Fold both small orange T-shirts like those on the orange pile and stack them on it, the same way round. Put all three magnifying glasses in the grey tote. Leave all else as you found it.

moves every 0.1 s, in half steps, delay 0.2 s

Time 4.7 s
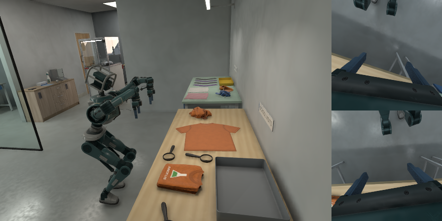C520 R431644634499600500507501600110e392602571 L455644721500600500506500600110e415599783

hold
B503499499
B510496497
B520492495
B530488492
B539485489
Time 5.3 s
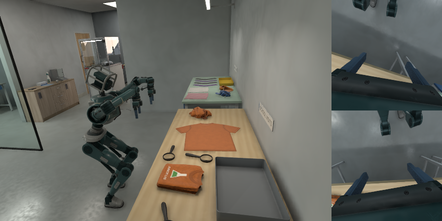C520 R436644631499600499508501600110e395602569 L461643717500600500507500600110e420599781

B547482487
B553480486
B557478485
B559476484
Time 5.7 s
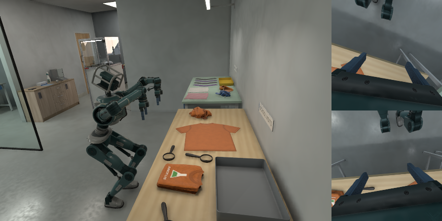C520 R455644617499600500512501599110e410602558 L483644702500600500511500599110e443599769

B561476483
B560476483
B558477484
B554479485
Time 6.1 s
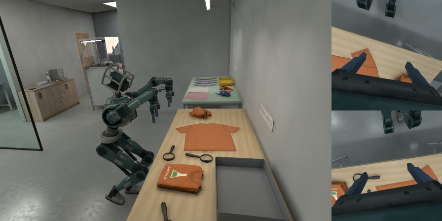C520 R477644598499600500517501599110e429602542 L510644682499600500516500599110e473599750

B549481487
B542483489
B535487491
B526491493
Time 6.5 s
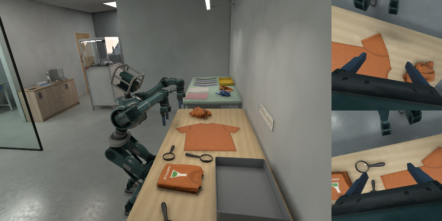C520 R492644585499600500520500598110e445602528 L528644667499600500520500598110e497599734

B516494495
hold
hold
hold
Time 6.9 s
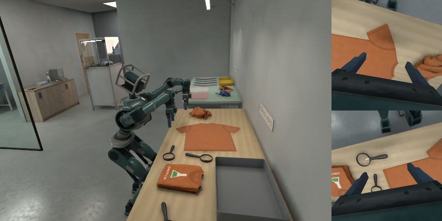C520 R498644579499600500522500598110e450602523 L535644660499600500521500598110e506599729

hold
hold
hold
hold
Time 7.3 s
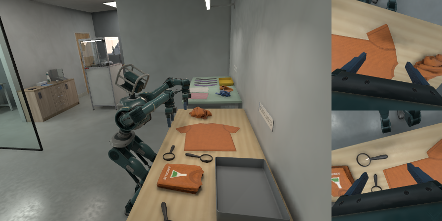C520 R498644579499600500522501598110e450602523 L535644661500600500521500598110e505599729

R502492481498506499500 L504492495500502497500
R505484461498516499500 L508480489498504496500
R507474438498524496500 L514468481498504493500
R509468422498530496500 L520462477499506492500
R508466416498532496500 L519460475497506490500
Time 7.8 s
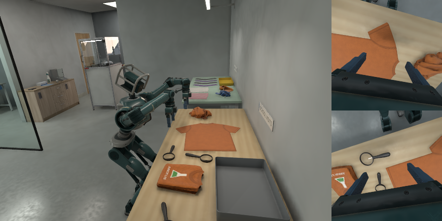C520 R499640569501600498535501594110e446603521 L537638658504600498524501597110e505597727

R510466414496532495500e467500487 L519460475497506490500
R510464414495532496500e472498491 L520460477497506490500
R510464414495532496500e476496495 L520460477497506490500
R508466416496532495500e474488498 L521460476497508490500
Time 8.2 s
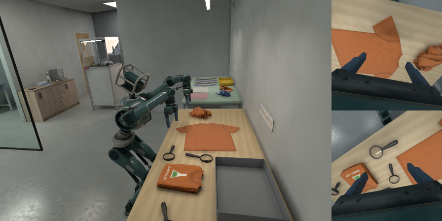C520 R501632550503600496557502582110e439603518 L542629653511599496529501596110e506594721

R508464416496532495500e475478503 L519458475497508490500
R508464416495532496500e482476507 L519458475497506490500
R508466416495532496500e486474509 L521458476497506490500
R508466416496532495500e491478508 L521460476496506489500
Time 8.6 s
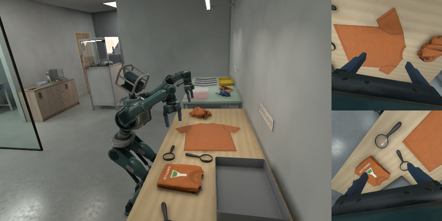C520 R503624531505600492576502565110e434600518 L546620647517598493534500594110e505590715

R509466419496530495500e501484508 L518462476497506490500
R508472433495524496500 L514468481498506493500
R506482452497518498500 L511476486498504493500
R503490477 L508488493
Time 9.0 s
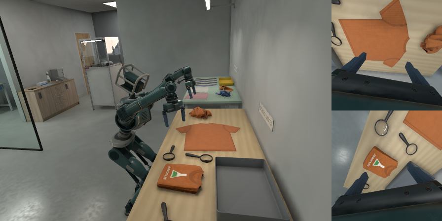C520 R505618516506599489587500549110e433596520 L550613643522597491538500593110e505587709

R502496494498502499500
hold
hold
hold
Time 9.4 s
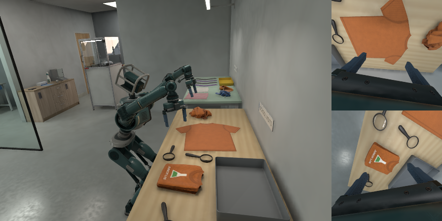C520 R505616513506599488589500546110e434595520 L551611642524596490538500592110e504587708

hold
R503512510500504500460 L493512502502506501460
R507524520502506501460 L485524506503514502460
R511536531502510501460 L478538509503524502460
R515546539503514500460 L473550509505530504460e503518535
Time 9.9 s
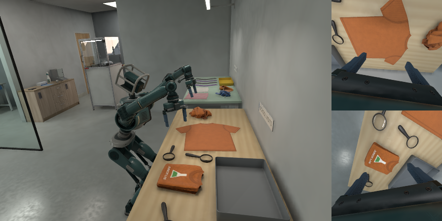C520 R506618514506599488590500544106e434596520 L550613642523597490541499591100e505588710

R515550544504516501460 L470554513506530505460
R515550544504516501460 L470554513508530503460
R516550545504514501463 L470554513505532504500
R516550542504514501500 L470554513505532504500
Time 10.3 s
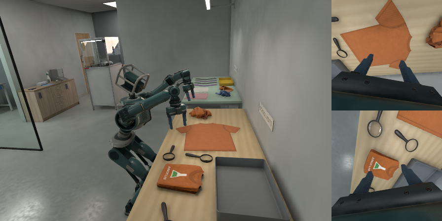C520 R509628523504599489594500534070e436599519 L543624644519598489560497580064e506593717

R516548542503514500500e513502502 L470554513505530504500
R515548544503516500500e515500504 L469554511508530503500
R515550544504516501500e518504503 L469554514508532503500
R516552542504514501500e519506504 L470554513506532505500
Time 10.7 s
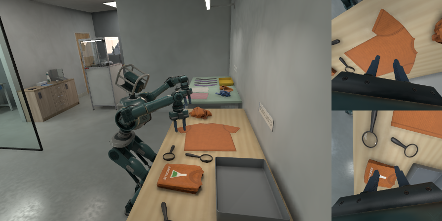C520 R512641534503600491598499522037e439600520 L536638647514599490580495560038e508599723

R517550543504514501500 L470554513506530505500
R517548543504514501500 L470552513505530504500
R516550542504516498500 L470554513505532504500e502522517
R515550544504516498500 L469554514506532505500e502520514
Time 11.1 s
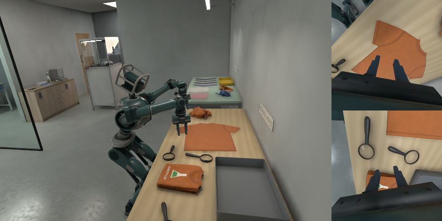C520 R516652544501600494599500511037e445601521 L529650650508599491592496539038e509605727

R515550544504514501500 L469554514508530503500e503520510
R517550543504514501500 L472554514506530502500e503522510
R516548542503514500500 L472552514505532504500
R515548544503514500500 L470554513506532505500
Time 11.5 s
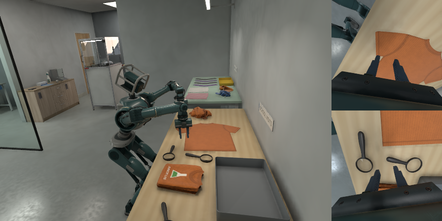C520 R520663553500600497600500499037e451603523 L522662653505600495599496516038e509609730

R516550545504516501500 L470554513506530505500
R517548540504516501500 L472552514505530504500
R513538532503512500500 L477542510504524501500
R509528524503508500500 L482530507504516501500
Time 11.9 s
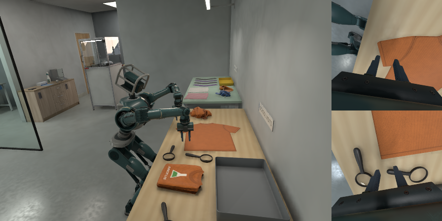C520 R523674563500600499599500487037e459605527 L515674656500600498600499491038e510615732

R503514512 L490514503502510501500
L499504502
hold
R501500498
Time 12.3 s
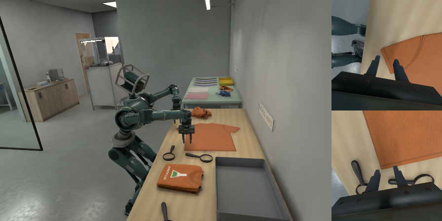C520 R524678566500600500599500483037e461607528 L513678657500600500599500483038e510617732

R501502498 L500502500
R500510500 L500510500
R500522500e503500502 L502522501
R501536498 L504536501
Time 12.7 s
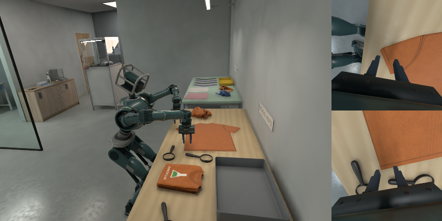C520 R524679566500600500599500483037e461607528 L513679657500600500599500483038e510617732

R501542498 L504544501500498500500e504514498
R501538498 L503540500
R500528500 L503528500
R500514500 L502514501
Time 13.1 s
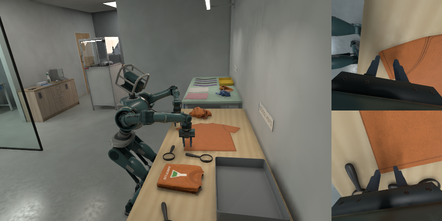C520 R524687566500600500599500483037e463609528 L514687657500600500599500484038e511621732

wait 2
L500500500
hold
R500502500 L500502500
R500504500 L500504500
R500506500 L500506500
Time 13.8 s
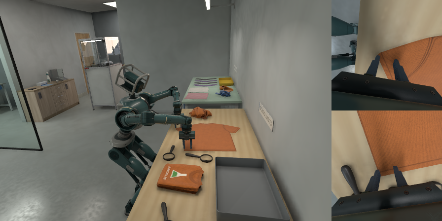C520 R524689566500600500599500483037e463610528 L514689658500600500599500484038e512622732

R500506500 L500506500
R501506498 L500506500
R501506498 L500506500
R500508500 L500506500
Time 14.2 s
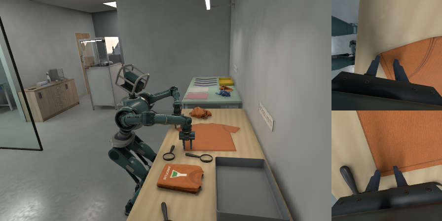C520 R524690566500600500599500483037e464611528 L514690658500600500599500484038e512622731

R499508502 L500504500
R500506500 L500506500502500501497
R500508500 L500506500502500501509
R500508500500500500500 L500506500500500500490
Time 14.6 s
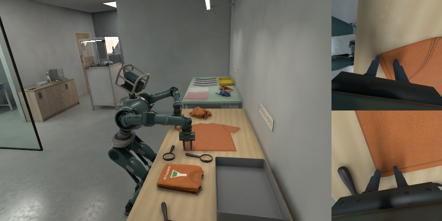C520 R524692566500600500599500483037e464611528 L514691658500600500599500484038e512623731

hold
hold
L500508500500500500509
hold
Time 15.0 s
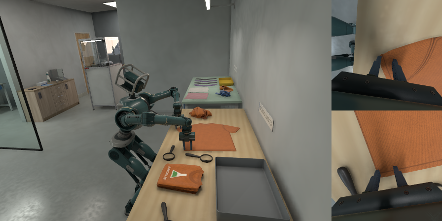C520 R524692566500600500599500483037e464611528 L514692657500600500599500484028e512623731

hold
hold
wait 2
R500506500500500500490 L499506502502500501490
R500506500500500500490 L499506502502500501490
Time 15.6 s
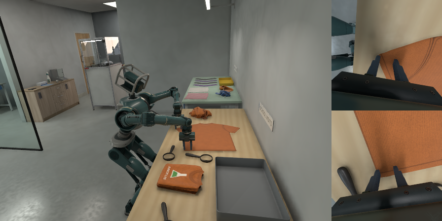C520 R524692566500600500599500483037e464611528 L514692657500600500599500484036e512623731

R500508500502500501490 L500506503500500500490
R498506499502500501490 L500506503500500500490
R498506499500500500490 L499506502500500500490
R498508499499500502491 L500506500502500501491
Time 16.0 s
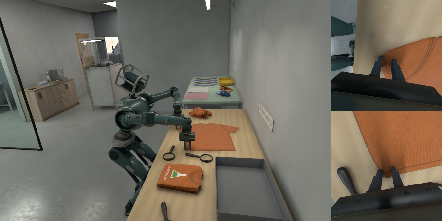C520 R524692566501600500599499483016e464611528 L514692658500600500599500484015e512623731

R500508500499500502492 L500506500502500501492
hold
R497508500502500501500
L500506500500500500500
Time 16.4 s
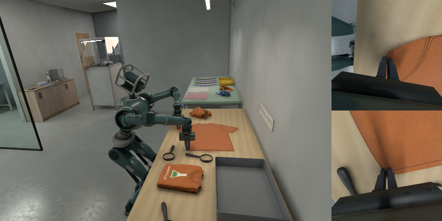C520 R525692566501600499599499483007e464611528 L514692658500600500599500484005e512623731

hold
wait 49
R494500501500500503500 L496498502500500503500
R489490502502500507500 L490488503502500504500
R480480503503500510495 L481478506502500507500
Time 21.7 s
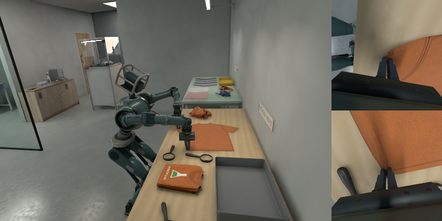C520 R524692566501600500599499483007e464611528 L514692658500600500599500484005e512623731

R472474504502500511500 L471474505501500508500
R465476506502500511500 L464478508503500510500
R463482509503500510500 L458482509503502510500
R461488508503500510500 L456486509503500510500
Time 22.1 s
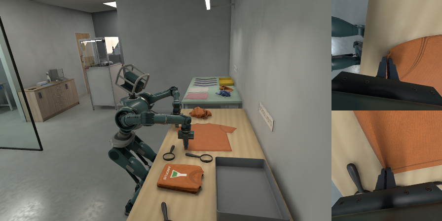C520 R519687567493600501598507483003e462610527 L509687659494600501599506484005e511621732

R460490507501500508500 L454490511501500508500
R461492508501500508500 L456492509501500508500
R461492508501500508500 L456494509501500508500
R461494508502500507500 L456496509502500507495e498492503
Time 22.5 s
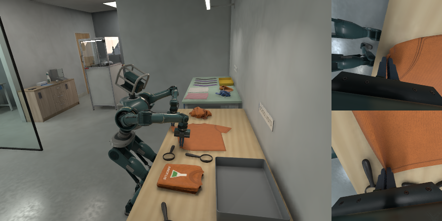C520 R510684569486599503598514483003e458609525 L498684661487599503598513484005e510621733

R461496508501500506500e483492492 L456498509502500507500
R460498507501500506500e485492494 L456498509502500507500
R461500508502500507500 L458498509501500506500
R470500507 L464500508501500506500
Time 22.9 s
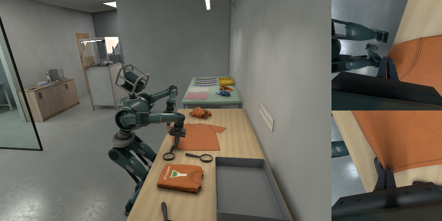C520 R502683570482598504597518484003e454607523 L489683663483598504597518484004e510619734

R479500504500500503500 L475500506
R489500502 L488500503
R497500500500500503500
hold
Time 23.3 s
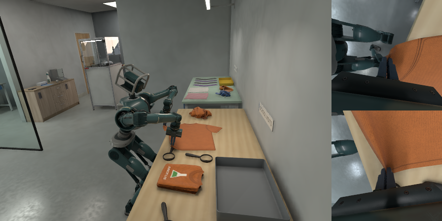C520 R496683571480598504596521484003e452608522 L482683664480598505597521484004e510620734

hold
hold
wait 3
R501500498500498500500 L505490496
R502502497 L510478493500498503500
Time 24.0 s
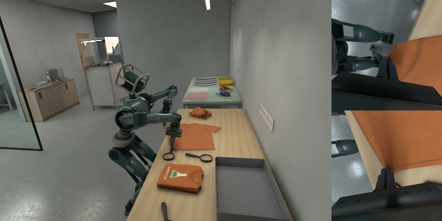C520 R496683571479598505596522484003e453608522 L482683664480598505597521484004e510620734

R504502495500498503500 L516466489502498504500
R505504494502496504500 L522458487502498504500
R506502492502496504500 L528458486501498506500
R508500493502496504500 L532460487502496507500
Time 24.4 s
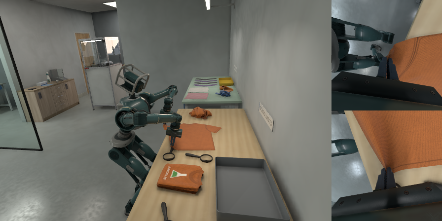C520 R497683571477597505596523485003e453608522 L485677662478597505596523485004e510617733

R509500494502498504500 L537464488502496507500
R510500497502498507500 L541468489501498506500
R511498498502498507500 L544472491501500506500e501488488
R514496498501498506500 L548476493502500504500
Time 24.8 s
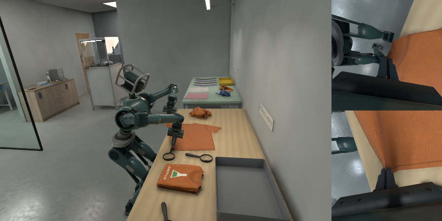C520 R499683569473596506596527488003e455609523 L494668659473596506595528488004e511615731

R514494498501500506500 L548480493504500505500
R514494498501500506500 L548482493501500506500
R514494498501500506500 L549484495501500506500
R516494499502500507500 L552486494501500506500
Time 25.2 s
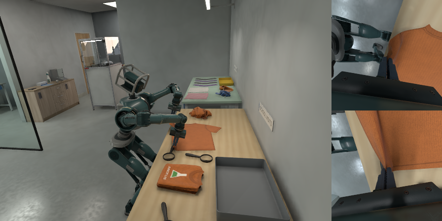C520 R502682569469595507594531489003e458609525 L505663658469595507594532488004e512614728

R517496498502500507500 L552492494502500507500
R516498499502500507500 L550496493502500507500
R514500498501500508500 L550502493502500507500e508500476
R515502496501500508500 L550510493502500507500
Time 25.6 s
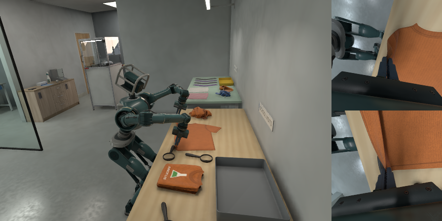C520 R505681569465593508593536490003e462610527 L517661656464593508592537489004e514615723

R515504496501500508500 L550516493502500507500
R514506498501500508500 L548520493501500508500
R514508498501500508500 L546524495501500508500
R514508498501500508500 L545528494502500507500e508504463
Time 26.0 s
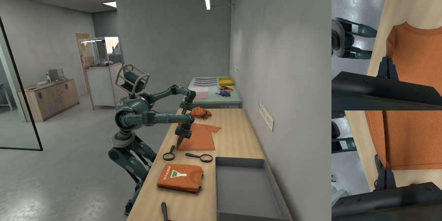C520 R509682568459591509590542490003e467612530 L528664655458590510590543489004e516617716

R511510498502500507500 L543528493502500507500e506496459
R508510499501500508500 L542528494501500508500e507506458
R508508499503500510500 L539534495501500508500e507524460
R508510499503500510500 L536540495502500507500e507528458
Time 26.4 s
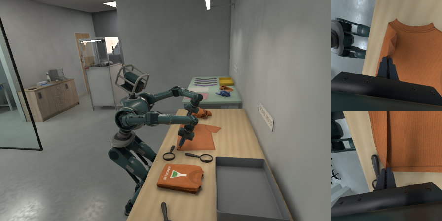C520 R511684568454588510588547490003e471614533 L536669654453588511587548490004e518618707

R507510500502500507500 L532542494502500507500
R506510499501500506500 L529542495501500506500
R504508498501500506500 L525546497501500506500
R503510500501500508500 L522546497502500507500
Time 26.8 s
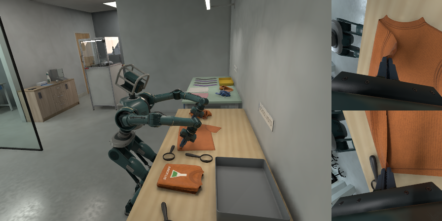C520 R513686568449585512585553491003e474617536 L544678653448584512584553491004e519625697

R500510500 L517538498
R500506500500500503500 L511528498500500503500
R500502500 L504514501
hold
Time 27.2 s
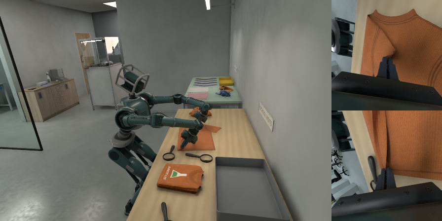C520 R513688567445582512582556491003e476619537 L549688652444582513582557491004e519632689

L500500500
hold
hold
R497500500 L497500500
R494500501 L492500501
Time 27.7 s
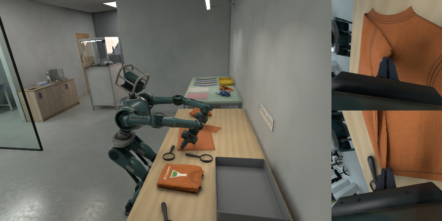C520 R513688567445582512582556492003e476619537 L549688652444582513582557491004e519633688

R492500501 L489500502
R490500500 L486500502
R492500501e498492499 L486500502
R494500501 L490500500
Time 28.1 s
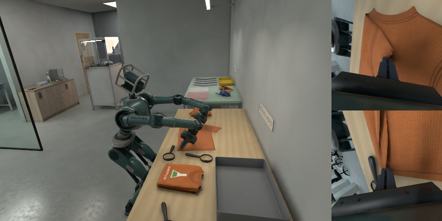C520 R512688568445582512582556492003e475619536 L547688653444582513582557491004e519632692

hold
R498500499
hold
hold
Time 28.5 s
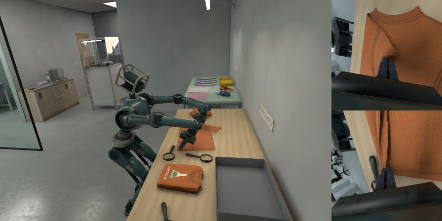C520 R511688568445582512582556492003e475618536 L545688653444582512582557491004e520632694

L499500502
hold
hold
hold
hold
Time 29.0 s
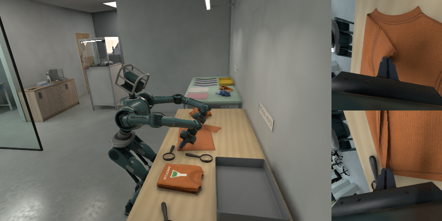C520 R511688568445582512582556492003e474618536 L545688653444582512582557491004e520632694

R500500500500500500519 L500500500500500500518
hold
hold
hold
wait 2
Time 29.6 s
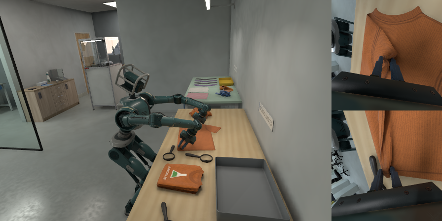C520 R511688568445582512582556491022e474618536 L545688653444582512582557491022e520632694

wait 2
R510496500 L510496497
R521490499 L521490496
R531482496 L531482496500500497500
R536476495499500494500 L538476496499500492500
R538472496496500482500 L539470495496500482500
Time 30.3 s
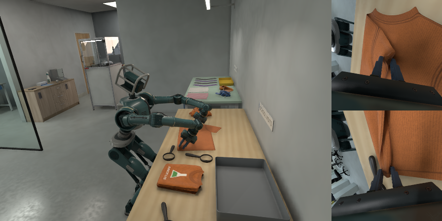C520 R514686567445582512582556491022e477618539 L548687652444582512582557491022e519631689

R536468495493500472500 L535468494495500474500
R534464495492500471500 L534464495495500471500
R531462496493500472500 L531462496493500470500e501452536
R528458496495500471500 L526458495493498470500
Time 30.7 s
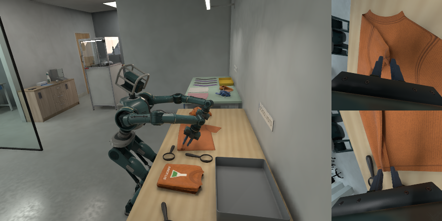C520 R522680566457590509590543490022e475613539 L557680651457590510589544490022e519625690

R524454495495500471500 L522456497493498472500
R515462496494500478500e474466491 L514462498494500478500
R508474499496500485500 L508474499496500485500
R504486501 L506486499499500492500
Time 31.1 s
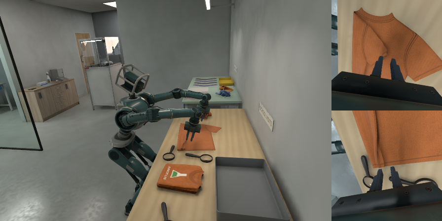C520 R528670565479598505597521488022e470606536 L562670650479598505597521488022e518616698

R500496500500500497500
hold
hold
R490506500500500500478
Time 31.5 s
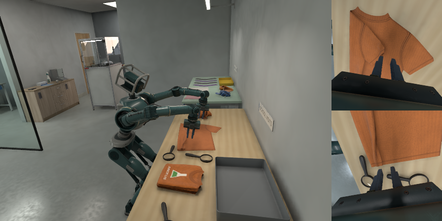C520 R529668565483598504598517488022e468604536 L563668650483598504598517488022e518615699

R479512501500500497500
R466518505498500493500
R458524506497500490500
R458530506498500489500
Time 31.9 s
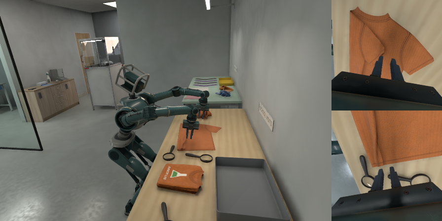C520 R525670566485599503598516488009e465604532 L563668650483598504598518488022e518615699

R461534505498500489500
R465540506498500489500
R472546504498500489500
R482550504497500490500e490508490
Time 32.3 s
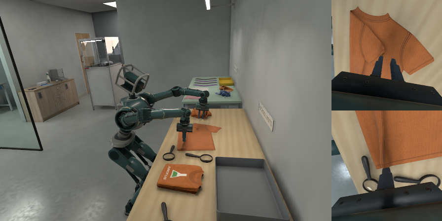C520 R516677567493600502599507488000e457606526 L563668650483598504598518488022e518615699

R489552502498500493500
R494542501
R498530499
R500516500e502514497
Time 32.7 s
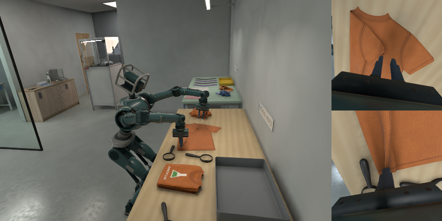C520 R512688567500600500599500488000e456608524 L563668650483598504598518488022e518615699

Re501512496
hold
hold
hold
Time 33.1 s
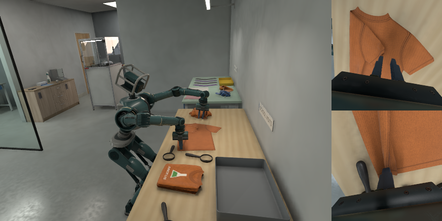C520 R512690567500600500599500488000e457610523 L563668650483598504598517488022e518615699

hold
R507502500
R516502499
R525502497 L500500500
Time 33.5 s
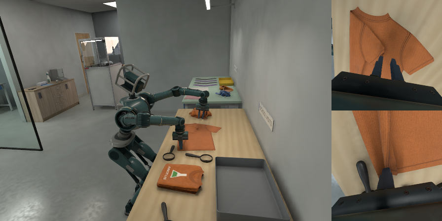C520 R513690568500600500599500488000e457610524 L563668650483598504598517488022e518615699

R531504496500502500500
R534504495
R534502495
R535502494
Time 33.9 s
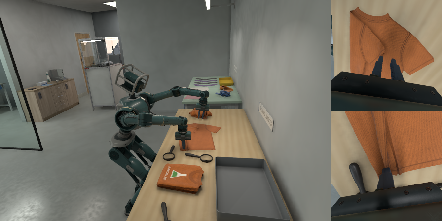C520 R519691567500600500599500487000e461611526 L563668650483598504598517488022e518615699

R535502494
R534498495
R532492497
R530484497
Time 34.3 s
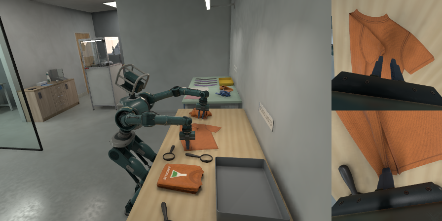C520 R527690566499600500599501487000e465612529 L563668650483598504598517488022e518615699

R525478497
R524476498
R524476498
R522476497
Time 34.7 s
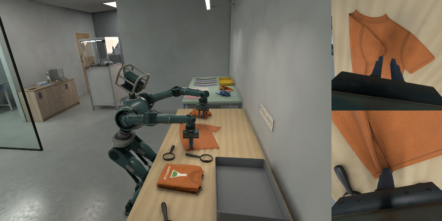C520 R532686565500600500599500487000e468612531 L563668650483598504598517488022e518615699

R521474499
R520474497
R520474497e509488514
R514478498e506488512
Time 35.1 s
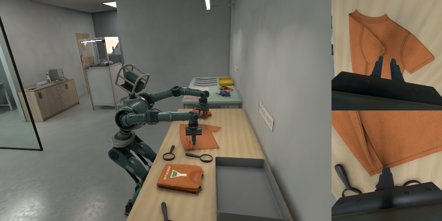C520 R538680564500600500599500487000e470610534 L563668650483598504598518488022e518615699

R510484500
R506492499
hold
hold
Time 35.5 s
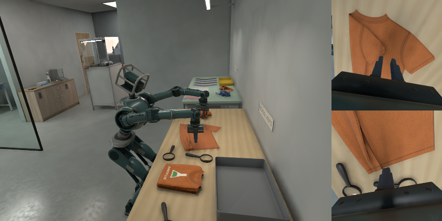C520 R540677564500600500599500487000e471609536 L563668650483598504598518488022e518615699

hold
R487502500
R473504502500498500500
R460508503500496500500
R450514503500496500500
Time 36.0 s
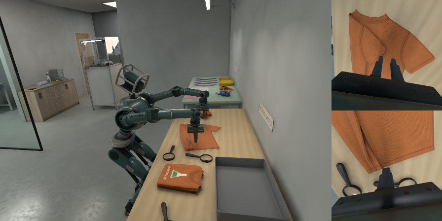C520 R537677564500600500599500488000e469608534 L563668650483598504598518488022e518615699

R448522503500496500500
R453532502500496500500
R464542501500496500500
R473546499e491512488
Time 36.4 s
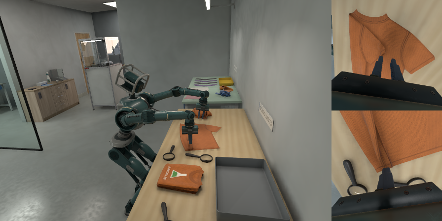C520 R526682565500600500600500491000e463609528 L563668650483598504598518488022e518615699

R484542501e498508496
R493530500
R497516500
hold
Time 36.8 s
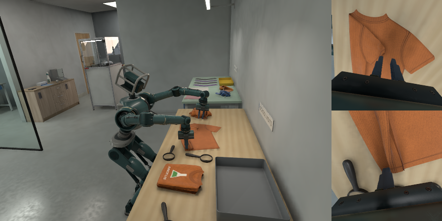C520 R522691565500600500600500492000e462611527 L563668650483598504598518488022e518615699

hold
hold
hold
R493504500
R487504500
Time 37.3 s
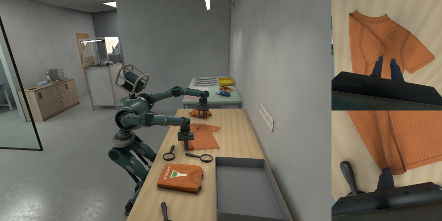C520 R522691565500600500600500492000e462612527 L563668650483598504598517488022e518615699

R479504501
R473504502
R470504503
R470504503
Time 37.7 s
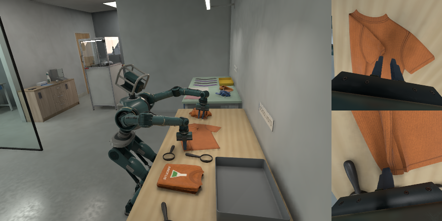C520 R518691566501600500600499492000e459611525 L563668650483598504598518488022e518615699

R470504503
R470504503
R476504502
R482506501
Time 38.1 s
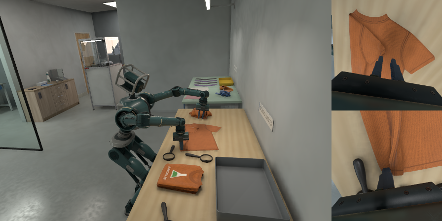C520 R511691566501600500600499492000e456611522 L563668650483598504598518488022e518615699

hold
R494504498
hold
hold
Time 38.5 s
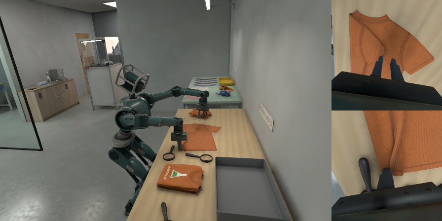C520 R510691566501600500600499492000e454611522 L563668650483598504598518488022e518615699

R498488499500500503528
R501470498
R511448498
R524436498e502470511
R540440500
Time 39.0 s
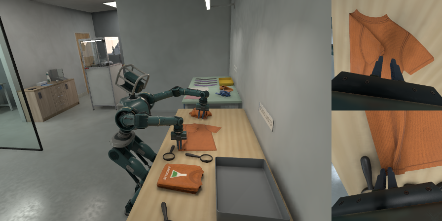C520 R510687566499600500600501492016e453609522 L563668650483598504598518488022e518615699

R556452499
R564464498
R567474498
R557484498
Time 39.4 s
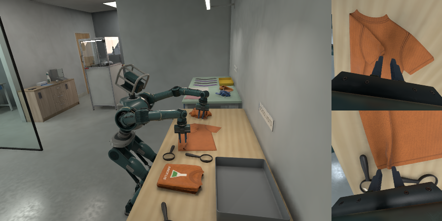C520 R522674566499600500600501492028e459605527 L563668650483598504598517488022e518615699

R541492499
R523496500
hold
hold
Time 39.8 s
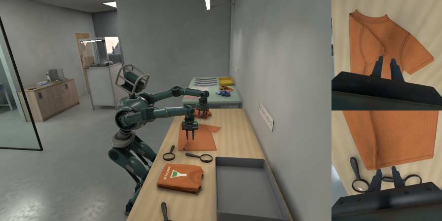C520 R531671566499600500600501492028e465605532 L563668650483598504598517488022e518615699

hold
hold
hold
B509500500
B525500500
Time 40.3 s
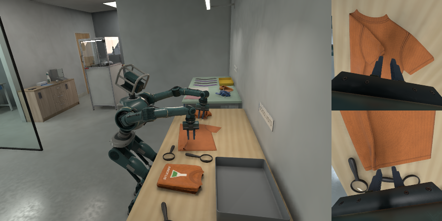C520 R532671566500600500600500492028e465605532 L563668650483598504598517488022e518615699

B540500500
B546500500
B542500501
B531500501
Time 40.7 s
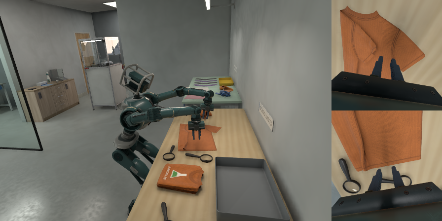C520 R549671562499600500600501492028e480605528 L580668646483598504598518488022e532615696

B514500500
hold
hold
hold
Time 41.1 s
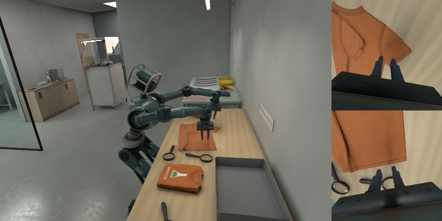C520 R554671561499600500600501492028e488605527 L585668645483598504598518488022e541615694

hold
hold
hold
R514510501 L516514502499500494506
R530522500 L536528505497498490500
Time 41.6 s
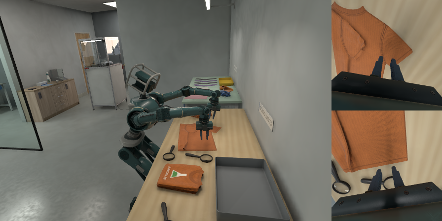C520 R554671561499600500600501492028e488605527 L585668645483598504598518488022e540615694

R548536499500502500500 L556546509496498485500
R557542498 L567554511494498481500
R550536500 L560546510496498482500
R536526499500502497500 L542534507498498486500
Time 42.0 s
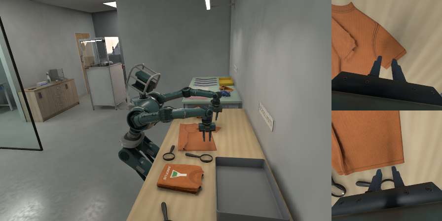C520 R563678560499600500600501491028e495610532 L596677647493600501599507489028e541620693

R518514499 L522518504
hold
R502500501500500500500
R500498500
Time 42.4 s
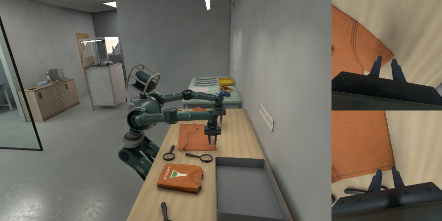C520 R568682560500600500600500490028e499613535 L602682648500600500600501490028e542623691

hold
hold
hold
R503518500 L500516500498500499500
R504534498 L500534500
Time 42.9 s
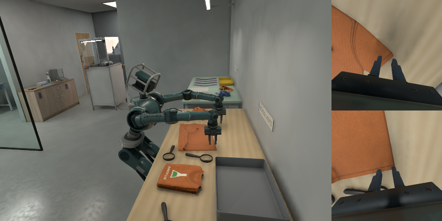C520 R568681560500600500600500490028e499613535 L602682648500600500600500490028e542623692

R505542496 L501542498
R505538496 L502536501e500514500
R503522500 L500522500e499506502
R500506500 L500506500e498496499
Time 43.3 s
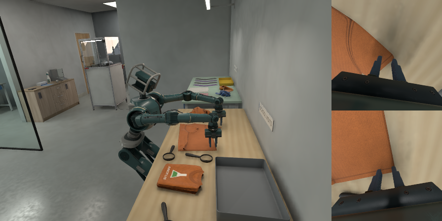C520 R569689560500600500600500490028e500617535 L602689648500600500600500490028e542627692

Le498496499
hold
hold
hold
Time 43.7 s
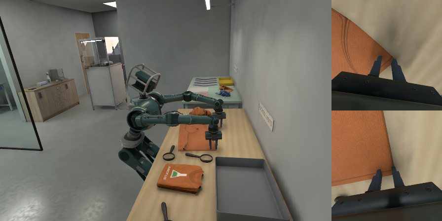C520 R570690560500600500600500490028e500618535 L602690648500600500600500490028e542626692

R500504500 L500502500
R500506500 L500504500
R500506500 L500506500
R500506500 L500506500
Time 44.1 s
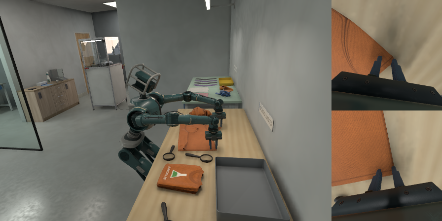C520 R570691560500600500600500490028e500618535 L602691648500600500600500490028e542627692

R500506500500500500497 L500506500
R500506500500500500509 L500506500
R500506500 L500506500
L500506500
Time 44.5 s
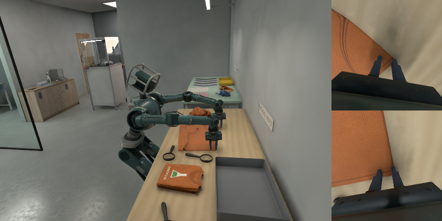C520 R570692560500600500600500490027e501618535 L602692648500600500600500490028e542627692

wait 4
R500506500500500500490 L500504500500500500490
R500508500500500500490 L500506500500500500490
R500508500500500500490 L500506500500500500490
R500506500500500500491 L500506500500500500491
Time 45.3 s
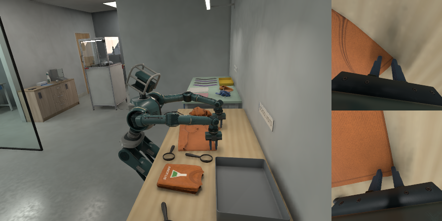C520 R569692560500600500600500490017e501618536 L602692648500600500600499490018e542627692

R500508500500500500493 L501506498500500500491
L503508500500500500491
L502508501500500500494
hold
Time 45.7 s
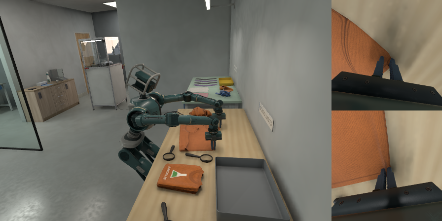C520 R569692560500600500600500490005e501618535 L602692648501600499600499490008e542627692

R501506498 L500506500
hold
R500508500
hold
L502508501
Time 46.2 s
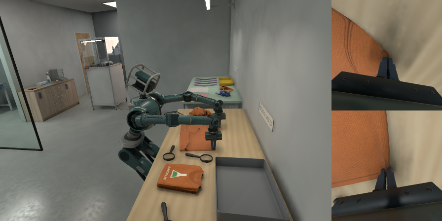C520 R569692560501600500600499490005e501618535 L602692648501600499599499490004e542627692

hold
hold
hold
hold
hold
hold
hold
hold
L500506500
hold
R500506500
L502508501
hold
R500508500
hold
hold
hold
hold
hold
hold
L500506500
hold
L502508501
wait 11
L500506500
hold
L502508501
hold
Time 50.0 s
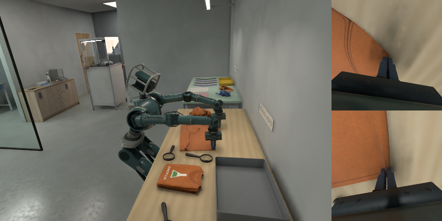C520 R569692560501600500600499490005e501618535 L602692648501600499599499490004e542627692

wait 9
R500504500 L499494502502498501500
R498498499 L496480502
R496490499 L493464500502500501495
R494482501 L487450500
R494480501498500499500 L482446501
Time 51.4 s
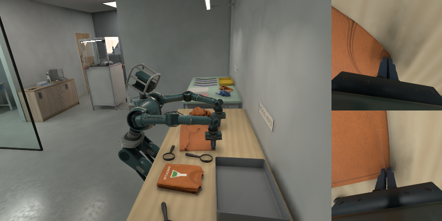C520 R569690560500600500600500490005e500618535 L601687648500600500600500491002e542625693

R492482501499500494500 L479448501500500497500
R492484501499500492500 L473452502499500494500e492462537
R490484500497500490500 L469456504499500494500e491462538
R486486502497500490500 L466460505498500496500
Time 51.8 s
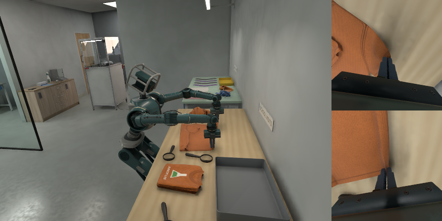C520 R568686560504600499599496490005e497615533 L597676648502600500600498491002e541618699

R486488502497500490500 L462464504498500496500
R486490502497500490500 L456468505499500494500
R486490502497500490500 L454472505499500494500
R484492501498500489500 L451476505499500494500
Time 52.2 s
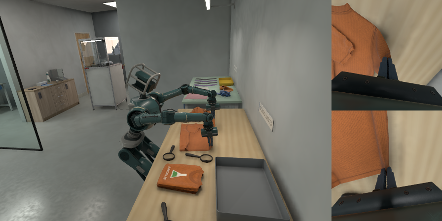C520 R564683561513599497599487490005e493611529 L587667649507600499599492491002e538612709

R482494501498500489500 L451480505499500494500e483478535
R482494501497500490500 L451482505499500494500e483480532
R483494502497500490500 L448486506498500496500e483484532
R483496502497500490500 L448490506498500496500
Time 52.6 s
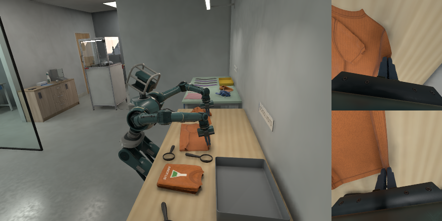C520 R561682561520598495598480491005e488609525 L577663650512599498599488491002e534607717

R482498501498500489500 L448492506499500494500
R482498501497500488500 L446498505498500493500
R482500501496500485500 L446504505499500492500
R482504501496500485500 L451510505499500492500
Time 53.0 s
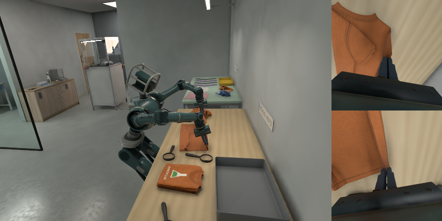C520 R556681561530595493595470491005e483608522 L564662652517598496598482491002e531605724

R480506503496500485500 L452516504499500492500
R483510502496500485500 L452522504498500493500e488496519
R483510502496500485500 L454526505499500492500
R484510501496500485500 L456530505499500492500
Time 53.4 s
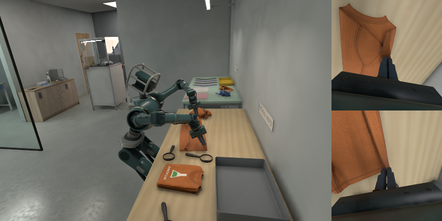C520 R553683562540591491591460492005e478609518 L554665652523597495597477491002e528605728

R487510500496500485500e485522484 L458532506497500490500
R489512502496500485500 L458534506497500490500
R490510500496500485500 L460536503499500492500
R492510501496500485500 L465540503498500493500
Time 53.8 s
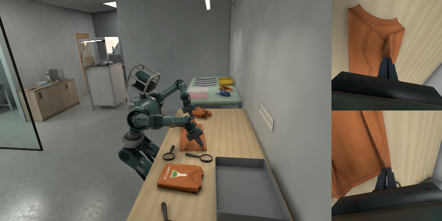C520 R550685562550586488586449494005e475612515 L544671654530595494595469492002e527606731

R494510501496500485500 L469544504499500492500
R494510501496500485500 L472546504499500492500
R496510499498500486500 L473546502498500493500
R497508500498500489500 L480538503499500494500
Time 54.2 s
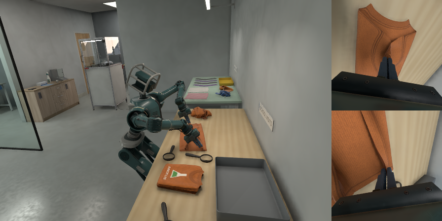C520 R548687562560579486579439495005e473616513 L537681654536593493593463492002e529609729

R500504500498500493500 L489526502499500494500
R500502500 L494514501
L497504500
hold
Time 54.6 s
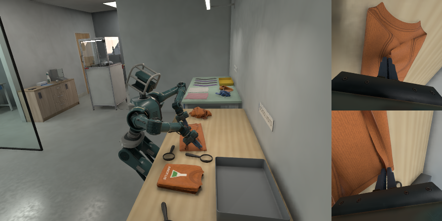C520 R548688562565575485575434496005e473618513 L534687655539592492591460492002e532613727

hold
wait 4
R500498500500500500514 L500496500500500500517
R500496500 L500494500
R500496500
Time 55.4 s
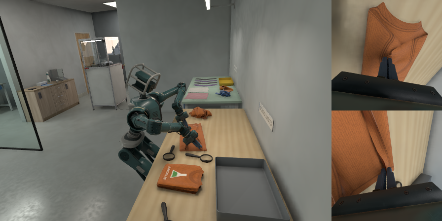C520 R548688562564575485575434496013e473618513 L534687654539592492591460492011e531613727

hold
hold
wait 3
R489496502 L497490500500500503500e496486502
R476492502e480514487 L492480501501500506500
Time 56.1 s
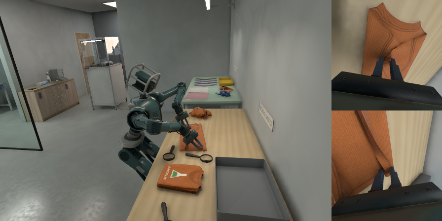C520 R547687562564575485575434496019e473618513 L533686655539592492592461492019e531612728

R470486503502500504500 L489470502502500511500
R473482502503500512500 L490464503504502515500
R484476505504500521500 L495462506504502515500
R491476508505500529500 L497464510504500515500
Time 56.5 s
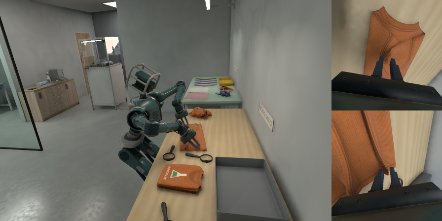C520 R542685563561578486578438495019e468618511 L532680655532594493594467491019e529608729

R494476511507500530500 L499468514504500515500
R496476515507500530500 L501470518504500515500
R497474518507500530500 L502472524504500515500
R499472522507500530500 L504474528504500515500
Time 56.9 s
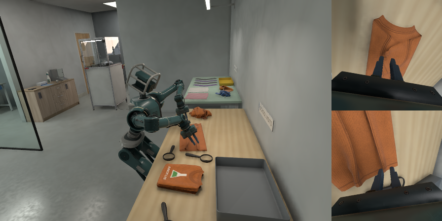C520 R540679565542590490590457492019e471612513 L531673658521598495597479490019e525606734

R498470526507500530500 L506476532504500515500
R498468529507500530500 L508480536504500515500
R500466533507500530500e539474535 L511484541504500515500
R501466536507500530500 L512488544503500512500
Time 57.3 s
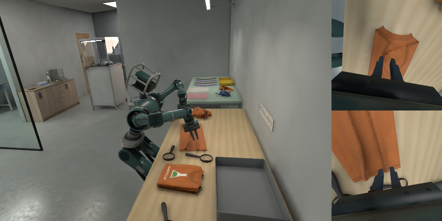C520 R540671571517598496598482491019e478607519 L533667666508600498599492490019e521608741

R501470531506500525500 L511492538503498510500
R500480523504500518500 L508496526503500510500
R502490511 L505500514e494498505
hold
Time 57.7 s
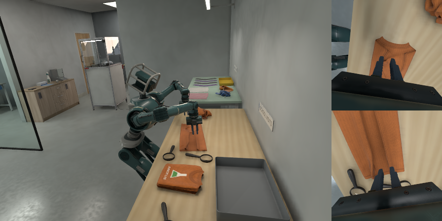C520 R541665578501600500600499490019e485603526 L535665673500600500599500490019e517610746

R500500500
hold
hold
B497504500
B494512500
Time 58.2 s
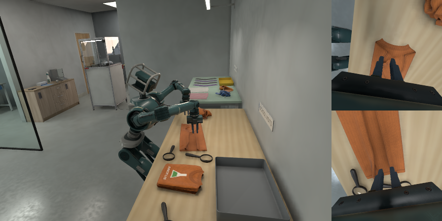C520 R541665578501600500600499490019e486603526 L535665674500600500599500490019e517610746

B491520500
B488526501
B486529501
B486529501
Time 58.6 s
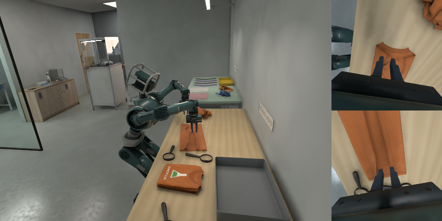C520 R539665584501600500600499490019e484603534 L534666680500600500599500490019e515610755

B487527500
B489522500
B493515500
B497506501
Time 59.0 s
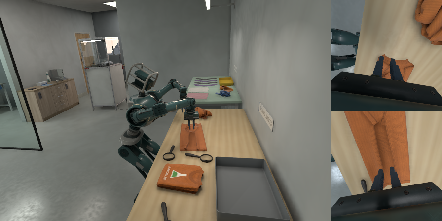C520 R536665598501600500600499490019e481603547 L530666694500600500599500490019e511610768

hold
hold
hold
hold
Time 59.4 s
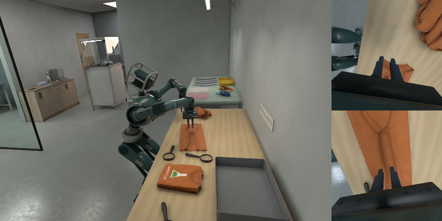C520 R535665601501600500600499491019e481603549 L530665697500600500600500490019e511610770

hold
R499500502
R498500509504502501500
R497500518509504502500
R494500528516508502500e498500499
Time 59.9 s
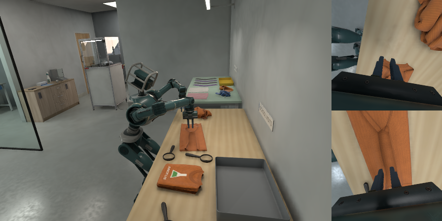C520 R535665601501600500600499490019e481604549 L530665697500600500600500490019e511610769

R490498540522512504500e496496499
R490494550526514505500e498500499
R488490559530518507500e498500499
R488484566536522509500e497500498
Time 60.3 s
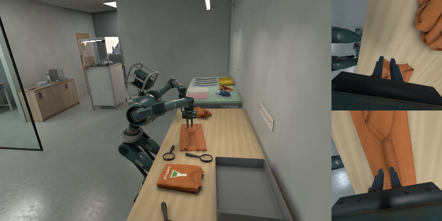C520 R533665610499599516598504482019e480603549 L530665697500600500600500490019e511610769

R487478573540526513500e495500496
R488468579545530517500e496502495
R490458583548536519500e496502495
R496448582552540524500e495502496
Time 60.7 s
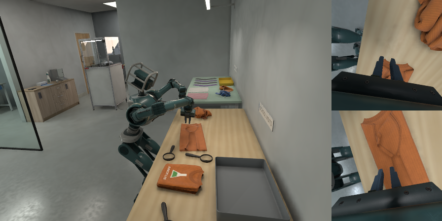C520 R531660626496589545592521466019e480603548 L530665697500600500600500490019e511610769

R502438580554544528500e495502496
R510428573555548534500e496504495
R519422564557550541500e496504495
R531420551558554546500e495502496
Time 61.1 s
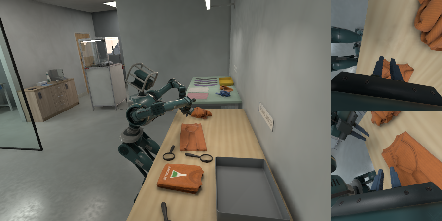C520 R531648642499568574573551454019e479603547 L530665697500600500600500490019e511609769

R542418537557556551500e494502495
R550422520555558557500e495504494
R559432505556560562500e495504494
R567448488553562565500e495506494
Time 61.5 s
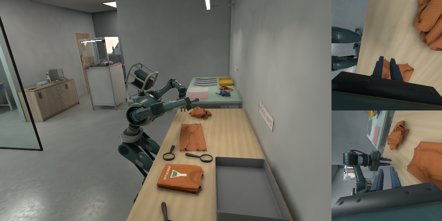C520 R538631653517534593528589463019e478604547 L530665697500600500600500490019e511610770

R571466473552562570500e494502495
R570484460553562573500
R565506451549562575500
R555524447545560577500
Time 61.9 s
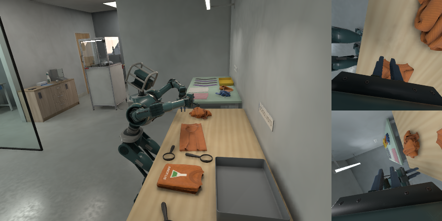C520 R555621648553514583462592509019e476604545 L530666697500600500600500490019e511610770

R546536449542560577500e502496504
R531544459536560575500e511498508
R512554464530558573500e513494512
R491562468526556572500e512492514
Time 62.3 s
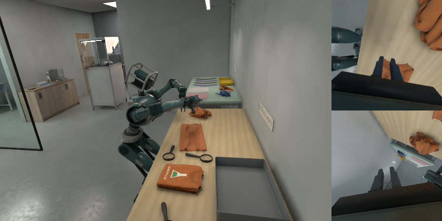C520 R565628637575530559435548559019e477604546 L530665697500600500600500490019e511610770

R472568471518554572500e512492514
R455568473514550568500e510490513
R441564478510546566500e510490513
R430558480504542564500e510492513
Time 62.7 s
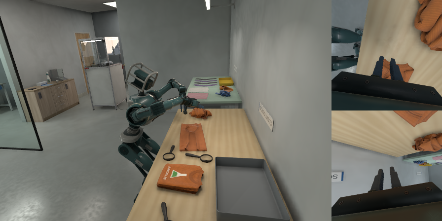C520 R560642630570563535452505588019e479602549 L530665697500600500600500490019e511610769

R423550482500536560500e509494512
R419540484496532555500e509494512
R418530486493530550500e508494509
R420522487492526544500
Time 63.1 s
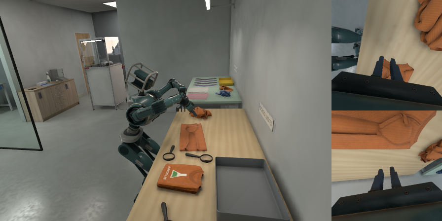C520 R545653627546586520479489597019e481600551 L530666697500600500600500490019e511610769

R424516488490520540500
R434508488491516536500
R446502489490514530500e506500505
R454500491492510524500
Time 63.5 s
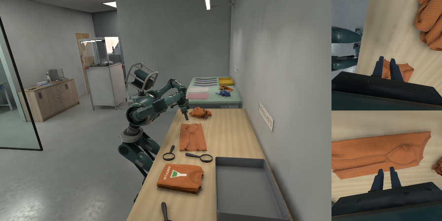C520 R526657623515599506503493600019e482599553 L530665697500600500600500490019e511610769

R463500492494506518500
R474498495496504512500
R486498499497504508500
R496500499
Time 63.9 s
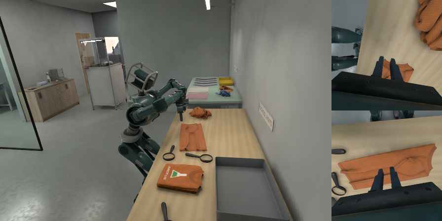C520 R518657621502600501509499600019e483599554 L530665697500600500600500490019e511610769

hold
hold
hold
R501502508500500500514 L511500496500506500514
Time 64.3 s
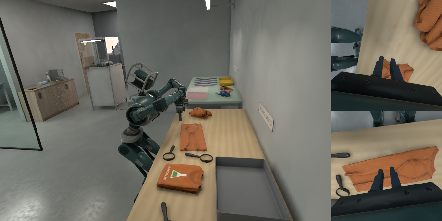C520 R517657621500600500510500599019e483599554 L530665697500600500600500490019e511610770

R504502518 L522500491500514500500
R505504526 L532500487500524500500
R505506534 L540500483500528500500
R507508538 L543500480500530500500
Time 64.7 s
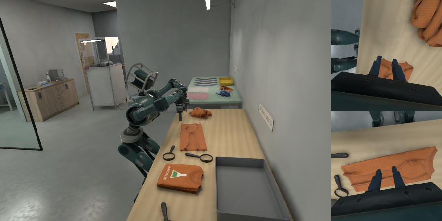C520 R518657626500600500510500599033e485598557 L535665695500600500597500477033e513610767

R507510538 L541500479500532500500
R507512538500498500500 L540502480500532500500
R507512538 L537502481500530500500
R505512539 L536502482498530499500e515496476
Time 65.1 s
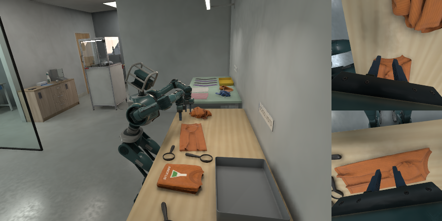C520 R519660634500600500509500600033e491598564 L544666690499600500589501454033e518610761

R505512539 L534502481500532497500
R507514538 L532502481501532498500
R507514538 L530502480500530500500
R507514538 L527502481500530500500
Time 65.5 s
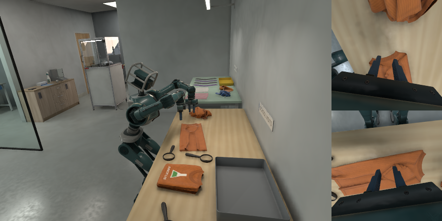C520 R520662642500600500509500600033e496598571 L551666687500600500577500436033e522610755

R505516536 L524502481498530499500
R505518536 L523504483498530499500
R507518538e515502536 L522504484500532500500
R507516538 L518504483500532500500
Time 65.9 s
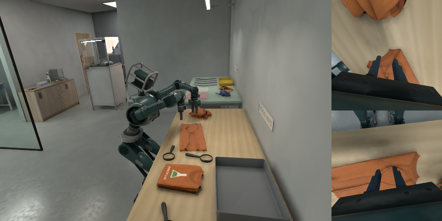C520 R522666650500600500509500600033e500600579 L557667683500600500560500420033e525611751

R505516539 L515506484500530500500e509496479
R505518539 L515508484500530500500e507496480
R507520538 L513510482501530498500e509506482
R507522538 L512516481500530500500e510512483
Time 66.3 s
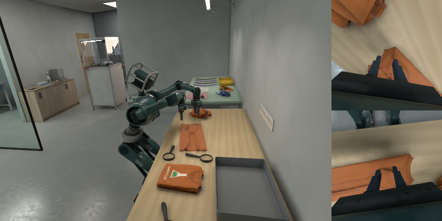C520 R523670660500600500509500600033e504601587 L561669678500600500537500407033e528611746

R505524539 L510522483498532499500
R505524539 L510528483498532499500
R507526538 L508532483500530500500
R507528538 L506534482500530500500
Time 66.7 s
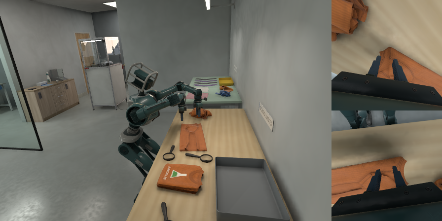C520 R524676668500600500509500600033e506604596 L563674675500600500513500401033e530614742

R505528536 L506534482500530500500
R503522530 L502530487500524500500
R503516522 L500522490500516500500
R502508511 L499510494500508500500
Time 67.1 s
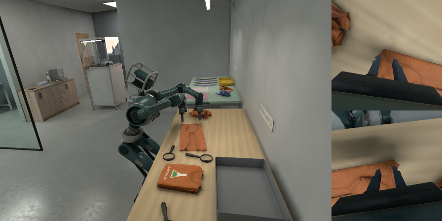C520 R525681675500600499509501600033e508608604 L564680672500600500494500400033e532618739

R500502503
R500500500
hold
R500504500 L502502501
R501516498 L502516501
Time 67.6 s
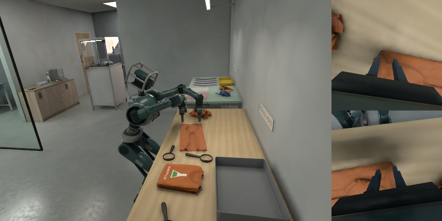C520 R526682677500600500509500600033e509609605 L564682671500600500491500400033e532619738

R501530496502500501500e503510500 L499530502500500497500
R501536496 L498538503e500510503
R501532496 L499534502e501506498
R500520497 L500520500500502500500e501504498
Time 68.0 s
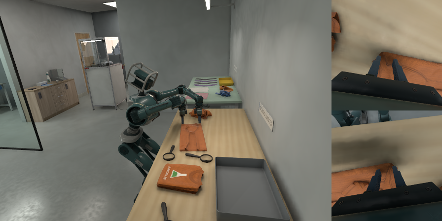C520 R526688676500600500509500600033e509611605 L564688671501600500491500400033e532621738

Le501502498
hold
hold
hold
hold
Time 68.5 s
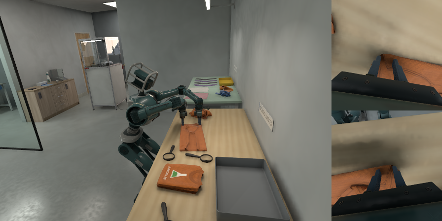C520 R526690676500600500509500600033e510612605 L564690671501600500490500401033e533622738

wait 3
R500502500 L500502500
R500504500 L500504500
R500506500 L500506500
R500506500 L500508500
R500506500 L500508500
R500506500 L500506500
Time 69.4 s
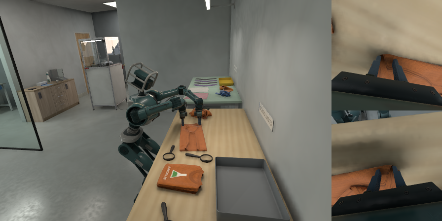C520 R526691676500600500509500600033e510613605 L564691671501600500490500401033e533622738

L500506500
R500504500 L500506500
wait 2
R500504500500502500490 L500506500502500501490
R500506500500502500490 L500506500502500501490
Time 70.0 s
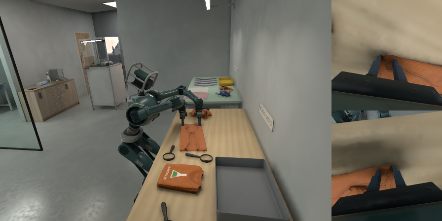C520 R526691676500600500509500600033e510613605 L564692671501600499490500401033e533623738

R502506501502500501490 L500506503500500500490
R500504503502498501490 L500506503500500500490
R499504502500500500490 L500508503502500501490
R499506502500500500493 L500508503502500501493
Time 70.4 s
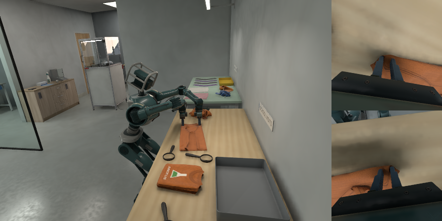C520 R526691675500600500510500600014e510613605 L564692671501600499490499401014e533623738

R500506500500500500494 L500508503502500501495
L500508503
hold
L500506503
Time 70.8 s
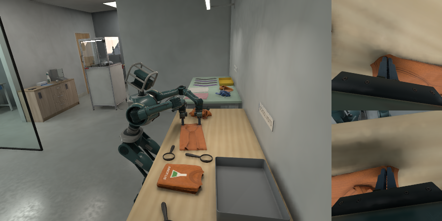C520 R526691675500600500510500599004e510613606 L564691671500600499490499401003e533623738

hold
R500506500502498501490
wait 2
L500508503
hold
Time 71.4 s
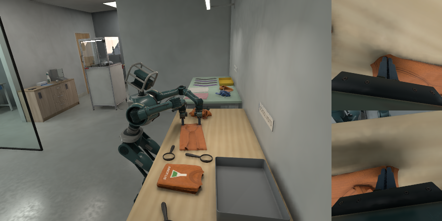C520 R526691675500600500510500600003e510613605 L564692671500600499490499401003e533623738

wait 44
R500498500 L500496500
R500486497 L498484499503500500500
R498472493 L499470494503500500500
R497460490503500500500 L498458489506500499500
R500456487508500499500 L498454486510498500500
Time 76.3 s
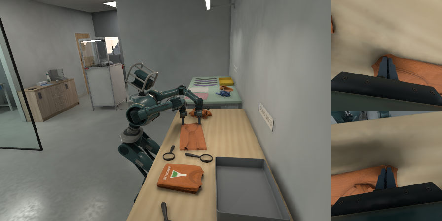C520 R526688675500600500509500600003e509612604 L564688671500600501490501401002e533621737

R499458482510500500500 L499456482511498498500
R497460478513500500500 L499460479511500498500
R495462476513500500500 L498462476513500500500
R498464473511500498500e486482452 L496464472513500500500e499472452
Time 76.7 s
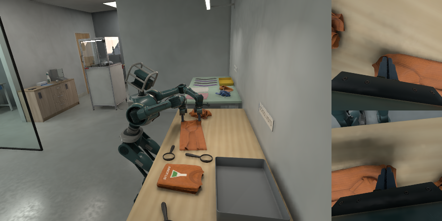C520 R525679671501600508510492599003e508608595 L563678667501600509491509401002e533616731

R499466472510500500500 L496468469511500498500
R497474475507500500500 L497476475508500499500
R497484480506500499500 L499484482506500499500
R500492490503500500500 L500492490
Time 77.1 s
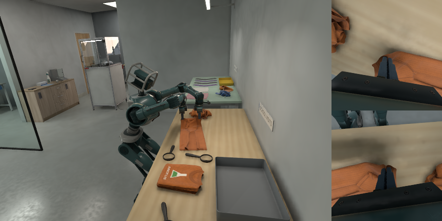C520 R525671664501599516510484598003e505605585 L563671660502598517491518402002e534611720

hold
hold
hold
hold
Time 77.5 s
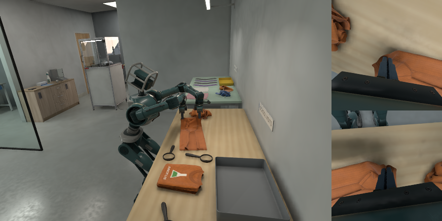C520 R525670664501599517510483598003e504605583 L563670659502598518491518402002e533611719

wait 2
B500498500
B501494500
B501490500
B502486500
B502482500
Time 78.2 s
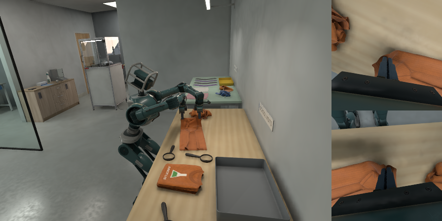C520 R525670661501599517510483598003e504605580 L562670656502598518491518402002e533611716

B502479500
B503476500
B503473500
B503470500
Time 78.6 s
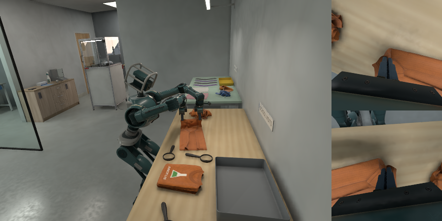C520 R524670652501599517510483598003e503605571 L561670648502598518491518402002e532611707

B504468500
B504466500
B504464500
B504463499
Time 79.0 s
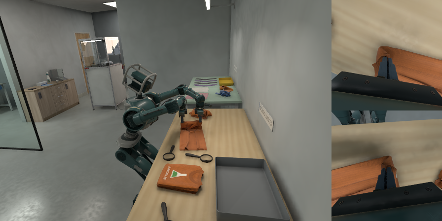C520 R522670638501599517510483598003e501605557 L560670634502598518491518402002e531611693

B504463499
B505463500
B505463500
B504463500
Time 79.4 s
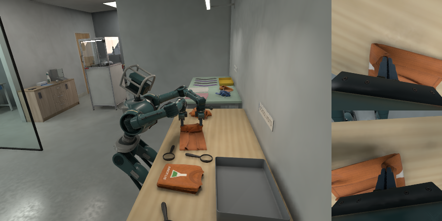C520 R521670621501599517510483598003e500605540 L558670617502598518491518402002e529611676

B504465500
B504467500
B504469500
B503471500
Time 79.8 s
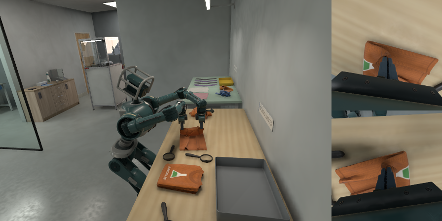C520 R519670604501599517510483598003e498605524 L557670599502598518491518402002e528611660

B503473500
B503476500
B502479500
B502483500
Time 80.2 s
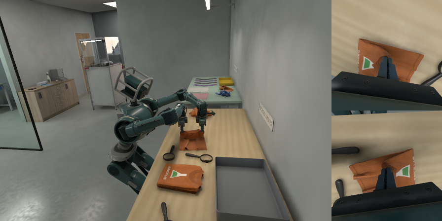C520 R518670593501599517510483598003e497605512 L556670589502598518491518402002e527611648

B501487500
B501491500
B501495500
hold
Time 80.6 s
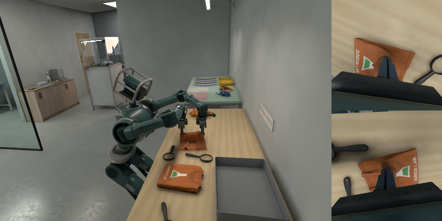C520 R517670587501599517510483598003e496605506 L555670582502598518491518402002e526611642

hold
hold
hold
hold
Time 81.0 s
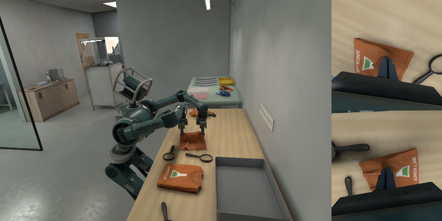C520 R517670587501599517510483598003e496605506 L555670582502598518491518402002e526611642

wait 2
R499504494507500500500 L499504494506500499500
R500510487514500498500 L498510489514500498500
R499518479522500497500 L499518482522500497500
R498524476530500497500 L499524479528500496500
R497526475532500497500 L500526477530500497500
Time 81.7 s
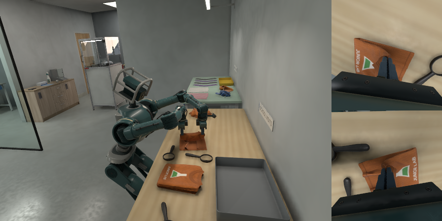C520 R517672584503596527509473596003e495609498 L555672580503596527491528404002e526612634

R497526475531500496500 L500526477530500497500
R498526476530500497500 L497528480530500497500
R499528479530500497500 L497528480528500496500
R499530479527500498500 L497530480528502496500
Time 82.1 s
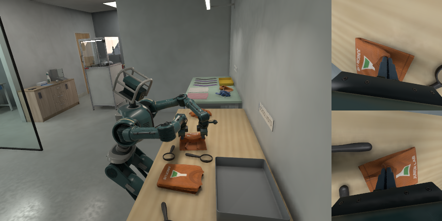C520 R516678579505589546509453588003e488621482 L555678576504589546492546412002e524617617

R497532480524500498500e464544455 L499530482525502497500
R498526486520500497500 L499526484520500497500
R500518490514500498500 L500518490514500498500
R501508496
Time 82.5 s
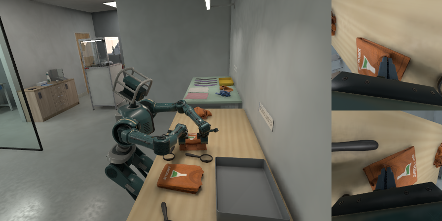C520 R516684575506577563508437577003e481631472 L554684572506577563492563423002e519625602

R500504497
hold
hold
hold
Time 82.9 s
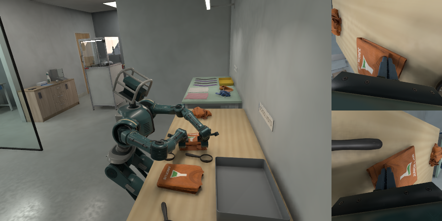C520 R516686574507574566507433574003e479633471 L554686571507574566493567426002e517627600

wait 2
R500498500500500500519 L500500500500500500520
R499496502 L500498500
hold
L500498500
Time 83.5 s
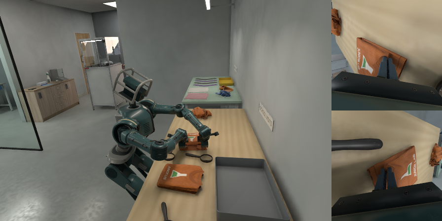C520 R516686574507574566508433574015e479633471 L554686571507575566493567426010e518627600

hold
hold
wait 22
R500500490497500500500 L497500490e492496491
R499500479494498501500 L496500479494500501500
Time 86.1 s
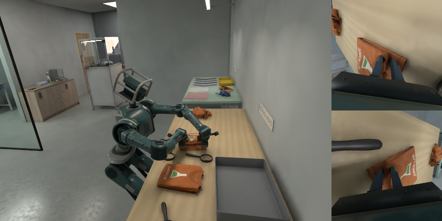C520 R516685574507574566507433574022e479633471 L554685571507575566493567426022e518627600

R498500466492498501500 L495500466490500503500
R497500460487500500500 L497500460486500502500
R497496468479500501500 L497498468480500503500
R499494482473500502500 L499494482473500502500
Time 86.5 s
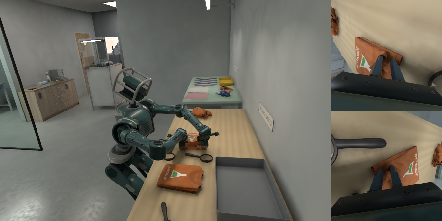C520 R516685569506578563507437577022e477631468 L553685566506578562492563423022e515627595

R499490492470500503500 L502490491470500503500
R499484494470500503500 L499484494470500503500
R499478494470500503500 L498478493470500503500e523466555
R499474494469500504500 L499472494470500503500
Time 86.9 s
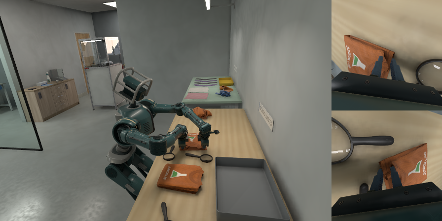C520 R515683564504590543508457590022e481622473 L553683561504590543491543410022e520622605

R499468494469500504500 L499468494470500503500
R500466497472500504500 L499466494472500504500
R498470499479500501500 L499470494478500503500
R498478499484500501500 L500478497483500502500
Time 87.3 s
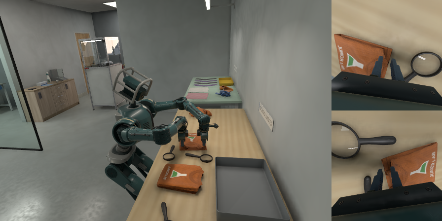C520 R515677563502597524509476597022e486612482 L553677560503597524490525404022e524616617

R498488499492500501500 L500490497
hold
hold
hold
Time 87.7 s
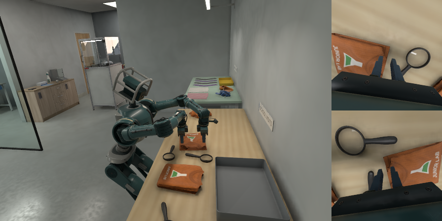C520 R515673563501599514509486599022e488609485 L553673559502599514490515402022e525615621

hold
L500500500
R501502506498500499525 L501500506497500500525
R502502517497500500500 L501502516
R504506528494500501500e518488536 L503506530494500501500
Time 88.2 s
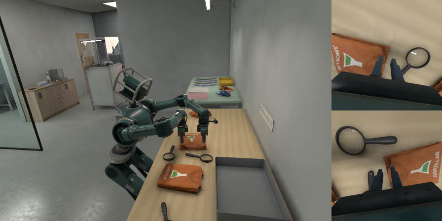C520 R515673563501599514509486599022e488608486 L553673559501599514490515402022e525615622

R504512538492500501500 L503512540489500502500
R506520542489500502500 L502518544486500502500e510504570
R505528539486500502500 L501526541486500502500
R504536528487502500500 L501536528489500502500
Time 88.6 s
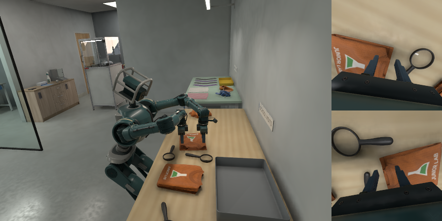C520 R516676571501600507509492599047e493607496 L553676568501600507490507401047e527616634

R501546516492502501500 L502546514492500501500
R499544504494500501500 L502544504494500501500
R500534500 L500534500
R500522500 L500522500
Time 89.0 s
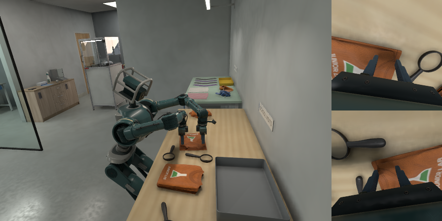C520 R516684575500600500510500600047e498610505 L553684572500600500490500401047e528621642

L500510500
R498502499
hold
hold
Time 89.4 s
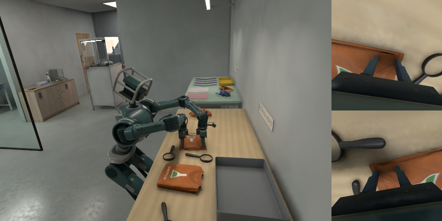C520 R516688575500600500510500600047e498611505 L553688572500600499490499401047e528622642

R500502500 L500500500
R500504500 L500504500
R500506500 L500508500
R500506500 L500508500
R500508500 L500506500
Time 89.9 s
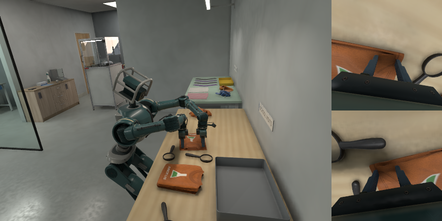C520 R516688575500600500510500600047e498612505 L553688572500600500490499401047e528623642

R500508500 L500508500
R500506500 L500508500
R500506500 L500508500
L500506500
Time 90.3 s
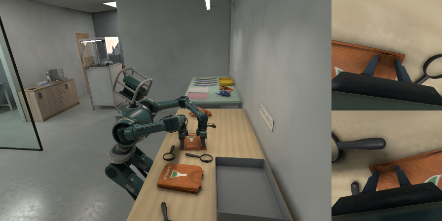C520 R516690575500600500510500600047e498613505 L553690572500600500490500401047e528624642

L500506500
R500506500
L500506500
hold
hold
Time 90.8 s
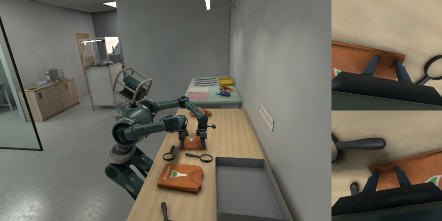C520 R516690575500600500510500600047e499613505 L553691572500600500490500401047e528624642

R501506498500500500490 L500506500500500500490
R501506498500500500490 L500508500500500500490
R500506500499500502490 L500508500499500502490
R498506499499500502490 L500506497499500502490
R500506497500500500490 L500506497499500502490
R501506498500500500490 L500508497499500502490
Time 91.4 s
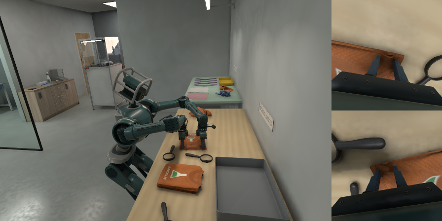C520 R516690575500600500510500600032e499613505 L553691572500600500490500400032e528624641

R500506500499500502490 L500508500500500500490
R500508500499500502490 L500508500500500500490
R498508499500500500491 L500508500499500502491
R498506499500500500494 L500508500499500502493
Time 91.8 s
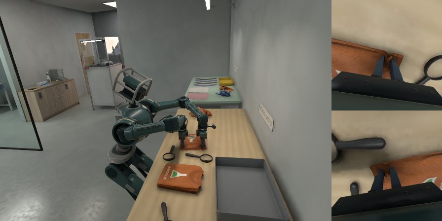C520 R516690575500600500510500600015e499613505 L553690572500600500490500400015e528624641

R500506500500500503494 L500508500500500500494
hold
hold
R501508498500500500500
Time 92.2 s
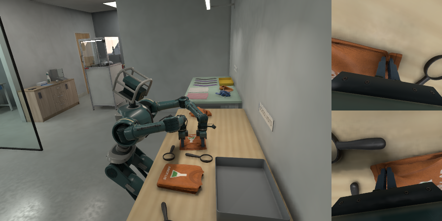C520 R516690575500600500510500600005e499613505 L553690572500600500490500400008e528624641

hold
R500506500500500500490
hold
hold
hold
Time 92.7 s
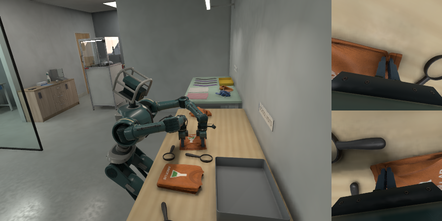C520 R516690575500600500510500600004e499613505 L553690572500600500490500400008e528624641

hold
R500508500
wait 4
R500506500
hold
hold
R500500500500500500540
R500500500500500503540
R500502500500500503536
hold
hold
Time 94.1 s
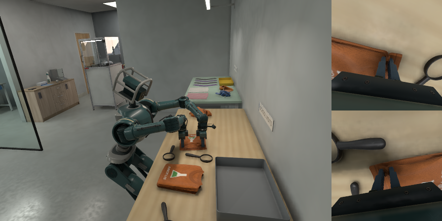C520 R516690575499600500510500600025e499613505 L553690572500600500490500400008e528624641

hold
hold
hold
hold
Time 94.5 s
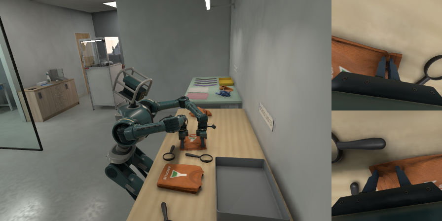C520 R516690575499600500510500600048e499613505 L553690572500600500490500400008e528624641

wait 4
R500496497
R496488495
R495484496
R495486496
R497492498498502499500
hold
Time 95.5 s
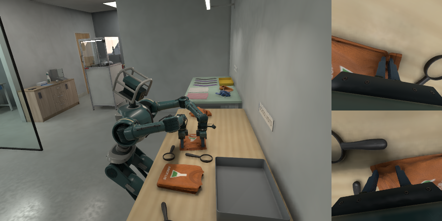C520 R515687574500600500510500600048e498611504 L553690572500600500490500400008e528624641

R502500501500500500500
hold
R501502498
R502510491
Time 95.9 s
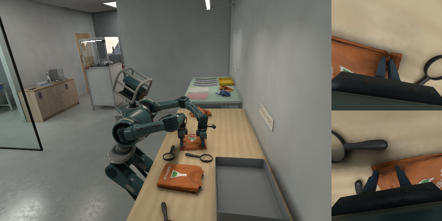C520 R515686574500600500510500599048e498611504 L553690572500600500490500400008e528624641

R501516486502498501500
R500510490
hold
hold
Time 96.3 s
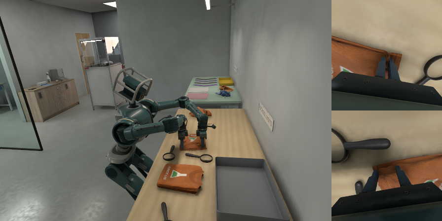C520 R515688572500600500509500600048e497612502 L553690572500600500490500400008e528624641

R501502498
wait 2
R500500500
hold
R500502500
R500504500
R500506500
R502508501
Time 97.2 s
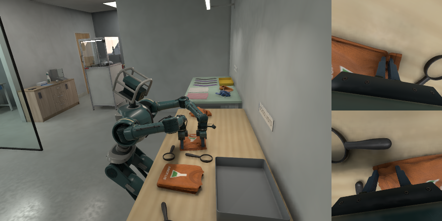C520 R515689572500600500509500600048e497613502 L553690572500600500490500400008e528624641

R502508501
R500508500
R500508500
hold
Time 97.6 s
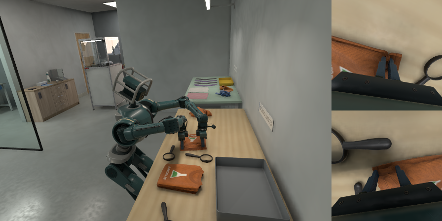C520 R515690572500600500509500600048e498613502 L553690572500600500490500400008e528624641

R501506498
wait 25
R500508500500500500490
R500508500500500500490
R501506498499500502490
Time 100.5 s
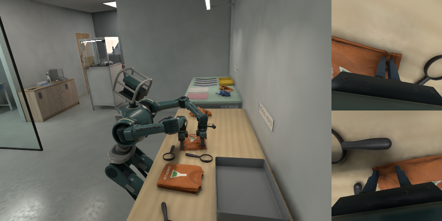C520 R515691572500600501509499600048e498614502 L553690572500600500490500400008e528624641

R500506497499500502490
R500508497497500500490
R500508497497500500490
R500508497499500502490
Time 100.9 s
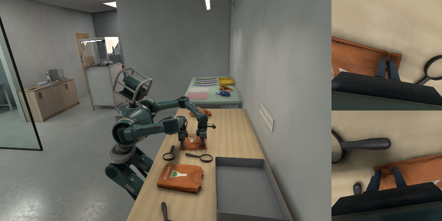C520 R515690572500600501509499600029e498614502 L553690572500600500490500400008e528624641

R500508497499500502490
R500508497499500502490
R500508497499500502493
R500508497499502502494
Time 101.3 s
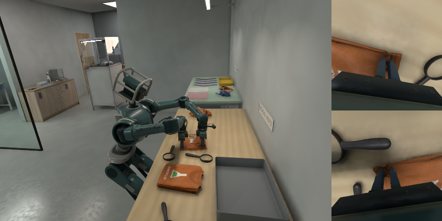C520 R515690572500600501509499600013e498614502 L553690572500600500490500400008e528624641

hold
hold
hold
hold
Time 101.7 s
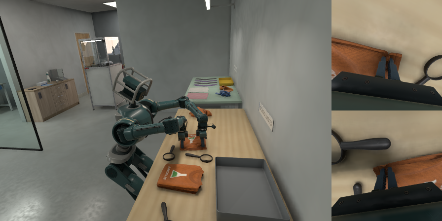C520 R515690572500600501510499600008e498614502 L553690572500600500490500400008e528624641

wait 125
R500500500
R500498500
R499496504497498500500
R499492512
R501496518499500502500
R503500520
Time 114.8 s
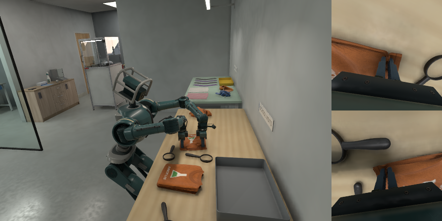C520 R515689573500600500509500600007e498613504 L553690572500600500490500400008e528624641

R502502517
R503502512
hold
hold
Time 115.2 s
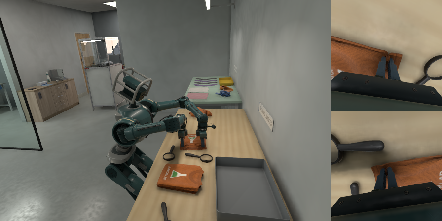C520 R515689577499600499509501600007e499613507 L553690572500600500490500400008e528624641

hold
hold
R500502500500500500540
R500500500500500500540
R500500500500500500540
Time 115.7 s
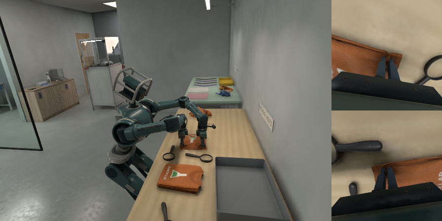C520 R516689577500600499509501600007e499613507 L553690572500600500490500400008e528624641

R500502500500500500532
hold
hold
R502500501
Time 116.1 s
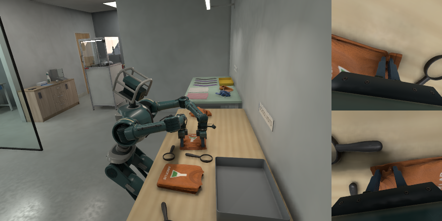C520 R515689577500600499509501600048e499613507 L553690572500600500490500400008e528624641

hold
hold
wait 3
R501494498503500500500
R501486496506500499500
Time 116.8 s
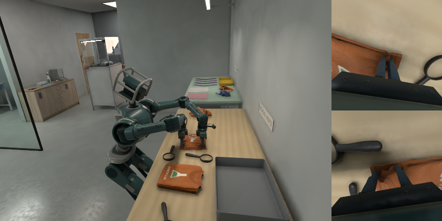C520 R516689578500600499509501600049e499613507 L553690572500600500490500400008e528624641

R498482489507500500500
R498482483508500499500
R496488482508500499500
R496496485
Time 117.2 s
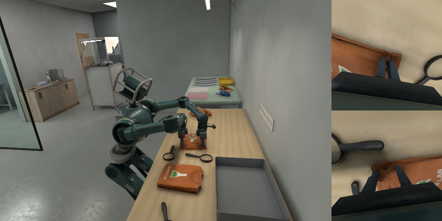C520 R515685575500600505509495599049e497612502 L553690572500600500490500400008e528624641

R499500492
R501500496500500500500
R501500498
hold
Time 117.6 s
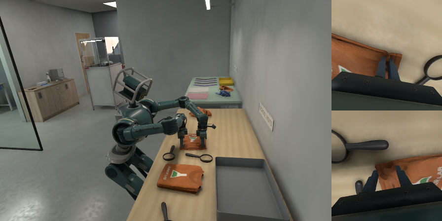C520 R515685573501600507510493599049e496613498 L553690572500600500490500400008e528624641

hold
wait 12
R502506501
R502510504
R502514507
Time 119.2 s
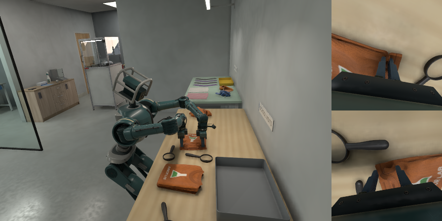C520 R515685573501600507509493599049e496613499 L553690572500600500490500400008e528624641

R503518510
R504516508
R502510504
R500506503
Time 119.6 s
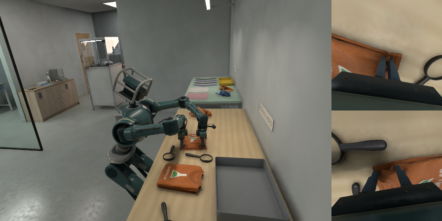C520 R515689575500600507509493599049e497615500 L553690572500600500490500400008e528624641

hold
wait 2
R501502498
R503506500
R502510501
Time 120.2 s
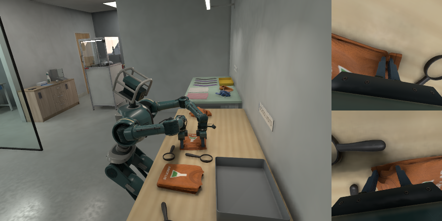C520 R515689575501600507509493599049e498615501 L553690572500600500490500400008e528624641

R500510500
R500510500
R500510500
R500510500
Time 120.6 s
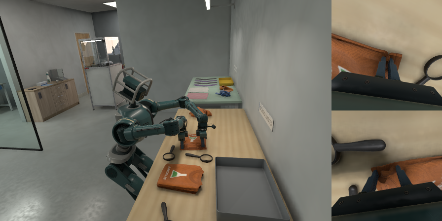C520 R515691575501600507509493599049e498616501 L553690572500600500490500400008e528624641

hold
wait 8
R500510500500500500490
R500510500500500500490
R500510500502500501490
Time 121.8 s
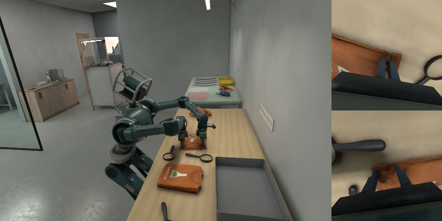C520 R515691575501600506509494599044e498616501 L553690572500600500490500400008e528624641

R500510500502500501490
R500510500500500500490
R500510500499500502490
R498510499500500503490
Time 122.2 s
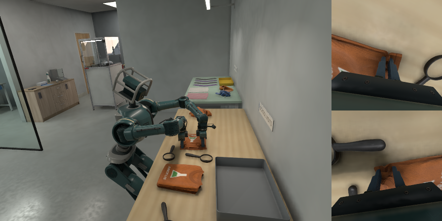C520 R516691576502600506509493599030e498616501 L553690572500600500490500400008e528624641

R498510499500500503490
R498510499499500502490
R498510499499500502493
R498510499499500502493
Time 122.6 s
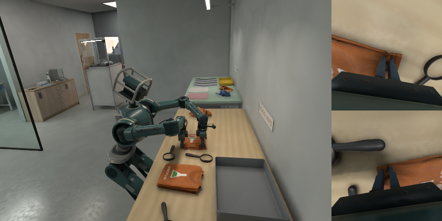C520 R516691576501600507509493599014e498616501 L553690572500600500490500400008e528624641

R498510499500500500495
R498510499500500500495
hold
hold
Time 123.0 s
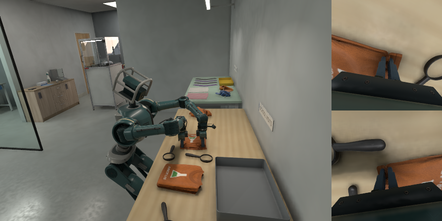C520 R516691575502600507509493599009e498616501 L553690572500600500490500400008e528624641

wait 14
R498498506498500503500 L502494507
R499484512495500504500 L503480512
R501464518492500504500 L503462520
R502448524490500503500 L501448526500498500500
R502442527493498502500 L503444530
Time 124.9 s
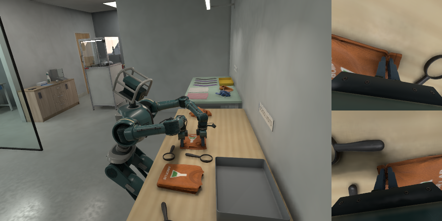C520 R515688577500600504510496599009e499614505 L553687574500600500490500400008e528622644

R503442530 L504442528
R504444531498500499500 L504444528e491470526
R505446534498500499500 L503446530e489470527
R505446534 L503446530e489476527
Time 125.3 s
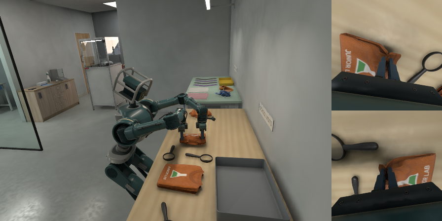C520 R516675583499600500509500600008e499608512 L554675580500600500491500400008e526616650

R506444532 L503444530e490476523
R504444528 L502444527e490478520
R500442523500498500500 L502442527500498500500e488474519
R498442513500496500500 L499440524500494500500
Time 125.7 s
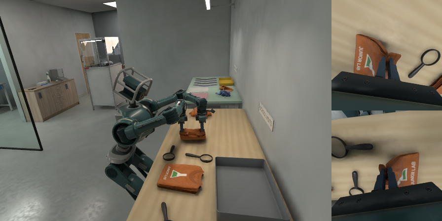C520 R517661591499600499509501600008e498602519 L555661587500600500491500400008e524611655

R495440506500492500500 L497438520500492500500
R496438499500488500500 L497440518500488500500
R494438495500484500500e486472499 L492440517500484500500
R490440490500482500500e484472495 L488440516502482501500
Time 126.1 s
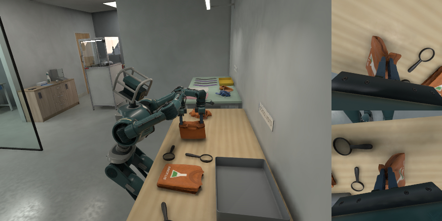C520 R517649593499600499504501600008e496597521 L555649591500600499496499400008e522605658

R486444485500480500500e487478490 L486442515502480501500
R487458480500476500500 L483458510500476500500
R487474478500474500500 L480476507500474500500
R486486472500472500500 L478486503500472500500
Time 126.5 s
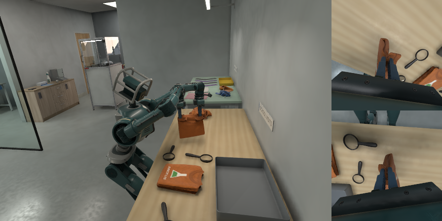C520 R514636590499600500487500599008e493592519 L551635595500600500514500401008e519599660

R485490466499472502500 L477490497500472500500e489484504
R485492461499472502500 L474492495500474500500
R484494458500472500500 L471494495500474500500
R484494458500472500500 L469494494500472503500
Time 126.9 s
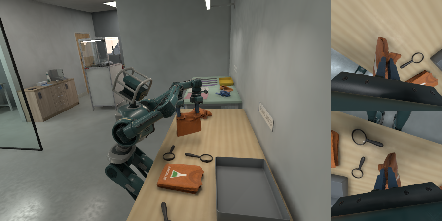C520 R511633584499600499469500595008e492593512 L547633595500600500532500405008e517597661

R484496458500474500500 L469496494500472503500
R485498461500474500500e487502460 L468498493500472500500
R483500462500472500500e482494461 L468500493500472500500
R483500462499472502500e478490463 L465500493500472500500
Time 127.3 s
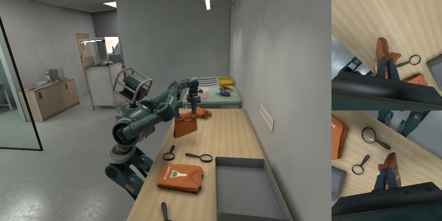C520 R507632573499600500448500585008e490595503 L539632593500600500553500415008e515595662

R485500464499472502500e481498466 L463500492500474500500
R487498465500472500500 L462500491500474500500
R487500465500472500500 L462500491500472500500
R487500468500474500500e484502468 L462500491500472500500e489480502
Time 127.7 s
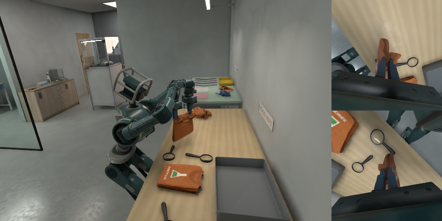C520 R504632565499600499430500572008e486595495 L531632592500600500569500428008e514592663

R487500470500474500500e477492470 L460500493502472501500
R488498473500472500500e479496474 L460500493500472500500
R491500473499472502500 L460500493500474500500
R493500477499472502500 L462500494499474502500
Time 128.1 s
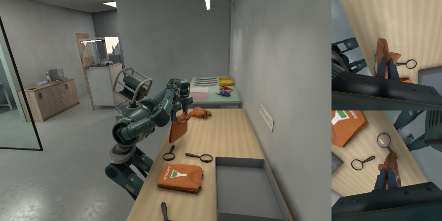C520 R501632559499600500419500558008e482595488 L523632590500600500582500443007e511588663

R491500478500472500500e487502480 L461500495499472502500
R493500480500472500500e480492480 L461500495500472500500
R493498482500474500500e483496482 L462500494500474500500
R495500486500480500500 L470500497502478501500
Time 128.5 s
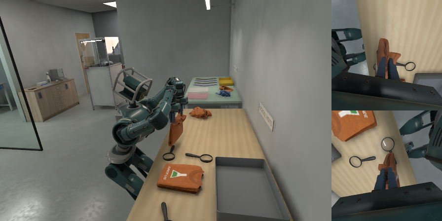C520 R500632554499600499408499539007e479596484 L515631589500600499592500461007e509585663

R499500492500486500500 L478500499500484500500
R500500497500492500500 L488500499500492500500
hold
hold
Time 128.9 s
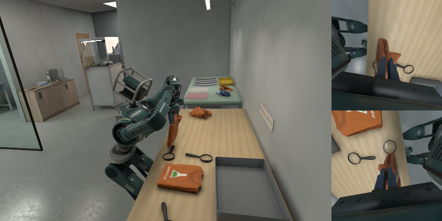C520 R499632551499600500403499526007e478596482 L508632588500600500597500475007e507583662

hold
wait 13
B500498500
B499494500
R500500497 B498490500
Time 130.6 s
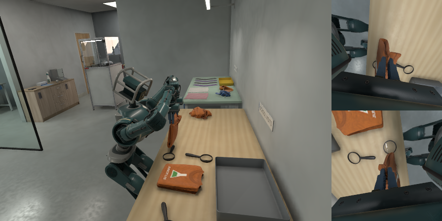C520 R499632551499600499403499526007e478596482 L508632588500600500597500475007e507583662

B498487500
B498484500
B497480500
B496476500
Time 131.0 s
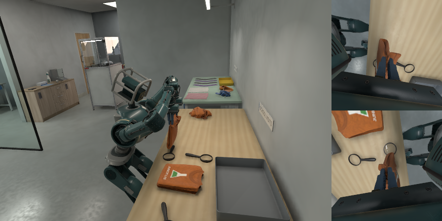C520 R497632546499600499403499526007e476596476 L506632582500600500597500475007e505583657

B496474500
B496472500
B496469500
B495467500
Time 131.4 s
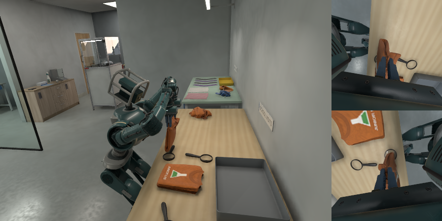C520 R493632535499600499403499526007e472596466 L502632572500600500597500475007e501583646

B494466500
B494464500
B495463500
B495463500
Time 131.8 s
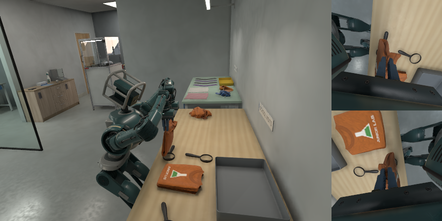C520 R488632523499600499403499526007e466596451 L497632559500600500597500475007e495583632

B494463499
B494462499
B494462500
B495464500
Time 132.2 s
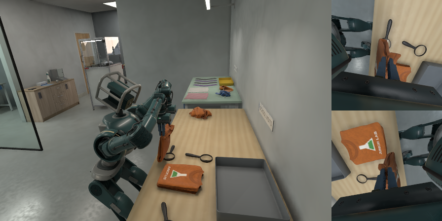C520 R482632507499600499403499526007e460596435 L491632543500600500597500475007e489583616

B495466500
B495467500
B495468500
B495471500
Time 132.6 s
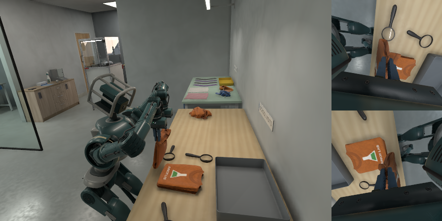C520 R475632490499600499403499526007e455596420 L485632526500600500597500475007e483583601

B496473500
B497476500
B497479500
B497483500
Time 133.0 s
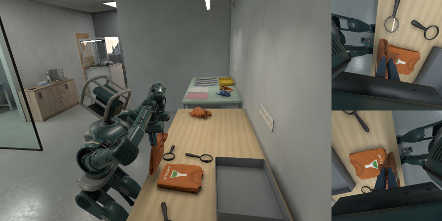C520 R471632479499600499403499526007e450596409 L481632516500600500597500475007e479583589

B498486500
B499489500
B499493500
hold
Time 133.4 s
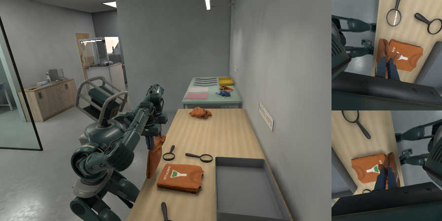C520 R469632472499600499403499526007e448596403 L478632509500600500597500475007e477583583

hold
hold
hold
hold
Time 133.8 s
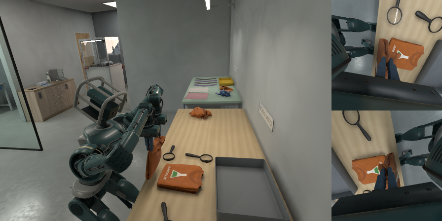C520 R468632471499600499403499526007e448596402 L478632508500600500597500475007e476583582

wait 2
R506506505 L508506503
R514512508 L515514506
R524522508501500498500 L524522508
R528530506 L530528507
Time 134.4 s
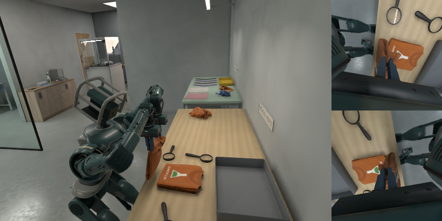C520 R470633472499600499403499526007e449597403 L479633509500600500597500475007e477584583

R529534502 L530534500
R528536496 L529538495
R528536493 L528538493
R529536492 L528536493e510512493
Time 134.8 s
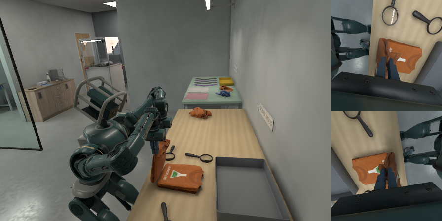C520 R477641473500600500403500526007e452601403 L487642509499600500597501474007e480588583

R530534490 L532532491
R533530490 L533530490
R536528489 L536530489
R537528491 L537528491
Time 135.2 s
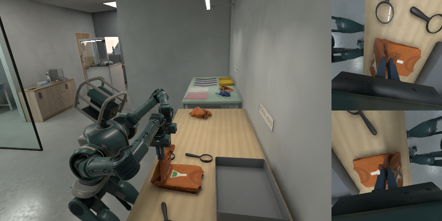C520 R484649470500600500404500526007e453606403 L493649507499600500597501474007e483592581

R537528491e506510502 L537526491
R536528489 L536528489
R534528491 L533530490
R534530491 L534530491
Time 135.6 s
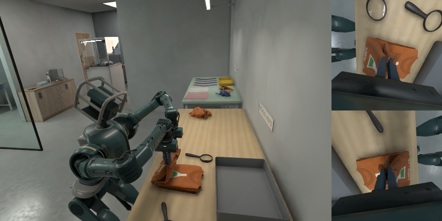C520 R491654468500600500403500526007e455609403 L501654505499600500597501474007e487595578

R533532493 L534530491e511512486
R532532491 L533532490e509512484
R532532491 L532532491e511516486
R532534491 L532532491e511518486
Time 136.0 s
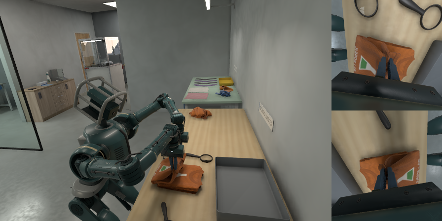C520 R498661467500600500403500526007e457613404 L508661503499600500597501474007e489599575

R532534491 L532534491
R529534492 L529536492
R528536493 L528536493
R528538493 L528536493
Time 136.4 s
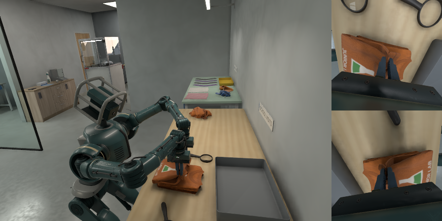C520 R506670464500600500403500526007e459618405 L516670501500600500597501474007e492604571

R526538492 L526538492
R523538493 L523538493
R518532496 L519532494
R512522497 L514524495
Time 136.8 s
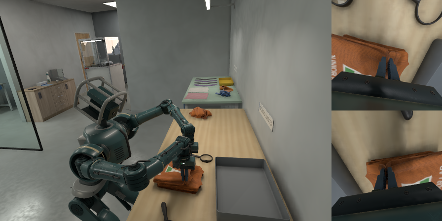C520 R511678463500600500403500526007e461622407 L521678499499600500597501474007e494609568

R507512498 L507512498498500499500
L504510501
hold
hold
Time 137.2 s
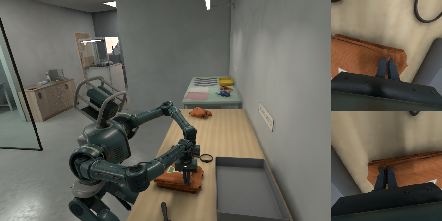C520 R512679463500600500403500526007e462624407 L522680499500600499597500474007e495611567

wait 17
R502506497 L504506501e499494494
R502504497 L504502501
hold
R504504498 L502504501
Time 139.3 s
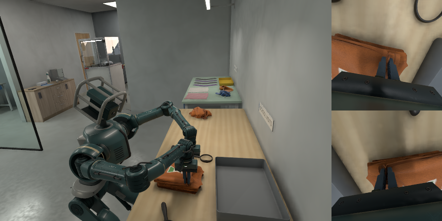C520 R512679463500600500403500526007e461624407 L522679499500600500597500474007e495610567

hold
hold
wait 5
R508504496500500500540 L508504499500500500540
R512504494 L514504498
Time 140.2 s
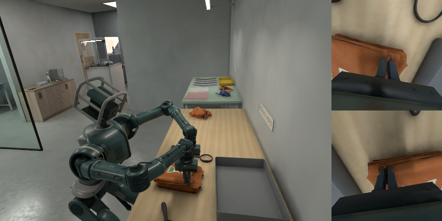C520 R512679463500600500403500526007e462624407 L522679499500600499597500474007e495610567

R515504494 L515504496
R512502497 L512502497
R512502497 L511502496
R512502497e504492508 L511500496
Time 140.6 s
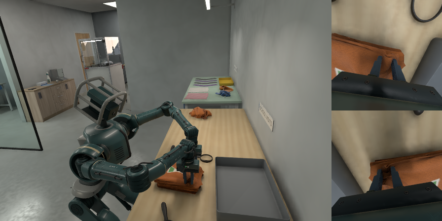C520 R515680462500600501403499526033e462624408 L525680499500600499597500474036e495611566

Re500492503 L507500498
hold
R501502498
hold
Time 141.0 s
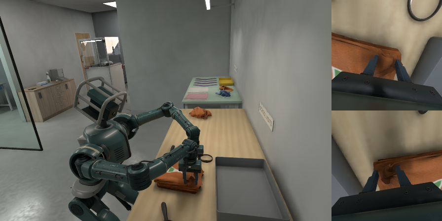C520 R517680462500600500403499526047e463623409 L527680498500600500597500474047e495611565

hold
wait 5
R500488500 L500488500
R500470500 L500470500
R500452500 L500452500
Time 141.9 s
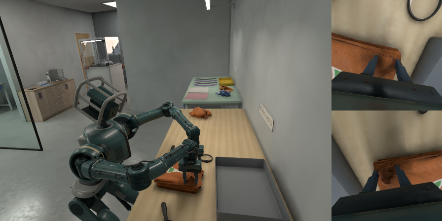C520 R517679462500600500403499526047e463623409 L527679498500600500597500474047e495611565

R497440500 L496442502
R490436500 L491436506e488466506
R481438498 L486436509e486464509
R474440495 L478440513e485468516
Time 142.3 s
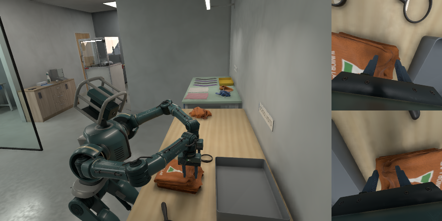C520 R515665461500600500403500526047e462617409 L526665499500600499597500474047e493605566

R468442496 L472444517e486470522
R464446495 L469446521
R462452494 L467452523
R466464495 L473464519
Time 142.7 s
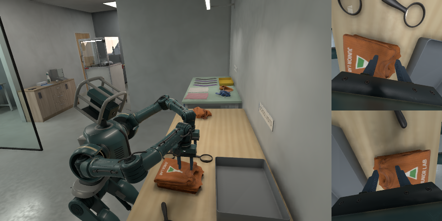C520 R509653461500600500403500526047e458611406 L520653502500600499597500474047e490598571

R475474496 L479474514
R487488498 L488488509
R496498499
hold
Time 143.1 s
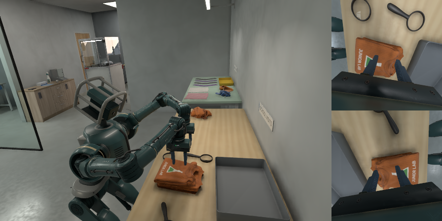C520 R503647460500600500403500526047e455609404 L515647506500600499597500474047e488595575

R500500500
L500500500
B500501500
B500503500
B500504500
B500505500
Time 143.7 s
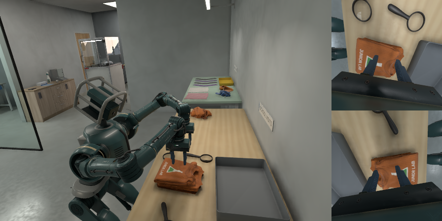C520 R503647460500600500403500526047e456609404 L516647506500600499597500474047e488596576

B500507500
B500509500
B500511500
B500512500
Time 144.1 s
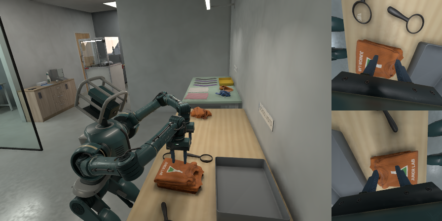C520 R504647463500600500403500526047e456609407 L516647509500600499597500474047e488596579

B500514500
B500515501
B500517501
B500518500
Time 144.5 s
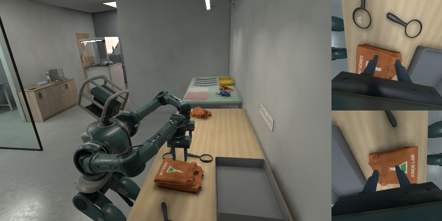C520 R506647470500600500403500526047e458609413 L518647516500600499597500474047e490596585

B500520500
B500521500
B500523500
B500524500
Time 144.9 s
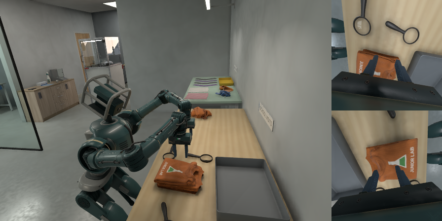C520 R507647478500600500403500526047e460609422 L519647524500600499597500474047e491596593

B500525501
B500526501
B500527500
B500529500
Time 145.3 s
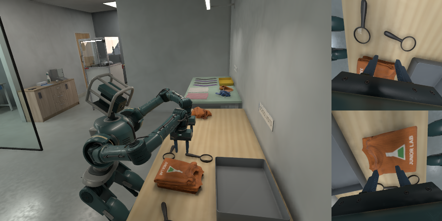C520 R510647489500600500403500525047e462609433 L522647535500600499597500475047e494596604

B500530500
B500531501
B500532501
B500533500
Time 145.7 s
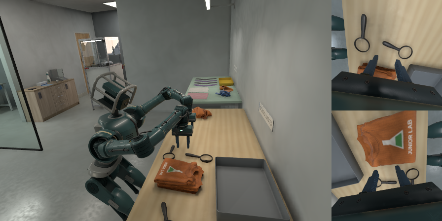C520 R513647502500600500403500525047e465609446 L525647548500600499597500475047e497596617

B500534500
B500535501
B500536501
B500536500
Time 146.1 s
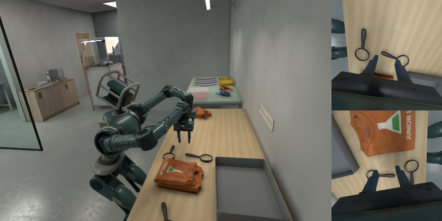C520 R516647519500600500403500525047e468609461 L528647565500600499597500475047e500596632

B501537500
B501538500
B500538501
B499538501
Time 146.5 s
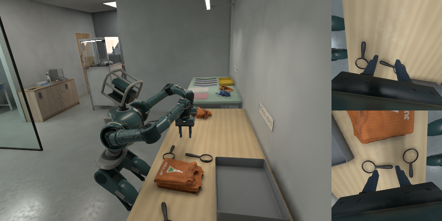C520 R520647535500600500403500525047e472609477 L532647581500600499597500475047e503596649

B500539501
B500539500
B500540500
B500540500
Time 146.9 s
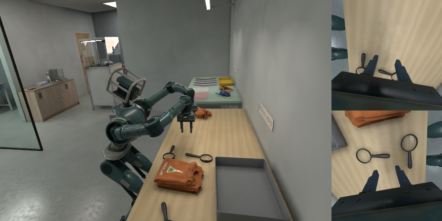C520 R524647552500600500403500525047e476609494 L536647598500600499597500475047e507596666

B500540501
B500540501
B500540501
B500540500
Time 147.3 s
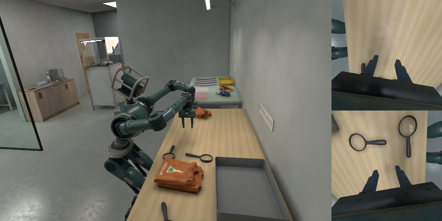C520 R528647570500600500403500525047e480609512 L539647616500600499597500475047e510596683

B500540500
B500540501
B500539501
B500539500
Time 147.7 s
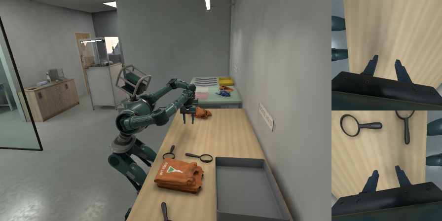C520 R531647588500600500403500525047e484609529 L543647634500600499597500475047e514596701

B501539500
B501538501
B500538501
B500537500
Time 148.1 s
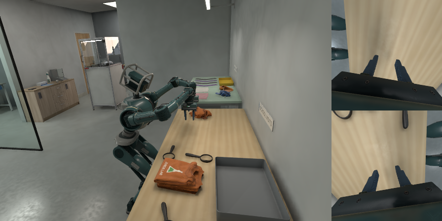C520 R535647603500600500403500525047e488609546 L546647649500600499597500476047e517596718

B500537500
B500536501
B500535501
B500534500
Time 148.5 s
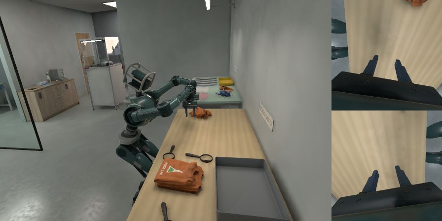C520 R539647621500600500403500524047e491609562 L550647667500600499597500476047e521596734

B500533500
B500532500
B500531501
B500531501
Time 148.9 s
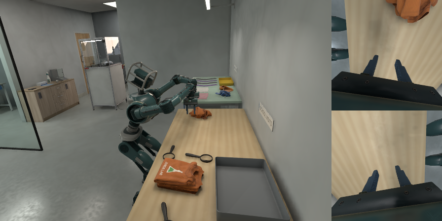C520 R542647635500600500403500524047e494609577 L553647681500600499597500476047e524596749

B500530500
B500528500
B500526500
B500525501
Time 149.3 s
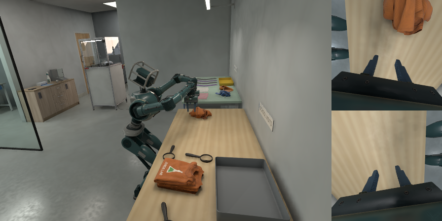C520 R544647647500600500403500524047e497609590 L555647693500600499597500476047e526596762

B500525501
B500523500
B500521500
B500520500
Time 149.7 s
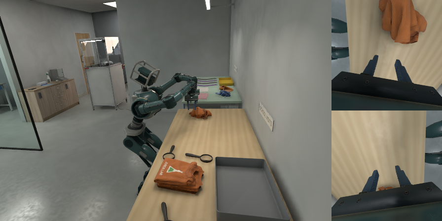C520 R546647658500600500403500524047e499609601 L557647704500600499597500476047e528596773

B500519500
B500517500
B500516500
B500514500
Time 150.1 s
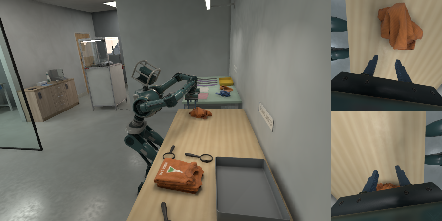C520 R548647667500600500403500524047e501609609 L559647713500600499597500476047e530596781

B500513501
B500511501
B500509500
B500508500
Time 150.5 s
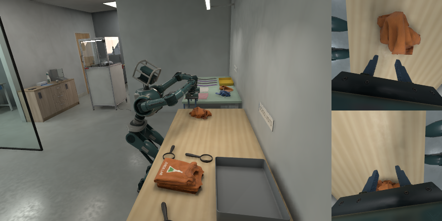C520 R549647672500600500403500524047e502609615 L560647718500600499597500476047e531596787

B500506500
B500505500
hold
hold
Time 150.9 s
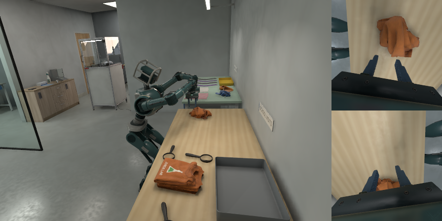C520 R550647675500600500403500524047e503609618 L561647721500600499597500476047e531596790

hold
hold
B507504500
B519510500
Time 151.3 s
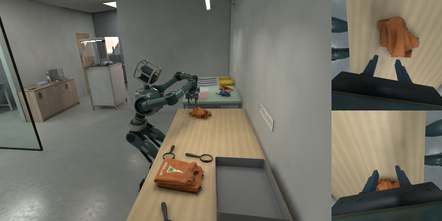C520 R550647675500600500403500524047e503609618 L561647721500600499597500476047e532596790

B530515500
B533517500
B526513500
B511506500
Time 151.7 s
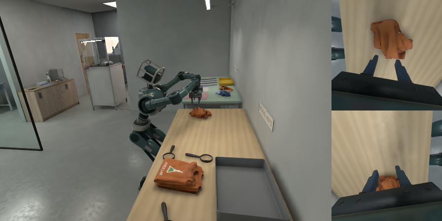C520 R564648679500600500403499524047e515609621 L575648725500600499597500476047e543596793

hold
hold
hold
hold
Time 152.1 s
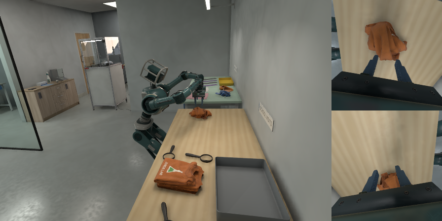C520 R564647679500600500403500524047e518609622 L576647725500600499597500476047e547596794

hold
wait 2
R505502504500500500487 L498504503500494500513
R508506509 L492508507500486500500
R514510515 L487512510500476500500
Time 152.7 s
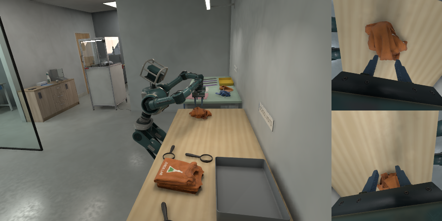C520 R565647679500600500403500524047e518609623 L576647725500600499597500477048e546596795

R517512518 L485516514500470500500
R517512520 L485518514500470500500
R518512519 L485518514500468500500
R518512519 L483516512500468500500e491494516
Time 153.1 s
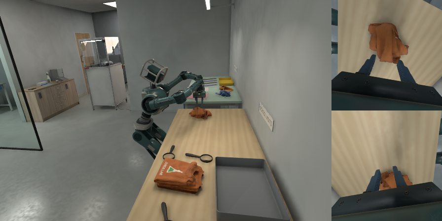C520 R568650682500600500403499524034e521610626 L573651728500600500600500496060e546596798

R518514519 L482516514500470500500e491492516
R517514520 L482518514500470500500e492496517
R517512520 L485518514500468500500
R518512519 L485516514500468500500
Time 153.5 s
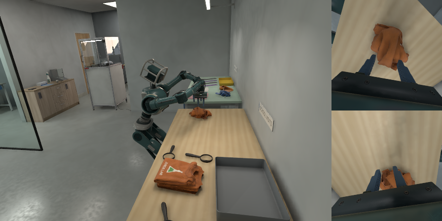C520 R572652687500600500403500524034e524611631 L569654731500600500598500520060e544595802

R520512520500502500500 L484518515500468500500
R520512520 L484518515499468502500
R518512519 L485518514499470502500
R517514518 L483518512500470500500
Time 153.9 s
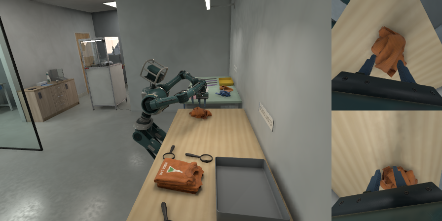C520 R576655691499600500403499525034e527612637 L565658734500600500590500543060e542595806

R518514519 L483518512500468500500e490492510
R517512520 L484516515500468500500
R517512520 L484516515500468500500
R518512519 L485518514500470500500
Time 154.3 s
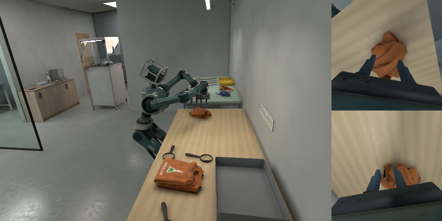C520 R580658696499600500403499525034e529614642 L562662737500600499577500564060e540594808

R518512519 L485518514500470500500
R518512519 L482516514500468500500
R519514522 L482516514500468500500
R520514520 L485518514500468500500
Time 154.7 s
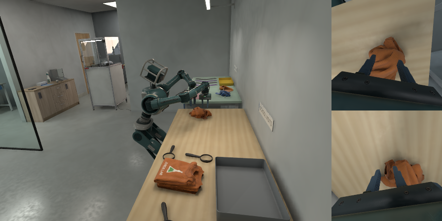C520 R584661700499600500403499525034e531616648 L557667740500600500557500582060e539594811

R518512519 L485518514500468500500e492496507
R518512519 L482518514500470500500e492494507
R517512518 L483516512500470500500e494498508
R514510515 L487514510500476500500e495500506
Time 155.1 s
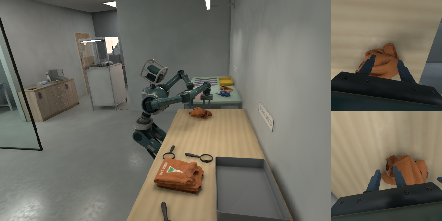C520 R588664704499600500403499525034e533617655 L554670743501600500538500593060e537594813

R512508511 L491510508500484500500
L496504505500490500500
R502500501
hold
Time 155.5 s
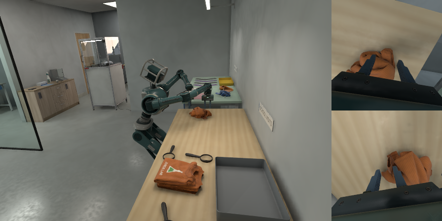C520 R591666707499600500403499525034e534618659 L551673745501600500522500597060e537594815

hold
R499504502500502500500 L500510500
R499512502 L498520499
R498520503 L497530500
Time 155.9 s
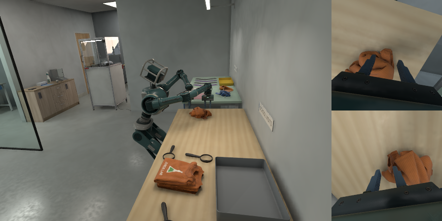C520 R591666708500600500403500525034e534618659 L551674745501600500521500598060e537594815

R498524503 L499538502
R498526503e500504497 L499542502500502503500
R498524506e500504500 L500542500
R498522506 L500540500e517532500
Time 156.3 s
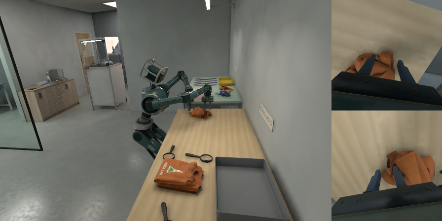C520 R590672708500600500403500526034e534620659 L551683745499600500522500597060e540597813

R496524505 L497538500e516534502
R498520503 L499532502
R499514502 L500522500
L500512500
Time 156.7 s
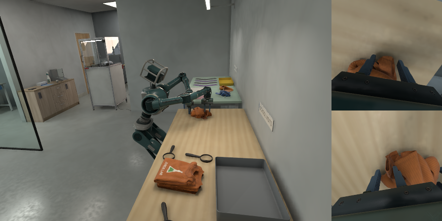C520 R590676709500600500403500525034e534623659 L551690745499600500522500597060e543603813

hold
R500500500
hold
R500500500498502499466 L500500500500500500460
L500500500500500500460
R500500500501500498500 L500500500500500500460
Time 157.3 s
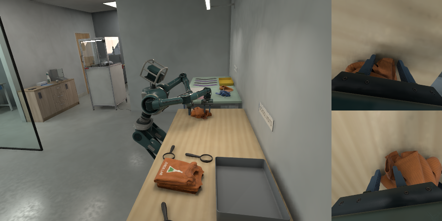C520 R590677709500600500403500526033e534623659 L551691745499600500522500597059e543604813

L500500500500500500490
L500500500500500500490
L500500500500500500490
L500500500500500500490
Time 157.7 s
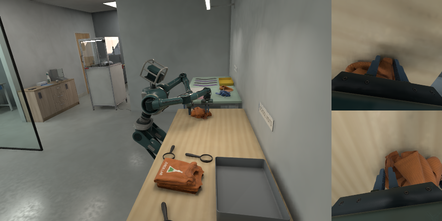C520 R590677709501600500403501526003e534623658 L551691745499600500522500597040e543604813

L500500500500500500490
L500500500500500500490
L500500500500500500490
L500500500500500500490
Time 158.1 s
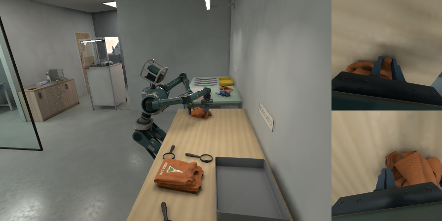C520 R590677709501600500403501526002e534623658 L551691745499600500522500597020e543604813

L500500500500500500494
L500500500500500500495
hold
hold
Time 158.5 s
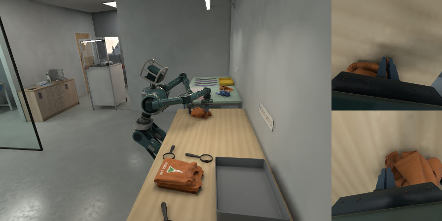C520 R590677709501600500403501526002e534623658 L551691745499600500522500597004e543604813

hold
L500500500500500500490
hold
hold
hold
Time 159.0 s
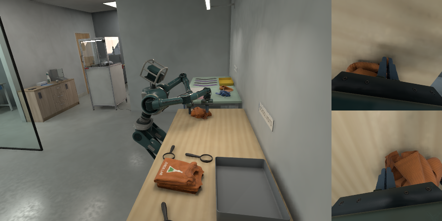C520 R590677709501600500403501526002e534623658 L551691745499600500522500597004e543604812

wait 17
R498490496 L500486500500504500500
R497478490 L500468503500510500500
R493464482499498502500 L501448506498516499500
R490456477 L501434506498520499500
R489452474 L502430504500522500500e478474516
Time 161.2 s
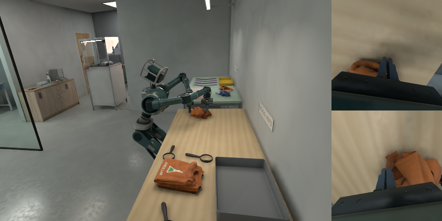C520 R589671707500600500403500525002e534621656 L551683746500600499531500595004e541602815

R486452472 L502430504502524501500e479474511
R484454468 L504436505500528500500e482482511
R484458465 L504442505500532500500
R484460465 L505448504500532500500
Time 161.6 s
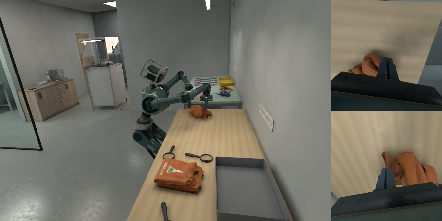C520 R586662701500600500403500525002e532615650 L551669747500600499547500588004e536597819

R481462466 L506450502500532500500
R478462466 L506452502500534500500
R478464463 L506452502500534500500
R478466463e479480464 L506454502503534500500
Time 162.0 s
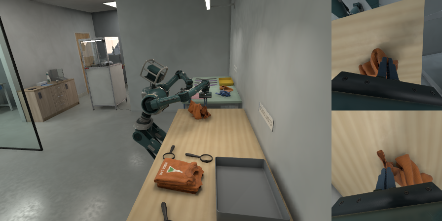C520 R582653693500600500403500525002e529611642 L553658748500600499567501574004e534596820

R476466462e478478466 L509456502501534498500
R473466462 L509456502500534500500e494488498
R473468462 L510458503500532500500
R473470459 L512460501500532500500
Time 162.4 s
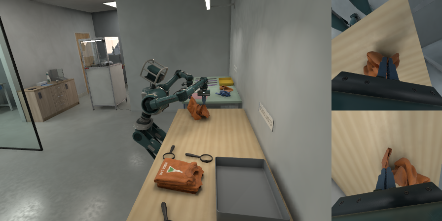C520 R577645685500600500403500525002e524607634 L555648748500600499584500554004e533594820

R471470458e471478465 L512462501500534500500
R469470459e464470465 L510464500500534500500
R467472457e465480463 L513466500501534498500
R467474455e465484463 L514470501503534500500
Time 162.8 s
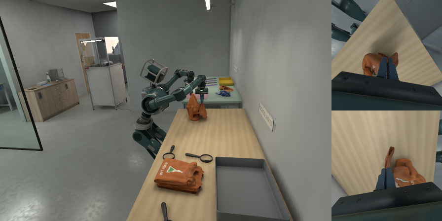C520 R570639676500600500403500525002e517603625 L557639748500600499595500531004e533593819

R465476453e458476463 L516472499502532501500
R462476454e458482463 L514474498500532500500
R462478454e459490464 L514478498500534500500
R462482451e454486465 L517482498500534500500
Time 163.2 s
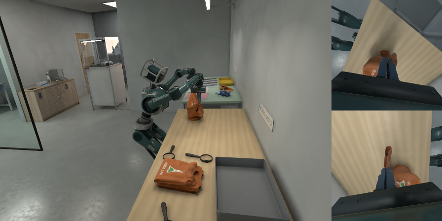C520 R562633665500600500403500525002e508599617 L560633748500600500600500506004e534592817

R462484451e450486467 L516486499500532500500
R467486460 L513490500498526499500
R476490472 L511494498501518498500
R488496486 L506498499500510500500
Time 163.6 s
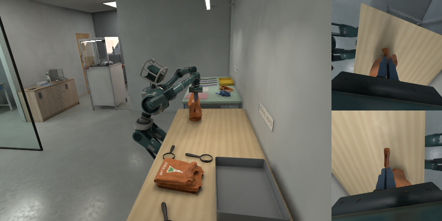C520 R554629654500600500403500525002e499597610 L564629748500600499598500481004e535593815

hold
R500500500
L500500500
hold
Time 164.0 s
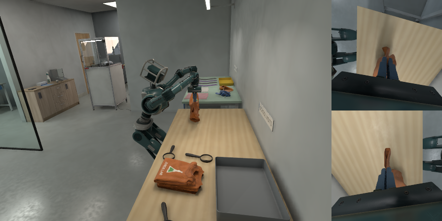C520 R553629653499600500403500525002e497597608 L564629748500600499598500478004e536593815

hold
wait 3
R500496500 L500496500
R500488500e500486500 L500488500e498484499
R500478500e498476499 L500480500e497474500
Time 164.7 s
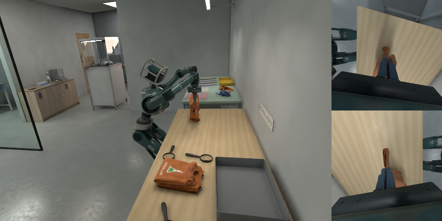C520 R553628653499600500403499525002e497597608 L564629748500600499598500478004e536593815

R499470502e498468499 L500472500e500468500
R500464500e500464500 L500462500e500462500
R500454500e500458500 L500454500e500458497
R500450500e500456503 L500450500e500456497
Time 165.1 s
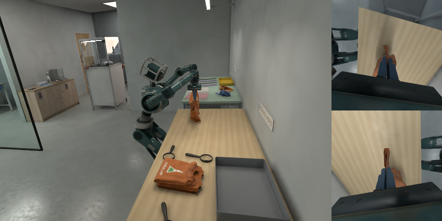C520 R553622653500600500403500525002e497590608 L565622748500600499598500478004e535586815

R500452500e500458503 L500452500e500458497
R500462500e500462500 L500460500e500462500
R500464500e500462500 L500464500e500462500
R500462500e500462500 L499462502e500462500
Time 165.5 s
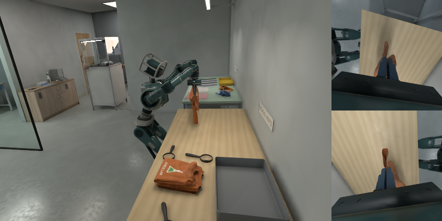C520 R553611653500600500403500525002e497581609 L564611748500600499598500478004e535576814

R500460500e500462500 L499462502e500462500
R500464500e500462500 L500464500e500462500
R500462500e500462500 L500462500e501462498
R500460500e500462500 L500460500e501462498
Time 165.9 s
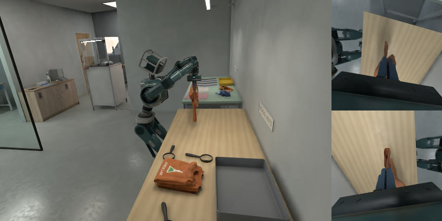C520 R553602653499600500403500525002e497573609 L564603748500600499598500478004e535568814

R500462500e500462500 L500462500e500462500
R500464500e498462499 L500464500e500462500
R500462500e498462499 L500460500e500460500
R498462499e498462499 L500462500e500460500
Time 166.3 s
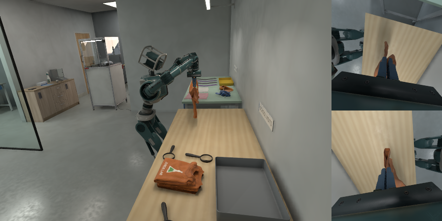C520 R553595653499600500403500525002e497564609 L564595748500600499598500478004e535559814

R498460499e500462500 L500462500e500462500
R500462500e500462500 L500464500e500462500
R502464501e500462500 L500462500e500462500
R500464500e500462500 L500462500e500462500
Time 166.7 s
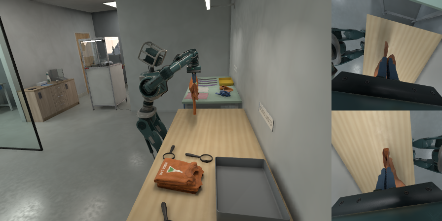C520 R553586653500600500403500525002e497555609 L564587748500600499598500478004e535551814

R500462500e500462500 L500462500e501462498
R500462500e500462500 L500462500e500462500
R500462500e500462500 L500462500e500462500
R500462500e500462500 L500462500e500462500
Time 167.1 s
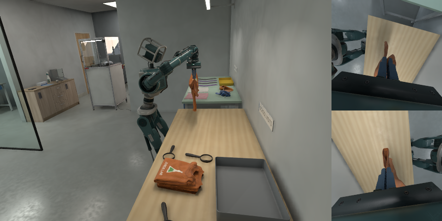C520 R553578653500600500403500525002e497547609 L564578748500600499598500478004e535542814

R500464500e501464498 L500464500e502464501
R500470500e500464497 L500472500e502464501
R500480500e498472496 L500480500e500472503
R500490500 L500490500
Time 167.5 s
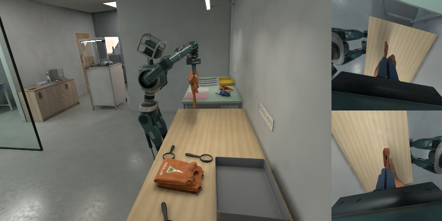C520 R553569653499600500403500525002e497539609 L564570748500600500598500478004e535534815

hold
hold
hold
hold
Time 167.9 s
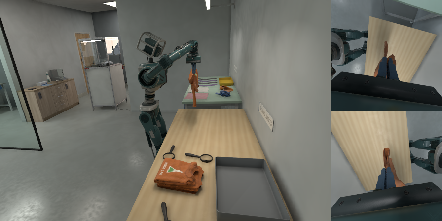C520 R553569653499600500403500525002e497537608 L564569748500600499598500478004e535532815

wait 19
R498500493500498500500 L500498503
R495500486
R491500478500498500500 L502498504500498500500
R491500473500496500500 L502500507
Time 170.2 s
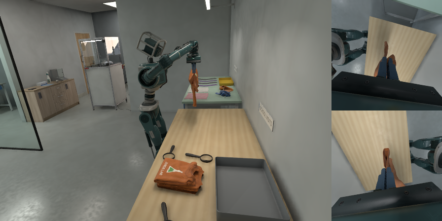C520 R552569652500600500403500525002e496538608 L565569748500600499598500478004e535532815

R489500472500496500500 L501500508501498498500
R491500473500496500500e477498487 L501498506503496500500
R493500477e479492491 L501498506
R495498484e482492494
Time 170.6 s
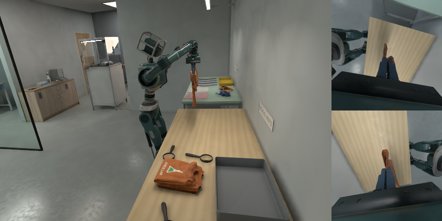C520 R550569646500600500402500522002e492539604 L565569750500600500598500481004e535532816

R498500493
R498500499
hold
hold
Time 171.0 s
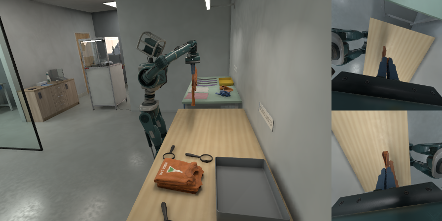C520 R549569644500600500402500522002e490538604 L565569750500600501598500481004e535532816

hold
hold
hold
hold
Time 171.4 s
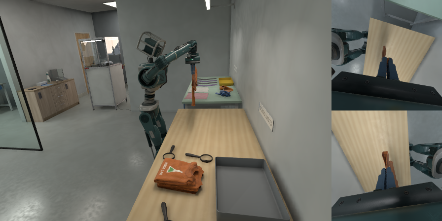C520 R549569644500600500402500522002e490538604 L565569750500600501598500481004e535532816

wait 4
B493497500
B481493500
R494498498500498497500 B471490500
R491496498 B471490500
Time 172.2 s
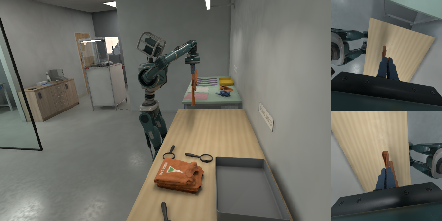C520 R548569644499600500402499522002e486538603 L564569750500600501598500481004e531532815

B482493500
hold
L513506502499500502500
hold
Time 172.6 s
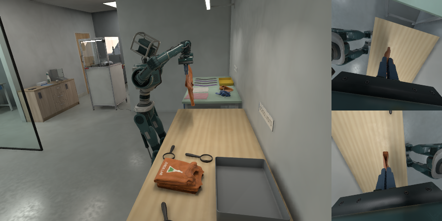C520 R535568642501600500402501521002e477538601 L551568748501600501598499481004e522532814

hold
hold
hold
hold
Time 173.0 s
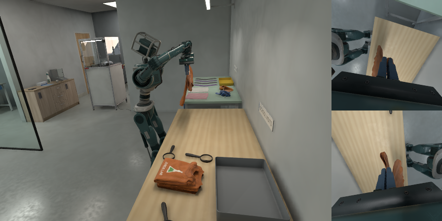C520 R537569642501600500402501521002e478538602 L553569748500600500598500481004e523533814

hold
hold
hold
hold
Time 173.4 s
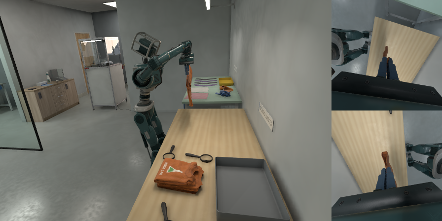C520 R537569642501600500402501521002e478538602 L553569748500600500598500481004e523533814

hold
hold
hold
R500506500 L500504500
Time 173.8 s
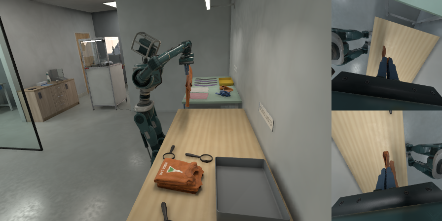C520 R537569642501600500402501521002e478538602 L553569748500600500598500481004e523533814

R500518500e500518500 L500518500e500518500
R500532500e500534500 L500532500e500534500
R500542500e500542500 L500544500e500542500
R500552500e500546497 L500552500e500546503
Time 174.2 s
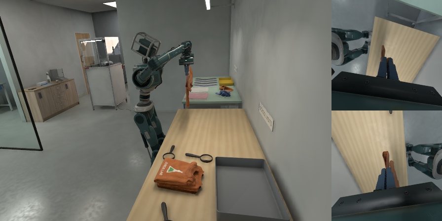C520 R537572642501600500402501521002e478542601 L553572748500600500598500481004e523536814

R500550500e500546497 L500550500e502546501
R500542500e500542500 L500540500e500542500
R500538500e500540500 L500538500e500540500
R500536500e500538500 L500538500e500538500
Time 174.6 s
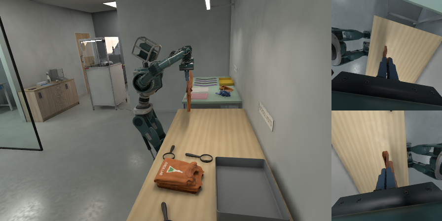C520 R537583642501600500402501521002e478552601 L553583748500600500598500481004e523546814

R500536500e500538500 L500538500e500538500
R500538500e500538500 L500536500e500538500
R500536500e500538500 L500536500e500538500
R498530499e499534502 L500530500e498534499
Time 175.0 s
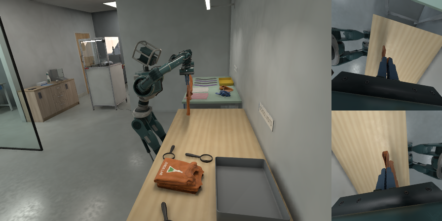C520 R537591642501600500402501521002e478560601 L553591748500600500598500481004e523555814

R500516500e499522504 L500516500e497524498
hold
hold
hold
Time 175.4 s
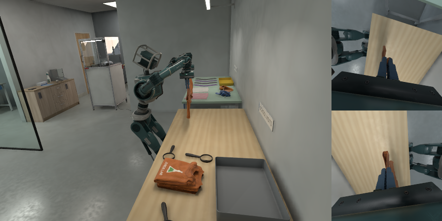C520 R537596642501600500402501521002e478565602 L553597748500600500598500481004e523560814

hold
hold
hold
hold
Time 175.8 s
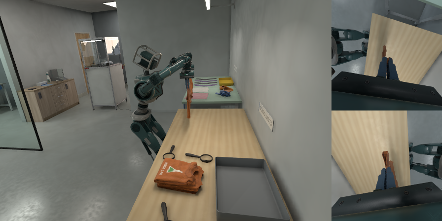C520 R537596642501600500402501521002e478565602 L553596748500600500598500481004e523560814

hold
L503500502
R496500505500504500500 L518500503501504498500
R490500513500510500500 L535500507503510500500
R486500522500514500500 L556500509506516499500
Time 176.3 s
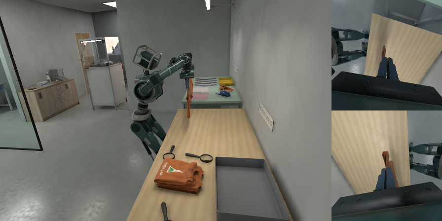C520 R537596643501600500403501523002e478565602 L556596749501600501598499479004e523560814

R484500528500518500500 L572502512507520498500
R482500534502522501500 L579500512506524495500e520502470
R482502537502522501500 L579500512506524495500e518500466
R483502540500522500500 L578500509508524496500e520502460
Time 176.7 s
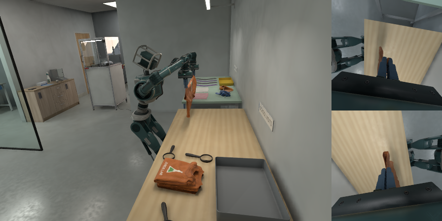C520 R533596648501600500406501535002e477563602 L569596751502600505594500466004e527562808

R485502544499524502500 L579502505508526496500e522504454
R487502548500526503500 L580502498509528494500e523504447
R487502550502526501500 L578502494510528493500e522504441
R488502549499526502500 L574502488510526490500e518504443
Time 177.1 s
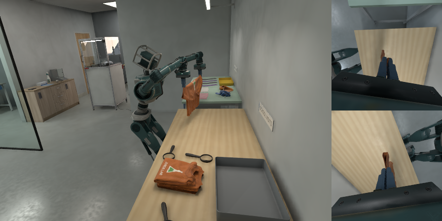C520 R530597659500600500416500554002e479560606 L589597752507599511584500446004e532562797

R490502550496526505500 L571502486510526487500e514504445
R491502551495526506500 L566502485511526486500
R493502552496524505500 L565502484511526486500
R495502556498524506500 L563502483511526486500
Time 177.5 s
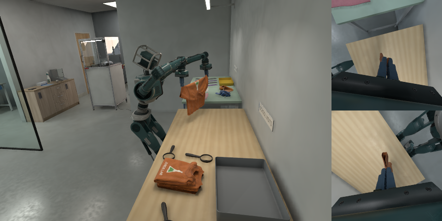C520 R527597671496600497428500570002e483555612 L604597749518597516572499431004e536563785

R495504559498526506500e522474547 L562504482511526486500
R495506559496526505500 L559504482512526484500
R495504559496524505500 L554506481512526484500
R497504560496524505500 L549504482511526486500
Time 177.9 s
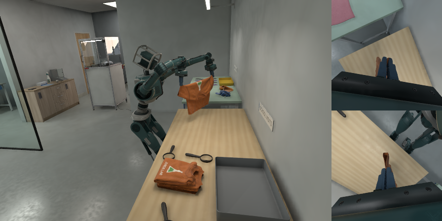C520 R527598682492600495441499581002e489549622 L616598746530593520559499419004e538567773

R500506560496526505500 L544506481510526487500
R500508560498526506500 L539506482508524483500
R501508558498524506500e520488553 L534506481506524482500
R500508560498524506500e517488553 L533508480504524481500
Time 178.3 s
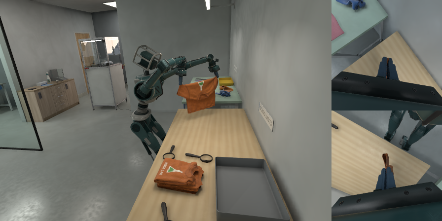C520 R526600697486599494460500592002e494547634 L627600741545587519540499408004e539570767

R500510560500524507500e517494553 L530510477503524480500
R502512560501524506500 L529510475502524481500
R504512561501524506500 L528510473503524482500e502502514
R504512561500524507500 L523512470504524481500
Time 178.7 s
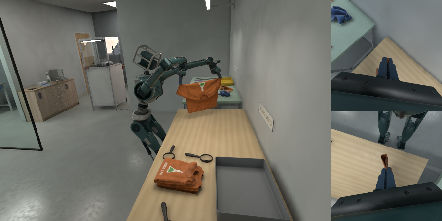C520 R527602711481598496478499598002e498545646 L634602736560579512522497403004e540571772

R504514561498524506500e524516548 L519514469504524481500
R504516561499524504500e529524545 L516516472503524482500
R505516559501522506500e530530540 L513516470503522482500
R505512549501518506500e527530533 L507512475502518484500
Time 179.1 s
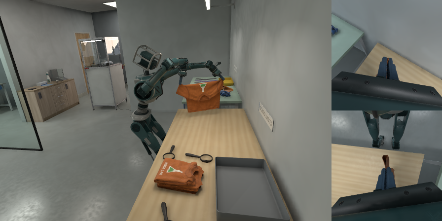C520 R528605724476597499496500600002e504548657 L638605729572569502504499400004e540572775

R503508535500514503500e516520525 L504508481501514488500
R501504518 L502504491
R499500504500502500500
L500500500500502500500
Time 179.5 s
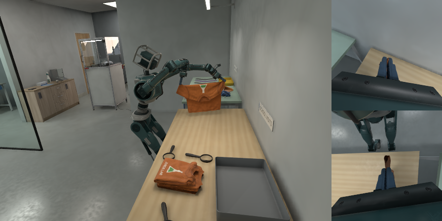C520 R528607731475597501504500600002e507553663 L638607726576564497496500400004e541573778

hold
R500500500
hold
hold
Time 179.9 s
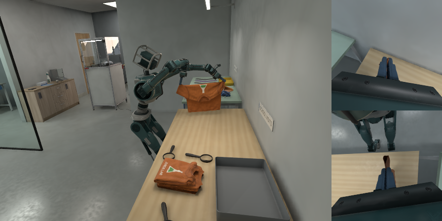C520 R528607731474597501505500600002e507553663 L638607726576564496495500400004e541573778

hold
hold
hold
hold
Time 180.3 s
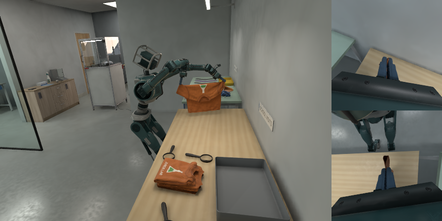C520 R528607731474597501505500600002e507553663 L638607726576564496495500400004e541573778

hold
hold
hold
hold
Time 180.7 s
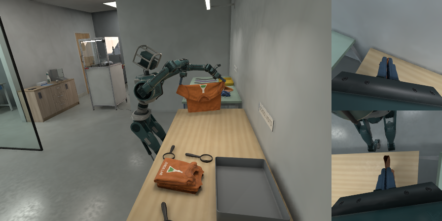C520 R528607731474597501505500600002e507553663 L638607726576564496495500400004e541573778

hold
hold
hold
R497514490 L497512488
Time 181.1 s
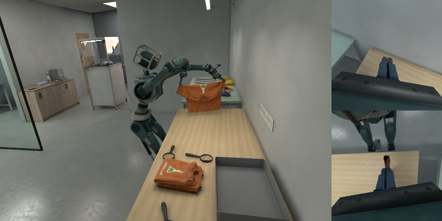C520 R528607731474597501505500600002e507553663 L638607726576564496495500400004e541573778

R494530478 L495528476
R494546465 L492546464
R491556456 L489556454
R489560452e502512451 L489560449
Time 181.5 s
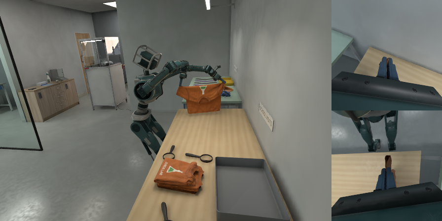C520 R527615725474597501505500600002e508554658 L637614720576564496495500400004e541575776

R487558450e499512454 L489558449
R489558449e501516453 L487558448
R489558449e499516454 L488558446
R488558446e497516455 L489556444
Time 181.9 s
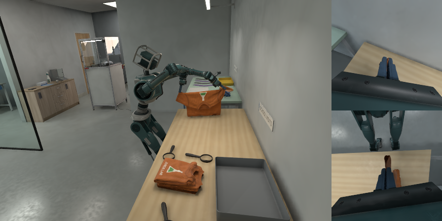C520 R525626715474597501505500600002e509558647 L634626710576564496495500400004e543581767

R488556446e495518454 L488556446
R488556446e495520456 L488556446
R488554446e493520457 L487556445
R487554445e491520456 L487554445
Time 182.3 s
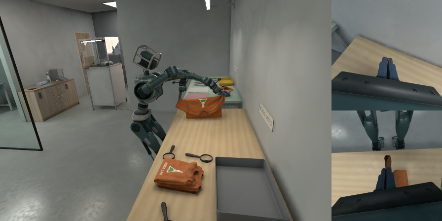C520 R522641701474597501504500600002e508562637 L632640696576565496495500400004e542589756

R487552445e491520458 L488550446
R489540454e491516466 L489540454
R493528467e493512477 L491530468
R498514483 L496516485
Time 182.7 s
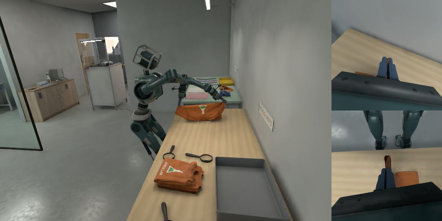C520 R519650691474597501505500600002e506566628 L629650686576565496495500400004e538599743

hold
hold
hold
hold
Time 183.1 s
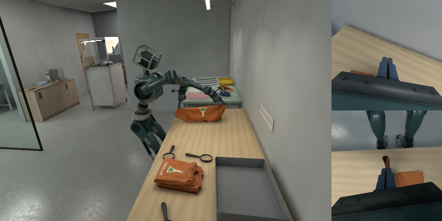C520 R519652689474597501504500600002e505567626 L629652684576564496495500400004e536601740

hold
hold
hold
hold
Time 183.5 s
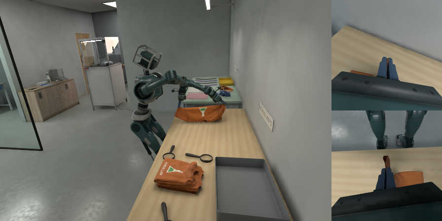C520 R519652689474597501504500600002e505567626 L629652684576564496495500400004e537601740

hold
hold
hold
hold
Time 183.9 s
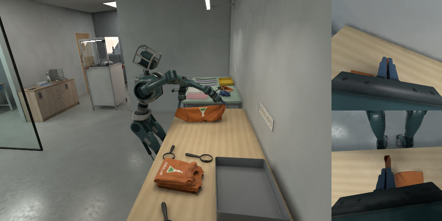C520 R519652689474597501504500600002e505567626 L629652684576564496495500400004e537601740

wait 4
R499500502
R500500503 L500500503 B500499500
R501500506 L502500507 B500497500
R501500508 L504500508 B500495500
R502500511 L503500510 B500494500
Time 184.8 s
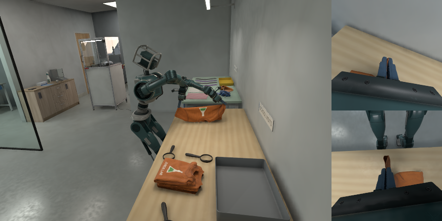C520 R519652690474597501504500600002e506567626 L629652684576564496495500400004e537601740

R502500514 L502498514 B500493500
R502500517 L504498518 B500492500
R504500518 L504500518 B500491500
R504500521 L504500521 B500490500
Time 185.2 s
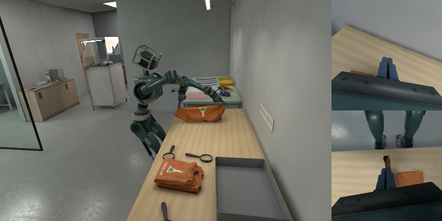C520 R519652690474597501504500600002e507567626 L629651684576564496495500400004e538599741

R505500524 L506500522 B500488500
R503500525 L506500525 B500487500
R503500525 L505500526 B501487500
R505500526 L504500528 B501486500
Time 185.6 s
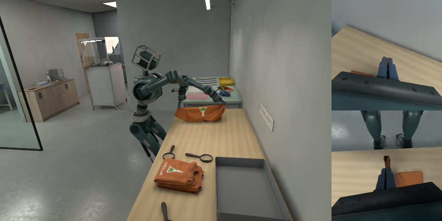C520 R519652690474597501504500600002e508568625 L629652684576564496495500400004e539598741

R507498530e509498527 L507500530 B500485500
R505500529e510498530 L507500530e506486522 B500484500
R504500531e511502528 L505498529 B500484500
R506500532e511504528 L507500530 B500484500
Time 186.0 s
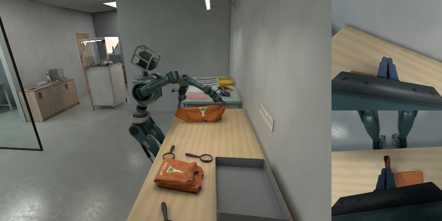C520 R519652689474597501504500600002e509568625 L629652684576564496495500400004e540595741

R507500533e511504528 L506502532500500500500 B500484500
R506500532e509504527 L507500533 B500484500
R506500532e509506527 L507498533 B500484500
R506500532e508504526 L506500532 B500484500
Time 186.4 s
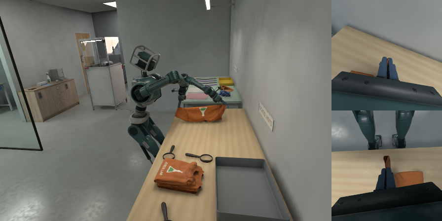C520 R519652690474597501504500600002e510568624 L629652684576564496495500400004e540593740

R505500529e507504528 L507500530 B500484500
R505500529e506504525 L507500528 B500485500
R504498528e506506525 L507500528 B500485500
R504500528e505504524 L505500529 B500486500
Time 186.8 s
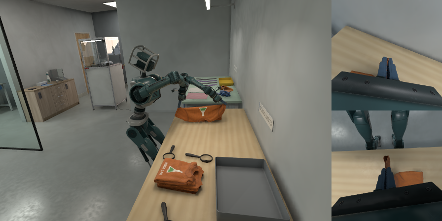C520 R519652689474597501504500600002e511570623 L629652684576564497496500400004e539592738

R506500525e505506524 L503500525 B500487500
R505500524e504504521 L505500524 B500488500
R503500522 L506500522 B500489500
R503500520 L506500519 B500490500
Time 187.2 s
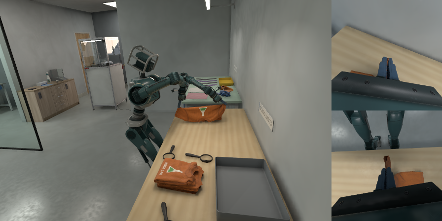C520 R519652689474597501504500600002e510571623 L629652684576564496496500400004e538591737

R502500517 L502500517 B501491500
R504500515 L502500514 B501492500
R503500512 L503500512 B500493500
R500500510 L503500510 B499495500
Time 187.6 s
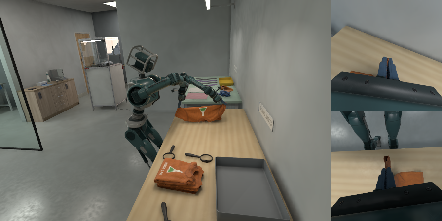C520 R519652689474597501504500600002e510572622 L629652684576564496495500400004e538591736

R500500507 L502498507 B500497500
R502500504 L501498506 B500498500
hold
L500500500
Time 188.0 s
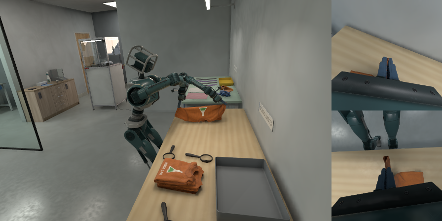C520 R519652689474597501504500600002e510572622 L629652684576564496495500400004e537590736

hold
hold
R500500500
hold
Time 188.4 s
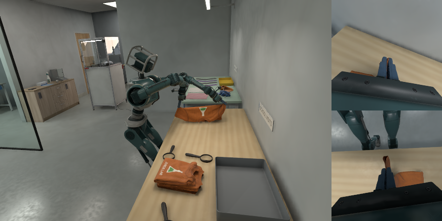C520 R519652689474597501504500600002e510572622 L629652684576564496496500400004e537590736

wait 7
R500498500 L500498500
Re497506498 Le499504502
Re495510496 Le499510504
Re495512496 Le498512506
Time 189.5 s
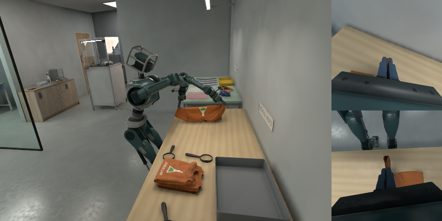C520 R519652689474597501504500600002e510573622 L629651684576564496495500400004e537591736

Re495514496 Le498512503
Re494518495 Le496516505
Re492518497 L500498500e496518505
Re492520497 Le496518505
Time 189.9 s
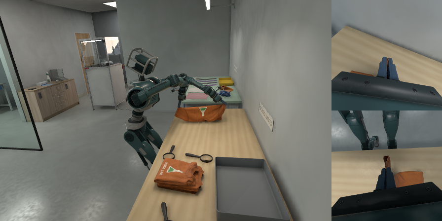C520 R519652689475597501504500600002e509576621 L629652684576564496496500400004e536594737

Re492522497 Le496518505
Re492522497 Le495520504
Re491522498 Le496520502
Re491522498 Le496522502
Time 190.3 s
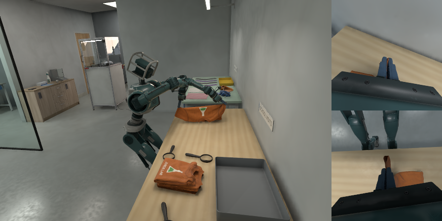C520 R519652689474597501504500600002e507581620 L629651684576564496496500400004e536598738

Re491522498 Le496522502
R498500499e491524498 Le496522502
Re491524498 L499500502e496522502
Re493520500 L500500500e496520502
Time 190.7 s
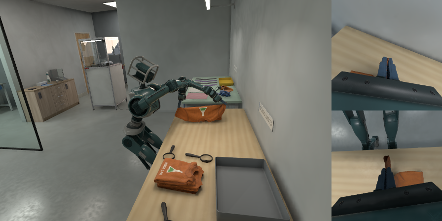C520 R519652689474597501504500600002e505586620 L629651684576564496495500400004e535603738

Re494516501 Le497516500
R500502500 L500502500
Re497508500 Le498508499
hold
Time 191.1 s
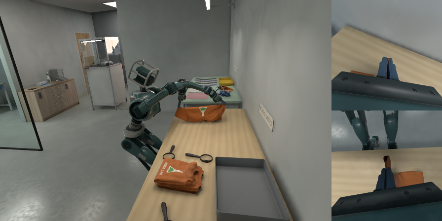C520 R519652689474597501504500600002e504589620 L629651684576564497496500400004e534606738

hold
hold
hold
hold
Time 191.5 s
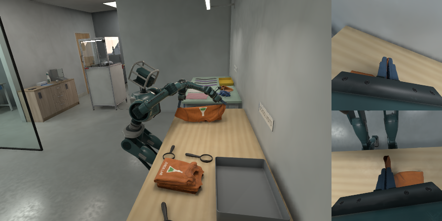C520 R519652689474597501504500600002e503590620 L629651684577564497496500400004e534607738

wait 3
R498502499 L500502497
R497508490 L497508490
R496516479500500497500 L494518481
R493526467 L493528467
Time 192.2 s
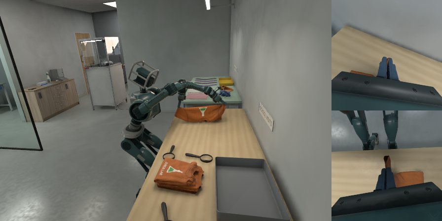C520 R519653688475597501504500600002e504590619 L628653683576564496496500400004e534607738

R490534457500500497500 L490536457
R488538453500500497500 L488540453
R488538453501500496500 L488538456
R488538453501500496500e491500458 L488538456
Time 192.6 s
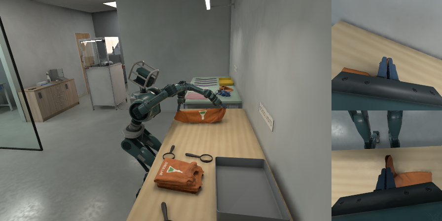C520 R517660680477597501504500600002e503591610 L626660674576564497496500400004e535611731

R488538456500502497500 L488538453
R489538459500502497500 L488538453500502500500
R489538459500502497500 L488538453
R487538458 L488538453500502500500
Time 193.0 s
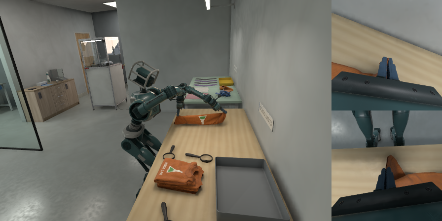C520 R514669669480598501505500600002e501592601 L623669663576564496495500400004e535616723

R487536458500500497500 L486538452
R489536459498502496500 L486536452500502500500
R487536458 L486536452
R487534455500500497500e484504468 L486536452
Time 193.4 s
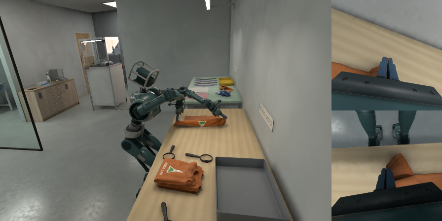C520 R511677659482598501506500600002e500594593 L620677652576565496494500400004e534622714

R488532453499500494500 L486532452e481526448
R489524462499500494500 L489524462
R491516473 L491516473
R495508486500500497500 L495508486
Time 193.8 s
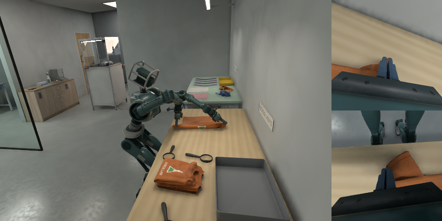C520 R508683651485599501506500600002e496595586 L618683644576565496494500400004e530629703

hold
R500500500
hold
hold
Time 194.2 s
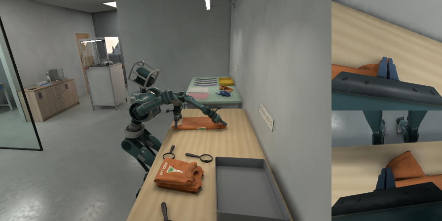C520 R508684649486599501506500600002e495596584 L617684642576565495494500400004e530630701

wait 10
R500500500500500500527 L500502500500500500538
hold
hold
hold
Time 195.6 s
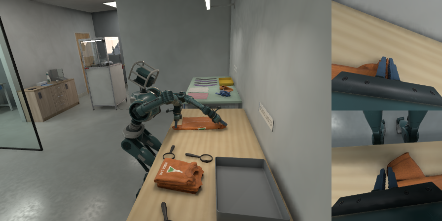C520 R508684649486599501506500600022e495596584 L617684642576565496494500400021e530630701

hold
hold
hold
hold
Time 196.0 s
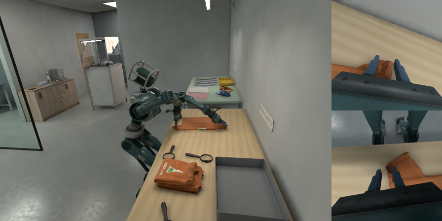C520 R508684649486599501506500600029e495596584 L617684642576565495494500400042e530630701

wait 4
R500486500 L494484501500500500487
R500474500 L489468502
R500464500 L479458504500502503500
R502462501500502500500 L471458508500502510500
R504470508500502497500 L471468515501500518500
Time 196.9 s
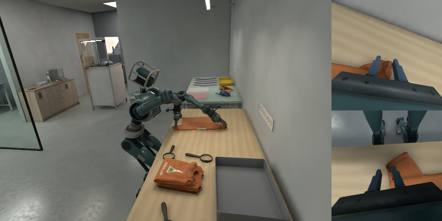C520 R508681649486599501506500600029e493594583 L616680642576565495494500400029e531625705

R506482515499502494500 L470482520502502527500
R511488526499502494500 L472490527503502532500
R513488535499504494500 L473492535503502532500
R517490543499504494500e515484544 L476494542501504531500
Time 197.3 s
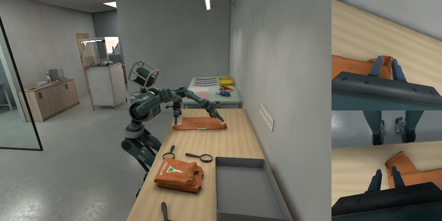C520 R509674652490599501507500600029e493591586 L608673647562578495492500400029e533619711

R519492552499502494500 L477494547501504531500e507484538
R521494561499502494500 L478494556503502530500
R523494565501502496500 L480496560503502530500
R524496568501502496500 L482498560501502528500
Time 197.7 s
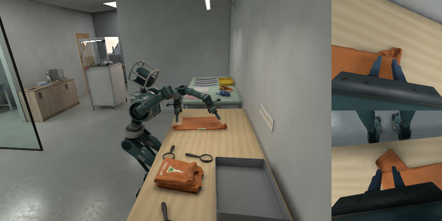C520 R513673662493600500509501600029e497588597 L603672656545589495490499400029e535616720

R525498569499502494500 L484500561502502527500
R525498569499502494500e516500568 L486500562502502524500
R523498565501502496500e512502564 L490500560501502521500
R519500554e510504550 L492500547502502517500
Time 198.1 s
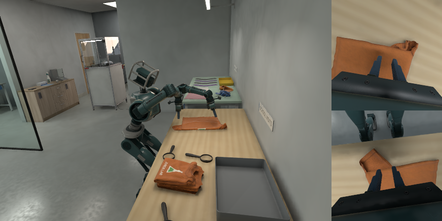C520 R518672677497600499511501599029e502589612 L599671669525597496489499401029e536616729

R513500540501500498500e506506535 L495502534503500512500
R507500520e502502517 L497502518
R504500505501500498500e500500503 L499500504500500503500
Re500500497
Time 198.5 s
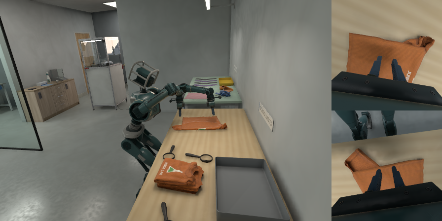C520 R522672688499600500512500599029e504590620 L598672679514599497488499401029e536617733

hold
hold
L500500500 B501504500
B502511500
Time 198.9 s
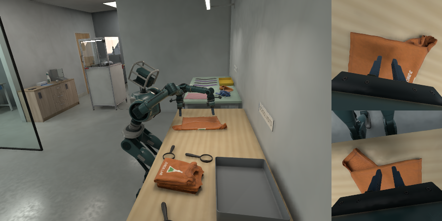C520 R522672688499600500512500599029e504590620 L598672679513599497488498401029e536617732

B503518500
B504524500
B505528500
B506531500
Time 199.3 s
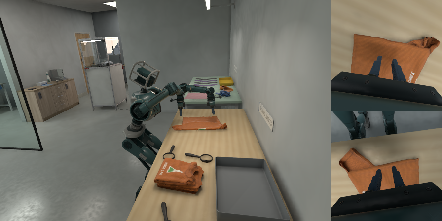C520 R525672695499600500512500599029e506590627 L600672686514599497488499401029e539617739

B507532500
B506531500
B505529500
B505525500
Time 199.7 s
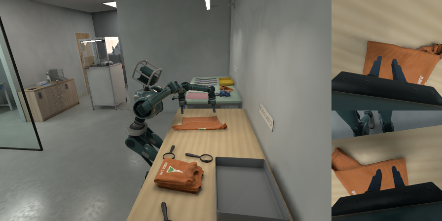C520 R530672706499600500512500599029e512590640 L605672697514599497488498401029e544617752

B504520501
B502513501
hold
hold
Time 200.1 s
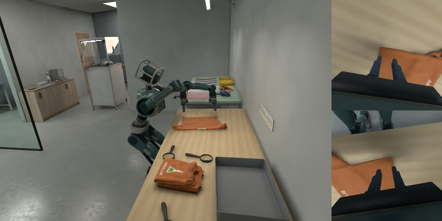C520 R534672717499600500511500599029e515590649 L609672708513599497488498401029e548617761

R498500499
hold
hold
hold
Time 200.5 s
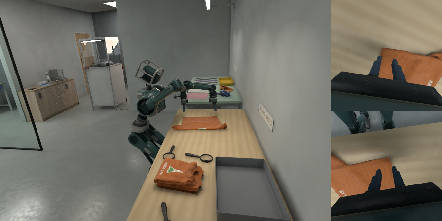C520 R533672717499600500512500599029e515590649 L609672708514599497488498401029e548617761

R500512500 L500512500500500503500
R498526499 L500526500501500506500
R500540497 L503542500501500508500
R501550496 L503550500503500510500
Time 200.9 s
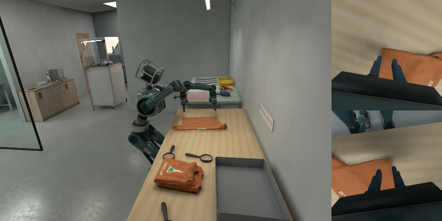C520 R533674717499600500511500599029e516591649 L609674708511599497488499401029e548618760

R501554496 L503554500504500511500
R501554496 L503552500503500512500
R500544497e506512512 L503544500501500508500
R498530499e503506512 L502532501501500506500
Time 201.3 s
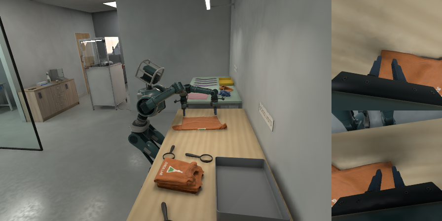C520 R533686716499600500511500599029e519597650 L610686708503600499488500401029e548626752

R500514500500500497500e502504504 L500514503
Re502502501 L500504500
R500500500500500500500
hold
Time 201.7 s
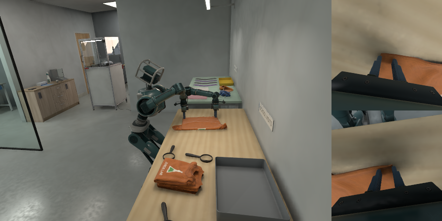C520 R533690716500600500511500599029e519597652 L610690708500600500488500401029e547629749

hold
R500500500
R500502500 L500502500
R500504500 L500504500
R500506500 L500506500
R500506500 L500506500
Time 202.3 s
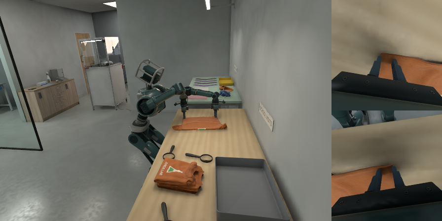C520 R533690716500600500511500599029e519598652 L610690708500600500488500401029e547629749

R500506500 L500506500
R500506500 L500506500
L500506500
R500504500 L500508500
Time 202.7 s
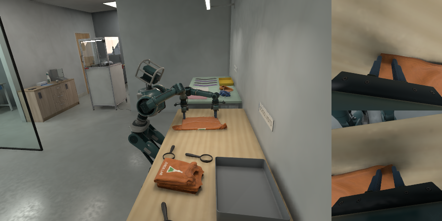C520 R533692716500600500511500599029e520598652 L610692708500600500488500401029e547630749

L500508500
R500506500 L500508500
hold
hold
R500504500500500500490 L500508500502500501490
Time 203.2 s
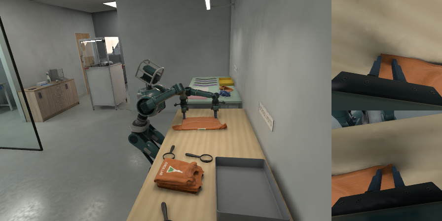C520 R533692716500600500511500599029e520598652 L610692708501600500489500401029e547630749

R500506500500500500490 L500508500502500501490
R500506500500500500490 L500508500499500502490
R500504500499500502490 L500508500499500502490
R500506500499500502490 L500508500500500500491
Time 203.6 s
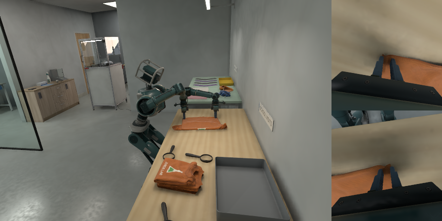C520 R533692716501600500512500599019e520598652 L610692708500600500488500401017e547630748

R500506500500500500495 L498508499500500500495
hold
hold
hold
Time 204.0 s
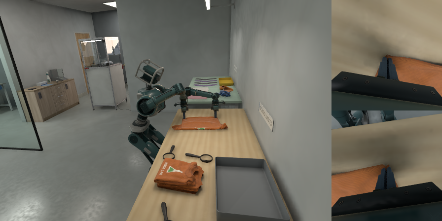C520 R533692716500600500512500599003e520598652 L610692708500600500489500401003e547630749

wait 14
L500510500
hold
L500508500
hold
hold
hold
hold
hold
hold
hold
hold
hold
hold
hold
hold
L500510500
hold
L500508500
hold
hold
hold
hold
hold
hold
hold
hold
L500510500
hold
L500508500
hold
hold
hold
hold
hold
hold
hold
hold
R500496497 L501498498500500500500
R498482496500498500500 L500484497500498497500
R496466495502498501500 L500466493499498492500
R494454491502498501500 L502450491498498489500
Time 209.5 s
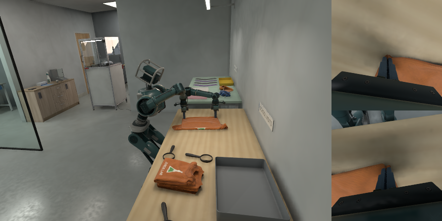C520 R533689715500600500511500599003e519598651 L610690707502600500489500401003e548629750

R495452486504498498500 L501448488501498486500
R496452485507500498500 L501450486502498481500
R497452480508500499500 L500452480503498480500
R495454476508500499500e478476456 L500454477503498480500
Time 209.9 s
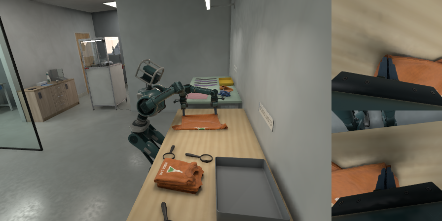C520 R532678712501600504510496599003e516593644 L610678704515599501491502400003e548622755

R493456472508500499500 L499456472503500480500
R493458472507500498500 L497456470504500481500e492464487
R496460469506500499500 L495460466504498481500
R494462468507500500500 L495464466503498482500
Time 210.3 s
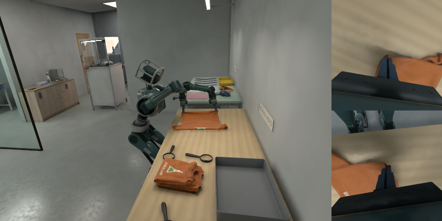C520 R531669707502600509510490599003e511588634 L610670699528596503492506401003e547615755

R495472474506500499500 L496472472502498487500
R497480480 L497480480503500490500
R497490490 L497492490
R500498497 L500498497498500499500
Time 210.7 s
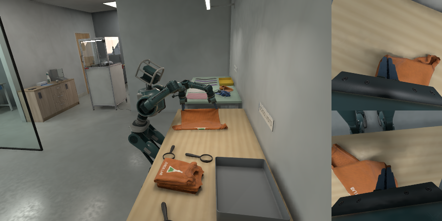C520 R530662701503599513510486599003e507587625 L609663693539592506493509401003e545611751

hold
hold
hold
hold
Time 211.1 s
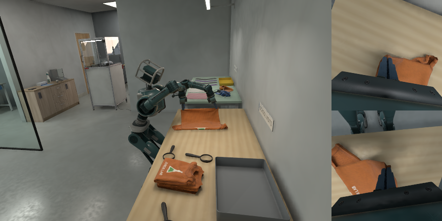C520 R530662701503599513510487599003e507587624 L609663692539592505494508401003e545611751

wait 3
R500500500502500501500 B500498500
B500495500
B500492500
B501489500
B501486500
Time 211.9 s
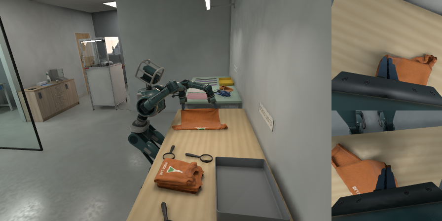C520 R530662699502599514510486599003e507587622 L609663691539592505494508401003e545611749

B501483500
B501480500
B501477500
B501474500
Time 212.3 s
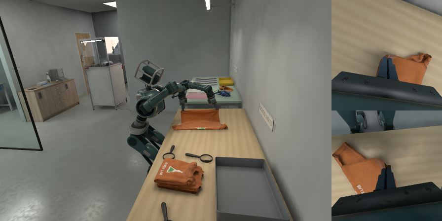C520 R529662692502599514510486599003e506587615 L608663683539592505494508401003e544611742

B501472500
B502471500
B502469500
B502467500
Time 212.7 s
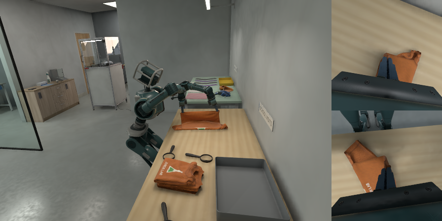C520 R527662678502599514510486599003e504587603 L606663670539592505494508401003e542611730

B502465500
B502464501
B501463501
B501462500
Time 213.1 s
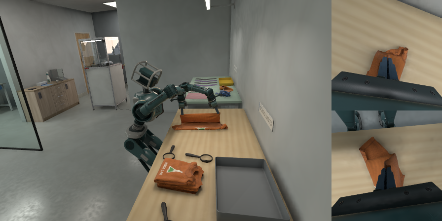C520 R525662662502599514510486599003e502587587 L604663654539592505494508401003e540611715

B502462500
B502461500
B502462500
B502462500
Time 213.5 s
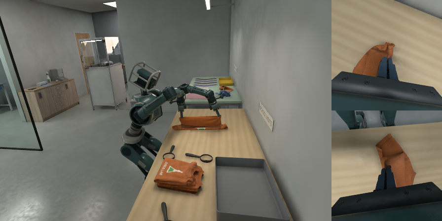C520 R522662647502599514510486599003e499587571 L601663639539592505494508401003e537611698

B502463500
B502464500
B502465500
B502466500
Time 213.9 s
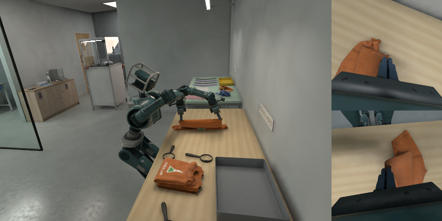C520 R520662629502599514510486599003e497587554 L599663621539592505494508401003e535611681

B501468500
B501470500
B502472500
B502475500
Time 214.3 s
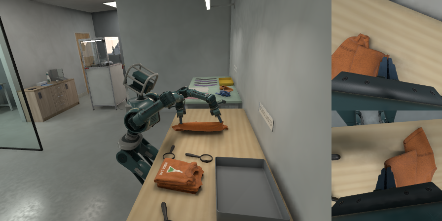C520 R517662615502599514510486599003e495587540 L597663607539592505494508401003e533611667

B501477500
B501480500
B501483500
B501486500
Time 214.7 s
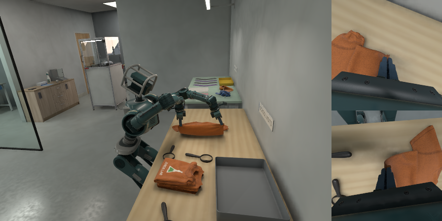C520 R516662606502599514510486599003e494587529 L595663598539592505494508401003e531611657

B500488500
B500491500
B500495500
hold
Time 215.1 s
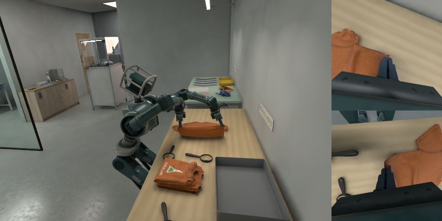C520 R515662600502599514510486599003e493587524 L595663592539592505494508401003e531611651

hold
hold
hold
R500508493503500500500 L499508492501500496500
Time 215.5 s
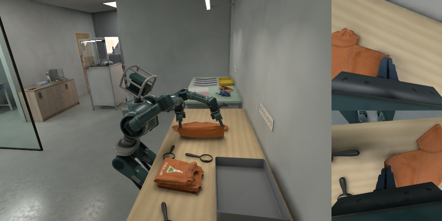C520 R515662601502599514510486599003e493587524 L595663592539592505494508401003e531611651

R499516484504500498500 L498516483503498492500
R497524475507502498500 L496526472506496489500
R496532469508502499500 L495530466505496486500
R497536468511500498500 L495534464506496485500
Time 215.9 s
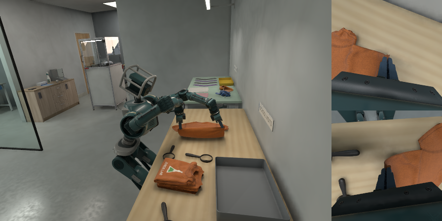C520 R515667596504598518510482598003e492589519 L594667588544589508496511401003e530612648

R497536468510500497500 L498534463508496483500
R495536466510502497500 L498534463506496485500
R495536466510502497500 L495536464505496486500
R495536466510500497500e480522460 L494536465507496490500
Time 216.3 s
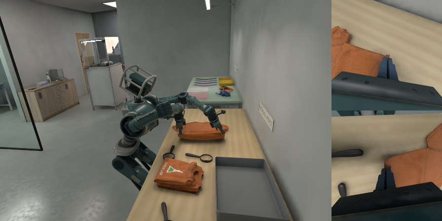C520 R514675589506597526511474596003e489595509 L593675580554583514501516401003e529616638

R494536468511500498500 L494536465511496496500
R494536468511502498500 L495536466510494497500
R494536468508502499500 L494536465508496499500
R497530475507500498500 L496526469507498498500
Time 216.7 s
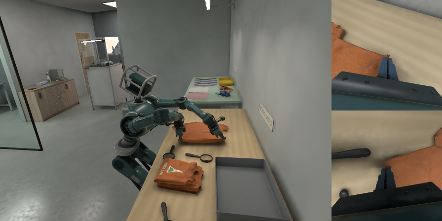C520 R513683582507594533511466593003e485601500 L592683572556580522505523403003e524625625

R496520482506500499500e490512487 L497518480504498498500e468546456
R497510490e493508490 L498512493503498500500
Re496506495
hold
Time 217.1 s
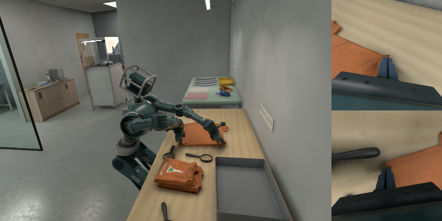C520 R512687578508593536511463592003e482605495 L591687569556579525507526404003e517633615

hold
hold
R500500500501500498522 L500500500500500500521
hold
hold
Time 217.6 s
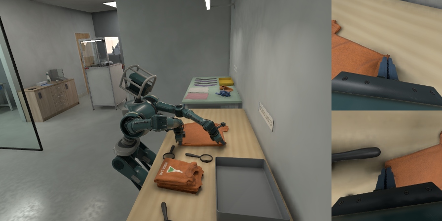C520 R512687578508593536511463592003e481605495 L591687569556579526507526404003e517633615

hold
hold
hold
hold
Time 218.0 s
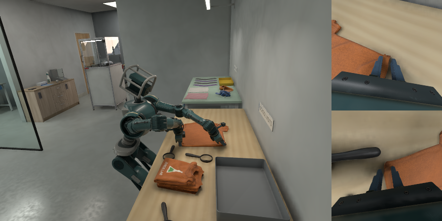C520 R512687578509593537511462592025e481605495 L591687569556579526507526404024e517633615

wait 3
R497494488 L489494492e499506494
R495486474499498502500 L479486484e500518497
R493474470492494501500 L474472491492498504500e521508529
R495464474482488501500 L475460506483496510500
R496460482473484502500 L479452524475494513500
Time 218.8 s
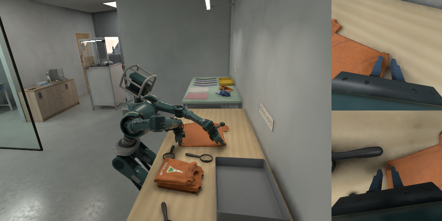C520 R512684575508593536510463593025e477604492 L588685566556579525507526404024e519635618

R498464486470482503500 L481458535472494517500
R500474487474476501500 L481464541476488515500
R500482487483472500500 L481470541479482511500
R498488486488470499500 L481476541482476511500
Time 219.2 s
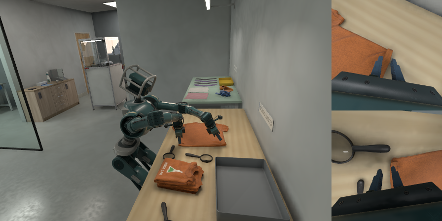C520 R511676571503598518498482598025e479597497 L583675572547588512510508401024e529633636

R499490484493466500500 L481478545484470511500
R498490483496466499500e490500493 L481480545487468510500
R497492480496466499500 L482482547487468510500
R496492479494466498500 L482482547486470509500
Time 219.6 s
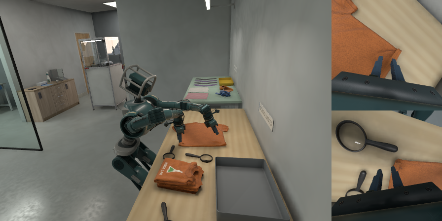C520 R511673567500599511473490596025e478596497 L579669582538592508529496404024e532633647

R497494480494466498500 L484482548486470509500e507494553
R497494478494464498500 L482484547487468510500e506484552
R497494475496466499500 L483484550487468510500e505482554
R495496474496466499500e490504493 L484488551486470509500e501480561
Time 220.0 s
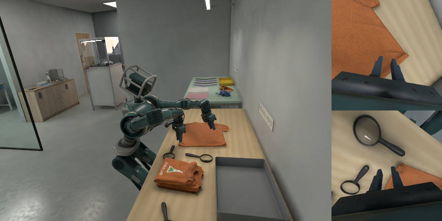C520 R510671562499600506446494584025e476597494 L575664593529596505554488417024e534632658

R495498474494466498500e485506486 L486490552486468509500e499476564
R495498471494466498500e482510484 L485494554486468512500e496488562
R496498469494466498500e481508486 L484494551486470509500
R497498475496472499500 L487496543488476509500
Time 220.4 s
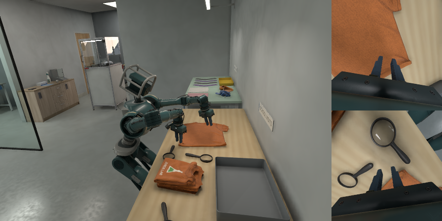C520 R509671556499600502426498567025e472599491 L571662605521598500574484434024e534628672

R496498482497480500500 L490498533492482507500
R497500490497490500500 L497500518496490502500
L498500506
R500500500500500500500
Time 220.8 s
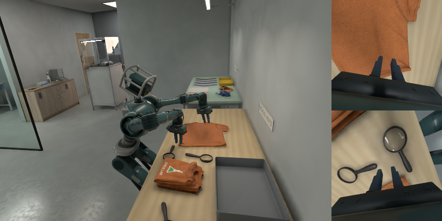C520 R508670552499600500416499554025e470600489 L569662612517598496583483446024e532630680

hold
hold
R500500500 B498503500
B495509500
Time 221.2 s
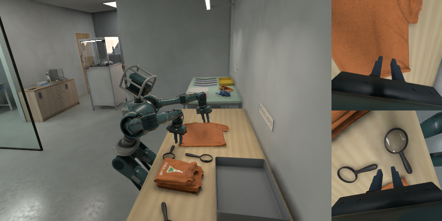C520 R508670552499600500416500554025e470600489 L569662612518598496583483447024e532630680

B491516500
B487522500
B483527501
B481531501
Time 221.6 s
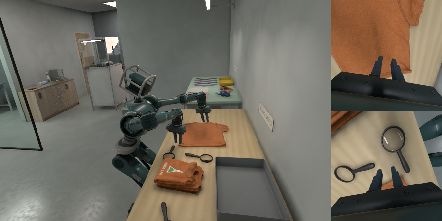C520 R506670559499600500416499554025e467600496 L566662619517598496583483447024e530630687

B481533500
B481533500
B481532500
L500500500 B482529500
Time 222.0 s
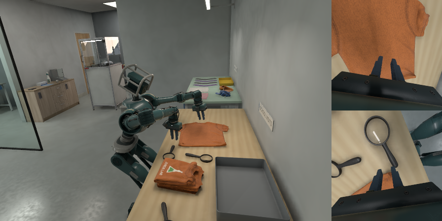C520 R500670574499600500416500554025e462600512 L561662635518598496583483447024e524630703

B484526500
B488521501
B492514501
B495507500
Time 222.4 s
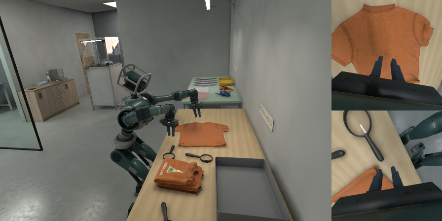C520 R496670586499600500416500554025e457600525 L556661647518598496583483447024e519630716

hold
hold
hold
hold
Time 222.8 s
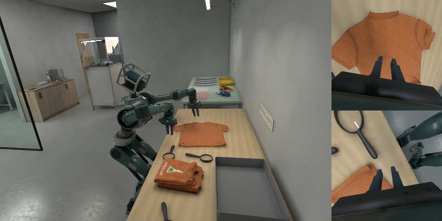C520 R494670590499600500416500554025e456600527 L555661650518598496583483447024e518630718

hold
R510504503498496499475
R522510507500492497500
R533516510500486497500
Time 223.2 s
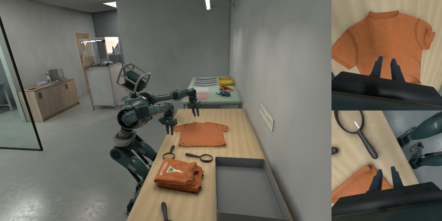C520 R495671590500600499415500553019e457600527 L555662650518598496583483447024e519630718

R540522510498480496500
R542528511498478493500
R540532507499478492500
R536536502498476493500
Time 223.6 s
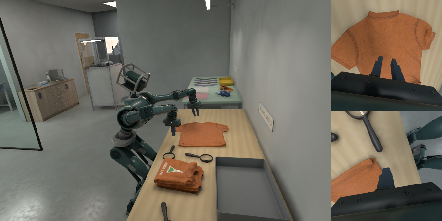C520 R504676592503600499409503541000e464602530 L555662650518598496583483447024e519630718

R533538500498478493500
R528542496497486490500e515512506
R523542493497492490500
R514536491499498492500
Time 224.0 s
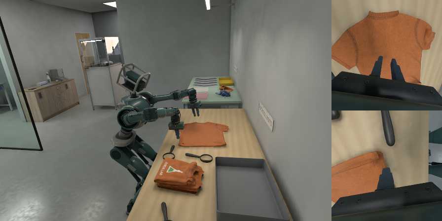C520 R511684592509600498404509526000e468606532 L555661650518598496583483447024e519630718

R508526493499500494500
R502512497
R501504498
hold
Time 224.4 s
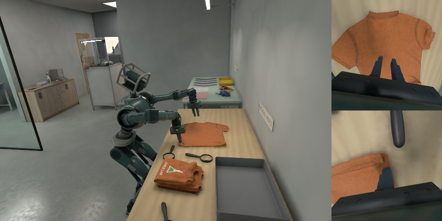C520 R513690591513599497404514525000e469608532 L555662650518598496583483447024e519630718

hold
R499498492
R498498483500500497500
R495500474
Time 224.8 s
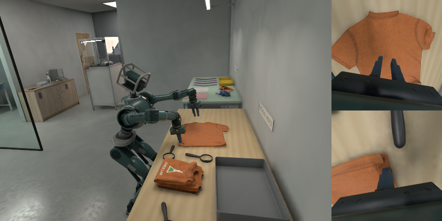C520 R513690589514599497404514525000e469609531 L555662650518598496583483447024e519630718

R495500466501500496500
R496500462499500494500
R499500462499502494500
R507498465498502493500
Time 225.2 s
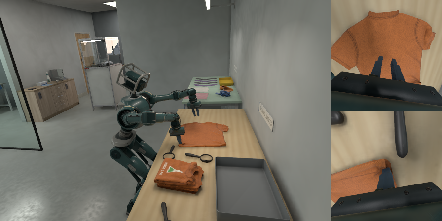C520 R512690582517598497405518525000e463610526 L555662650518598496583483447024e519630718

R514498465497500490500e477498487
R523500470496500489500
R531500476497500488500
R535500484498500489500
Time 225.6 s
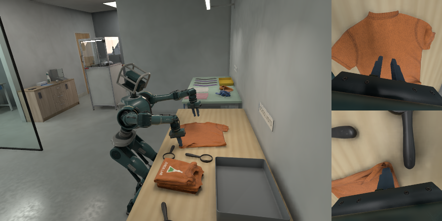C520 R516690575524597495406525525000e458610523 L555662650518598496583483447024e519630718

R538500489497500490500
R539498492497500490500
R539498492499500492500
R539500492499500492500
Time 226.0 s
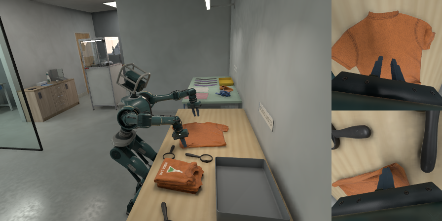C520 R523690572531595493408532524000e459611524 L555662650518598496583483447024e519630718

R536500492498500493500
R530498493498500493500
R522498494
R511500498
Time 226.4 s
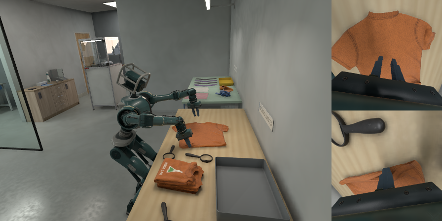C520 R532690570536593492410537524000e462612525 L555662650518598496583483447024e519630718

hold
hold
hold
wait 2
R494496495
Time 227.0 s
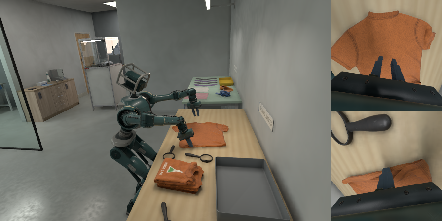C520 R533690570537593492410537524000e462612525 L555662650518598496583483447024e519630718

R484494491e485492494
R476490489500500503500
R470486493501500506500
R467488497501500506500
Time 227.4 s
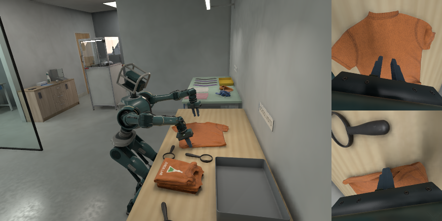C520 R530688569536593492410537524000e459611524 L555662650518598496583483447024e519630718

R464490505501500506500
R465492513501500508500
R466494519501500508500
R469498524501500508500
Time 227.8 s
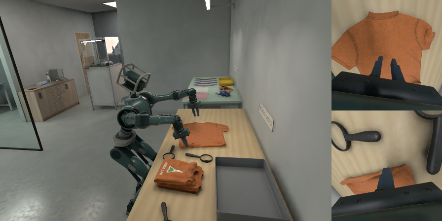C520 R522686570531595493408532524000e455610522 L555661650518598496583483447024e519630718

R475500526503500510500
R485512526
R495524524
R509522514500500497500e520502510
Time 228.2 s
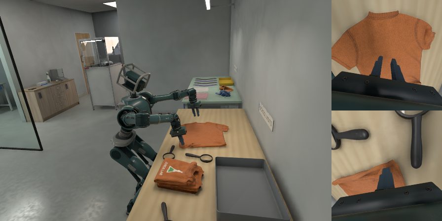C520 R516686575526596494407526525000e457610523 L555662650518598496583483447024e519630718

R521514506499500492500e516500509
R530508497499500492500e512502507
R536502492498500493500e512500507
R539500492498500493500e512500507
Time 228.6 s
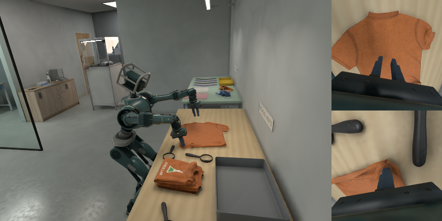C520 R520690577530595493408530524000e461610525 L555661650518598496583483447024e519630718

R539500492498500493500e512502507
R539500492499500494500e513500510
R539498492500500493500e510502507
R540498490499500492500
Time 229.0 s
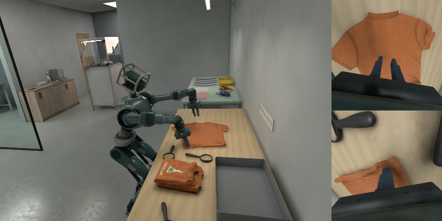C520 R530690575535593492410535524000e464610527 L555662650518598496583483447024e519630718

R539500492498500493500
R539500492498500493500
R539498492499500492500
R538498493499500492500
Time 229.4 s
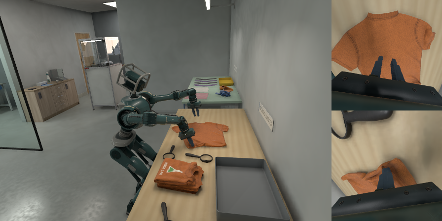C520 R538690573539592491411540524000e467612529 L555662650518598496583483447024e519630718

R538498493498500493500
R539500492498500493500
R539500492498500493500
R538500493498500493500
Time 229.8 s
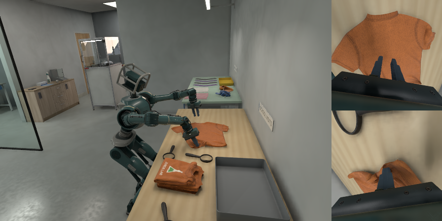C520 R546690572544589490414545523000e470613531 L555662650518598496583483447024e519630718

R536498495500500493500e515498514
R531498496499500494500e512496511
R522498497498500496500
R511500498500500497500
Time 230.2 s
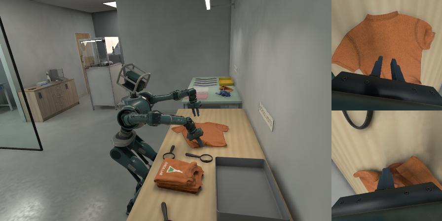C520 R555689570549587489416550522000e473613533 L555661650518598496583483447024e519630718

hold
hold
hold
hold
R496490499500500503529
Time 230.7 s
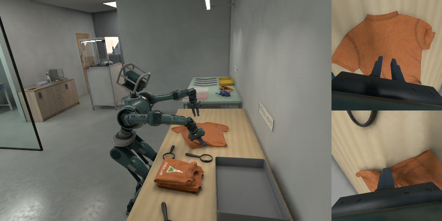C520 R556689570549586489417551522000e473614534 L555662650518598496583483447024e519630718

R492476497502500504500
R486464495501500508500
R479460494502500514500
R472460494506500519500
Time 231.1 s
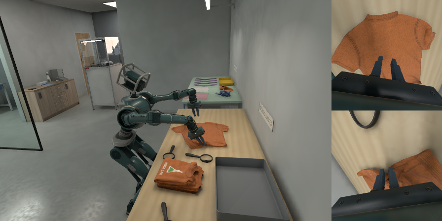C520 R554685569546588489415547523021e471611533 L555662650518598496583483447024e519630718

R466462492506500525500
R460466493507500528500
R456468495507500528500
R452472494505498526500e488486496
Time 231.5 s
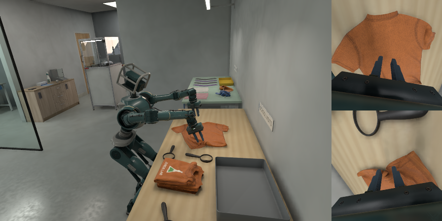C520 R547676568530595493408531524029e468608531 L555662650518598496583483447024e519630718

R449476494505498526500e485482496
R456484495504500521500e489492494
R469490494504500515500e492498494
R484496498
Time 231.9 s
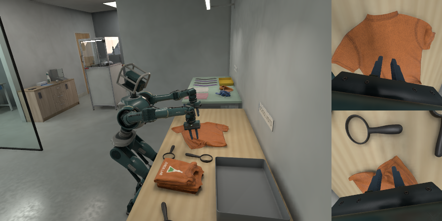C520 R536671567512599498404512525029e465605530 L555661650518598496583483447024e519630718

R496500499
hold
hold
hold
hold
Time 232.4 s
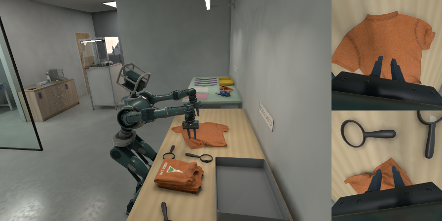C520 R534670566509600499404509525029e465605529 L555662650518598496583483447024e519630718

R500500500499498502497 L486500502500496500504e498492506
R500500503499494502500 L466502505500492503500e496484515
R499502504500488503500 L450502507499488504500e494480521
R499504504500484503500 L437506510498484506500e491476528
R500508503500484503500 L432512511500482507500
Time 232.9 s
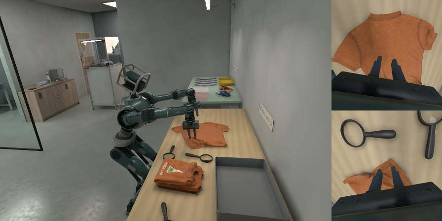C520 R534670567508600498403508521026e465606530 L550662651516599497585484450028e518627721

R500508503500482503500 L432514511501482508500
R499512504499482504500 L433518509501482508500
R501516506499482504500 L433520509500480507500
R501520506500480503500 L434524510498478509500
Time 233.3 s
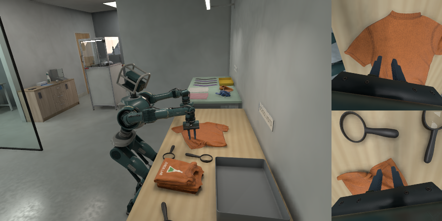C520 R534672567505600499400505508026e467607530 L535664653512599499592489462028e516627725

R499522504500478503500 L436530509500478510500
R498526506499478504500 L438534508500478510500
R498528506499478504500e512506507 L441538508500478510500
R499530504499478504500 L446542509500478507500
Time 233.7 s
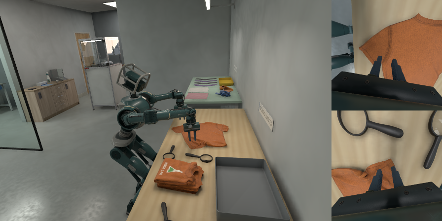C520 R534678569502600500401502490026e469610531 L519671655505600500598495480028e515631728

R499534504500480503500 L450548507500480507500
R501538506500484500500 L459554504499484504500
R501540506500488500500 L469556504500490500500
R499534504500492500500 L478550503500494500500e496518505
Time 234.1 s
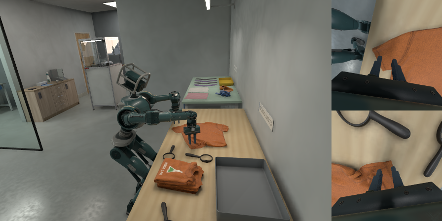C520 R534684570500600500403500476026e471613532 L508680656500600500600500494028e514637730

R500526503500494500500 L486536502500496500500
L494518501
R500504500
L500500500
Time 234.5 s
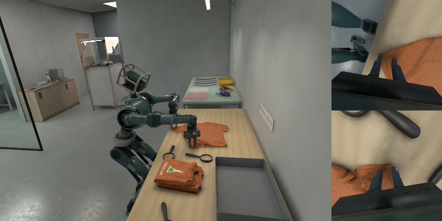C520 R534691571500600500404499471026e472616532 L504690657501600500600499499028e514640731

hold
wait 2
R500498500500500500490
R500498500500500500490
R500500500500500500490
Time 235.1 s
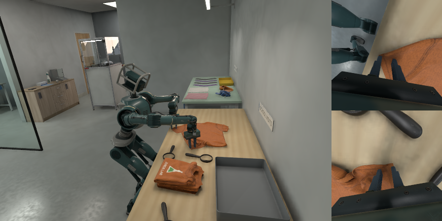C520 R534691571500600500404500471018e472616532 L504690657501600500600499499028e514640731

R500500500500500500492
R500500500500500500494
hold
R500500500500500500495
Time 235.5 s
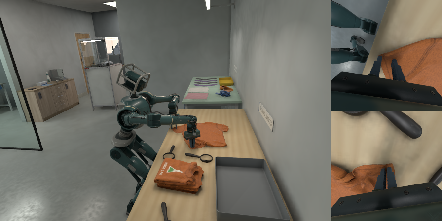C520 R534691571500600500404500471003e472616532 L504690657501600500600499499028e514640731

hold
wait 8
L500502500
L500504500
L500504500
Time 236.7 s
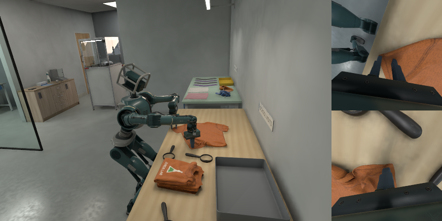C520 R534691571500600500404500471000e472616532 L504690657501600500600499499028e514640731

L500504500
L500506500
L500506500
L502504501
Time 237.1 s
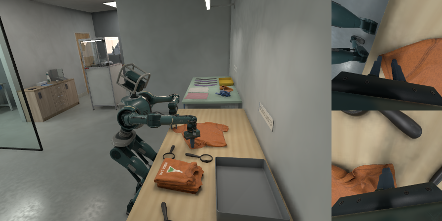C520 R534691571500600500404500471000e472616532 L504691657500600500600500499028e514641731

L500506500
hold
L500504500
hold
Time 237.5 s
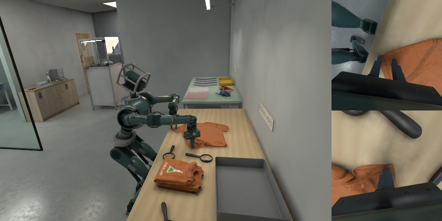C520 R534691571500600500404500471000e472616532 L504691657500600500600500499028e514641731

hold
L500504500500498500490
L500504500500498500490
L500504500500500500490
L500506500500500500491
L500506500500500500493
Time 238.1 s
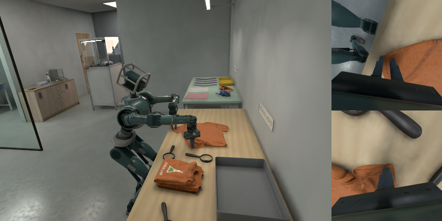C520 R534691571500600500404500471000e472616532 L504691657500600500600500499014e514641731

L502504501500500500495
hold
hold
hold
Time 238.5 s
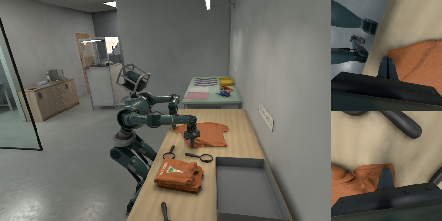C520 R534691571500600500404500471000e472616532 L504692657500600500600500499002e514641731

L500506500
hold
hold
L500504500
hold
hold
hold
hold
L500506500
hold
hold
L500504500
hold
hold
hold
L500506500
hold
hold
L500504500
hold
hold
hold
L500506500
hold
hold
hold
L500504500
hold
hold
hold
L500506500
hold
hold
hold
L500504500
hold
hold
hold
L500506500
hold
hold
hold
L500504500
hold
hold
hold
L500506500
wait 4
R500502500500500500526
hold
hold
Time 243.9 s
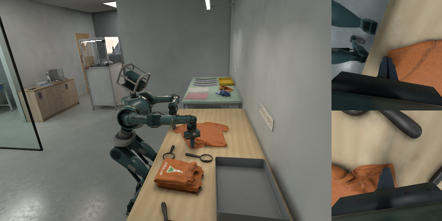C520 R534691571500600500404500471000e472616532 L504692657500600500600500499002e514641731

hold
hold
hold
hold
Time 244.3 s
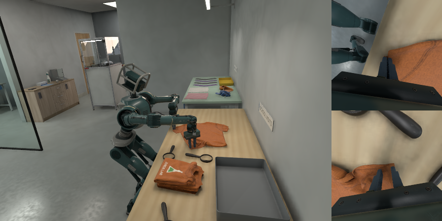C520 R534691571500600500404500471026e472616532 L504692657500600500600500499002e514641731

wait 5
R500502500
R500504500
R500504500
R500504500
R500506500
hold
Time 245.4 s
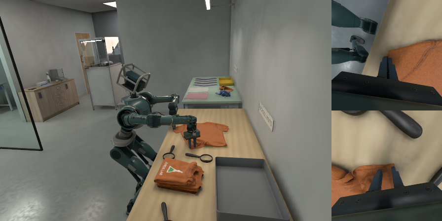C520 R534691571500600500404500471026e472616532 L504692657500600500600500499002e514641731

hold
R500504500500500500490
R500504500500500500490
R501504498500500500490
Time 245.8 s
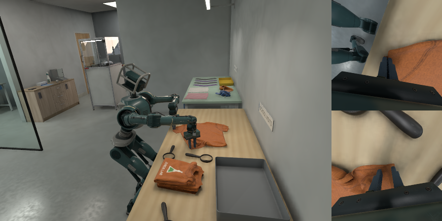C520 R534692571500600500404500471017e472616532 L504692657500600500600500499002e514641731

R501504498500500500492
R500504500499500502495
hold
hold
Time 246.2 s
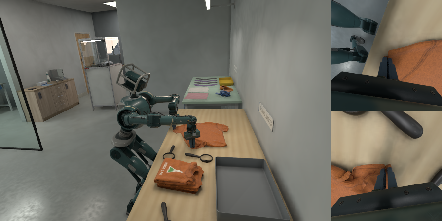C520 R534692571500600500404500471003e472616532 L504692657500600500600500499002e514641731

hold
hold
hold
hold
hold
hold
hold
hold
hold
hold
hold
hold
hold
hold
hold
hold
hold
hold
hold
hold
hold
hold
hold
hold
hold
hold
hold
hold
R500506500
hold
R500504500
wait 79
R496496499502502501500 L499498504500502503500
R490486497502506501500 L497490508501502506500
R480478497503512502500 L494482511501504506500
R469474501502516504500 L493476512502506507500
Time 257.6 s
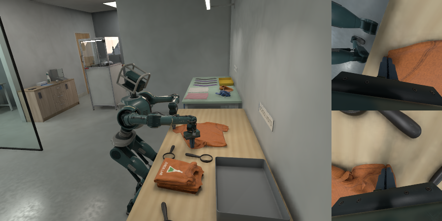C520 R532690570499600500404499474002e471616532 L504690658498600500600502498002e513641732

R462478504501518506500 L492480514502504507500
R460484507501520506500 L490488513501504506500
R457488507501518506500e481488488 L489490512501504506500
R458490509501516506500e482484491 L487492510501504506500
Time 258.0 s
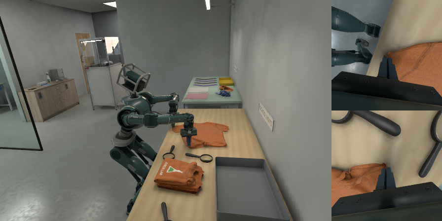C520 R525685571496600501401496486002e467613528 L502686661494600501600506495002e513639734

R458494509501518506500e483494490 L486494509501504506500
R456494509500518507500e481496488 L483496510501504506500
R456494509500514507500 L479496511501502506500
R456496512500510507500 L475496513501502508500
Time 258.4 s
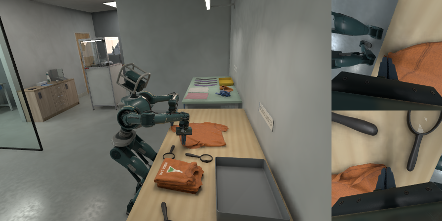C520 R515684573492600502400492499002e462611526 L499685663490599502599510492002e512638735

R456496512500508507500 L469496511503502510500
R456496512502508507500 L463496512501504508500
R459498511502508507500 L459496514501504508500
R462498511500506507500 L459498514502502507500
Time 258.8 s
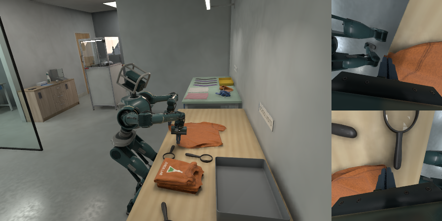C520 R504682576487599504401486507002e459611523 L491684666483599503598517490002e511639737

R470498510501504506500e493492500 L466500512502502507500
R478500506500504503500e493492500 L474500508
R489500504500502503500e498500499 L488500503
R496500502
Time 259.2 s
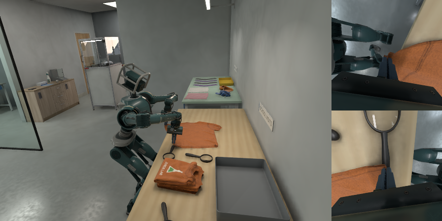C520 R498682578484599504402483511002e456610523 L484683668480598505597521489002e510639738

hold
L500500500
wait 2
R503500500 L506490499
R504500498500500503500 L511478498500500503500
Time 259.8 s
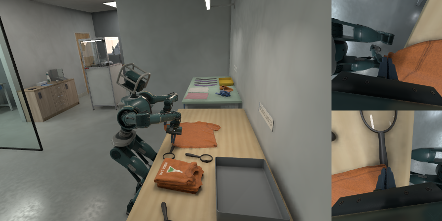C520 R498682578483598505402483511002e456610522 L484683668479598505597521489002e510639738

R506500499499500504500 L518466496
R508500499501502506500 L525458494500500503500
R511500498501502506500 L528456493501500506500
R511500498501500506500 L532458494
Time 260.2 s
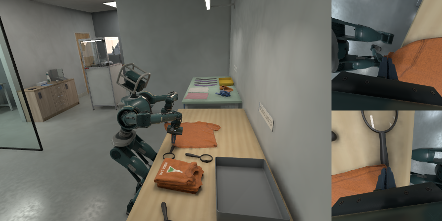C520 R500682577479598505403479511002e458611523 L489675667477597505597523489002e511636737

R511498498501500506500e506500502 L536464492502500504500e504466495
R512498497501500506500e511498508 L539466492501502506500e506458495
R514498498500500507500 L542470491501502506500e503468492
R517496498501500508500 L543476493501500506500e504476488
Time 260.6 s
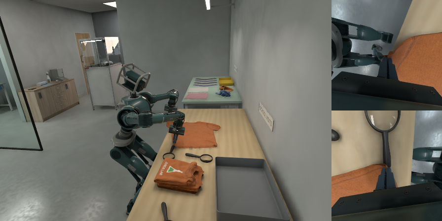C520 R502682577476597506404475511002e461611525 L496668666474596506596527488002e512629736

R517494498502500507500 L546478492501500506500e503470490
R517494498502500507500 L548480493502500504500e502466491
R517494498501500508500 L549482495502500504500e502470487
R517494498501500508500 L549484495501500506500e504478485
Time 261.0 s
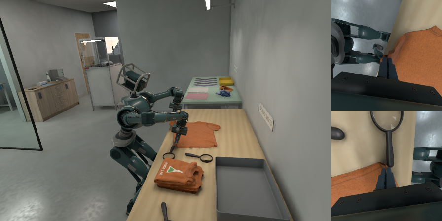C520 R505681577470595507405469511002e465610527 L506663664470595507594531489002e513622733

R518494499502500507500 L549488495501500506500e504480485
R520494497502500507500 L550492493502500504500e503476482
R518496496501500508500 L552494494502500504500e504476478
R517500498501500508500 L552498494501500506500e506478472
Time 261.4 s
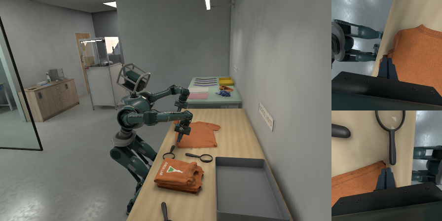C520 R510679576464593508408463510002e468611530 L519660663465593508593535489002e514617729

R518502499503500510500 L549506495502500507500e509490469
R520504497503500512500 L548512493502500507500e510496467
R518508496502500511500 L548518493501500508500e508494466
R517510498502500511500 L548520493501500508500e509502464
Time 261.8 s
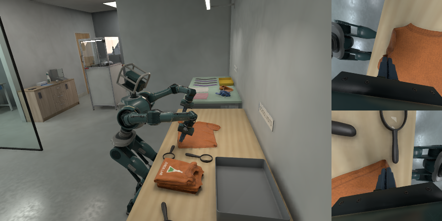C520 R514680575456589510411455510002e473613534 L530661661460591509591541489002e515614723

R515510496502500511500 L545524494502500507500e511512463
R515510496503500510500 L542530494502500507500
R514510498503500510500 L540532493502500507500
R513510500502500511500 L539532495502500507500
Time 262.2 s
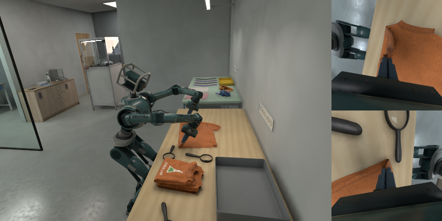C520 R518682575449585511415448509002e478616538 L540667660454588510588547490002e518617714

R510512500502500511500 L536534495502500507500
R510512500502500511500 L535538497501500506500
R508512499503500510500 L534542495501500506500
R506512499503500510500 L529544495502500507500
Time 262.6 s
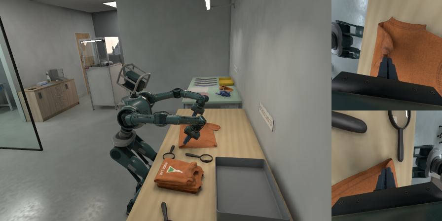C520 R520684575442581512419441508002e483620543 L547674659450586511585551491002e520623704

R506512499503500510500 L525546497502500507500
R506512499503500510500 L522544497501500506500
R503508500502500507500 L517536498501500506500
R500506500501500506500 L510526497
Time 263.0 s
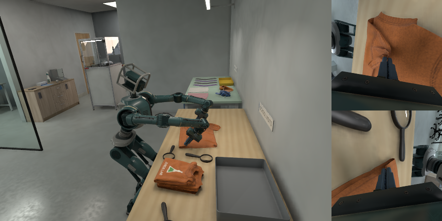C520 R521687575437576514424435507002e486624547 L553684659445583512582556491002e520631691

L506514499
hold
L500500500
hold
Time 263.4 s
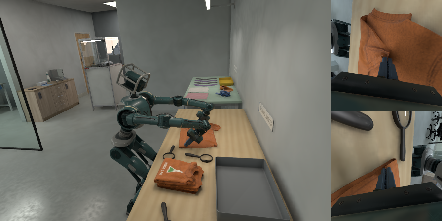C520 R521687575435574515426433507002e487626548 L554688658444582513582557492002e519634685

hold
hold
hold
R501498498500500500518 L500498500500500500518
hold
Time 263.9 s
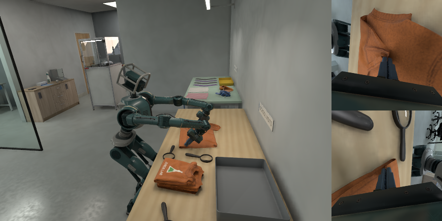C520 R521687575435574514426433507002e487626548 L554688658444582513582557492002e519634686

R502498501 L500498500
hold
hold
hold
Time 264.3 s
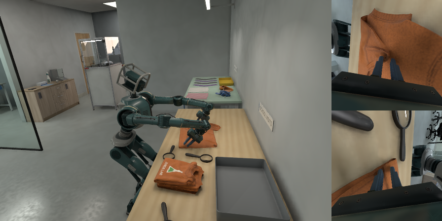C520 R522687575435574514426433507020e487625548 L554687658444582513582557492020e519634686

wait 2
R504498498 L499506502502498504500e495496476
R508498499 L507502500500498503500e489496452
R511498498 L515492496498500496500e491498456
R510498497
R508498499 L503498500
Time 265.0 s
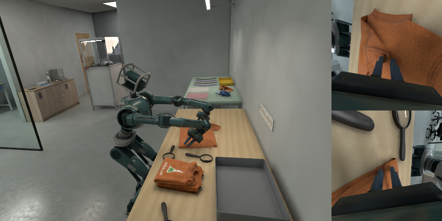C520 R523687574435574514426433507020e488626550 L555688659443581512581558492020e517633679

hold
hold
hold
B505500500
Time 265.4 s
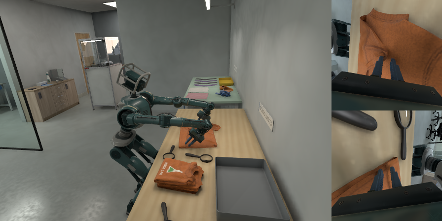C520 R524686574435574514426433507020e489626551 L556687658444582512582557492020e517634677

B519501500
B534503500
B543504501
B543504501
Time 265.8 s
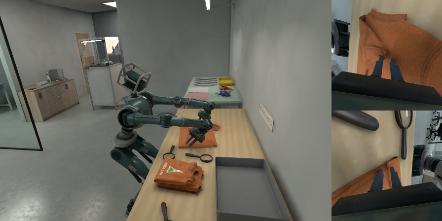C520 R529686573435575514425434507020e496626550 L561686657444582512582557492020e524634676

B535503501
B519501500
hold
hold
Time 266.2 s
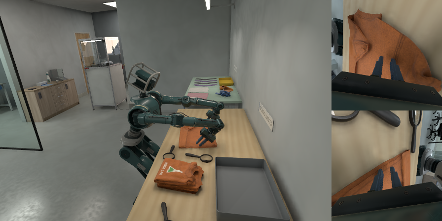C520 R547687572435574514426433506020e512626549 L579687656444582512582557492020e539634675

R500498500
hold
hold
R500498500500500500508 L500500500500500500508
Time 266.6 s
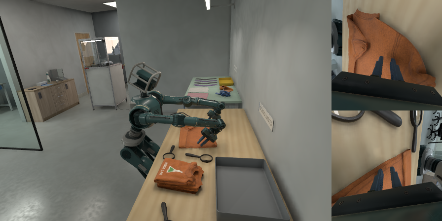C520 R547686572435574514426433507020e511626549 L578687656444582512582557492020e539634675

R503494500498500493500 L503496502499500494500
R503486500496500485500 L504486501498500486500
R504478501494502478500 L504474501494502478500e514426581
R507476500493502472500 L506474499492502474500e504434578
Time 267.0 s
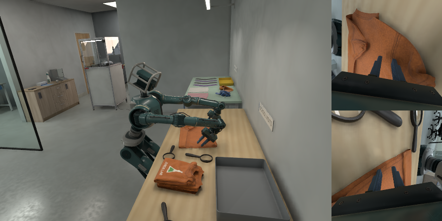C520 R547685572439578513422438507028e510623547 L579686656448585512584553492028e541626682

R512480501494500468500 L508476499493502472500
R516484499494500468500 L510480500495500474500
R526488499493502470500 L518482496494500475500e495474539
R536490499491502468500 L530484493494500475500
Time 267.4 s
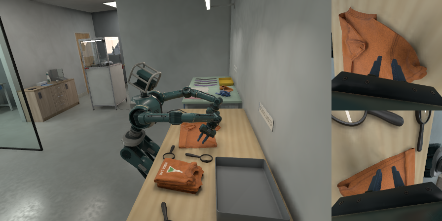C520 R549681572456589510411455510028e504616539 L580681656464593508592536488028e541613696

R547492498491500468500e493478500 L542486491494500475500
R556492495493500470500e498480506 L548488489494500475500
R565494497493500470500 L557492488495500476500
R568496496495500471500 L559492485495498476500
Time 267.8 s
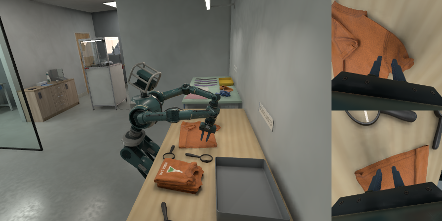C520 R560678571481598504403481513028e502611539 L589677654485599503598515487028e540610699

R555500497495500476500 L550496487496498482500
R540500497496500485500 L536498492497500488500
R521498499499500492500 L519500494
L506500499500500497500
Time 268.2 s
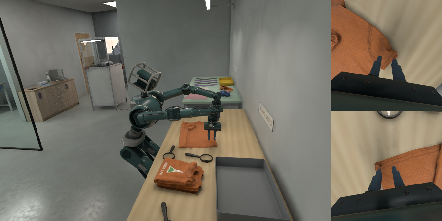C520 R571678571498600500401497513028e504611541 L599676652498600500599502488028e540612695

L500500500
hold
R500502500 L500502500
R500508500 L500510500
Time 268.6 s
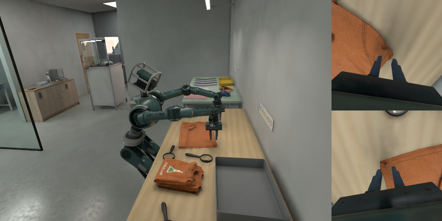C520 R572678570500600500401500513028e504611541 L601676651500600500599500488028e540612695

R502518501 L501518498
R502528504 L502530497
R502534504 L502540494
R503536502e508512506 L502542494
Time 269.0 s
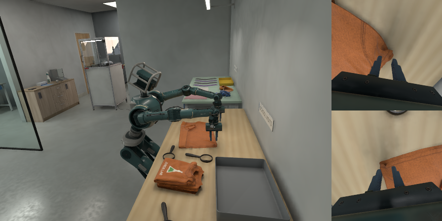C520 R573682571500600500401500513028e505613541 L601681651500600500599500488028e541614695

R504536501e507510508 L501540496e504518491
R503530502 L502532497e503514490
R502520501 L501524498e503512492
R500510500 L500512500e501504498
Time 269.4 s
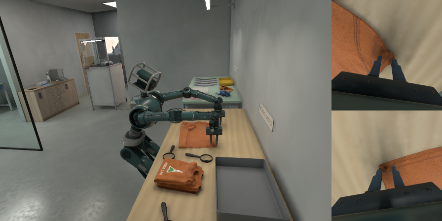C520 R573689571500600500401500513028e506616543 L601689650500600500599500488028e541619693

hold
hold
R500500500
hold
R500502500 L500502500
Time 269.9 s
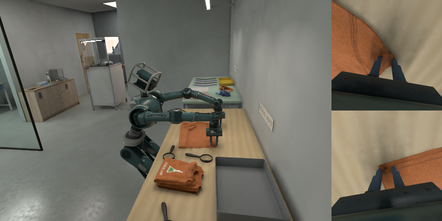C520 R573690571500600500401500513028e506617543 L601690650500600500599500488028e541619693

R500506500 L500506500
R500508500 L500508500
R500506500 L500506500
R500506500 L500506500
R500508500 L501508498
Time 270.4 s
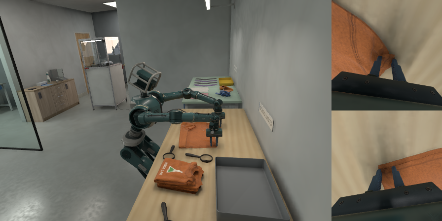C520 R573691571500600500401500513028e506617543 L601691650500600500599500488028e542620693

L501508498
L500506500
L500506500
hold
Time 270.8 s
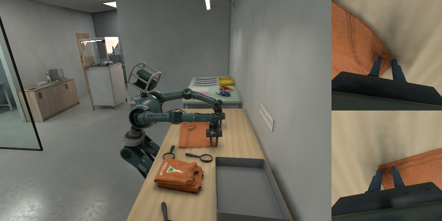C520 R573692571500600500401500513028e506617543 L601692650500600500599500488028e542621692

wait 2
R500508500500500500490 L500506500500500500490
R500508500500500500490 L500506500500500500490
R500506500500500500490 L502506501500500500490
R501508498500500500490 L503508500500500500491
R501508498500500500491 L500508500500500500493
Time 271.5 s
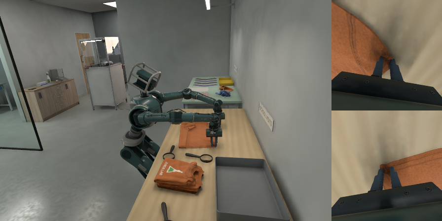C520 R573692572500600500401500513018e506617543 L601692650500600500599500488015e542621693

R500506500499500502495 L500508500502500501495
R500508500499500502495
hold
hold
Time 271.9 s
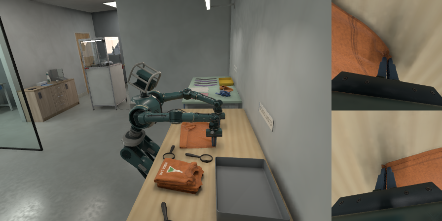C520 R573692572500600500401500513003e507618543 L601692650500600500599500488004e542621692

hold
L500508500500500500490
hold
hold
hold
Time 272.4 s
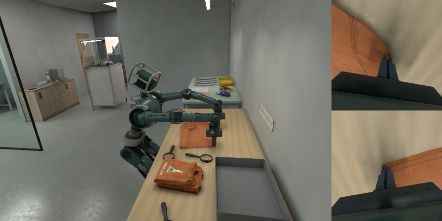C520 R573692572500600500401500513003e507618543 L601692650500600500599500488003e542621692

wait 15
L500510500
hold
L500508500
hold
hold
hold
hold
hold
hold
hold
hold
hold
hold
L500510500
hold
L500508500
hold
hold
hold
hold
hold
hold
hold
hold
hold
hold
hold
hold
L500510500
hold
R501510498
hold
hold
R498504499 L500498500
R498496499500498500500 L497484500
R494486498 L493464502
R491478498501498498500 L488448503498500499500
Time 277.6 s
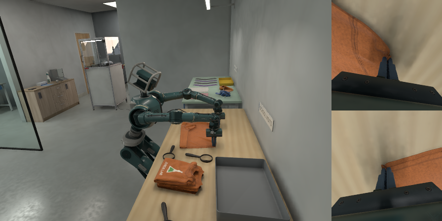C520 R573691571500600500401500513003e506617543 L601691650500600500599500488003e542620693

R492476501499498494500 L482446504498500496500
R492478501497498490500 L476450505499500494500
R489480502497500490500 L472454504498500493500e487450538
R487484500499500492500 L466458505498500493500
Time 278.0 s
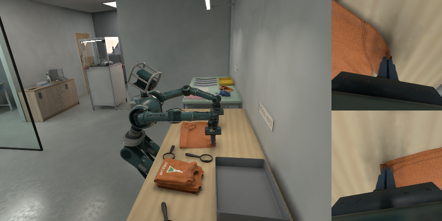C520 R571686571505600499401505511003e503614540 L597678651504600499599496488003e540611700

R484486501498500489500 L461466505499500492500
R483490502497500488500 L456470505499500492500
R483490502497500488500 L452474507499500492500
R480492503497500488500e476482482 L451478508497500490500e475464539
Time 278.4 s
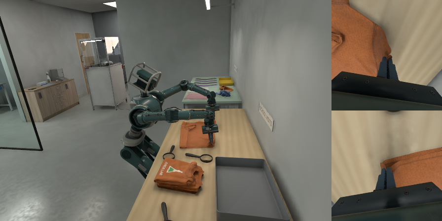C520 R568683572512599497401513511003e499611535 L589671652510600498599490488003e536601709

R479494501497500488500e476482485 L450484507496500492500e475466536
R480494503498500489500 L450486507498500493500
R480496503498500489500 L450488507499500492500
R479496501497500488500 L448492506497498490500
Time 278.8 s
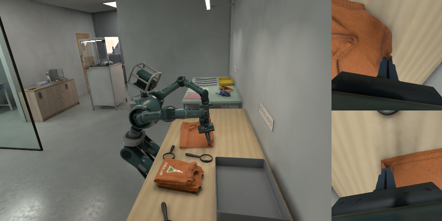C520 R564682572522598495403522511003e494608531 L578667653516599496598483488003e531594717

R479498501496500485500 L450498507498500489500
R480502503496500482500 L450506507497500488500
R480508503496500482500 L452516507497500488500
R480508503496500482500 L452522507497500488500e493504522
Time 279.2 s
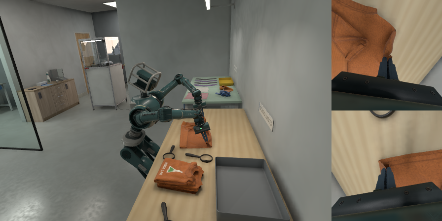C520 R559681573533594493406534510003e488606528 L566666654525597494596474489003e526590724

R482510501496500482500 L455524506498500486500e497506518
R483512502495500484500e488514486 L458528506498500486500
R483512502495500484500e491526486 L461530505497500488500
R486512502496500482500 L458532506497500488500
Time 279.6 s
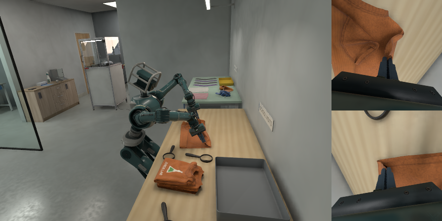C520 R555683573546588490412546509003e485608524 L556672656535593492593464490003e524590728

R487512500496500482500 L458534506498500486500e511516498
R487512500498502483500 L462536504498500486500e521532499
R492512501498502483500 L466538505497500488500
R492512501496500485500 L469538504497500488500
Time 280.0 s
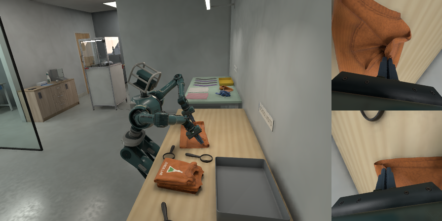C520 R552686574558580487420560508003e483612522 L546680657546588490588453490003e527594728

R494510501497500488500 L475532503497500490500
R497508500497500490500 L482524501498500493500
L492512501
L497504500
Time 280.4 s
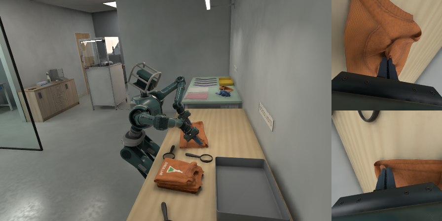C520 R551688574565575486425566506003e483616521 L541686657551585488585448491003e531599725

hold
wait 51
R494500501 L496500499500500503500
R487500500 L492500501502498507500
R482498501 L486498502503498512500
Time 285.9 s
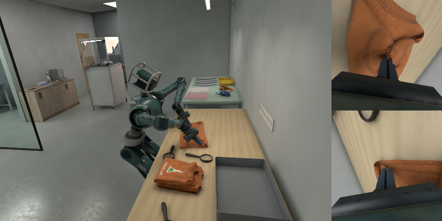C520 R550688574565575486425566506003e483616521 L541687657551585488585448491003e531599724

R479498501 L483498502504500515500
R480498503 L485498504505500514500
R486498502 L489498502503500510500
Re497508498 L494500498501500506500
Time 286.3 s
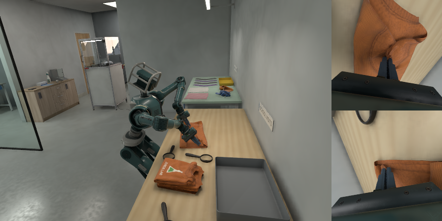C520 R546688574565575486425566506003e481617520 L537686658543590490589456491003e530597725

L498500499
R500502500 L500500500
hold
hold
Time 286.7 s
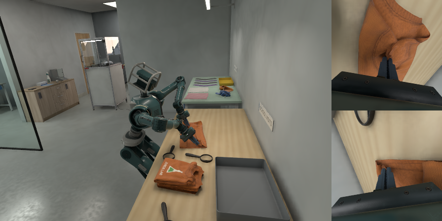C520 R545688574565575486425566506003e481618519 L536686658540591491591460490003e530597725

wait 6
R500496500500500500516 L500498500500500500516
R500494500 L500496500
L500496500
hold
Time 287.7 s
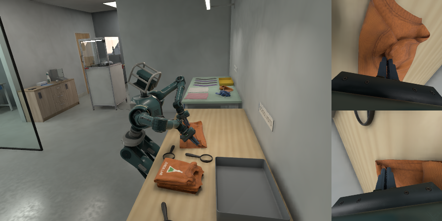C520 R545687574565575486425566506011e480617519 L536686658540591491591460490014e529597725

hold
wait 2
R487496500 L497490500502500504500
R476492502 L493478502503500510500
R470484503502502504500 L490468503504500515500e479476514
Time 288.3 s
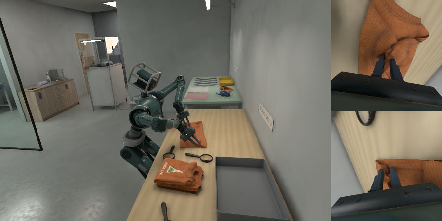C520 R545687574565575486425566506019e480617519 L536685658539592492591460490019e529596726

R472480504504506511500 L492462501504502518500e478476516
R480480503508512516500 L496462502504506518500e481484518
R488480503510514523500 L500468507505508514500
R492480504512516524500 L503472510504506511500
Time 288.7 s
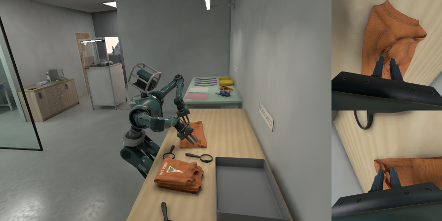C520 R538683575560578485422562510019e477614518 L535678658528596494595471488019e525592729

R492478507512516524500 L504472511503506512500
R492478507512516524500 L509474514503508512500
R493476510511516526500 L512476517504508511500
R494476511512516527500 L515478519504506511500
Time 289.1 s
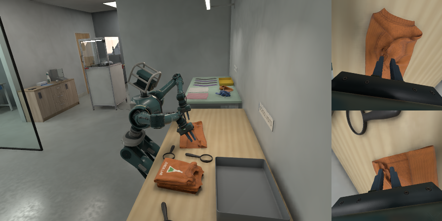C520 R537679576543589486415545525019e478610520 L536671661519598495596481482019e522592734

R494476511513516525500 L519480522504506511500
R494474515512516524500 L522482524503506510500
R494474518512516524500 L525486527503506510500
R497474520512516524500e518482519 L530490530503508512500
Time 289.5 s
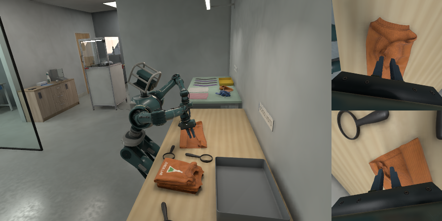C520 R535672579521597491412523541019e481607522 L540666666510600497597490476019e520594739

R498474519512514524500 L531492531504508511500
R498476516510512520500 L528496526504506508500
R498484513506510515500 L521498519502502507500
R500492507 L513500510e498496499
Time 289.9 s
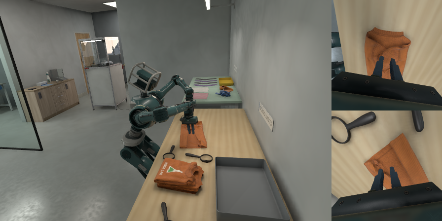C520 R535667583505600498414505551019e485604526 L546664672502600499596498471019e520597742

R500498503 Le498492496
hold
hold
hold
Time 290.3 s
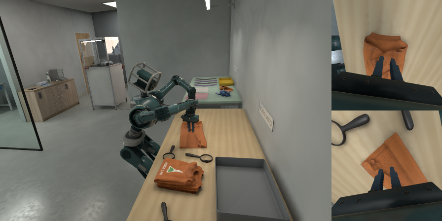C520 R534665584500600500416501554019e486603527 L548664673500600500595500470019e520596742

B497504500
B493512500
R499498502500500500500 B489520500
B486526500
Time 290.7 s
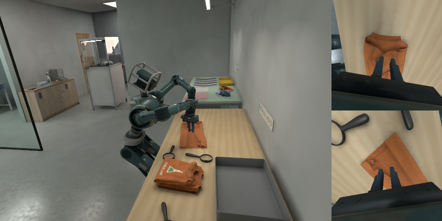C520 R533666588500600500416501554019e485604529 L547664677500600500596500470019e519596744

B485529499
L499500502500502500500 B484530499
L500500500 B485528500
B488523500
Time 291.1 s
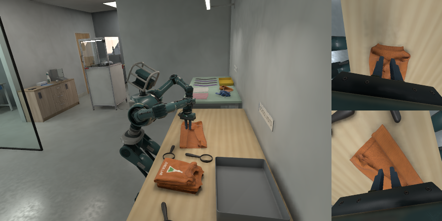C520 R529665602500600500416500554019e481604542 L542664691500600500595500469019e515596757

B492516500
B496508500
hold
hold
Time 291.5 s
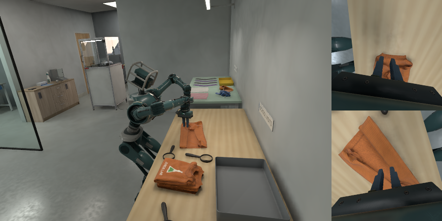C520 R527665608500600499416501554019e478604551 L540664698500600500595500469019e512596766

hold
hold
R500500503500502500517 L501500498500502500517
R500500517500506500500 L509500494500506500500
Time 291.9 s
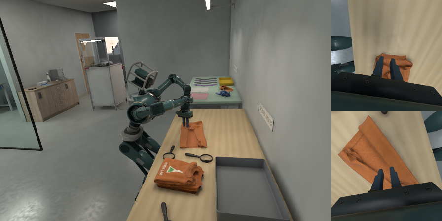C520 R527665608500600500416501554019e478603551 L541664697500600500595500469019e512596765

R499500534500512500500 L520500490500514500500
R499500554500520500500 L529500485500524500500
R500502570500526500500 L537502478500530500500
R499502574502528501500e540480550 L540502477500532500500
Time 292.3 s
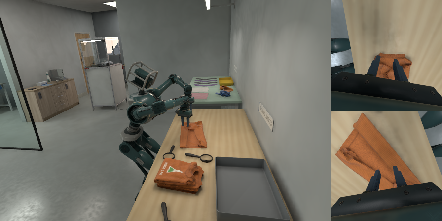C520 R527665617501600499423501564036e483602555 L546664694500600500590500456036e515597763

R500502573502528501500e537480551 L539502479500532500500
R500502570500530500500e536484552 L534504478500532500500
R500504570501530498500e533486553 L534504478500532500500
R501504568503528500500e530488553 L531504479498532499500
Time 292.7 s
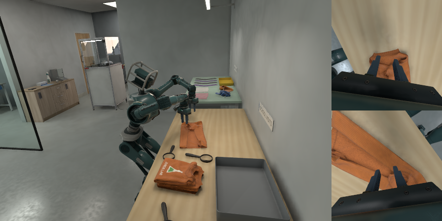C520 R526666633500600499439501579036e491598566 L554665689499600500576501436036e520599756

R500504566502528501500e529490555 L527504481500532497500
R500506563502528501500e526492555 L524506481501532498500
R502506560500528500500 L522506481500532500500
R504506558501528498500 L519506482500532500500
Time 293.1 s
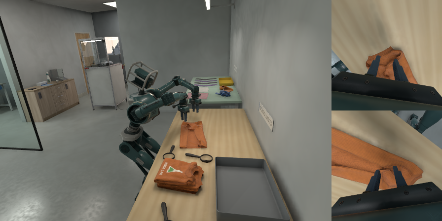C520 R527667646500600500455500590036e498595579 L559666686500600500561500421036e523600750

R504506558503526500500 L515506484500532500500e509504482
R503510555502526501500 L513510482500532500500e509504482
R503512555500524500500 L515514484500532500500e510512483
R505516554500522500500 L512518484500532500500e509514484
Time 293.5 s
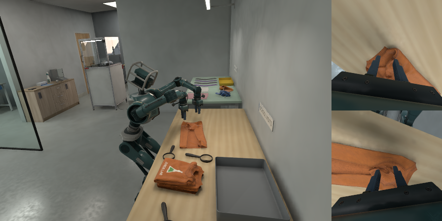C520 R527669660500600500477500597036e502595590 L563668681500600500536501407036e526602746

R504518551500522500500 L510520483498532499500e509514484
R503520550500522500500 L509522484498532499500e511516486
R505524549501522498500 L509526484500532500500e510518487
R505526546501524498500 L506528485500532500500e509516484
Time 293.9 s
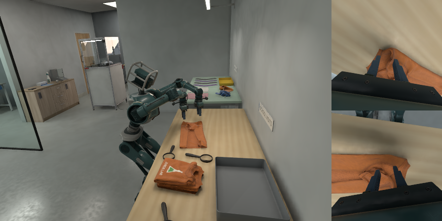C520 R528673672500600500495500600036e505596602 L566673678500600500512500401036e528606742

R506526542500522500500 L505530486500530500500
R505522536502518501500 L503524490500524500500
R503516525502512501500 L500516493500518500500
R502508511500506500500 L498508496
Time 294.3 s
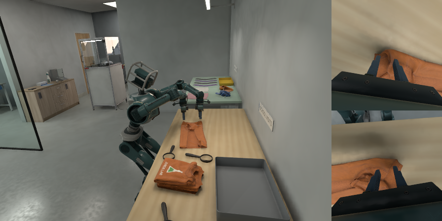C520 R529678680500600500509500600036e507599612 L567678675500600500493500400036e530609739

hold
L500500500
hold
hold
hold
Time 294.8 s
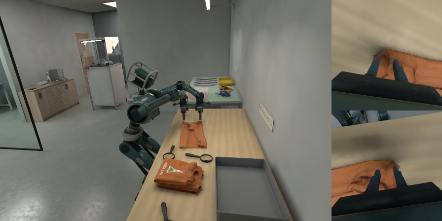C520 R530679681500600500512500599036e507600614 L566679675500600500489500401036e531610739

R500510500 L500510500500502500500
R499520502 L501522498
R499534502 L500536497
R500540503e506514509 L500542497
R499536504501502498500 L500538497
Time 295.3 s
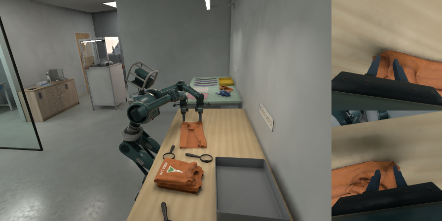C520 R529683682500600500512500599036e508602614 L567684674500600500488500401036e531612738

R499526502 L500526497500500497500
R499514502 L500514497
R500504500
hold
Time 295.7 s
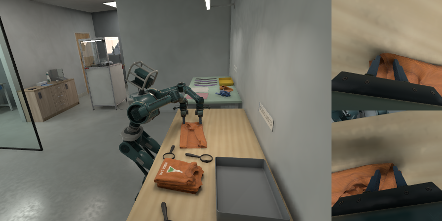C520 R529689682501600500512500599036e509604616 L566690674501600500488500401036e532615738

hold
R500500500
R500502500 L500502500
R500506500 L500506500
R500508500 L500508500
R500508500 L500508500
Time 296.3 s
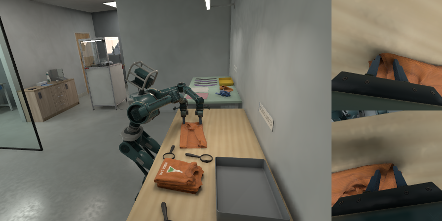C520 R529690682501600500512500599036e509605616 L566690674501600500488500401036e532615738

R500506500 L500508500
R500506500 L500508500
R500508500 L500508500
hold
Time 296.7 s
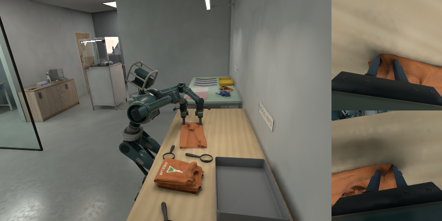C520 R529691682501600500512500599036e509605616 L566692674501600500488500401036e532616738

R500506500
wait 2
R500506500502500501490 L500508500502500501490
R500506500502500501490 L500508500502500501490
R500506500500500500490 L499506502502500501490
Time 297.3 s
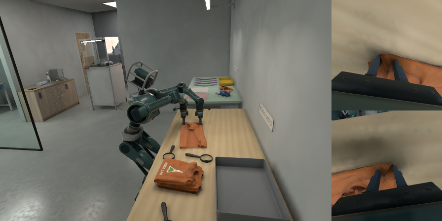C520 R529691682500600500512500599027e509605616 L566692674501600500488500401030e532616738

R500506503500498500490 L499508504502500501490
R500506503502498501490 L500508503500500500490
R500508503502500501492 L500508503500500500491
R502508501502500501494 L500508503502500501492
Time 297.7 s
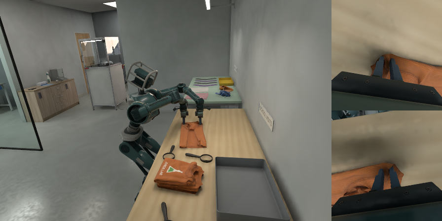C520 R529691682500600500512500599009e509606616 L566692674501600499488499401012e532616738

hold
R499506502
hold
hold
hold
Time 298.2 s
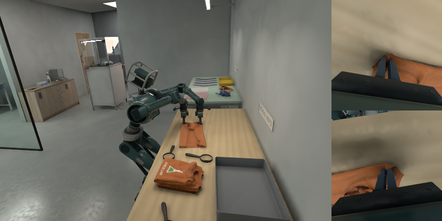C520 R529691682500600500512500599005e509606616 L566692674500600500488500401008e532616738

R502508501
hold
hold
hold
hold
hold
hold
hold
R499506502
hold
R502508501
hold
hold
hold
hold
hold
hold
hold
hold
R500506500
hold
hold
R502508501
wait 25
R500496500 L500498500
R500486497501500498500 L498486499
R499472494501500498495 L499470494503500500500
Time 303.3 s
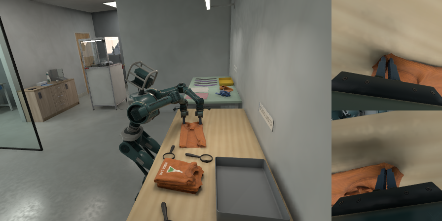C520 R529691682500600500512500599004e509606616 L566691674500600500488500401008e532616738

R497458490504500498500 L499458492506500499500
R498456486508500499500 L498454489508500499500
R499458482511500498500 L498456489510498500500
R497460478513500500500 L496458485511500498500
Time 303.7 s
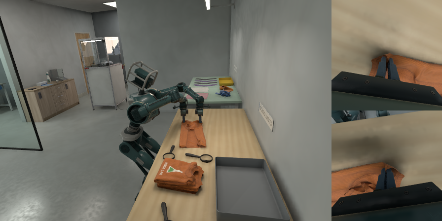C520 R529683680501600503512496599002e508601610 L566683672501600504488504401007e532612735

R497462475513500500500e486478449 L498460483511500498500e496472462
R496464472511500498500 L497466480511500498500
R496468469510500497500 L497468480511500498500
R497476475508500499500 L498476483508500499500
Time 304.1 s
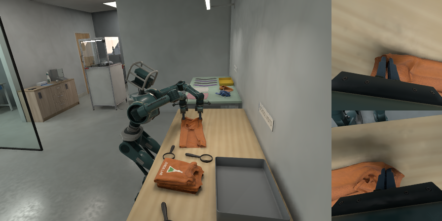C520 R528675675502599512512488599002e505597599 L566675669501599511488511401007e531607728

R499484482506500499500 L498484486506500499500
R499492492
R500498497502500501500 L500498497
hold
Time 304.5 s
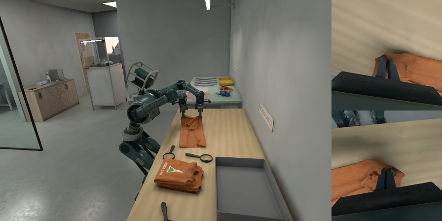C520 R528670670503598517512482598002e503595592 L565670666502599517488517402007e531605723

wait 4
R500500500
hold
hold
B500497500
B501493500
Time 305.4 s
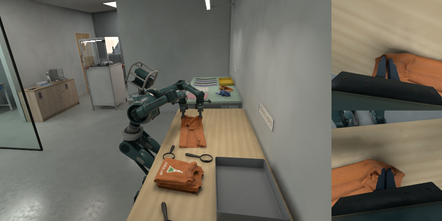C520 R528670670503598518512482598002e503596592 L565670665502599517488517402007e531605722

B501489500
B501485500
B501481500
B502477500
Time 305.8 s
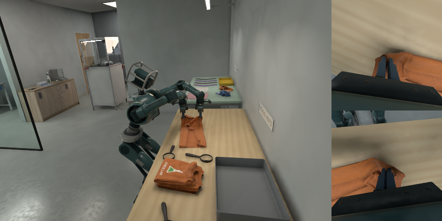C520 R527670666503598518512482598002e502596587 L565670661502599517488517402007e530605718

B502474500
B502471500
L500500500 B502469499
B502467499
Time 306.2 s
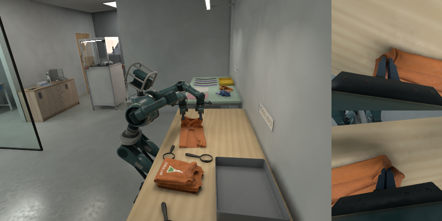C520 R526670653503598518512482598002e501596576 L563670648502599517488517402007e529605707

B503465500
B503464500
B503463500
B502463500
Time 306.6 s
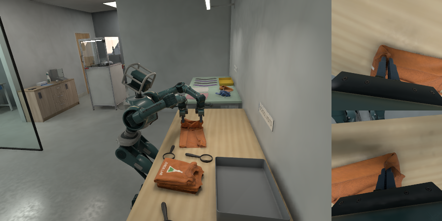C520 R524670639503598518512482598002e499596560 L562670634502599517488517402007e527605691

B502464500
B503465500
B503465500
B502467499
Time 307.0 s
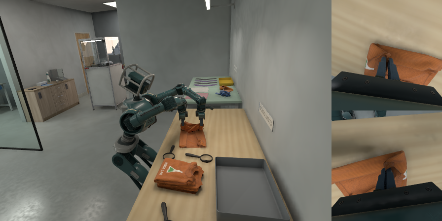C520 R522670621503598518512482598002e497596544 L560670616502599517488517402007e525605675

B502470499
B502473500
B502475500
B502479500
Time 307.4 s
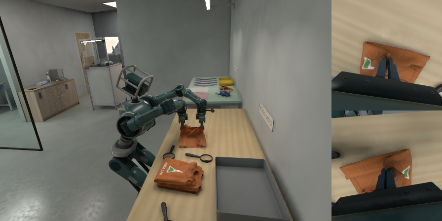C520 R521670609503598518512482598002e495596530 L558670604502599517488517402007e524605661

B501483500
B501487500
B501491500
B500495500
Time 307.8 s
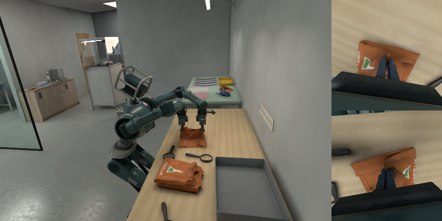C520 R520670601503598518512482598002e494596522 L557670596502599517488517402007e523605653

hold
hold
hold
hold
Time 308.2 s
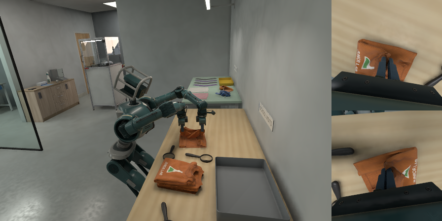C520 R519670600503598518512482598002e494596521 L557670595502599517488517402007e523605652

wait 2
R499504494506500499500 L501504496506500499500
R500510487514500498500 L499510492514500498500
R500516477522500497500 L498516483522500497500
R498522473528500496500 L499522482528500496500
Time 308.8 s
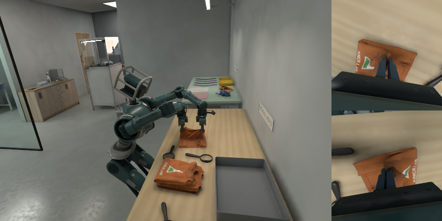C520 R519671599503598521512479597002e494597517 L557671595502598520488520403007e523606648

R498524473531500496500 L499524482531500496500
R499526474531498499500 L496524482531498496500
R498528476530498497500 L496526482531500496500
R497528478528500496500 L498528483530500497500
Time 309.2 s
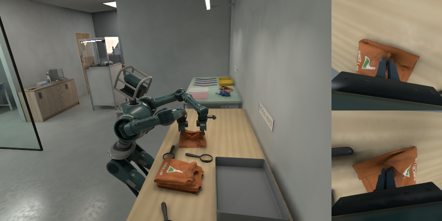C520 R519676593505591541511459590002e490607501 L556676591505591541489541409007e521610632

R497528478525500497500e473546447 L498528483528500496500
R499530479525500497500e472546454 L499530484524500495500
R499524484520500497500e478544466 L500526487518500496500
R500518490514502498500 L499518492514500498500
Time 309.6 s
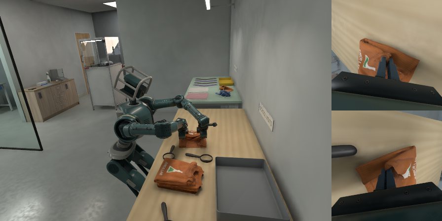C520 R518683588507579561509438578002e484618488 L556683586507579561491562422007e517619616

R499510494 L498508496
R498504499503500500500
hold
hold
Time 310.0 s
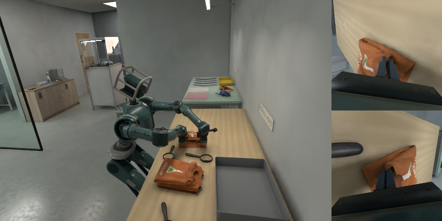C520 R518686586509574566509433574002e482623485 L556685585508574566491567426007e515624611

hold
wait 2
R500500500500500500520 L500500500500500500518
R500498500
L500498500
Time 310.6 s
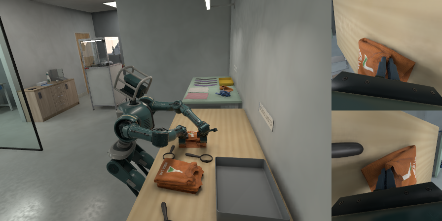C520 R518685586509574566509433574009e482623485 L556685585508575566491566426012e515623611

R500498500
hold
hold
hold
hold
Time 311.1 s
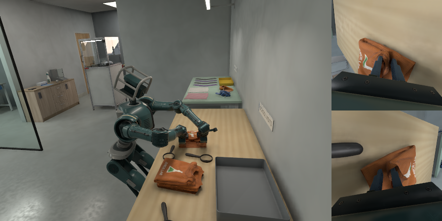C520 R518685586509574566509433574022e482623485 L556685585508575566491567426025e515623611

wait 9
R499500492497498500500 L498500489
R497500480494498501500 L497502478494500501500
R497500470492500501500 L495502464492500501500
R495502464488500503500 L497500458489500502500
R497500465482500504500 L494500458483502502500
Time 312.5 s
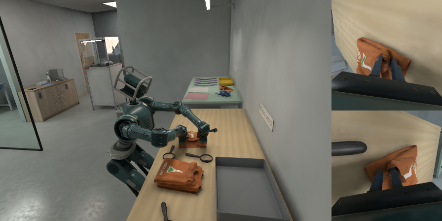C520 R517685582508578563509437577022e480622483 L555685579507578563491563423025e513625608

R497498470475500503500 L497500465476500502500
R499494482470500503500e513452525 L500494480472500504500e520464533
R500488490469500504500e522450537 L500488490469500504500
R499478494469500504500e521448541 L499478494469500504500
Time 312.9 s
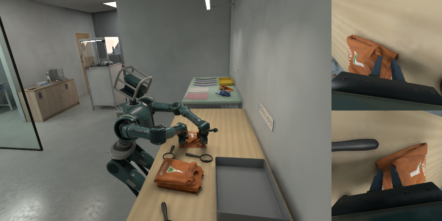C520 R517685576506587549510451586022e480615485 L554685573506587550489550414025e513623609

R498472496469500504500 L498472493469500504500
R498466499469500504500 L499464494469500504500
R500462500469500504500 L499462494469500504500
R500468500475500503500 L500468497475500503500
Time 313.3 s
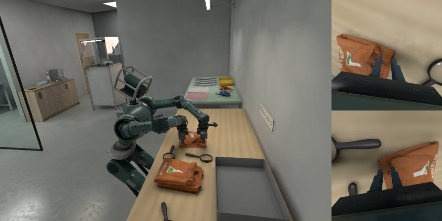C520 R517677575502597524511476596022e485604495 L554678572503597525488525404025e519614622

R499476502483498502500 L500476497483500502500
R500488500 L500488497
R500496500 L500496500497500500500
hold
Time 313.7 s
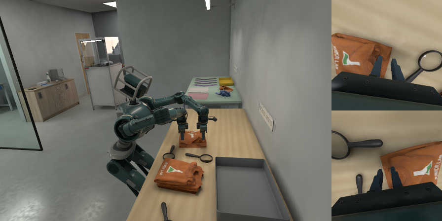C520 R517673575501599514511486598022e486598501 L554673571502599514488515402025e521611630

hold
hold
L501502508499500502503
L501502521496500502500
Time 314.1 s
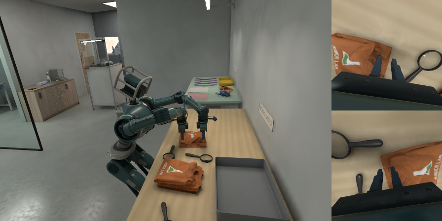C520 R517673575501599514511486598022e486598501 L554673571502599514488514402025e521611631

L502502534492500501500
L501500541489500502500e509488564
L502502544489500502500e505486566
L502502544489500502500e505496566
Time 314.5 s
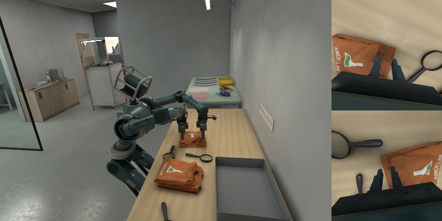C520 R517673575501599514511486598022e486598501 L554674578501600508488508401028e523609641

L501502536490500503500
L501502526494500501500
L500502513497500500500
hold
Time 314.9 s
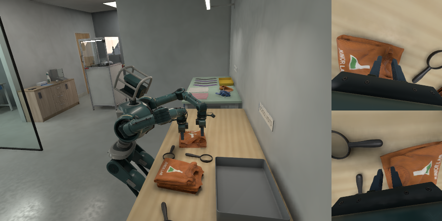C520 R517673575501599514511486598022e486598501 L554674586500600501488501401028e524609653

hold
hold
L500506500
L502514501
L502522501
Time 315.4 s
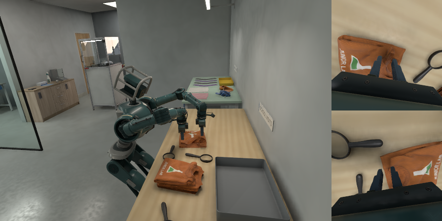C520 R517673575501599514511486598022e486598501 L555675586500600501488501401028e524610653

L502528504
L502532504
L503530502498498499500
L500524503
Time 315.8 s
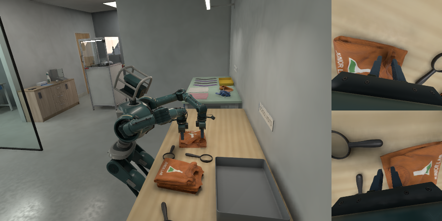C520 R517673575501599514511486598022e486598501 L555681587500600500488500401028e525613654

L500516503
L502508501
hold
hold
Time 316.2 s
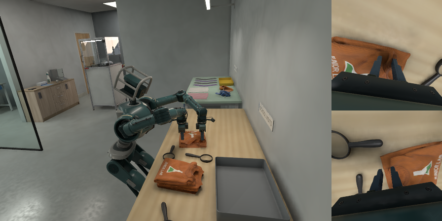C520 R517673575501599514511486598022e486598501 L555684587500600500489500401028e525615654

hold
L500500500500502500490
L500500500500500500490e499492494
L500500500500500500490
L500500500500500500491
L500500500500500500493
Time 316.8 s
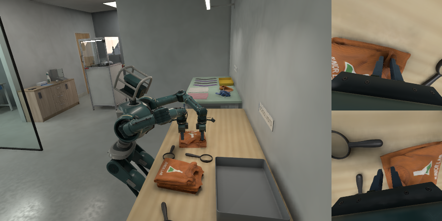C520 R517673575501599514511486598022e486598501 L555684587500600500489500401017e525614654

hold
L500500500500500500495
hold
hold
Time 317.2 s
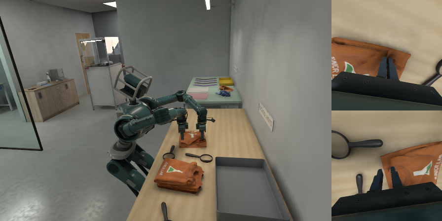C520 R517673575501599514511486598022e486598501 L555684587500600500488500401002e525614654

hold
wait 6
L498498496506500499500
L499496492514500498500
L498494486522500497500
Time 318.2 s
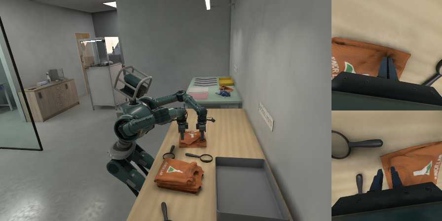C520 R517673575501599514511486598022e486598501 L555684587500600503488503401002e525614653

L498496483528500496500
L496498482529500495500
L496498482529500495500
L496500482530500497500
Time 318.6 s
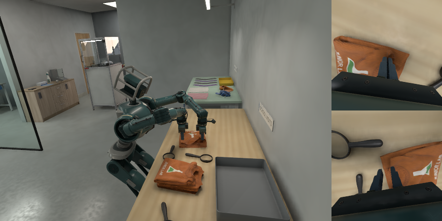C520 R517673575501599514511486598022e486598501 L555683583503598521489521403002e524613639

L496504479530500497500
L497508478528500496500
L497508480526500495500
L498508486521500496500
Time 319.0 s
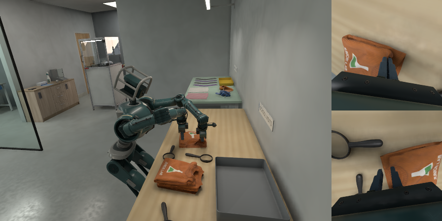C520 R517673575501599514511486598022e486598501 L554684579505591542489542410002e519617621

L498506489514500498500
L499504494507500500500
L500502497
hold
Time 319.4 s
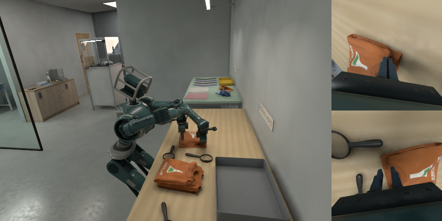C520 R517673575501599514511486598022e486598501 L553685577506585552490553416002e515622612

hold
hold
L500500500500500500514
hold
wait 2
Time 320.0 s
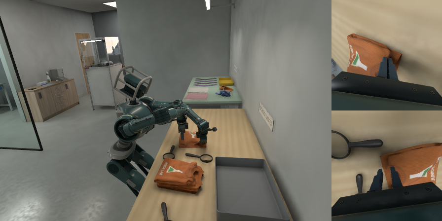C520 R517673575501599514511486598022e486598501 L554685576506585552490553416007e515622612

hold
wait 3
L499496492497500500500
L498494483493500500500
L497488478484500501500e501480508
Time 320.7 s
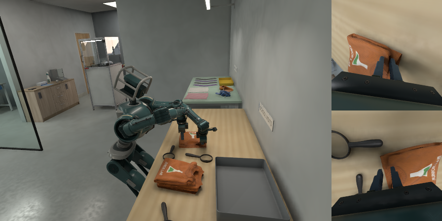C520 R517673575501599514511486598022e486598501 L553685576506585552490552415016e515622611

L497484480476500502500
L500482487472500504500
L500482493469502504500
L501480498468500503500
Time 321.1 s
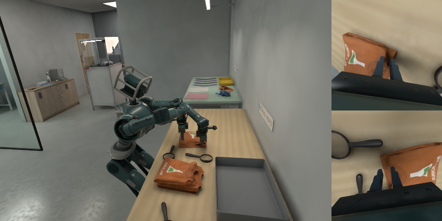C520 R517673575501599514511486598022e486598501 L553682572505591540490540409016e517617617

L500478503469500504500
L503478510469500504500
L505478514469500504500e516480572
L505482514475500503500e510486560
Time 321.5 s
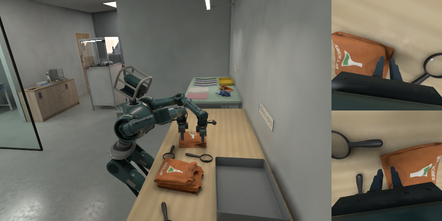C520 R517673575501599514511486598022e486598501 L553678572503598517488517402016e522612633

L502486511483500502500
L501494506
R500500500 L502498501
L500500500499500502500
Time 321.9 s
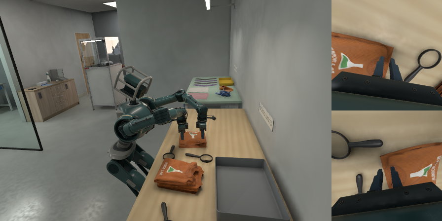C520 R517673575501599514511486598022e486598501 L554674575501600500488500401016e523610642

hold
hold
R500504507498500499519 L503506502503500500525
R499510514497502500500 L505512506
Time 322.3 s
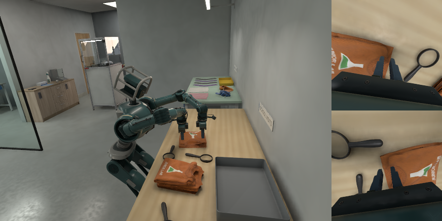C520 R517673575501599514511486598022e486598501 L554674575500600500488500401016e523610643

R500518520494502501500 L506520509503500500500
R502524524493500500500 L507524510506500499500
R500530523493500500500e521500541 L507528510506502499500
R498534519494500501500e518502536 L506530509506502499500
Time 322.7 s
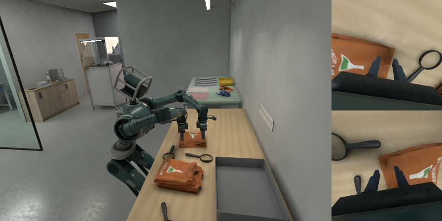C520 R517676579501599511512489599041e490598507 L555677576501600502488502401041e524612642

R500536513494500501500 L504532508
R500534507 L502532504503500500500
R499530504 L502526504
R499522502 L500518500
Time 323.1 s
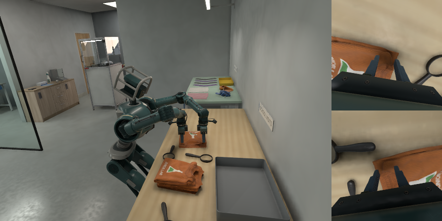C520 R517684582501600506512494599041e493600513 L556685578501600506488506401041e525616642

R500510500 L500510500
hold
hold
hold
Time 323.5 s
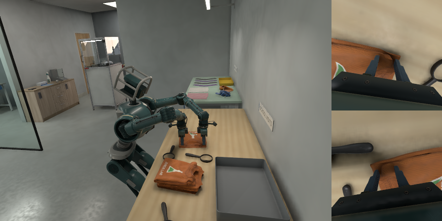C520 R516687583501600506512494599041e494602514 L556688578501600506488506401041e525617641

hold
R500502500 L502502501
R500506500 L502506501
R500510500 L500510500
R500510500 L500510500
R502510501 L500510500
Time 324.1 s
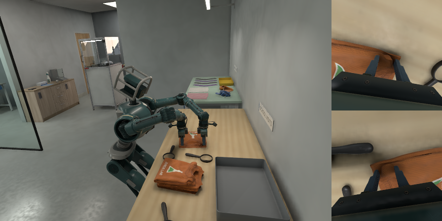C520 R516689583501600506512494599041e495602514 L556689578501600506488506401041e525618641

R502508501 L500510500
R500508500 L500510500
R500510500 L500508500
L502508501
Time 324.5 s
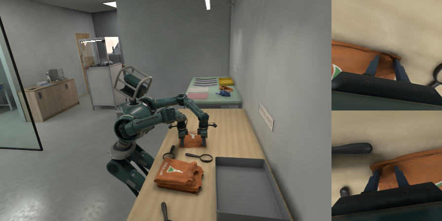C520 R517690583501600506512494599041e495603514 L556691578501600506488506401041e525619641

R500508500 L502508501
L500510500
hold
L502510501502500501500
R500510500
hold
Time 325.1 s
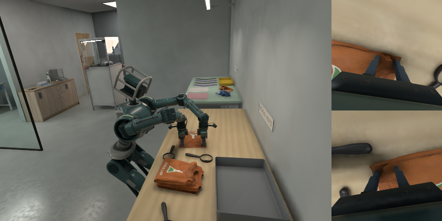C520 R516691583501600506512494599041e495603515 L556691578501600506488506401041e525619641

R500508500
L502512501
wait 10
R500508500500502500490 L499510502500500500490
R500510500500502500490 L499510502500500500490
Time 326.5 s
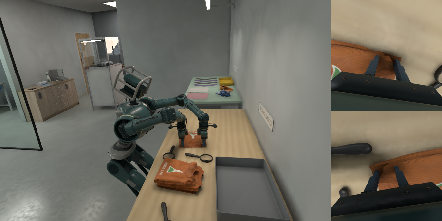C520 R516691583501600506512494599040e495603515 L556691578501600507488507401041e525619641

R500510500500500500490 L502512501500500500490
R500508500499500502490 L500512500500500500490
R500510497499500502490 L500512500500500500490
R500510497499500502490 L500512500499500502490
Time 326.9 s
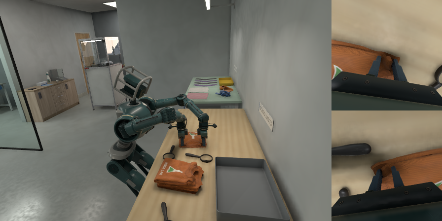C520 R517691583502600506512494599023e495603515 L556691579501600507488507401024e525619641

R498510496499500502491 L500512497499500502490
R498510496499500502493 L500512497499500502492
R499512494499500502495 L500512497499500502493
R501512496
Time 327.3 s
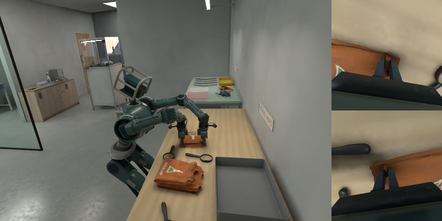C520 R516691583501600507512493599008e495603515 L556691579501600507488507401009e525619641

R500510497 L498512499500500500495
L498512499500500500495
hold
R501512496497500500490
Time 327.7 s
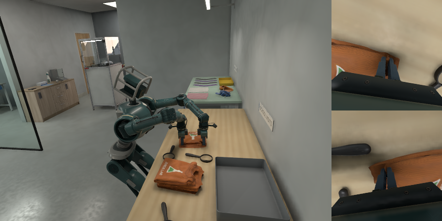C520 R517690583501600507512493599006e495603515 L556691578501600507488507401006e525619641

hold
R498510496
hold
hold
hold
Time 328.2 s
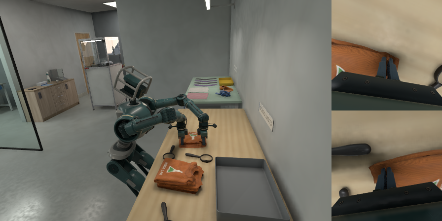C520 R516690583502600506512494599004e495603515 L556691578501600507488507401006e525619641

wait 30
R501506496 L499510502
R500504497 L499506502
R500504497 L500506500
L500506500
hold
hold
hold
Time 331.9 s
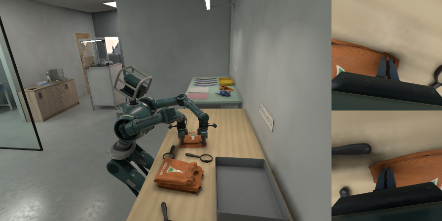C520 R517690583502600506512494599004e495603515 L556691579501600507488507401006e525619641

hold
hold
hold
R500500500500500500500 L500500500
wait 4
R500500500 L500500500
hold
hold
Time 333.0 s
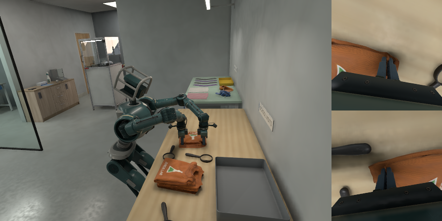C520 R517690583502600506512494599004e495603515 L556690578501600507488507401006e525619641

hold
R500502500500500500540 L500502500500500500540
R500502500500500500540 L500502500500500500540
R500502500500500500540 L500502500500500500535
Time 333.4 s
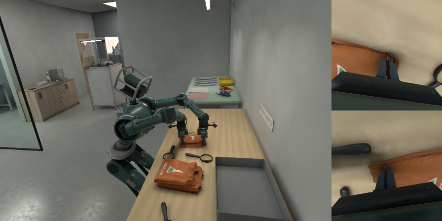C520 R517690583502600506512494599008e495603515 L556690578501600507488507401014e525619641

R500502500500500500532
hold
hold
hold
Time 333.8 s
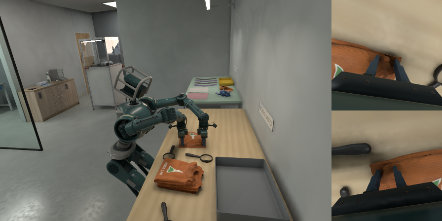C520 R517690583502600506512494599043e495603515 L556690578501600507488507401048e525619641

hold
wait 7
R498498496502500501500 L501500498
R497496490503498502500 L500496497503500500500
R497488488504498501500 L499488494
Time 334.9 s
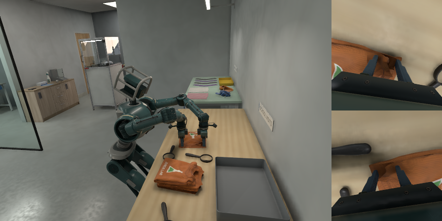C520 R516690583501600506512494599048e495603514 L556690578501600507488507401048e525619641

R497482488504498501500 L499480492503500500500
R498482489504500501500 L499478492503500500500
R499488492503500500500 L500484493503500500500
R500494497
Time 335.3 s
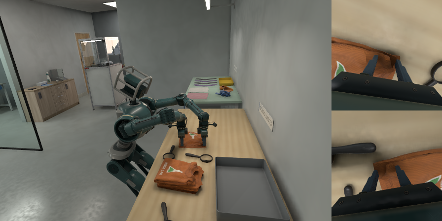C520 R516686580500600510512490599048e493603509 L556687577501600509488509401049e524617639

R500498500 L498498499
hold
hold
R498500499500502500510 L500502497500500500504
R498500496 L498502496
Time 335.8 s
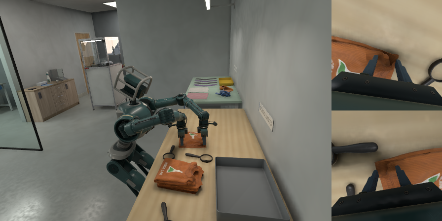C520 R516686580501599510511490599048e492602508 L556686576501600510488510401049e524617638

R496502495499504502500 L496502492
R495504494497504500500 L496502489
R496506495497504500500 L498506493
R498510499 L500508497
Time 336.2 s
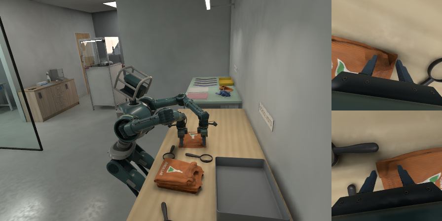C520 R515686579500600510514490599058e492602508 L555686575501600510488510401053e524617636

R500512500 L500512500
R500512500 L500512500
R500510500 L502510501
R500508500 L502506501
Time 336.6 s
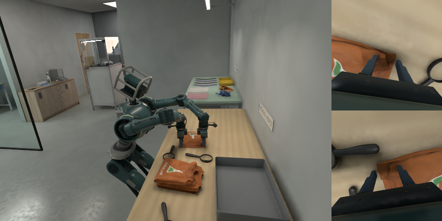C520 R515688579501600509515491598058e493603508 L555688574501599510488510401053e524619636

L500504500
hold
hold
hold
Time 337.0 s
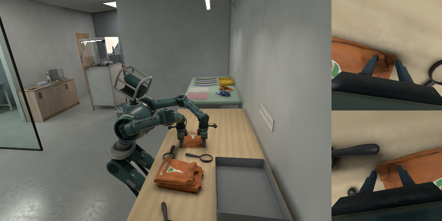C520 R515689578500600509515491598058e493603509 L555689575501599510488510401053e524619636

R500502500 L500502500
R500504500 L500506500
R499508502 L500508500
R500508503 L502508501
R502508501 L502508501
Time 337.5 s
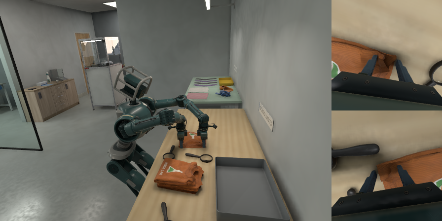C520 R515690579500600509515491598058e493604509 L555690574501600510488510401053e524620636

R500510500 L499508502
R500510500 L499508502
L502510501
R500508500
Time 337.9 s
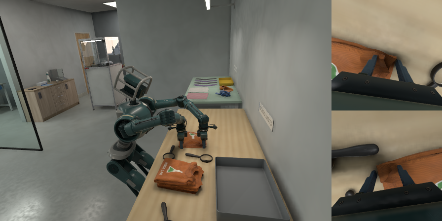C520 R515691579501600509515491598058e493604509 L555691575502599510488510401052e524621636

hold
hold
hold
L500510503
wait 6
R500508500497500500460 L502510501499500502490
R500508500497500500460 L502510501499500502490
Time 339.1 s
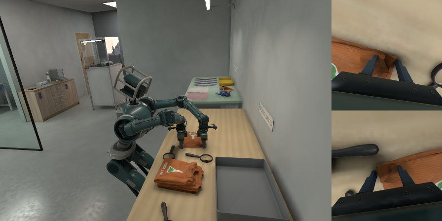C520 R515691579501600509515490598058e493605509 L555692575502599510488510401052e524621636

R498508499499500502460 L500510500499502502490
R499510494499500502490 L500510497499502502490
R499510494497500500490 L498510496499500502490
R498510496496500502490 L498510496497500500490
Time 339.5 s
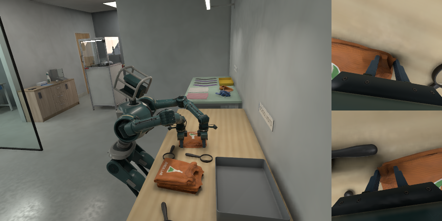C520 R515691579502599510515490598037e493605509 L556691575501599511488511401031e524621636

R498510499498500503490 L497510498497500500490
R498512496498500503490 L500512497497500500490
R499512494497500500490 L500512497499500502490
R498510496497500500490 L498512499499500502492
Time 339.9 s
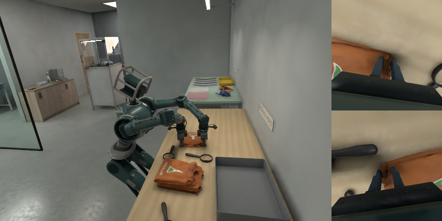C520 R515691579501600510515490598027e493605509 L555691575501599510488510401017e524621636

R498510496498500503490 L498510499499500502492
R499512494498500503491 L500510500500500500494
R499512494496500502493
R498510496497500500494
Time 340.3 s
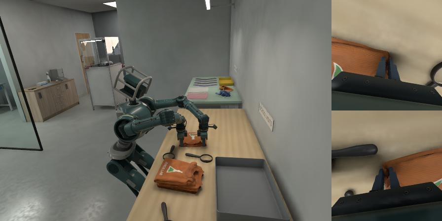C520 R515691579502600510515490598011e493605509 L555691575501599510488510401007e524621636

R498510496499500502500
hold
L500510500
hold
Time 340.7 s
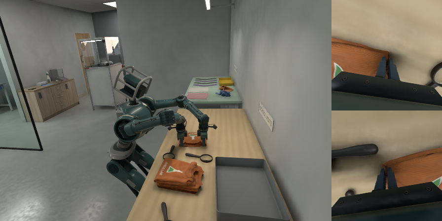C520 R515691579502600510515490598007e493604509 L555691575501599510488510401007e524621636

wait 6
L501510498
hold
L500510500
hold
hold
R498496503496498502500 L501498506499500502500
R500482510 L502482511497500500500
R501464518496496502500 L504464518494500501500
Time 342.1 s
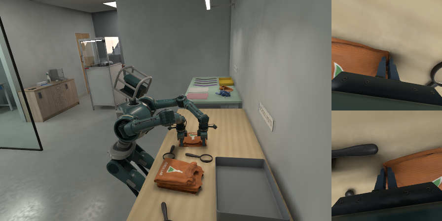C520 R515691579502600509515490598007e493604509 L555691575501599510488510401007e524620636

R503448522496494502500 L505448524494500501500
R504442528496494502500 L504442528
R503444530497496500500 L502442527497498500500e497466530
R504446531497498500500 L502444527e495468529
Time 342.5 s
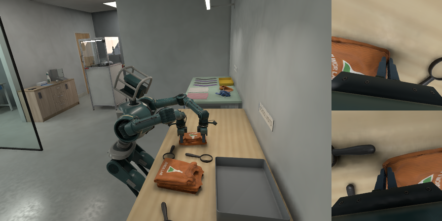C520 R516680584500600506511494599007e493600513 L556680580501600507488507401006e525615644

R504446531 L504446528e494472528
R506446532497500500500 L505446526497500500500e494474528
R504446531 L503444525e492472527
R503444530 L502444527499498502500
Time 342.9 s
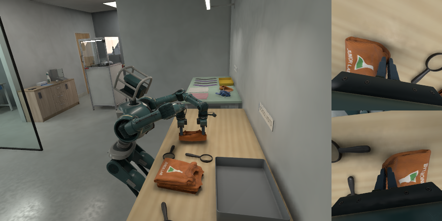C520 R516669590499600505510496599007e493595520 L557669585500600505489505401006e524609650

R502444524498498499500 L502444527499498502500
R501444518e489474522 L502444527497498500500
R499442512497496500500e488474516 L501444526497496500500
R496442502497490500500e488478509 L499442524498490499500
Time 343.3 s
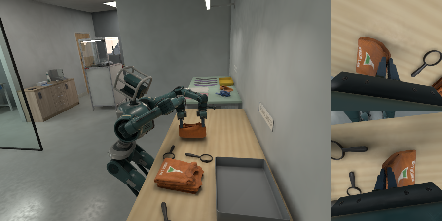C520 R517657596500600503509497600007e491590525 L558656591500600503490503401006e522603656

R496442499497486500500e489482504 L498442526498486499500
R494442498497484500500e488482503 L495442524499484502500
R492444497497482500500 L492442524499482502500
R491446496497480500500 L489444522497480500500
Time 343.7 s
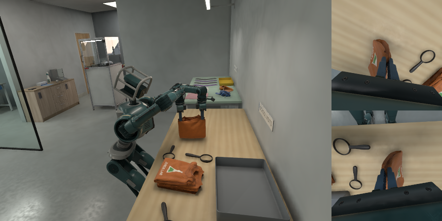C520 R516643597499600501502499600006e489585526 L557643597500600502498502400006e519598660

R490450493497478500500 L484450518497478500500
R490462487497474500500 L483464512497476500500e485476514
R490476483500474500500 L480476507500474500500
R488484476500474500500 L476482505500472500500
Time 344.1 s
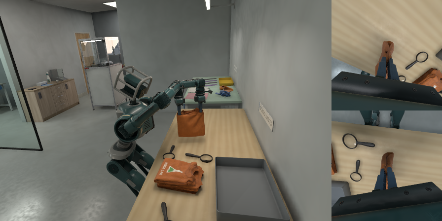C520 R514631595499600499483501598006e487583526 L554631601500600499517499401006e516593664

R487486470500472500500 L476486505500472500500
R487488468500472500500e490500467 L475488506502472501500
R487488465500474500500 L472490507502472501500
R485488464499474502500 L471492505500474500500
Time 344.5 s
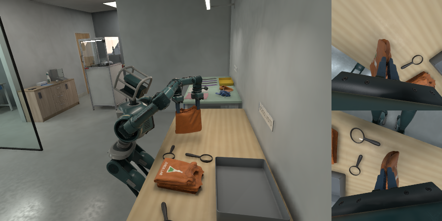C520 R512628590499600499465500594006e485583520 L549628602500600499535499406006e513590667

R485492464499472502500 L471490505500474500500
R487492465500472500500 L469490504500472500500
R485492466500474500500 L468492503500472500500
R487492468500474500500 L464492501500474500500e484482511
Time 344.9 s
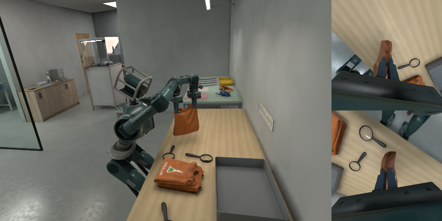C520 R508625581499600499444500583006e483585512 L542625604500600500556500417006e511587670

R487492468499474502500 L462494497499474502500e484480508
R485492466499472502500 L458494493499472502500
R485494466500472500500 L458494493502472501500
R487496470500474500500 L459496494502474501500
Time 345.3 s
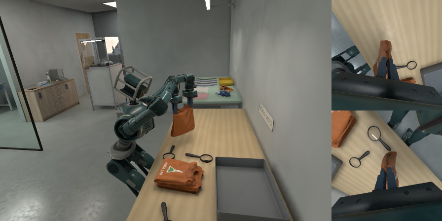C520 R505624574499600499428500569006e482587505 L533624603500600499572500430006e508584672

R491498473500474500500e489506479 L459498494500474500500
R493498477500472500500e489506479 L460498497500472500500
R491498478500472500500e486500482 L460498497500472500500
R493500480499474502490e482494484 L460500497500472500500
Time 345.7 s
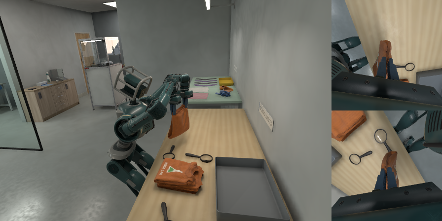C520 R503623568499600499415500553006e479589500 L524623602500600500585500447006e505580673

R493500482499474502500e486498485 L458500499500474500500
R494500485500472500500 L460500500500474500500
R495500486500474500500 L461500498499474502500
R497500488500478500500e494504491 L470500500499478502500
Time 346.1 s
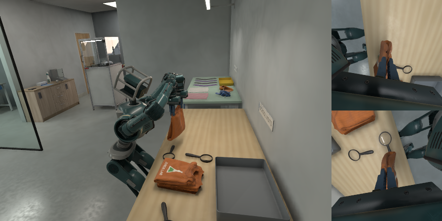C520 R501623564499600499407499537006e477589496 L516623601500600500593500463006e501577674

R498500493500484500500e490496493 L477500500500484500500
L487500500
hold
R501500498
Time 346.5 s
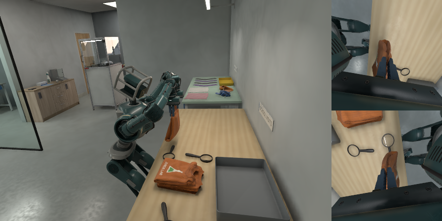C520 R501623562499600499403499523005e476589495 L510623601500600500597500477006e499575675

hold
hold
hold
L500500500500498500500
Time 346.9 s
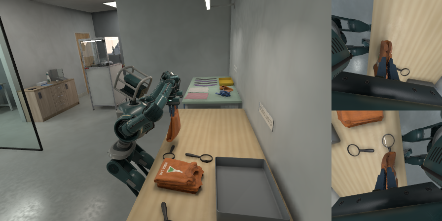C520 R501623562499600499403499523005e475589495 L510623601500600500597500477006e499575675

R500500500500498500500
hold
hold
hold
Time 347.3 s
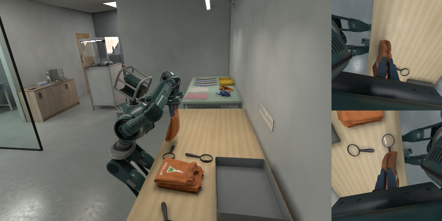C520 R501623562499600499403499522005e476590495 L510623601500600499597500477006e499575675

hold
hold
hold
hold
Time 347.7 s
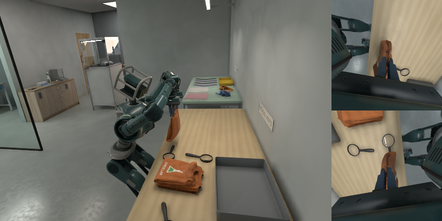C520 R501623562499600499403499522005e476590495 L510623601500600500597500477006e499575675

hold
hold
B500497500
B499493500
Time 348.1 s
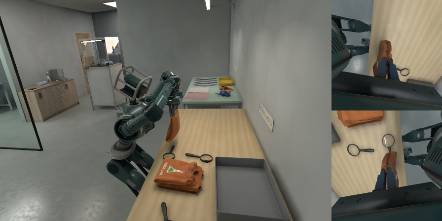C520 R501623562499600499403499522005e476590495 L510623601500600500597500477006e499575675

B498490500
B498487500
B498484500
B497481500
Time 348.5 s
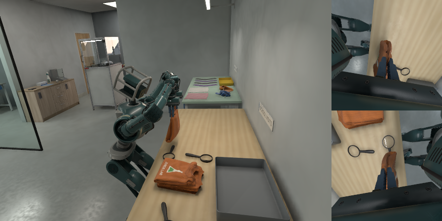C520 R499623559499600499403499522005e474590491 L509623598500600499597500477006e497575671

B497478500
B496475500
R500500500 B496472500
B496470500
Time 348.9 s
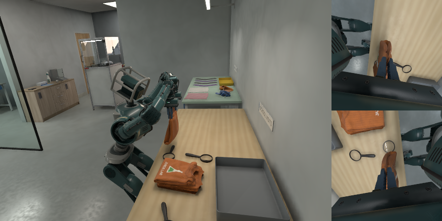C520 R497623550499600499403499522005e471590482 L506623590500600499597500477006e494575662

B496468500
B495467500
B495465500
B494464500
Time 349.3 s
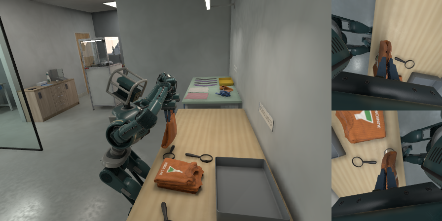C520 R491623535499600499403499522005e466590468 L501623575500600500597500477006e489575649

B494463500
B495462500
B495462500
B494462500
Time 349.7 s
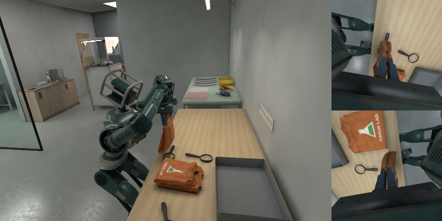C520 R486623520499600499403499522005e461590453 L495623559500600499597500477006e484575633

B494462500
B495463500
B495464500
B495465500
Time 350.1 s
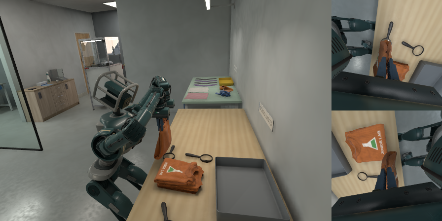C520 R481623505499600499403499522005e455590436 L490623545500600500597500477006e478575617

B495467500
B495469500
B496470500
B496473500
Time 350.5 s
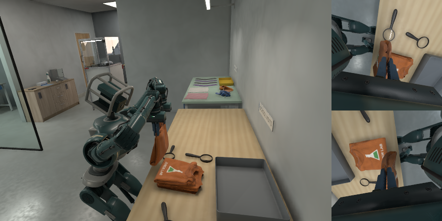C520 R475623489499600499403499522005e450590422 L484623529500600500597500477006e473575602

B497475500
B497478500
B497481500
B497484500
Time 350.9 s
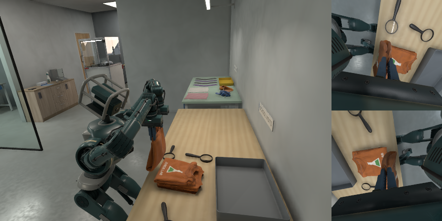C520 R471623478499600499403499522005e446590411 L480623518500600500597500477006e469575592

B498487500
B499491500
B499494500
hold
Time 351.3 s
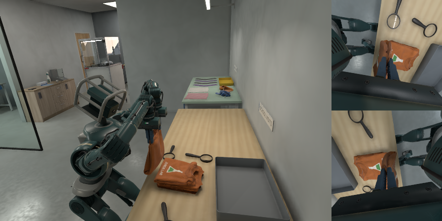C520 R469623473499600499403499522005e444590406 L478623512500600500597500477006e467575586

hold
hold
hold
hold
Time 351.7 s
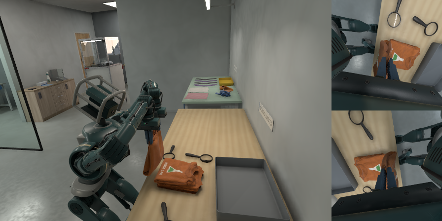C520 R469623472499600499403499522005e444590405 L478623512500600500597500477006e467575585

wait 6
R507506500 L507506500
R514514501501500498500 L516514499
R523524500 L526524499
R528532496503502500500 L530530497502502501500
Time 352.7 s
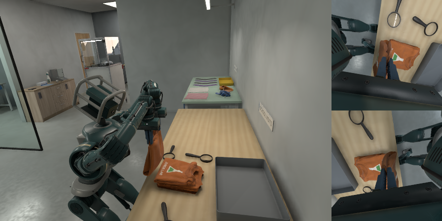C520 R470624472499600499403500523005e445590405 L480625512500600500597500477006e468576585

R526536495503502502500 L529534495502502504500
R526536492502500504500 L528536493502500504500
R528534493501500506500 L526536492501498506500
R528534493502500507500 L528534493502500507500e516514485
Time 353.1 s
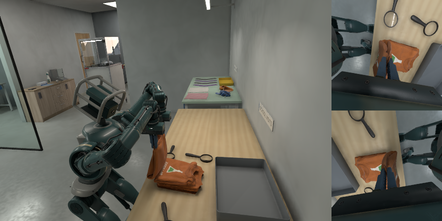C520 R476631471498600501403498524005e447595404 L485631511498600501597502476006e473580584

R530532493501500508500 L529532492502500507500e516512482
R532528491501500508500 L530528490501500508500e519516482
R532526491501498508500 L534526491501500508500
R534526491503498510500 L534526491503500510500
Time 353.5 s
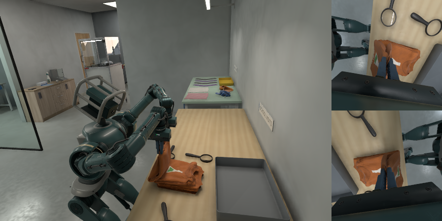C520 R482638470492600502403492524005e451600405 L491638509493600502597508477006e477583580

R534526491503500510500 L534524491503500510500
R534526491502500507500e513512510 L534524491501500508500
R534526491502500507500 L534526491501498508500
R532526491503500510500 L532528491503500510500
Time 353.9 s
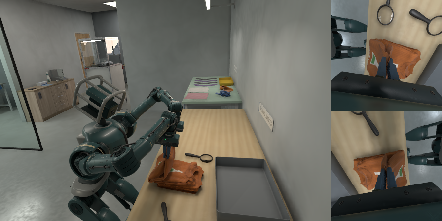C520 R491645468485599504404484523005e454604406 L500645507484599504596516477006e482589575

R532528491502500511500 L532528491503500510500
R532528491502500511500 L532528491503500510500
R530528493504500511500 L532528491503500510500e514522468
R530530493504500511500 L529530492502500511500e515524466
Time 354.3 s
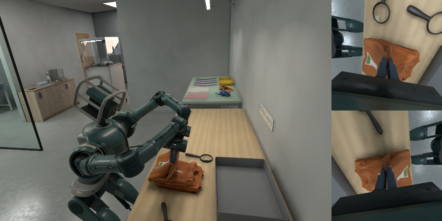C520 R498651466477597505406476523005e458609410 L507651505477597506594524477006e486595568

R529530492502500511500 L529530492502500511500e515528466
R529530492502500511500 L530530493503500512500
R529532492503500510500 L529530492504500511500
R530532493504500511500 L529530492503500510500
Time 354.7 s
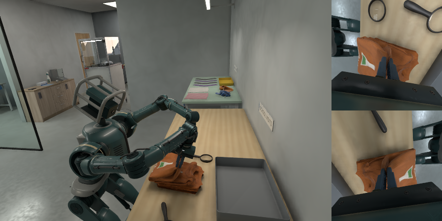C520 R504657464469595507408468523005e462613414 L513657504469595507592532477006e489601561

R529532495503498512500 L529530492503500510500
R528532493502498511500 L529532492503500510500
R527532491503500510500 L529532492503500510500
R526532492503500510500 L528532493503500510500
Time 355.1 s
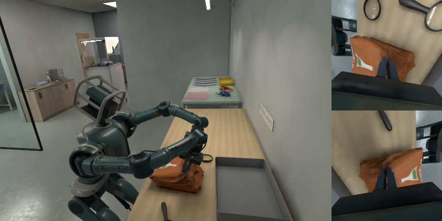C520 R511665462460591510411459521005e467619421 L521665502460591510589541478006e491610551

R522526494501500508500 L521528496501500508500
R515518496 L514520495501498506500
R508508499 L507508498
R501504498500500500500
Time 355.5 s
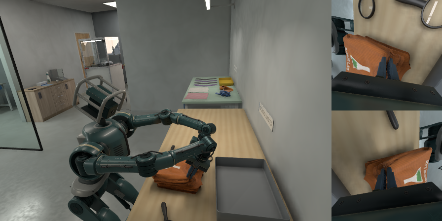C520 R515670461455589511414453521005e470623429 L525670501455589511586546479006e491619541

hold
R500500500
hold
hold
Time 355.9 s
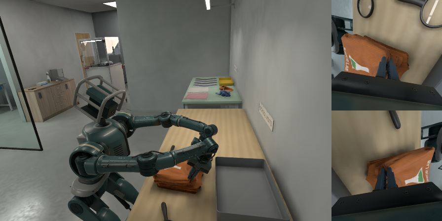C520 R516671461455589511414454521005e470624429 L525671500455588511586547480006e491619540

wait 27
R500500500500500503519 L500500500500502500518
R500498500 L500498500
R500498500500500500500 L500496500
hold
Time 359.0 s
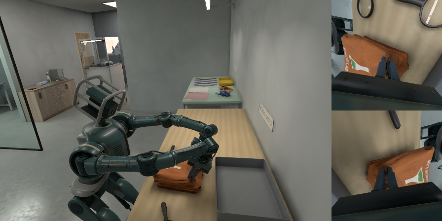C520 R516671461454588511414453521017e470624430 L525671500455588511586547479017e491619540

R500498500
hold
hold
hold
hold
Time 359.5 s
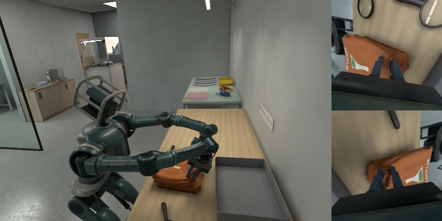C520 R516670461454588511414453521024e470624430 L525670500455588511586547479024e491619540

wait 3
R508500499498500493500 L508500499499500494500
R517498498496500485500 L518498496495498486500
R529494495495500476500 L530494493494498478500
R540492490493500470500e492472487 L540492490495500471500
R545490487491500468500 L546492489493500467500e498468516
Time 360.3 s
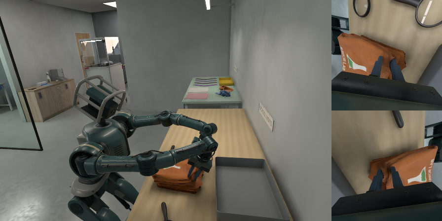C520 R521670460467594508409466522024e469622428 L531670499466594508591535478024e491616542

R541486489493500470500 L543486490491500468500e498466519
R523472490495500474500 L525470497494500475500e496462532
R502456491496502479500 L505456506494500481500e496450542
R488450493496500485500 L493450512496500485500e491452548
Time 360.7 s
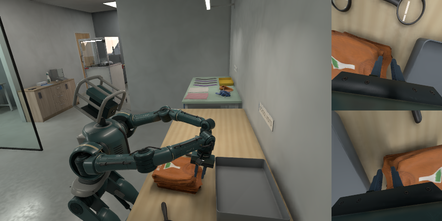C520 R528665457488599503404487523024e467615424 L538665498487599503596513477024e490609547

R484450495497500488500 L488452513497500488500e489456544
R479452494497500490500 L482454514497500490500
R472454494 L478454516
R467460497500500497500 L472458517500500497500
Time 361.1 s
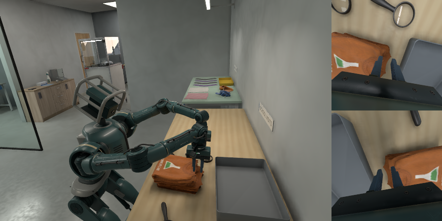C520 R523654456497600501403496523024e462609417 L534654501496600501597504477024e488599557

R466464499 L468462516
R460464500498500499500 L465466516500500497500
R456468502498500499500 L462470517
R455472503500500497500 L460472517e481472535
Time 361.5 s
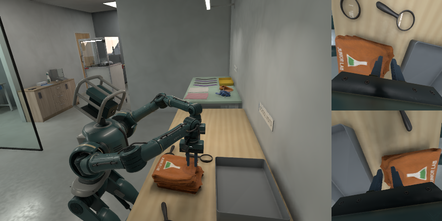C520 R516647456498600500403498523024e458604412 L528647504498600501597502477024e485592564

R456476502 L460474517498500499500e480472533
R463482502 L465482513
R475488503500500500500 L474490511501500498500
R487494500 L488494506
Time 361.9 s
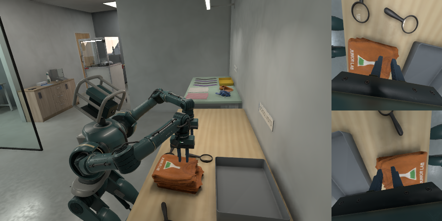C520 R506641457500600500403500523024e453602406 L519641508500600500597500477024e481587572

R496498499
hold
hold
B501500500
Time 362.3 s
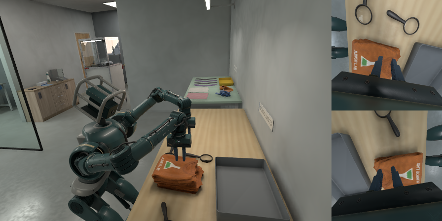C520 R505640457500600500403500524024e452601406 L518640508500600500597500477024e481586573

B510500500
B525500500
L504504498 B538499500
B542499500
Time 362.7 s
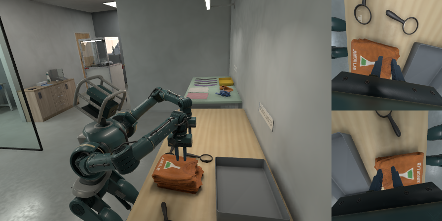C520 R512640455500600500403500523024e457601405 L525640507500600500597500477024e485586572

B536499500
B522499500
hold
hold
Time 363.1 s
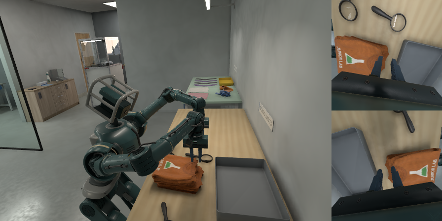C520 R526641452499600500403499524024e472601401 L538641504499600500597501477024e500586568

hold
hold
hold
hold
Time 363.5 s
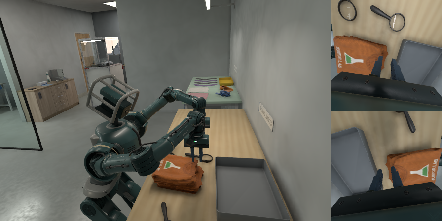C520 R525640452500600500403500523024e471601401 L537640504500600500597500477024e500586568

R490500493500498500525 L498500509498492499525
R481502486500496500500 L498502519497484500500
R470502480500494500500 L497504530496478499500
R462506474500492500500 L495506536496472499500
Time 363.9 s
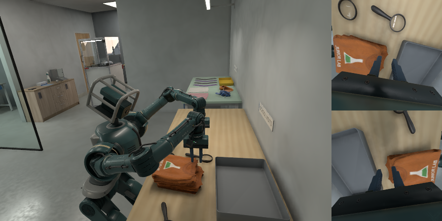C520 R523641451500600500402500522037e470602399 L537641506500600499598500483038e499586571

R460510470500492500500 L495508539496468499500
R462512471500492500500 L495512539496466499500e482496544
R462514474500492500500 L494516538494466498500
R461516475500492500500 L492516537494468498500
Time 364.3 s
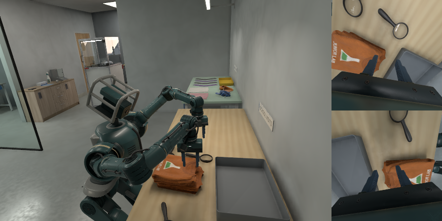C520 R514643445500600500401500516049e463604391 L536643514501600496600499506049e497586581

R463520477499492502500 L493518535496468499500
R464522478499492502500 L495520534496468499500
R464524478500492500500 L495524534496468499500
R465524481500490500500e467510475 L493524532493466500500e481504535
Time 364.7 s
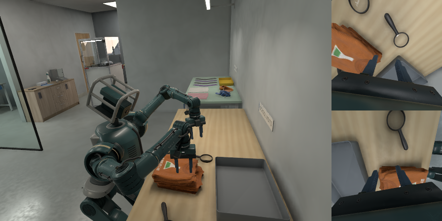C520 R506647439500600500400500510049e457607384 L534647522504600492595498531049e493587590

R466524482500490500500 L491524531493466500500e481504535
R466524482500492500500 L491526531496468499500e487518538
R466528485499492502500 L493528530497468498500e491528538
R468530486499492502500 L492530527495468496500e489526537
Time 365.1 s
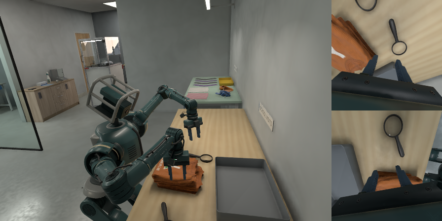C520 R498652435501600500400501503049e449610379 L533652529507599489584500554049e489590598

R468532486500492500500 L492532527494468495500e488528539
R468538486500492500500 L492538527495468494500e489532537
R468546489500492500500 L491544526496468495500e492536534
R470548490500494500500 L491550526496468495500e493542532
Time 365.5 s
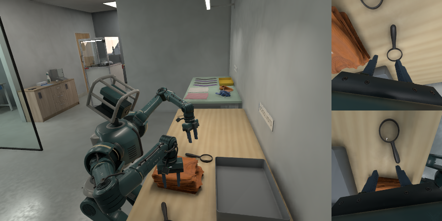C520 R491660432500600500400500496049e442615375 L531660535514598488568499574049e487596607

R472550491500492500500 L492552524495468494500e491536528
R473552492499492502500 L490552523495468494500e492538527
R478544493500494500500 L491544518496474495500e496538522
R485532496500496500500 L493532512498482496500e496526515
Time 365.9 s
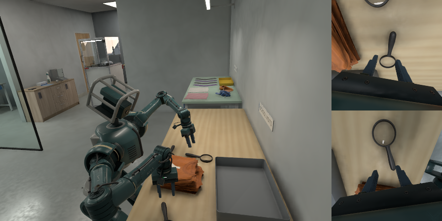C520 R484672430500600500400500490049e436620372 L528672541522597489545500589049e485605613

R491516498 L496516505
L499504502500498500500
hold
hold
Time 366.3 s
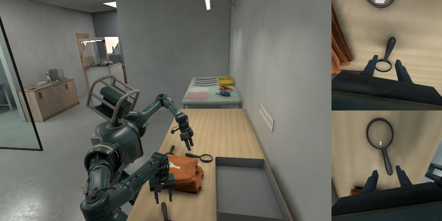C520 R482675429500600500401500489049e434622371 L527675542524597490540500592049e485608615

R500510500 L502510501
R502522501 L500522503500502500500
R500534503 L500534503
R498544503500498500500 L500542503500504500500
R498548503 L499546504500504500500
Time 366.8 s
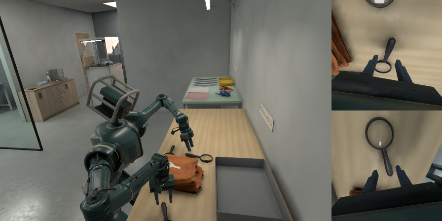C520 R482679430500600500401500489049e435623371 L528679542524597490541500591049e485610615

R498544503 L499546504500504500500e504530508
R499536504 L500536503
R500526503 L500526503500502500500
R500514500 L500512500
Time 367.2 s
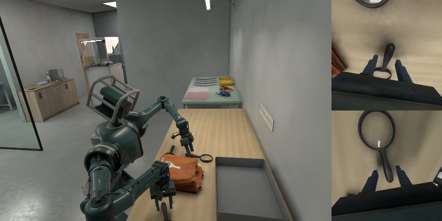C520 R482689430500600500401500488049e436627371 L527689543523597489543500590049e487616616

L500504500
hold
hold
R500498500502500501460 L500500500500500500460
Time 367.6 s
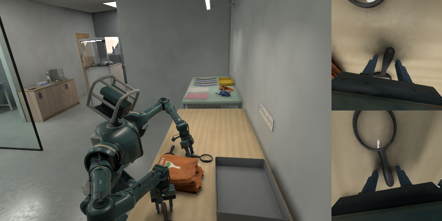C520 R482691430500600500401500488049e436627371 L527691543523597489544500590049e487616616

R500500500502500501460 L500500500500500500460
R500500500500500500460 L500500500500500500460
R500500500500500500463 L500500500500500500463
hold
hold
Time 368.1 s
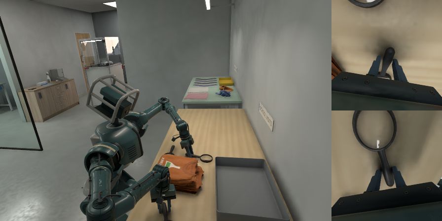C520 R481691430500600500401500488024e436627371 L527691543523597489544500590025e487616616

hold
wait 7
R500482500 L500482500
R500462500498498499500 L500462500
R500442500 L500440500
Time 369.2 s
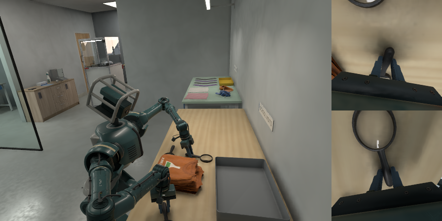C520 R482690430500600501401500488024e436627371 L527690543523597489544500590024e487616616

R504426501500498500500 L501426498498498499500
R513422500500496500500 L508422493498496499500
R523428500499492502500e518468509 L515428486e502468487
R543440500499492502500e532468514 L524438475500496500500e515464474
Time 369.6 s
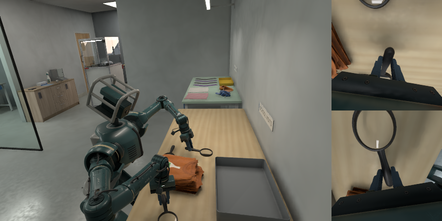C520 R483675430500600500401501486024e436622371 L528675543523597489543500591024e485612617

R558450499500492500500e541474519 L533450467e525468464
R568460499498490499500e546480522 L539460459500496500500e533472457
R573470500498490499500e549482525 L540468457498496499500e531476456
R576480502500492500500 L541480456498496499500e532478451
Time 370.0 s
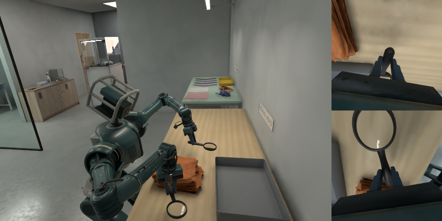C520 R495663430500600500402500479024e444616375 L535663536523597490540500592024e490605609

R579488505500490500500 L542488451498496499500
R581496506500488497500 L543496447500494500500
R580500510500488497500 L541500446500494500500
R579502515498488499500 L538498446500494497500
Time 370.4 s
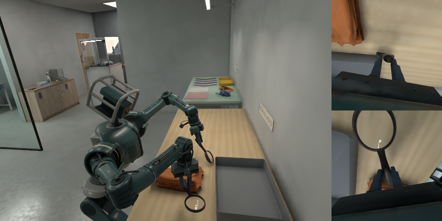C520 R512660431499600500404500471024e456614382 L544660525523597490536500593024e497601597

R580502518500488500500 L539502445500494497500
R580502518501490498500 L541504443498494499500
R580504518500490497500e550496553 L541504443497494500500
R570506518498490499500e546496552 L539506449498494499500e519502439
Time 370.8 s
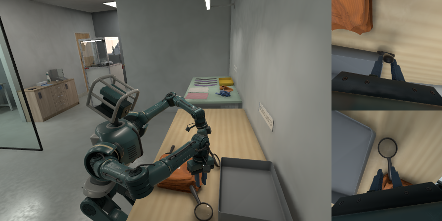C520 R530660435500600500407500463014e469614392 L553660513524597492532500595024e504600583

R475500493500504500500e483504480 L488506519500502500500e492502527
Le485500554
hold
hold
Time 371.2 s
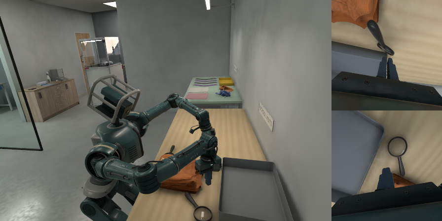C520 R531660435500600500407500462000e469614393 L553659513525597493531499595000e504600582

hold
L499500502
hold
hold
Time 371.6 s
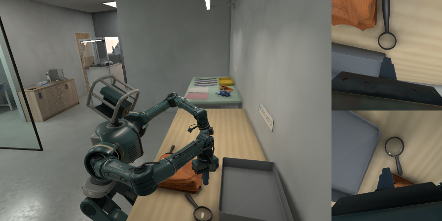C520 R531660435500600500407500463000e469614393 L553659512524597492531500595000e504600582

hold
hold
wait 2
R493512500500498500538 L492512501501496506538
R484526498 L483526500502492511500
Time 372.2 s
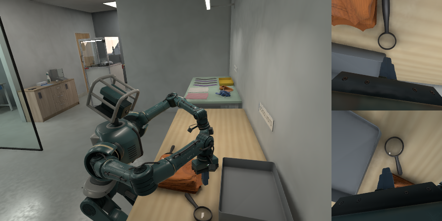C520 R531660435500600500407500462000e469614393 L553660513524597493531500595000e504600582

R475540496502498501500 L474542501504486515500
R468550496502496501500 L466552502504482518500
R465554496500494500500 L463556499504480521500
R467552497500494500500 L463554499503480522500
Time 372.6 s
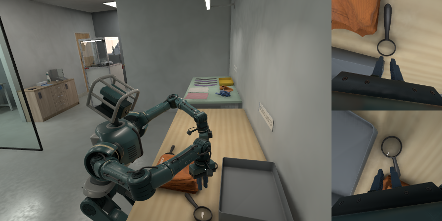C520 R526668435499600500408500460029e466619389 L548668513514599496521501598029e506603581

R472540497 L470544500504484518500e508514489
R481530498500498500500 L479530501503490512500e504506491
R491516498 L488514499501494506500
hold
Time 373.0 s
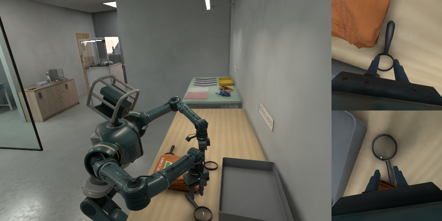C520 R520678434500600500410500457038e462623385 L541678513501600500509500600038e508607578

L500500500
L500500500
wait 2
R500508500 L500508500499500502500
R499518502e502500501 L500518500
R499528502 L498528499497500500500
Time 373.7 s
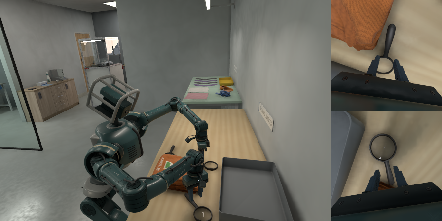C520 R519679434500600500410500457038e462623385 L541679513500600500508500600038e508607578

R499534502 L498536499494500501500
R499540502 L498538499494500501500
R499538502 L498538499496500502500
R499530502 L498530499496500502500
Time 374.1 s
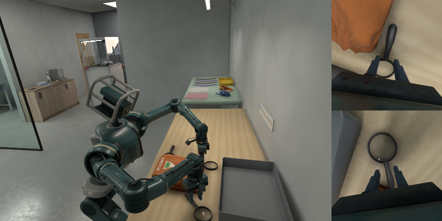C520 R519686434499600500410500457038e463626385 L540686512499600497508503600038e509611579

R500522500498500499500 L500522500
R500512500 L500510500
hold
hold
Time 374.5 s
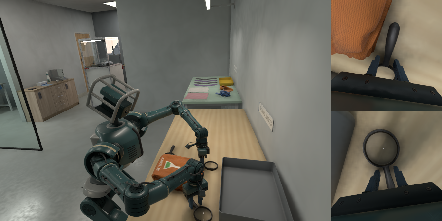C520 R519691435500600500410500457038e463628385 L540691512498600495508505600038e510614580

hold
hold
R500500500500500500462 L500500500500500500462
hold
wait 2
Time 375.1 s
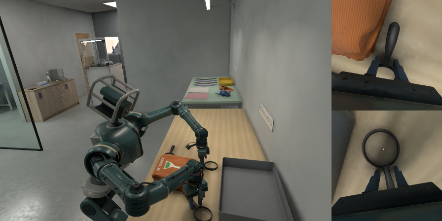C520 R519691435500600500410500457026e463628385 L540691512498600495508505600024e510614579

hold
hold
hold
hold
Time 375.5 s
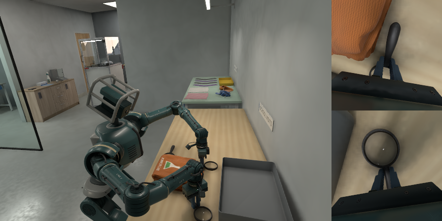C520 R519691435500600500410500457017e463628385 L540691512498600495508505600017e510614579

R500494500 L500494500
R500488500 L499488502501500498500
R500480500 L500480503504500498500
R500474500500498500500 L501476506504500498500
R500472500 L502474504504500498500
R500474500 L499474504504498498500e495478496
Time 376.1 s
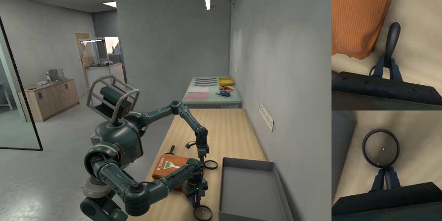C520 R519688435500600500410500457017e463627385 L540688513499600497508503600017e509612580

R500480500 L500478503
R500486500 L500484503503500500500
R500492500
hold
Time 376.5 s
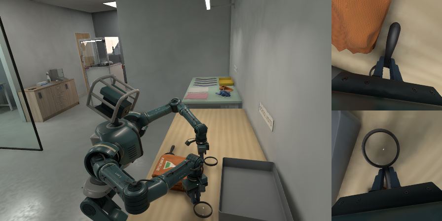C520 R519683435500600500410500456017e462625385 L540683514500600499507501600017e509609579

hold
hold
hold
R500486500 L502484501
R500470500e499480502 L500468503
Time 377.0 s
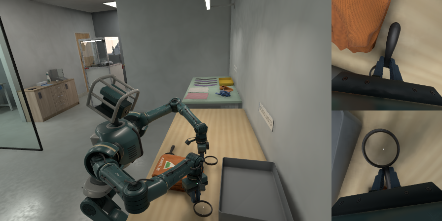C520 R519683434500600500410500456017e462625385 L540683514500600500508500600017e509609579

R500452500 L501450506
R502442501 L502438507500498500500
R504438501500502500500 L504432508500496500500
R506438502 L505434506500496500500e488468503
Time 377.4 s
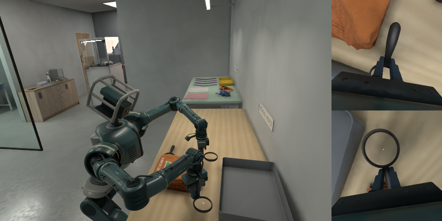C520 R519672435500600500410500457017e462620385 L541671515500600500507500600017e507605581

R509444502501502498500 L505442504500492500500
R516452502502502494500 L507452500501488498500
R530466500503504492500 L508464499501482498500
R546474499503504492500 L510474497500478500500
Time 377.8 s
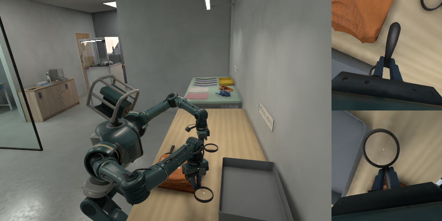C520 R522660435502600501409503458017e463616386 L542659516501600500499500600017e505599580

R557480498503504492500 L512480497500476500500
R565484497503504490500 L515484496498476499500
R565488497503504490500e523494525 L515488496498476499500
R565492497504506491500e525496527 L512492497500476500500
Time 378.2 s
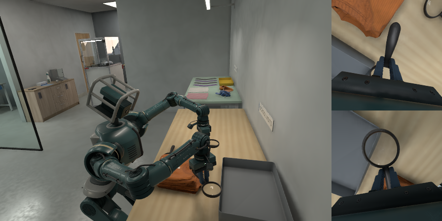C520 R535656434509600504408509462017e468615391 L545655515501600500481500598017e504598578

R562496497504506491500e523498525 L512496497500476500500
R558500496502504491500 L514498495498476499500
R559502495502504491500 L512500494497476498500
R561504496500504493500 L513500492495476496500
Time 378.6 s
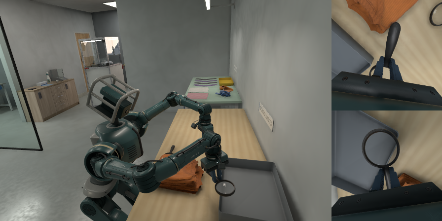C520 R549656434515599506408516465017e473614397 L548654514501600499463501593017e505597576

R561508496502504494500 L513500492497476498500
R558508496502504494500 L513500492497476498500e500494490
R552510494502504491500 L513498492497478498500e499494492
R545512497502504491500 L512496491497478498500e499496492
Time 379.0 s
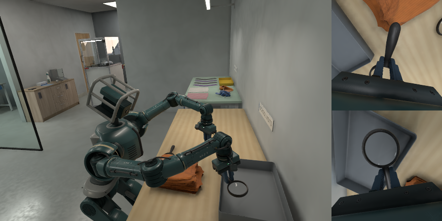C520 R561657433519598507407520468017e480616405 L551654513503600497448504585017e505597575

R532514497502504494500 L513500490496476499500e501498488
R520516500502504494500 L513500490497476498500
R510530500 L512498491497476498500
R501546498 L513498490497476498500
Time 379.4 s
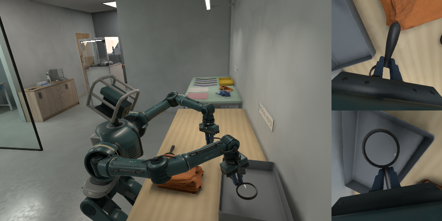C520 R568660432524597508408525471017e483618410 L554654511505600495433507574017e505596572

R500558500 L513500490497478498500
R500564500e499526492 L510500490498482496500
R500566500e499526494 L510498493500484497500
R498564499e501528496 L509498492498484499500
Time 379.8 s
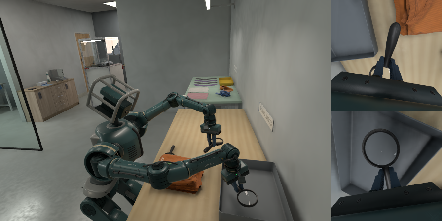C520 R569674432524597508408526471017e482624408 L557654508508600494421510561017e506596570

R500552500e495524496 L506500495498488499500
R500534500 L504500495500492497500
R499518502
L500498500500498500500
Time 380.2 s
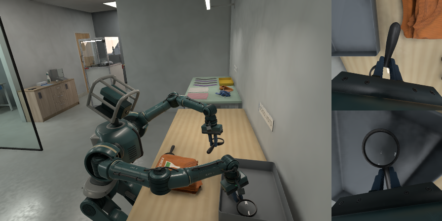C520 R568685432525597508408526471017e482629407 L558654507510599494417511554017e506597568

hold
hold
hold
hold
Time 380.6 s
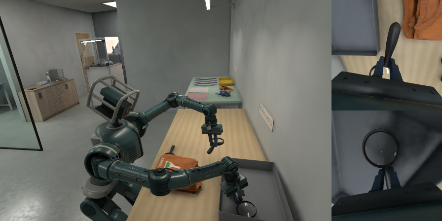C520 R568685432525597508408526471017e482630407 L558654507509599494416511553017e506596568

R500500500
R501502498
R500506500
R500508500
R500508500498500499500
R500508500
R500510500
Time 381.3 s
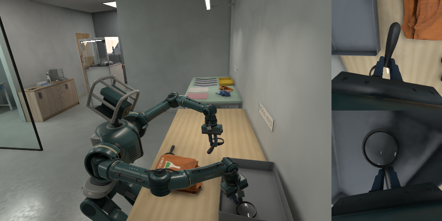C520 R569687432525597508408526471017e482630408 L558654507509599494416511554017e506596568

R500510500
R500508500
R500498500
hold
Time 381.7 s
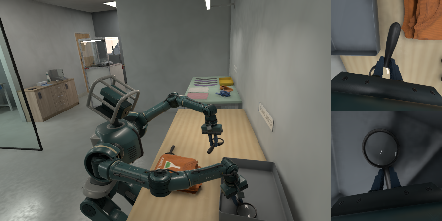C520 R569688432525597507408526471017e483631408 L558654507509599494416511553017e506596568

hold
hold
hold
hold
R500500500500500500520
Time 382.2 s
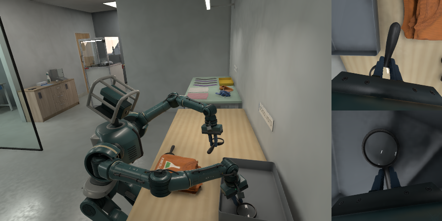C520 R569688432525597508408526471017e482631408 L558654507509599494416511554017e506596568

hold
R499500502
hold
hold
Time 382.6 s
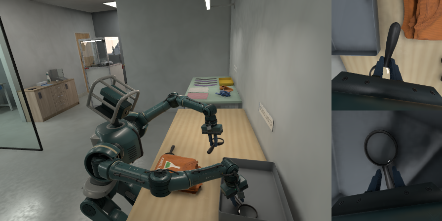C520 R569688432525597508408526471037e482631408 L558654507509599494416511554017e506596568

hold
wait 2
R500484500
R498468499 L501500498500498500500
R497448500 L502498497498496499500
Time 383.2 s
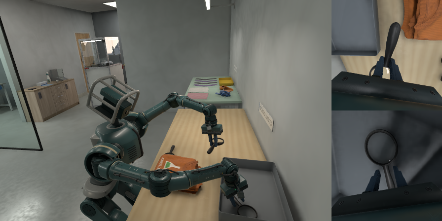C520 R569687432525597507408526471037e482630407 L558654507509599494416511554017e506596568

R496436499 L505500494500496497500
R492430497 L507498490500496497500
R489432494 L509500484498496499500
R483434492500500503500 L514500475498494496500
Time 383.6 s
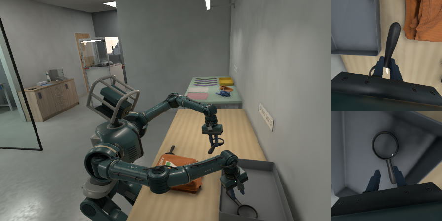C520 R567674432525597507408526471037e482625407 L559654506511599494415512551017e506597567

R474440488499502504500e487464488 L520500467498490493500
R463450477498504506500 L524500458496488492500
R453462467498506506500 L528502453495490494500
R447472465500506507500 L527502451496490495500
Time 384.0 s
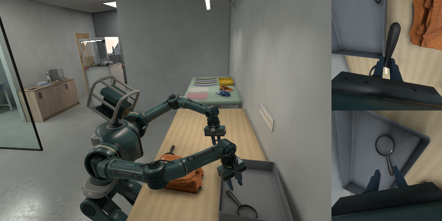C520 R562660429522597506407523473037e478618403 L563654499515599493412517545017e507598560

R442476464500506507500 L526504449498490493500
R441478465497506508500 L526504452498490493500
R440482467497508508500 L525504457498490493500
R437484470500510507500e456486462 L524508458498492493500
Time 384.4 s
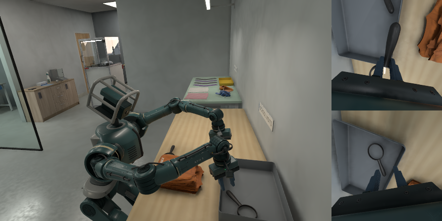C520 R548654420517598504404518478037e470615393 L570655487520598492409522536017e508602548

R435486473500512507500e457488465 L524510458498494493500
R433488476498514509500 L523514463499494494500
R433490479498514509500 L523518467499494494500
R433488479500512507500 L519520472498494496500
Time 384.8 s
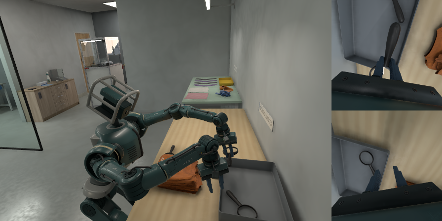C520 R535651415513599501402513486037e460613385 L575658479524597492409525532017e507608535

R432490481501512508500 L514524478498494496500
R432490484501514508500 L507530488498496496500
R431490485500516507500 L504538495498498496500
R431492488500516507500e456498479 L502552501e510510510
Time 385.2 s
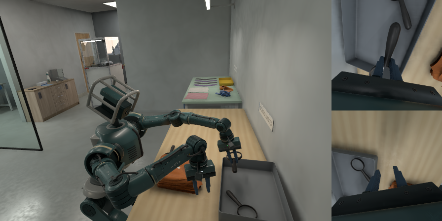C520 R520649410508600501400508496037e450614379 L578664474527596492408528528017e506614528

R434494490501514508500e456496482 L500564500
R442494491500514507500 L500568500
R449494494500512507500 L502566501
R460496497501510506500 L500554500
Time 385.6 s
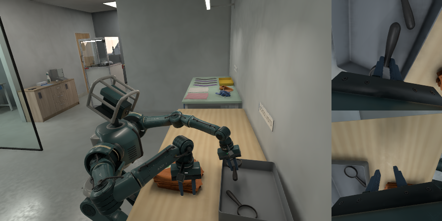C520 R504647408502600499400502509037e440614374 L578679474528596491408529527017e508618530

R471498498500506503500 L500538500
R486498499 L500520500
hold
L500498500
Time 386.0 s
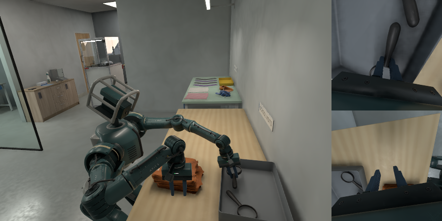C520 R499647407500600500401500513037e436615373 L578686474528596491408529527017e509622530

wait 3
R500500500500502500500
L500500500
L499502502
L496506502
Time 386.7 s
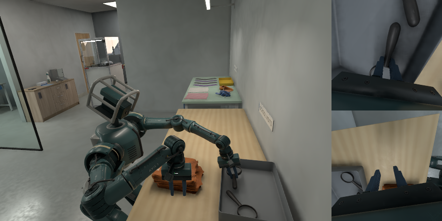C520 R499647407500600500401500513037e436615373 L578686474528596491408529527017e509622530

L496508502
L498508503502498501500
L498508503
L497506500
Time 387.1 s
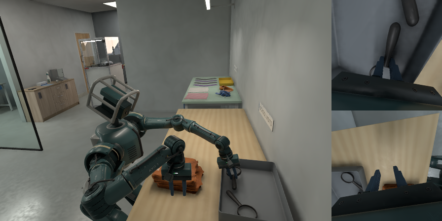C520 R499647408500600500401500513037e436615373 L577688475528596492408529527017e509623531

L497504500501500498500
hold
hold
L500500500500500500500
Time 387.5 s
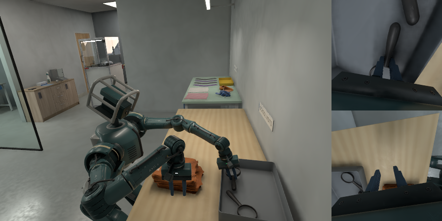C520 R499647407500600500401500513037e436615373 L577688475528596493408529527017e509623531

hold
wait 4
L500500500498500499522
L502500501497500500500
hold
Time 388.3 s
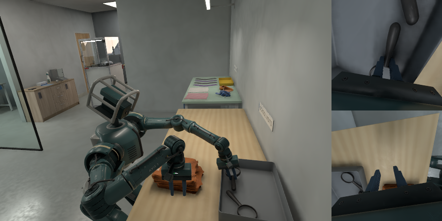C520 R499647407500600500401500513037e436615373 L577689475528596492408529527025e509622531

hold
hold
hold
L498482499
L498458499
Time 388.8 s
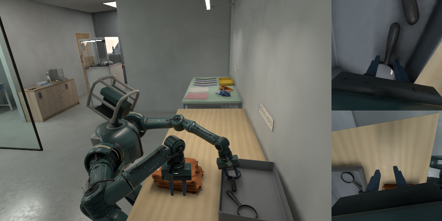C520 R499647407500600500401500513037e436615373 L577688475528596492408529527039e509622532

L496434502
L489420504
L482414507
L476418515502500501500e492440527
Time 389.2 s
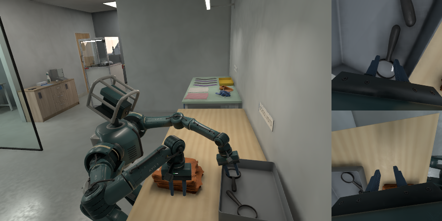C520 R499647407500600500401500513037e436615373 L576675475528596492408529527039e509615534

L471434535504500505500
L467450560504500511500
L466466575503498512500
L467476580503498510500
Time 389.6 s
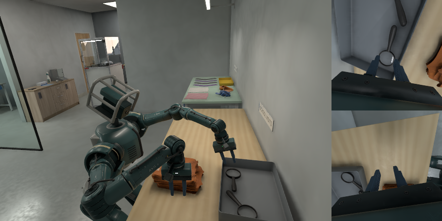C520 R499647407500600500401500513037e436615373 L571661481526596493408527527039e508603544

L464482583503498510500e491468581
L462488584504500511500e485472579
L457494580504500511500e484480578
L454500578504498508500e481484578
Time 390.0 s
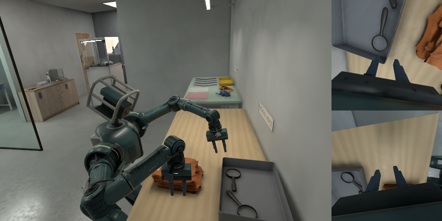C520 R499647407500600500401500513037e436615373 L563656499519598495406519527039e506596562

L449502574502498507500e477488580
L446502572502500507500e474492578
L444504571502500507500e470494575
L441506571502498507500e469498574
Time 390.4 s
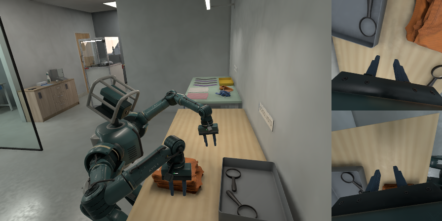C520 R499647408500600500401500513037e436615373 L550656517513599498404513527039e501593580

L441508568502498507500e466502572
L439508567501500508500e462508569
L436510564501500508500e461512568
L434510560502498507500e459514564
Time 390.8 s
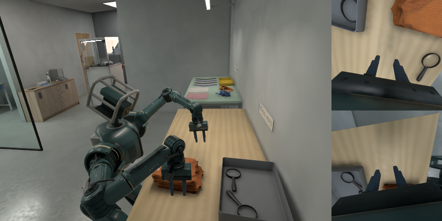C520 R499647407500600500401500513037e436615373 L537657532508600499404508526039e493594597

L432512559502498507500e457518560
L429514557502500507500
L429516551502500507500
L427520547502498507500
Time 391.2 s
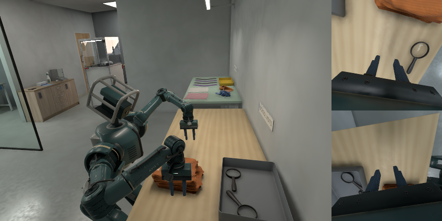C520 R499647407500600500401500513037e436615373 L521660546503600499403503526039e483598611

L429532541e463556552
L433542535
L437554530
L442558524
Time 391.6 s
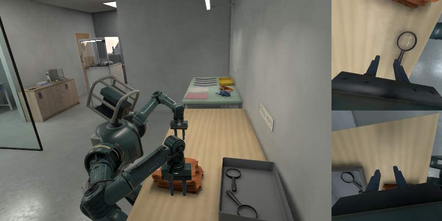C520 R499647408500600500401500513037e436615373 L505666555501600500403501525039e474609623

L454550518e472552527
L469536511
L484518505
hold
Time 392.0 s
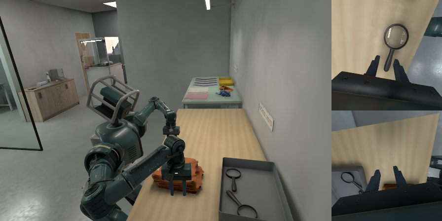C520 R499647408500600500401500513037e436615373 L495677559500600500403500525039e468620628

hold
L500500500
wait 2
L500510500
L498520499
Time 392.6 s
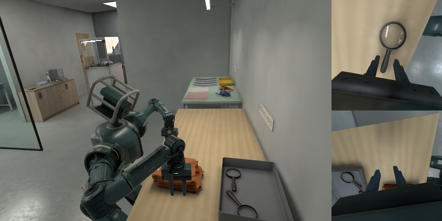C520 R499647407500600500401500513037e436615373 L494678559500600500403500525039e467621629

L497530498
L500536497
L500540497499502502500
L498540496e507518500
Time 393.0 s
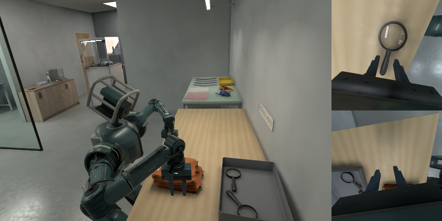C520 R499647407500600500401500513037e436615373 L494684558500600500403500525039e468622628

L497532498e506518499
L498524499e504512498
hold
L500502500
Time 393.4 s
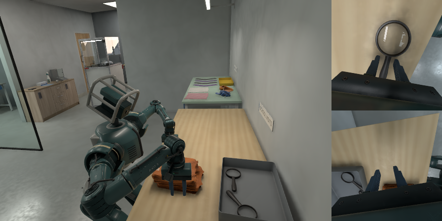C520 R499647407500600500401500513037e436615373 L493691558499600500403499526039e470625628

L500500500
hold
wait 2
L500500500500500500461
hold
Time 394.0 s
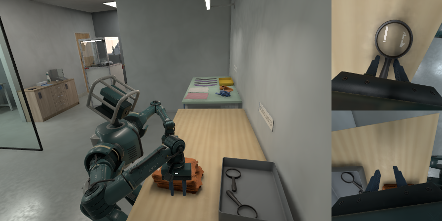C520 R499647407500600500401500513037e436615373 L493692558500600500403500526038e470625628

hold
hold
hold
hold
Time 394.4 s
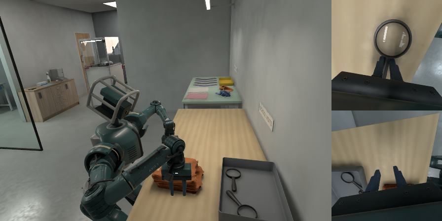C520 R499647407500600500401500513037e436615373 L493692558500600500403500526017e470625628

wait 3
L500494500
L500488500
L501480498
L501474498500498500500
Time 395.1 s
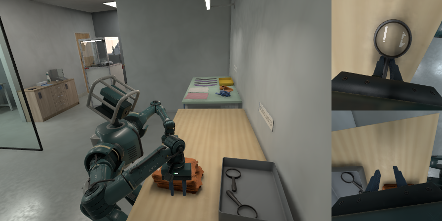C520 R499647407500600500401500513037e436615373 L493690558500600500403500526017e470625628

L502472501
L500474500
L501480498
L500486500
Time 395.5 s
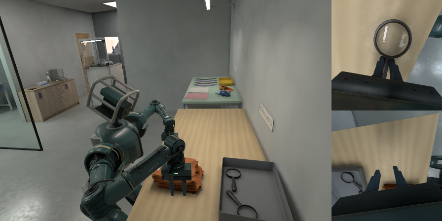C520 R499647408500600500401500513037e436615373 L494684558500600500403500525017e469624628

L500492500
hold
hold
hold
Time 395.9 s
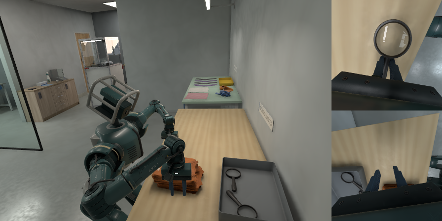C520 R499647407500600500401500513037e436615373 L494683558500600500403500525017e469623628

hold
L500484500
L501466498
L508446496498500499500
L514434495
L520430493
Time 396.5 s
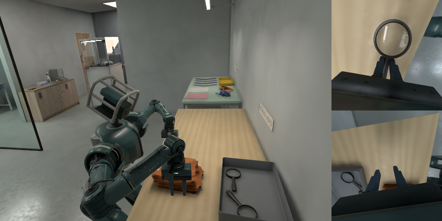C520 R499647408500600500401500513037e436615373 L494678558500600500403500525017e469622628

L529434492
L542446484501500496500e524462481
L555462477499500492500e529462475
L561474466497500490500e536466469
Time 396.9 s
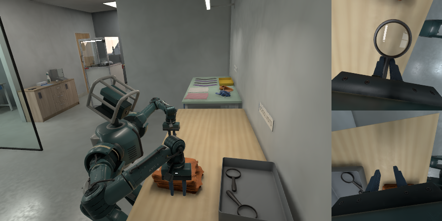C520 R499647408500600500401500513037e436615373 L501662555502600500403502525017e473615625

L562480462497500490500e538466463
L560484458499500492500e540470460
L559488455498500493500e541476459
L559490452498500493500e540478457
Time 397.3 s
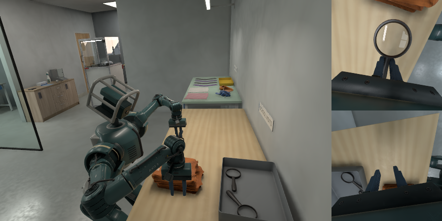C520 R499647407500600500401500513037e436615373 L515657547508600499403508525017e482607617

L559490452498500493500e538482456
L557492451499500492500e535480454
L556492449497500490500
L555494451498500493500
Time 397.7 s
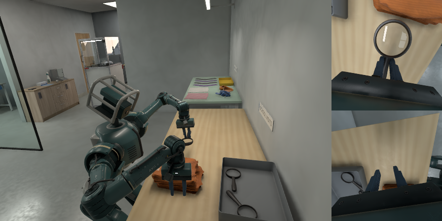C520 R499647407500600500401500513037e436615373 L527655538512599498404512525017e491603606

L555494451498500493500
L554494448498502493500
L554496448498502493500
L554498448497500490500
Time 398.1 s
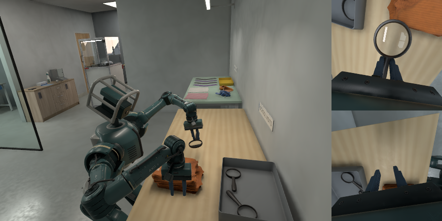C520 R499647407500600500401500513037e436615373 L539654527517598496405518525017e498601595

L554498445497500488500e521492446
L551498443496500489500
L549500442497500490500
L548502441498500489500
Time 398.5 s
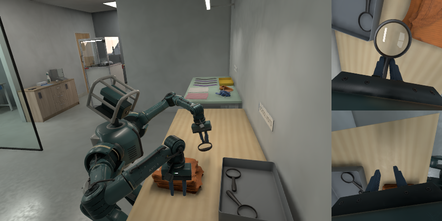C520 R499647407500600500401500513037e436615373 L552654513525597494406525525017e504600582

L546502439498500489500
L543502440497500490500
L543504440496500489500
L543504440496500489500
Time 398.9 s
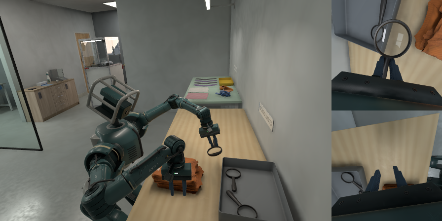C520 R499647407500600500401500513037e436615373 L562654502531595494408531524017e508602568

L543504440497500490500e506508432
L544506438498500489500
L543508440497500488500
L545512441497500488500
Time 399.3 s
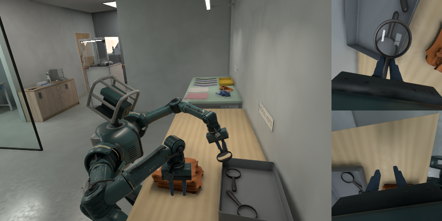C520 R499647408500600500401500513037e436615373 L572656488538592492411539523017e510604553

L546514442497500488500
L547522448497500488500
L544534455497500488500
L536550469
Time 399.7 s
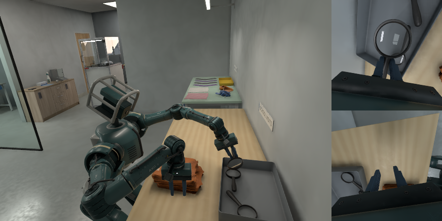C520 R499647407500600500401500513037e436615373 L583660474546588490415548522017e509612537

L526562479
L520568487
L514568491
L512556494
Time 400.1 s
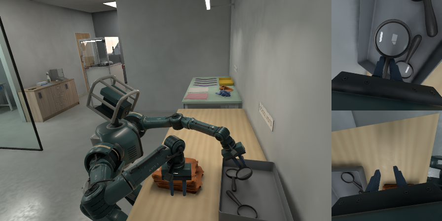C520 R499647407500600500401500513037e436615373 L589673469549586489416550522017e507623525

L508540496
L503520500
hold
L500498500
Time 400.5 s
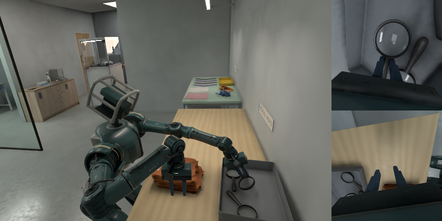C520 R499647407500600500401500513037e436615373 L591682468549586489416550522017e504631519

hold
hold
hold
hold
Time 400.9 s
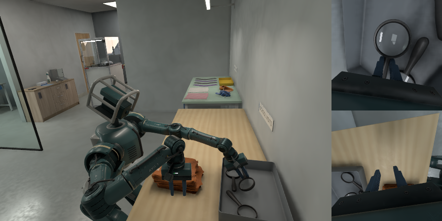C520 R499647407500600500401500513037e436615373 L591682468549586489417550522017e504631519

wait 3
Re500498500 Le502512501
L500500500
hold
hold
Re498500499 Le498512499
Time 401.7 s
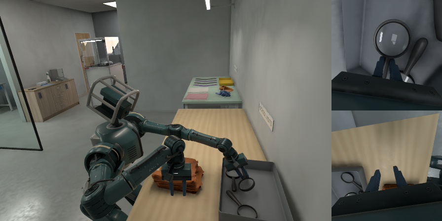C520 R499647407500600500401500513037e436615373 L591682468549586489417550522017e504632519

hold
hold
L500502500
L500504500
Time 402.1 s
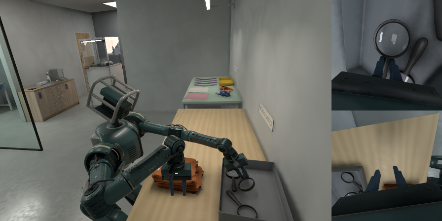C520 R499647407500600500401500513037e436615373 L591682468549586489417551522017e504634519

L502506501
L502508501499500502500
L501510498
L501508498500502500500
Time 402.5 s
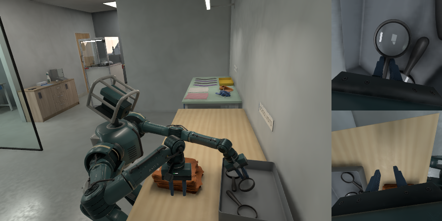C520 R499647407500600500401500513037e436615373 L591683468549586489417551522017e503634518

L500510500
L499512502
L499508502
L499508502
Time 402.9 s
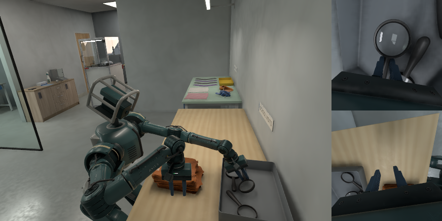C520 R499647407500600500401500513037e436615373 L591686468549586489416550523017e503635518

L500500500500500500500
L501498498
hold
hold
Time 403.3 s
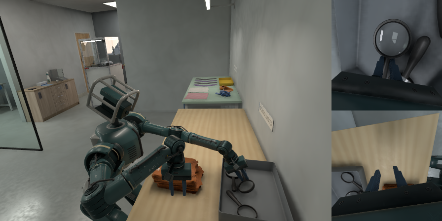C520 R499647408500600500401500513037e436615373 L591686468549587489416550522016e503635518

hold
hold
L500498500500500500522
hold
L500500500
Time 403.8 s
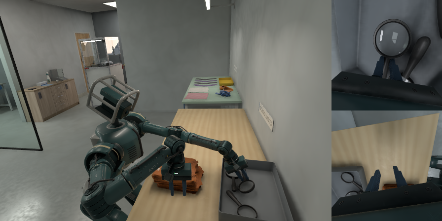C520 R499647407500600500401500513037e436615373 L591686468549586489416550522019e503635517

hold
hold
hold
hold
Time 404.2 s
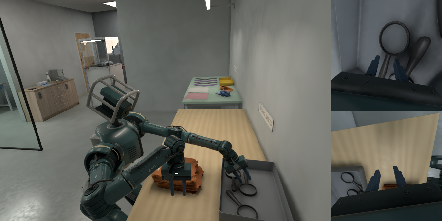C520 R499647407500600500401500513037e436615373 L591686468549586488417550522038e503635517

L500498500
L497490500
L492478501
L485466506
L478456509
L477450510502500501500
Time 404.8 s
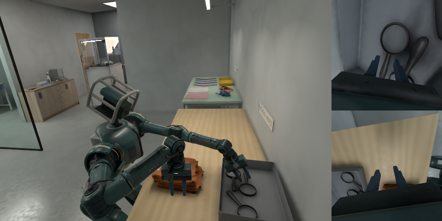C520 R499647407500600500401500513037e436615373 L589681468549586488417550522038e507636525

L477450507
L477452507
L478454509
L482462507
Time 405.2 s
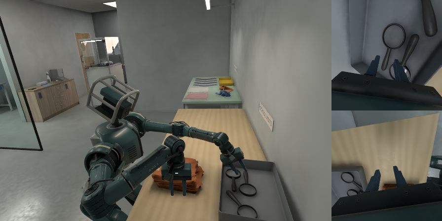C520 R499647407500600500401500513037e436615373 L584670470549587489416550523038e511633534

L488472503
L493486502
hold
hold
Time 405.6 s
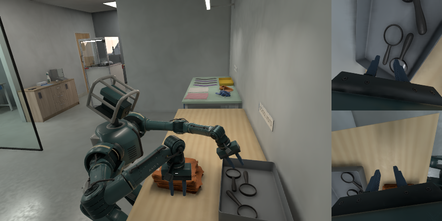C520 R499647407500600500401500513037e436615373 L581664471549587489416550523038e512631537

hold
R497494500500500500540 L486488502500500503540
R494488501500500500540 L471472505501500506540
R493480500500500500540 L454456511503498510540e503476520
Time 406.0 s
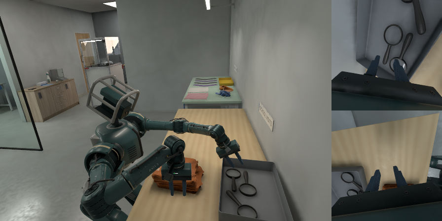C520 R499646408500600500401500513042e436615373 L579662472547587489416549523043e512631537

R491476498500500500540 L440446512503500512540e504470521
R488474499500500500540 L432442514503500512540e503474522
R488474499500500500540 L431446515503500512540e501476521
R490474500500500500537 L428448516504500515536
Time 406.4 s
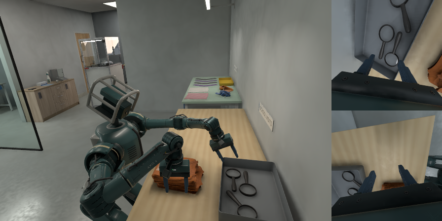C520 R496640407500600500401500513078e435613373 L566650474540591491412541523079e513625542

R490474500 L427450517504500515500
R490474500 L424452518505500514500e499470514
R490474500e493482502 L424454518503500512500e497450523
R490474500e492480504 L422456516503500512500e493438530
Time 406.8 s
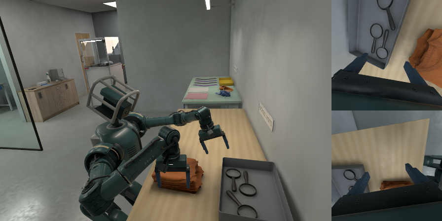C520 R494635407500600500401500513110e435612373 L550639478531595493408531524110e513620546

R490476500e493484502 L421458518502500514500e487434528
R490476497e493486502 L420460517504500515500e482432527
R491476498e493486502 L421464518503498512500e478432526
R493482500e495486504 L434472515503498510500e479444521
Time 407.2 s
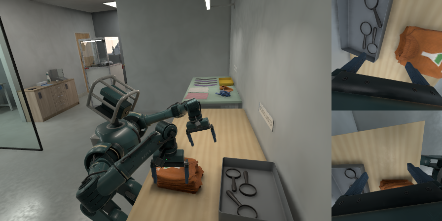C520 R492629407500600500401500513110e433608374 L532630482522598495406522525110e510606552

R494488501e496490502 L454480511501500508500e484462515
R497494500e497494500 L476490505e492480507
L493498502500500503500e497494500
L500502500
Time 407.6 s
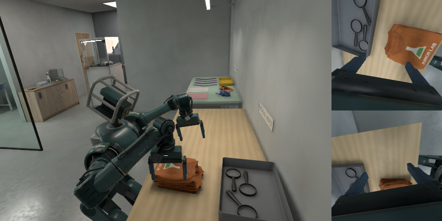C520 R491627407500600500401500513110e432606374 L524627484518598496405518524110e507597556

L501500498
hold
hold
hold
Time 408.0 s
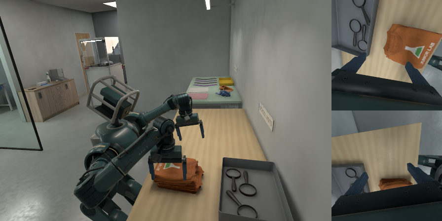C520 R491627407500600500401500513110e432606374 L524627484517599496405517524110e507597556

hold
hold
hold
hold
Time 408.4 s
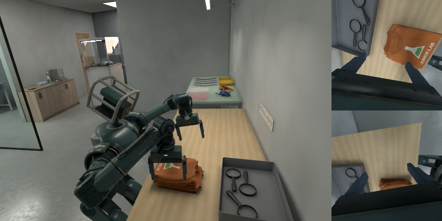C520 R491627407500600500401500513110e432606374 L524627484517599496405517524110e507597556

hold
hold
hold
hold
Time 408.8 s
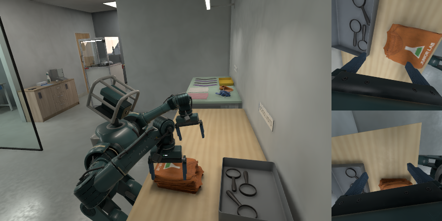C520 R491627407500600500401500513110e432606374 L524627484517599496405517524110e507597556

done
